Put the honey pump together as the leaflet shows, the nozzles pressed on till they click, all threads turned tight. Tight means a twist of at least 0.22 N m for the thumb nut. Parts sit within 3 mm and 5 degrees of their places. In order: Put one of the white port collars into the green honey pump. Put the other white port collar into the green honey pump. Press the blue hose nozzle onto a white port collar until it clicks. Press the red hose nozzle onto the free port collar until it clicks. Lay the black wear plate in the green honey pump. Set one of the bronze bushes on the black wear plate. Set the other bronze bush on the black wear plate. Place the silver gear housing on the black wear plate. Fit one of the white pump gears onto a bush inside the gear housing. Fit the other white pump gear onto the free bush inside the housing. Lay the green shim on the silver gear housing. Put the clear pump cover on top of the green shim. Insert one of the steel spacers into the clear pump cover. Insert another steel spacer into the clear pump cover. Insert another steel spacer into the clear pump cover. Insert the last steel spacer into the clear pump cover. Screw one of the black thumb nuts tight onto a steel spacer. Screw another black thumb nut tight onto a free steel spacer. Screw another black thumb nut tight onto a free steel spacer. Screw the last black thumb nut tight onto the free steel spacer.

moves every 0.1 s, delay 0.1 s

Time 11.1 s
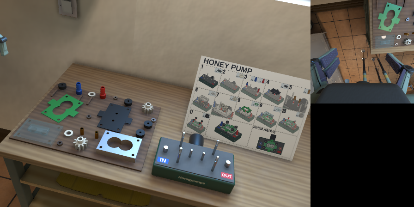C539 R382615434500600500595500470120e330596373

hold
R502502499500502500500
R504506498500505500460
R508511497500510500460
R511515497500514500460
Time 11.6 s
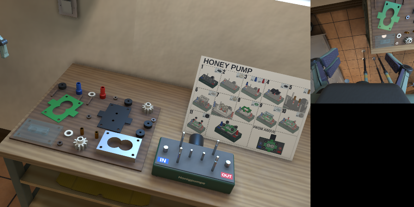C539 R383617433500600500593500462111e329598374

R513518496500516500460
R514521495500518500460e498513507
R515521494500519500460e498506502
R516521494500519500460e499500499
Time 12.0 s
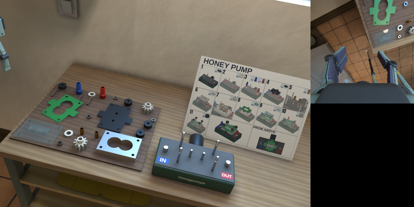C539 R389626432500600500580500440076e328602377

R515521494500519500468e499504502
R515521494500519500500e499511507
R515521495500519499500e500515510
R515521495500519500500e501516511
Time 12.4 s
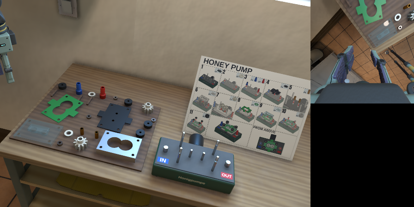C539 R396635429500600500560500420044e328606379

R515521494500519500500e502507506
R515521495500519500500e502498501
R515521494500519500500e502503504
R515521494500519500500e503511509
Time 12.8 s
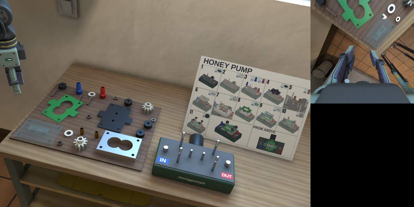C539 R403644427499600500535501406044e329608382

R515521495499519499500e503514511
R515521495499519499500
R515521494500519500500
R516521494500519500500e505502506
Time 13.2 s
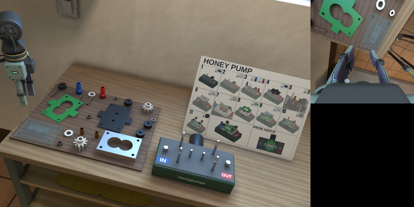C539 R409653425500600500508500400044e331614387

R515521495500519500500e505496503
R514521494500518500500e505501505
R513519495500516500500
R511516496500514499500
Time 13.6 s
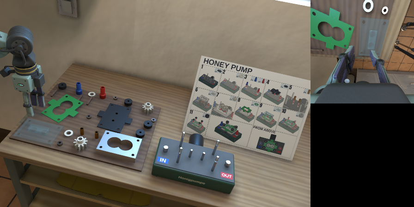C539 R415662423499600500481499402044e333615389

R508513497500510499500
R506510498500507500500
R503506499501504500500
R501503500
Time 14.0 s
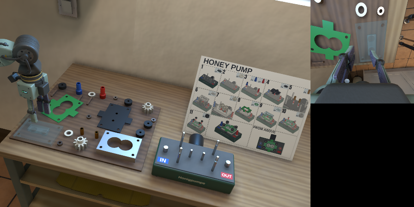C539 R418666422500600500470500405044e334618392

hold
R500500500
hold
B500498501
B500493503
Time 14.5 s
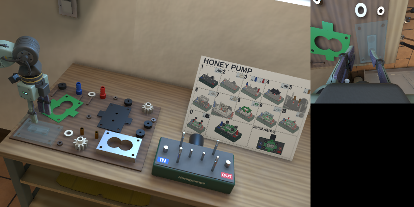C539 R418666422500600500470500405044e334619391

B500485505
B500478508
B500471510
B500467512
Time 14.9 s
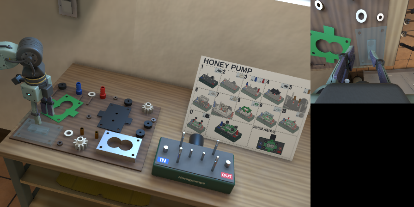C539 R423666420500600500472500404044e340619388

B501463513
B501461515
B501459515
B500461514
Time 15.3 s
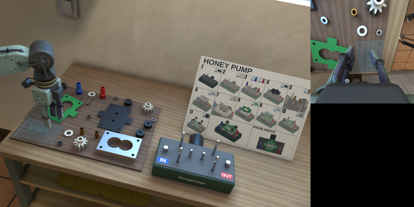C539 R433666418500600500476500403044e351619382

B500463514
B500466513
B500471511
B500478508
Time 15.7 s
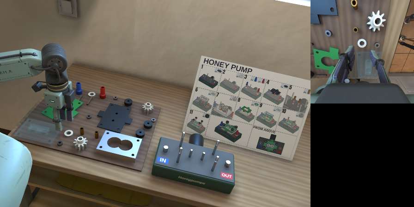C539 R441666415500600500480500402044e361618376

B500484506
B500491503
hold
hold
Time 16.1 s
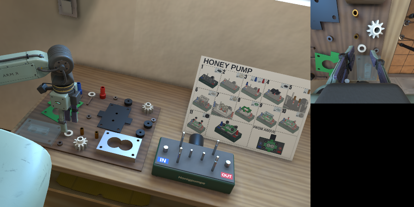C539 R444666415500600500481500402044e364618375

hold
hold
hold
R500501500500502500500
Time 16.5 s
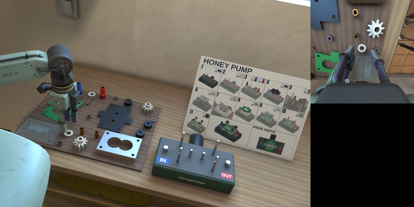C539 R444666415500600500481500402044e364618375

R500502500500505500500
R500503500500507500500
R500504500500509500500
R501504500500508500500
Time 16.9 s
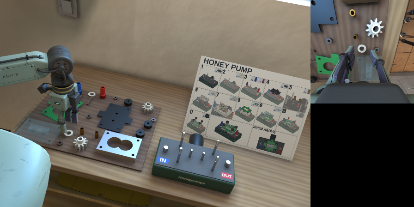C539 R444668415500600500471500404044e363620375

R501503500500507500500
R500502500500505500500
R500501500500503500500
hold
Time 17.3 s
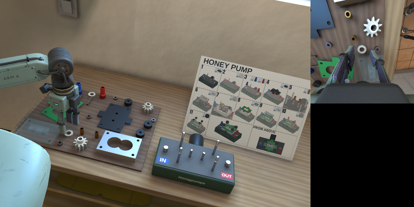C539 R444669415500600500464500407044e364622376

hold
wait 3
R499506500499501500500
R499512501
R499516501500500500500e498504499
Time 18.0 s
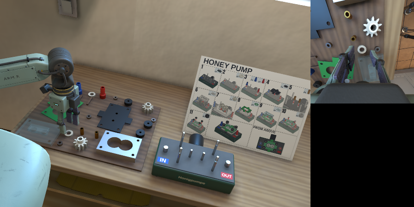C539 R444670415500600499463499407044e363623376

R500515500e498504499
R500512500
R500508500
R500505500
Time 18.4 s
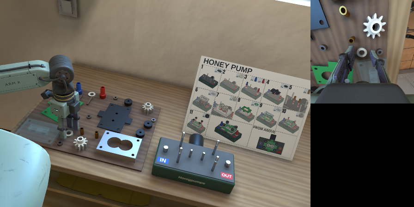C539 R444676415500600500463500407044e363625376

hold
hold
R500500500500500500473
hold
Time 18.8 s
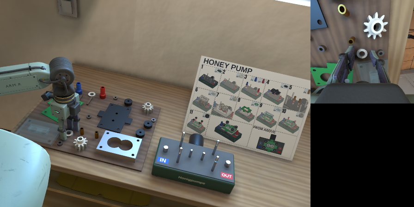C539 R444677415500600500463500407043e363626376

hold
hold
hold
hold
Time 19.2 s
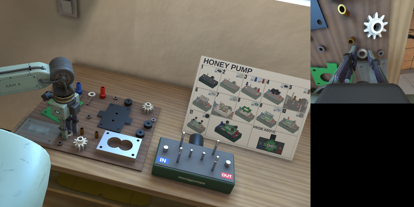C539 R444677415500600500463500407028e363626376

hold
hold
hold
hold
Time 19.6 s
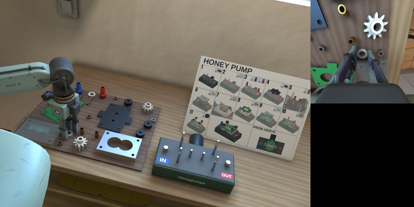C539 R444677415500600500463500407027e363626376

R500490500
R500481500
R503473499500501500500
R507471498500504500500e508483503
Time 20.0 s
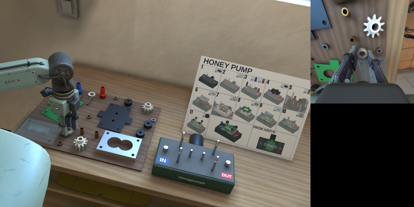C539 R444670415500600500463500407027e364623376

R518473495500509500500
R528479492500513500500
R534486490500516500500
R537490490500518500500e528493521
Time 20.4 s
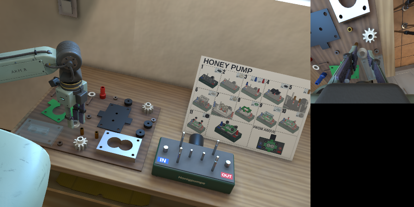C539 R455660412500600500447500415027e371617382

R538493489499518500500e530493521
R538495489500518500500e531495520
R538496489500518499500e531498519
R538496490500518499500e533498518
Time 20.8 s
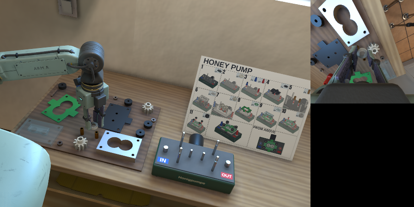C539 R471658408500600500426500433027e384615392

R538496489500518500500e534498517
R538496489500518500500e535498515
R539495489500518499500e536497513
R538495489500518499500e537498512
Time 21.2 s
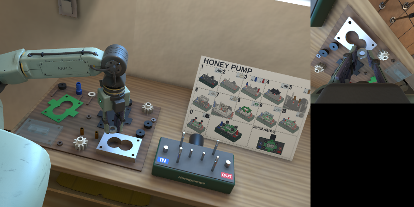C539 R488656404500600500411499455027e400614399

R537496489500518499500e537499510
R538496489500518500500e538498508
R539495489500518500500e539497506
R538495489500518499500
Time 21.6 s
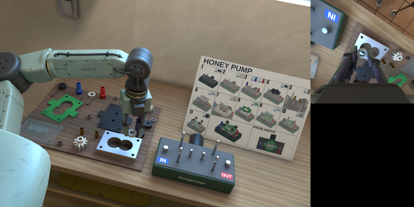C539 R504654400499600499402499480027e417613403

R536497490500517499500
R534498490500517499500
R530499491501515500500e530498499
R527499492501513499500
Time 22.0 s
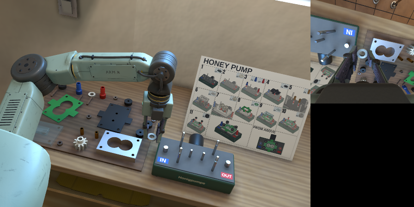C539 R519653396499600500400499504027e432613404

R524501493500511499500
R519505495500509500500
R513507496500506500500
R509508497500504499500
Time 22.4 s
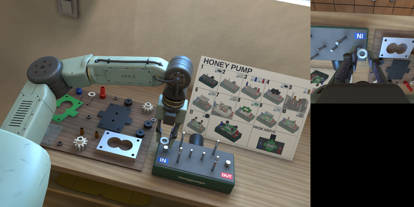C539 R527654394499600500402499518027e440614404

R504507499
R501506500
hold
R500502500
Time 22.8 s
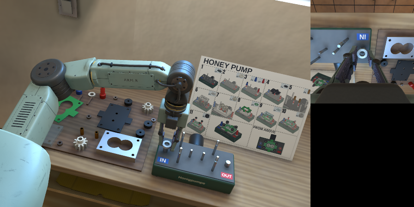C539 R528657394500600500402500520027e441616404

hold
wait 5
R500501500
R499503500
R499505500
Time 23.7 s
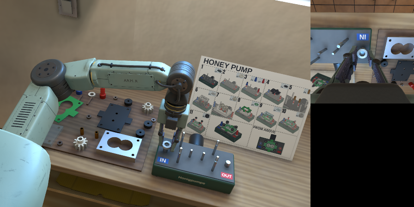C539 R528657394500600500402500520027e441617404

R500505500
R500505500
R500506500e499499500
R500506500
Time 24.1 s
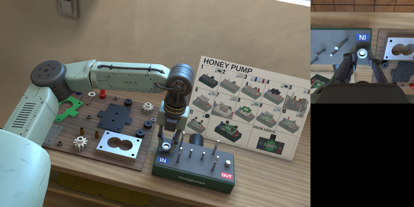C539 R528660394500600500402500520027e440617405

R500505500
R500505500
R500505500
R500505500
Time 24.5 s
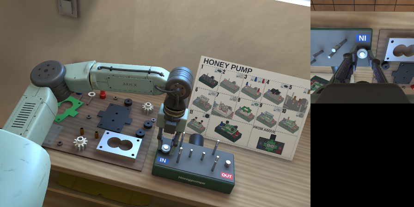C539 R528662394500600500402500520027e440618405

R500504500
R500503500
R500502500
hold
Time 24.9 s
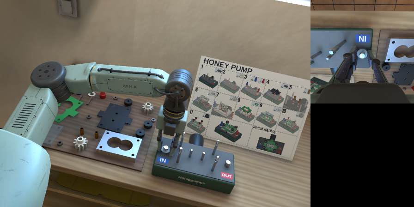C539 R528663394500600500402500520027e440619405

hold
R500502500500500500512
hold
hold
hold
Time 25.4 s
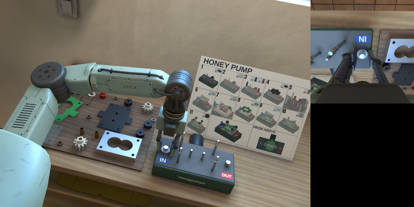C539 R528664394500600500402500520038e440619405

hold
hold
R500494500
R500485500
R499479501
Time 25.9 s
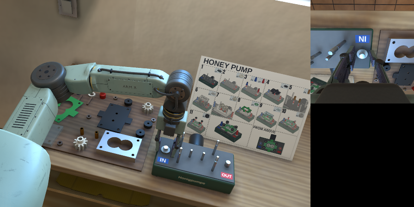C539 R528662394500600500402500520039e440618405

R497479503500499501500
R491483511500496501504e492489498
R482488521500493500500e481492500
R473494530500489500500e471497502
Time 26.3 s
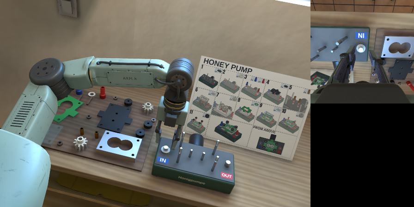C539 R526654397500600500401500516041e437614404

R467498537500486500500e466501502
R464500541500485500500e464502501
R462501543500485500500e465503500
R464502542500485500500e469504499
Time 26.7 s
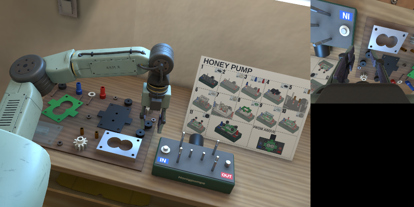C539 R511653412500600500400500496043e422615404

R464503542500485500500e472504498
R463503542500485501500e473502496
R463502542500485501500e477501496
R464502541501485500500e479501496
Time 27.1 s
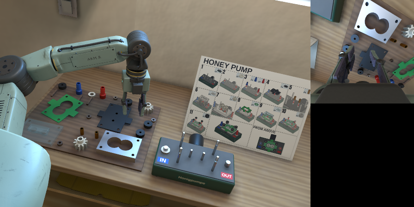C539 R494654430500600499404500474043e410616403

R463502541501484500500e480502496
R463503542501484501500e485502497
R463503542500485501500e489501497
R464502541500486500500e492500498
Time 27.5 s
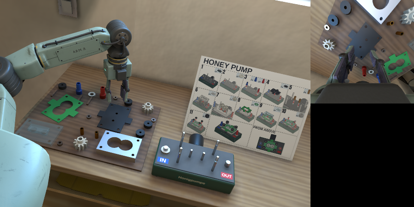C539 R478655447500600499412500452043e404617401

R466501539501486500500
R469502535501487500500
R471504534501487501500
R474506531501489501500
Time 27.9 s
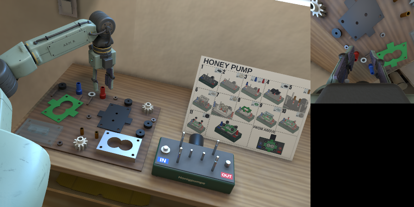C539 R463656463500600499424500435043e402618401

R479507525501491500500
R484509519501493500500e501502501
R489510513500496500500e501501500
R494509507500498500500
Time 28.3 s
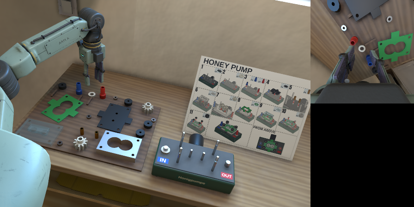C539 R454659472500600499433500426043e403620401

R498508503
R500506501
R500503500
hold
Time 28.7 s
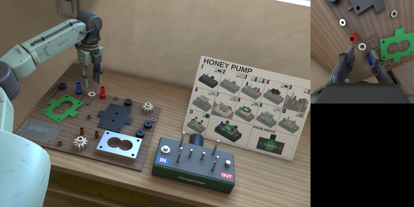C539 R453663474500600499433500425043e403621402

hold
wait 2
R500507500
R500514500
R499520500
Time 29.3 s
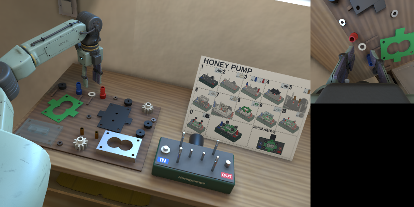C539 R453664474500600500433500426043e402622402

R499522499501499500500
R500521499
R500519500
R500515500
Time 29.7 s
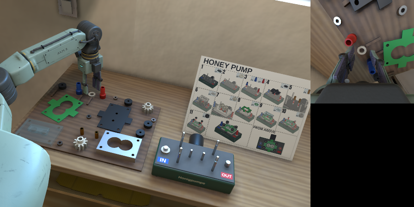C539 R453673473500600500434500425043e400627402

R500510500e500500501
Re500497500
hold
R500500500
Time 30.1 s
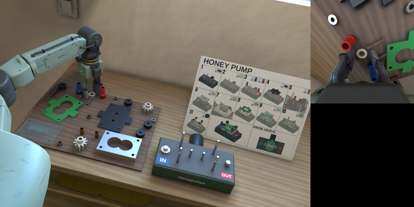C539 R453677474500600500434500425043e399627402

R500501500500500500474
R500500500
hold
hold
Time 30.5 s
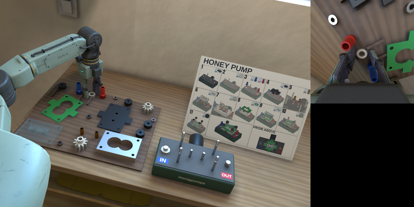C539 R453677474500600500434500425035e399628402

hold
hold
hold
hold
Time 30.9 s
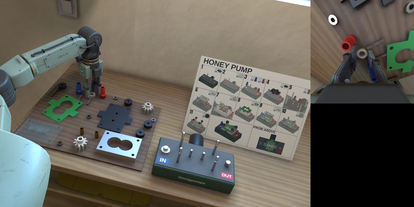C539 R453677474500600500434500425028e399628402

hold
hold
R500490500
R500480500
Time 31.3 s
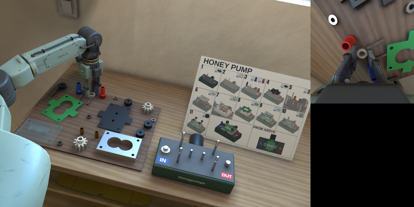C539 R453676474500600500434500425028e399627402

R500470500
R501466499
R506469496
R513474490
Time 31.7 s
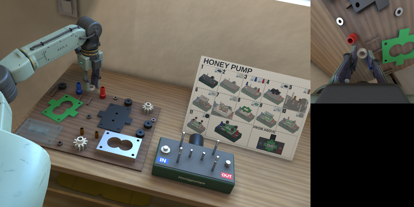C539 R453663473500600500434501425028e402621402

R524481481e508486500
R535484474e509487500
R541488468e510492501
R543491467e513495502
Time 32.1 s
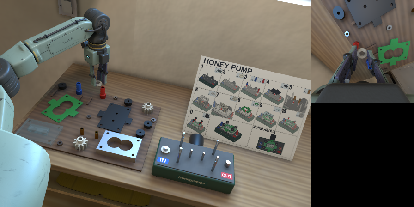C539 R465655465500600501434500425028e405617401

R544493466499500500500e516495502
R543494467e519495503
R543493467e521494502
R544493466e524494502
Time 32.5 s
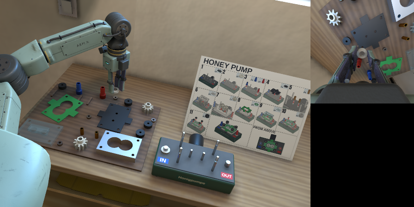C539 R484652451499600500434500425028e413614403

R544493467e525494501
R544493466e528494501
R543493466e530494500
R543493466e531494499
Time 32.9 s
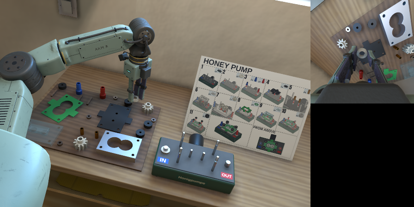C539 R501650439499600500434500425028e422612403

R544494467e532494497
R545494466e536495496
R543493467e537495494
R544493466e539495492
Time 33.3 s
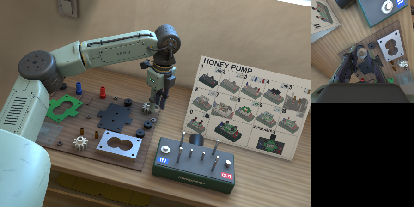C539 R523647423499600500434500425028e441609402

R544493466e540495489
R544494467e540495487
R543494467e540496485
R544494466e542497482
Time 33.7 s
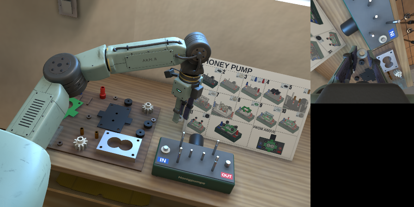C539 R542644409499600500434499425028e459607397

R543495467e542498479
R544495466e543498475
R541497468e540500474
R538500471e537502474
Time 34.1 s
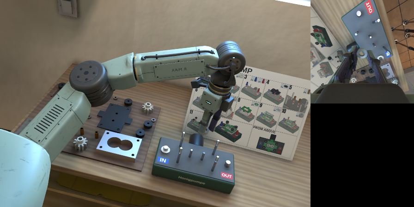C539 R561641396499600500434499425028e477606387

R534508474e532505477
R529516478
R521522484
R513524491
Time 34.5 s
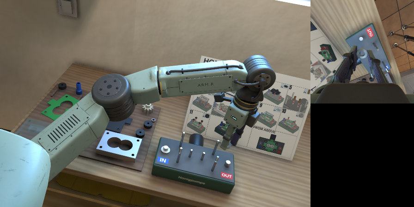C539 R575646385499600500434499425028e489610379

R507524495
R504521497
R502514499
R500508500
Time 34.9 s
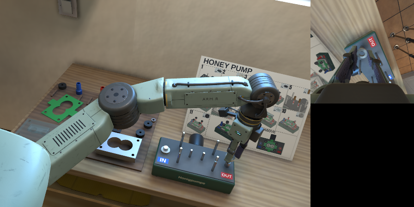C539 R578655383500600500434500425028e490614380

R499504500
R500502500
hold
hold
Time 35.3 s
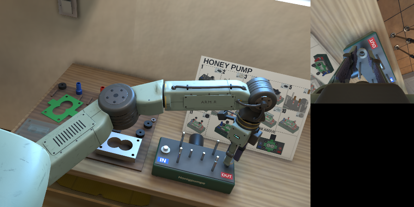C539 R578657383500600500434500425028e490615381

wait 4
R500501500
R500503500
R500505500e498499501
R500506500
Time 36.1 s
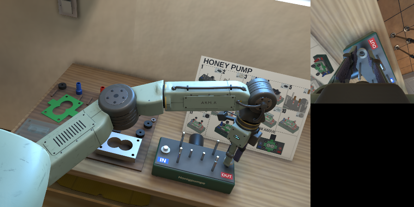C539 R578658383500600500434500425028e490615381

R500505500
R500506500
R500506500
R500506500
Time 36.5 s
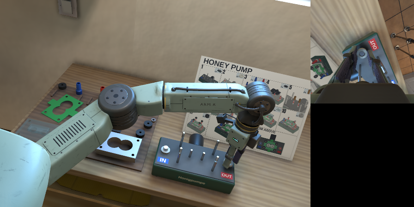C539 R578661383500600500434500425028e490616382

R500505500
R500505500
R500504500
R500504500
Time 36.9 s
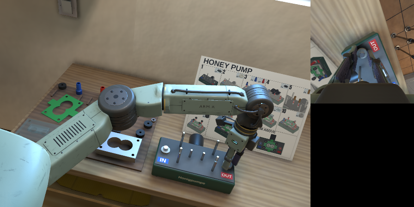C539 R578663383500600500434500425028e489617382

R499503500
R499502500
hold
hold
R500502500500500500511
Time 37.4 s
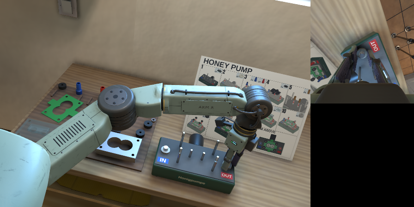C539 R578663383500600500434500425028e489617383

hold
hold
hold
hold
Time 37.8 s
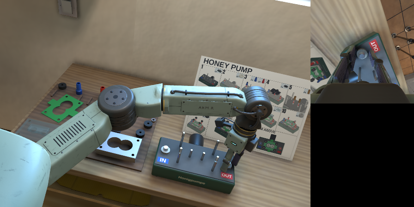C539 R578664383500600500434500425039e489617383

hold
R500494500
R500485500
R498473501500500500495
R495463504e498481493
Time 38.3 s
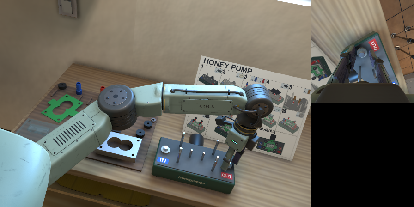C539 R578660383500600500434500425039e489615382

R487459510e492478498
R477463516e482482508
R468474523e472486518
R461486529e463491525
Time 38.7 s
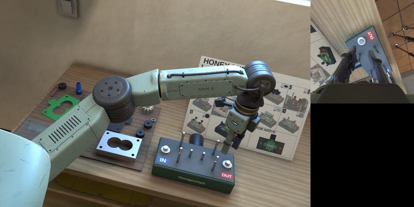C539 R571644388500600500434500425034e482607384

R456495532e457495528
R455501532e456499527
R455503532e456502524
R456504531e457502520
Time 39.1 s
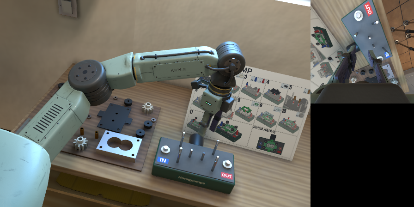C539 R552642401500600501434501425034e463606395

R455504532e457502517
R455504532e457503514
R456505531e460504511
R456506532e461505509
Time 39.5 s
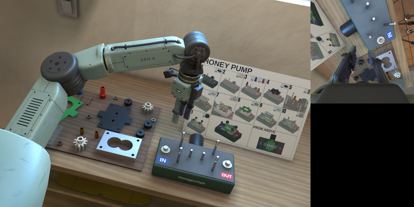C539 R532644414501600500434501425034e444607401

R455505533e461504507
R456505531e463505505
R456506531e464506504
R455506532e465506502
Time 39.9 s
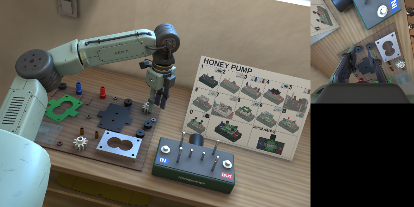C539 R513646427500600500434500425034e427610403

R455505533e466506500
R455506532e469507499
R457506531e471506498
R456505531e473505497
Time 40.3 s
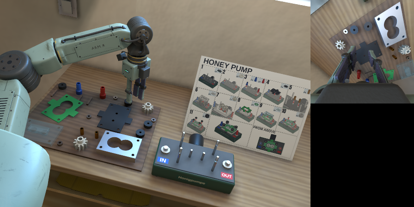C539 R493648440500600500434500425034e413612402

R456505531e476505497
R456506531e477506496
R456506532e480505496
R455505532e482505496
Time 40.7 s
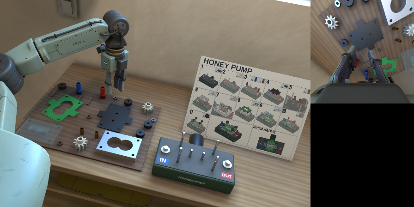C539 R474651453500600500434500425034e403615400

R457505530e486504497
R459506529e489505498
R462506527e491505498
R465506525e494503499
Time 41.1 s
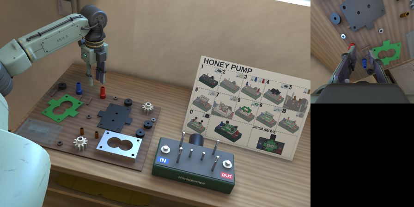C539 R455653465500600500434500425034e398617399

R468507523e496503499
R475509519e498504500
R480511515
R487511510
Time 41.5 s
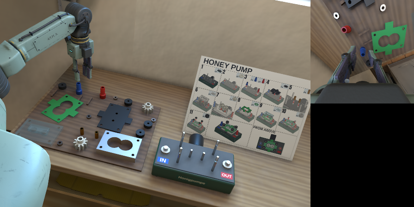C539 R442656474500600500434500425034e397619399

R492510505
R497508502
R499505500
R500503500
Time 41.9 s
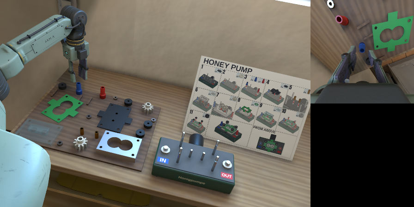C539 R439660476500600500434500425034e396621399

hold
hold
hold
hold
R500508500
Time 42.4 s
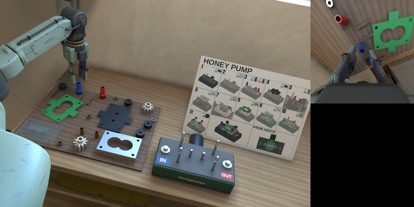C539 R439661476500600500434500425034e396621399

R500517500
R499523500
R500523500
R500518499e496506500
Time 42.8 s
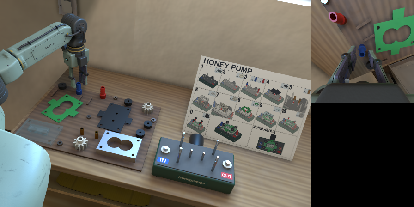C539 R439669476500600500434500425034e394626399

R500513500
R500506500
hold
hold
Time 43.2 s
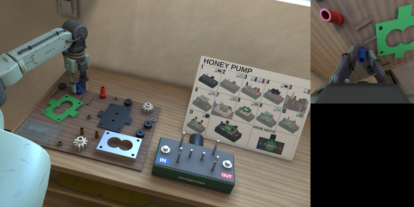C539 R439673476500600500434500425034e394627399

R500499500500500500474
hold
R500500500
hold
hold
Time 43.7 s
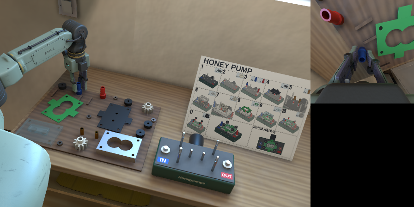C539 R439673476500600500434500425021e394627399

hold
hold
hold
hold
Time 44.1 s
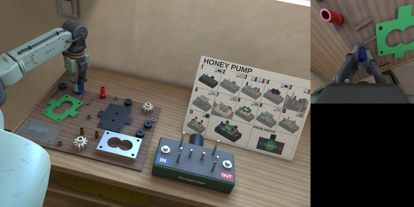C539 R439673476500600500434500425017e394627399

hold
R500491500
R503481497500501500500
R511476489500504500500
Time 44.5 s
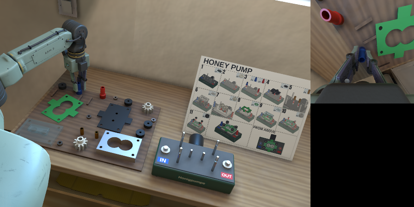C539 R439670476500600500434500425017e394625399

R521479480500508500500
R530483470500511500500e499489498
R536486464499512500500e500491498
R540489461499514500500e503486498
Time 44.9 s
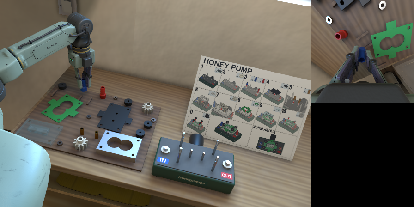C539 R448663468500600501427500432017e393622398

R541492461499514500500e506483498
R541493459499514500500e507487499
R542493459499514499500e511492502
R541492461499514499500e515494504
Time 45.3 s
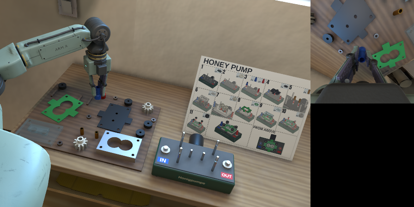C539 R467658450499600501413500451017e397615398

R542492460499515500500e518495505
R541492460500514500500e520495505
R540493461500514500500e522495505
R541493460499514499500e526495505
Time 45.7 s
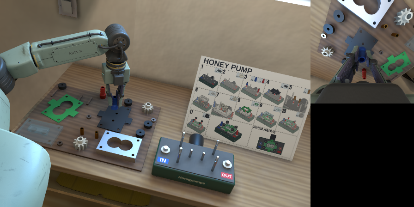C539 R485655433499600501405500470017e405613400

R540492461499514499500e528496505
R540492460500514500500e531494504
R539492461500514500500e534494503
R539493462499514500500e535493501
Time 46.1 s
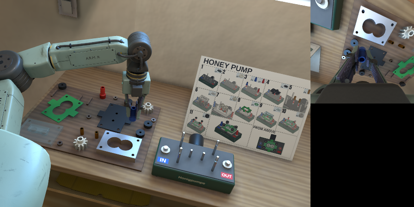C539 R503652417499600501400499491017e419610402

R536494465499512500500
R534495467500511499500
R531497470500511499500
R526499474500510500500e526498498
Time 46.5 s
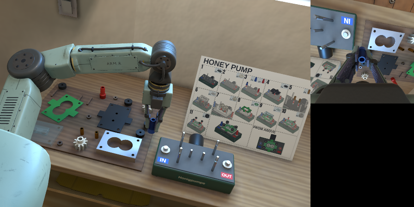C539 R517649404499600500400499507017e429609403

R521502479500508500500e521497497
R516506485500505499500
R510509491499503499500
R505508495
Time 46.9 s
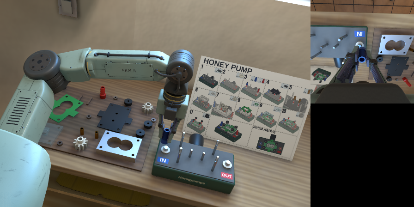C539 R527651394500600500402500519017e440609402

R501506498
R500503500
R500502501
hold
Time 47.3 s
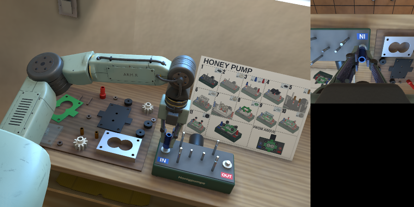C539 R528653394500600500402500520017e440610403

hold
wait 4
R499501500
R499503500
R499504500
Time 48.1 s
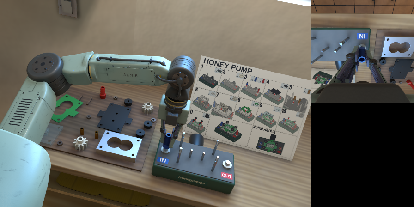C539 R528654394500600500402500520017e440611403

R500505500
R500506500
R500506500
R500506500
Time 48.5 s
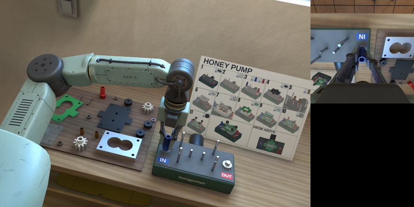C539 R528655394500600500402500520017e440612403

R500508500
R500510500
R500510500
R500511500
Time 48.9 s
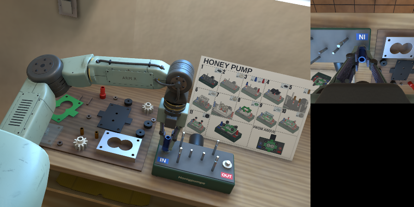C539 R528656394501600500402501520017e439612403

R500512500
R500513500e500503501
R500514500e499503501
R500514500
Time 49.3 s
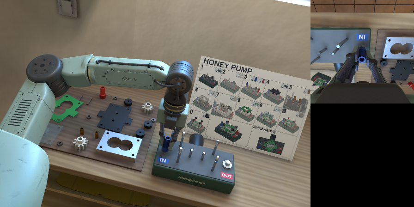C539 R528657394501600500402501520017e439612403

R500512500
R500513500
R500514500
R500515500
R500517500
R500518500
R501502501500500501500
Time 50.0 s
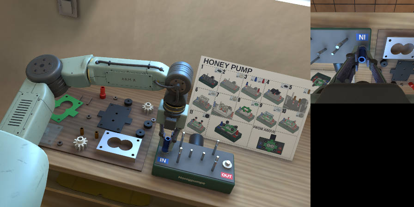C539 R528657394501600501402501520017e439613404

R500501501
hold
R500501500500500500500
hold
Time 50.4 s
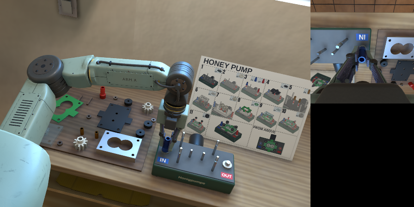C539 R528657394501600500402500520017e439613403

hold
R499500500
R499499500
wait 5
R499498500500500501514
hold
R500499500
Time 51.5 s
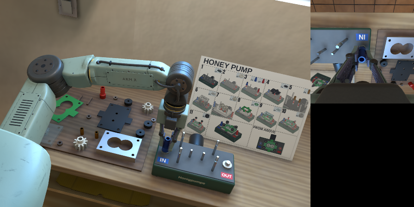C539 R528657394500600500402500520023e439612403

hold
hold
hold
R500495500
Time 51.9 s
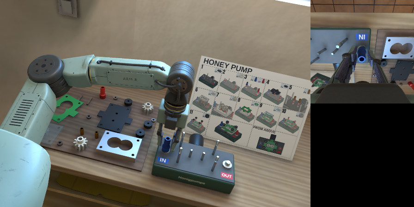C539 R528657394500600500402500520031e440612403

R500486500
R499479500
R499475500e501487495
R496478506500500500503e497488496
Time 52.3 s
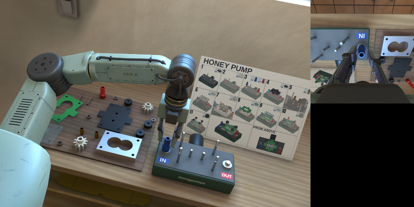C539 R528649394500600500402500520031e440609402

R489484515500498500500e490493499
R481491526499497500500e481498502
R474497535499496500500e474502503
R470502540500495500500e470505503
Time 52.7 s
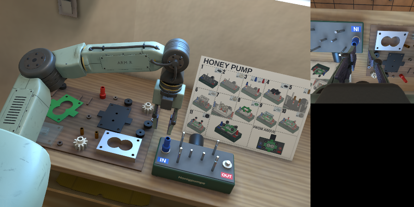C539 R520644403500600499401500516034e433607402

R468505542501494500500e471507503
R468507543500495500500e473509503
R468507542500495501500e475507501
R468507543500495501500e477506500
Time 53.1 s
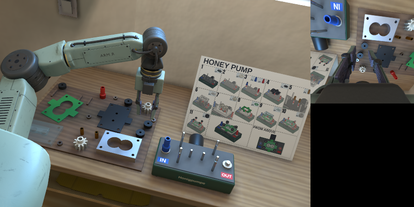C539 R506647421500600499400500508034e421611403

R468507543501494500500e479506500
R468507543501494500500e481507500
R468507543501495500500e483506499
R469507542500495500500e487505499
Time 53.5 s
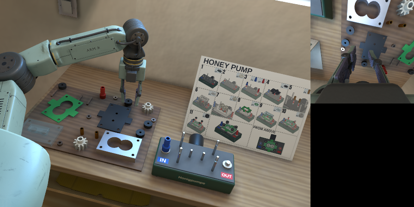C539 R491650439500600500400500500034e413614402

R469507542500495500500e491505500
R469506542501495501500e493505500
R471506539501495501500e496504500
R472507537501495500500e498504501
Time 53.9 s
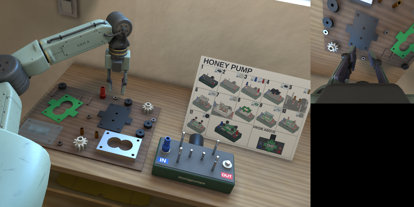C539 R478652456500600499400500492034e410616402

R475508533501496500500e499504501
R478508529501496500500e500504501
R482509525501497500500
R487511518500498500500
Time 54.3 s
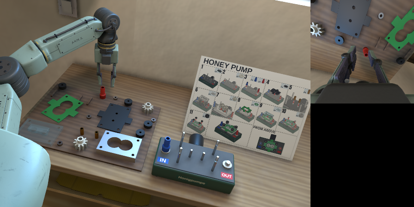C539 R467656469500600500401500487034e410618403

R491511512
R495510507501499501500
R498508503
R500505501
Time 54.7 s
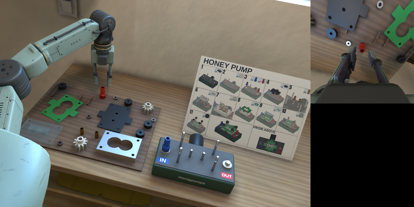C539 R465660472500600500401500485034e410620404

R500503500
hold
hold
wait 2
R500508500
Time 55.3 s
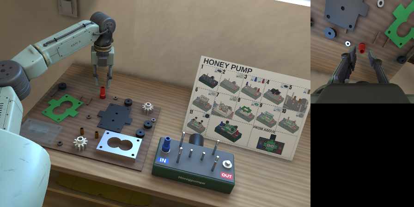C539 R465661472499600500401499485034e410621404

R500516501
R499522501
R499523500e494509500
R500518500
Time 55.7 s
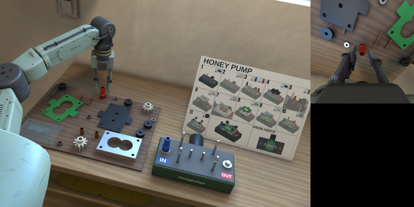C539 R464668473499600500401499485034e408625404

R500512500
R500507500
hold
hold
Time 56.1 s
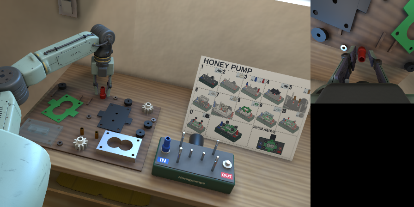C539 R464673473499600500401499485034e408626404

R501499500500500499474
hold
hold
hold
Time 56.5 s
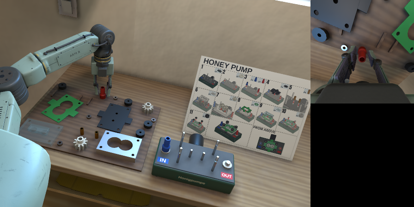C539 R465673473500600500401500485028e407626404

hold
hold
hold
hold
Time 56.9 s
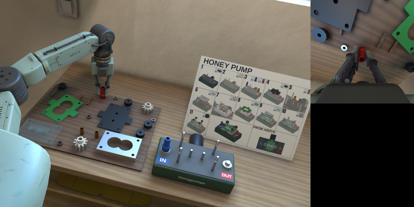C539 R465673473500600500401500485017e407626404

hold
hold
R501491499
R504481496
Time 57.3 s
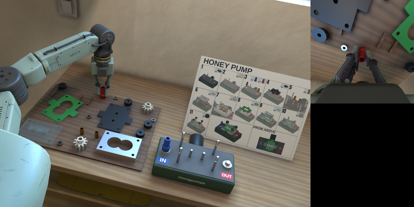C539 R465673473500600500401500485017e408626404

R513474489
R524473480e509484499
R532477473e512484500
R538481468e513488500
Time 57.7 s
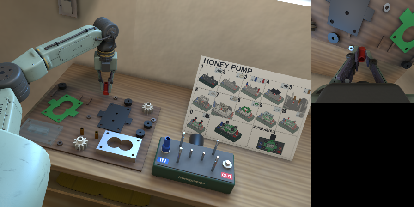C539 R472662467500600501401500485017e411620404

R540485466e515492501
R540487466e517493501
R540488466e520492501
R541488466e524492501
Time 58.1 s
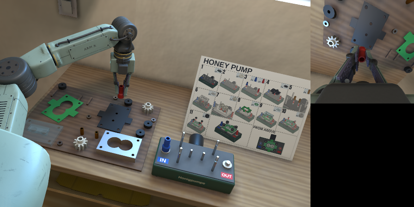C539 R489656453500600501401500485017e418616404

R542488465e526492500
R541488466e527492499
R540488467e528492498
R541488466e531492497
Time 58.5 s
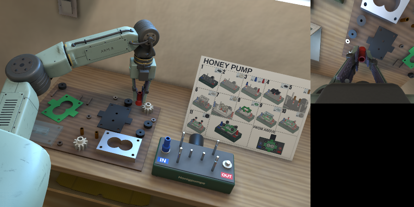C539 R507650439500600500401500485017e429613404

R541488465e534492496
R540488466e534492494
R540488466e535491492
R540489467e536492490
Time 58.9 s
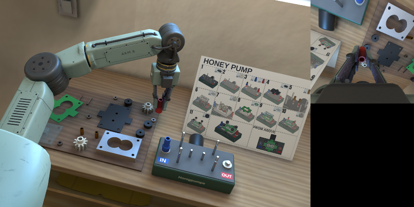C539 R525645425500600500401500485017e444609402

R541488466e538492488
R541489465500500500500e539492485
R542490465
R542491466
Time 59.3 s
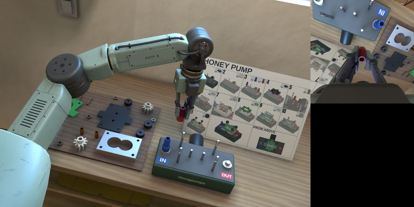C539 R543640411499600500401499485017e461606396

R541493466
R541495465e539496475
R539498467e537497474
R538501468e536500473
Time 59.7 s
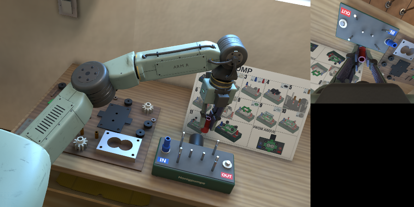C539 R561638396499600500401499485017e479605386

R532509473
R527517478
R520522484
R514524489
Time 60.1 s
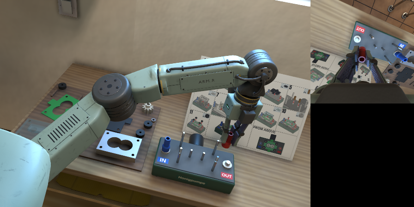C539 R575642386499600500401499485017e490609378

R507523494
R503520497
R502514499
R501508500
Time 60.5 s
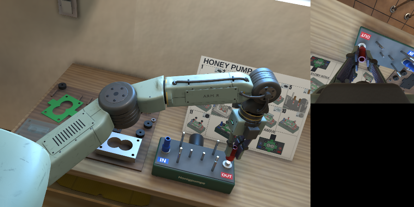C539 R578652383500600500401500485017e491613380

R500503500e497499501
R499502500e498498501
Re499498500
R500500500
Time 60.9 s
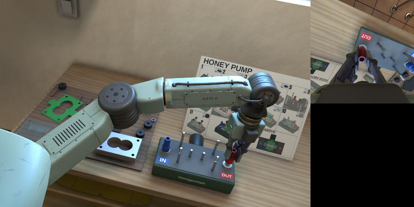C539 R578653383500600500401500485017e490613380

hold
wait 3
R501501500
R501503501
R500505501
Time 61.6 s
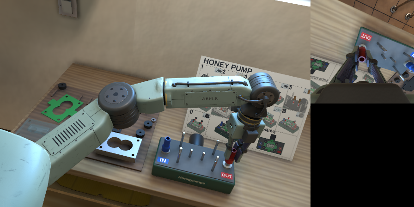C539 R578653383500600500401500485017e490613380

R500505500
R500505500
R500506500
R500507500
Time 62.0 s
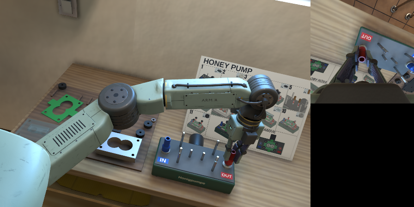C539 R578655384500600500401500485017e490614381

R500509500
R501511500
R501511500
R501512500
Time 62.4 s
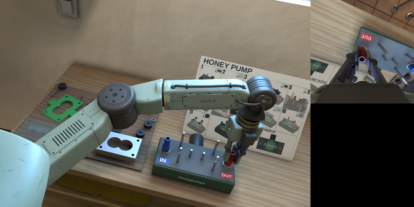C539 R578656383500600501401501485017e490615381

R501513500
R501514500
R501515500
R501516500
R501517500
R501518500
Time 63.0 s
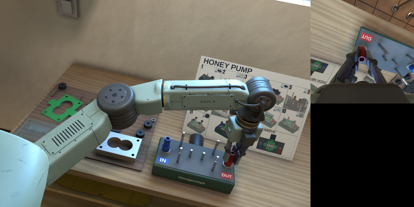C539 R578657383501600501401501485017e490615382

R501515500
R501516500
R501517500
R501518500
R501519500
R501521500
R501502501500500501500
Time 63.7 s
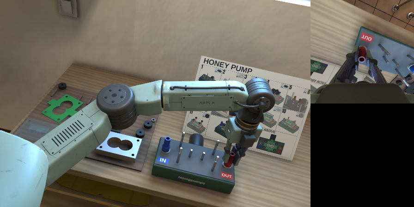C539 R578657383501600501401501485017e489616382

R501502501499500501500
hold
hold
hold
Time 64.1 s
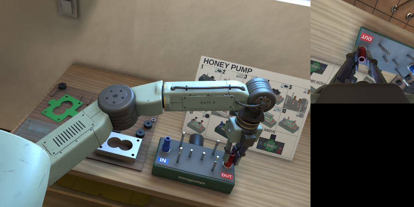C539 R578657384500600500401500485017e490616381

hold
R501501500
R500499500
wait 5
R501498500
hold
hold
R500497500
hold
hold
hold
R500500500
hold
hold
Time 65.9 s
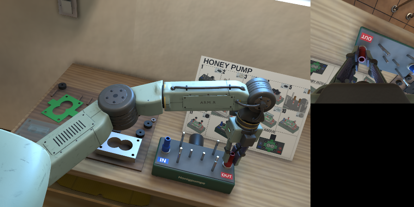C539 R578657384500600500401500485017e490616382

hold
R500500500500500500514
hold
hold
hold
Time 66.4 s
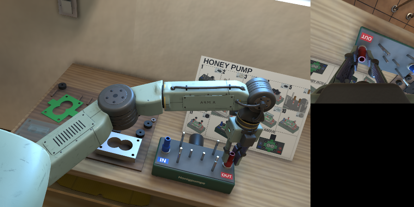C539 R578657384500600500401500485030e490616382

hold
hold
R500496500
R500486500
R500476500
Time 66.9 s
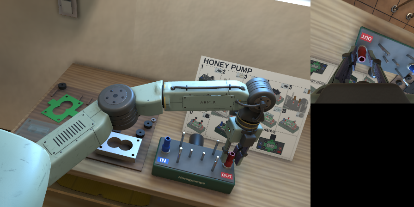C539 R578656384500600500401500485031e490615381

R498472501
R492473506500501501540
R482478514500503500540
R471485523500504500540e473491521
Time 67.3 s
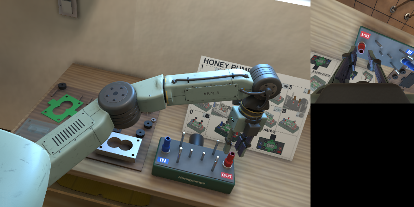C539 R576645385500600500401500486031e488610380

R463493529500504500540e463493528
R458498531500505500540e459497530
R456501533500505500540e456500529
R456504533501505500540e457502526
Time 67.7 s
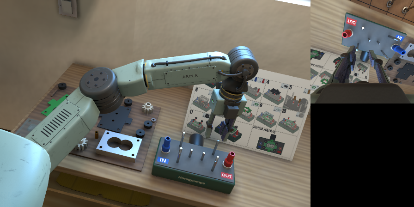C539 R559642397501600501400501493045e470608392

R456505534502505500540e456502523
R456507534502506501540e457504519
R456509533501506501538e458507517
R458511532501505500500e458507514
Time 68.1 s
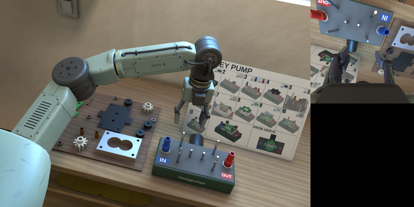C539 R540644411501600503400501501080e451610400

R457514533502505500500e456508512
R458516532502505500500e458510510
R458517532502505500500e459512508
R459517531501505500500e462513506
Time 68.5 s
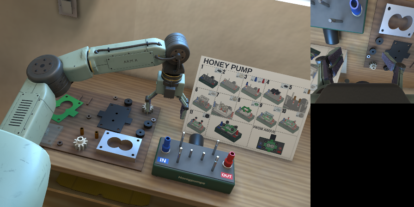C539 R521650424502600506400501509104e432614404

R459518531501505501500e463512503
R460518530501504501500e465510501
R461517529501504501500
R465516527500504500500
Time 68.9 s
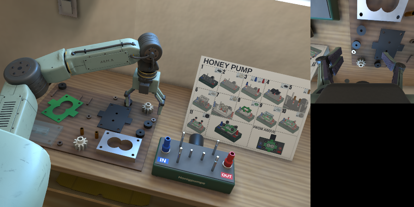C539 R504658436502600507401501516104e417619405

R466517526500504500500
R469516523500504501500e479509498
R474516519500503501500e483508498
R479516516501503501500e485509498
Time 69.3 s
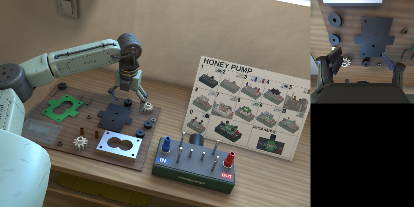C539 R489665446502600507402500522104e408624404

R486516511e490508499
R492513506500501500500e493506499
R497509503
R499506501
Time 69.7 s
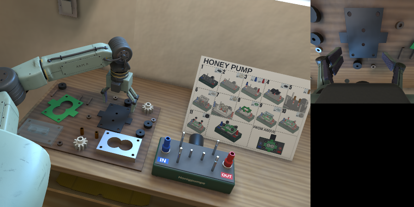C539 R484671450502600507403500524104e405627403

R500504500
R500502500
hold
hold
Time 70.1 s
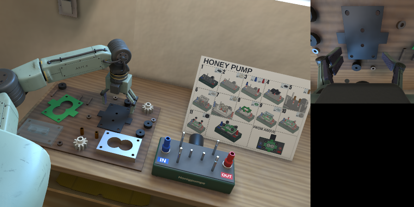C539 R484672450502600507403500524104e405628404

hold
R500506501
R500511501
R500512501
R500509501
R499505500
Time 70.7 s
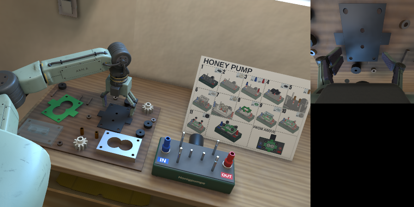C539 R484676451502600507403500524104e404631404

R500502500
hold
R500500500501500500476
hold
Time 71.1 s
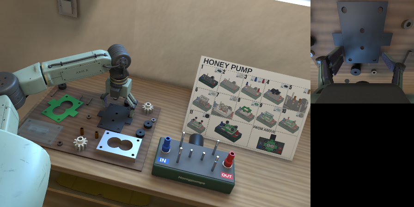C539 R484677451502600507403500524104e404631404

hold
hold
hold
hold
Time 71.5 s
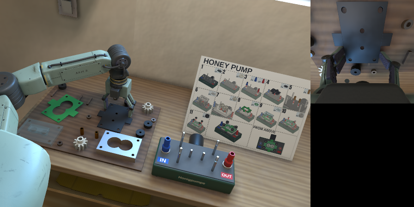C539 R484677451502600508403500524092e404631404

hold
hold
hold
hold
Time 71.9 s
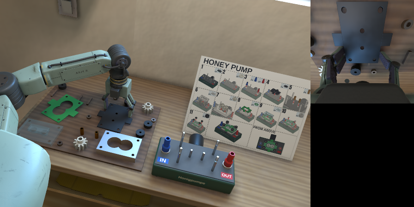C539 R484677451502600508403500524092e404631404

R501490499500499500500
R503480497499497500500
R510470490499492500500e508480499
R517467483500487499500
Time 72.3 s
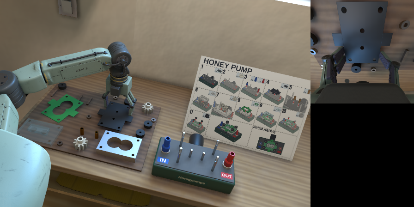C539 R484673450502600508403500522092e405629404

R521469477500484499500
R522475475499482499500
R524478474499481499500
R524481474498481499500e519486500
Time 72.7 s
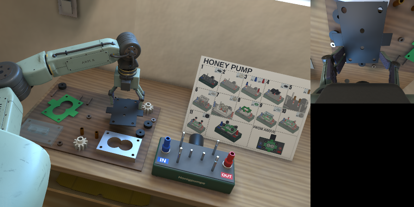C539 R494659440502600508400502496092e412620404

R524482474498482499500e519485499
R524483474498481499500e520486499
R524483474498481499500e521486498
R524485474497481499500e522488498
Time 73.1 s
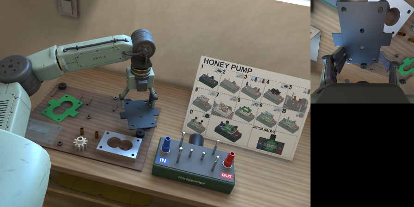C539 R505652430501600506405503468092e421613404

R524487475497481500500e522489497
R524488475498481500500e522489497
R524490475498481500500e521490496
R524492474498481500500e522492496
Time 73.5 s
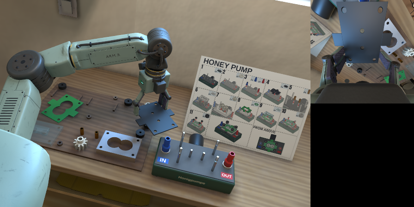C539 R515646419500600503418502443092e431609403

R524494474498481500500e521492495
R523495475498481500500e520490494
R523496474498481499500
R524496474499481499500
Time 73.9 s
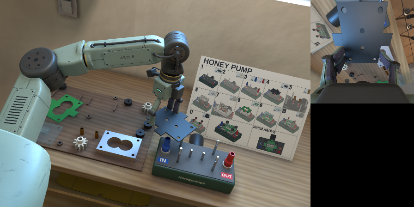C539 R526644408499600500437500422092e440605400

R523498476500482500500
R522498477500483500500
R520499479500484499500
R517501481500486499500e515493493
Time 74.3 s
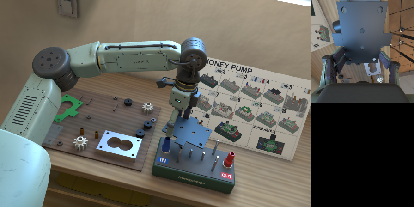C539 R535643399499600500457500410092e447603399

R515503484500488500500
R513503486500490500500
R509506490499493499500
R506508494499495499500
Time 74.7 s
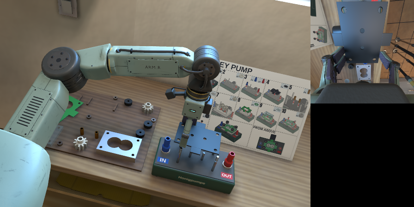C539 R542644392500600500476500403092e454601396

R503508497
R501506498
R500503500501500500500
R500502500
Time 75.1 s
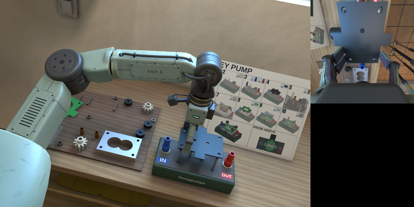C539 R543647391500600500479500402092e454603396

R500501500500500500500
hold
hold
hold
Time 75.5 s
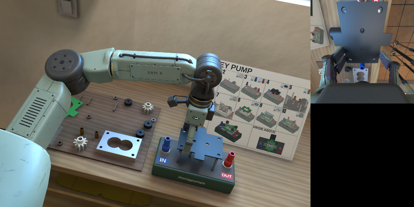C539 R543648391500600500479500402092e455603397

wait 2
R501500500
R501502500
R500504500
R500505500
R500506500
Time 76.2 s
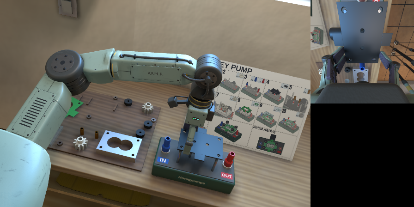C539 R544649391500600500479500402092e455603397

R500506500
R500505500
R500505500e499499500
R500505500
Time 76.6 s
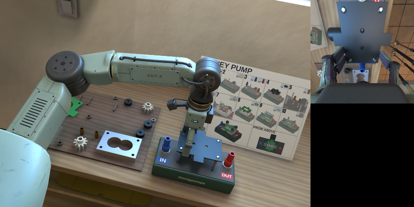C539 R544651391500600500479500402092e454604397

R500505500
R500505501
R500504501
hold
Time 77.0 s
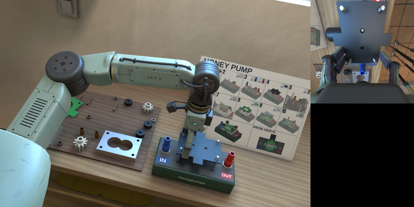C539 R544654391500600500479500402092e454605398

R499501500
R499501499
hold
R501500499
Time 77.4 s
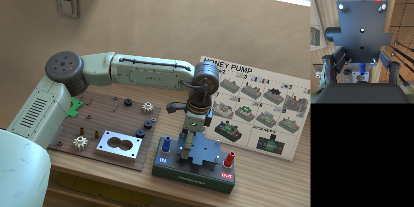C539 R543654391500600500479500402092e454605398

hold
R501500500
R501500501
hold
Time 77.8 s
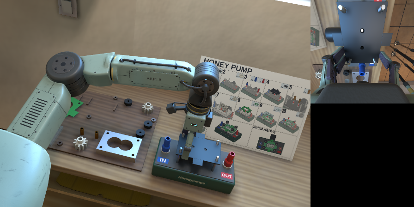C539 R544654391500600500479500402092e454605398

R500501501
R499503500
R499505500
R500506500
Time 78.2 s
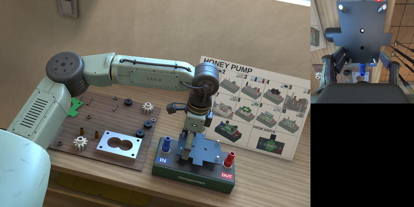C539 R543655391500600500479500402092e454606398

R500506500
R500506500
R500505500
R500505500
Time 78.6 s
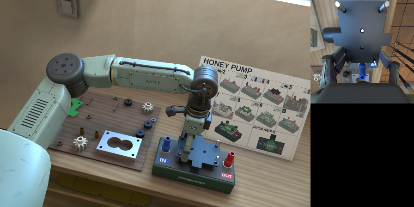C539 R544658391500600500479500402092e454607399

R500505500
R500506500
R500506500
R500505500e500499500
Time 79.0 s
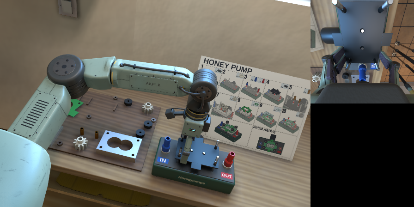C539 R543660391500600500479500402092e454609399

R500505500
R500505500
R500506500
R500506500
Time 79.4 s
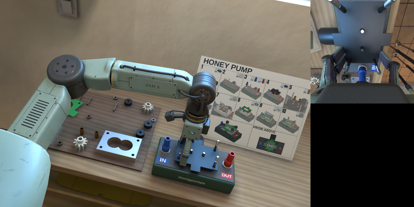C539 R544662391500600500479500402092e454609399

R500505500
R500505500
R500505500
R500504500
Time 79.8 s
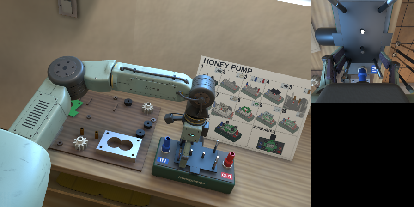C539 R544665391500600500479500402092e454610400

R500503500
hold
R500502500
hold
hold
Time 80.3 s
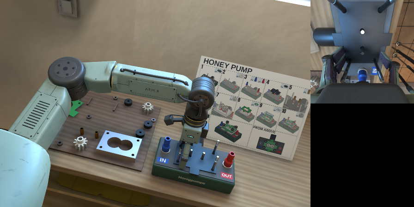C539 R544666391500600500479500402092e454610400

R500500500
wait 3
R500500500500500500510
hold
hold
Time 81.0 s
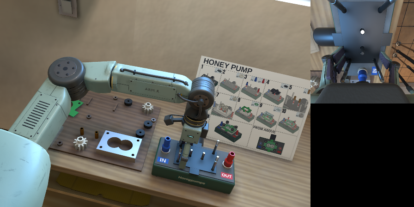C539 R543666391500600500479500402093e454610400

hold
hold
hold
R500497500
R500488500
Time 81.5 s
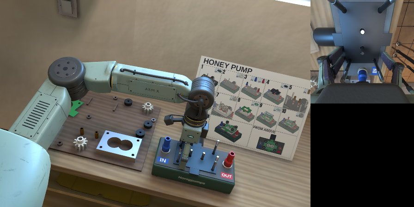C539 R543666391500600500479500402102e454610400

R500477500
R500465500e502484493
R500460500e502481491
R499461499e502482491
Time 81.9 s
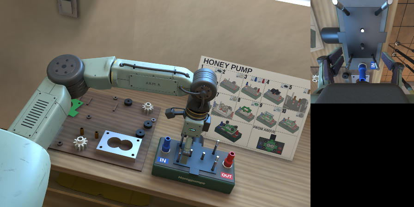C539 R543654391500600500479500402102e454605397

R495469501500499500460e499486494
R487479505500498500460e489490499
R475488510500496500460e476493504
R462498513500495500460e463497508
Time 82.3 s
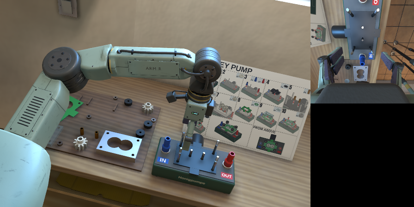C539 R540642392500600500481500402095e449600397

R453505516500494501460e453500509
R448509518500493501460e448503508
R449511518499493500460e448505506
R448514518499493500461e447507503
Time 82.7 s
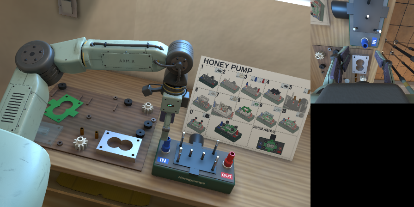C539 R520645398500600501491501400060e428601399

R448516518500493501500e448509500
R449517518500493501500e450510497
R452516517499493501500e453510494
R452515516500493501500e455511492
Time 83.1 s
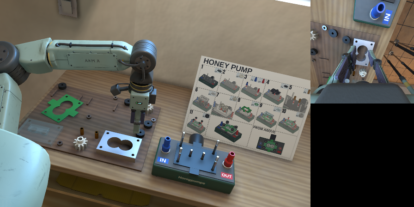C539 R498651405501600500501500400026e406605397

R455515515500494501500e458511490
R458516515500494500500e462511489
R463516513500495500500e467511489
R468516511500496501500e473510490
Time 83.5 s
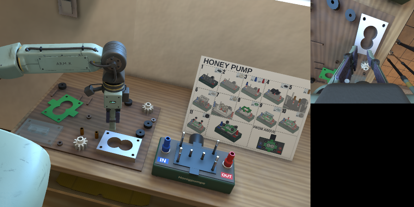C539 R479658411501600500510500401026e389610392

R474516509500497501500e479509492
R483515506500498500500
R490513504500498500500
R495510502
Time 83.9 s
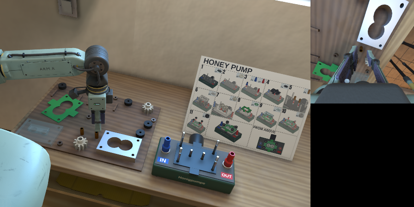C539 R469664414501600500514500401026e382614389

R499506501
hold
R500501500
hold
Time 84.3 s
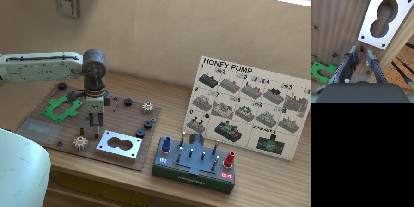C539 R468667414500600500515500401026e382615390

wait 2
R501506499
R501512499
R501516500
R500515501
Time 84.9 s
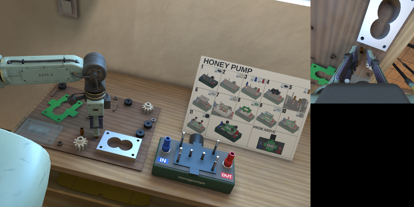C539 R468671414500600500515500401026e381617390

R500513500
R500509500e500501500
hold
R500501500
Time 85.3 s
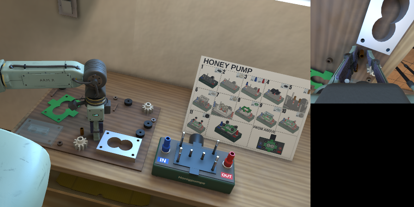C539 R469675414500600500515500401026e381618390

hold
R500500500500500500474
hold
hold
hold
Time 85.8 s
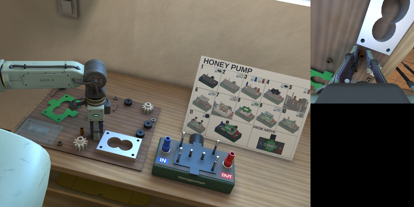C539 R469675414500600500515500401014e381618390

hold
hold
hold
hold
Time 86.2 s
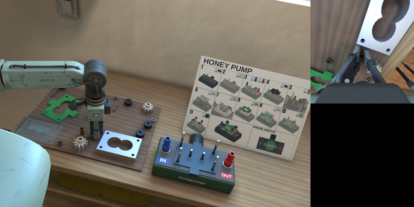C539 R469675414500600500515500401010e381618390

hold
hold
R500490500
R501480499
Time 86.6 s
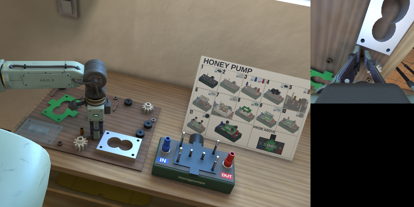C539 R469675414500600500515500401009e381618390

R508472497
R518469494e518481504
R532469490e530478509
R542472486e539478511
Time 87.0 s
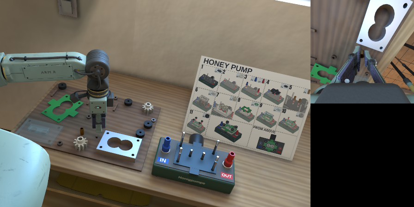C539 R474663413500600500515500401009e388610392

R547476484e544482512
R549479483e546484510
R549481483e547485508
R549481483e549495509
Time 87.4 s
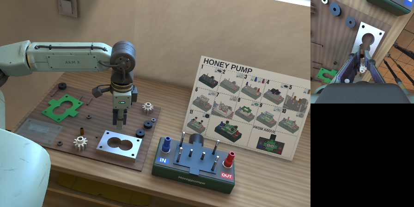C539 R494653406499600500515500401009e408603397

R550481483e552502510
R550483483e552499505
R549484483e551492498
R549486482e550491494
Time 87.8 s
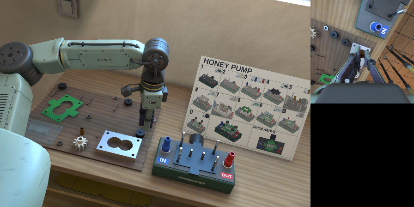C539 R515645400500600500515500401009e430602400

R548489483e549493492
R545492485e545496490
R541498486e540499490
R537504488e535502491
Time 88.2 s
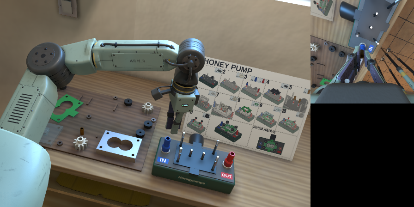C539 R536640393499600500515500401009e450600396

R529513491e526506495
R520518494e518508498
R512520496
R506518498
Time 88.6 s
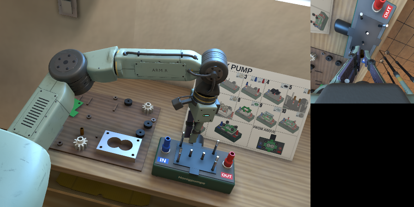C539 R547646390500600500515500401009e459603395

R502513499
R500508500
R500504500
R500502500
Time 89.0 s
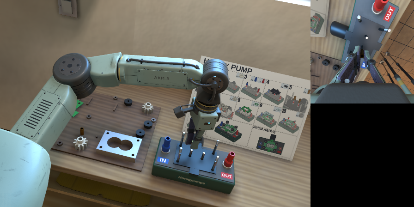C539 R548651389500600500515500401009e459605396

hold
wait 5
R501501500
R501503500
R501505500
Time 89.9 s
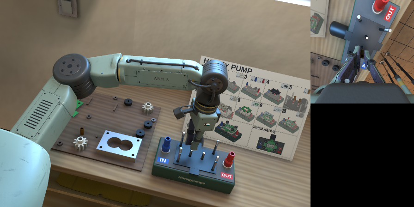C539 R548652389500600500515500401009e459605396

R500505500
R500505500
R500506500
R500506500
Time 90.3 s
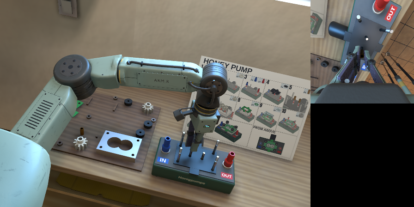C539 R548654389500600500515500401009e459607397

R500506500
R500506500
R500506500
R500506500e499499500
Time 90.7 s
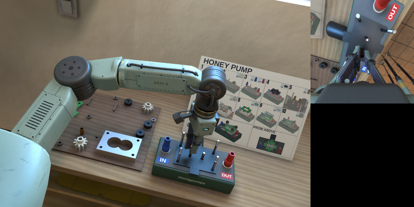C539 R548656389500600500515500401009e459608397

R500505500
R500505500
R500506500
R500506500
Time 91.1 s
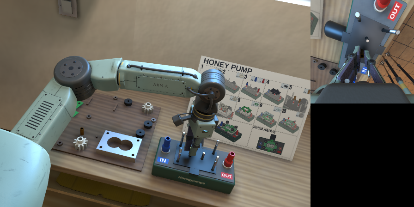C539 R548659389500600500515500401009e459608398

R500505500
R500504500
R500503500
hold
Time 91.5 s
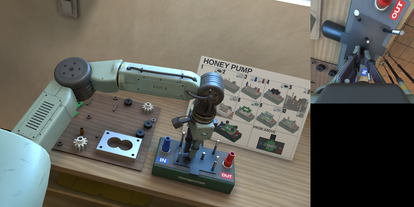C539 R548661389500600500515500401009e459609398

hold
R500502500500500500512
hold
hold
R500500500
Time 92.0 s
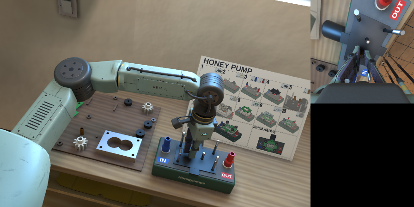C539 R548661389500600500515500401018e459609398

hold
hold
R500494500
R500485500
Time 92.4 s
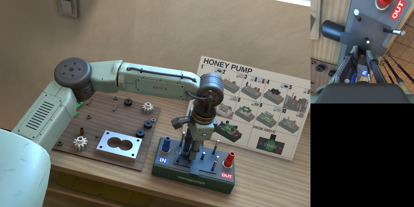C539 R548660389500600500515500401022e459609398

R498473501
R495464502e498484494
R486464504500500501505e490481495
R475471508e478486501
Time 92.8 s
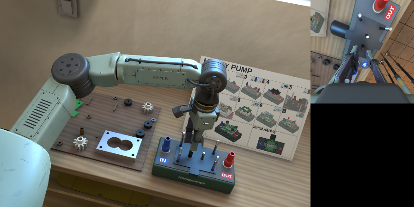C539 R546647390500600500515500401023e457603396

R462483513e464491507
R453495516e453496510
R449504517e448502510
R448508517e447506509
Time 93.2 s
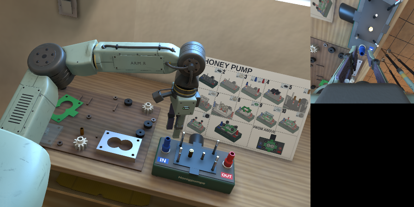C539 R527643396500600501515501401027e439601399

R446511518e445508506
R447512518e446509503
R448513518e448511500
R447514518e448512497
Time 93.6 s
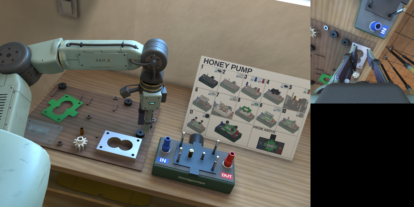C539 R504648403500600501515501401027e415605400

R448514517e449514494
R448514517e450515491
R450514516e454516489
R453513516e458515487
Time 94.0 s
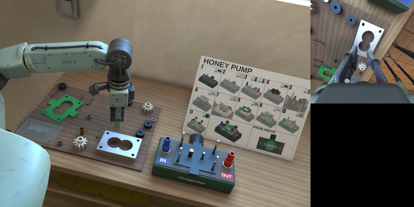C539 R484653408500600500515500401027e399609397

R456512515e462514486
R458513514e465514485
R462513512e469513485
R468514510e475510486
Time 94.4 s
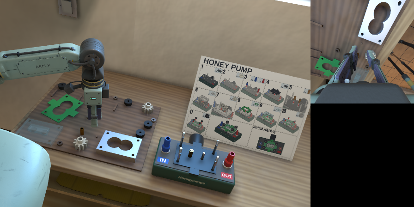C539 R463659414500600500515500401027e379617388

R475514508e480499485
R484514506e486493487
R490512503500500500500e492496492
R496508501e496501497
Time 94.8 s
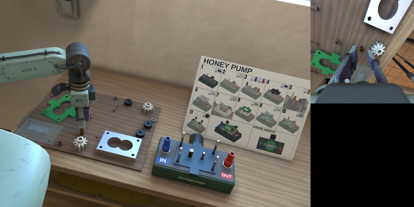C539 R455665417500600500515500401027e372617383

R499505501
R500503501
hold
hold
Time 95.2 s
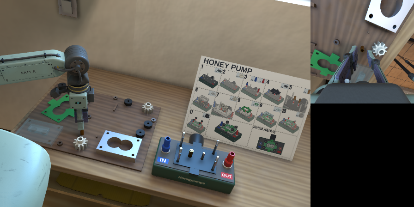C539 R455667417500600500515500401027e372618383

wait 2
R501506499
R501512499
R501516499
R500516500
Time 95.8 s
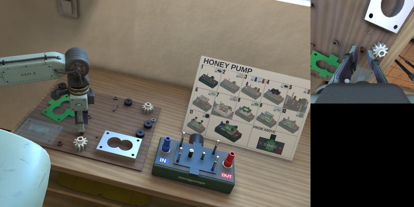C539 R455670417500600500515500401027e372620384

R500512500
R500508500
R500504500
hold
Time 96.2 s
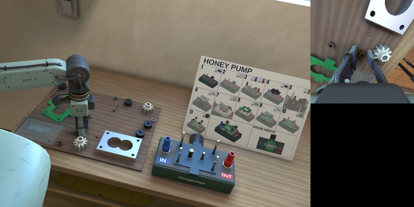C539 R455675417500600500515500401027e371622384

hold
R500500500500500500474
hold
hold
hold
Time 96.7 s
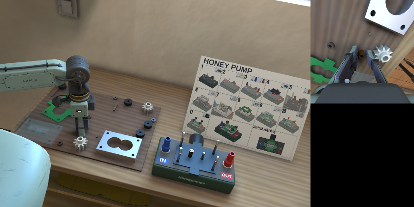C539 R455675417500600500515500401018e371622384

hold
hold
hold
hold
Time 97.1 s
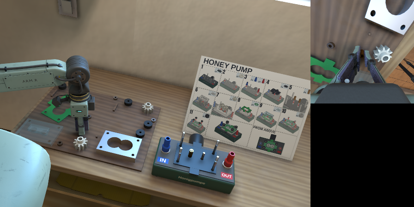C539 R455675417500600500515500401010e371622384

hold
hold
R500490500e501493499
R502480499e503487499
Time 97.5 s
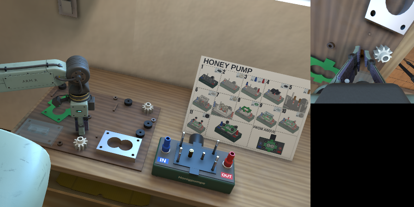C539 R455675417500600500515500401009e371621384

R511471496e510483503
R522467493e519480508
R534469490e528479513
R543474486e536480517
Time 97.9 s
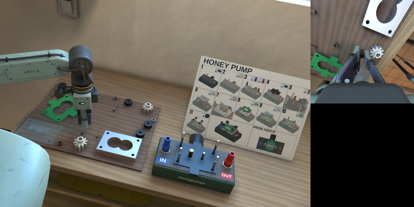C539 R462662415500600500515500401009e379613387

R547480484e540482517
R551483484e543483516
R550485485e544485514
R550486484e545487512
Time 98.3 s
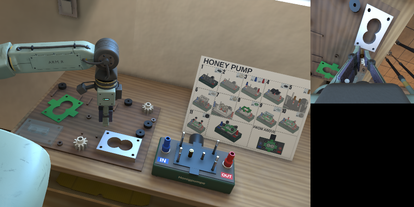C539 R482654409499600500515500401009e397605394

R551486483e547487509
R550486483e549496510
R550485484e552503510
R551486485e552501506
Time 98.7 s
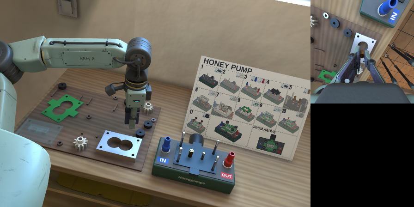C539 R504647403499600500515500401009e419603399

R551488484e552496500
R550490483e550492495
R551492483e550494492
R552494484e551496489
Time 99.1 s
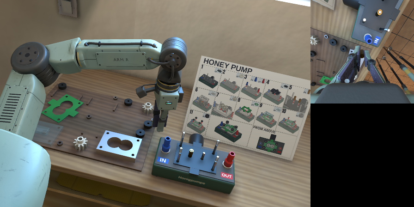C539 R526642396499600500515500401009e441601399

R550496485e548499487
R546497486e545500486
R539501488e538502487
R533506490e531504488
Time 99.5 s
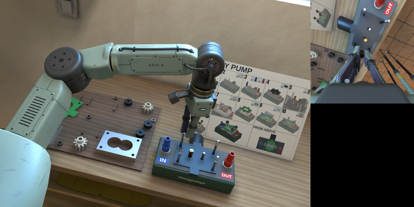C539 R547640390499600500515500401009e461601393

R526512493
R518517495
R511519497
R506517498
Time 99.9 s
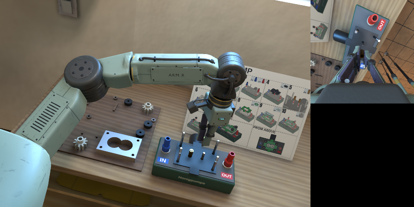C539 R557646388500600500515500401009e469604391

R502513499
R500508500
R500504500
R500502500
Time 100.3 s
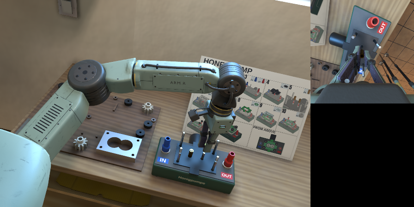C539 R558651387500600500515500401009e469606392

R500501500
hold
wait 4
R500501500
R500503501
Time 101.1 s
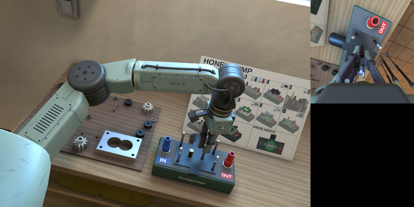C539 R558651387500600500515500401009e469607392

R500504501
R500505500
R500506500
R500506500e499499500
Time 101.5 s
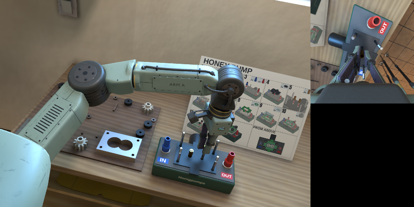C539 R558653388500600500515500401009e469608393

R500506500
R500505500
R500506500
R500506500
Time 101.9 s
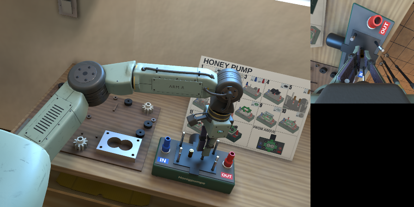C539 R558656388500600500515500401009e469608393

R500505500
R500505500
R500506500
R500506500
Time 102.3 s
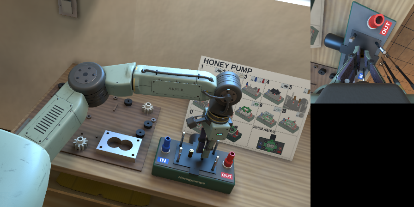C539 R558658388500600500515500401009e469609394

R500506500
R500505500
R500504500
R500503500
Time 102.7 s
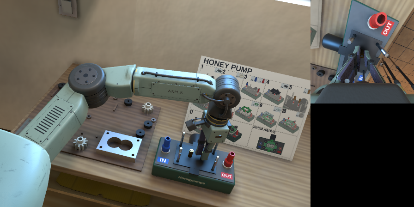C539 R558660388500600500515500401009e469610394

hold
hold
R500500500
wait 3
R500500500500500500512
hold
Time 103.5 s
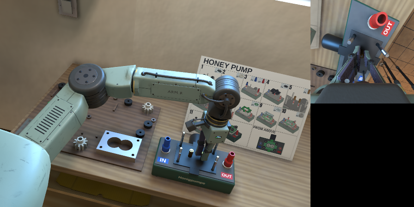C539 R558661388500600500515500401010e469610394

hold
hold
hold
hold
R500497500
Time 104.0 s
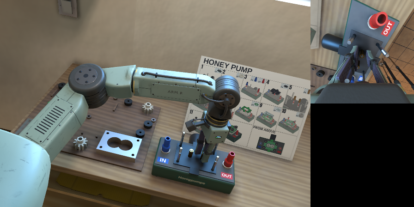C539 R558661388500600500515500401022e469610394

R500490500
R499480500
R497469500500501500500
R493464502500501500540e496483495
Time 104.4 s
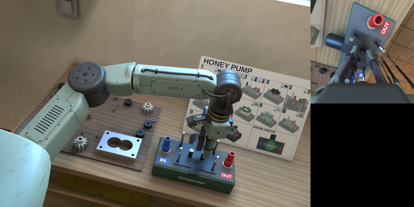C539 R557653388500600500514500401022e469608393

R484467505500502500540e487482499
R473476508500504500540e475487506
R461487511500506500540e463492512
R454496513500507500540e456498516
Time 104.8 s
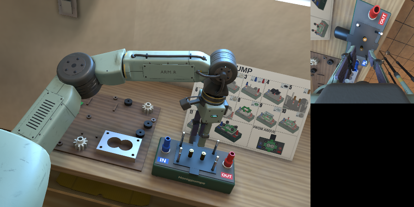C539 R547642390501600500509500400043e459602395

R450502514500508501540e452502516
R449505514499508501540e451504514
R451508514499507501540e452506511
R451512514499507501537e452509509
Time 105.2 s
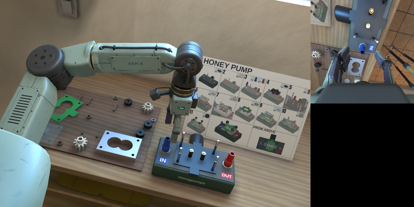C539 R525644396500600500498500400078e437603400

R454518513500507501500e454514508
R456523512500507501500e456517506
R461526511499506501500e460518504
R463527510499505500500e462519502
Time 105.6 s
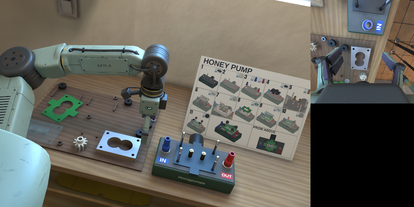C539 R506653400500600500488500401106e418610402

R468526509500505500500e466518500
R471525508500505501500e471517499
R476524506500504501500e477516499
R482522505e482514499
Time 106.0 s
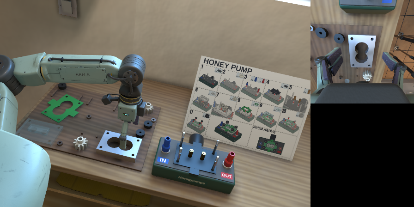C539 R494663403500600500481500402106e405617401

R488519503500501500500e487511499
R493515502500501500500e493507499
R497511501
R499506501
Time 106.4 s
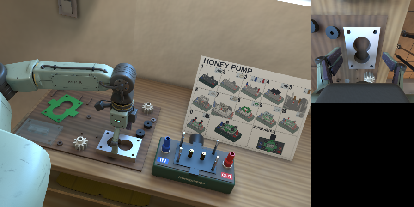C539 R490670404500600500480500402106e400621401

R500502500
R500501500
hold
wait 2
R501507500
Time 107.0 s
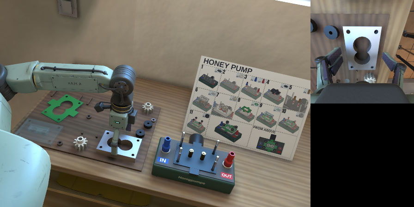C539 R490671404500600500480500402106e400621401

R501514500
R501515500
R500511500
R500506499
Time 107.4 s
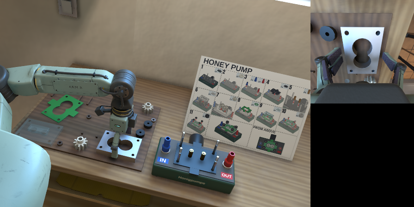C539 R490676404500600500480500402106e400624402

hold
hold
R500500501499500500474
hold
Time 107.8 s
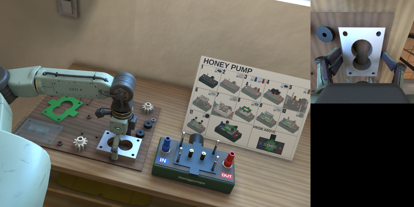C539 R490677404500600500480500402106e400625402

hold
hold
hold
hold
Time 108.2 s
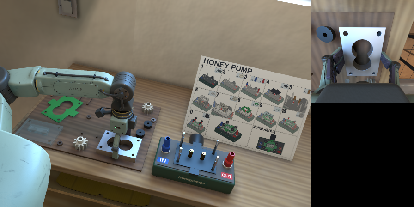C539 R490677404500600499480499402092e400625402

hold
hold
hold
hold
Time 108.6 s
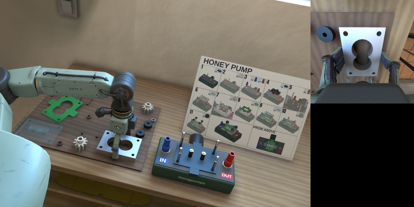C539 R490677404500600499480499402092e400625402

R500491500
R500480499
R502465499e505479497
R506454498e509474497
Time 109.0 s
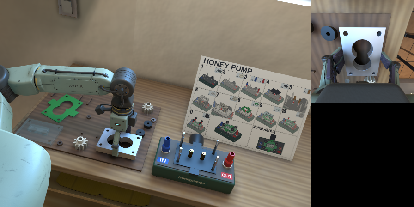C539 R491670404500600499480499402092e401621401

R513449497e517473498
R521451494e525474499
R531459491e535476500
R540468489e543479500
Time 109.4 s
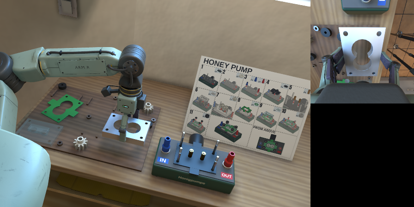C539 R499650402500600499480499402092e411610401

R546477487501500500500e548482499
R549483486e550487498
R551487485e551490496
R551491485e550492493
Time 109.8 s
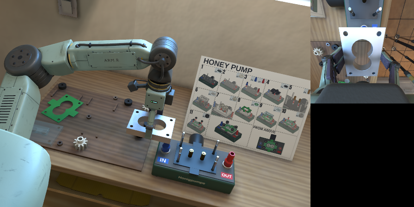C539 R520643397499600500480499402092e433604401

R550492486e549494490
R546494487e545496489
R542495488e541497488
R538497490e536500488
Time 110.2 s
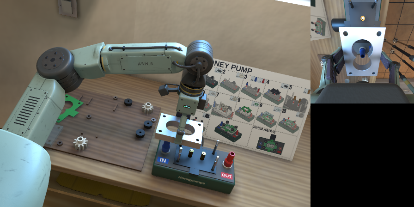C539 R540640392499600499480499402092e453602397

R533500491e531501488
R526503493e524502490
R518505496e516503494
R511506498
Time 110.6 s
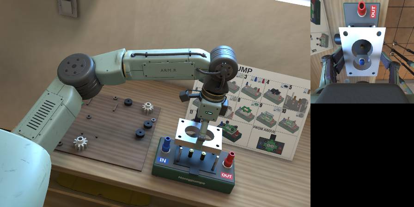C539 R552642389500600500480500402092e465603393

R505506499
R502504499
R500502499
hold
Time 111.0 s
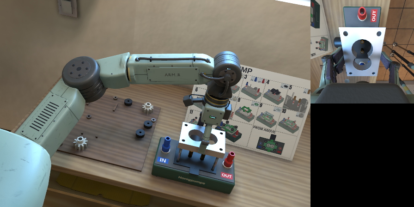C539 R554644388500600500480500402092e466605393

hold
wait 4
R500499500
R500499500500499500500
R500501500
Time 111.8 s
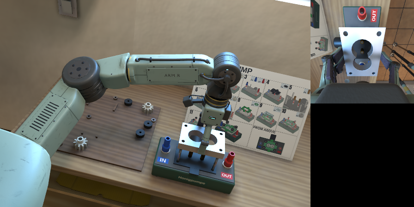C539 R554645389500600500480500402092e466605393

R499502500
R499503500
R500503500
R500503500
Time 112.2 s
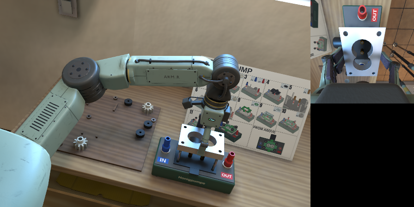C539 R553647389500600500480500402092e466606394

R500503500
R500503500
R500503500
R500503500
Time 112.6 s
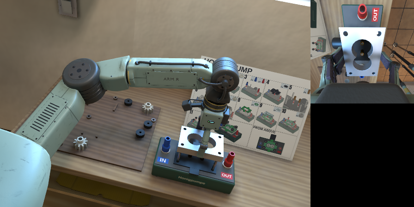C539 R554649389500600500481500402092e465607394

R499503500
R499503500
R500503500
R500502500
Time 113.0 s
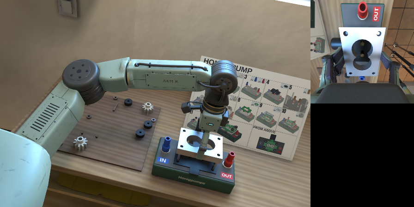C539 R553651389500600500481500402092e465608395

R499501500
hold
R499498499
hold
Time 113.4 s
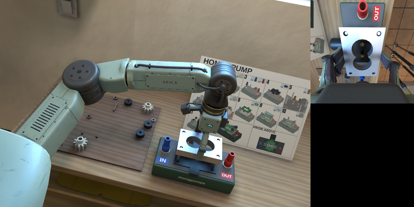C539 R553652389500600500480500402092e465609395

R500498499
hold
R501498500
Re500496498
R500499501
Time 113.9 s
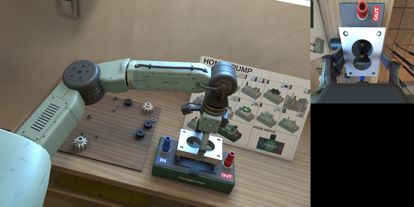C539 R554652389500600500480500402092e465608395

hold
R500501500
R500503499
R499505499
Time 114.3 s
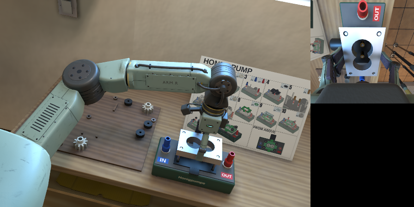C539 R554653389500600500480500402092e465608395

R499504500
R500504500
R500504500
R500504499
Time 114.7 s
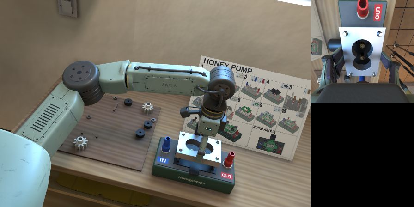C539 R554656389500600500481500402092e465610396

R499503500
R500503500
R500504500
R500504500
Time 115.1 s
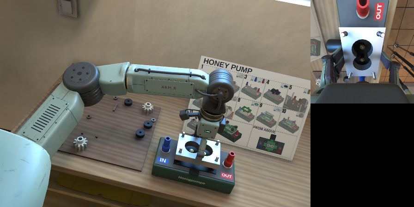C539 R553658389500600500481500402092e465611396

R500504500
R500504499
R499504499
R499503500
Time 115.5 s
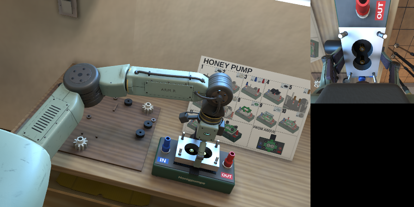C539 R553661389500600500480500402092e464612397

R500503500
R500502500
R500501500e499499500
R500501500e499499500
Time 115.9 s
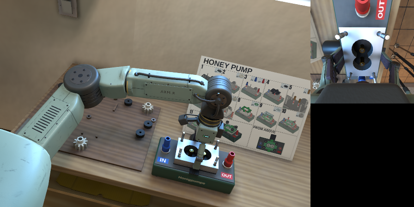C539 R553662389500600500480500402092e464613397

Re499499500
hold
hold
hold
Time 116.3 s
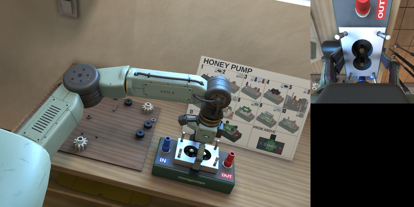C539 R553662389500600499480499402092e464613397

R500501500501500500510
hold
hold
hold
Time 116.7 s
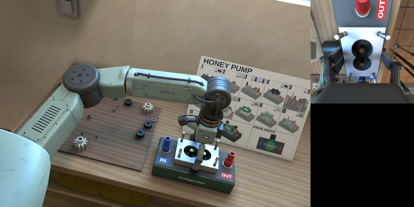C539 R553663389500600500480500402102e464613397

hold
hold
R500495500
R500486500
R499474501
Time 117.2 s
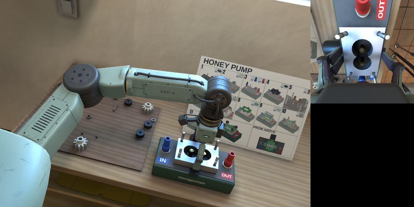C539 R554660389500600500481500402102e464612397

R498463503e501482492
R495460509500500500460e498481493
R490465517500500500460e494484496
R484476529500500500460e487490502
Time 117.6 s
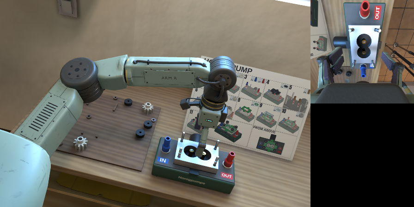C539 R551645392500600500481500402097e463605394

R479490539500500500460e482498507
R475500546500500500460e478504511
R474506548500500501460e478505510
R474510548500500501463e479507510
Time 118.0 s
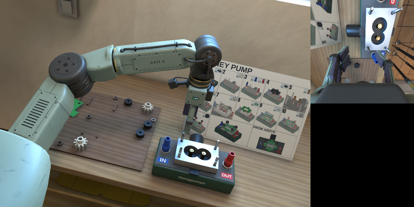C539 R541643410500600500480500402063e454605398

R474513547e481510510
R474515547e481510509
R474515547e483508507
R476515544
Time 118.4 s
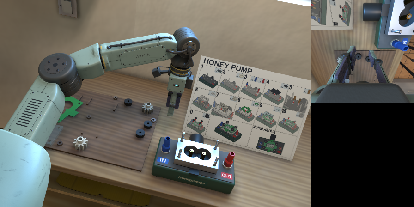C539 R529649430500600499480499402036e446609401

R477515542
R478515540
R480516538
R483516533
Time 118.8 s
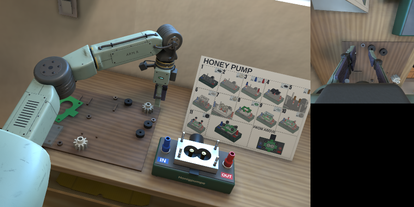C539 R519655447500600499480499402036e443614404

R485516528
R488515521e497505502
R492515514
R496512508
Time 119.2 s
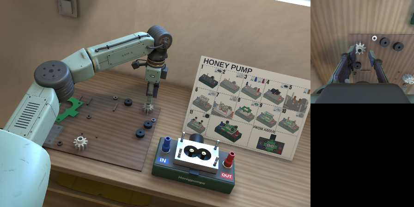C539 R514661456500600499480499402036e442617404

R498509503
R500505501
R500502500
hold
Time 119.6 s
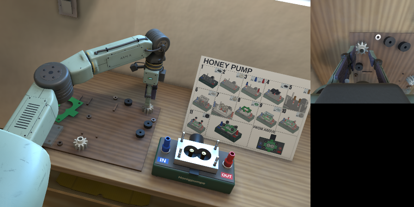C539 R513665457500600500480500402036e441619405

hold
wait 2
R501508500
R501515500
R500516500
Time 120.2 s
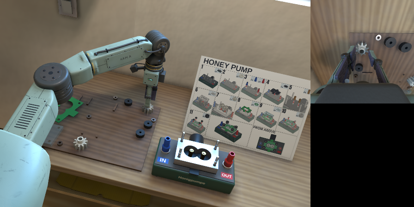C539 R513668457500600500480500402036e441621405

R499512500
R499506500
hold
hold
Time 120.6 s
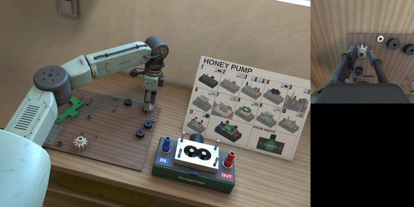C539 R513671457500600500480500402036e440623406

R500500500500500500473
hold
hold
hold
hold
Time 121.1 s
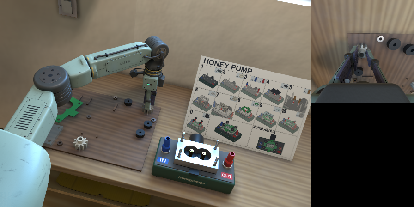C539 R513671457500600500480500402019e440623406

hold
hold
hold
hold
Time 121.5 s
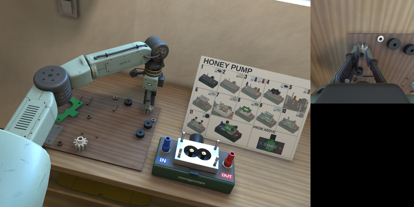C539 R513671457500600500480500402019e440623406

hold
R501491499
R502481497e503489497
R505472490e503482495
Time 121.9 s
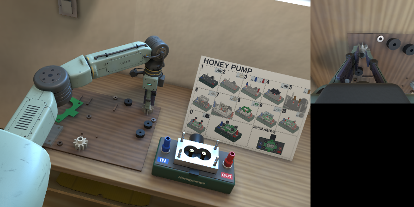C539 R513669457500600500480500402018e441621405

R509468481
R514469471500499500500
R518470463
R520473459499499500500
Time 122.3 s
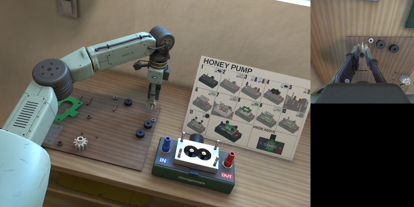C539 R518656448500600500481500402018e442613403

R520478458499499500500e507486494
R520479458500498500500e508485493
R520479457e510485492
R520480457499499500500e513488492
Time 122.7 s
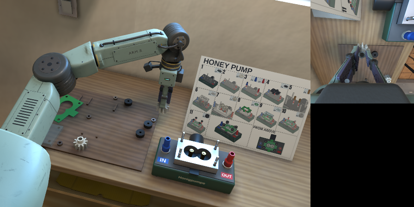C539 R527646430500600501483501401018e445607401

R521480456499499500500e515488491
R522483456499499500500e518490491
R522485455500498500500e518489490
R520489458e517491490
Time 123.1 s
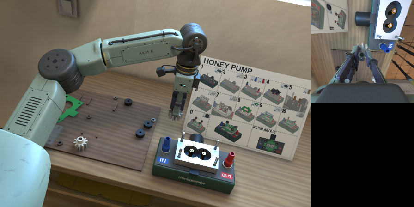C539 R537638411500600500485500401018e453602397

R519493460e517494491
R517501465499499500500e514498493
R514509470
R510515479
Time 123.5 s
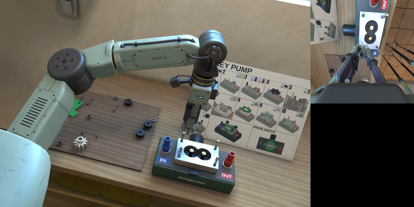C539 R545637395499600500487500401018e459601394

R507519486
R504520492
R503518495
R501512499
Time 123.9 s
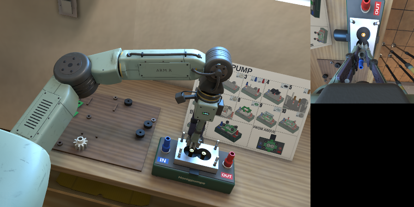C539 R548644390499600500487500401018e461605395

R500507500
R500503500
R500502500
hold
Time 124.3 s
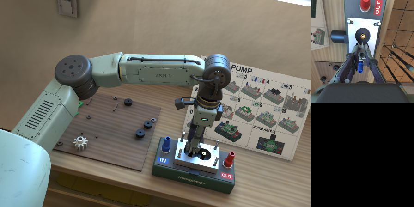C539 R548647389500600500487500401018e461606396

hold
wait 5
R500500500500499500500
R500501500
R500502500
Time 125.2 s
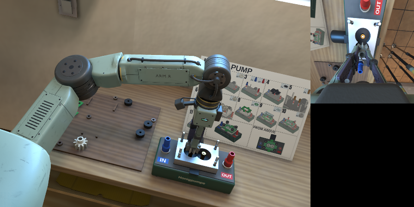C539 R548647389500600500488500401018e460606396

R500504500e498498500
R500504500
R500504500
R500504501
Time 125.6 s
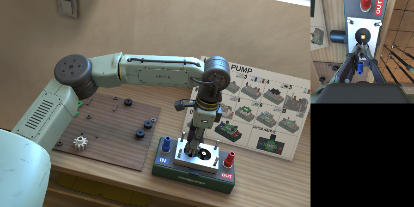C539 R548649389500600500488500401018e460606396

hold
hold
R499501501
R499501500
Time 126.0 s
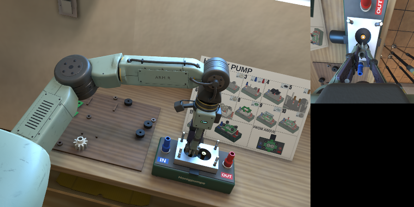C539 R548650390500600500488500401018e460606396

R500501499
R501501499500500500500
R501501500
hold
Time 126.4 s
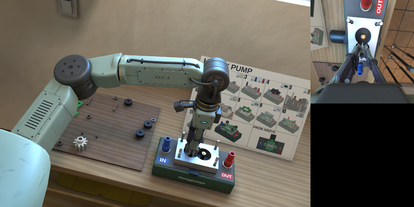C539 R548650390500600500488500401018e460606396

R499501500
R499501499
R500501498
R502501499
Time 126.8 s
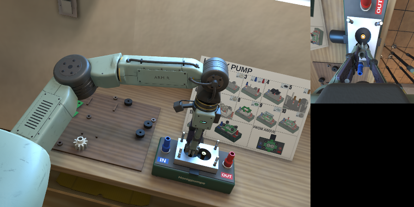C539 R548650389500600500488500401018e460606396

R502501501
hold
R499501502
R498501500
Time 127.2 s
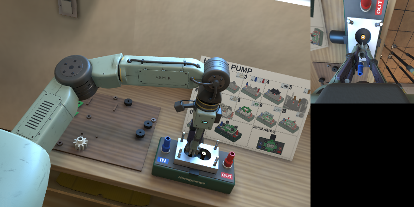C539 R548650390500600500488500401018e460606396

R499501498
hold
R501500499
R501502500
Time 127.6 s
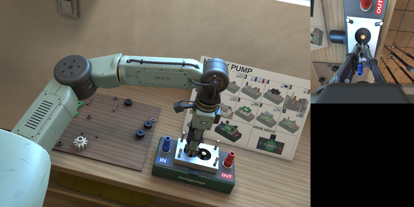C539 R548650389500600500488500401018e460606396

R500504500
R500505500
R500506500
R500506500
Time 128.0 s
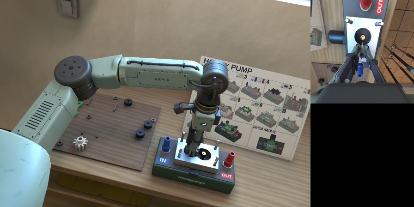C539 R548652389500600500488500401018e460607397

R500506500
R500506500
R500506500
R500506500
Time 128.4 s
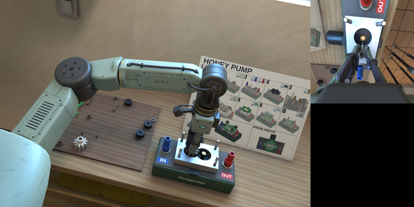C539 R548654389500600500488500401018e460609397

R500506500
R500505500
R500505500
R500506500
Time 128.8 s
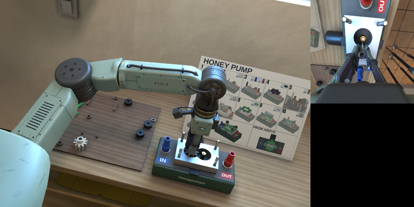C539 R548655389500600500488500401018e460609398

R500500500
hold
hold
hold
hold
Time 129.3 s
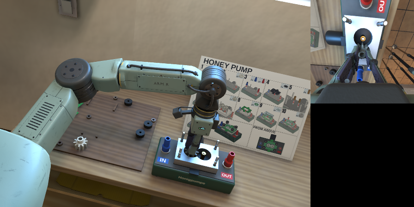C539 R548655389500600500488500401018e460609398

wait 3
R500501501500501500500
R500501501500503500500
R500501502500504500500
R500501502500503500500
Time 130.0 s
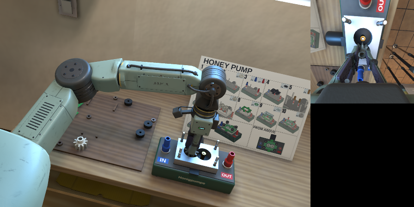C539 R548655390500600500484500401018e460610398

hold
R500501501500498500500
R500500500500496500500
R499500499500495500500
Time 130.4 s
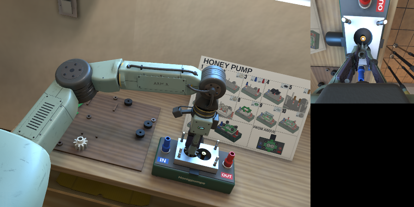C539 R548656390500600500486500401018e460610398

R499501498500494500500
R499501498500495500500
hold
R500501499500501500500
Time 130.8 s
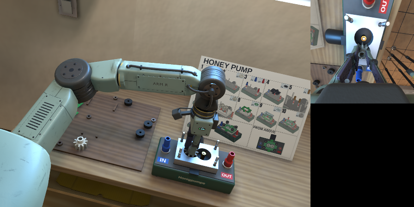C539 R548656389500600500492500400018e459610398

R501501499500503500500
R501501500500505500500
R501500501500506500500
R502500501500506500500
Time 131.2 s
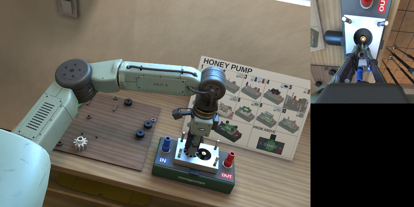C539 R548656389500600500486500401018e460610398

hold
R501501501
R500501501500498500500
R499502501500496500500
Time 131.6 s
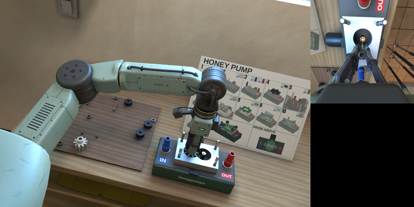C539 R548656390500600500484500401018e460611398

R498502500500494500500
R498501500500494500500
R498501500500496500500
hold
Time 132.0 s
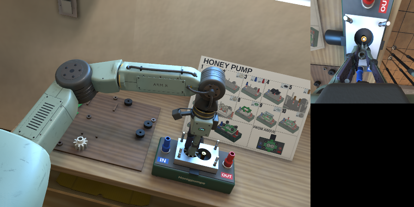C539 R548657390500600500491500400018e459611398

R499502500
R500501500500503500500
R500501500500504500500
R500501500500503500500
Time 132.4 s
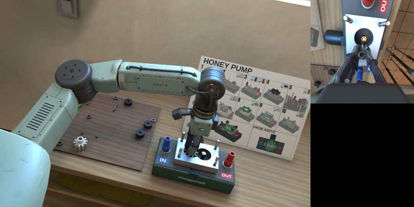C539 R548657390500600500489500401018e459611398

hold
hold
R500500500500500500512
hold
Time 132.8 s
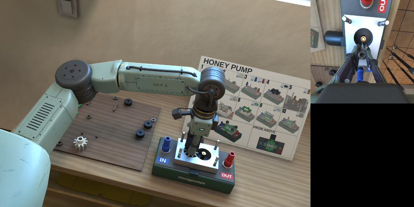C539 R548657390500600500488500401019e459611398

hold
hold
hold
hold
R500497500
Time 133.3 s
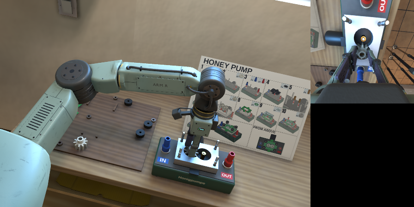C539 R548657390500600500488500401031e459611398

R500489500
R500480499
R500473500
R497471501500500501505
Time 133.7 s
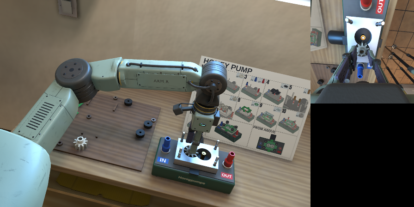C539 R548649390501600500488500401031e460608397

R487477502e490487498
R475486504500499500500e476489504
R461495508e461495511
R452501509500498500500e453501513
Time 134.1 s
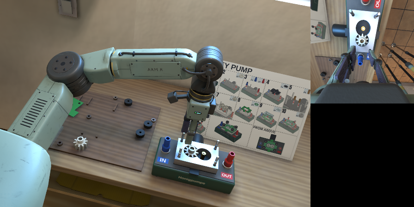C539 R538642391500600500488500401036e451604398

R447506510e448504512
R444509510500498501500e445505509
R444510510e445507506
R445511510499498501500e446510503
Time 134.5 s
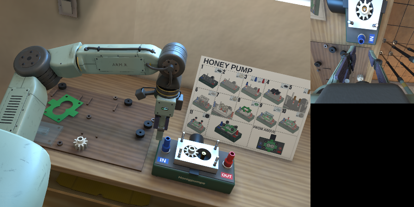C539 R515645394501600501491501400036e428606402

R445512510e446512500
R446512510499499501500e447513497
R446512510500498501500e448513493
R446513510e448511488
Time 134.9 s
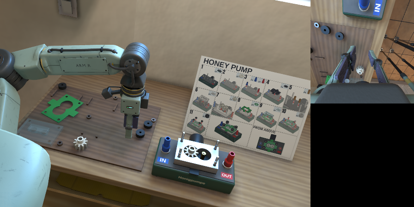C539 R492650398500600500494501400036e404612399

R448512509500499501500e448500480
R451512509499499501500e451500478
R455512508499498501500e457508480
R458513507e462515482
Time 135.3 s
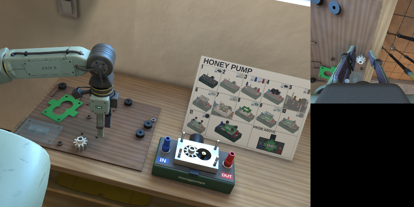C539 R471656401500600500496500400036e383614390

R464513506500499501500e467507480
R472513505e474495479
R481513504500499501500e482495484
R489513502e489502492
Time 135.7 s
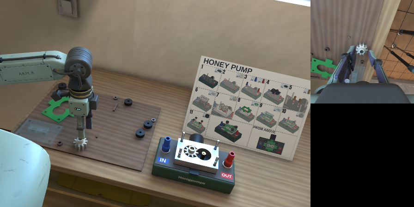C539 R458661403499600500497500400036e372615382

R495510501
R498506501500500500500
R500503500
R500502500
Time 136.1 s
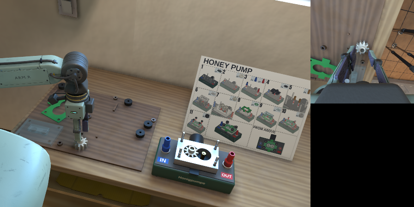C539 R457664403499600500497500400036e371617381

hold
hold
hold
R500507500
R500514499
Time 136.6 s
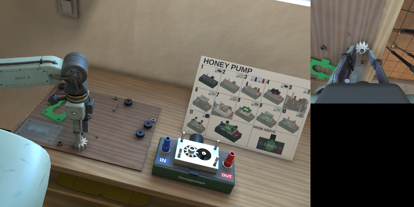C539 R457665403499600500497500400036e370617381

R500516499
R500512500
R500507500
hold
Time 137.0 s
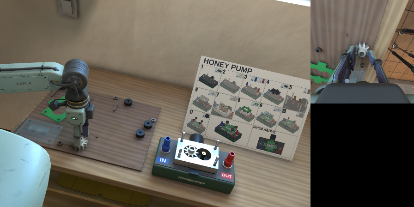C539 R457671403499600500497500400036e370620382

hold
R500500500500500499473
hold
hold
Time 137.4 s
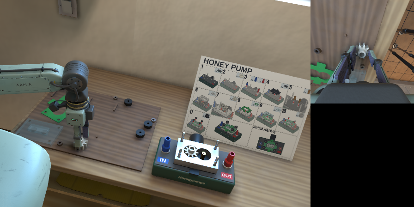C539 R457671403500600500497500400035e370621382

hold
hold
hold
hold
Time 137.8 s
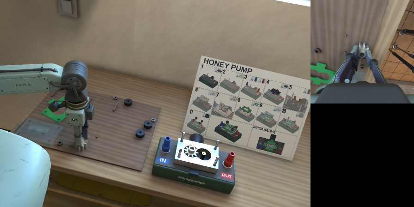C539 R457671403500600500497500400019e370621382

hold
hold
hold
R502490500
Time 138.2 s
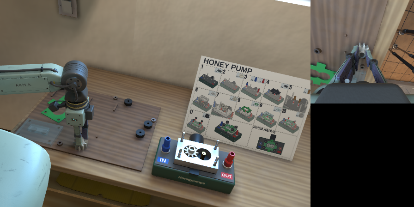C539 R457671403500600500497500400018e370621382

R507480499e506485501
R518473496
R530472494500501501500
R541472493500502500500
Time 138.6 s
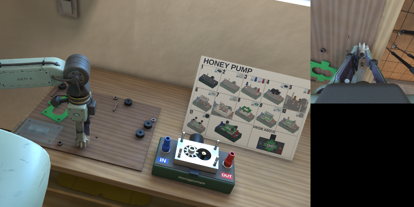C539 R462662402500600500497500400018e376613385

R548474492500503500500e545478520
R551476491500503500500e548476517
R551478490500503500500e549478514
R550480491500502499500
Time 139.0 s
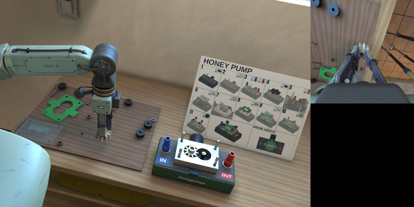C539 R482652399499600500493500400018e397604393

R551479491501502499500
R551480491501502499500e554500513
R551482490500503499500
R553485490500503499500
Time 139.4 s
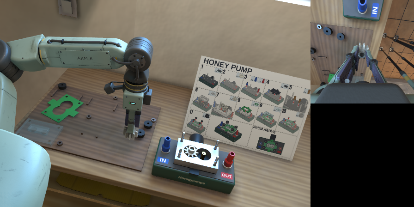C539 R504643396500600500490500401018e420602399

R553486490500502500500
R553489490501502500500e553492493
R553492491501503499500e552493490
R552494491e550497488
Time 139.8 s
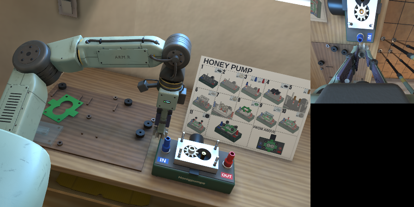C539 R527637392499600500486500401018e444599397

R548497492500502499500e546500487
R546501492500503499500e544503486
R542507493e539505487
R534514495501502499500
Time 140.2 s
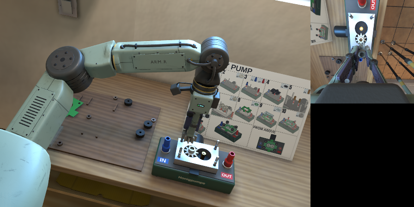C539 R548637389499600499482499402018e464600392

R524518497
R515520498
R509518499
R504513500
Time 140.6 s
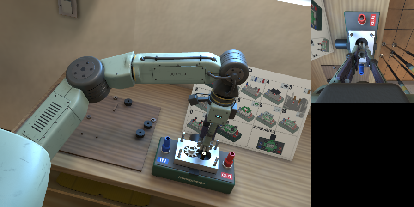C539 R557644387500600500481500402018e470604391

R501508500
R500504500
R499502501
R500501501
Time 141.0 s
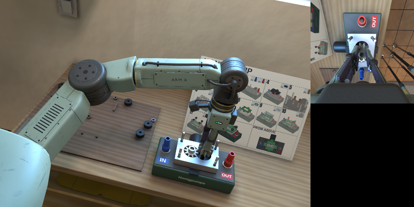C539 R558647387500600500481500402018e470605391

hold
R500500500
hold
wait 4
R500501500500499500500
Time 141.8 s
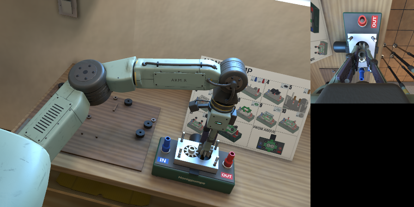C539 R558647387500600500481500402018e470606391

R500503500
R500504500
R500504500
R500504500
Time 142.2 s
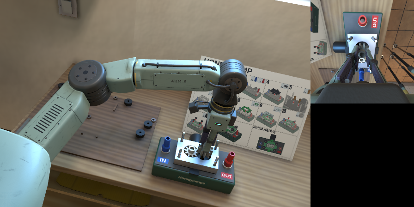C539 R558649387500600500482500402018e470606392

R500504500
R500502501
hold
R499500500
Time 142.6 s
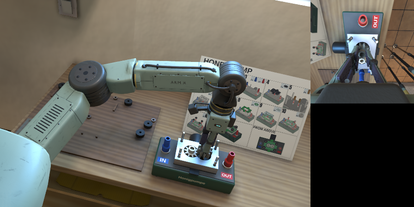C539 R558650388500600500482500402018e470607392

hold
R500500499e500496498
R501499499
R501499500
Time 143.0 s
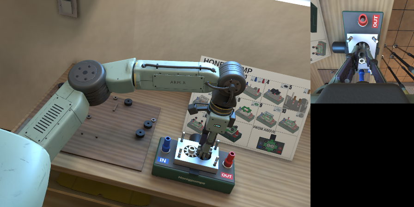C539 R558650388500600500482500402018e470606392

hold
R499500500
R499500499
R500500499
R501500499
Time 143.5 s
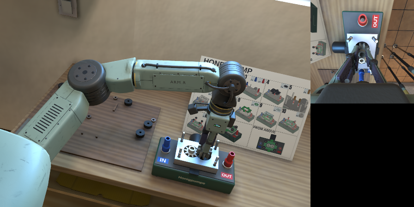C539 R558650387500600500482500402018e469606392

R502500500
R501500501
R499500502
R499500501
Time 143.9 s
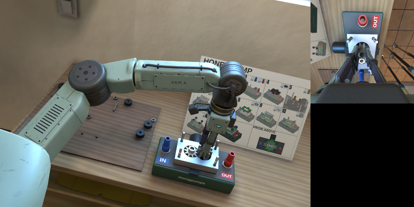C539 R558650388499600500482500402018e470606392

R499500499
hold
R500500499
R501502500
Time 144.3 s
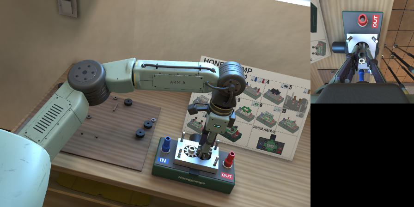C539 R558650387500600500482500402018e469606392

R501504500
R500506500
R500506500
R500506501
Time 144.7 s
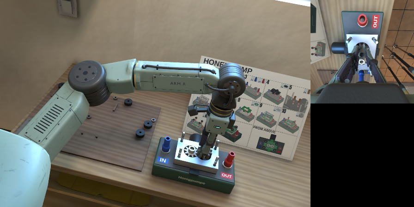C539 R558652387500600500482500402018e469607392

R500505501
R500506500
R500506500
R500506500
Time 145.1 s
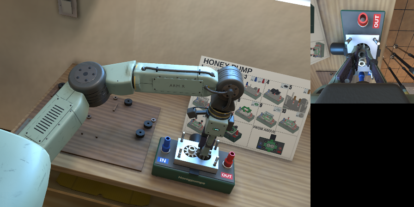C539 R558654388500600500482500402018e469608393

R500506500
R500505500
R500504500
R500503500
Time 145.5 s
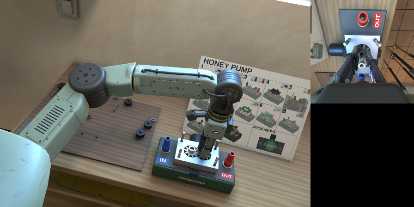C539 R558656388500600500482500402018e469609394

hold
hold
R500500500
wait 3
R500500500500500500512
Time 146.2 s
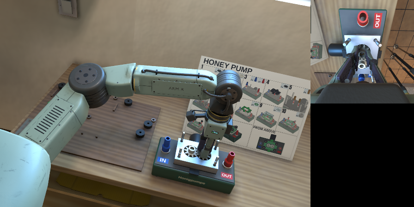C539 R558656388500600500482500402018e469610394

hold
hold
hold
R500497500
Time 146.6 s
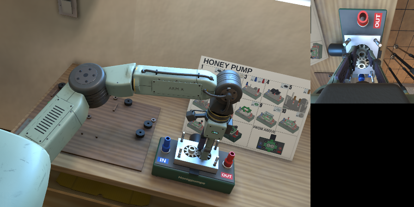C539 R558656388500600500482500402031e469610394

R500489500
R498479500500499500540
R493470502500498500540
R484469507500496500540e487483499
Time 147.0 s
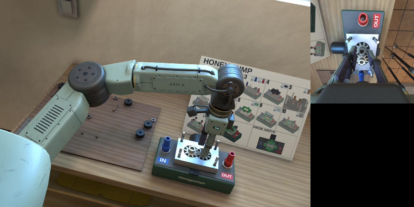C539 R557649388500600500483500401034e469607393

R472476512500493500540e474484506
R461487517500490500540e462489512
R454497520500487500540e454494515
R451503521500486500540e450497514
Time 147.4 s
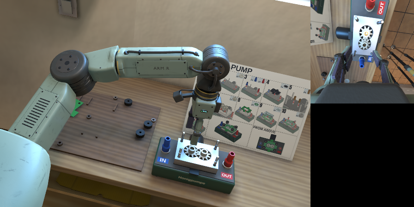C539 R542642394500600501497501400067e453601396

R449505522500486500538e448498512
R449506522500487500500e448499508
R450508521500487500500e449501505
R450510521500486500500e449504503
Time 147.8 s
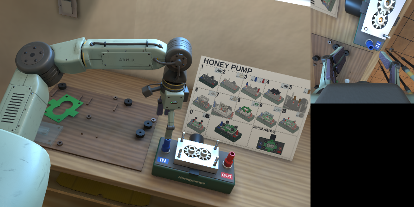C539 R520644402501600501517501401102e430601399

R450511521500487500500e450505500
R451512521501487500500e451505497
R451513521501487500500e452506494
R451512521500487500500e453507491
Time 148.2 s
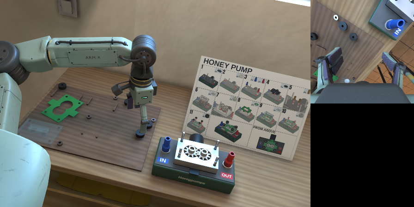C539 R498650411502600503536502407105e409603398

R451512522500487499500e454508489
R451512522501487499500e455507486
R451512521501487499500e458509485
R450512521500486500500e459510483
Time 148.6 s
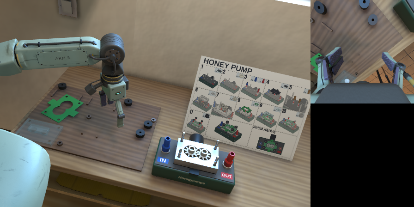C539 R477655419503600504554502416105e389607391

R451512521500487499500e463510482
R452512521500487499500e466510481
R450512521500486500500e468510480
R452512520500487500500e473509481
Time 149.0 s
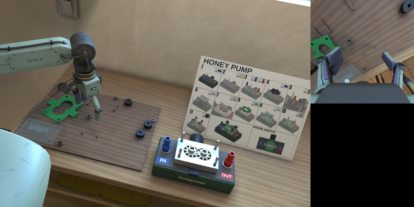C539 R455660427504600505569501428105e374612383

R454512519500488500500e476508482
R457512519500489500500e479509484
R460511517500490500500e483508486
R464512515500490500500e486508488
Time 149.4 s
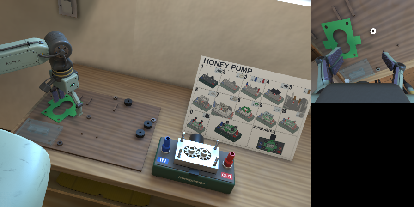C539 R436665435504600505581500441105e365616375

R469513513500491500500e489507490
R476514511500493500500
R484513507500496500500
R490511504500498500500
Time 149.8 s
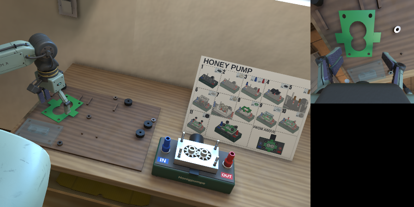C539 R426671439504600505586499449105e361619371

R496509502
R499506500
R500503500
R500501500
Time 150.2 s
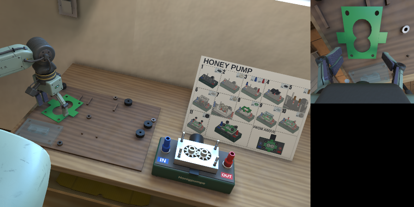C539 R424673439504600505587499450105e360621371

R500501500
hold
hold
R501506500500499501500
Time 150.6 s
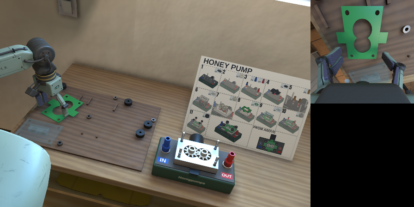C539 R424674439504600505587499450105e360621371

R501513501
R501514501
R501511500
hold
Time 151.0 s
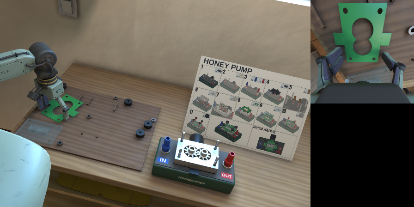C539 R425679440503600505587500451105e360624372

R500501500
hold
R500500500500500500482
R500500500
hold
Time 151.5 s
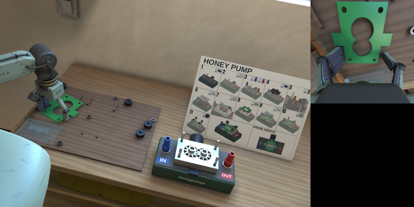C539 R425679440503600505587500451102e360624372

hold
hold
hold
R500501500500500500493
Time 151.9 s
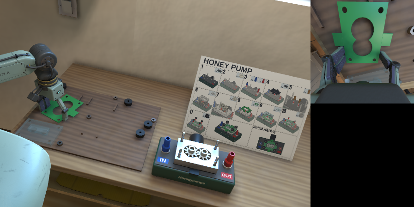C539 R425679440503600505587500451092e360624372

R500501500500500500504
hold
hold
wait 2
R501491500e501492499
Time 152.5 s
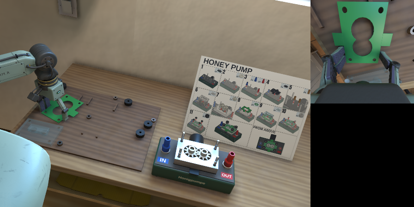C539 R425679440503600505587500451092e360624372

R504482499500501500500e502488499
R514474494500505500500e506486503
R527474488500508500500e510486507
R538476483501511501500e516485512
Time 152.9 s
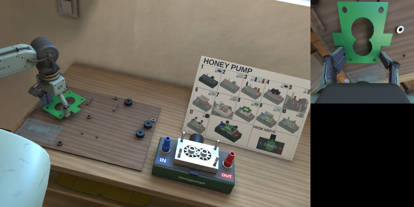C539 R431670437503600505584500445092e363618373

R545479480500514501500e519487515
R548482478500515501500e523489518
R549485478500515500500e525490519
R549486478499515501500e528490520
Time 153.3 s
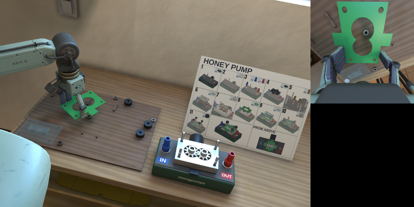C539 R451662429502600505570502429092e372613381

R550485478499515501500e533489521
R549485478499515501500e535489520
R550484478499515501500e538489519
R549484478499515501500e539490517
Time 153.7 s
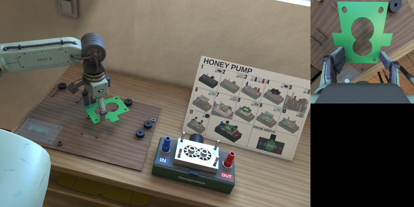C539 R472655420501600503553502415092e387608390

R550485477499516500500e542491516
R548486478498515500500e543492514
R549486478498515501500e546492512
R549487478499515501500e547493509
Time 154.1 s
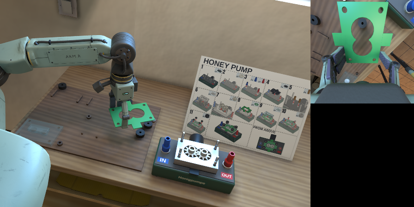C539 R494649411500600501532501405092e406604397

R549488478500515500500e548495507
R549490478500515500500e549497505
R549492478499515499500e549497502
R549494478500514499500e548498499
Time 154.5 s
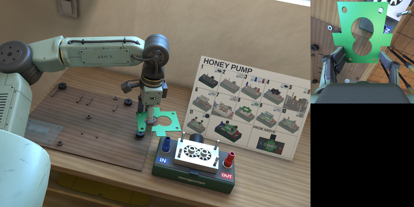C539 R515644402499600500509500400092e427602400

R545495479500514499500e545499497
R542496481500513499500e542500495
R538499484500511499500e537501494
R532502486500510499500
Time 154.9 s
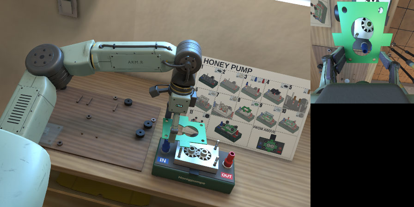C539 R534643395499600500490500400092e446602398

R526504488501508499500
R518507491501506500500
R512509495500504500500
R506508498
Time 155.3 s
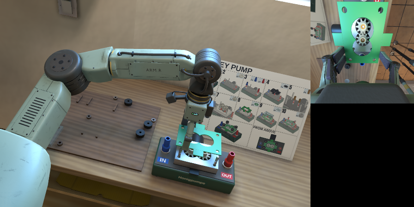C539 R543646391499600500481500402092e455604397

R502506500
R500503500
R500502500
hold
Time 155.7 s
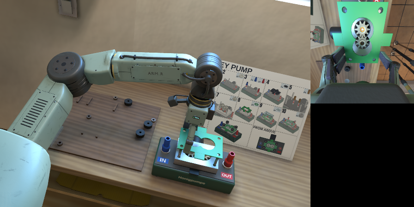C539 R543647391500600500480500402092e455605397

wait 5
R500501500
R500503499
R500504499
R500505500
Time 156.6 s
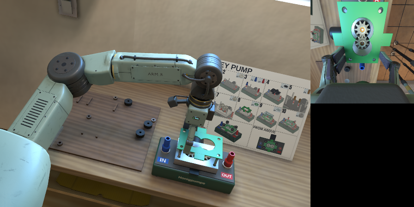C539 R543648390500600500481500402092e455606398

R500506500
R500506500
R500505500
R500505500e498499500
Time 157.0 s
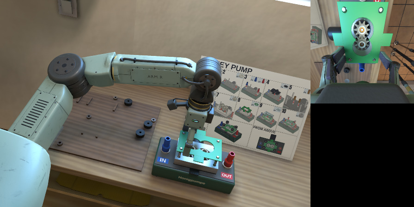C539 R543651390500600500480500402092e455607398

R500506500
R500505500
R500505501
R500504501
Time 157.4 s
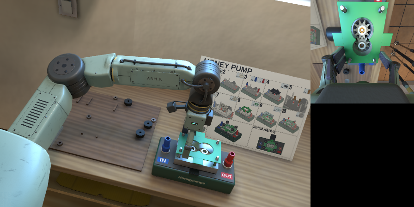C539 R543653391500600500481500402092e455607398

R499503500
hold
R499500499
hold
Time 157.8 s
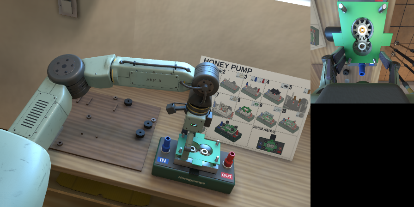C539 R543654391500600500480500402092e455608399

R500500499
hold
R501500500
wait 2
R500501501
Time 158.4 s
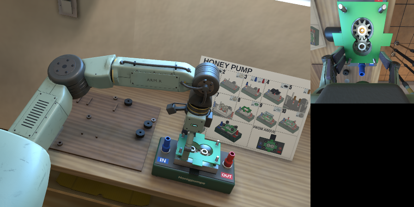C539 R543654391500600500480500402092e455608399

R499503500
R499505500
R500506500
R500506500
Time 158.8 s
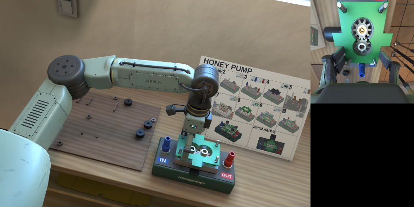C539 R543656391500600500480500402092e455609399

R500506500
R500505500
R500504500
R500503500
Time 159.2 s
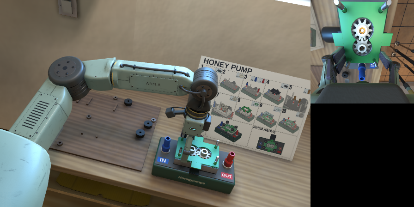C539 R543658391500600500481500402092e455610400

R500503500
R500502500
hold
R500502500
hold
hold
R500500500
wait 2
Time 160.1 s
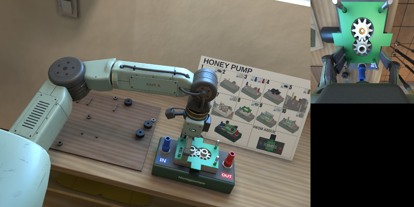C539 R543659391500600500481500402092e455610400

hold
R500500500500500500510
hold
hold
hold
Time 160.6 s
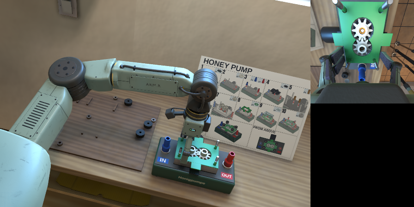C539 R543659391500600500481500402100e455610400

R500497500
R500488500
R500478500
R500470499
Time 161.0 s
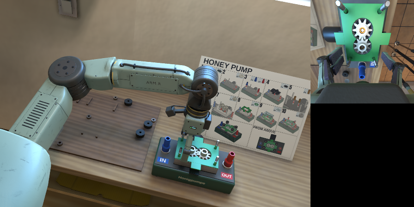C539 R543656391500600500480500402102e455609399

R498469500e500485494
R492474502e493486496
R482483505500500500460e483491501
R468493508500500500460e469496507
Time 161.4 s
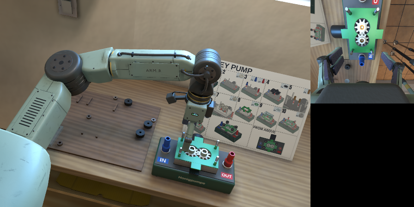C539 R540643391500600500480500402101e452603397

R456499510500500500460e456499510
R448504511499500500460e448503510
R446508512499500500460e446507508
R444510513500500501463e444509505
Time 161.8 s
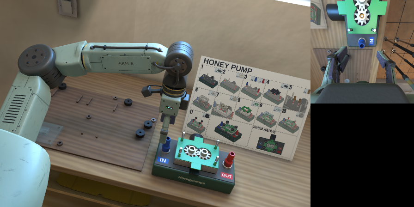C539 R519644395501600500480500402071e431604401

R443510512500500501500e444511502
R444510512e445512498
R444510512e445513495
R445510512e447513491
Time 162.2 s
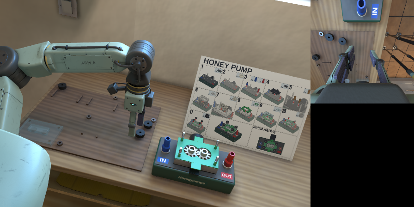C539 R495649400500600501480501402043e407609399

R445510512e448513487
R445510513e446503478
R444510513e447501473
R444509512e450506472
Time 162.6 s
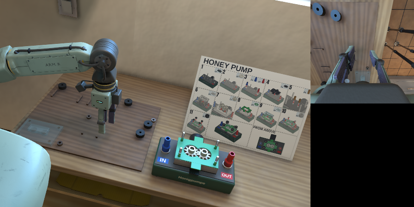C539 R471653404500600500480501402043e384612390

R446509512e453503468
R446510512e457501465
R446510512e461508467
R448509512e466508467
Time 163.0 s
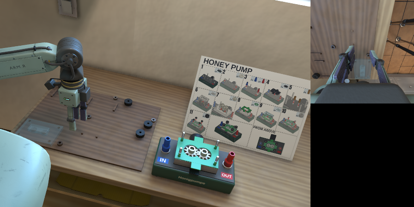C539 R448657408500600500480500402043e366615375

R451509511e471500465
R454509510e476499467
R459509509
R465511508
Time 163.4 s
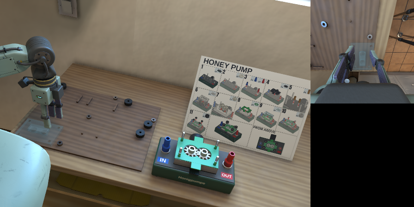C539 R428661412500600500480500402043e355617362

R472512506
R481513504
R489512503
R495509502e498502497
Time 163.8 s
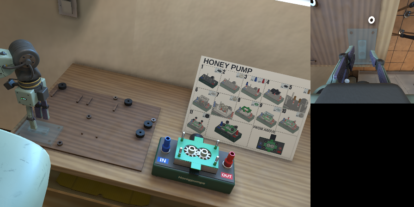C539 R419666414500600500480500402043e351623357

R498505500
R500503500
R500502500
hold
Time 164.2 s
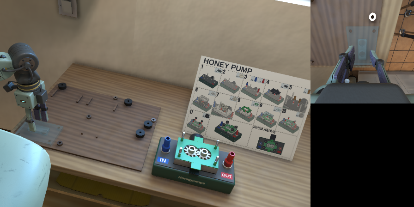C539 R418668414500600500480500402043e351623356

hold
hold
R500507500500499500500
R500514500
R500515500
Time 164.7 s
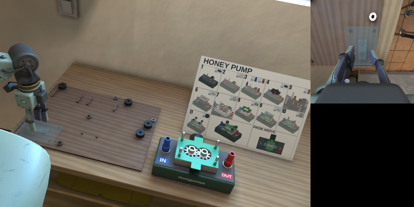C539 R418670414500600500481500402043e350624356

R501512499
R501507499
hold
hold
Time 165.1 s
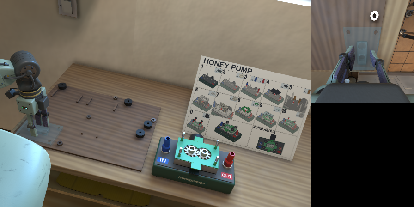C539 R419674414500600500481500402043e350626356

R500500500500500500474
hold
hold
hold
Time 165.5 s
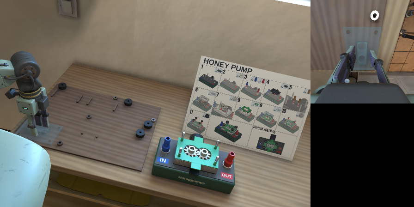C539 R419674414500600500481500402032e350626356

hold
hold
hold
hold
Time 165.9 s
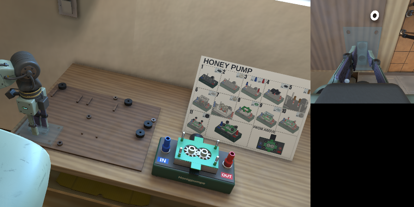C539 R419674414500600500481500402028e350626356

hold
hold
R502491500
R506481499e504487503
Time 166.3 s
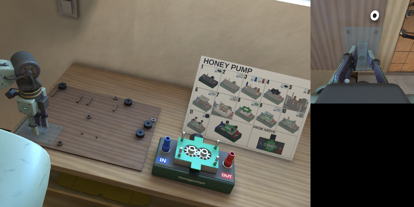C539 R419673414500600500481500402028e350626357

R518474497e509481510
R530473493e515479517
R541476491e520481524
R547481489e524481527
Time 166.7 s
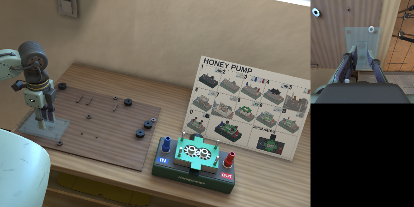C539 R430662412499600500481500402028e356617363

R551483489e529480529
R551485489e531480528
R552485489e534480527
R552485488e537480526
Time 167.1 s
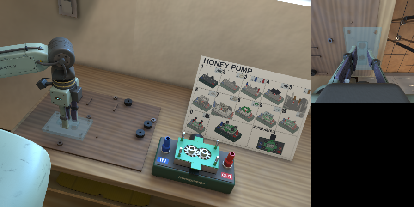C539 R452656408499600500481500402028e369608376

R551485488e539482524
R551485489e541491527
R551485489e544499528
R551485489500501499500e546495523
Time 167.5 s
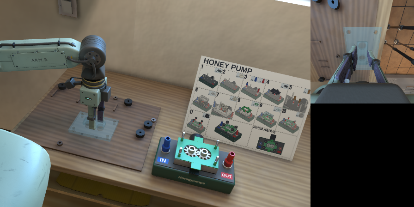C539 R475649403499600500481500402028e387604388

R551486489e547490517
R551485489e551498519
R551487489e552501517
R551489489e552495510
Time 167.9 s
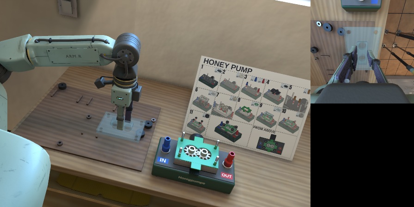C539 R497644399500600500481500402028e409602397

R552490488e552490503
R552491488e551492500
R552492489e554501501
R551493489e555508501
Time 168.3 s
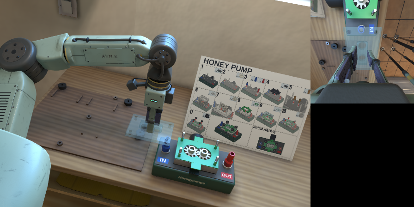C539 R519640395499600500481500402028e432599399

R550494489e552506496
R547495490e548500491
R544496491e543499488
R538498492e537500488
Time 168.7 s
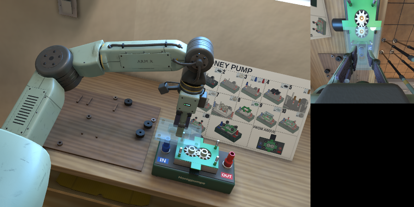C539 R540638391499600500481500402028e453601396

R533501493e531501488
R527503495e525502490
R518506497e516505495
R511508498e509504498
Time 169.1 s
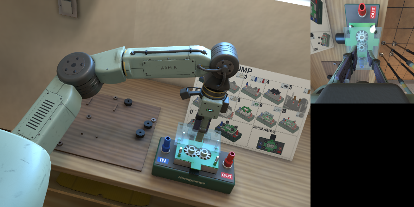C539 R552639389500600500480500402028e465602392

R505507500
R502505500
R500503500
hold
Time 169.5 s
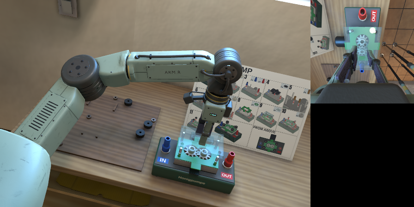C539 R553642389500600500481500402028e466603392

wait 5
R500500500
hold
R500502500500501500500
R500503499
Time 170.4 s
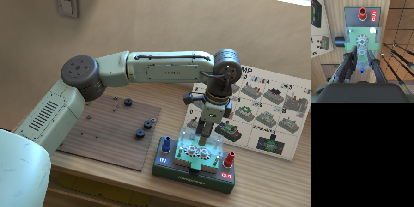C539 R553643389500600500480500402028e466604393

R500504499
R500504500
R500504500
R500504500
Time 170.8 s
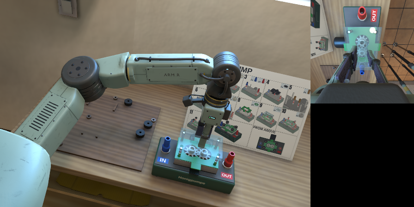C539 R553645389500600500480500402028e466605393

R500504500
R500504500
R500504500
R500504500
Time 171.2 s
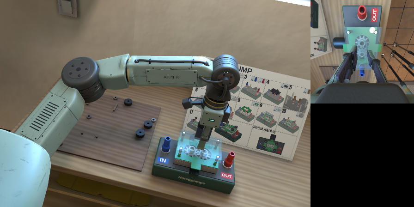C539 R553647388500600500480500402028e465606394

R500504500
R500504501
R499503501
hold
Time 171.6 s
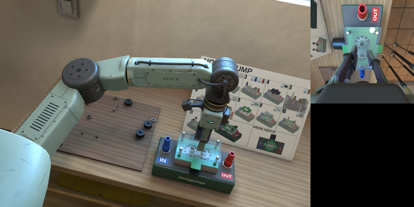C539 R553649389500600500480500402028e465607394

hold
R500500499
hold
R500500499
R501500499
hold
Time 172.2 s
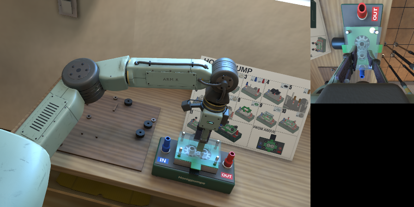C539 R553649389500600500480500402028e465607394

R501500500
R500500501
R500501501
R500502500
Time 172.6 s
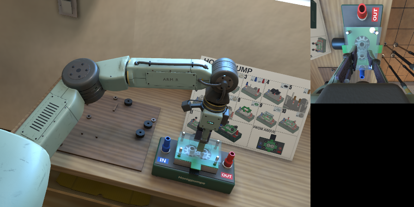C539 R553649389500600500480500402028e465607394

R499503500
R499503500
Re498498500
hold
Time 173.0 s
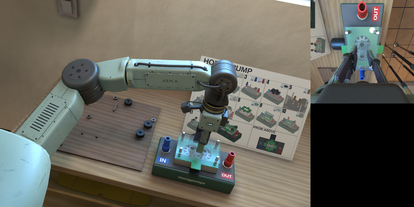C539 R553650389500600500480500402028e465607395

hold
R500499499
R500500499
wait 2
R501499500
hold
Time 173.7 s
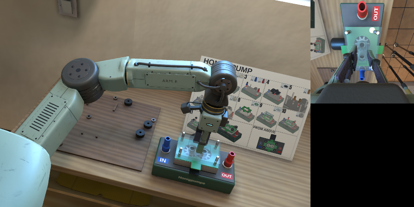C539 R553651389500600500480500402028e465607395

hold
R500501501
R499503500
R499504500
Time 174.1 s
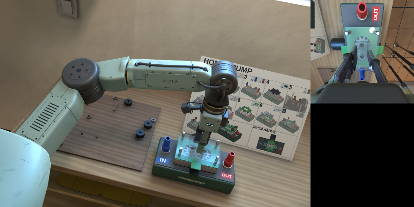C539 R553651389500600500480500402028e465607395

R500503500
R500503500
R500503499
hold
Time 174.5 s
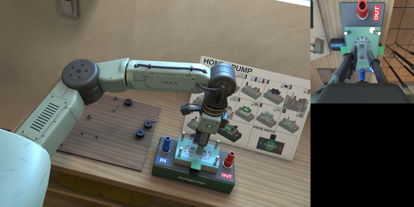C539 R553653389500600500480500402028e465608395

hold
R500501500500500500510
hold
hold
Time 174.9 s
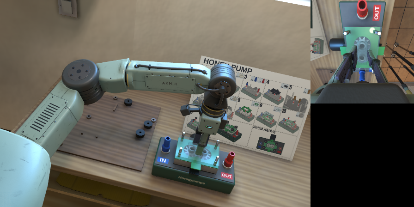C539 R553653389500600500480500402029e465608395

hold
R500499500
R500490500
R499480501500499500492
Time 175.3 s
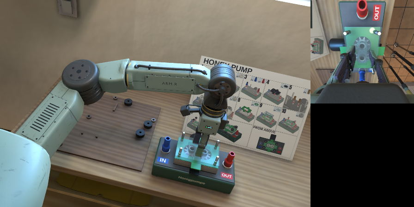C539 R553653389500600500480500402038e465608395

R496474507500497500500e497487495
R491476516500494500500e492486497
R483484529500490500500
R476493539500486500500
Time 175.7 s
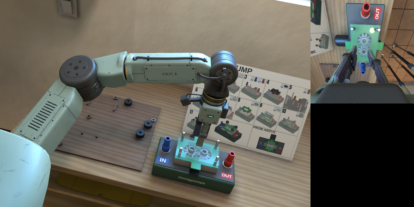C539 R551643393500600500486500401030e462603394

R472503547500483500500
R473510547500483500500e474504511
R473517547500482500500e475506511
R473520545500483500500e477508510
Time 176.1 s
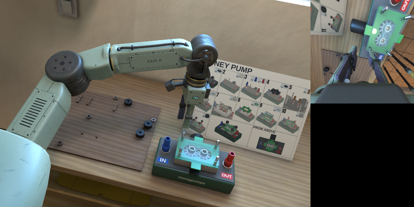C539 R539645412500600500510500401030e450605399

R476524541500485500500e480510509
R478525538500487500500
R480526535500487500500
R480526534500487501500
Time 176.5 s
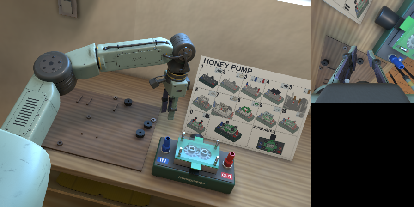C539 R528655429500600500532499405030e442610402

R482526529501489501500
R487523522501492500500
R490521517501494500500e492507503
R494517511500496500500
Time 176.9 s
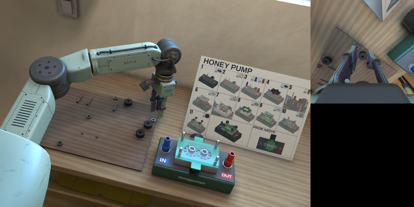C539 R521665440500600500546500411030e438615404

R497512505
R499508501
R500504500
R500502500
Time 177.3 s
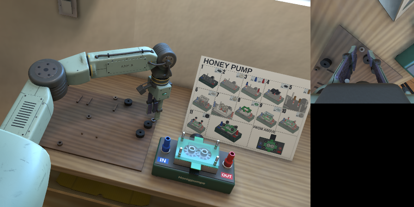C539 R519670442500600500548500412030e438617405

hold
hold
hold
R500507501
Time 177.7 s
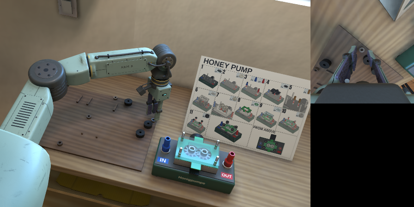C539 R519671442500600500548500412030e437617405

R501515501
R500517501
R500513500
hold
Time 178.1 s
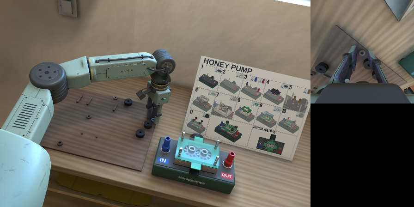C539 R519676443500600500548500412030e437620406

R500502499
hold
R500500500500500500477
hold
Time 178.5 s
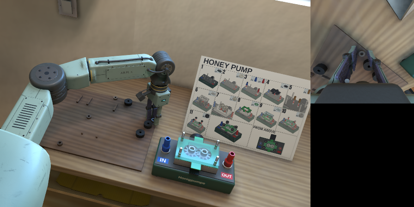C539 R519677442500600500548500412029e437621406

hold
hold
hold
hold
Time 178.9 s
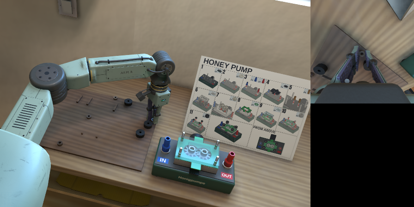C539 R519677442500600500548500412016e437621406

hold
hold
hold
hold
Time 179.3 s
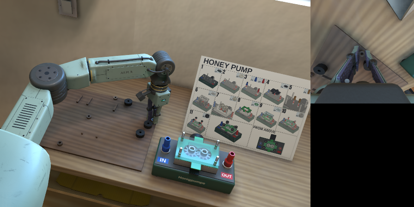C539 R519677442500600500548500412015e437621406

R500491500
R501482499500499500500e502488497
R503474495500497500500
R505470489500495500500
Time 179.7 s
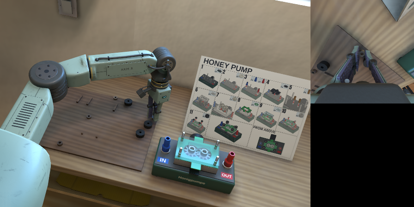C539 R520670442500600500549500413015e438617405

R510468479500491500500
R514468469500486500500e507479492
R518470462500483500500e510478491
R518472461500482500500e511480491
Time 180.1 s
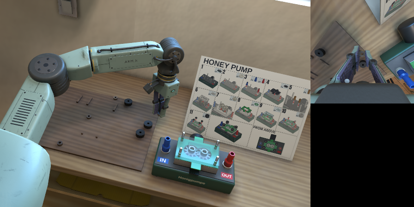C539 R526657430500600501565500424015e441609402

R518474462499483500500e513482491
R518475462499483500500e514482489
R517477464500483500500e514487491
R516480466500484500500e515497495
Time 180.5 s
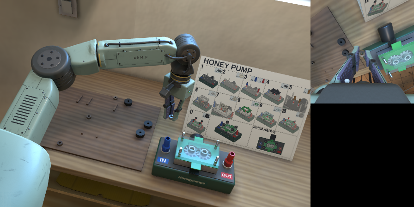C539 R534646414500600501582500443015e446601398

R513484471499487500500
R512489475499489500500
R510494478500490500500
R508500483500492500500
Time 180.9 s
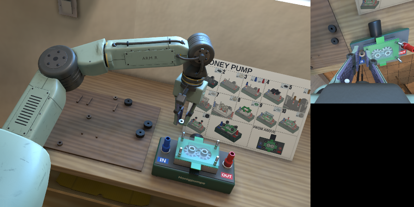C539 R539641403500600500591500458015e452600396

R506505489500495500500
R503508494500497500500
R501508497
R500506499
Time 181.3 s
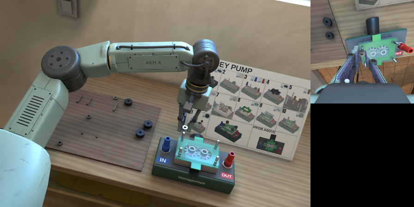C539 R541643400500600500593500463015e453600396

R500504500
hold
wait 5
R500501500
R501502501
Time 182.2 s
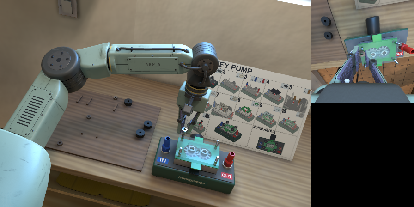C539 R541645399500600500593500463015e453601396

R501503501
R500504501
R500504500
R500505500
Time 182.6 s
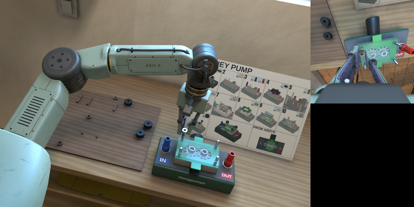C539 R541646400500600500593500463015e453602397

R500505500
R499505500
R499505500
R500505500
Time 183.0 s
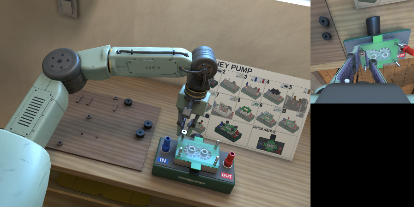C539 R541648400500600500593500463015e452603397

R501505500e499498499
R500505500e499499500
R500505500e499502501
R500505500e499503501
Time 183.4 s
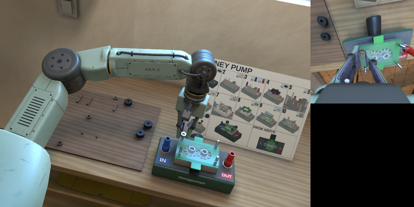C539 R541650400500600500593500463015e452603397

R500504500
R501502501
hold
R499500501
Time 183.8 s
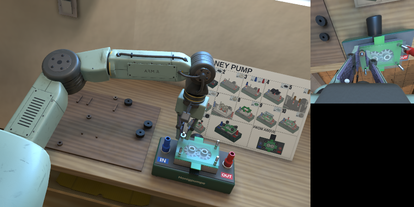C539 R541652400500600500593500463015e452604398

R499500500
R500500499
R501500499
R501500501
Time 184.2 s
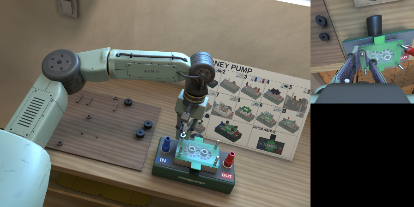C539 R541652400500600500593500463015e452604398

R500500501
R499500500
R499500499
R500500499
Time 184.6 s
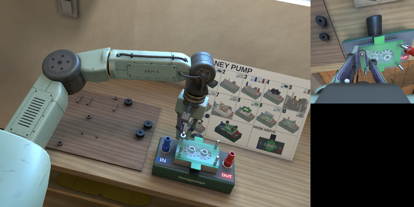C539 R541652400500600500593500463015e452604398

R501500499
R501500501
R501501501
R500502500
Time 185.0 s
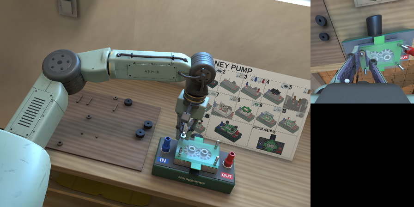C539 R541652400500600500593500463015e452604398

R500503500
R500504500
hold
hold
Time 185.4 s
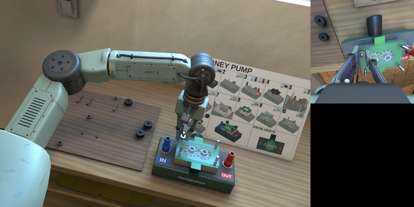C539 R541653400500600500593500463015e452604398

R500500500
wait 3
R500500500500500500510
hold
hold
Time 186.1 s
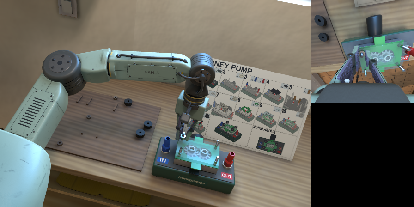C539 R541653400500600500593500463019e452604398

hold
R500497500
R500489500
R499480500
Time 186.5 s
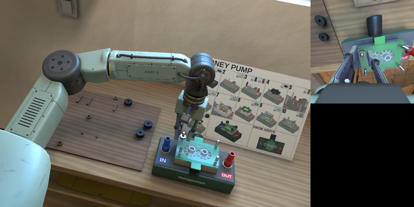C539 R541652400500600500593500463026e452604398

R497474501
R491476505500499500505
R480487510e482492501
R469498516e470496506
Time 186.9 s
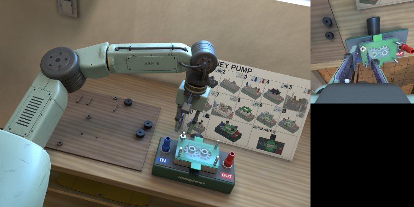C539 R539642401500600500593500464027e449600397

R460507520e460502509
R455512523e455505509
R453514524e453508507
R453514524e454509505
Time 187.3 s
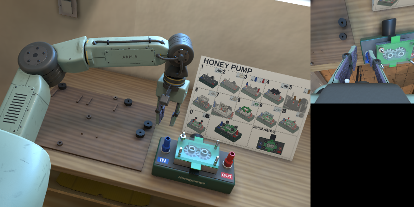C539 R521645409500600501593500464031e430602400

R453515524e456510503
R452516525e456510500
R451516525e457511498
R453514524e459512496
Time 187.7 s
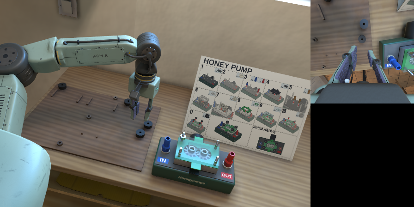C539 R500652419500600500593500464031e411606399

R453514523e461511494
R454515523e464511492
R455515523e466511491
R458514522e470511491
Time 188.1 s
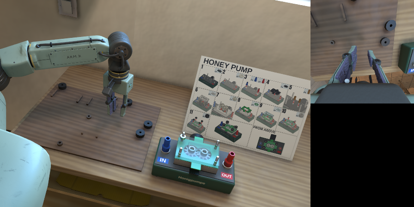C539 R480658428500600500593500464031e394611396

R461514520e473510491
R464514517
R469515515
R476515512
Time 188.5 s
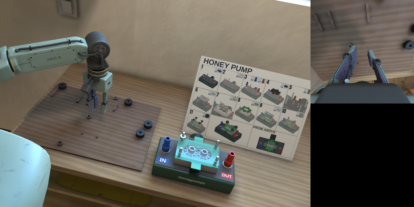C539 R463664436500600500593500464031e384616392

R483515509
R490512505
R496509502
R499506500
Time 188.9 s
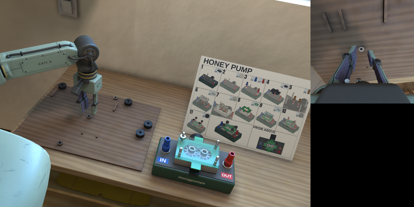C539 R457670439500600500593500464031e381620391

R500504500
hold
hold
hold
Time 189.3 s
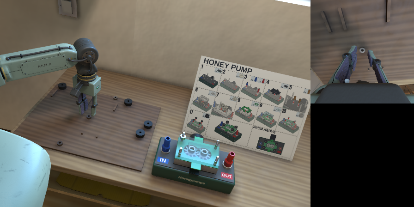C539 R457671439500600500593500464031e381620391

hold
R501506500e500500500
R502513500e500504501
R501514500e500505501
R500511501
R500505501
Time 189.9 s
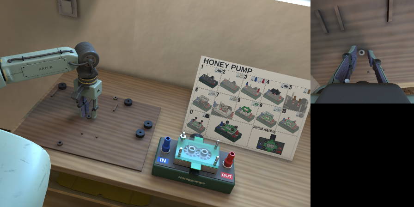C539 R457676439500600500593500464031e381622391

R500502500
hold
R500500500500500500477
hold
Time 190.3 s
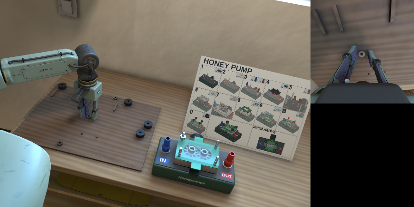C539 R457677439500600500593500464031e381622391

hold
hold
hold
hold
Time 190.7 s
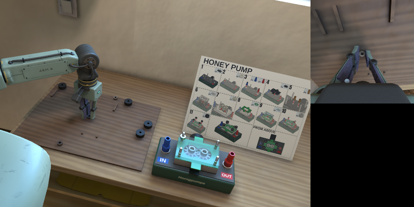C539 R457677439500600500593500464016e381622391

hold
hold
hold
hold
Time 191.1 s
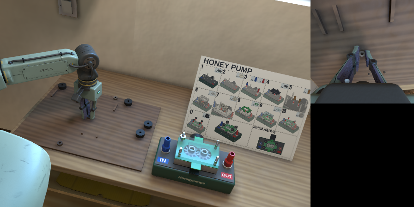C539 R457677439500600500593500464015e381622391

R502492498
R506483495
R516478488
R526477481e516484505
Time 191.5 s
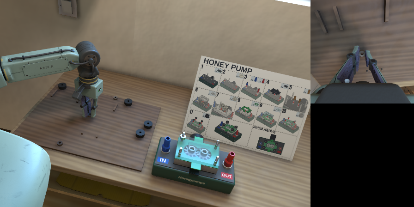C539 R460671437500600500593500464015e383620392

R534478475e519483506
R537479472e523484507
R539481471e526486508
R540482471e528486508
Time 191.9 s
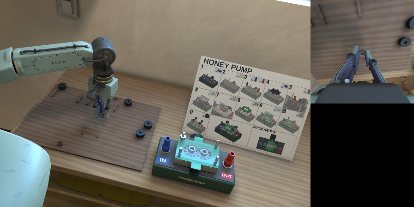C539 R476662426499600501593501464015e392612395

R540482470e530486507
R541482469e532486506
R539483470e533487505
R539483471e535486503
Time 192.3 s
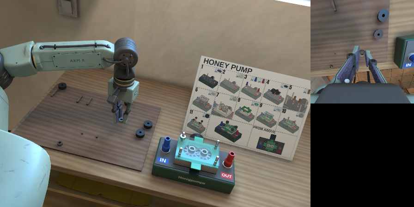C539 R494654414499600500593501464015e406606398

R541482470e537486502
R540482471
R541483470e542500505
R541485470e543503503
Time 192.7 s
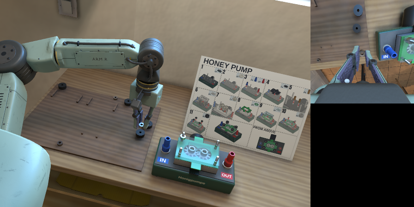C539 R512646401500600500593501464015e423602400

R538488472e540497498
R537488472e538492494
R532490475e533492493
R530493478e531494492
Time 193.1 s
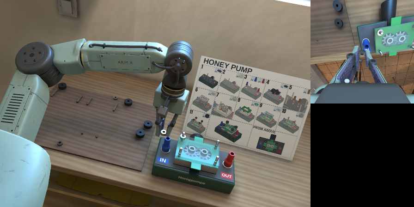C539 R527642390499600500593501464015e440600398

R526498482e526498494
R520502485e520499495
R514505489
R509507494
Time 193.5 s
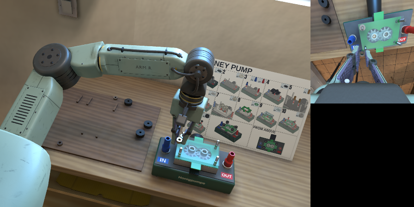C539 R537642384499600500593501464015e449599396

R504507497
R501506499
R500504500
hold
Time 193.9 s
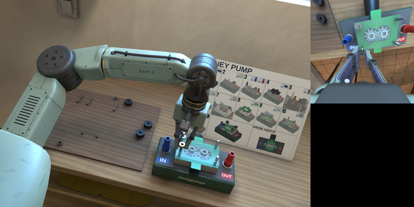C539 R538644383500600500593500464015e450600397

R500501500
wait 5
R500501500
R500503500
R500504500
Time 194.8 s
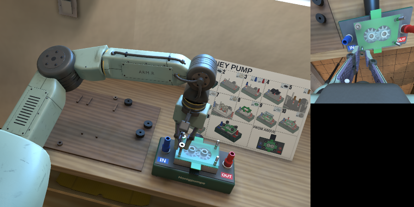C539 R538645383500600500593500464015e450601397

R500504500
R500505500
R500505501
R500505500
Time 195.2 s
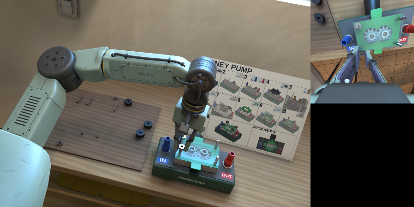C539 R538647383500600500593500464015e450602397

R500505500
R500505500
R500505500
R500505500
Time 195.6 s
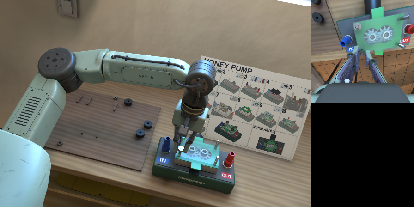C539 R538649383500600500593500464015e450603398

R500505500
R500505500
R500504500
R501502501
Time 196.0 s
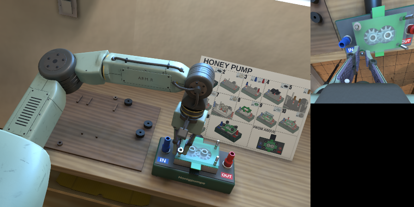C539 R538651383500600500593500464015e450604398

hold
R499499500
hold
R500500499
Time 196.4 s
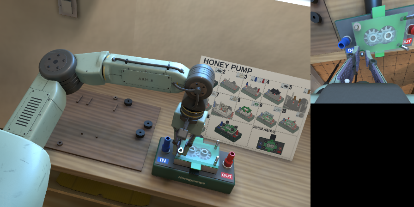C539 R538651383500600500593500464015e450604398

hold
R501500501
R500500501
R499500500
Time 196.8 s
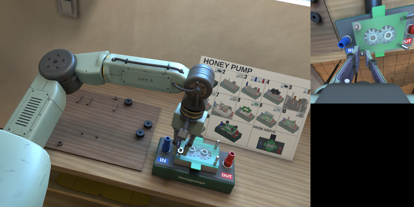C539 R538651383500600500593500464015e450604398

R499500499
R500500498e499497499
R501500499e500497499
R501500500e501499499
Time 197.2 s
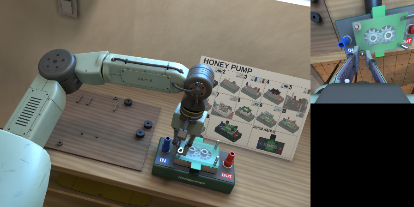C539 R538652383500600501593500464015e450603398

R501501501
R500502500
R499503500
R499504500
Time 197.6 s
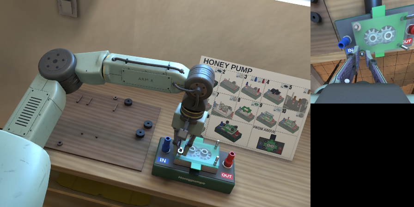C539 R538652383500600500593500464015e450604398

hold
hold
R500502500500500500510
hold
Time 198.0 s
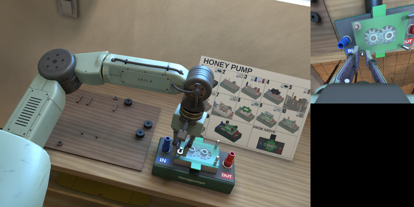C539 R538653383500600500593500464015e450604398

hold
hold
R500494500
R500485500
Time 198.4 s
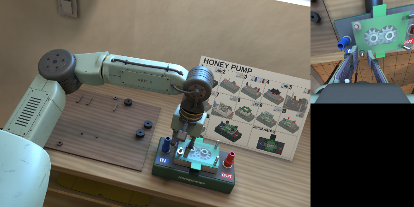C539 R538653383500600500593500464025e450604398

R499478501
R498476503
R493480512500501500505e493491498
R485488524500502500500e484496502
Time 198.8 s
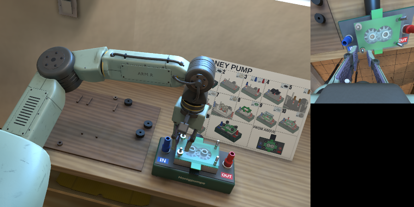C539 R537644384500600500593500463025e449600397

R478496535e476502506
R474504542500502500500e473508509
R472509545500503501500e472510509
R471511546500503501500e472511508
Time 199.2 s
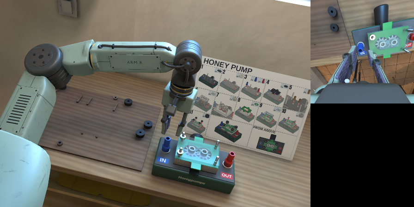C539 R527643399500600500592500460030e437603400

R472512546500502500500e474512507
R471513547500502500500e475512506
R472513546500502500500e477512505
R472513545501503500500e480511504
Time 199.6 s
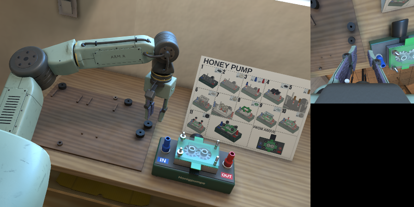C539 R514648419500600499590500457030e426608402

R472514545501503500500e483512504
R471515545e483512503
R471515546500502500500e487511503
R472514545500503500500e490510502
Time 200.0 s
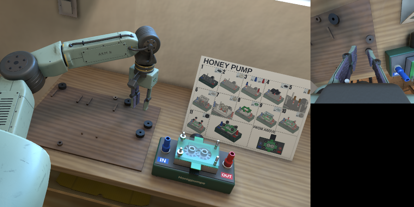C539 R501654438500600499589499454030e419613403

R473513545501503500500e493510502
R474513542501502500500e495509502
R475513540501502501500
R477513536501502501500
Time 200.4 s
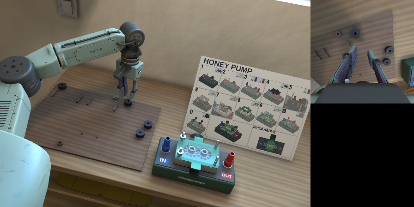C539 R489660456501600499587499451030e417618404

R480515533
R483515528501501500500
R488514521
R492513514501501500500
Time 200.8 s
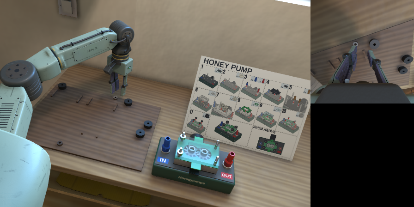C539 R480666469500600499586500449030e419622405

R496511507
R498509503
R499506501
R500503500500500500500
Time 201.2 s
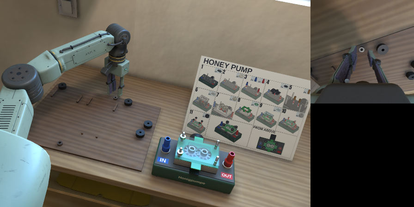C539 R478671472500600500585500448030e418624406

hold
hold
hold
hold
R500506501e500499500
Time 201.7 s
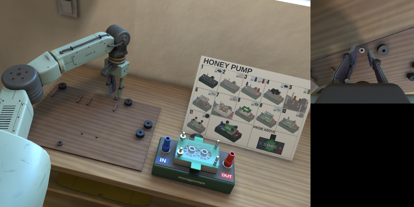C539 R479671472500600500585500448030e418624406

R500513501
R500514500
R500511500
hold
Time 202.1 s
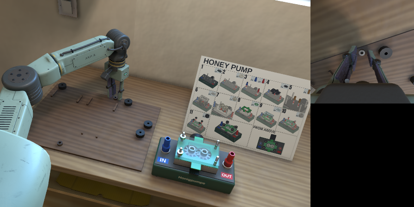C539 R479676472500600500585500448030e418626406

R500502500
hold
R500500500500500500477
hold
hold
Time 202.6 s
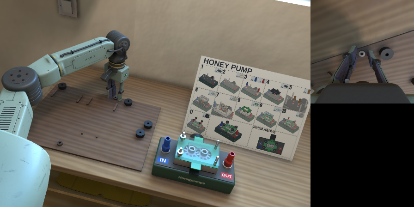C539 R479677472500600500585500448026e418626406

hold
hold
hold
hold
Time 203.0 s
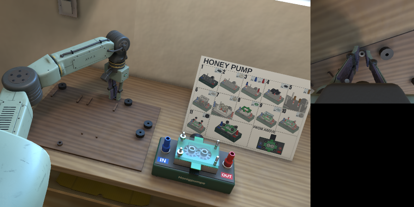C539 R479677472500600500585500448016e418626406

hold
hold
hold
R501490499
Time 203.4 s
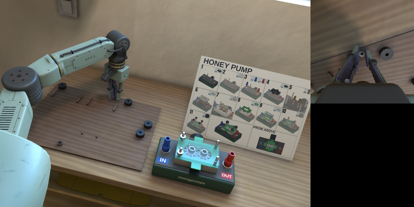C539 R479677472500600500585500448015e418626406

R504480496
R513471488500501500500
R523469480500502500500e509482497
R532472471e511483497
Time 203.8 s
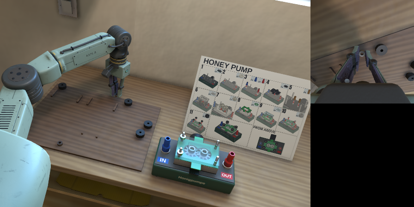C539 R482668469500600500585500447015e420621405

R538479465500502500500e514487498
R540485463499503500500e516491498
R541486462499503500500e519491498
R541487463e522492498
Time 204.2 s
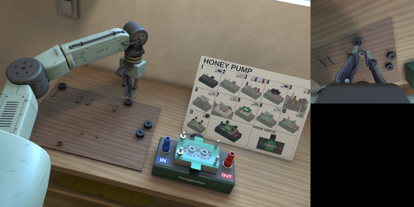C539 R499659455500600500583500444015e427616405

R541488463500502500500e525494498
R542488462500503500500e526493496
R540488463500503500500e527492495
R541487462e530492494
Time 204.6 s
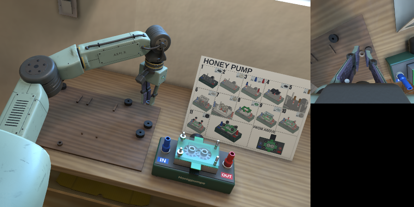C539 R517654439499600501581501442015e438613404

R541488462499502499500e531493493
R541488463499503499500e534494491
R541488462500503500500e536493488
R541487462500502500500e538494486
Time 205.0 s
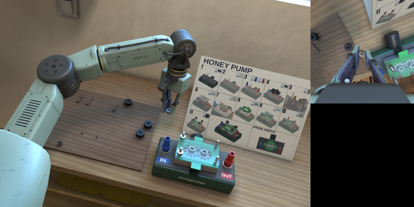C539 R535649424500600500579500439015e453610400

R540487463500502500500e537493483
R538489465500502499500e536495483
R537490466500502499500e535495481
R534491469500502500500e533495479
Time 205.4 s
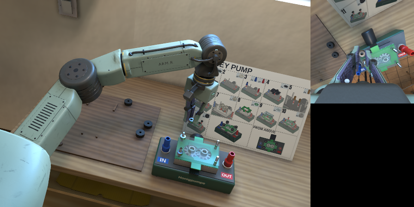C539 R552643408500600500577500436015e469607393

R531493472500502500500
R527497476
R521501481500501499500
R515504486500501499500
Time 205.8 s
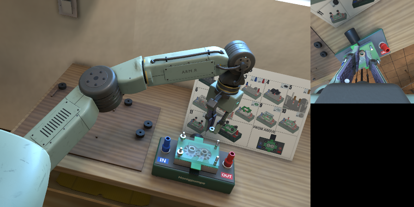C539 R565641397499600500576500435015e480607385

R510507490
R505507496
R501506499
R500504500
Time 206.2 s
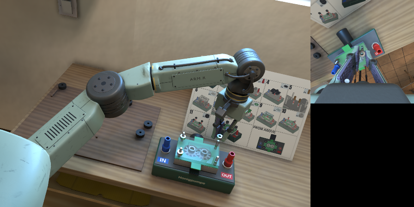C539 R569644394500600500575500434015e482609385

hold
hold
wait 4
R500501500
hold
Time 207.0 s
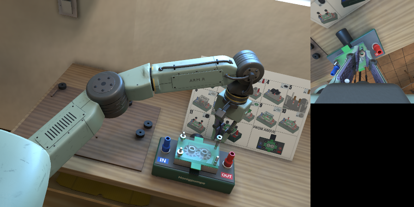C539 R569645394500600500575500434015e482609385

R500503500
R500504500
R500505500
R500505500
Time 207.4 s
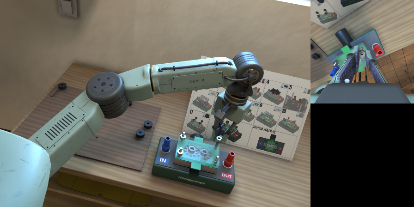C539 R569646394500600500575500434015e482610385

R500505500
R500505500
R500505500
R500505500
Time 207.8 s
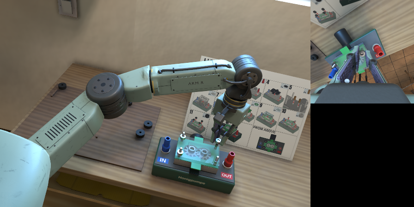C539 R569648394500600500575500434015e482611386

R500505500
R500505500
R500505500
R500505500e499500501
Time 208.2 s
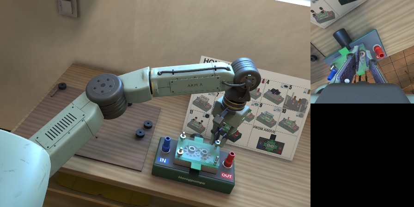C539 R569651394500600500575500434015e481612387

R500504500e499498500
R501502501
hold
R499500500
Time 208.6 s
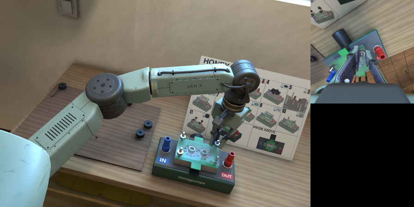C539 R569652394500600499575500434015e481612387

hold
R500499499
hold
R501500500
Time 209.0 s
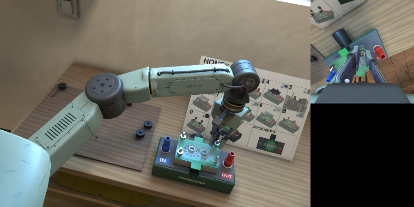C539 R569651394500600500575500434015e481612387

R500500501
R499500500
R499500499
hold
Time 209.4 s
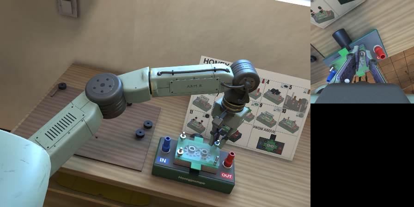C539 R569652394500600500575500434015e481612387

R501500499
R501500500
R501501501
R500503500
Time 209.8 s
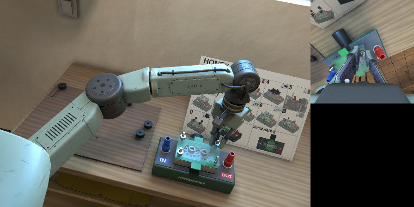C539 R569652394500600500575500434015e481612387

R499504500
R499503500
R500502500
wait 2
R500500500
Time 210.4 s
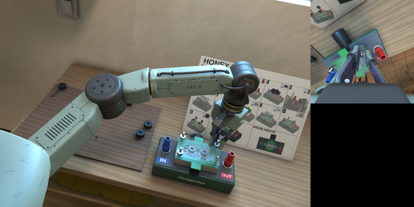C539 R569653394500600500575500434015e481612387

hold
hold
hold
R500500500500500500510
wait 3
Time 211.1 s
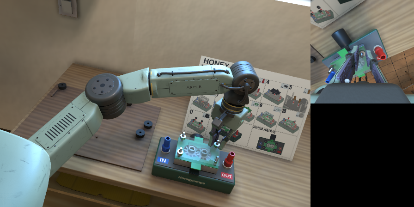C539 R569653394500600500575500434026e481612387

R500497500
R500489500
R499481500
R497477500
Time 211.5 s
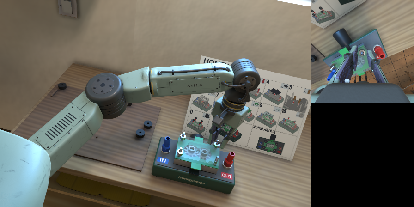C539 R569648394500600500575500434026e481611386

R489479501500500500505
R475485503
R462491505e462492522
R452497506e451492525
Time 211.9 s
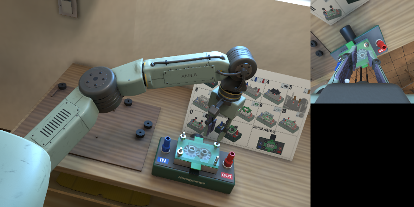C539 R559642395501600500575500434031e472607390

R446501505e446495525
R445503505e446499522
R444504506e446502519
R444505506e446503515
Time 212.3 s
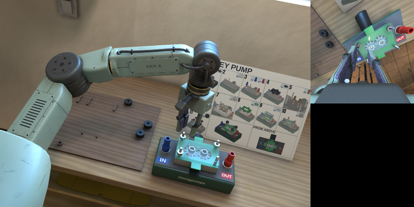C539 R536642396501600500575500434031e449606399

R444506505e446504511
R444508505e446507508
R446510505e448508504
R445512506e447511502
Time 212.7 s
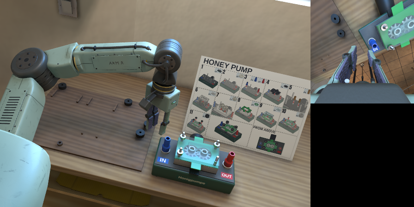C539 R512646398501600500575500434031e425608402

R447513505e449513499
R446515506500500501500e447513495
R446515506e444501486
R447515505e444499481
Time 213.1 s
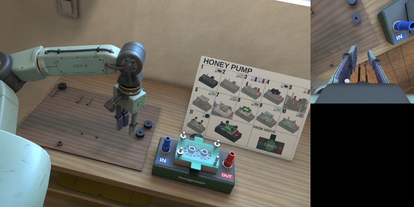C539 R490651400501600501575500434031e402612399

R445515505e446507480
R445515505e449517480
R448514506e451505472
R450514505e454500468
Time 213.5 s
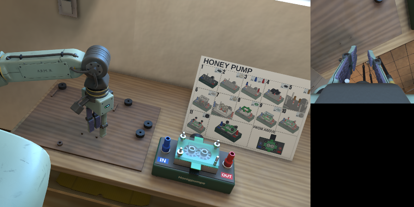C539 R467658401501600500575500434031e379616388

R454513504e461507471
R457514504e465513473
R461514504e470503470
R467514503e475497471
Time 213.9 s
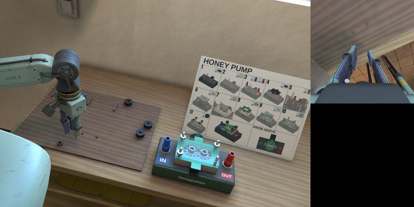C539 R448664402501600500575500434031e363618374

R475514502e482502479
R482514502
R489513502
R495509501
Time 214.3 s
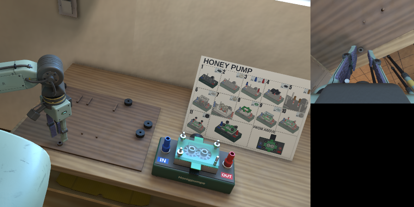C539 R440670403500600500575500434031e357621367

R499506500
hold
R500502500
hold
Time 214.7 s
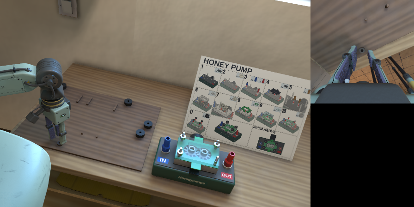C539 R439671403500600500575500434031e357622367

hold
hold
R500506500
R500512500
R500513500
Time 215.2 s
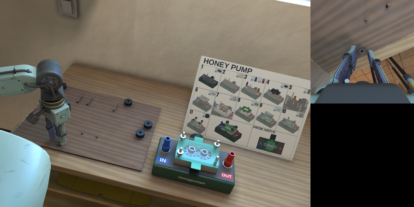C539 R439674403500600500575500434031e357623367

R500510500
R500506500
R500502500
hold
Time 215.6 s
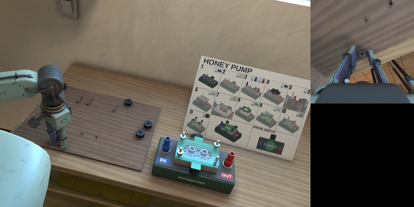C539 R439677403500600500575500434031e357625368

R500500500500500500477
hold
hold
hold
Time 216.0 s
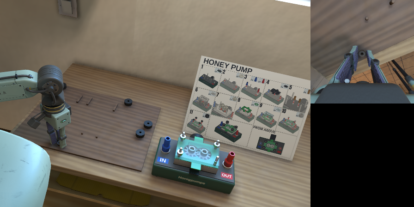C539 R439677403500600500575500434017e357625368

hold
hold
hold
hold
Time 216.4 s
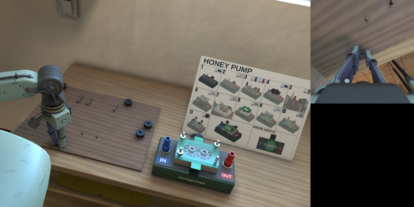C539 R439677403500600500575500434016e357625368

hold
hold
R503491499500501500500
R509482498500503500500
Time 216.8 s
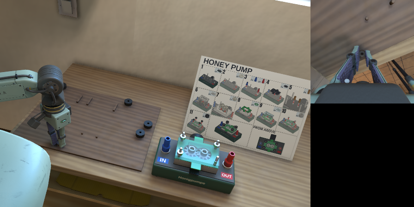C539 R440676403500600500575500434015e357624368

R521477495500507500500e517483515
R534478492500511500500e526482524
R544478490500514500500e535482531
R549480489500515500500e539485533
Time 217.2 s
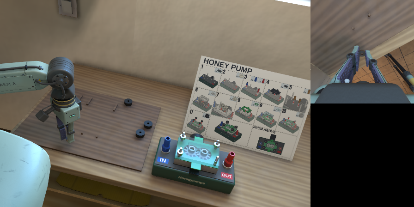C539 R453666400500600500564500423015e367617377

R551482488500516500500e543485532
R551483488500517499500e546485528
R551483488499517499500
R551483488500516499500
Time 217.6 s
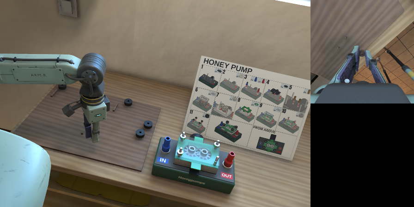C539 R475658396500600500544500410015e386611391

R550484488500516500500
R550484488500516500500e551489515
R551483488500517499500e552488511
R552483488500517499500e553490508
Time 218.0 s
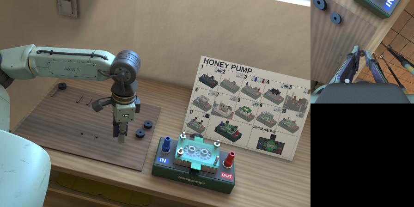C539 R497651391499600500521500402015e409606398

R552485488500517499500e554493505
R551487488500516499500e553495502
R551488488500516499500e553496499
R553489488501517499500e555497495
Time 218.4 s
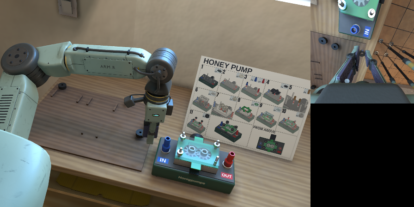C539 R519645387499600499496499400015e433603400

R553492488501517499500e554500492
R552494488500517499500e553501489
R550494489500516499500e552501486
R548495490501515499500e547502484
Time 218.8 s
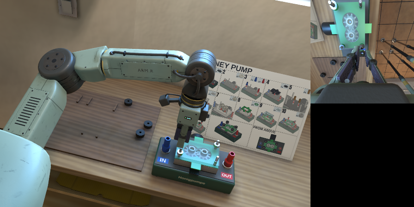C539 R542641382499600499471499404015e456603396

R543497491501514499500e542503483
R539499492500513499500e537504483
R534501493500511499500e532504484
R528504495501509499500e525505486
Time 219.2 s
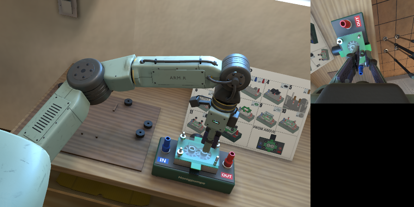C539 R559641379499600499453499412015e473605389

R519507497501506499500e517505491
R512509498500503500500
R506508500500502500500
R502507500500501499500
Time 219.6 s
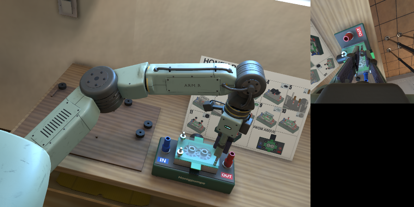C539 R565644378499600500448500415015e479607386

hold
R500502500
hold
R500500500
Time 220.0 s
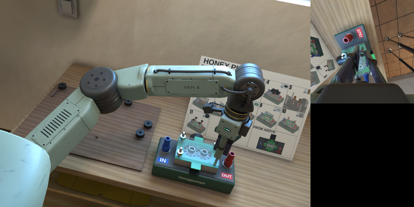C539 R565645378500600500448500415015e478608387

hold
hold
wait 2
R500501500
R500502499
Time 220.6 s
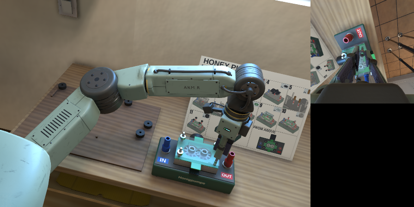C539 R565645378500600500448500415015e478608387

R500503499
R500504500
R500505500
R500505500
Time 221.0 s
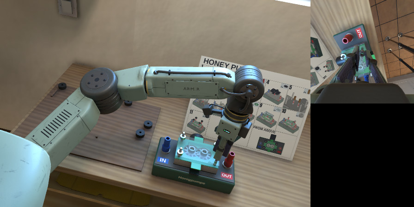C539 R565646377500600500448500415015e478608388

R500505500
R500505500
R500506500
R500506500
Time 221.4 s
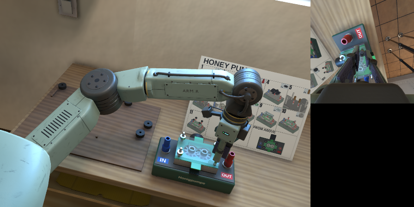C539 R565649377500600500448500415015e478610388

R500505500
R500504500
R500504500
R500505501
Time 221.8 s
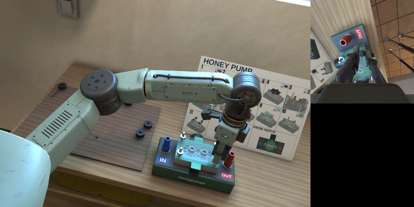C539 R565651377500600500448500415015e478611389

hold
hold
hold
R499500500
hold
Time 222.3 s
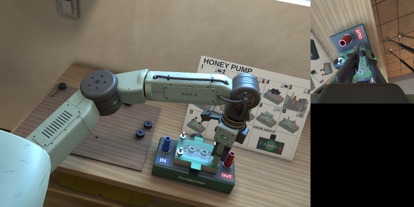C539 R565652378500600500448500415015e478611389

R500500499
R501500500
R501500501
R499500501
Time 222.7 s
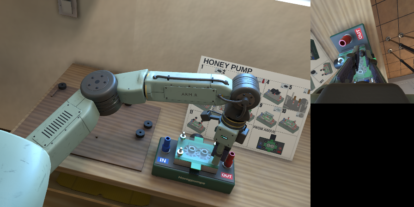C539 R565652378500600500448500415015e478611389

R498500500
R499500499
R501500499
R501500500500500501500
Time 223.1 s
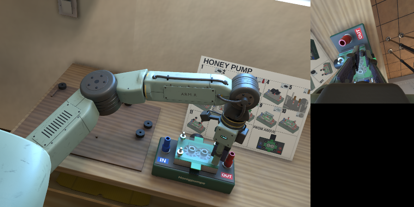C539 R565652377500600500448500415015e478611389

Re501497498
R500502501
R499503500
R499503500
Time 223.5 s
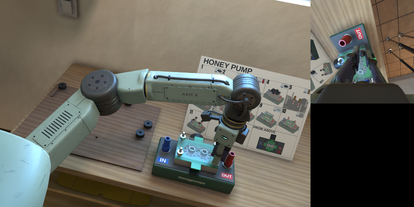C539 R565652377500600500448500415015e478611389

R500503500
hold
hold
R500500500
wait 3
R500500500500500500510
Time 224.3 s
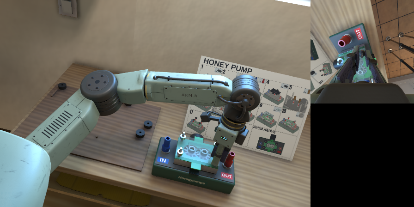C539 R565653377500600500448500415015e478611389

hold
hold
hold
R500497500
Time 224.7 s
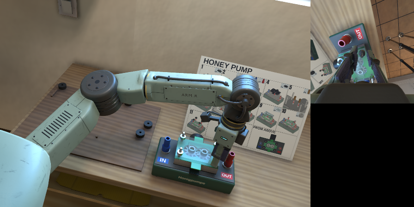C539 R565653377500600500448500415026e478611389

R500489500
R499482501
R497478502500498500500
R494479505500496500521
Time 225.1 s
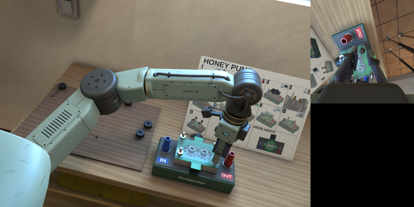C539 R565646378500600500449500414026e478608388

R487485510500492500500
R480491516500487500500e479491510
R474496521500484500500e473491513
R471498523500482500500
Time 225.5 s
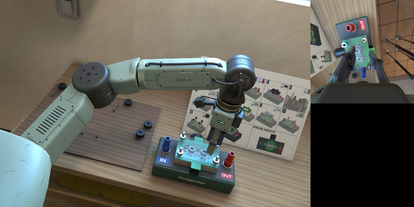C539 R557641384500600500464500407047e470605391

R470500524500481500500
R471501524500482500500
R470503525500482501500e469498511
R470503524499482501500e469498510
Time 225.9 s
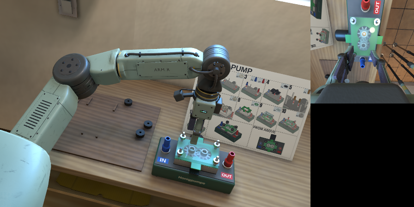C539 R544642394500600500490501400047e456604396

R470502524499481500500e469498509
R471503523500482500500e470498507
R471504523500482501500e471498505
R470506524500482501500e471500505
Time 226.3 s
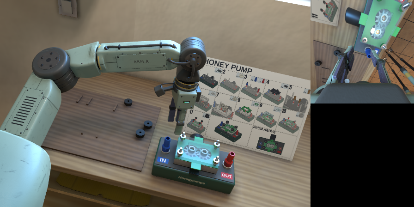C539 R531643403500600500518500402047e443603399

R470510524500481500500e470501505
R471514524500482500500
R472517523500483500500
R474521521500484501500
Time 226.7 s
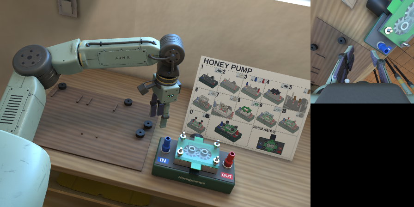C539 R518649413500600500543500410047e430605401

R476525519500485501500
R480528516500487500500e479509503
R485528512500491500500e483509502
R489527509500494500500e488511503
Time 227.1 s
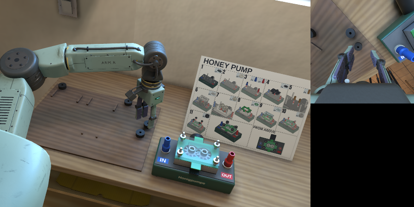C539 R509660420500600500559500420047e421609402

R494523505500496500500e493510503
R497518502e496506502
R499512500
R500506500
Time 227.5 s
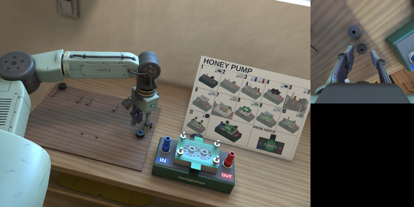C539 R507668421500600500562500422047e419613403

R500503501
hold
R500500500
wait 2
R501507500
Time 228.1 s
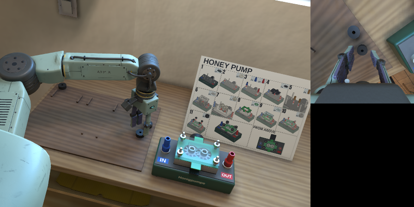C539 R507669421500600500562500422047e419613403

R501513499
R500514499
R500511500
R500506500
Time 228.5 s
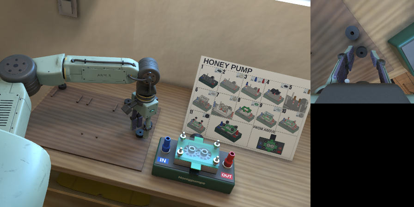C539 R507674421500600500562500422047e419616404

hold
R500500500
R500500500500500500474
hold
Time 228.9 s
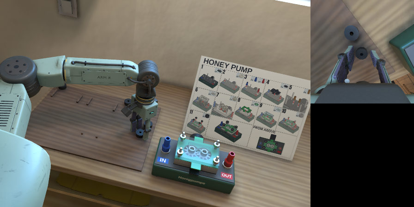C539 R507675421500600500562500422047e419616404

R500500500
hold
hold
hold
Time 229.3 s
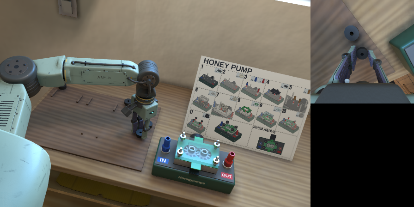C539 R507675421500600500562500422032e419616404

hold
hold
hold
hold
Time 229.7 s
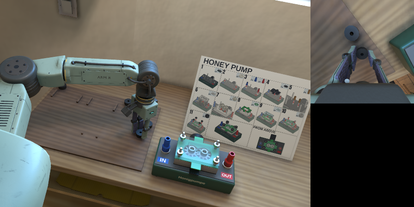C539 R507675421500600500562500422032e419616404

R500491500
R501480499500499500500
R503469498500497500500e505482495
R507461495500494500500e509478493
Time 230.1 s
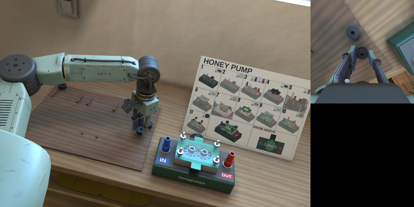C539 R508667420500600500564500423032e419613403

R514458491500490500500e516478493
R520460487500486500500e522477492
R523468485500483501500e524483494
R523476484500482500500e525495498
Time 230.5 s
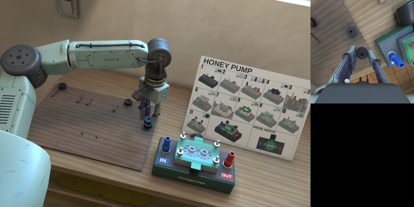C539 R516651416500600500577500437032e428604400

R523483484500482500500e524500499
R524486485500482500500e524494495
R524486484500482500500
R523486484500483500500
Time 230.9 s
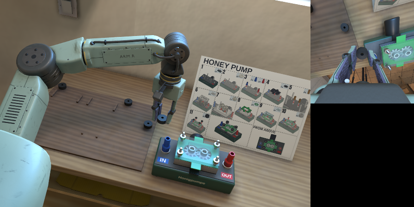C539 R526644409500600500592500460032e439601399

R522488485500484499500e522497495
R522490486500484499500e523502497
R520492488500485500500e521501496
R517494489500487500500
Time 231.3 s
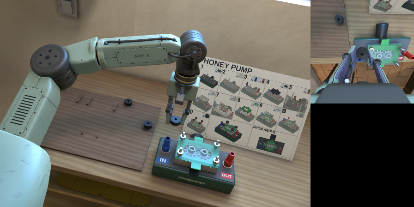C539 R535639403500600500598500482032e448600397

R514498490500489500500
R512503492500491500500
R509507495500494500500
R505509497500496499500
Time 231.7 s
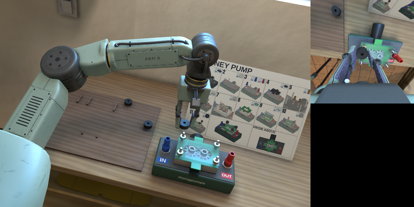C539 R541640400500600500600500496032e453600396

R502508498
R500506499
R500504500
hold
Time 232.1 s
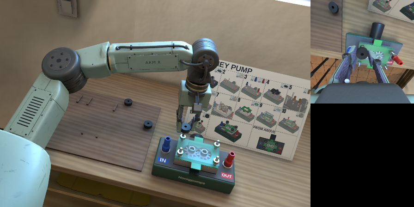C539 R541643400501600500600499497032e453602396

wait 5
R500501500
hold
R500502500
R500504500
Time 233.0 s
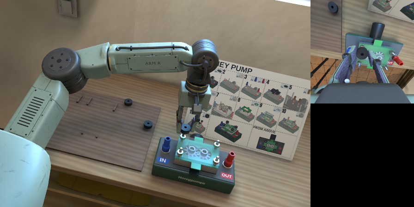C539 R541643400500600500600500497032e453602396

R500506500
R500506501
R500506501
R499506500
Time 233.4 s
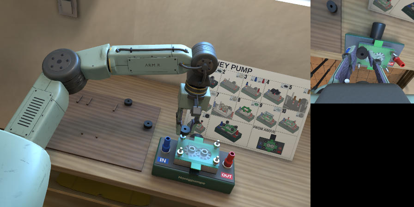C539 R541645400500600500600500497032e453603397

R500505500
R500504500
R500503500
R500503500
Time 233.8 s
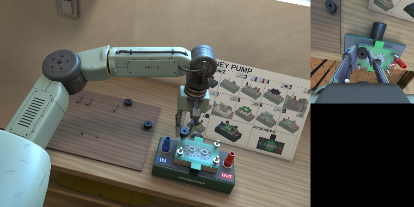C539 R541647400501600500600499497031e452604397

R500500500
hold
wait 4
R500500500500507501500
R500500500500515501500
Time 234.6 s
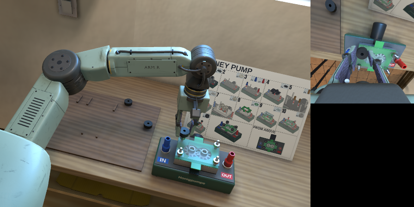C539 R541647400500600500600500496031e453604398

R500500500500519500500
R499500500500519500500
R499500500500519501500
R500500500500521501500e501502500
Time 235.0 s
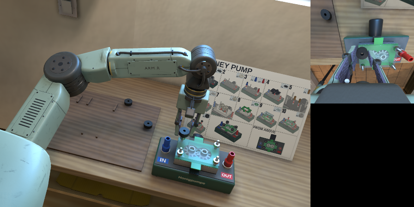C539 R541647400500600500595500470031e453606398

R500500500500534500500
R499500501500547500500e502508503
R499500501500555500500
R499500501500556500500e502509503
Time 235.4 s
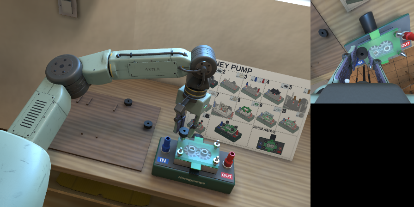C539 R541647400500600500565500424031e454610400

R499500501500555500500
R499500501500557500500e502508502
R500500501500557500500
R500500501500557500500e499497499
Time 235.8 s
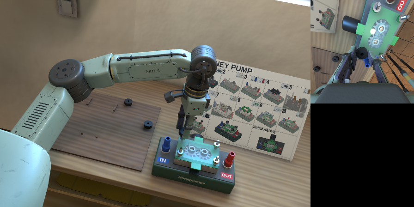C539 R541647400500600500489500401031e455613400

R500500501500556500500e497495499
R499500501500556500500
R500500501500555500500e501505501
R500500501500557500500e498496499
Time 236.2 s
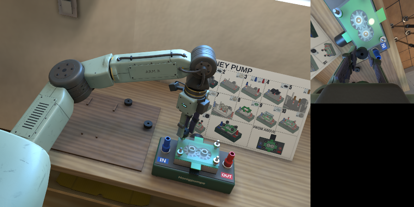C539 R541647400500600500420500440031e455613401

R500500501500557500500e498495499
R500500501500557500500
R500500501500556500500e501504501
R500500501500557500500e498496499
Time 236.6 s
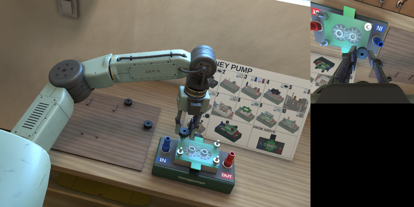C539 R541647400500600500402500519031e455614401

R500501501500556500500e498495499
R500501501500556500500
R500501501500555500500e503506501
R500501501500548500510
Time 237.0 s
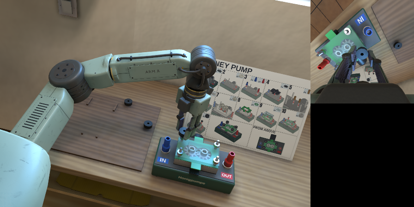C539 R541647400500600500447500585031e455614401

R500501501500511500509
R500501500500468500500e499495499
R500500500500448500500
R500499499500444500500e497490498
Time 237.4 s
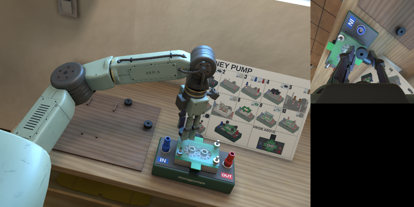C539 R541648400500600500444500583041e455613400

R500501500500443500500
R500501500500442500500e496489497
R500500499500444500500
R500500500500444500500e497490497
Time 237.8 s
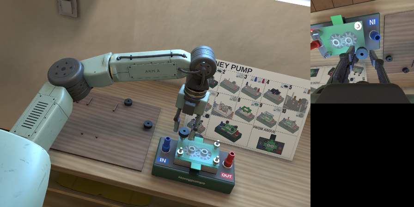C539 R541648400500600500401500515041e454609399

R500500500500442500500
R500501500500443500500e497488496
R500500500500442500500
R500500500500442500500e497487495
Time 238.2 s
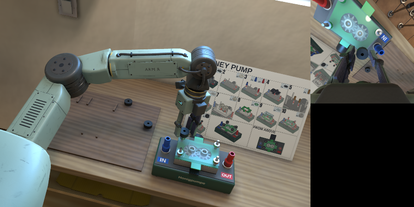C539 R541648400500600500423500437041e453605398

R500500500500443500500e498495498
R500500500500443500500
R500501500500443500500
R500500500500443500500e500503501
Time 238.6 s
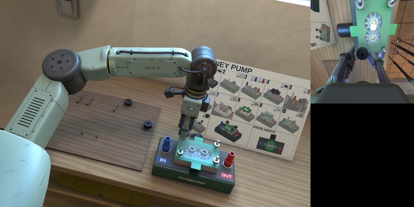C539 R541648400500600500495500400041e452602397

R500500500500443500500
R500501500500443500500e500502501
R500500500500443500500
R500500500500443500500
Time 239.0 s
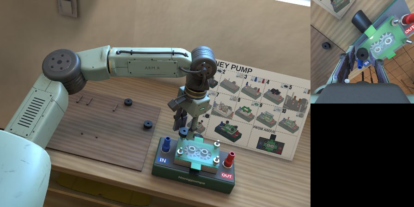C539 R541648400500600500571500430041e452603397

R500500500500442500500e500502501
R500500500500443500500
R500500500500443500500
R500500500500444500500e500502501
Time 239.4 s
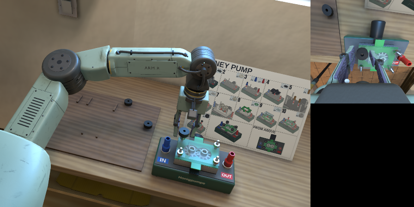C539 R541648400500600500600500507041e452602397

R500500500500444500500
R500501501500443500496
R500500500500442500500e498487494
R500499499500447500500
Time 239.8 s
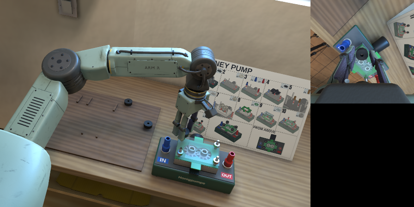C539 R541648400500600500562500579037e452601396

R500499500500467500500
R500500500500487500500
hold
hold
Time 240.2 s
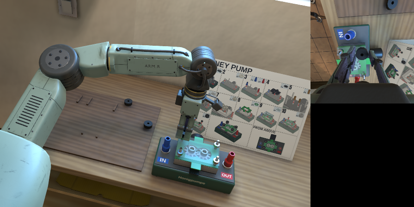C539 R541648400500600500526500597037e452599395

R500500500500524500486e501504502
R500500500500547500500
R500500500500557500500e502513506
R500501500500557500500
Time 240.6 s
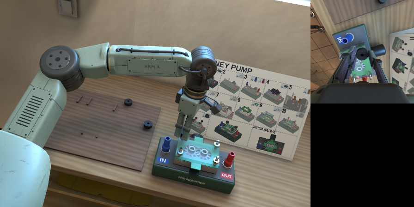C539 R541648400500600500564500577033e452602397

R500501500500558500500e502512505
R500501500500554500500
R500501500500541500500
R500500500500527500500
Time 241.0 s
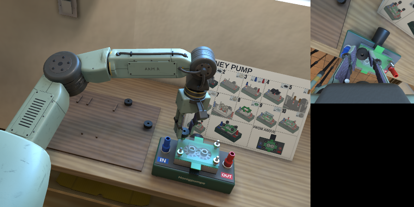C539 R541648400500600500600500507032e453607399

R500500500500520500500e501502501
R500500500500518500500
R500500500500518500500
R500500501500521500500
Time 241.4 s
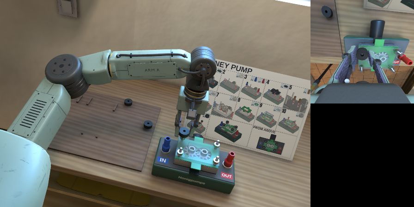C539 R541648400500600500597500477032e453609399

R500501501500534500500e501504501
R500501501500548500500
R500501500500555500500
R500501501500557500500e503508502
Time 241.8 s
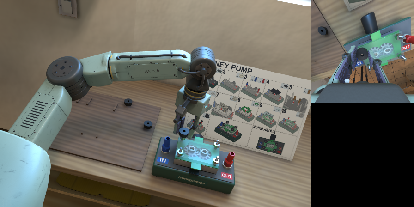C539 R541648400500600500570500428032e454612400

R499501501500557500500
R499501501500556500500e500502501
R500501501500557500500e499496499
R500501501500554500500
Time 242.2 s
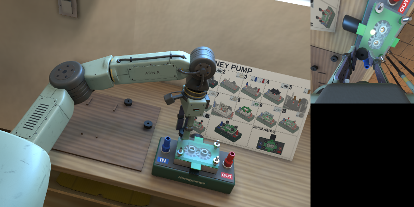C539 R541648400500600500493500400032e455613400

R500501501500542500500e501503501
R500501501500528500500
R500501501500520500500
R500500501500518500500
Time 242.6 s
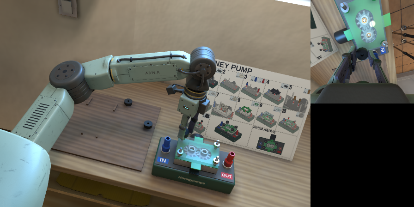C539 R541648400500600500442500419032e455614401

R500500501500519500500e498493498
R500501501500521500500e496489497
R500501501501534500500
R500501501500548500500e501504501
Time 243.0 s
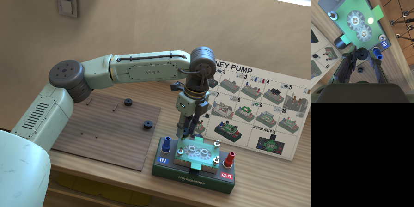C539 R541648400500600500419500441032e455613400

R500501501500555500500e500502501
R500501501500557500500e498495499
R500501501500558500500
R500501501500557500500e500504501
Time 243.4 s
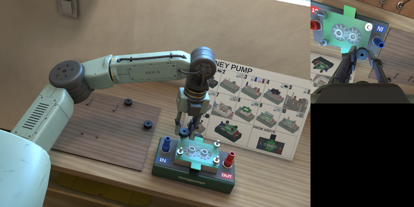C539 R541648400499600500401500517031e455613400

R500501501500558500500e499498500
R500501500500558499500e497496500
R500501500500557500500e499500500
R500501500500549500510
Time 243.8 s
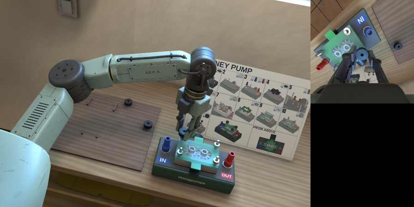C539 R541648400500600500447500585031e455613400

R500501500500511500509
R500501500500469500500e498495499
R500499500500447500500
R500499500500443500500e497489497
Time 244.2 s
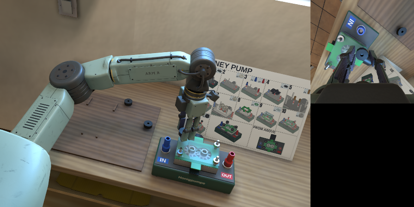C539 R541649400500600500445499584041e454612400

R500500500500443500500
R500500500500443500500e496489497
R500499500500444499500
R500499500500443500500e496486495
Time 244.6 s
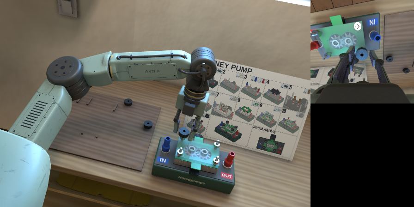C539 R541649400500600500401500515041e453608399

R500500500500442500500
R500500501500443500500e498488495
R500500500500443500500e499495498
R500499500500443500500
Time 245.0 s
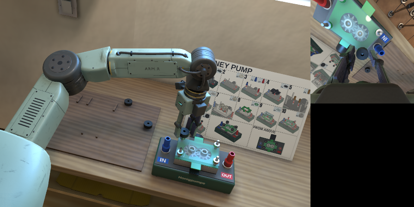C539 R541648400500600500423500436041e452603397

R500500500500444500500
R500500500500443500500e500503501
R500500500500442500500
R500500500500444500500
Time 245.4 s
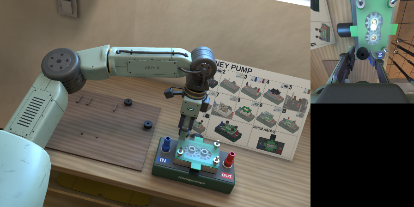C539 R541648400500600500495500400041e452603397

R500500500500442500500e500501501
R500500500500442500500
R500501500500443500500e501504502
R500500500500442500500
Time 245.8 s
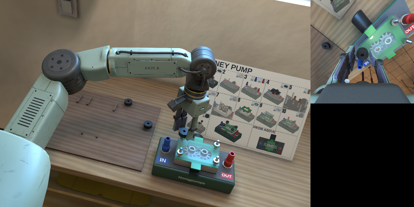C539 R541648400500600500572500430041e452603397

R500500500500443500500
R500499500500443500500e500501500
R500500500500444500500
R500501500500444500500e500501501
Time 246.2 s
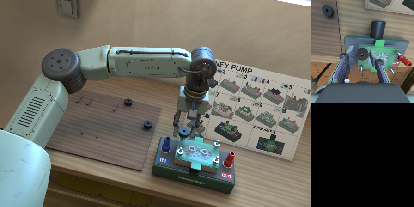C539 R541648400500600500600500507041e452603397

R500500500500443500500
R500500500500443500496
R500500500500444500500
R500499500500446500500
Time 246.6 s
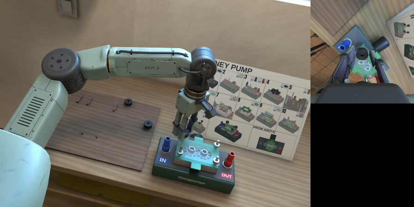C539 R541649400500600500562500578037e452601396

R500500500500466500500
hold
R500500500
hold
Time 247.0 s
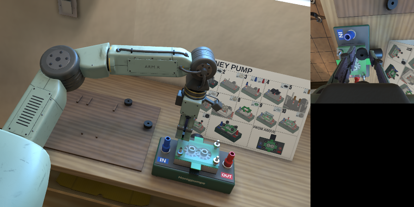C539 R541648400500600500526500597037e452600396

R500499500500504500486
R500500500500523500500
R500500500500544500500e501509504
R500501500500556500500
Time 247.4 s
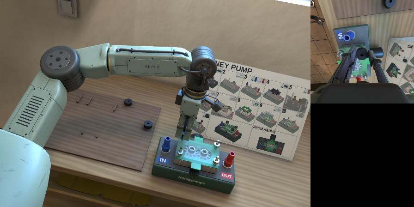C539 R541648400500600500547500588032e452602397

R500501500500558500500e502513505
R500501500500558500500
R499501500500556500500e502510504
R499501500500557500500
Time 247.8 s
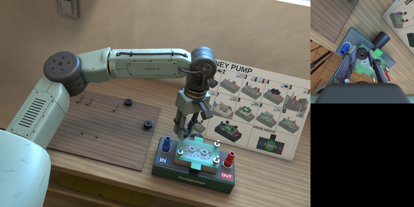C539 R541648400500600500597500525031e453607399

R499501500500557500500e502510503
R499501501500557500500
R499501501500557500500e503510503
R499501501500557500500
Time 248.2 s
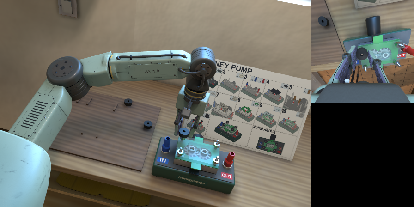C539 R541648400500600500583500444031e454612400

R499501501500557500500e502507502
R499501501500556500500e500499500
R499501501500557500500e499495499
R499501502500557500500
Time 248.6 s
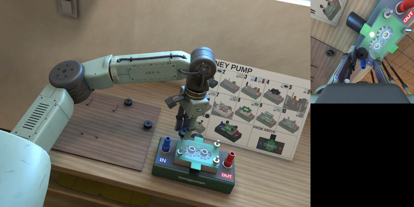C539 R541648400500600500514500401031e454612400

R499501502500557500500e502506502
R500501502500557500500e499496499
R500501502500557500500e499495499
R500501502500557500500
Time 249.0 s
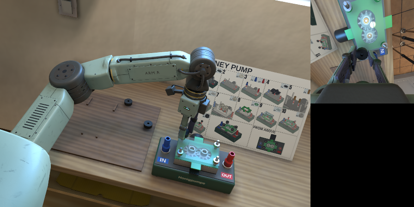C539 R541648400500600500436500423031e454613400

R500501502500558500500e502507502
R500501502500556500500e499496499
R500501501500556500500e499493498
R501501501500557500500
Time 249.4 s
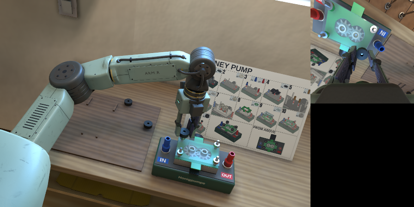C539 R541648400500600500400500496031e454613400

R501501501500557500500e502504501
R501501501500557500500e499495499
R501501501500556500500
R501501501500557500500e501503500
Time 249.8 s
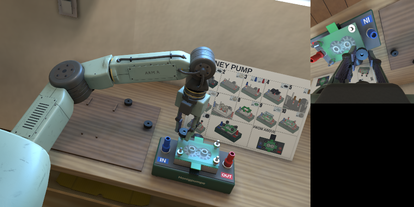C539 R541648400500600500430500572031e455613401

R501501500500550500510
R500501500500512500509
R500501500500469500500e498497500
R500500500500447500500e496490498
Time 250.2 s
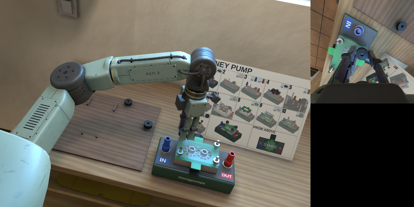C539 R541649400499600500463500593040e455614401

R500499500500443500500
R500500500500444500500e497490497
R500499500501443500500
R500499500501443500500e497489497
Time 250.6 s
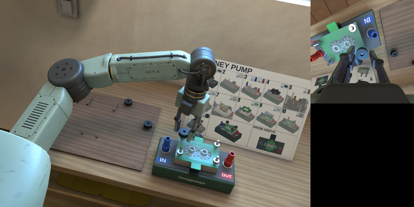C539 R541649400500600500406500535041e454610399

R500500500500443500500e497489497
R500500500500443500500
R500500500500444500500e497487495
R500500500500443500500
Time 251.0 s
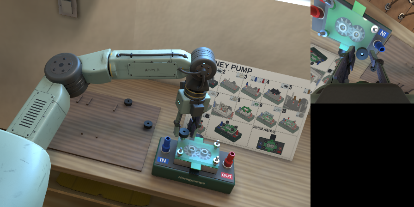C539 R541649400500600500411500454040e453605398

R500499500500443500500e498498499
R500500500500442500500
R500500501500444500500
R500500500500444500500e499501501
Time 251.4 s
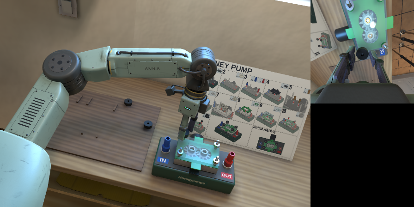C539 R541649400500600500475500403040e452603397

R500500500500442500500
R500500500500443500500e500501500
R500500500500443500500
R500500500500444500500
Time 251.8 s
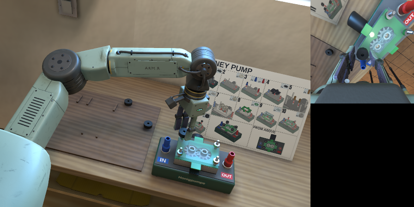C539 R541648400500600500556500417040e452603397

R500500500500444500500e500502501
R500500500500443500500
R500500500500443500500
R500499500501443500500e500501501
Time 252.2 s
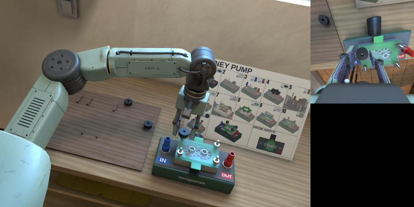C539 R541649400500600500599500485040e452602397

R500500500500442500500
R500501500500443500500e500502501
R500500500500443500496
R500500500500443500500
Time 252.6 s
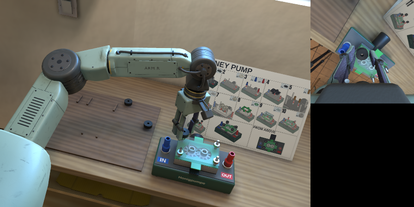C539 R541648400500600500577500564040e452603397

R500500500500447500500
R500500500500465500500
hold
hold
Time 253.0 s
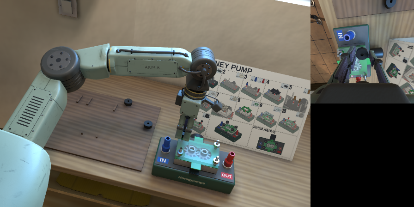C539 R541648400500600500526500597037e452601396

hold
R500500500500523500486
R500500500500546500500e501511505
R500500500500557500500
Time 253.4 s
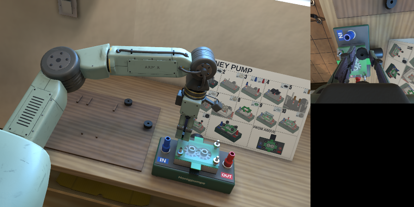C539 R541648400500600500547500588035e452603397

R500500500500557500500e502511504
R500500500500557500500
R500500500500558500500e503511504
R499500500500557500500
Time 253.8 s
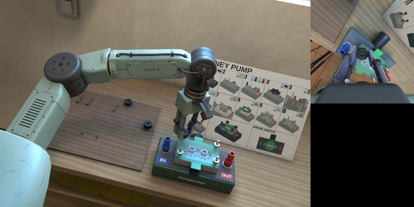C539 R541648400500600500597500524032e453608399

R499500500500557500500e502510503
R499500500500557500500
R499500500500557500500e503508502
R499500501500558500500
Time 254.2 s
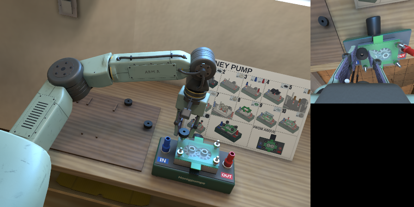C539 R541649400500600500583500445032e454613400

R499500501500558500500e502506502
R499500501500557501500e499495499
R499500501500556500500e499495499
R499500501500557500500
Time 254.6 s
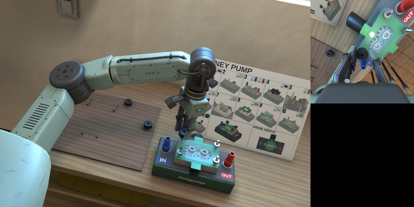C539 R541649400500600500515500401032e454613401

R499500501500558500500e500500500
R499500502500557500500e499494499
R500500502500557500500
R500500502500557500500e501505501
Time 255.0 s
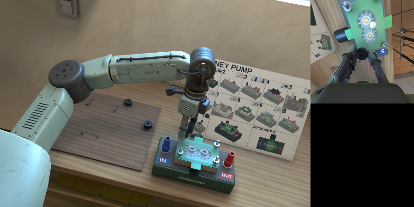C539 R541649400500600500436500423032e455614401

R500500502500557500500e499494498
R500500502500556500500e498493498
R500500502501556500500
R500500501501556500500e503505501
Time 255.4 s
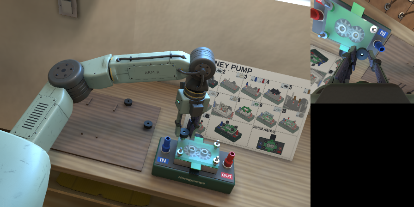C539 R541649400500600499400500497032e455614401

R501500501500557500500e499496499
R501500501500558500500e499495499
R500500501500557500500
R500500501500557500500e502507501
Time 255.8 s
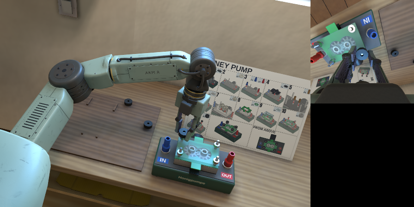C539 R541649400499600500431500572032e455614401

R500500501500549499510
R501500500500510499509
R500500500500468500500e498494499
R500500500500448500500
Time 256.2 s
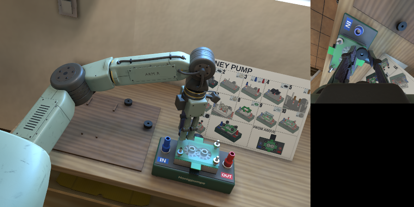C539 R541649400500600500462500593039e455615401

R500500500500444500500e497490498
R500500500500443500500
R500500500500442500500e497489497
R500499500500442500500
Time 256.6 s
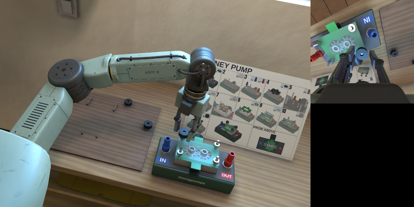C539 R541649400500600500406500535041e454611400

R500499500500443500500e497488496
R500500500500443500500
R500500500500443500500e497487496
R500500500500442500500
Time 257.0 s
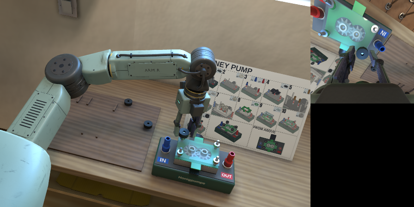C539 R541649400500600500407500464041e453607399

R500499500500442500500e497487495
R500500500500444500500e499496498
R500500500500443500500
R500500500500443500500
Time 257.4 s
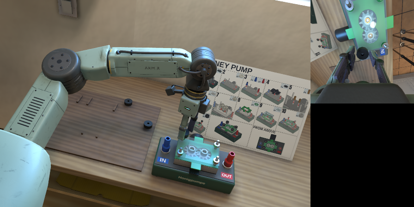C539 R541648400500600500475500403041e452603397

R500500500500443500500e500502501
R500499500500443500500
R500500500500443500500e501505502
R500500500500443500500
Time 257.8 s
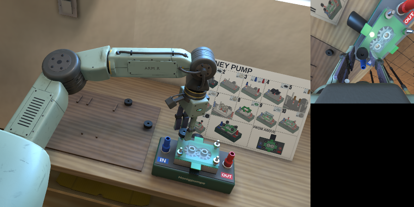C539 R541648400500600500555500417041e452603397

R500501500500443500500
R500500500500442500500e500501500
R500500500500442500500
R500500500500443500500e500501501
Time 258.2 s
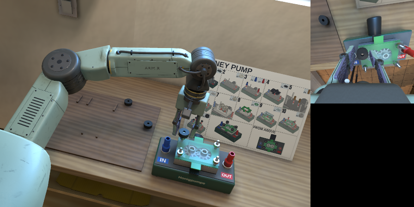C539 R541648400500600500599500485041e452604397

R500499500500443500500
R500500500500443500500
R500500500500443500496
R500500500500444500500e499497498
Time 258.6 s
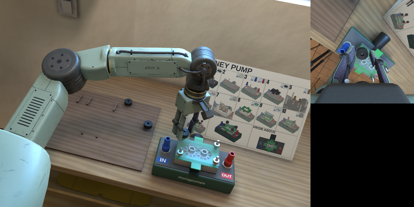C539 R541649400500600500577500564041e452601397

R500500500500447500500e500501500
R500500500500467500500
R500500500500488500500
R500500500500498500500
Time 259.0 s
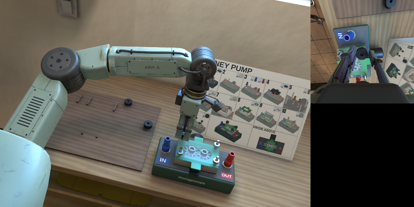C539 R541648400500600500527500596037e452601396

hold
hold
hold
R500500500500524500485
R500500500500547500500
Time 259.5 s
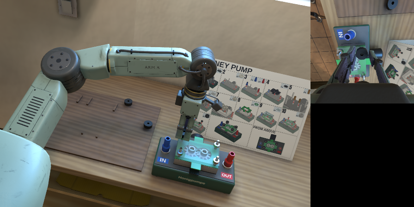C539 R541648400500600500529500596037e452603397

R500501500500557500500e502512505
R500501500500556500500
R500501500500557500500e502509503
R499501500500554500500
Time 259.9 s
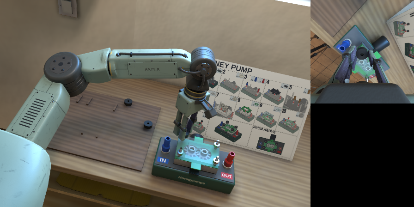C539 R541648400500600500590500544032e453607399

R499501501500542500500
R499501501500528500500
R499501501500521500500
R499501501500519500500
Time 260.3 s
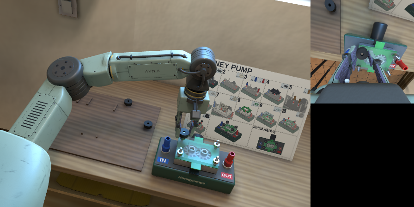C539 R541648400500600500600500490031e454611400

R499501501500518500500
R499501501500521500500e500502501
R499501501500534500500
R499501501500548500500e501507502
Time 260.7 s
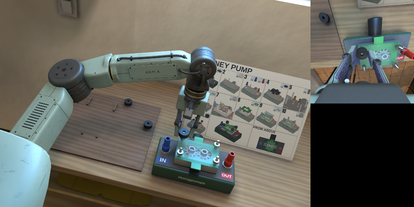C539 R541648400500600500591500459031e455613400

R499501501500554500500
R499501501500558500500e498496499
R499501501500557500500e497493499
R499501501500554500500
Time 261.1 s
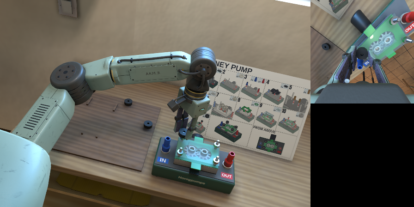C539 R541648400500600500534500406031e455613400

R500501501500542500500
R500501501500528500500e500502500
R500501501500520500500
R500501502500519500500e497495499
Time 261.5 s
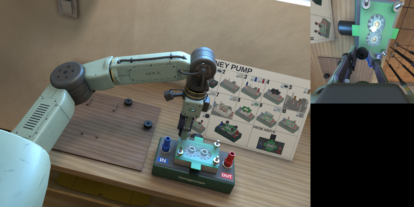C539 R541648400500600500480500402031e455614401

R500501502500519500500e496491498
R500501502500521500500
R500501501500534500500e500502501
R500501501500546500500
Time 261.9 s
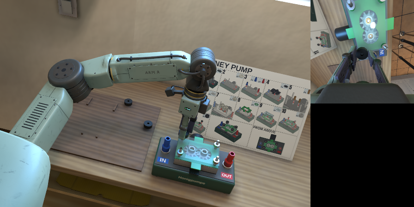C539 R541649400500600500450500413031e455613400

R500501501500543500500
R500501501500533500500e499497499
R500501501500522500500
R500501501500514500500e498492498
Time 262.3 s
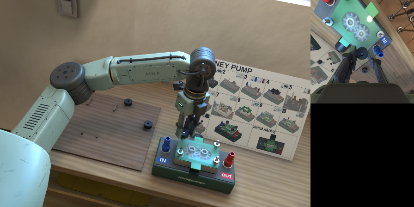C539 R541649400500600500411500454031e454613401

R500501501500510500500
R500501501500509500500
R500501501500509500500
R500501501500510500500
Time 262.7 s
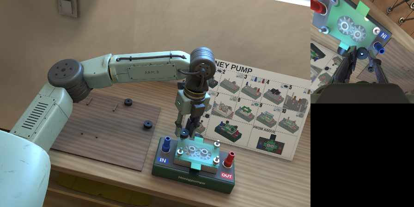C539 R541649400500600500405500468031e454613400

R501501501500510500500
R501501501500509500500
R500500500500500500500
hold
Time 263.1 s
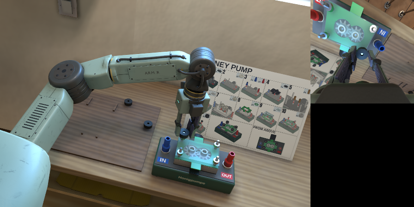C539 R541649400500600500402500481031e454613401

hold
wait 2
R500500500500501500500
R500500500500508500500
R500500500500517500500
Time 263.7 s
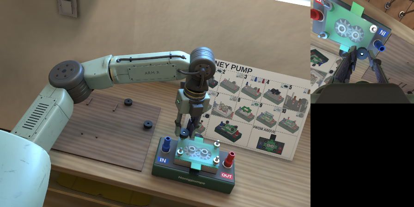C539 R541649400500600500402500479031e454614401

R500500500500521500500
R500500500500519500500e500501500
R500500500500517500500
R500500500500515500500e499495499
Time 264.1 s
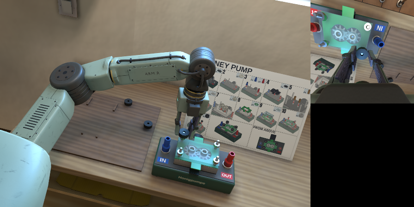C539 R541649400500600500400500506031e455615401

R500500500500509500500
R500500499500504500500
hold
hold
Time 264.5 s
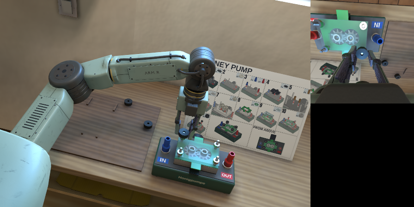C539 R541649400500600500401500516031e454614401

R500500499500505500500
R500500499500509500500
R500500499500510500500
R500500499500510500500
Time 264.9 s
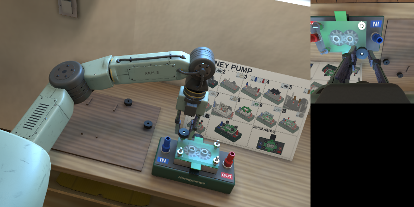C539 R541649400500600500403500524031e455614401

hold
hold
hold
R500500498500506500500e500497499
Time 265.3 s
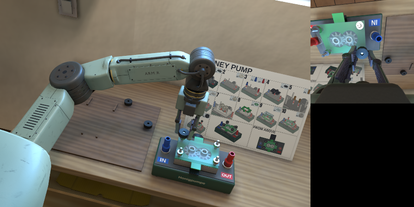C539 R541649400500600500404500528031e455614401

R500500498500510500500
R499500498499511500500
R499500498499511501500
hold
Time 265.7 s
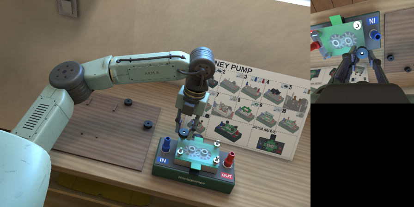C539 R541649400501600500408500540031e455614401

hold
hold
R499500498499505500500
R498500498499508500500
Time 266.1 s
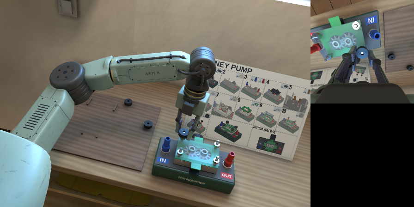C539 R541649400500600500410500543031e455615401

R498500498500509501500e499498500
R498500497500508501500e498494499
hold
R498500498
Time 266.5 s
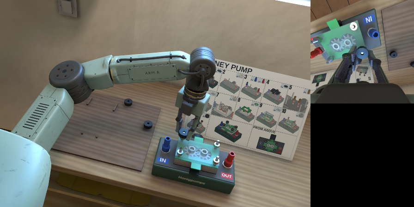C539 R541649400501600501414500550031e454613401

R498500498499503501500
hold
hold
R500500500500500500500
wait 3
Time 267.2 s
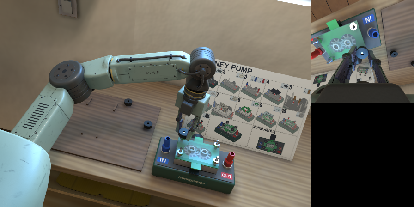C539 R541649400501600500414500551031e455613401

R499500500500500500512
hold
hold
hold
R501499500
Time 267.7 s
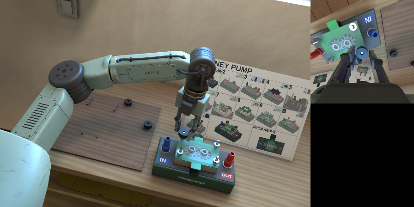C539 R541649400501600501414500551043e454613401

R500493499499501500500
R498485498499501501504
R496482502500498501500
R494483507500494500500
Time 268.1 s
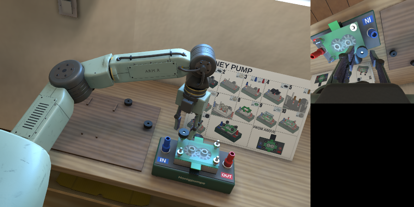C539 R541645400500600500414500552045e455611400

R489489514500490500500
R486495519500487500500e486494502
R484501522500484500500
R482505524500483500500
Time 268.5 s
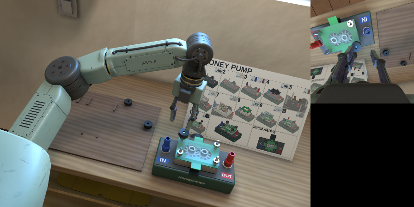C539 R536641406500600500407500537047e450609401

R482509524500483500500
R482513524500482500500
R482517524500482500500e481506506
R482520525500483500500e481506505
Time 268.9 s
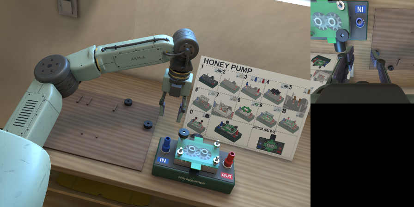C539 R528645416500600499401500512047e442612403

R482522524501483500500
R484522521501484500500
R485522520500485500500
R485523519500486500500
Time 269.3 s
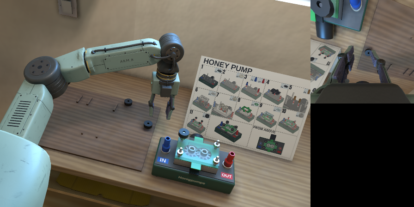C539 R520654426500600500401500487047e434616405

R488523517500488500500
R489522514500490500500e490508503
R492520511500492500500e492506502
R495517507500495500500
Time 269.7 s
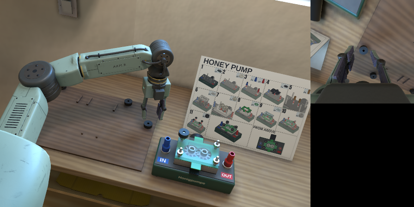C539 R515664432500600500404500471047e430620406

R498513503
R499508501
R499504500
R500502500
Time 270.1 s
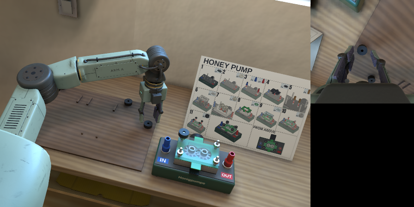C539 R514669434500600500405500468047e429623406

hold
hold
hold
R500506500
R500513501
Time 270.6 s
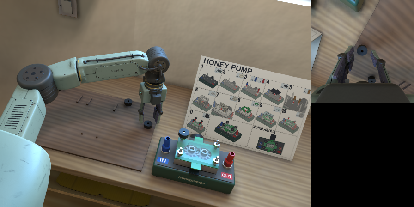C539 R514669434500600500405500468047e429623407

R500515501
R500511501
R500506500
hold
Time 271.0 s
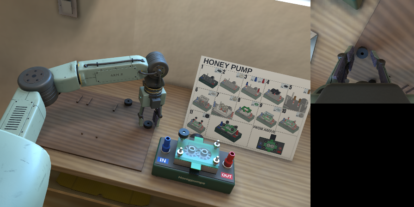C539 R514675434500600500405500468047e429626407

hold
R500500500500499500474
hold
hold
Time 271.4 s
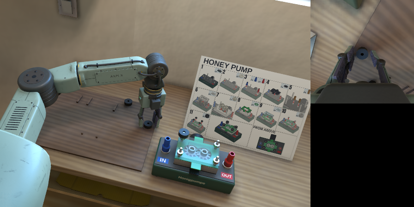C539 R514675434500600500405500467044e428626407

hold
hold
hold
hold
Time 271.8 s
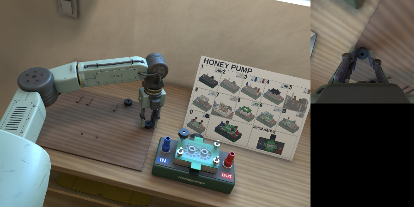C539 R514675434500600500405500467031e429626407

hold
hold
hold
R500490499e502492499
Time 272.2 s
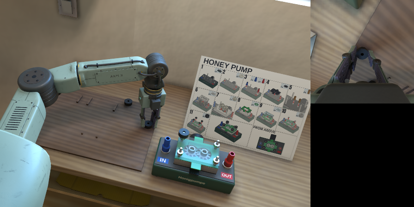C539 R514675434500600500405500467031e429626407

R502480497500499500500e505486498
R508470491501495500500e508481496
R513464485501491500500
R519460478500487501500
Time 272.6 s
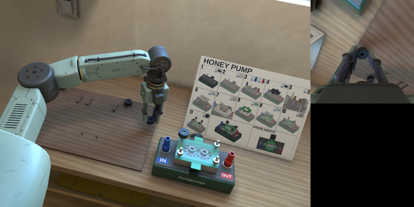C539 R517663430500600501408501461031e432619406

R522460474499484500500
R525461471500483500500e525476490
R525465471500483500500e524475488
R526470471500482500500
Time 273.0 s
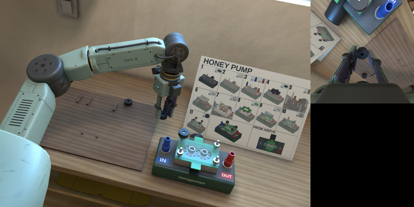C539 R528647419500600501420500440031e442609402

R526475470500482500500
R525481470500482500500
R526485469500481500500
R526490470500481500500e524489487
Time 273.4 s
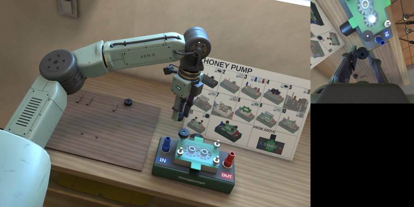C539 R539638406499600501439500420031e453603397

R526494470500482499500e523490487
R526496470500482499500e523493487
R526498471500482500500e524495486
R525499472499483500500e523496486
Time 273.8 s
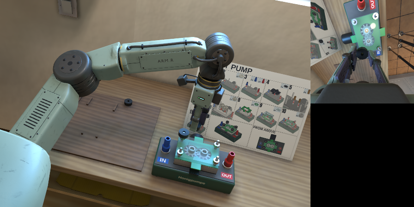C539 R550636394499600501463500407031e464600391

R524499473500484499500
R521501475500485499500
R520503477500485500500
R517507480500487500500
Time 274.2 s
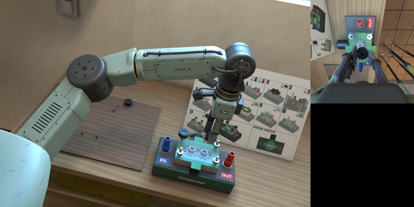C539 R560636384500600500485500401031e473599386

R515509483500490500500
R510510488500493499500
R506511492500496499500
R503510497500498500500e501501500
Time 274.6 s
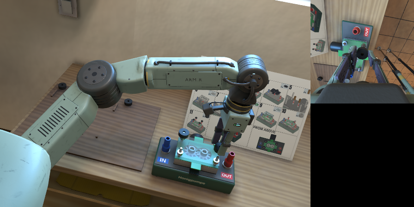C539 R565641378500600501497501400031e478601384

R501507499
R500504500
hold
hold
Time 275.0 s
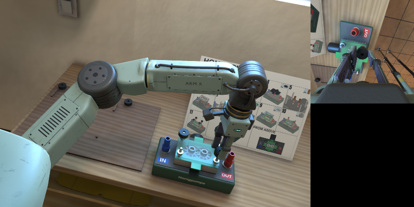C539 R565643378500600500498500400031e478601384

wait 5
R500501499
R500503499
R500505499
R500506500
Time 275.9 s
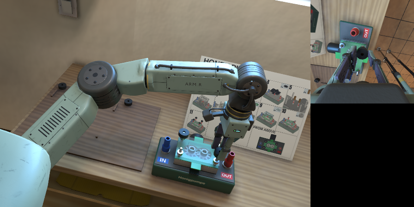C539 R565644378500600500497500400031e478602385

R500505500
R500505500
R500505500
R500505500
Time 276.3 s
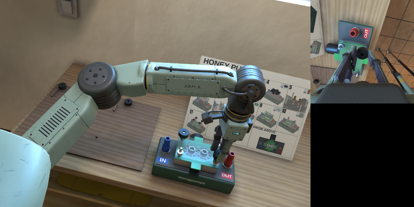C539 R565646378500600500497500400031e477603386

R500505500
hold
R500500500
hold
hold
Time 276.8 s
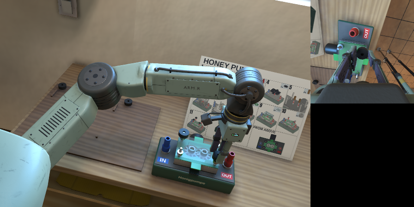C539 R565647378500600500498500400031e477603386

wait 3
R500500500500507500500
R500500500500514500500
R500500500500517500500
R500500500500517500500
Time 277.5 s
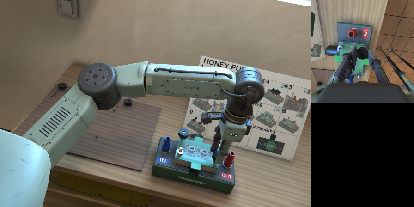C539 R565647378500600500485500401031e477605386

R500500500500517500500
R500500500500520500500e500501500
R500500500500532500500
R500500500500544500500e502505502
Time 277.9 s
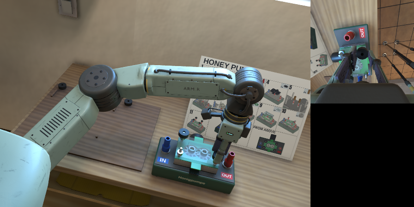C539 R565647378500600500457500410031e478606387

R500500500500551500500
R501500500500552500500e502505501
R501500500500551500500
R501500500500552500500
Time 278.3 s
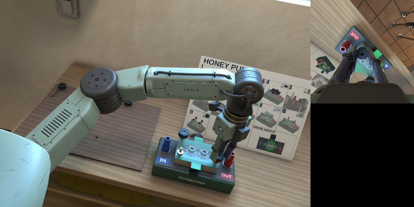C539 R565647378500600500407500462031e478609388

R501500500500553500500e502506501
R501500500500553500500
R501500500500551500500e502505501
R501500500500552500500
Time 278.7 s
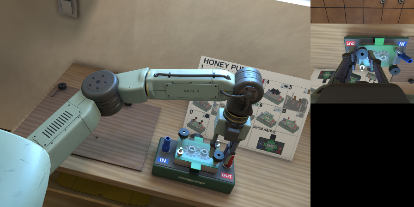C539 R565647378500600500407500537031e479612388

R501500500500552500500e502504500
R501500500500552500500
R501500499500553500500e502504500
R501500499500544501510
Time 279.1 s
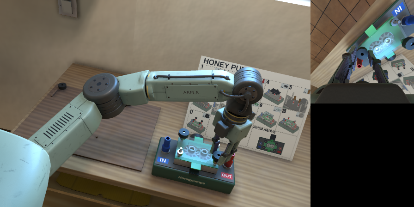C539 R565647378500600500459500591031e480614389

R501500500500508500509
R500500500500467500500e500495499
R499500501500447500500
R500500500500444500500e498494499
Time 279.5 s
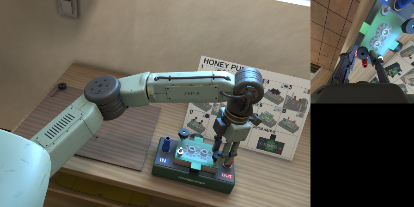C539 R565647377500600500454500589040e480613388

R500502500500443500500
R500501500500444500500e498494499
R499500500500443500500
R500500500500443500500e496493499
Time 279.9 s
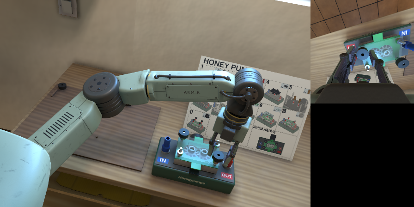C539 R565648377500600500404500526040e479611388

R500501500500442500500
R500500500500442500500e497492498
R500500500500443500500
R500500500500443500500e497491498
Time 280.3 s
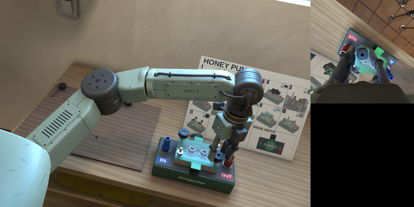C539 R565648378500600500416500445040e478608387

R500501500500443500500
R500500500500443500500e497492498
R500500500500444500500
R500500500500443500500e497490496
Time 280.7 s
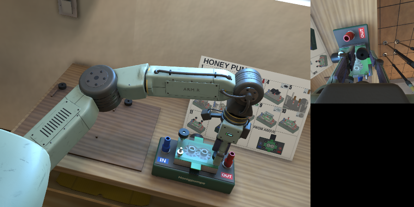C539 R565648377500600500484500401040e477605386

R500500499500443500500
R500500500500443499500e500500501
R500500500500444499500
R500501501500444500500
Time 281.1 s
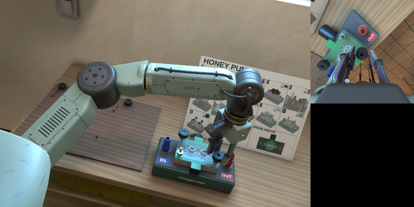C539 R565648377500600500563500422040e477603386

R500500500500443500500e501500500
R500499500500443500500
R500500500500444500500
R500500500500444500500e501502500
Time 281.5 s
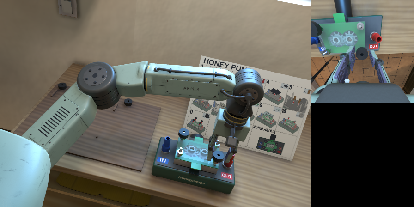C539 R565648378500600500600500494040e477603386

R500500500500442500500
R500501500500443500497
R500500500500442500500e497490496
R500499500500447500500
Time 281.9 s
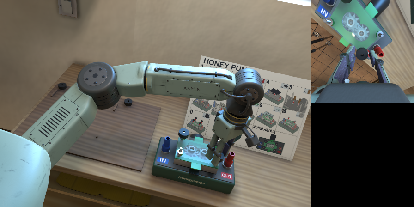C539 R565648377500600500571500571037e477602385

R500500500500467500500
R500501500500487500500
hold
hold
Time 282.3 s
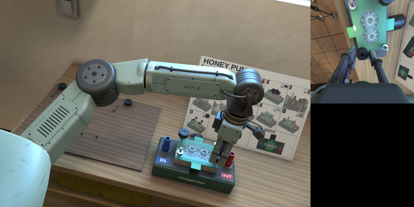C539 R565648378500600500537500593037e476600385

R500499500500524500485e500502501
R500500500500547500500
R500500500500556500500e501509504
R500501500500557500500
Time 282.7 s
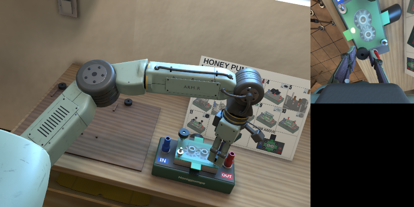C539 R565648378500600500573500568033e477603386

R500500500500556500500e503508503
R500500500500558500500
R500501500500557500500e502508503
R500501500500557500500
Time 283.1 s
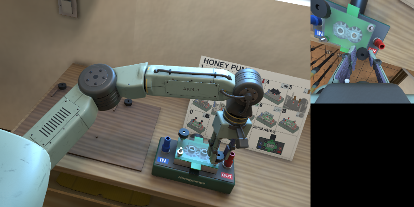C539 R565648378500600500600500492032e478606387

R500501500500558500500e503507502
R501501500500558500500
R501501500500557500500
R501501500500557500500e503507501
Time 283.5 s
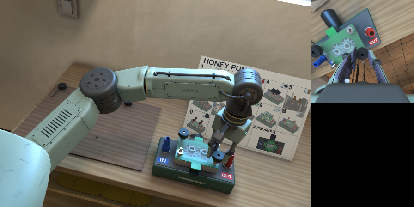C539 R565648378500600500561500421032e479610388

R501501500500558500500
R501501500500557500500e502505501
R501501500500556500500
R501501500500556500500
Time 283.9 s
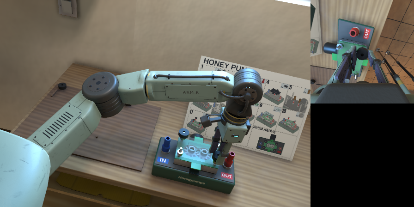C539 R565648378500600500482500402032e479613389

R501501500500558500500e502505500
R501501500500558500500
R501501500500558500500e501503500
R501501500500556500500e499494499
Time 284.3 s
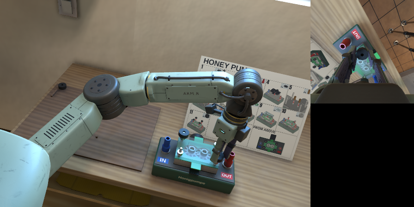C539 R565648378500600500414500449032e480615389

R501501500500556500500e498493499
R500501500500557500500
R500501500500558500500e502504501
R501501499500556500500
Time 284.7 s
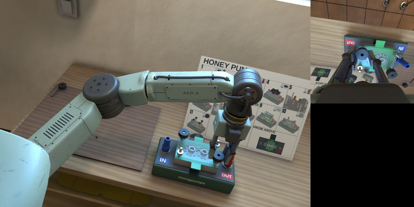C539 R565648378500600500404500528032e480614389

R501501499500557500500e500498499
R501501499500558500500e499492498
R500501500500557500500
R500501500500550500510
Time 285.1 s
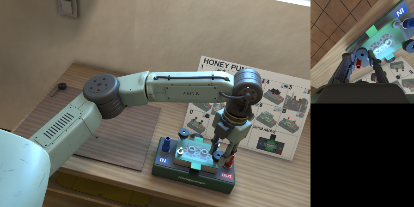C539 R565648378500600500457500590032e480614389

R500501500500510500508e500500500
R500500499500468500500
R500499500500447500500e498492499
R500500500500444500500
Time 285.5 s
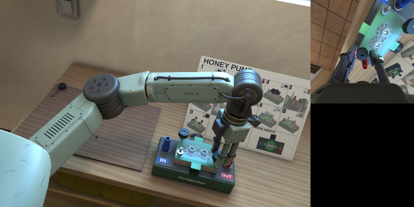C539 R565648377500600500454500589040e479613389

R500500501500444500500e498493499
R500500500500444500500
R500499500500443500500e498492498
R500500500500443500500
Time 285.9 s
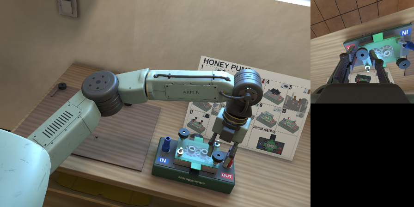C539 R565648377500600500404500526040e479610388

R500500500500443500500e498492498
R500500500500443500500
R500499500500444500500e498491497
R500499500500443500500
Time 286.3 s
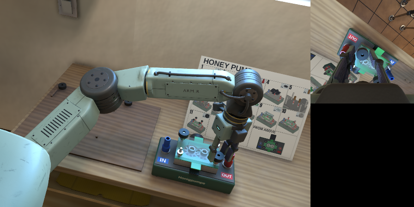C539 R565648378500600500416500446040e478607387

R500499500500443500500e497490497
R500500500500443500500
R500500500500444500500e496491497
R500501500500443500500
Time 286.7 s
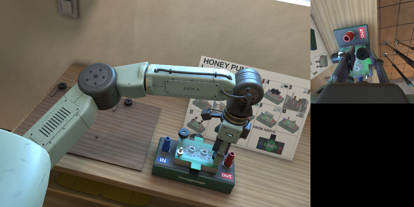C539 R565648378500600500484500401040e477603386

R500500500500444500500e500501500
R500500500500444500500
R500500500500442500500e500504502
R500499500500442500500
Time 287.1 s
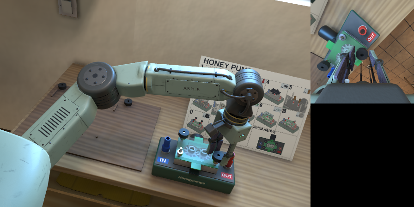C539 R565648378500600500562500422040e477603386

R500500500500443500500
R500501500500444500500e500501500
R500500499500443500500
R500500500500444500500
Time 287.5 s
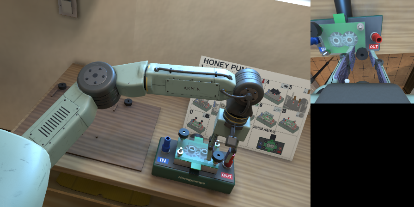C539 R565648377500600500600500495040e477603386

R500499500500444500500e500501501
R500500500500443500497
R500501500500442500500
R500500500501446500500
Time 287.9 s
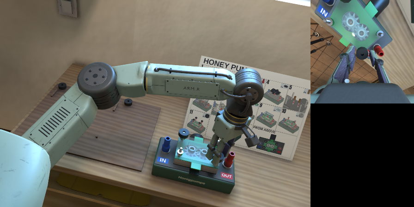C539 R565648377500600500570500571037e477603386

R500499500501467500500
hold
hold
hold
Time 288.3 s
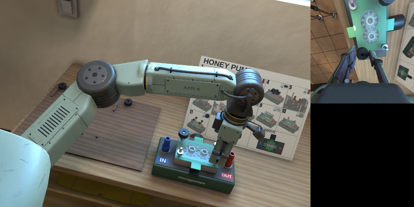C539 R565648377500600501537500593037e477602385

hold
hold
R500500500500523500485e500501501
R500500500500546500500
R500501500500556500500e501509504
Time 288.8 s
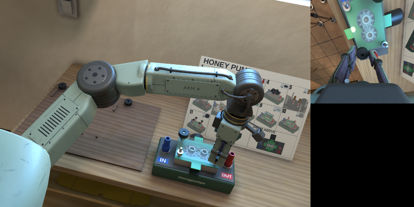C539 R565648377500600501565500576033e477603386

R500501500499557500500
R500501500500557500500e502509503
R500501500500557500500
R500501500500557500500e503508502
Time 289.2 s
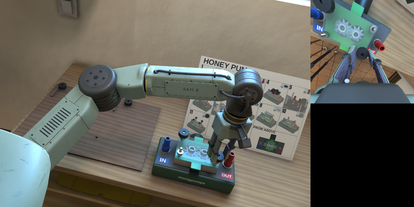C539 R565648378500600500600500502032e478607387

R500501500500556501500
R500501500500556501500e503507501
R500501500500557501500
R500501500500557500500e503505501
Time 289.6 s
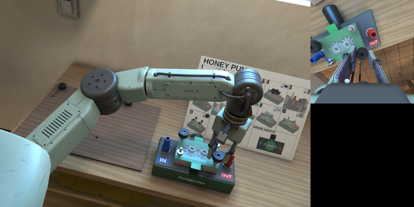C539 R565648377500600500569500428031e479610388

R500501500500557500500
R500501500500557500500
R500501500500557500500e502506501
R500501500500558500500
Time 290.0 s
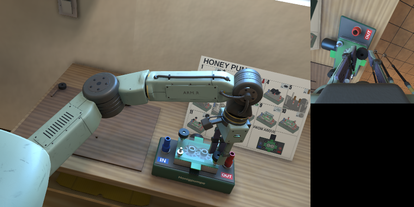C539 R565648377500600500492500400031e479613389

R500501500500558500500e501505501
R501501500500557500500
R501501500500555500500e501503500
R501501500500542500500e498498500
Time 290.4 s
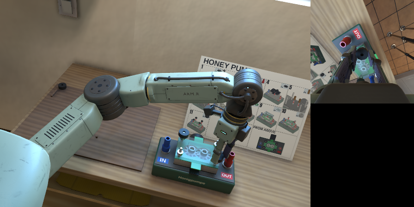C539 R565648377500600500422500437031e480615389

R501501500500529500500e497492499
R501501500500521500500
R501501500500518500500
R501501500500518500500
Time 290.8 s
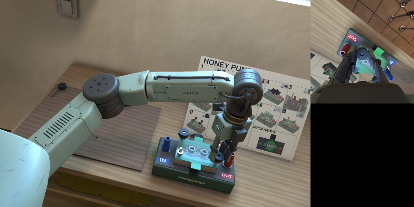C539 R565648377500600500405500469031e480613389

R501501500500521500500e500500500
R501501500500535500500
R501501500500549500500e501503500
R501501500500555500500
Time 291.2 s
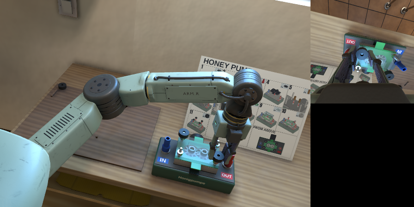C539 R565648378500600500402500519031e480614389

R501501500500557500500e499495499
R501501500500557500500e498493499
R501501500500554500500
R501501499500542500500e502502500
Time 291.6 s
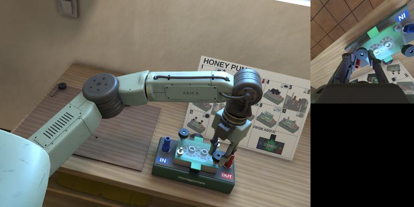C539 R565648378500600500447500585031e480614389

R501501499500528500500
R501501499500521500500
R501501499500518500500
R501501499500519500500
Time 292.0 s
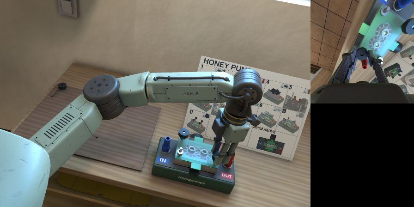C539 R565648378500600500479500598031e480615389

R501501499500514500510
R501501499500488500509e500497499
R500501499500460500500
R500499500500446500500e498494499
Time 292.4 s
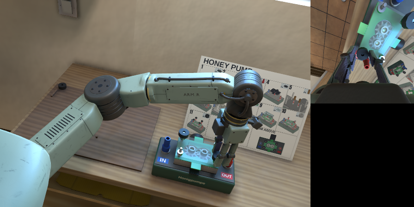C539 R565649377500600500464500593041e480614389

R500499501500443500500
R500500501500443500500e497493499
R500500500500444500500
R500499500500444500500e497492499
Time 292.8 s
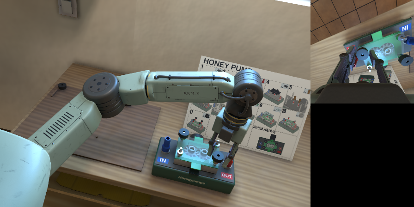C539 R565649378500600500407500536041e479612388

R500499499500443500500
R500500500500443500500e496493499
R500501500500443500500
R500500500500443500500e497492498
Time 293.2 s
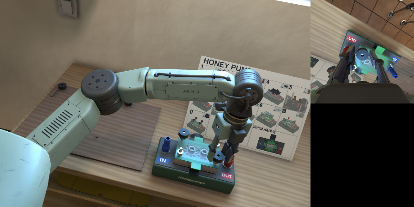C539 R565649378500600500411500454041e478609388

R500500500500444500500
R500499500500443500500e497490497
R500499500500442500500
R500499500500442500500e497490497
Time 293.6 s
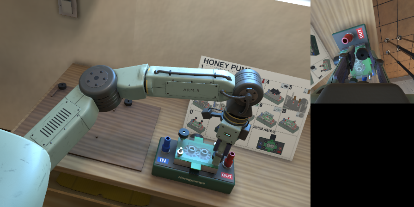C539 R565648378500600500475500403041e477605387

R500500500500444500500
R500500500500443500500
R500501500500443500500e500501500
R500500500500443500500
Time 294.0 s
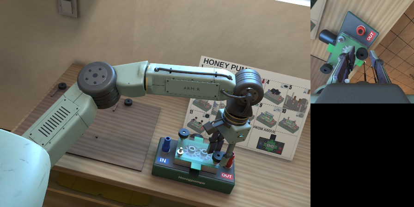C539 R565648378500600500554500416041e477603386

R500500500500443500500
R500499500500443500500e500501501
R500500500500444500500
R500501500500443500500
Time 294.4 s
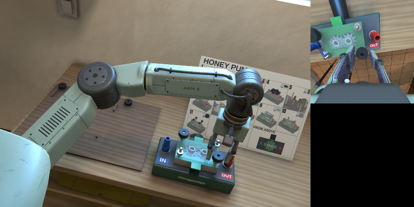C539 R565648378500600500599500484041e477603386

R500500500500443500500e500501500
R500499500500442500500
R500500500500444500496
R500500500501443500500e497489496
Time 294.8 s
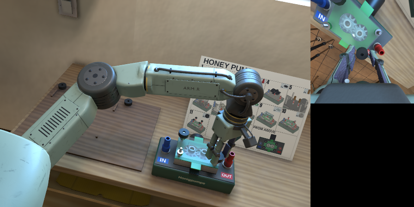C539 R565648378500600500578500563039e477603386

R500500500501447500500
R500500500500467500500
R500500500500487500500
hold
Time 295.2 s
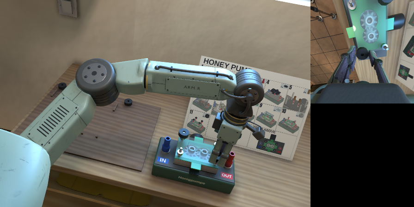C539 R565648378500600500537500593037e476600385

hold
R500500500499524500486e500503501
R500501500499547500500
R500501500500557500500
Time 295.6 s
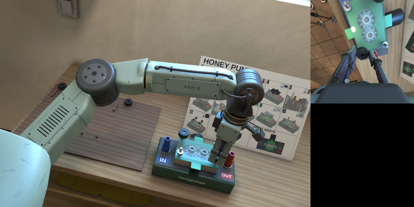C539 R565648377500600500565500576033e477601385

R500501500500556500500e502509504
R500501500500558500500
R500501500500558500500e502508503
R500501500500556500500
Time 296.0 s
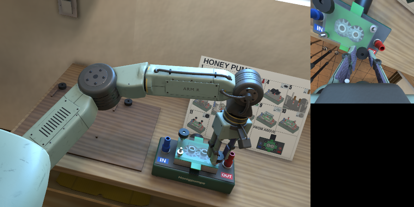C539 R565648377500600500600500503032e477605387

R500501500500557500500e502509503
R501501500500557500500
R501501500500557500500e502508502
R501501500500558500500
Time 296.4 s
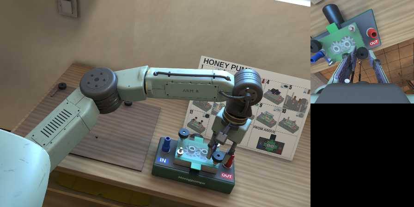C539 R565648377500600500568500427032e478609388

R501501500500556500500e502506501
R501501500500556500500
R501501500500557500500e502506501
R501501500500558500500
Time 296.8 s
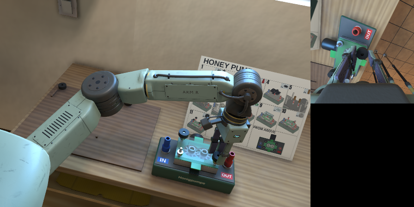C539 R565648378500600500492500400032e479612389

R501501500500558500500e501505501
R501501499500557500500
R501501499500558500500
R501501499500557500500e502505500
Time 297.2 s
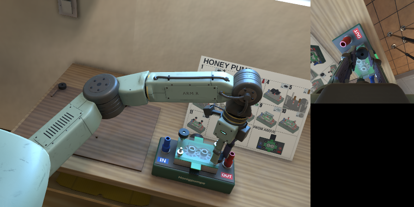C539 R565648378500600500421500439032e480615389

R501501499500557500500e499496499
R501501499500558500500e498492499
R501501499500557500500
R500501499500557500500e503502500
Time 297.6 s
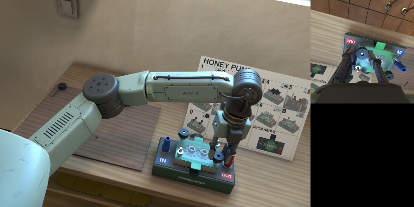C539 R565648378500600500402500519032e480614389

R500501499500557501500
R500501499500557501500e501505500
R500501499500557500500e500494499
R500501499500558500500e498493499
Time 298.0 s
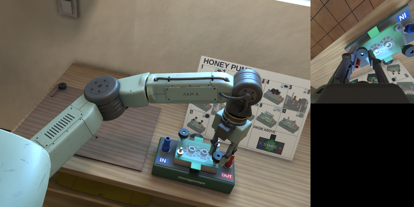C539 R565648378500600500448500586032e480614389

R500501499500549500510
R500501499500511500508
R500501499500469500500e500494499
R500499500500448500500
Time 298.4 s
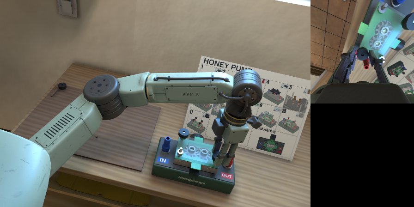C539 R565649377500600500465500594040e479613389

R500499501500443500500
R500500501500442500500e499492498
R500500500500442500500
R500499500500443500500e498492498
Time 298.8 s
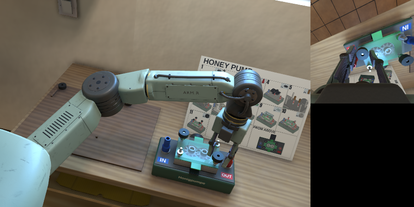C539 R565649378500600500407500536040e479610388

R500500500500443500500
R500499500500442500500e498492498
R500500500500443500500
R500500500500443500500e497491497
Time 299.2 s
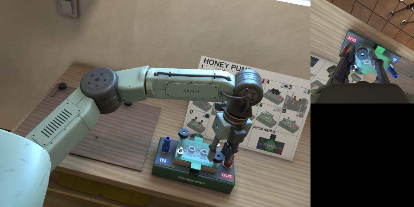C539 R565648378500600500411500455040e478608388

R500500500500443500500
R500499500500442500500e497490497
R500500500500444500500
R500500500500444500500
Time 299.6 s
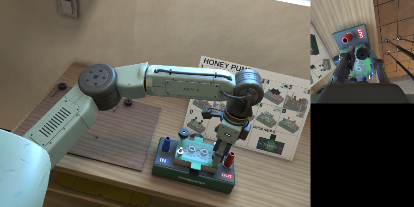C539 R565648378500600500474500403040e477604386

R500500500500444500500
R500500500500442500500
R500500499500443499500
R500500500500442499500e500503502
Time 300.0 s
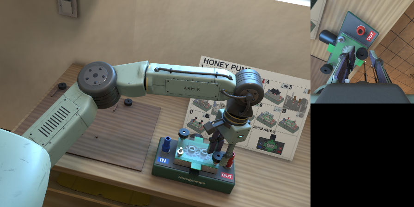C539 R565648377500600500555500416040e477602386

R500500501500444500500
R500500501500444500500
R500499499500443500500e500501500
R500499499500444500500
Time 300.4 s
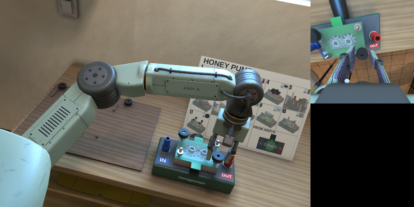C539 R565648377500600500599500484040e477603386

R500501500500443500500
R500500500500442500500e500501501
R500500500500443500497
R500500501500442500500
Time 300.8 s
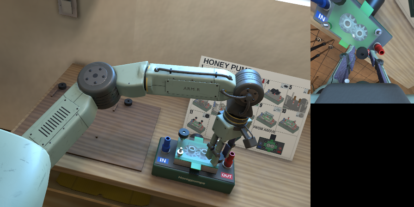C539 R565648377500600500578500563039e477603386

R500500500500447500500e497491496
R500500500500467499500
R500500500500487500500
hold
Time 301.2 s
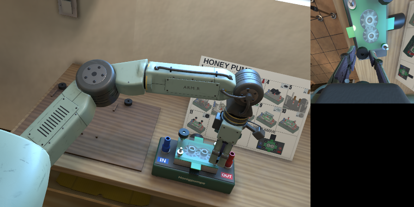C539 R565648378500600500537500593037e476601385

hold
R500500500500524500485
R500500500500547500500e501507503
R500501500500555500500
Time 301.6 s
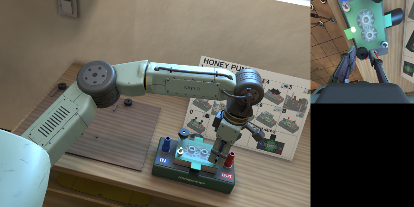C539 R565648377500600500565500576033e477603386

R500501500500557500500
R500501500500556500500e501509504
R500501500500557500500
R500501500500557500500e501507502
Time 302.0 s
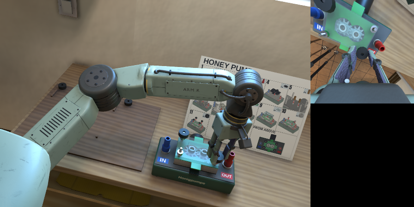C539 R565648377500600500599500514032e478606387

R500501501500556500500
R501501501500557500500e502507502
R501501500500556500500
R501501500500555500500
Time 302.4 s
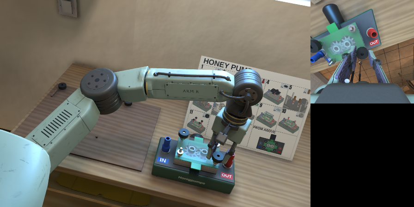C539 R565648377500600500571500429032e478610388

R501501500500557500500e502507501
R501501500500557500500
R501501500500557500500e501505501
R501501500500556500500
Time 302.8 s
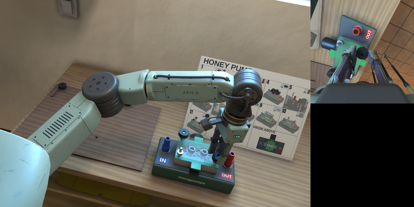C539 R565648378500600500495500400032e479613389

R501501500500557500500e501505501
R501501500500556500500
R501501499500556500500e502505500
R501501499500557500500e501498499
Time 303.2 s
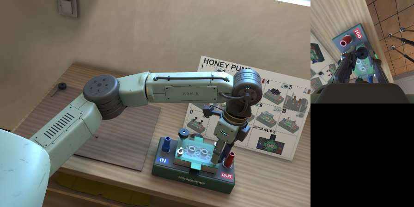C539 R565648378500600500423500436032e480615389

R501501499500556500500e499493499
R501501499500557500500
R501501499500557500500e502502500
R501501499500557501500
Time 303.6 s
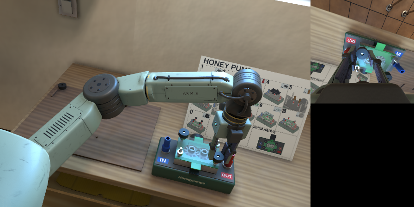C539 R565648378500600500401500514032e480614389

R500501499500549501510
R500501499500514500508e501501500
R500501499500475500500
R500499500500456501500e499494498
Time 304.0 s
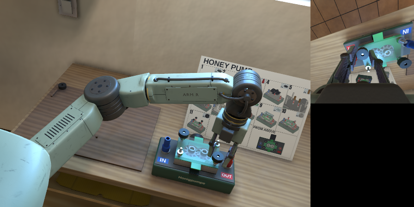C539 R565649377500600500406500535040e480615389

R500499500500451500500
R500499500500451500500e498494499
R500500500500450500500
R500500500500450500500e498495499
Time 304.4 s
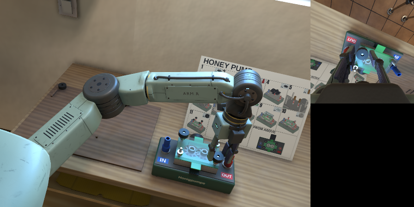C539 R565649377500600500406500465040e479613389

R500500500500451500500
R500500501500451500500e498493499
R500500500500451500497
R500500500500451500500e498493498
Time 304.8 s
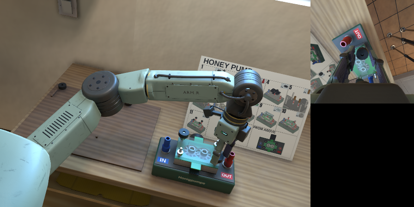C539 R565648378500600500452500412040e479610388

R500500500500454500500
R500499500500470500500
hold
hold
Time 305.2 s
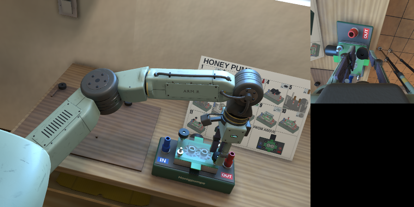C539 R565648378500600500495500400037e478609388

hold
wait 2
R500500500500523500485e500501501
R500500500500546500500
R500501500500556500500e501506502
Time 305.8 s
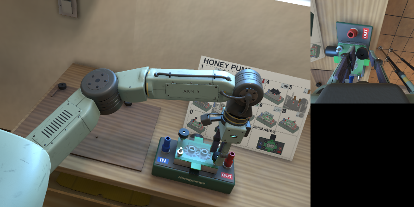C539 R565648377500600500473500404034e479610388

R500501500500556500500
R500501500500545500500
R500501500500534500500e501504501
R500501500500522500500
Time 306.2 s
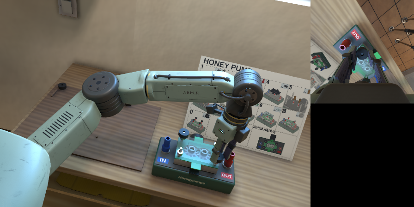C539 R565648378500600501416500445031e479612389

R500501500500514500500
R500501500500510500500
R500501500500509500500
R500501500500509500500
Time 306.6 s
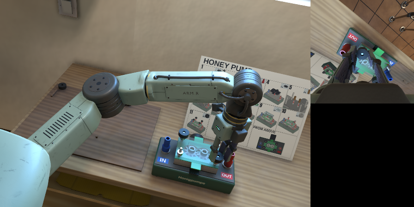C539 R565648378500600501407500464031e479613389

R500501500500510500500
R500501500500510500500
R500501500500510500500
R500501500500509500500e499498500
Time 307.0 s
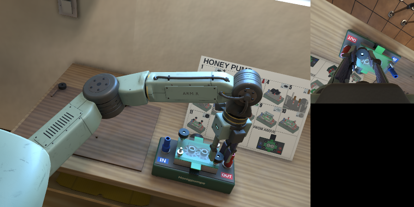C539 R565648378500600501402500478031e479614389

R500501500500509500500
R500501500500510500500
R500500500500498500500
hold
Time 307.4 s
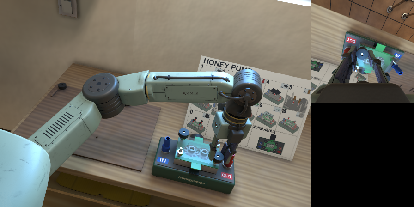C539 R565648378500600500401500490031e479613389

hold
hold
hold
R500500500500508500500
R500500500500517500500
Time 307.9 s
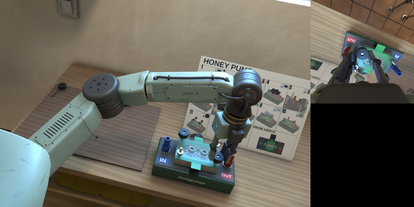C539 R565648378500600501401500486031e479614389

R500500500500520500500
R500500500500520500500e500499500
R500500500500518500500
R500500500500514500500
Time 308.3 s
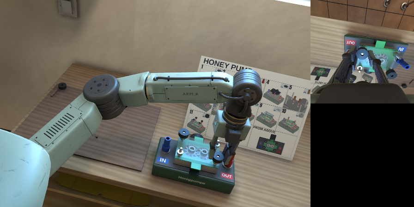C539 R565648378500600500401500513031e479614389

R500500500500509500500
hold
hold
R500500500500505500500
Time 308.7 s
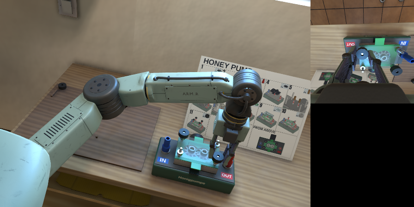C539 R565648378500600500403500523031e480614389

R500500500500509500500
R500500500500511500500
R500500500500511500500
hold
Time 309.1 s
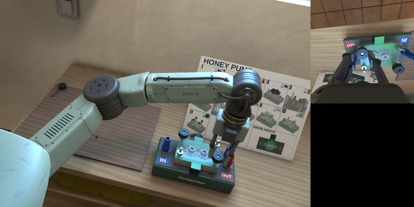C539 R565648378500600500406500533031e480615389

hold
R500500500500502500500
hold
R500500500500502500511
hold
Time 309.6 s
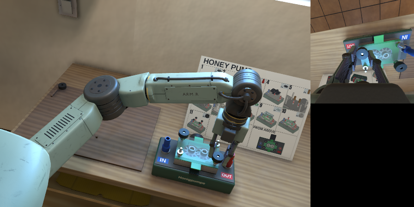C539 R565648378500600500407500537031e480615389

hold
hold
R500499500
R500492500
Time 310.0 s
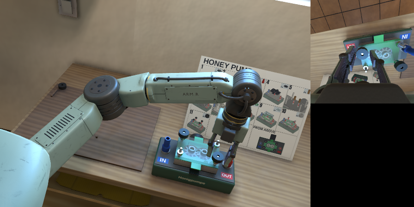C539 R565648378500600500407500538042e480615389

R499484501500499500504
R495482507500496500500
R489485514500492500500e490489503
R483490522500488500500
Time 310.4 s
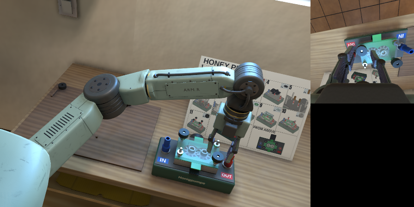C539 R564642379500600500406500534046e478612389

R478494527500485500500
R476498530500483500500
R475500531500482500500
R475502532500481501500e474499513
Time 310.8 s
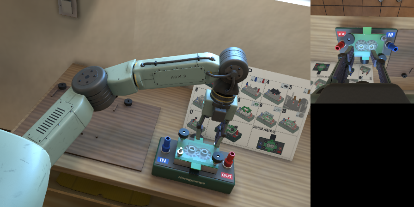C539 R554640391501600500401501512046e468611395

R474502533500481501500e473498512
R474503533500482500500e474498511
R474504532500482500500
R475505531500482500500
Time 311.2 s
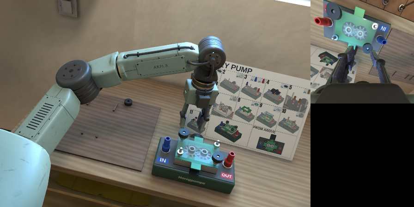C539 R543641404501600500401501485046e456611399

R475506532500481500500
R475508532500482500500
R474509533500482501500
R475510532500482501500e478503505
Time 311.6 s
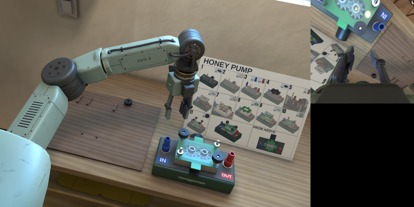C539 R531644418501600500409501458046e446614403

R475512532500481500500e478502505
R474513533500481500500e478504505
R474513532500482500500e482506505
R475513531500482500500e483506504
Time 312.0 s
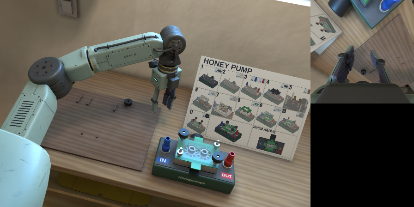C539 R520649431500600500424500435046e437615405

R475513532500482500500e483506503
R475513532500482500500e484505502
R475513531500482500500
R476512531500482500500
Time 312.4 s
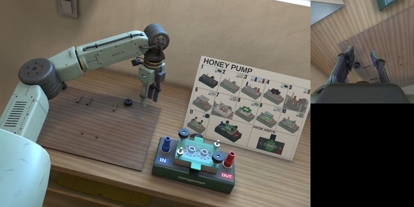C539 R509655445500600499445500417046e430618405

R477512529501484500500
R478513527501485501500
R480513525500486501500
R483514522500487500500
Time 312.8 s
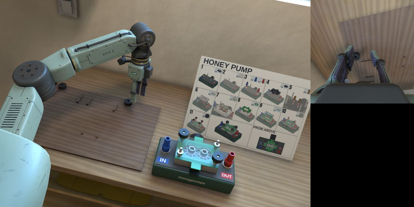C539 R499660456500600500466500406046e427621406

R485514518500489500500
R490514513501493500500e496503501
R494512509501495500500
R496510504
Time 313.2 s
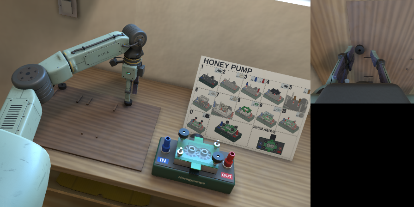C539 R493667463500600500479500402046e425623406

R499507501
R500504500
R500502500
hold
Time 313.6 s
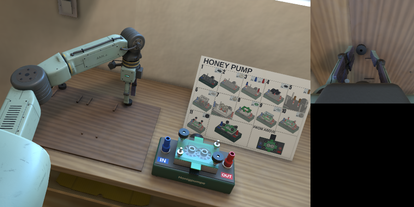C539 R492669464500600500481500402046e424625407

hold
hold
R501506501
R501513502
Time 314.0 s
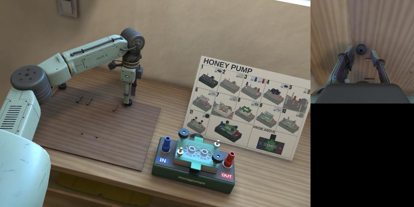C539 R492670464500600500481500402046e424625407

R501514502
R501511501
R500505500
hold
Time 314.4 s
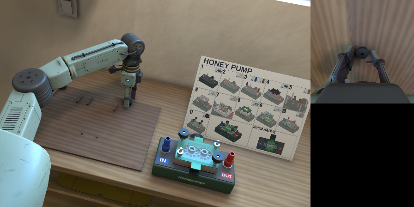C539 R492675464500600500480500402046e424628407

hold
R500500500500500500474
hold
hold
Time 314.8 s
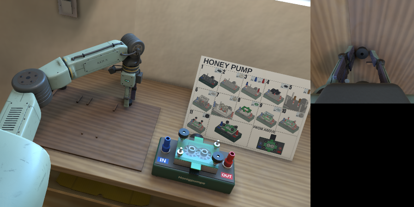C539 R492675465500600500481500402039e424628407

hold
hold
hold
hold
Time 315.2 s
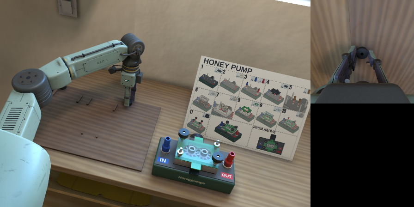C539 R492675465500600500481500402032e424628407

hold
hold
hold
R502492497500499500500
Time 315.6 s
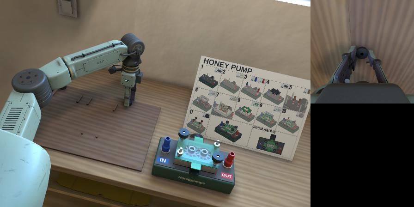C539 R492675465500600500481500402032e424628407

R504483493500497500500
R509477483500492500500
R514476473500488500500e499483497
R517476466500484500500
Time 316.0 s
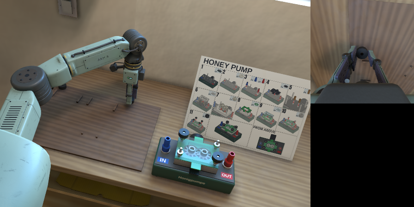C539 R496666458500600500491500400032e424623406

R518479464499482500500
R519482463499482500500
R520483462499482500500
R520482461499482500500
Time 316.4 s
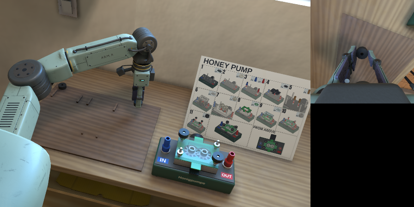C539 R505658442500600500518500402032e425618405

R520483463499482500500e508486496
R520483463500481500500e510483495
R519483463500481500500e511484495
R520483463499482500500
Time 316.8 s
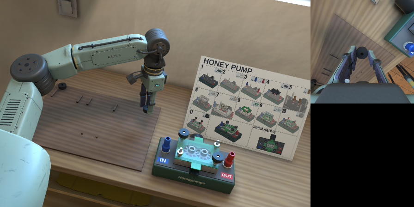C539 R514651427500600501544501410032e429612404

R520483462499482500500
R520484462499482500500
R519484463500482500500
R519484462500481500500e516482491
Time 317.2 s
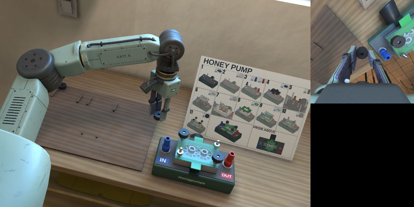C539 R522644411500600500566500425032e436606401

R519486462500481500500e517482490
R518489465500483500500e517486491
R518492467499484499500e517488491
R516495469499485499500
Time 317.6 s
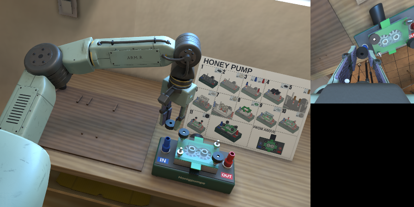C539 R531639396500600500583500444032e443599397

R514497472500486500500e517499496
R513500476500488500500e517507500
R511505481499491500500e513507500
R507508486500494500500e508504500
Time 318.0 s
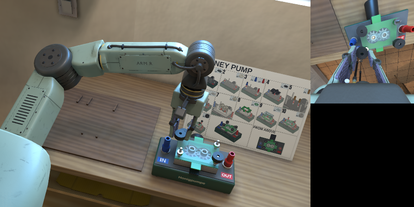C539 R536638386500600500591500458032e449600397

R504509492500496500500e504502500
R502508496e501502501
R501506498e500503501
R500504500
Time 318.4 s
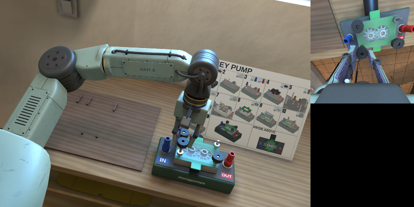C539 R538642383500600500593500463032e451601397

hold
R500501500500499500500
hold
R500500500
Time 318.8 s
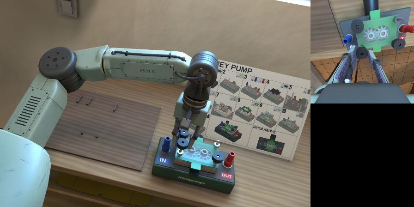C539 R538643383500600500593500464032e451602397

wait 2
R500500500
R500501500
R500502500
R500504500
R500506500
R500506500
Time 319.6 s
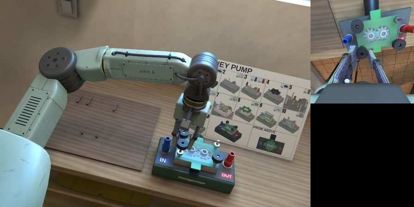C539 R538644383500600500593500464032e451602397

R499506500
R499505499
R500505500
R500504500
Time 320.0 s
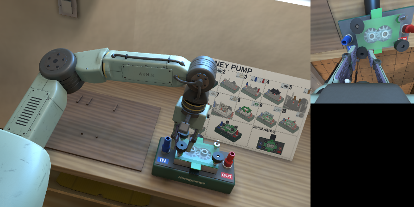C539 R538646383500600500593500464032e451604398

R500503500
R500503500
R500500500
hold
hold
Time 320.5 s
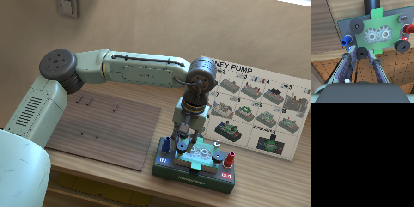C539 R538647383500600500593500464032e451604398

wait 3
R500500500500508500500
R500500500500515500500
R500500500500518500500
R499500500500518500500
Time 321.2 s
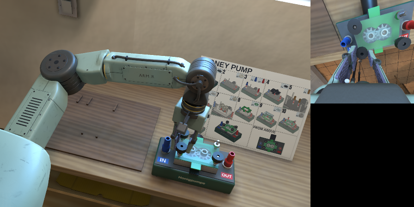C539 R538647383500600500587500451032e451606399

R499500500500518500500
R499500500500521500500e500503501
R499500500500533500500
R499500500500546500500
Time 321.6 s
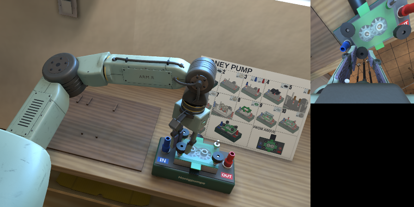C539 R538647383500600500569500427032e452608400

R499500500500553500500e504513504
R499500501500555500500e503507502
R499500501500555500500e498498500
R499500501500555500500
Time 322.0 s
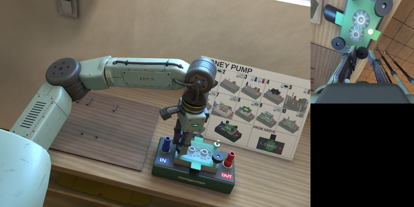C539 R538647383500600500498500400032e453611401

R500500501500553500500e501504501
R500500501500553500500e498496499
R500500501500555500500e499499500
R500500502500555500500e499499500
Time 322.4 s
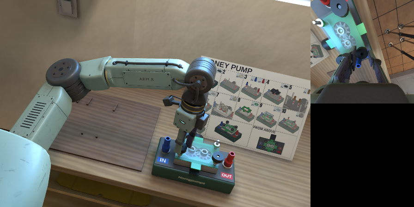C539 R538647383500600500427500432032e453612401

R500500502500554500500e499496499
R501500501500554500500
R501500501500553500500e501501500
R501500501500555500500e500497499
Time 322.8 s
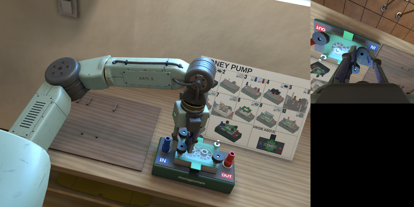C539 R538647383500600500400500505032e453612401

R501500501500554500500e501501500
R501500501500554500500e500497499
R501500501500555500500e500497499
R501500500500555500500
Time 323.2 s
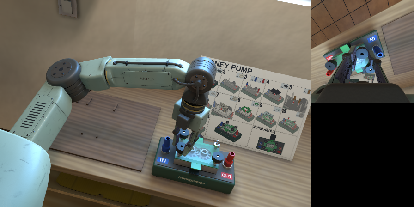C539 R538647383500600500433500575032e453611400

R501500500500555500500e505511502
R501500500500547499510
R501500500500510499509e501500500
R501501500500471500500
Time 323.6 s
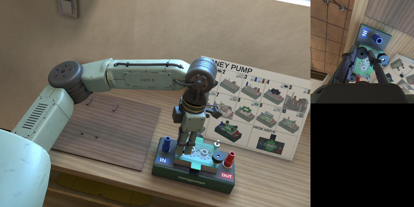C539 R538647383500600500496500600036e454615401

R500501500500451500500e497487497
R499501500500446500500
R499500500500446500500e494487497
R499500500500447500500
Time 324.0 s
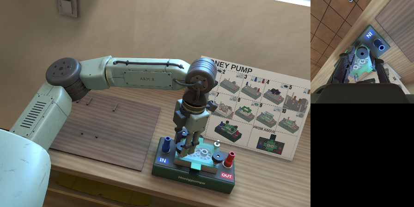C539 R538647383500600500433500574041e452610400

R499501500500447500500e495486496
R500501500500447500500
R500500499500447500500e495484494
R500500499500447500500e497492497
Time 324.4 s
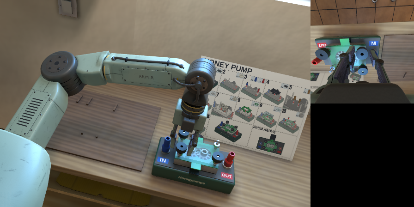C539 R538648383500600500400500505041e450604398

R500500500500447500500
R500501500500446500500e499499500
R500500500500447500500e500504502
R500500500500447500500
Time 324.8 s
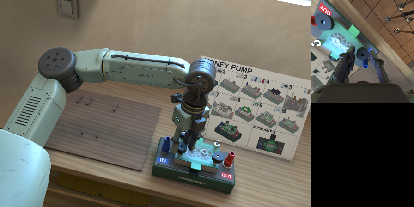C539 R538648383500600500426500433041e450603398

R500501501500447500500e500503501
R500500500500446500500
R500500500500447500500e499502501
R500500500500447500500
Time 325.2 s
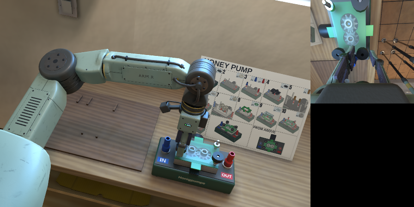C539 R538648383500600500494500400041e450603398

R500501500500446500500
R500500500500448500500e500501500
R500500500500447499500
R500500500500447500500e500503501
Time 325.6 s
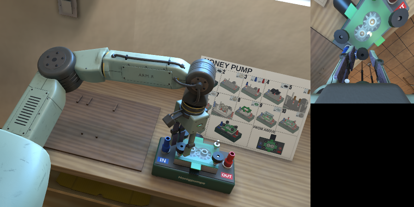C539 R538648383500600500567500425041e450603398

R500500500500447500500e501501501
R501500500500446500500
R500501500500446500500e500502501
R500500500500446500500
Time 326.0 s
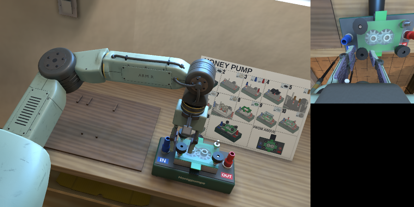C539 R538648383500600500600500495041e450603398

R500500500500447500500e501503501
R500500500500446500496
R500500500500447500500
R500500500500450500500
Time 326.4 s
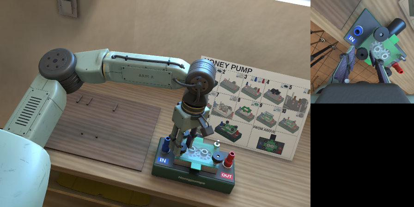C539 R538648383500600500574500567037e450602397

R500499500500469500500
R499500500500488500500
R500500500
hold
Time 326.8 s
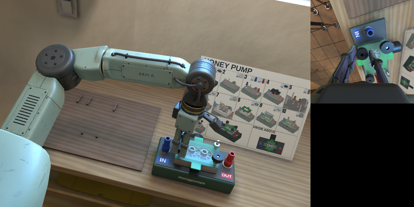C539 R538648383500600500545500589037e449600396

R500500500500504500486
R500500500500522500500
R500500500500541500500e502511505
R500500500500552500500
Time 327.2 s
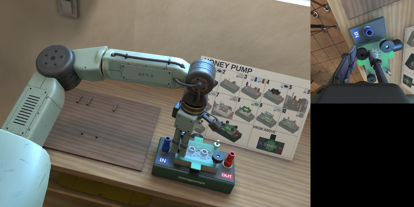C539 R538648383500600500563500578032e450602398

R500500500500553500500
R500500500500553500500e504515505
R500500499500553500500
R500500499500554500500e505512503
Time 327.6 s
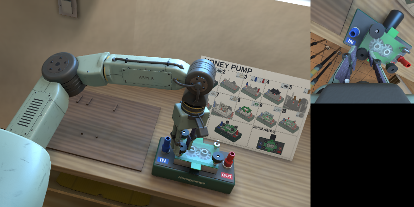C539 R538648383500600500599500511031e452609400

R500500500500553500500
R500500500500553500500e503509502
R500500500500552500500e499499500
R500500500500553500500e499499500
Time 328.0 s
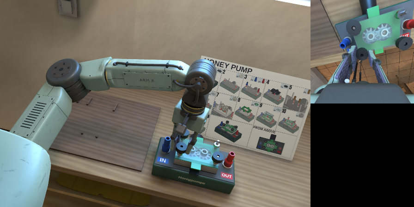C539 R538648383500600500579500438031e453612401

R499500500500554500500e500502501
R499500501500553500500e499499500
R500500501500554500500e500500500
R500500501500554500500e501502500
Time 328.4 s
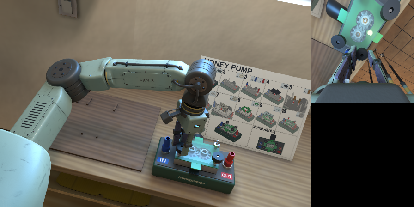C539 R538648383500600500512500401031e453612401

R500500501500554500500e499497499
R500500501500554500500e500499500
R500500501500554500500e501502501
R500500501500552500500e499497499
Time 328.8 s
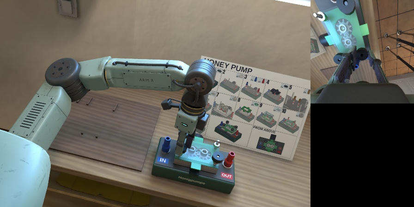C539 R538648383500600500438500421031e453612401

R500500501500553500500e499500500
R500500501500554500500e503502500
R501500501500553500500e500497499
R501500501500553500500e499500500
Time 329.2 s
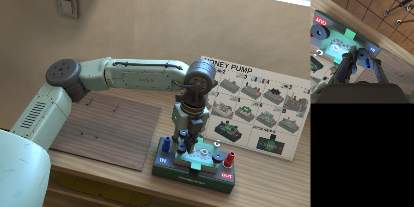C539 R538648383500600500401500488031e453612401

R501501501501553500500e501504501
R501501501500553500500e500497499
R501501501500554500500
R501501501500554500500e501504501
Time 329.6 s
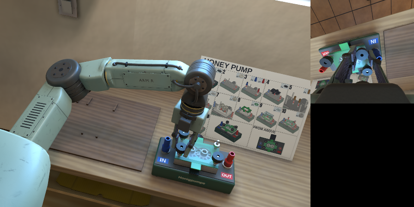C539 R538648383500600500421500561031e453613401

R501501500500553500500e499496499
R501501500500552499500e500496499
R501501500500547499510
R501501500500510500509
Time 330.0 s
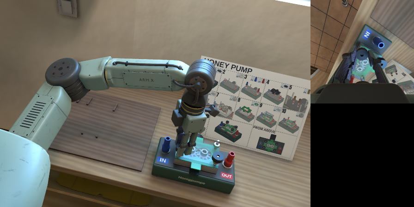C539 R538648383500600500486500599031e453613401

R501500500500471500500e498493498
R500500500500450500500
R500499500500446499500e495484496
R500500500500446500500
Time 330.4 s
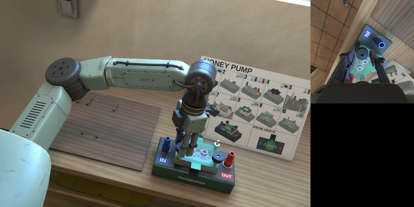C539 R538649383500600500449500586040e452609400

R500499500500446500500e495484495
R500500500500447500500
R500500500500447500500
R500500500500447500500e499497499
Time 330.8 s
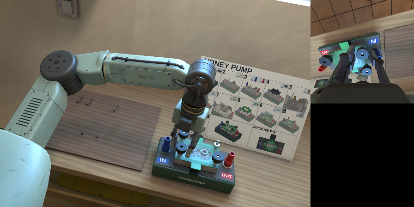C539 R538648383500600500406500533040e451605398

R500499500500446500500
R500500500500447500500e500502501
R500500500500447500500
R500500500500447500500
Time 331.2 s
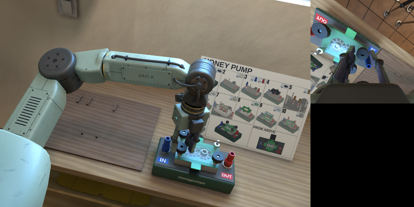C539 R538648383500600500414500448040e450603398

R500499500500447500500e500500500
R500500500500447500500
R500501500500446500500e501504501
R500500500500447500500
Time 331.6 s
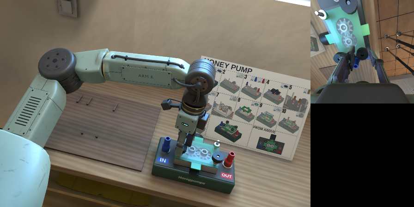C539 R538648383500600500475500403040e450603398

R500500500500446500500e500502501
R500500500500447500500
R500500500500448500500e499499500
R500500500500447500500e500503501
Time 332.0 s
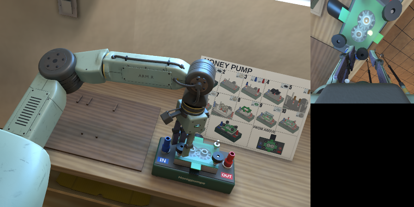C539 R538648383500600500551500414040e450603398

R500500500500447500500
R500500500500447500500e500503501
R500499500500447500500
R500500500500447500500e500502501
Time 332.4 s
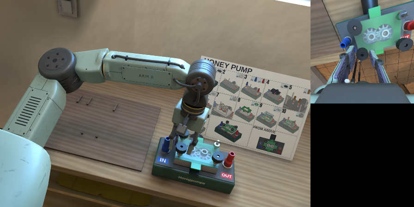C539 R538648383500600500597500475040e450603398

R500500500500447500500e500501501
R500501500500447500500
R500500500500447500496
R500500500500447500500e499498499
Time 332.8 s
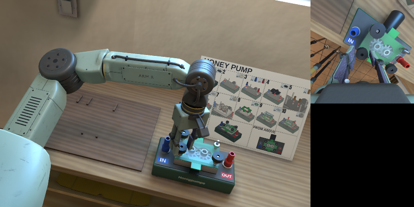C539 R538648383500600500586500551040e450602397

R500500500500451500500
R500500500500469500500
R500499500
R500500500500498500500
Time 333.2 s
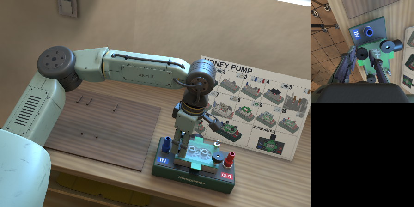C539 R538648383500600500545500589036e450601397

hold
hold
R500500500500522500486
R500500500500544500500
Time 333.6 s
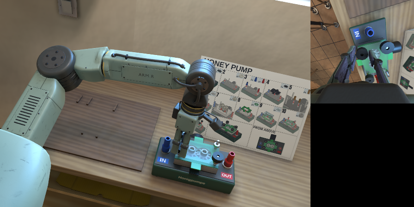C539 R538648383500600500548500588036e450602397

R500500500500552500500e503513505
R500500500500553500500
R500500500500554500500
R500500500500553500500e504514504
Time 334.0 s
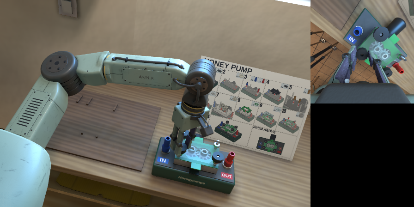C539 R538648383500600500595500531032e452609400

R500500500500553500500
R500500500500553500500e503512503
R500500500500553500500e499499500
R499500500500553500500e498497500
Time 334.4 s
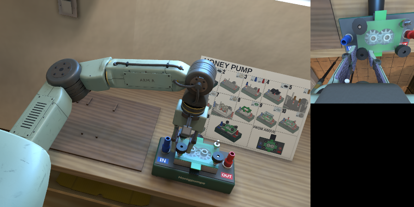C539 R538648383500600500589500454031e453612401

R499500500500553500500
R499500500500554500500e499499500
R500500501500553500500e498496499
R500500501500554500500
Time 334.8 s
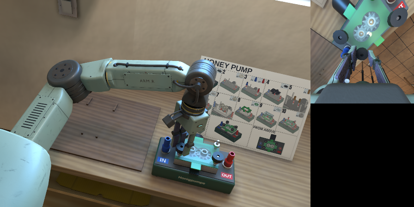C539 R538648383500600500532500405031e453612401

R500500501500554500500e499499500
R500500501500553500500e498495499
R500500501500552500500
R500500501500552500500e499499500
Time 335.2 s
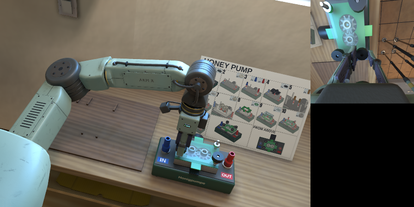C539 R538648383500600500455500410031e453613401

R500500501500554500500e499496499
R500500501500553500500e501504501
R501500501500554500500e501498499
R501500501500553500500e500496499
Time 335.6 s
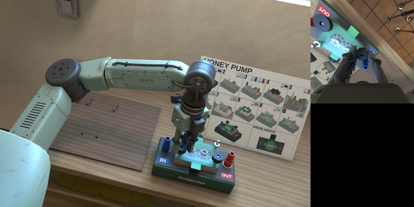C539 R538648383500600500405500469031e453612401

R501501501500553500500
R501501501500554500500e501498499
R501501501500554500500e499494498
R501501501500553500500
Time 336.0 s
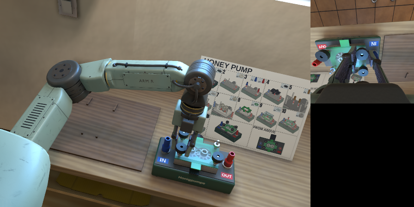C539 R538649383500600500411500545031e452612401

R501501500500552500500e500499500
R501501500500553500500e499496499
R501501500500555500500
R501501500500547500510e504510502
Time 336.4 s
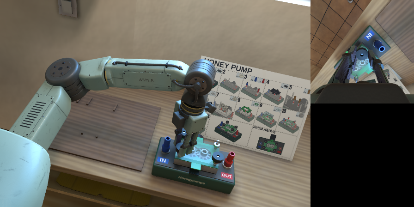C539 R538649383500600500467500594031e453613401

R501501500500511500509
R501500499500470500500e497492498
R500499500500450500500
R500499500500447500500e494487497
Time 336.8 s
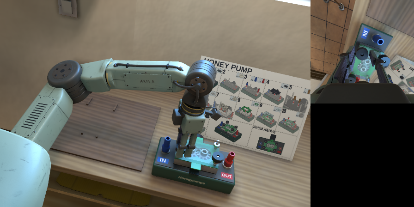C539 R538649383500600500466500594040e453612401

R500500500500447500500
R500500500500447500500e495485496
R500500500500447500500
R500499500500447500500e495484494
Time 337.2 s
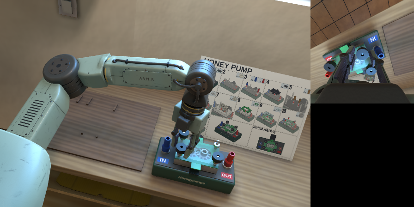C539 R538649383500600500409500542040e451606399

R500500500500447500500e497492497
R500499500500446500500e499498499
R500500500500447500500
R500500500500447500500e500500500
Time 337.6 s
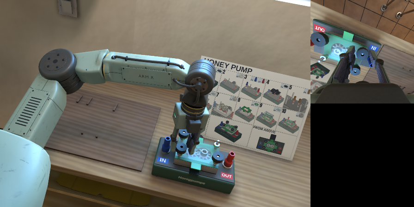C539 R538649383500600500406500466040e450603398

R500500500500447500500
R500500500500446500500e500501501
R500500500500446500500
R500500499500446500500e500500500
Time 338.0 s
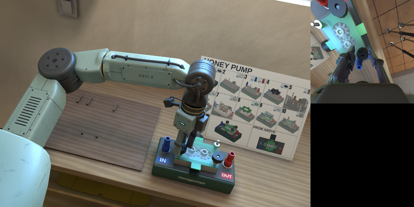C539 R538648383500600500457500410040e450603398

R500500500500447500500e501504501
R500500500500446500500
R500500501500448500500e500502501
R500499500500447500500
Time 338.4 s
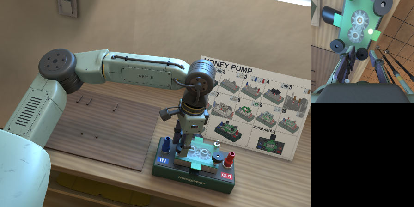C539 R538649383500600500534500406040e450603398

R500500500500447500500e500502501
R500500500500447500500
R500501500500446500500e499499500
R500500500500446500500e500503501
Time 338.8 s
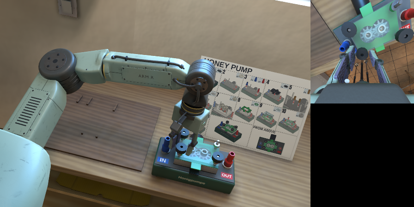C539 R538648383500600500590500456040e450603398

R500500500500446500500
R500500500500446500500e499499500
R500499500500447500500e499499500
R500500500500447500496
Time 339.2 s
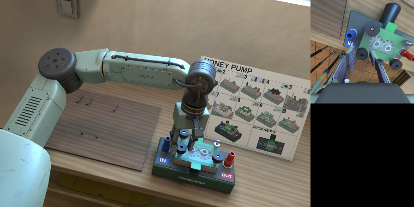C539 R538648383500600500594500534040e450603398

R500501500500447500500
R500500500500451500500e496486494
R500499500500468500500
R500499500
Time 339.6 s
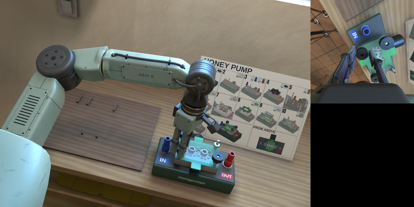C539 R538649383500600500548500588036e449598396

R500500500500498500500
hold
R500500500
R500500500500504500486
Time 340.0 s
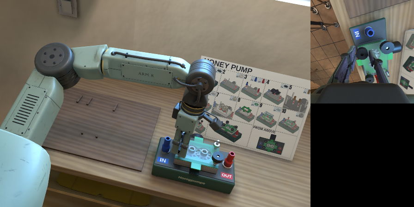C539 R538648383500600500544500590036e449598396

R500500500500522500500
R500501500500542500500e502513506
R500501501500551500500
R500501501500554500500e503515506
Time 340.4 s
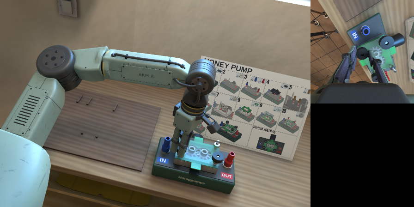C539 R538648383500600500576500565032e450603398

R500501501500553500500
R500501501500553500500
R500501501500553500500e503515505
R500501501500553500500
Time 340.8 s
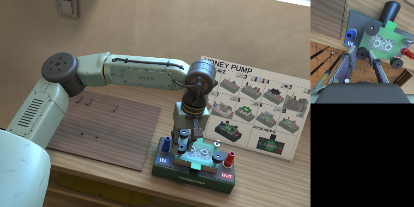C539 R538648383500600500600500493032e452609400

R500501501500554500500e504512503
R501501501500553500500e502508502
R501501501500553500500e499499500
R501501501500553500500e499500500
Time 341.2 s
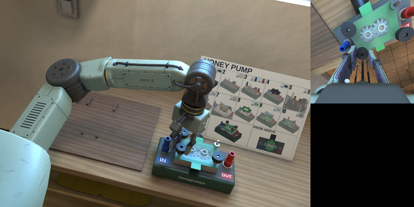C539 R538648383500600500565500424032e453612401

R501501501500553500500e500503501
R501501501500553500500e499499500
R501501501500553500500e499500500
R501501500500553500500e500503501
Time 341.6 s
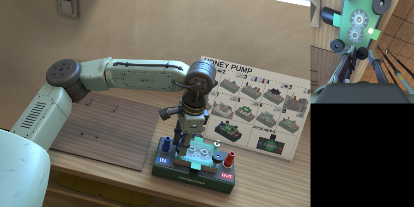C539 R538648383500600500493500400032e453612401

R501501500500554500500e499498500
R501501500500554500500e499499500
R501501500500554500500e501502500
R501501500500554500500e499500500
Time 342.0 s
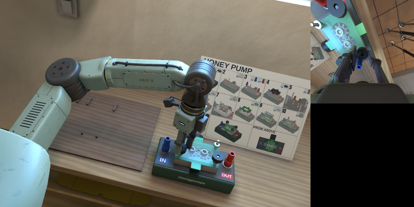C539 R538648383500600500432500427032e453612401

R501501500500553500500e500500500
R500501500500553500500e501503501
R500501500500553500500e501497499
R500501500500554501500e501498499
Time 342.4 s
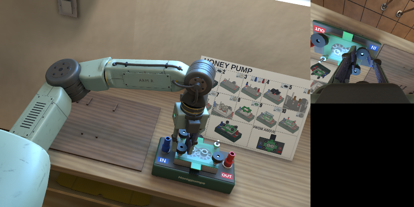C539 R538649383500600500400500506032e453612401

R500501500500555501500e502503500
R500501500500553500500e499499500
R500501500500553500500e500500500
R500501500500554500500
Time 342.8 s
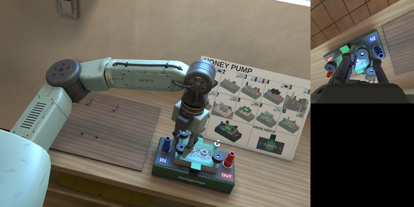C539 R538649383500600500435500576032e453612401

R500501500500553500500e505511502
R500501500500546500510e502504501
R500501500500510500508e496487497
R500501500500470500500e493479495
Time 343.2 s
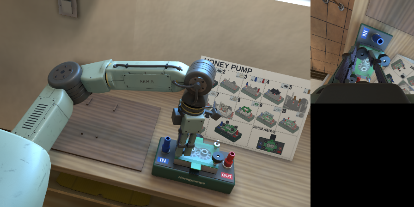C539 R538649383500600500496500600035e453613401

R500499500500450500500
R500499500500447500500
R500500501500447500500
R500499500500447500500
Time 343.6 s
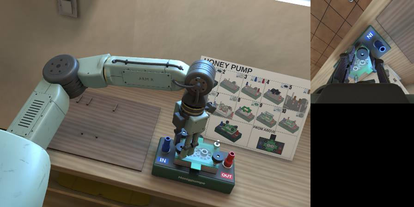C539 R538649383500600500433500574040e451608400

R500499499500447500500e496486495
R500500500500447500500
R500500500500446500500
R500500500500447500500e500502501
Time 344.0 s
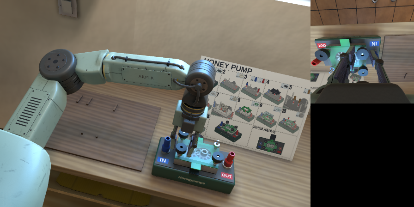C539 R538649383500600500401500514040e450603398

R500500500500448500500
R500500500500446500500e502503501
R500499500500446500500
R500500500500447500500
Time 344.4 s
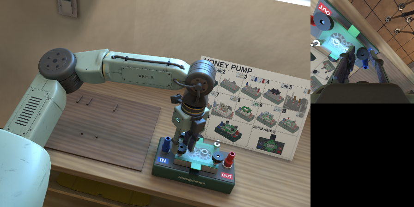C539 R538649383500600500426500432040e450603398

R500500501500447500500e500502501
R500500500500448500500
R500500500500448500500e500502501
R500500500500447500500e500500500
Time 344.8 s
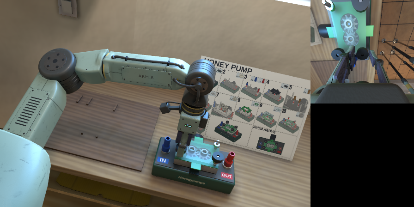C539 R538649383500600500495500400040e450603398

R500500500500447500500e499499500
R500500500500447500500e500502501
R500500500500447500500
R500500500500447500500e500503501
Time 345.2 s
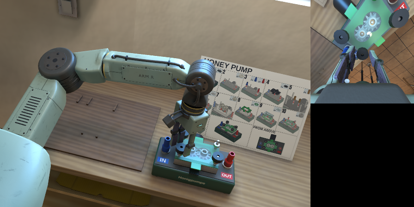C539 R538649383500600500567500426040e450603398

R500500500500447500500
R500500500500446500500e500502501
R500500500500446500500e500500500
R500500500500447500500
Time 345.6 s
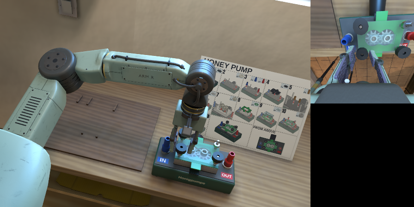C539 R538648383500600500600500494040e450603398

R500500500500446500500e499500500
R500499500500447500497
R500500500500447500500
R500500500500450500500
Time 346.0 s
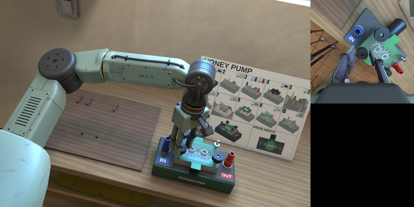C539 R538649383500600500574501567038e450601397

R500500500500469500500
R500500500500488500500
R500500500
hold
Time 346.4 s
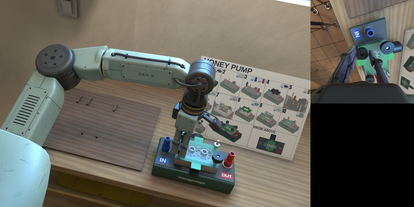C539 R538649383500600500544500590037e449599396

hold
hold
R500500500500523500485
R500500500500546500500e503514506
R500501500500556500500
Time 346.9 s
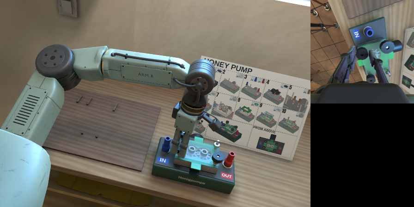C539 R538648383500600500563500577033e450603398

R500501500500557500500e504516506
R500501500500558500500
R500501500500558500500e504515505
R500501501500556500500
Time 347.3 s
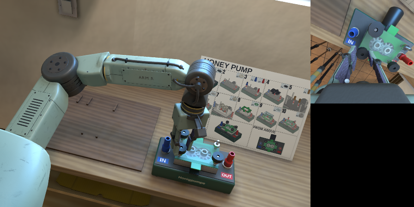C539 R538648383500600500600500504032e452609400

R500501501500554500500e504513503
R500501501500541500500
R500501500500527500500
R501501500500520500500e498498500
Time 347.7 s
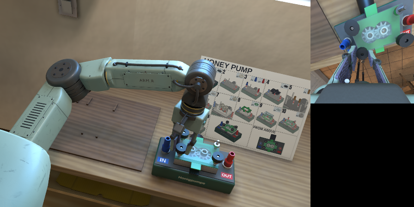C539 R538648383500600500580500440032e453614401

R500501500500519500500e496489498
R500501501500519500500
R500501501500522500500
R500501501500534500500e502506501
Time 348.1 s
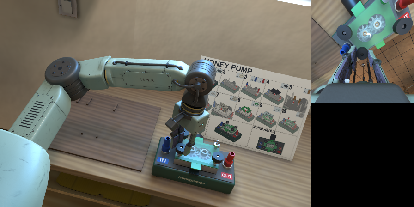C539 R538648383500600500560500420032e453612401

R501501500500548500500e499497499
R501501500500555500500e500497499
R501501500500555500500
R500501501500541500500e502507502
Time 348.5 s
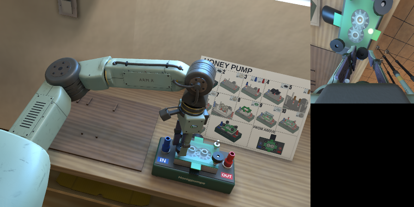C539 R538648383500600500495500400032e453613401

R500501500500528500500e499499500
R500501500500520500500e496491498
R501501500500519500500
R501501500500519500500
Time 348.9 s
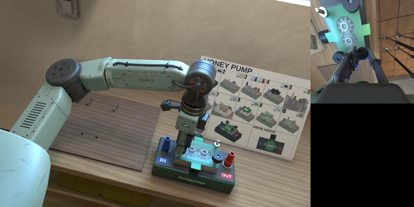C539 R538649383500600500455500411032e453611401

R501501500500522500500e501504501
R500501500500534500500e500502501
R500501500500545500500e498496499
R500501500500536500500
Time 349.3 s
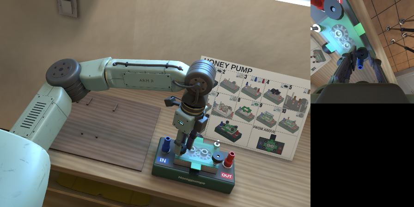C539 R538649383500600500422500438032e453612401

R501501500500519500500
R501501500500511500500e501500500
R500501500500509500500
R500501500500509500500
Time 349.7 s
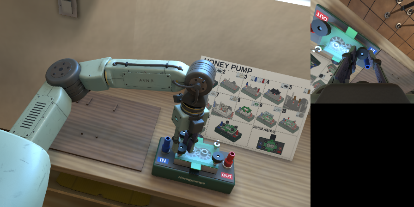C539 R538649383500600500407500464032e453612401

R500501500500511500500
R500501500500517500500
R501501500500524500500e499499500
R501501500500527500500e497491498
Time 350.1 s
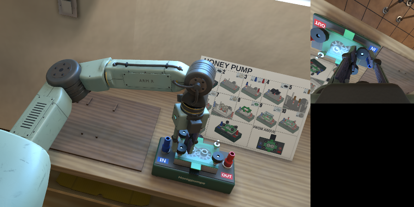C539 R538649383500600500401500484032e453613401

R500501500500527500500
R500501500500521500500
R500501500500514500500
R500501500500510500500e501500500
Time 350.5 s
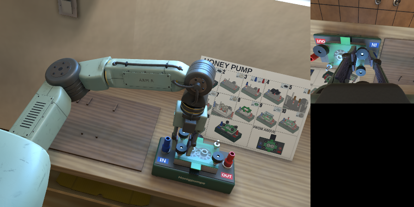C539 R538649383500600500402500518032e453613401

R500501500500509500500
R500500500500499500500
hold
R500500500500497500500
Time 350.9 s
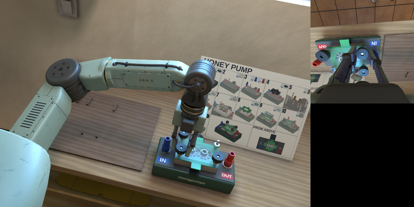C539 R538649383500600500403500523031e453612401

hold
hold
R500500500500509500500
R500500500500517500500
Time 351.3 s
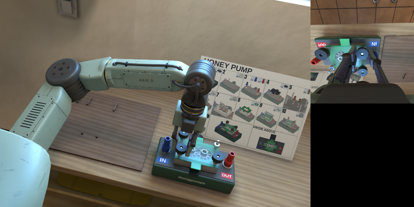C539 R538649383500600500404500527031e453613401

R500500500500520500500e499493498
R500500500500520500500e496489497
R500500500500518500500
R500500500500515500500
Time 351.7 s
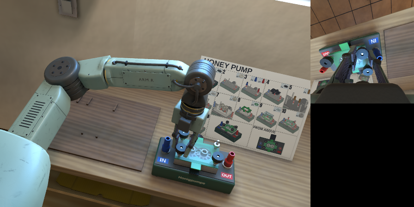C539 R538649383500600500414500551031e452611401

R500500500500510500500
hold
hold
R500500500500502500511
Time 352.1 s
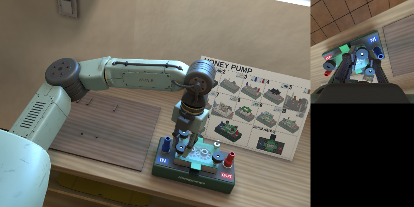C539 R538649383500600500418500557031e452612401

hold
hold
hold
R500499500
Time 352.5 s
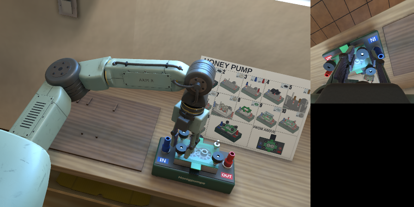C539 R538649383500600500418500558042e452612401

R500491500
R499483501500500500504
R494480506500497500500e494489498
R487484511500493500500e486489500
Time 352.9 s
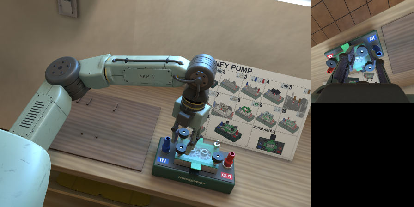C539 R537643384500600500418500557047e452609400

R478491519500488500500e476494504
R472499524500485500500e470499506
R468503529500483500500e465501507
R467505530500482500500e464503506
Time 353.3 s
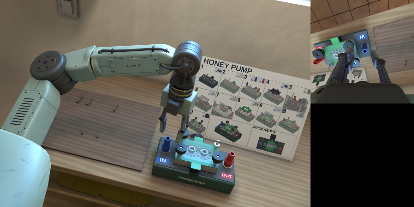C539 R525641394501600500408500538046e439608402

R467506530500482500500e464503504
R466507530500481501500e465502502
R465507530500481501500e465503501
R466508530500481500500e466504500
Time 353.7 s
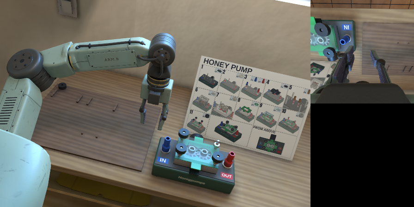C539 R511644406500600500401500512046e424609403

R466508530500481500500e467505499
R466508530500481501500e469504497
R466507530500482501500e471504496
R466507531500482500500e472503495
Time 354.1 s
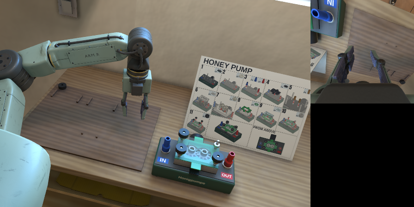C539 R496647418500600500401500484046e410611401

R467507530500482500500
R466507530500481500500
R466507530500481501500
R465508531500481501500e478502493
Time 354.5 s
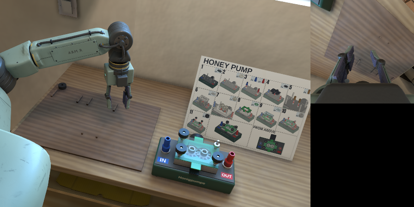C539 R481650431500600500409500458046e400614399

R467507530500482500500e481500493
R467507529501482500500e483502494
R467507529501482500500e485504495
R466507530500481500500e486504495
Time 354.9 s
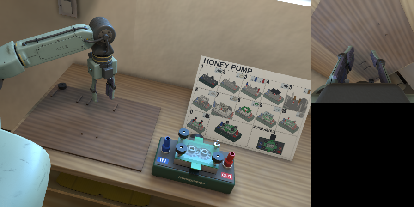C539 R466653443500600500424500435046e392615396

R466507530500482500500e489503496
R466508530500482501500e491503496
R466508530501481501500e492503497
R466508530501481500500e493504498
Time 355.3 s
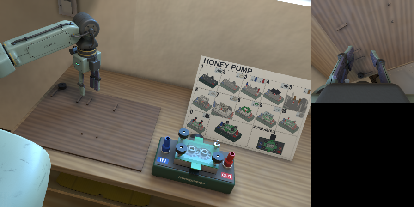C539 R451657455500600500445500416046e388616394

R467507529501482500500e496503499
R467507530500482501500e500502500
R468507529500483501500e502501501
R470507526501484500500
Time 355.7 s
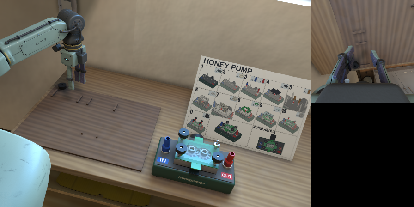C539 R437660467500600499469499405046e388617394

R472507525501485500500
R474508523501486500500
R479510520500488500500
R481511517500489501500
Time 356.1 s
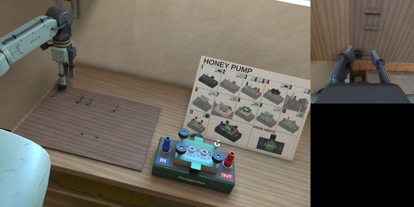C539 R425663477501600499490499401046e390620396

R487511512501493501500
R492511508501496500500
R496509504501498500500
R499507501
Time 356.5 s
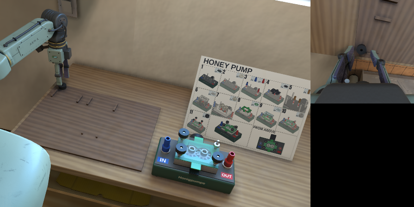C539 R421668481500600500497500400046e390623397

R500504500
hold
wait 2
R500500500
hold
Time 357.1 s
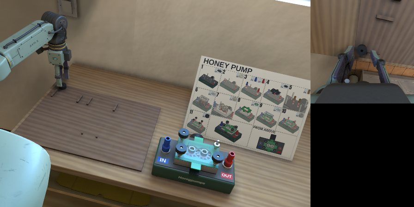C539 R421669481500600500497500400046e390623397

hold
R501507500e500500501
R501514500e498503500
R500515500
R500511500
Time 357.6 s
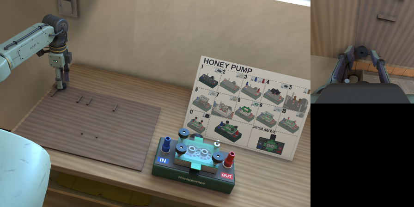C539 R421673481500600500497500400046e389625397

R500506500
hold
hold
R500500500499500500474
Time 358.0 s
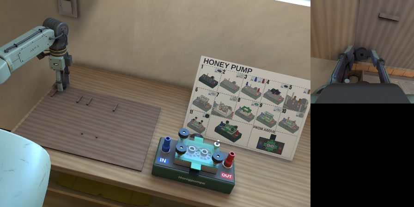C539 R421675481500600500497500400046e389626397

hold
R500500500
hold
hold
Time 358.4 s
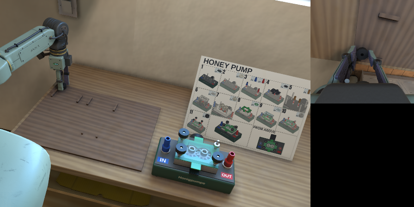C539 R421675481500600500497500400033e389626397

hold
hold
hold
hold
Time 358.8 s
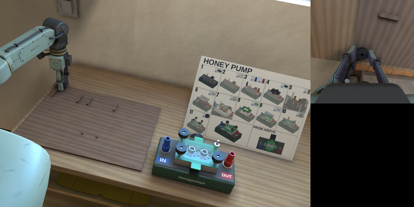C539 R421675481500600500497500400032e389626397

hold
R501490500
R503480498500498500500
R512474492500494500500
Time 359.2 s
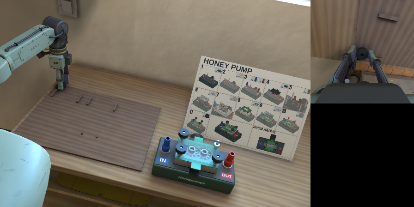C539 R421671480500600500498500400032e390624397

R523475485500490500500
R534479480500485500500e501486497
R540484475500482500500e502486498
R542488473500481500500e504490500
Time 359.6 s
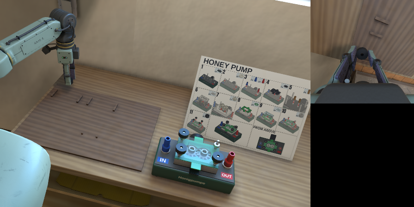C539 R435662473500600500519501402032e390618396

R542491474499481500500e506493500
R542491474499482499500e509492502
R543492473499481499500e511490502
R541492474500481500500e512490502
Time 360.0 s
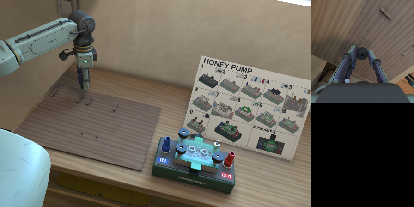C539 R453658462500600500545500411032e393614396

R542491473500481500500e515490503
R541491474500481500500e517490503
R542492474499481499500e519490503
R543492474499481499500e521490503
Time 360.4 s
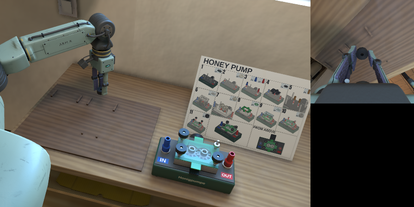C539 R471654451500600500568500427032e401610398

R542492475500481500500e524489503
R542491474500481500500e525489502
R542491473500481500500e525489501
R542491473500481499500e527489501
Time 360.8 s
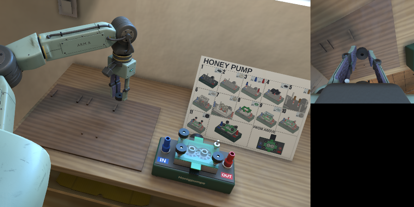C539 R490651440499600500586501449032e412605399

R542492474500481499500e529489500
R543492474500481499500e532496502
R542491474500481500500e534503504
R542491474500481500500e535500501
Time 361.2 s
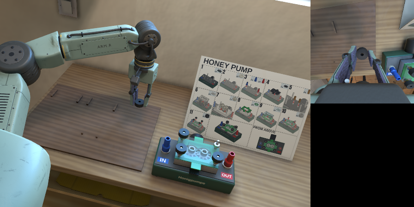C539 R508647430500600500597500474032e425603400

R543491473500481500500e536494496
R542492474500481500500e535491493
R541491474500481499500e536494493
R542492474500481499500e538503495
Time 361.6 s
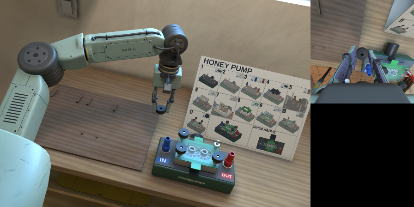C539 R527643419499600500600501503032e441600398

R543492473500481499500e540504493
R542492474500481500500
R542491473500481500500
R539492475501482500500
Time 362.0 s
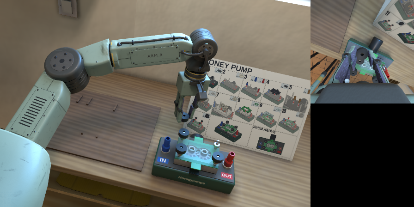C539 R545640408499600499595501531032e459601394

R537493477501483499500
R535495479500484499500e533497480
R532498480500486499500e531498480
R528502482500488500500e528501481
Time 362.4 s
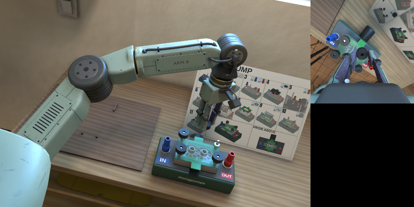C539 R561638399500600499585501552032e475600386

R523506486501490500500
R516508490501493499500
R510510493500495499500
R505509497
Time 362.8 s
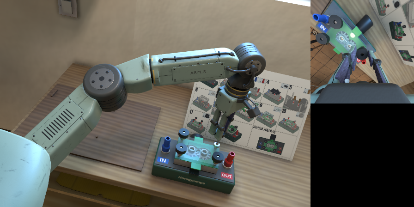C539 R568641395500600500579500562032e482602382

R502507499
R500505500
hold
R500501500
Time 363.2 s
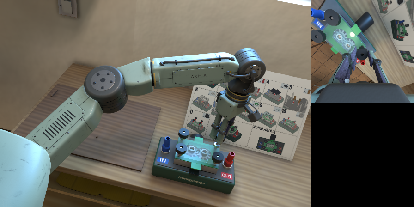C539 R569643394500600500578500562032e482603383

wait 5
R500501500
R499502500
R499504500
R500505500
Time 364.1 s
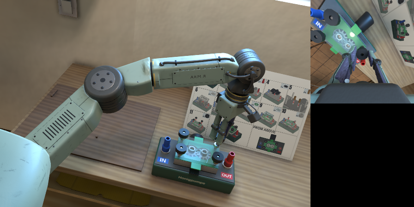C539 R569644394500600500578500562032e481603383

R501506500
R500505500
R500504500
R500503500
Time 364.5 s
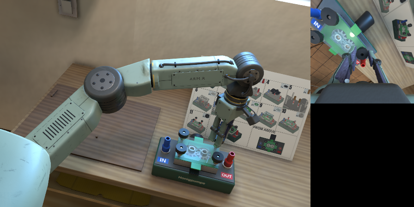C539 R569646394500600500578500562032e481604384

R500504500
R500503500
R500502500
R500503500
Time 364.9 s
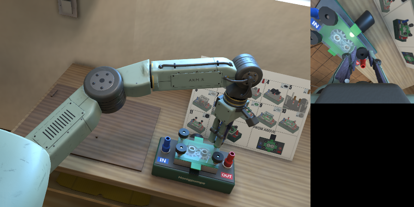C539 R569647394500600500578500562031e481605384

hold
R500500500
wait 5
R500500500500507500500
R500500500500514500500
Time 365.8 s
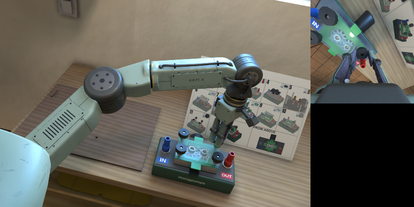C539 R569647394500600500581500559031e481605384

R500500500500518500500
R500500500500518500500
R500500500500517500500
R500500500500520500500
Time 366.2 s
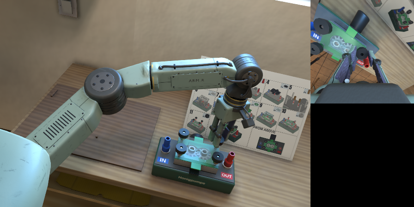C539 R569647394500600500593500536031e481606385

R500500500500532500500e500500500
R500500500500545500500
R500500500500551500500
R500500500500553500500e500504501
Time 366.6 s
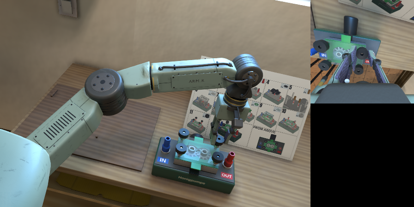C539 R569647394500600500598500479031e482608385

R500500500500554500500
R500500500500554500500
R500500501500554500500e499504501
R500500501500554499500
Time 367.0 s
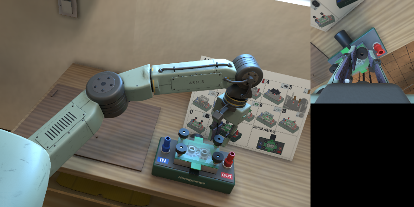C539 R569647394500600500553500415031e482609385

R500500501500553499500
R500500501500553500500e499503501
R500500501500554500500
R500500501500553500500e500501500
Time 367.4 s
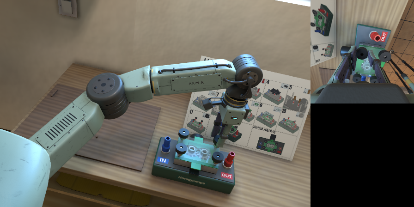C539 R568647394500600500478500402031e482611386

R500500501500554500500
R500500501500553500500
R500500501500554500500e500503501
R500500501500554500500
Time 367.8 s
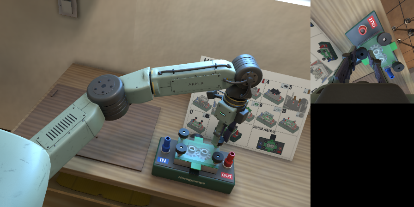C539 R568647394500600500415500448031e482612386

R501500500500552500500e500503500
R501500500500553500500
R501500500500553500500e500501500
R500500500500554500500
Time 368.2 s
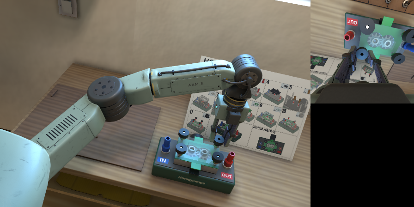C539 R568647394500600500402500522031e483614387

R500501500500554500500
R500501500500554500500e501502500
R501501500500555500500
R500501500500548500510
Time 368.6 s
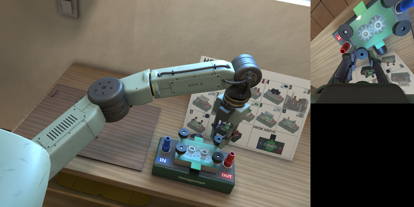C539 R568647394500600500447500585031e483615387

R500501500500509500509e501498500
R500501500500468500500
R500501500500447500500
R500501500500445500500e499498500
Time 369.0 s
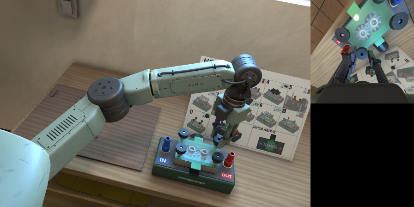C539 R568647394500600500428500570031e483614387

R500501500500443500500
R500501500500443500500e499496500
R500501500500443500500
R500500500500444500500
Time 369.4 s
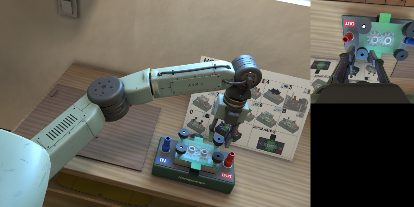C539 R568648394500600500400500494040e482613387

R500500500500443500500e499497499
R501500500500444500500
R500500500500444500500e498496499
R500500499500444500500
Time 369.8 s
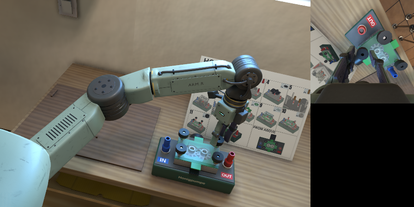C539 R569648394500600500437500422040e482612386

R500500500500443500500e498496499
R500500500500444499500
R500500501500444500500e498496499
R500500500499444500500
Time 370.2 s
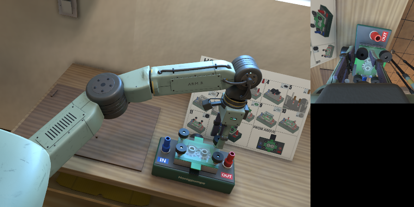C539 R569648394500600500515500401040e482611386

R500500500500444500500e499495499
R500500500500444500500
R500500500500444500500e498494498
R500501500500444500500
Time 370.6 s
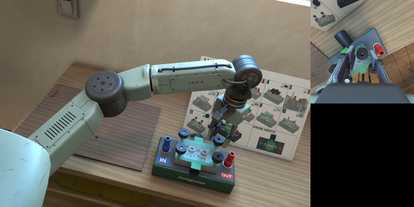C539 R569648394500600500583500444040e481609386

R500500500500443500500
R500500500500443500500e498496499
R500500500500444500500
R500500500500443500500e498493498
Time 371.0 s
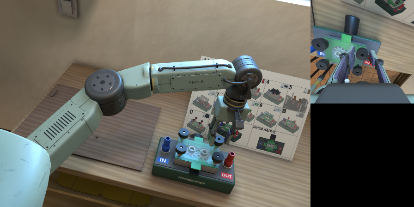C539 R569648394500600500597500524040e481607385

R500500500500443500500
R500500500500444500496
R500500500500443499500e498494499
R500500500500447499500
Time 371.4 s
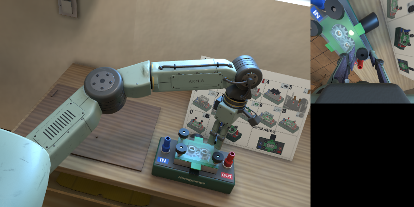C539 R569648394500600500548500588036e480605384

R500499500500467500500
R500500500500487500500
R500500500500498500500
hold
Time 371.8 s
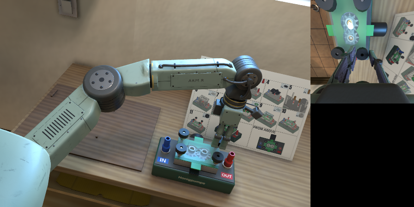C539 R569648394500600500520500598037e480604384

hold
hold
R500500500500523500486e501499499
R500500500500546500500
R500500500500556500500
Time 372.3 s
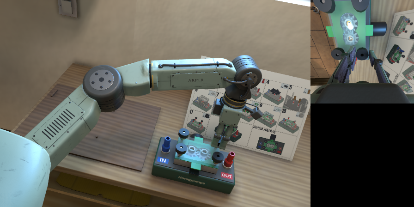C539 R569648394500600500542500591033e480604384

R500500500500556500500e501507503
R500500499500558500500
R500500499500557500500e501504501
R500500500500556500500
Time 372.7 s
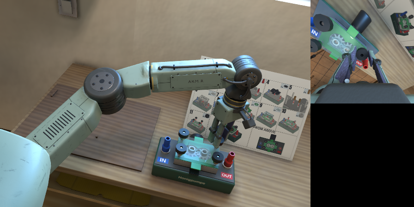C539 R569648394500600500595500531031e481607385

R500500500500556500500e501504501
R499500500500556500500
R499500500500557500500e500504502
R499500500500556500500
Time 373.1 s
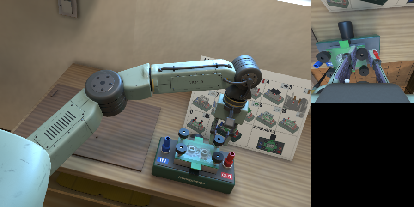C539 R569648394500600500587500451031e481609386

R499500500500557500500e501503501
R499500500500556500500
R499500501500558500500
R499500501500556500500e500503501
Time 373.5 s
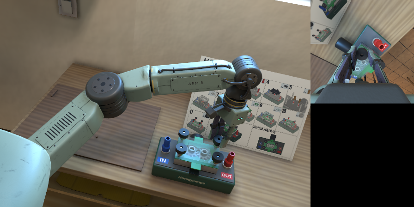C539 R569648394500600500521500402031e482611386

R499500501500556500500
R500500501500557500500
R500500501500557500500e500501500
R500500501500557500500
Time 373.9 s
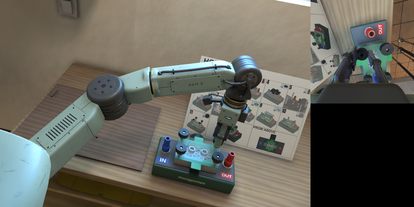C539 R569648394500600500442500419031e482612386

R500500501500556500500
R500500501500557500500e499504501
R500500501500557500500
R501500501500556500500e500503500
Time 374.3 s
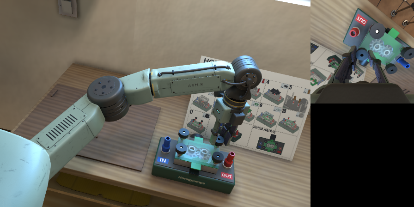C539 R568648394500600500401500487031e482614387

R501500501500557499500
R501500501500556499500e500502501
R501500501500557500500
R501500500500557500500e500500499
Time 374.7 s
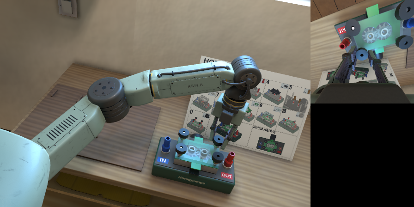C539 R568648394500600500424500565031e483615387

R501500500500549499510
R501500500500511499509
R500500500500468500500
R500500500500447500500e500496499
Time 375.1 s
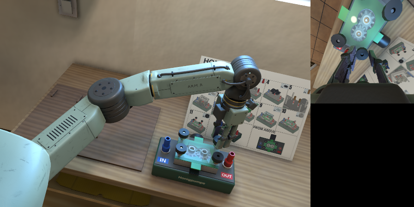C539 R569648394501600500454500589041e483615387

R500500500500443500500
R500500500500443500500e500495499
R500500500500443500500
R500500500500443500500
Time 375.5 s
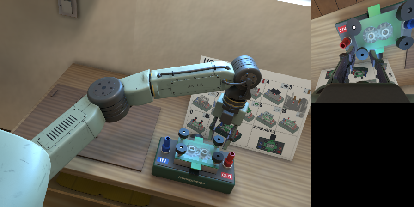C539 R569649394500600500404500526040e482614387

R500500500499443500500e499497500
R500500500499444500500
R500499500500443500500
R500500500500442500500e499496499
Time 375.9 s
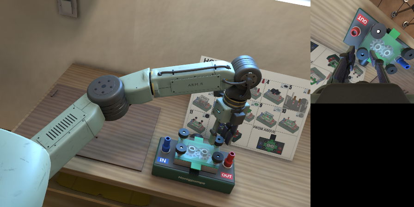C539 R569648394500600500415500447040e482613387

R500500500500442500500
R500500500500442500500
R500500500500444500500e499496499
R500500500500444500500
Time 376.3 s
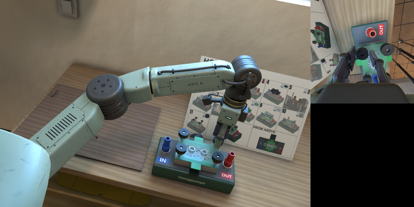C539 R569648394500600500484500401040e482611386

R500499500500443500500e498493498
R500500500500443500500
R500500500500443500500
R500500500500444500500e499496499
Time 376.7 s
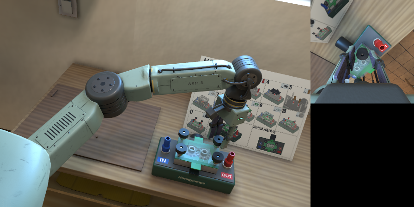C539 R569648394500600500562500421040e482610386

R500500500500443500500
R500500500500444500500e498495498
R500500500500443499500
R500500500500444499500e498494499
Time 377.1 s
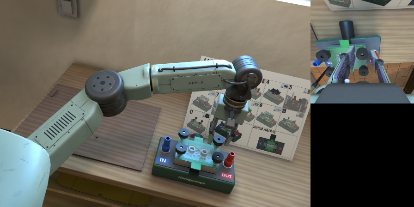C539 R569649394500600500600500493040e481608385

R500500500499443500500
R500500500499444500500e499494498
R500500500500444500496
R499499500500443500500
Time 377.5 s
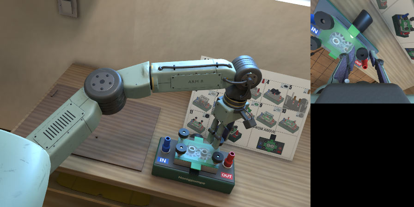C539 R569648394500600500572500569040e481605385

R500500500500448500500e499494497
R500500501500467500500
R500500500500487500500
R500500500
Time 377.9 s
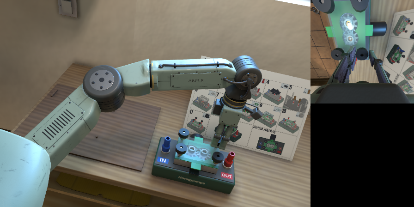C539 R569648394500600500519500598036e480604384

hold
hold
hold
R500500500500523500486
R500500500500547500500
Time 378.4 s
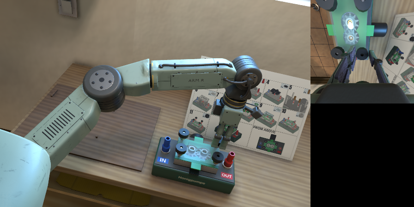C539 R569648394500600500522500598036e480604384

R500500500500557500500e500504502
R500500500500557500500
R500500500500556500500
R500500500500556500500e501505502
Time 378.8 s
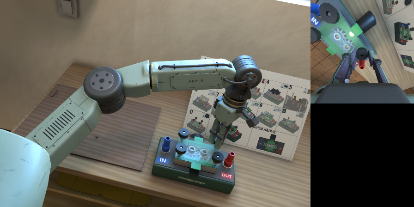C539 R569648394500600500586500551032e481607385

R500500500500557500500
R500500500500558500500
R500500500500557500500e500504501
R499500500500556500500
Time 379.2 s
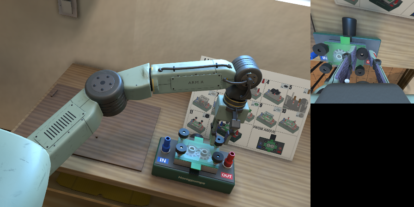C539 R569648394500600500595500470032e481609386

R499500500500556500500
R499500500500556500500e500503501
R500500500500558500500
R500500501500557500500
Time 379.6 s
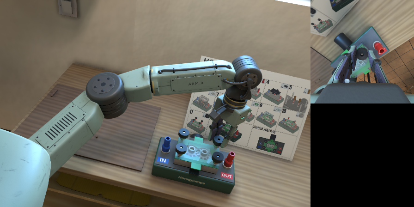C539 R569648394500600500542500409032e482611386

R500500501500557500500e499503501
R500500501500556500500
R500500501500556500500
R500500501500556500500e500501500
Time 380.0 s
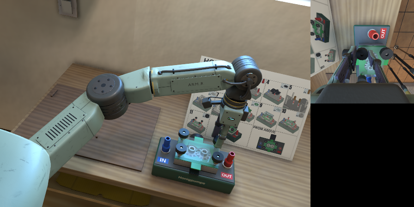C539 R569648394500600500461500408032e482613387

R500500501500557500500
R500500501500557500500
R500501501500556500500e500503501
R500501501500557500500
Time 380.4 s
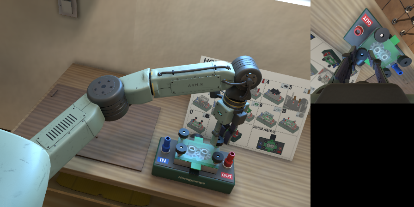C539 R568649394500600500406500467032e482614387

R501501501500557500500
R501501501500557500500e500502500
R501501501500557500500
R501501501500558500500
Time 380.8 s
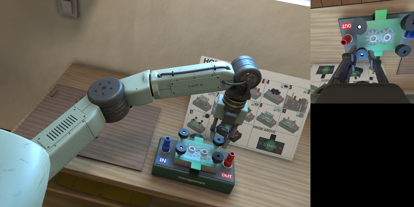C539 R568649394500600500407500538032e483615387

R501501500500558500500e499502500
R501501500500549500510
R501501500500510500509
R500500500500469500500e498498500
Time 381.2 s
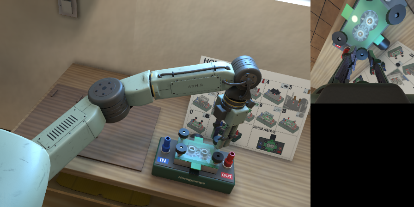C539 R569649394500600500465500594035e483616387

R500499500500448499500
R500499500500445500500
R500500500500444500500e499497500
R500500500500443500500
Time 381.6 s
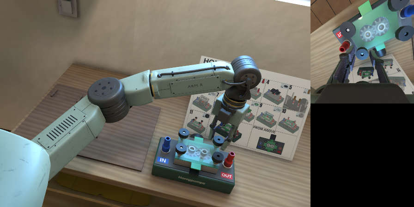C539 R569649394500600500411500546041e483615387

R500499500500444500500e498496499
R500500500500444500500
R500500500500443500500e499496499
R500500500500443500500
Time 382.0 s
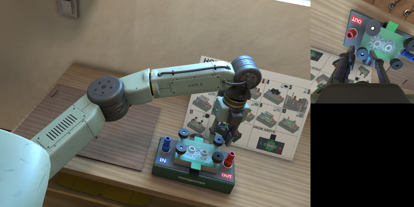C539 R569649394500600500406500466041e482613387

R500500500500443500500
R500500499500444500500e499495499
R500500500500443500500
R500499500500442500500
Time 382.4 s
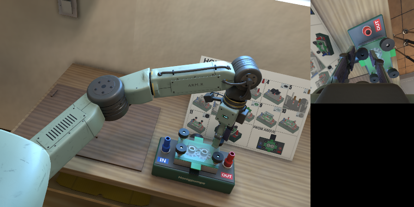C539 R569649394500600500463500407041e482612386

R500500500499444500500e498496499
R500500500500443500500
R500499501500443500500
R500500500500444500500e498496499
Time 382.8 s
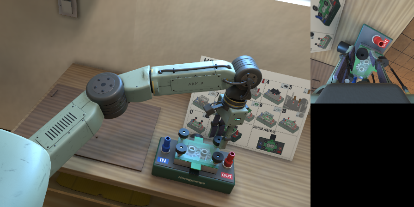C539 R569648394500600500544500410041e482610386

R500500500500443500500
R500499500500444500500
R500500500500443500500e498495499
R500501500500443500500
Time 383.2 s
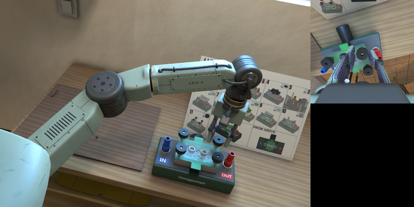C539 R569648394500600500596500471041e481609385

R500500500500442500500e497493498
R500500500500444500500
R500499500500443500500
R500500500500444500496e498494498
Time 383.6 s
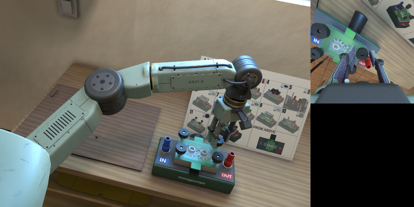C539 R569648394500600500585500552041e481607385

R500500500500443500500
R500500500500447500500
R500500500500467500500
R500500500500488500500
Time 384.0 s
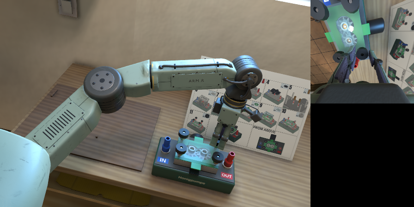C539 R569648394500600500524500597037e481605384

hold
hold
R500501500500523500486e499499500
R500501500500546500500
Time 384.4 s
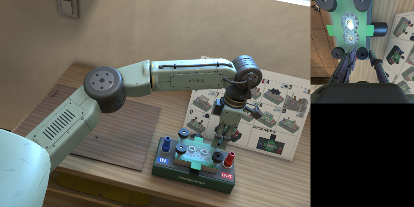C539 R569648394500600500523500597037e481605384

R500500500500556500500
R500500501500556500500e500504501
R500500501500557500500
R500499500500557500500
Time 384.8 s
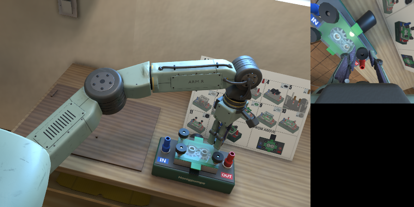C539 R569649394500600500587500550036e481607385

R500500499500556500500e500505502
R500500500500556500500
R500500500500557500500
R500500500500558500500e500504501
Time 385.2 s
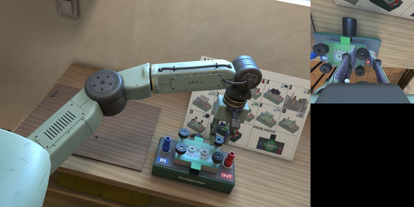C539 R569649394500600500595500470032e482609386

R500500500500557500500
R499500500500556500500
R499500500500556500500e499504502
R499500500500557500500
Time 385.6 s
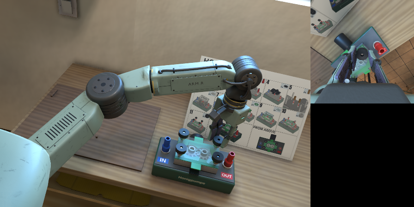C539 R569649394500600500541500409032e482611386

R500500500500556500500e501502500
R500500501500556500500
R500500501500557500500e500501500
R500500501500556500500
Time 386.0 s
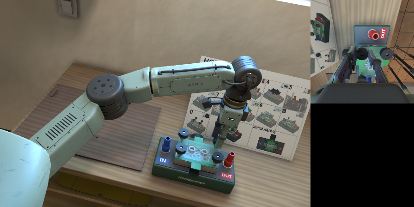C539 R569649394500600500461500408032e482612387

R500500501500557500500
R500500501500556500500e499504501
R500500501500557500500
R500500501500556500500e500501500
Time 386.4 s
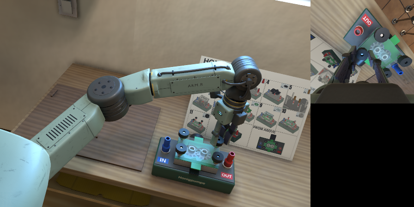C539 R568649394500600500405500468032e482614387

R500500501500556500500
R500500501500556500500
R501500501500556500500e500501499
R501500500500556500500
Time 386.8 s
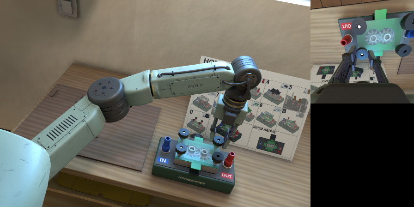C539 R568649394500600500412500547032e483615387

R501500500500558499500
R500500500500550499510e500502502
R500500500500511500508
R500500500500470500500
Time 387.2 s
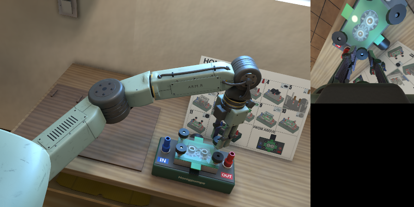C539 R569649394500600500462500593034e483616387

R500501500500448500500e499497500
R500501500500445500500
R500499500500445500500
R500499500500444500500e499496499
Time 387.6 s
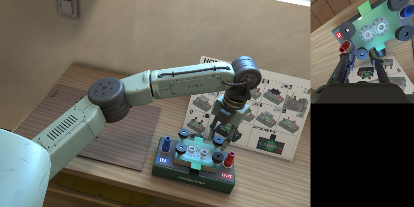C539 R569649394500600500412500548040e483615387

R500500500500444500500
R500500500500445500500
R500500500500444500500e499497500
R500500500500444500500
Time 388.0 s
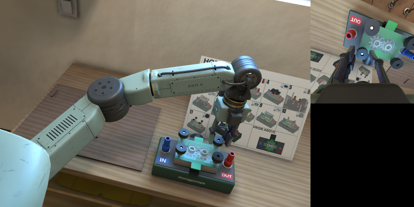C539 R569649394500600500405500468040e482614387

R500499500500445500500e498495499
R500500500500444500500
R500500500500444500500
R500500500500445500500e499496499
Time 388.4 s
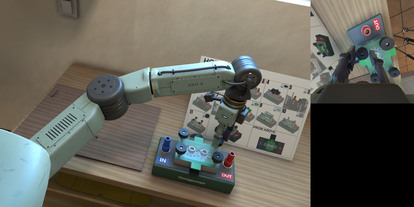C539 R569649394500600500459500409040e482612387

R500500500500445500500
R500499500500444500500
R500500500500445500500e498496499
R500500500500444500500
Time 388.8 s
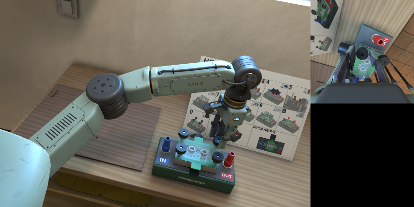C539 R569649394500600500537500407040e482611386

R500499500500444500500e498493498
R500500500500444500500
R500500500500444500500
R500500500500444499500e498496500
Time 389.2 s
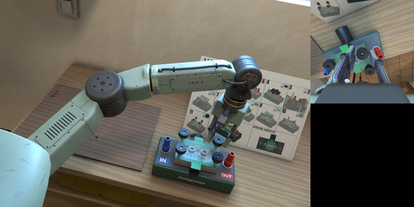C539 R568649394500600500593500463040e481609386

R500500500500444499500
R500500500500445500500e499494498
R500500500499445500500
R500500500500445500497
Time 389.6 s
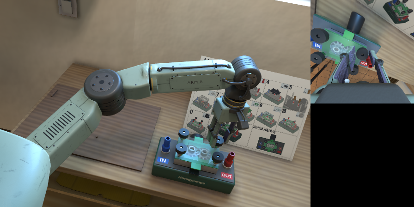C539 R569649394500600500590500544040e481607385

R500500500500445500500e499494498
R500500500500448500500
R500499500500468500500
R500500500500488500500
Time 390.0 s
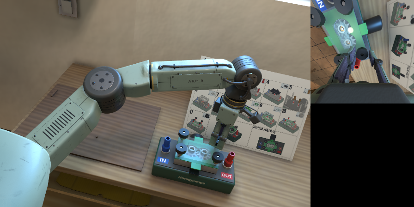C539 R568648394500600500536500593037e480605385

hold
hold
hold
hold
R500500500500523500485e500501500
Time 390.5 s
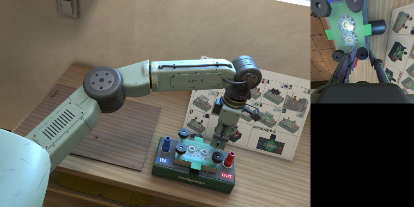C539 R569648394500600500532500595037e480605385

R500500500500546500500
R500500500500556500500e501505502
R500501500500557500500
R500501500500557500500e501504501
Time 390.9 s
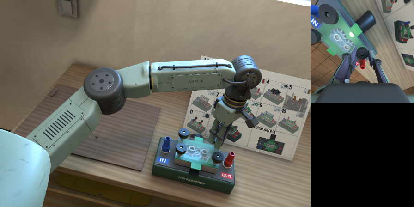C539 R569648394500600500588500548032e481607385

R500501500500555500500
R500501500500541500500
R500500500500528500500
R500500500500520500500
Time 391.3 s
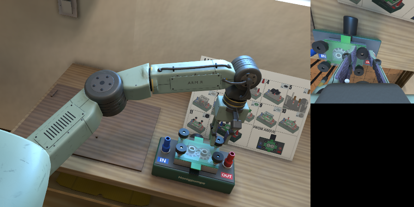C539 R569648394500600500599500488031e481609386

R500500500500518500500
R500500500500519500500e500499500
R500500500500522500500
R500501500500534500500
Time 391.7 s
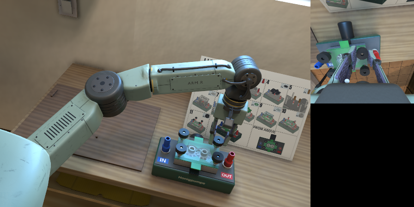C539 R569648394500600500593500464031e481609386

R500501500500548500500e501503501
R500501500500556500500
R500501500500557500500
R500501500500557500500e500504501
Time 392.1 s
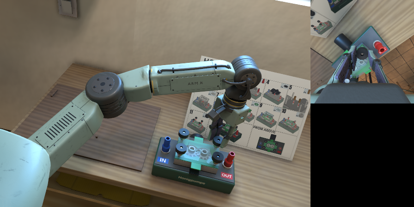C539 R569649394500600500548500412031e481610386

R500501500500557500500
R500501500500557500500
R500501500500556500500e500501500
R500501500500546500500
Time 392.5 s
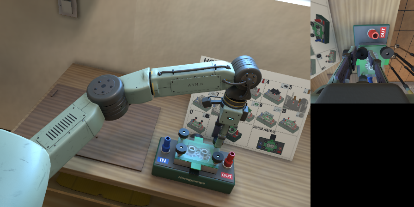C539 R569649394500600500459500409031e482612387

R500501500500535500500
R500501500500530500500
R500500500500529500500
R500500500500528500500
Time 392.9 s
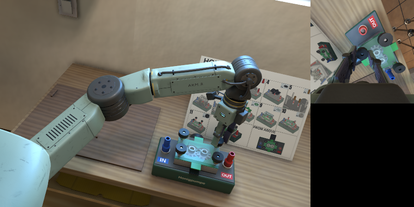C539 R569649394500600500421500439031e483613387

R500500500500526500500e500500500
R500500500500520500500
R500500500500514500500
R500500500500510500500
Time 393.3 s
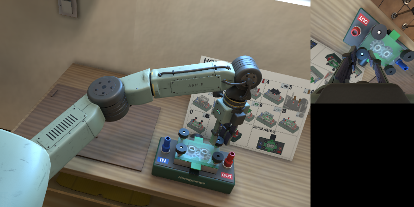C539 R569649394500600500406500465031e483614387

R500500500500509500500
R500500500500509499500
R500500500500511499500
R500500500500517500500
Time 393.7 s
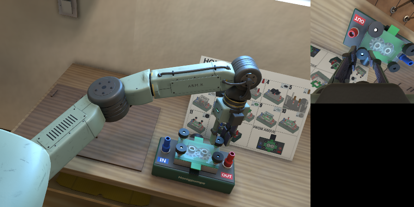C539 R569649394500600500403500477031e483614387

R500500500500524500500e499499500
R500500500500528500500
R500500500500527500500
R500500500500520500500
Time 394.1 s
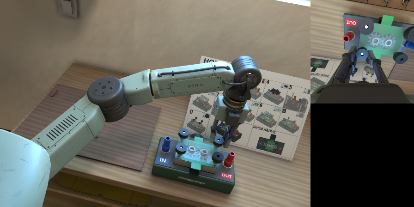C539 R569649394500600500401500517031e483615387

R500500500500513500500
R500500500500510500500
R500500500500510500500
R500500500500510500500
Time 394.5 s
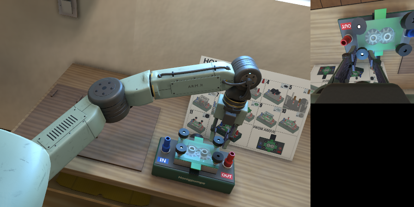C539 R569649394500600500406500534031e483615387

R500500500500510500500e498498500
R500500500500517500500
R500500500500523500500
R500500500500520500500
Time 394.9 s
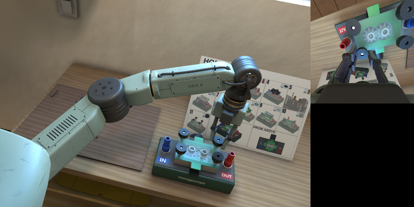C539 R569649394500600500417500556031e483615387

R500500500500513500500
R500500500500510500500
R500500500500509500500
R500500500500509500500
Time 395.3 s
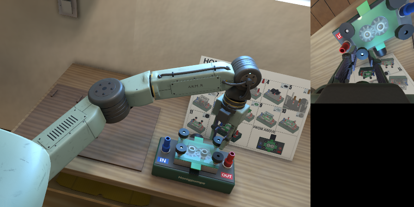C539 R569649394500600500428500569031e483616387

R500500500500509500500
hold
R500500500500502500500
hold
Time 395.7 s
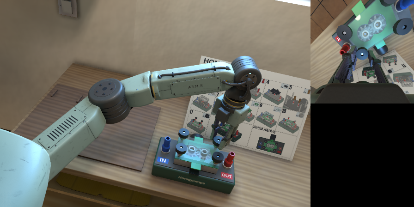C539 R569649394500600500434500575031e483616387

hold
R500500500500478500510e497497500
R500500500500457500509
R500500500500448500500e499496499
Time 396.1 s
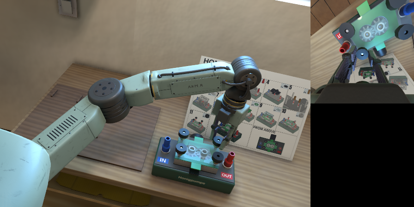C539 R569649394500600500414500551036e483615387

R500500500500448500500
R500499501500448500500
R500499500500448500500e498497500
R500500500500447500500
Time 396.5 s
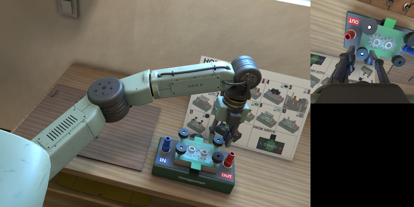C539 R569649394500600500403500478040e483614387

R500500500500447500500e498494499
R500501500500447500500
R500500500500448500496
R500499500500447500500e499496499
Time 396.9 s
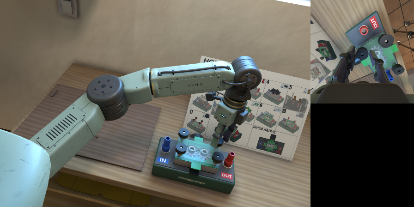C539 R569649394500600500439500421040e482613387

R500499500500451500500
R500499500500469500500
R500501500
hold
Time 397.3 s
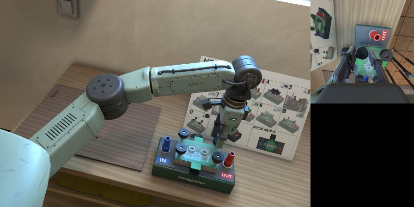C539 R569649394500600500491500400036e482612386

hold
R500500500500512500486
R500500500500523500500
R500500500500528500500
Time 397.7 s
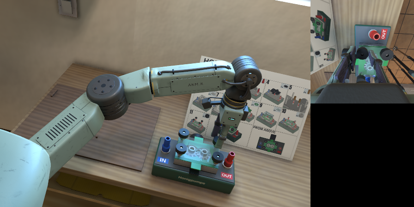C539 R569649394500600500475500403032e482612387

R500500501500529500500e499499500
R500500501500528500500
R500500501500526500500
R500500501500521500500
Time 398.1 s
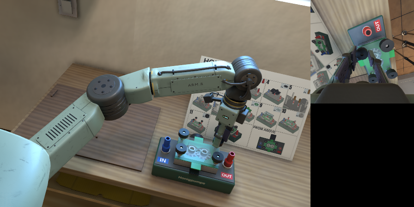C539 R569649394500600500439500421031e482613387

R500500501500514500500
R500500501500510500500
R500500500500499500500
hold
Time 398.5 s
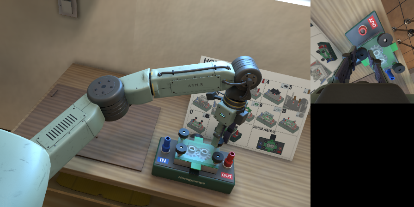C539 R569649394500600500429500430031e482613387

hold
hold
hold
R500500500500508500500
R500500500500517500500
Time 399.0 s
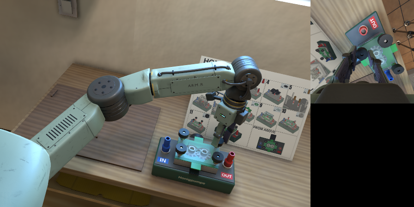C539 R569649394500600500428500431031e482614387

R500500500500521500500
R500500500500520500500
R500500500500518500500
R500500500500515500500e500499500
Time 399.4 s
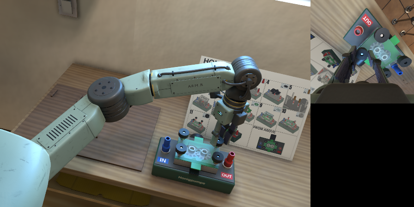C539 R568649394500600500412500453031e483615387

R500500500500510500500
hold
hold
R501500500500502500511
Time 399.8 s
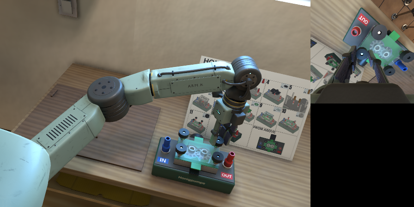C539 R568649394500600500409500459031e483614387

hold
hold
hold
R499499500
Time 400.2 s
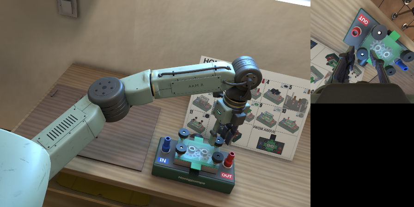C539 R569649394500600500408500461043e483614387

R499491500
R499482499500500500508
R495474494
R490471489e494483497
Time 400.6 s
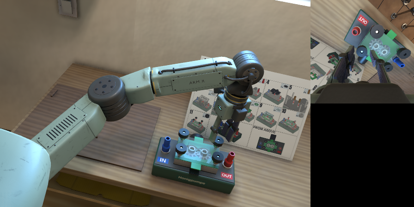C539 R568642393500600500408500461049e483611385

R486467485e490480498
R483469482
R483473482
R485477485
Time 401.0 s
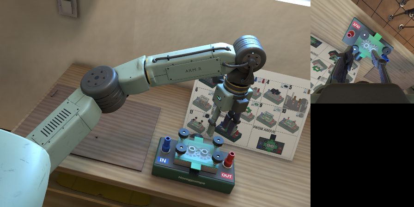C539 R561629386500600500408500461051e478604385

R488482488
R491486490
R494491493
R496495495
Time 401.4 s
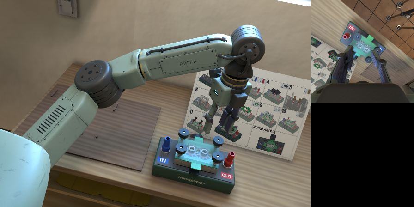C539 R557623381500600500408500461051e476601385

R498497497
R499499499
hold
hold
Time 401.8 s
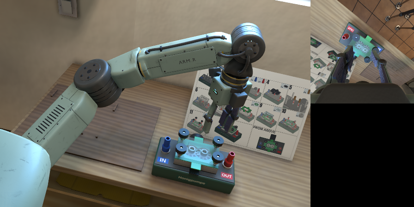C539 R557622381500600500408500461051e476601385

hold
hold
hold
hold
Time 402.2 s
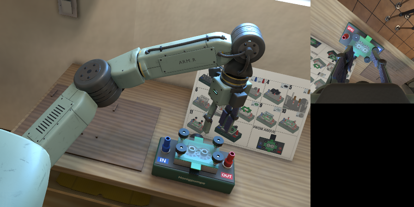C539 R557622381500600500408500461051e476601385

hold
hold
hold
hold
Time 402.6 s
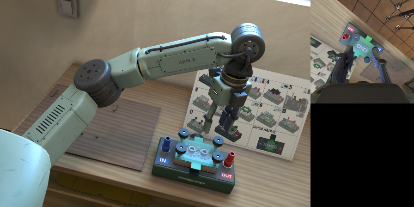C539 R557622381500600500408500461051e476601385

done
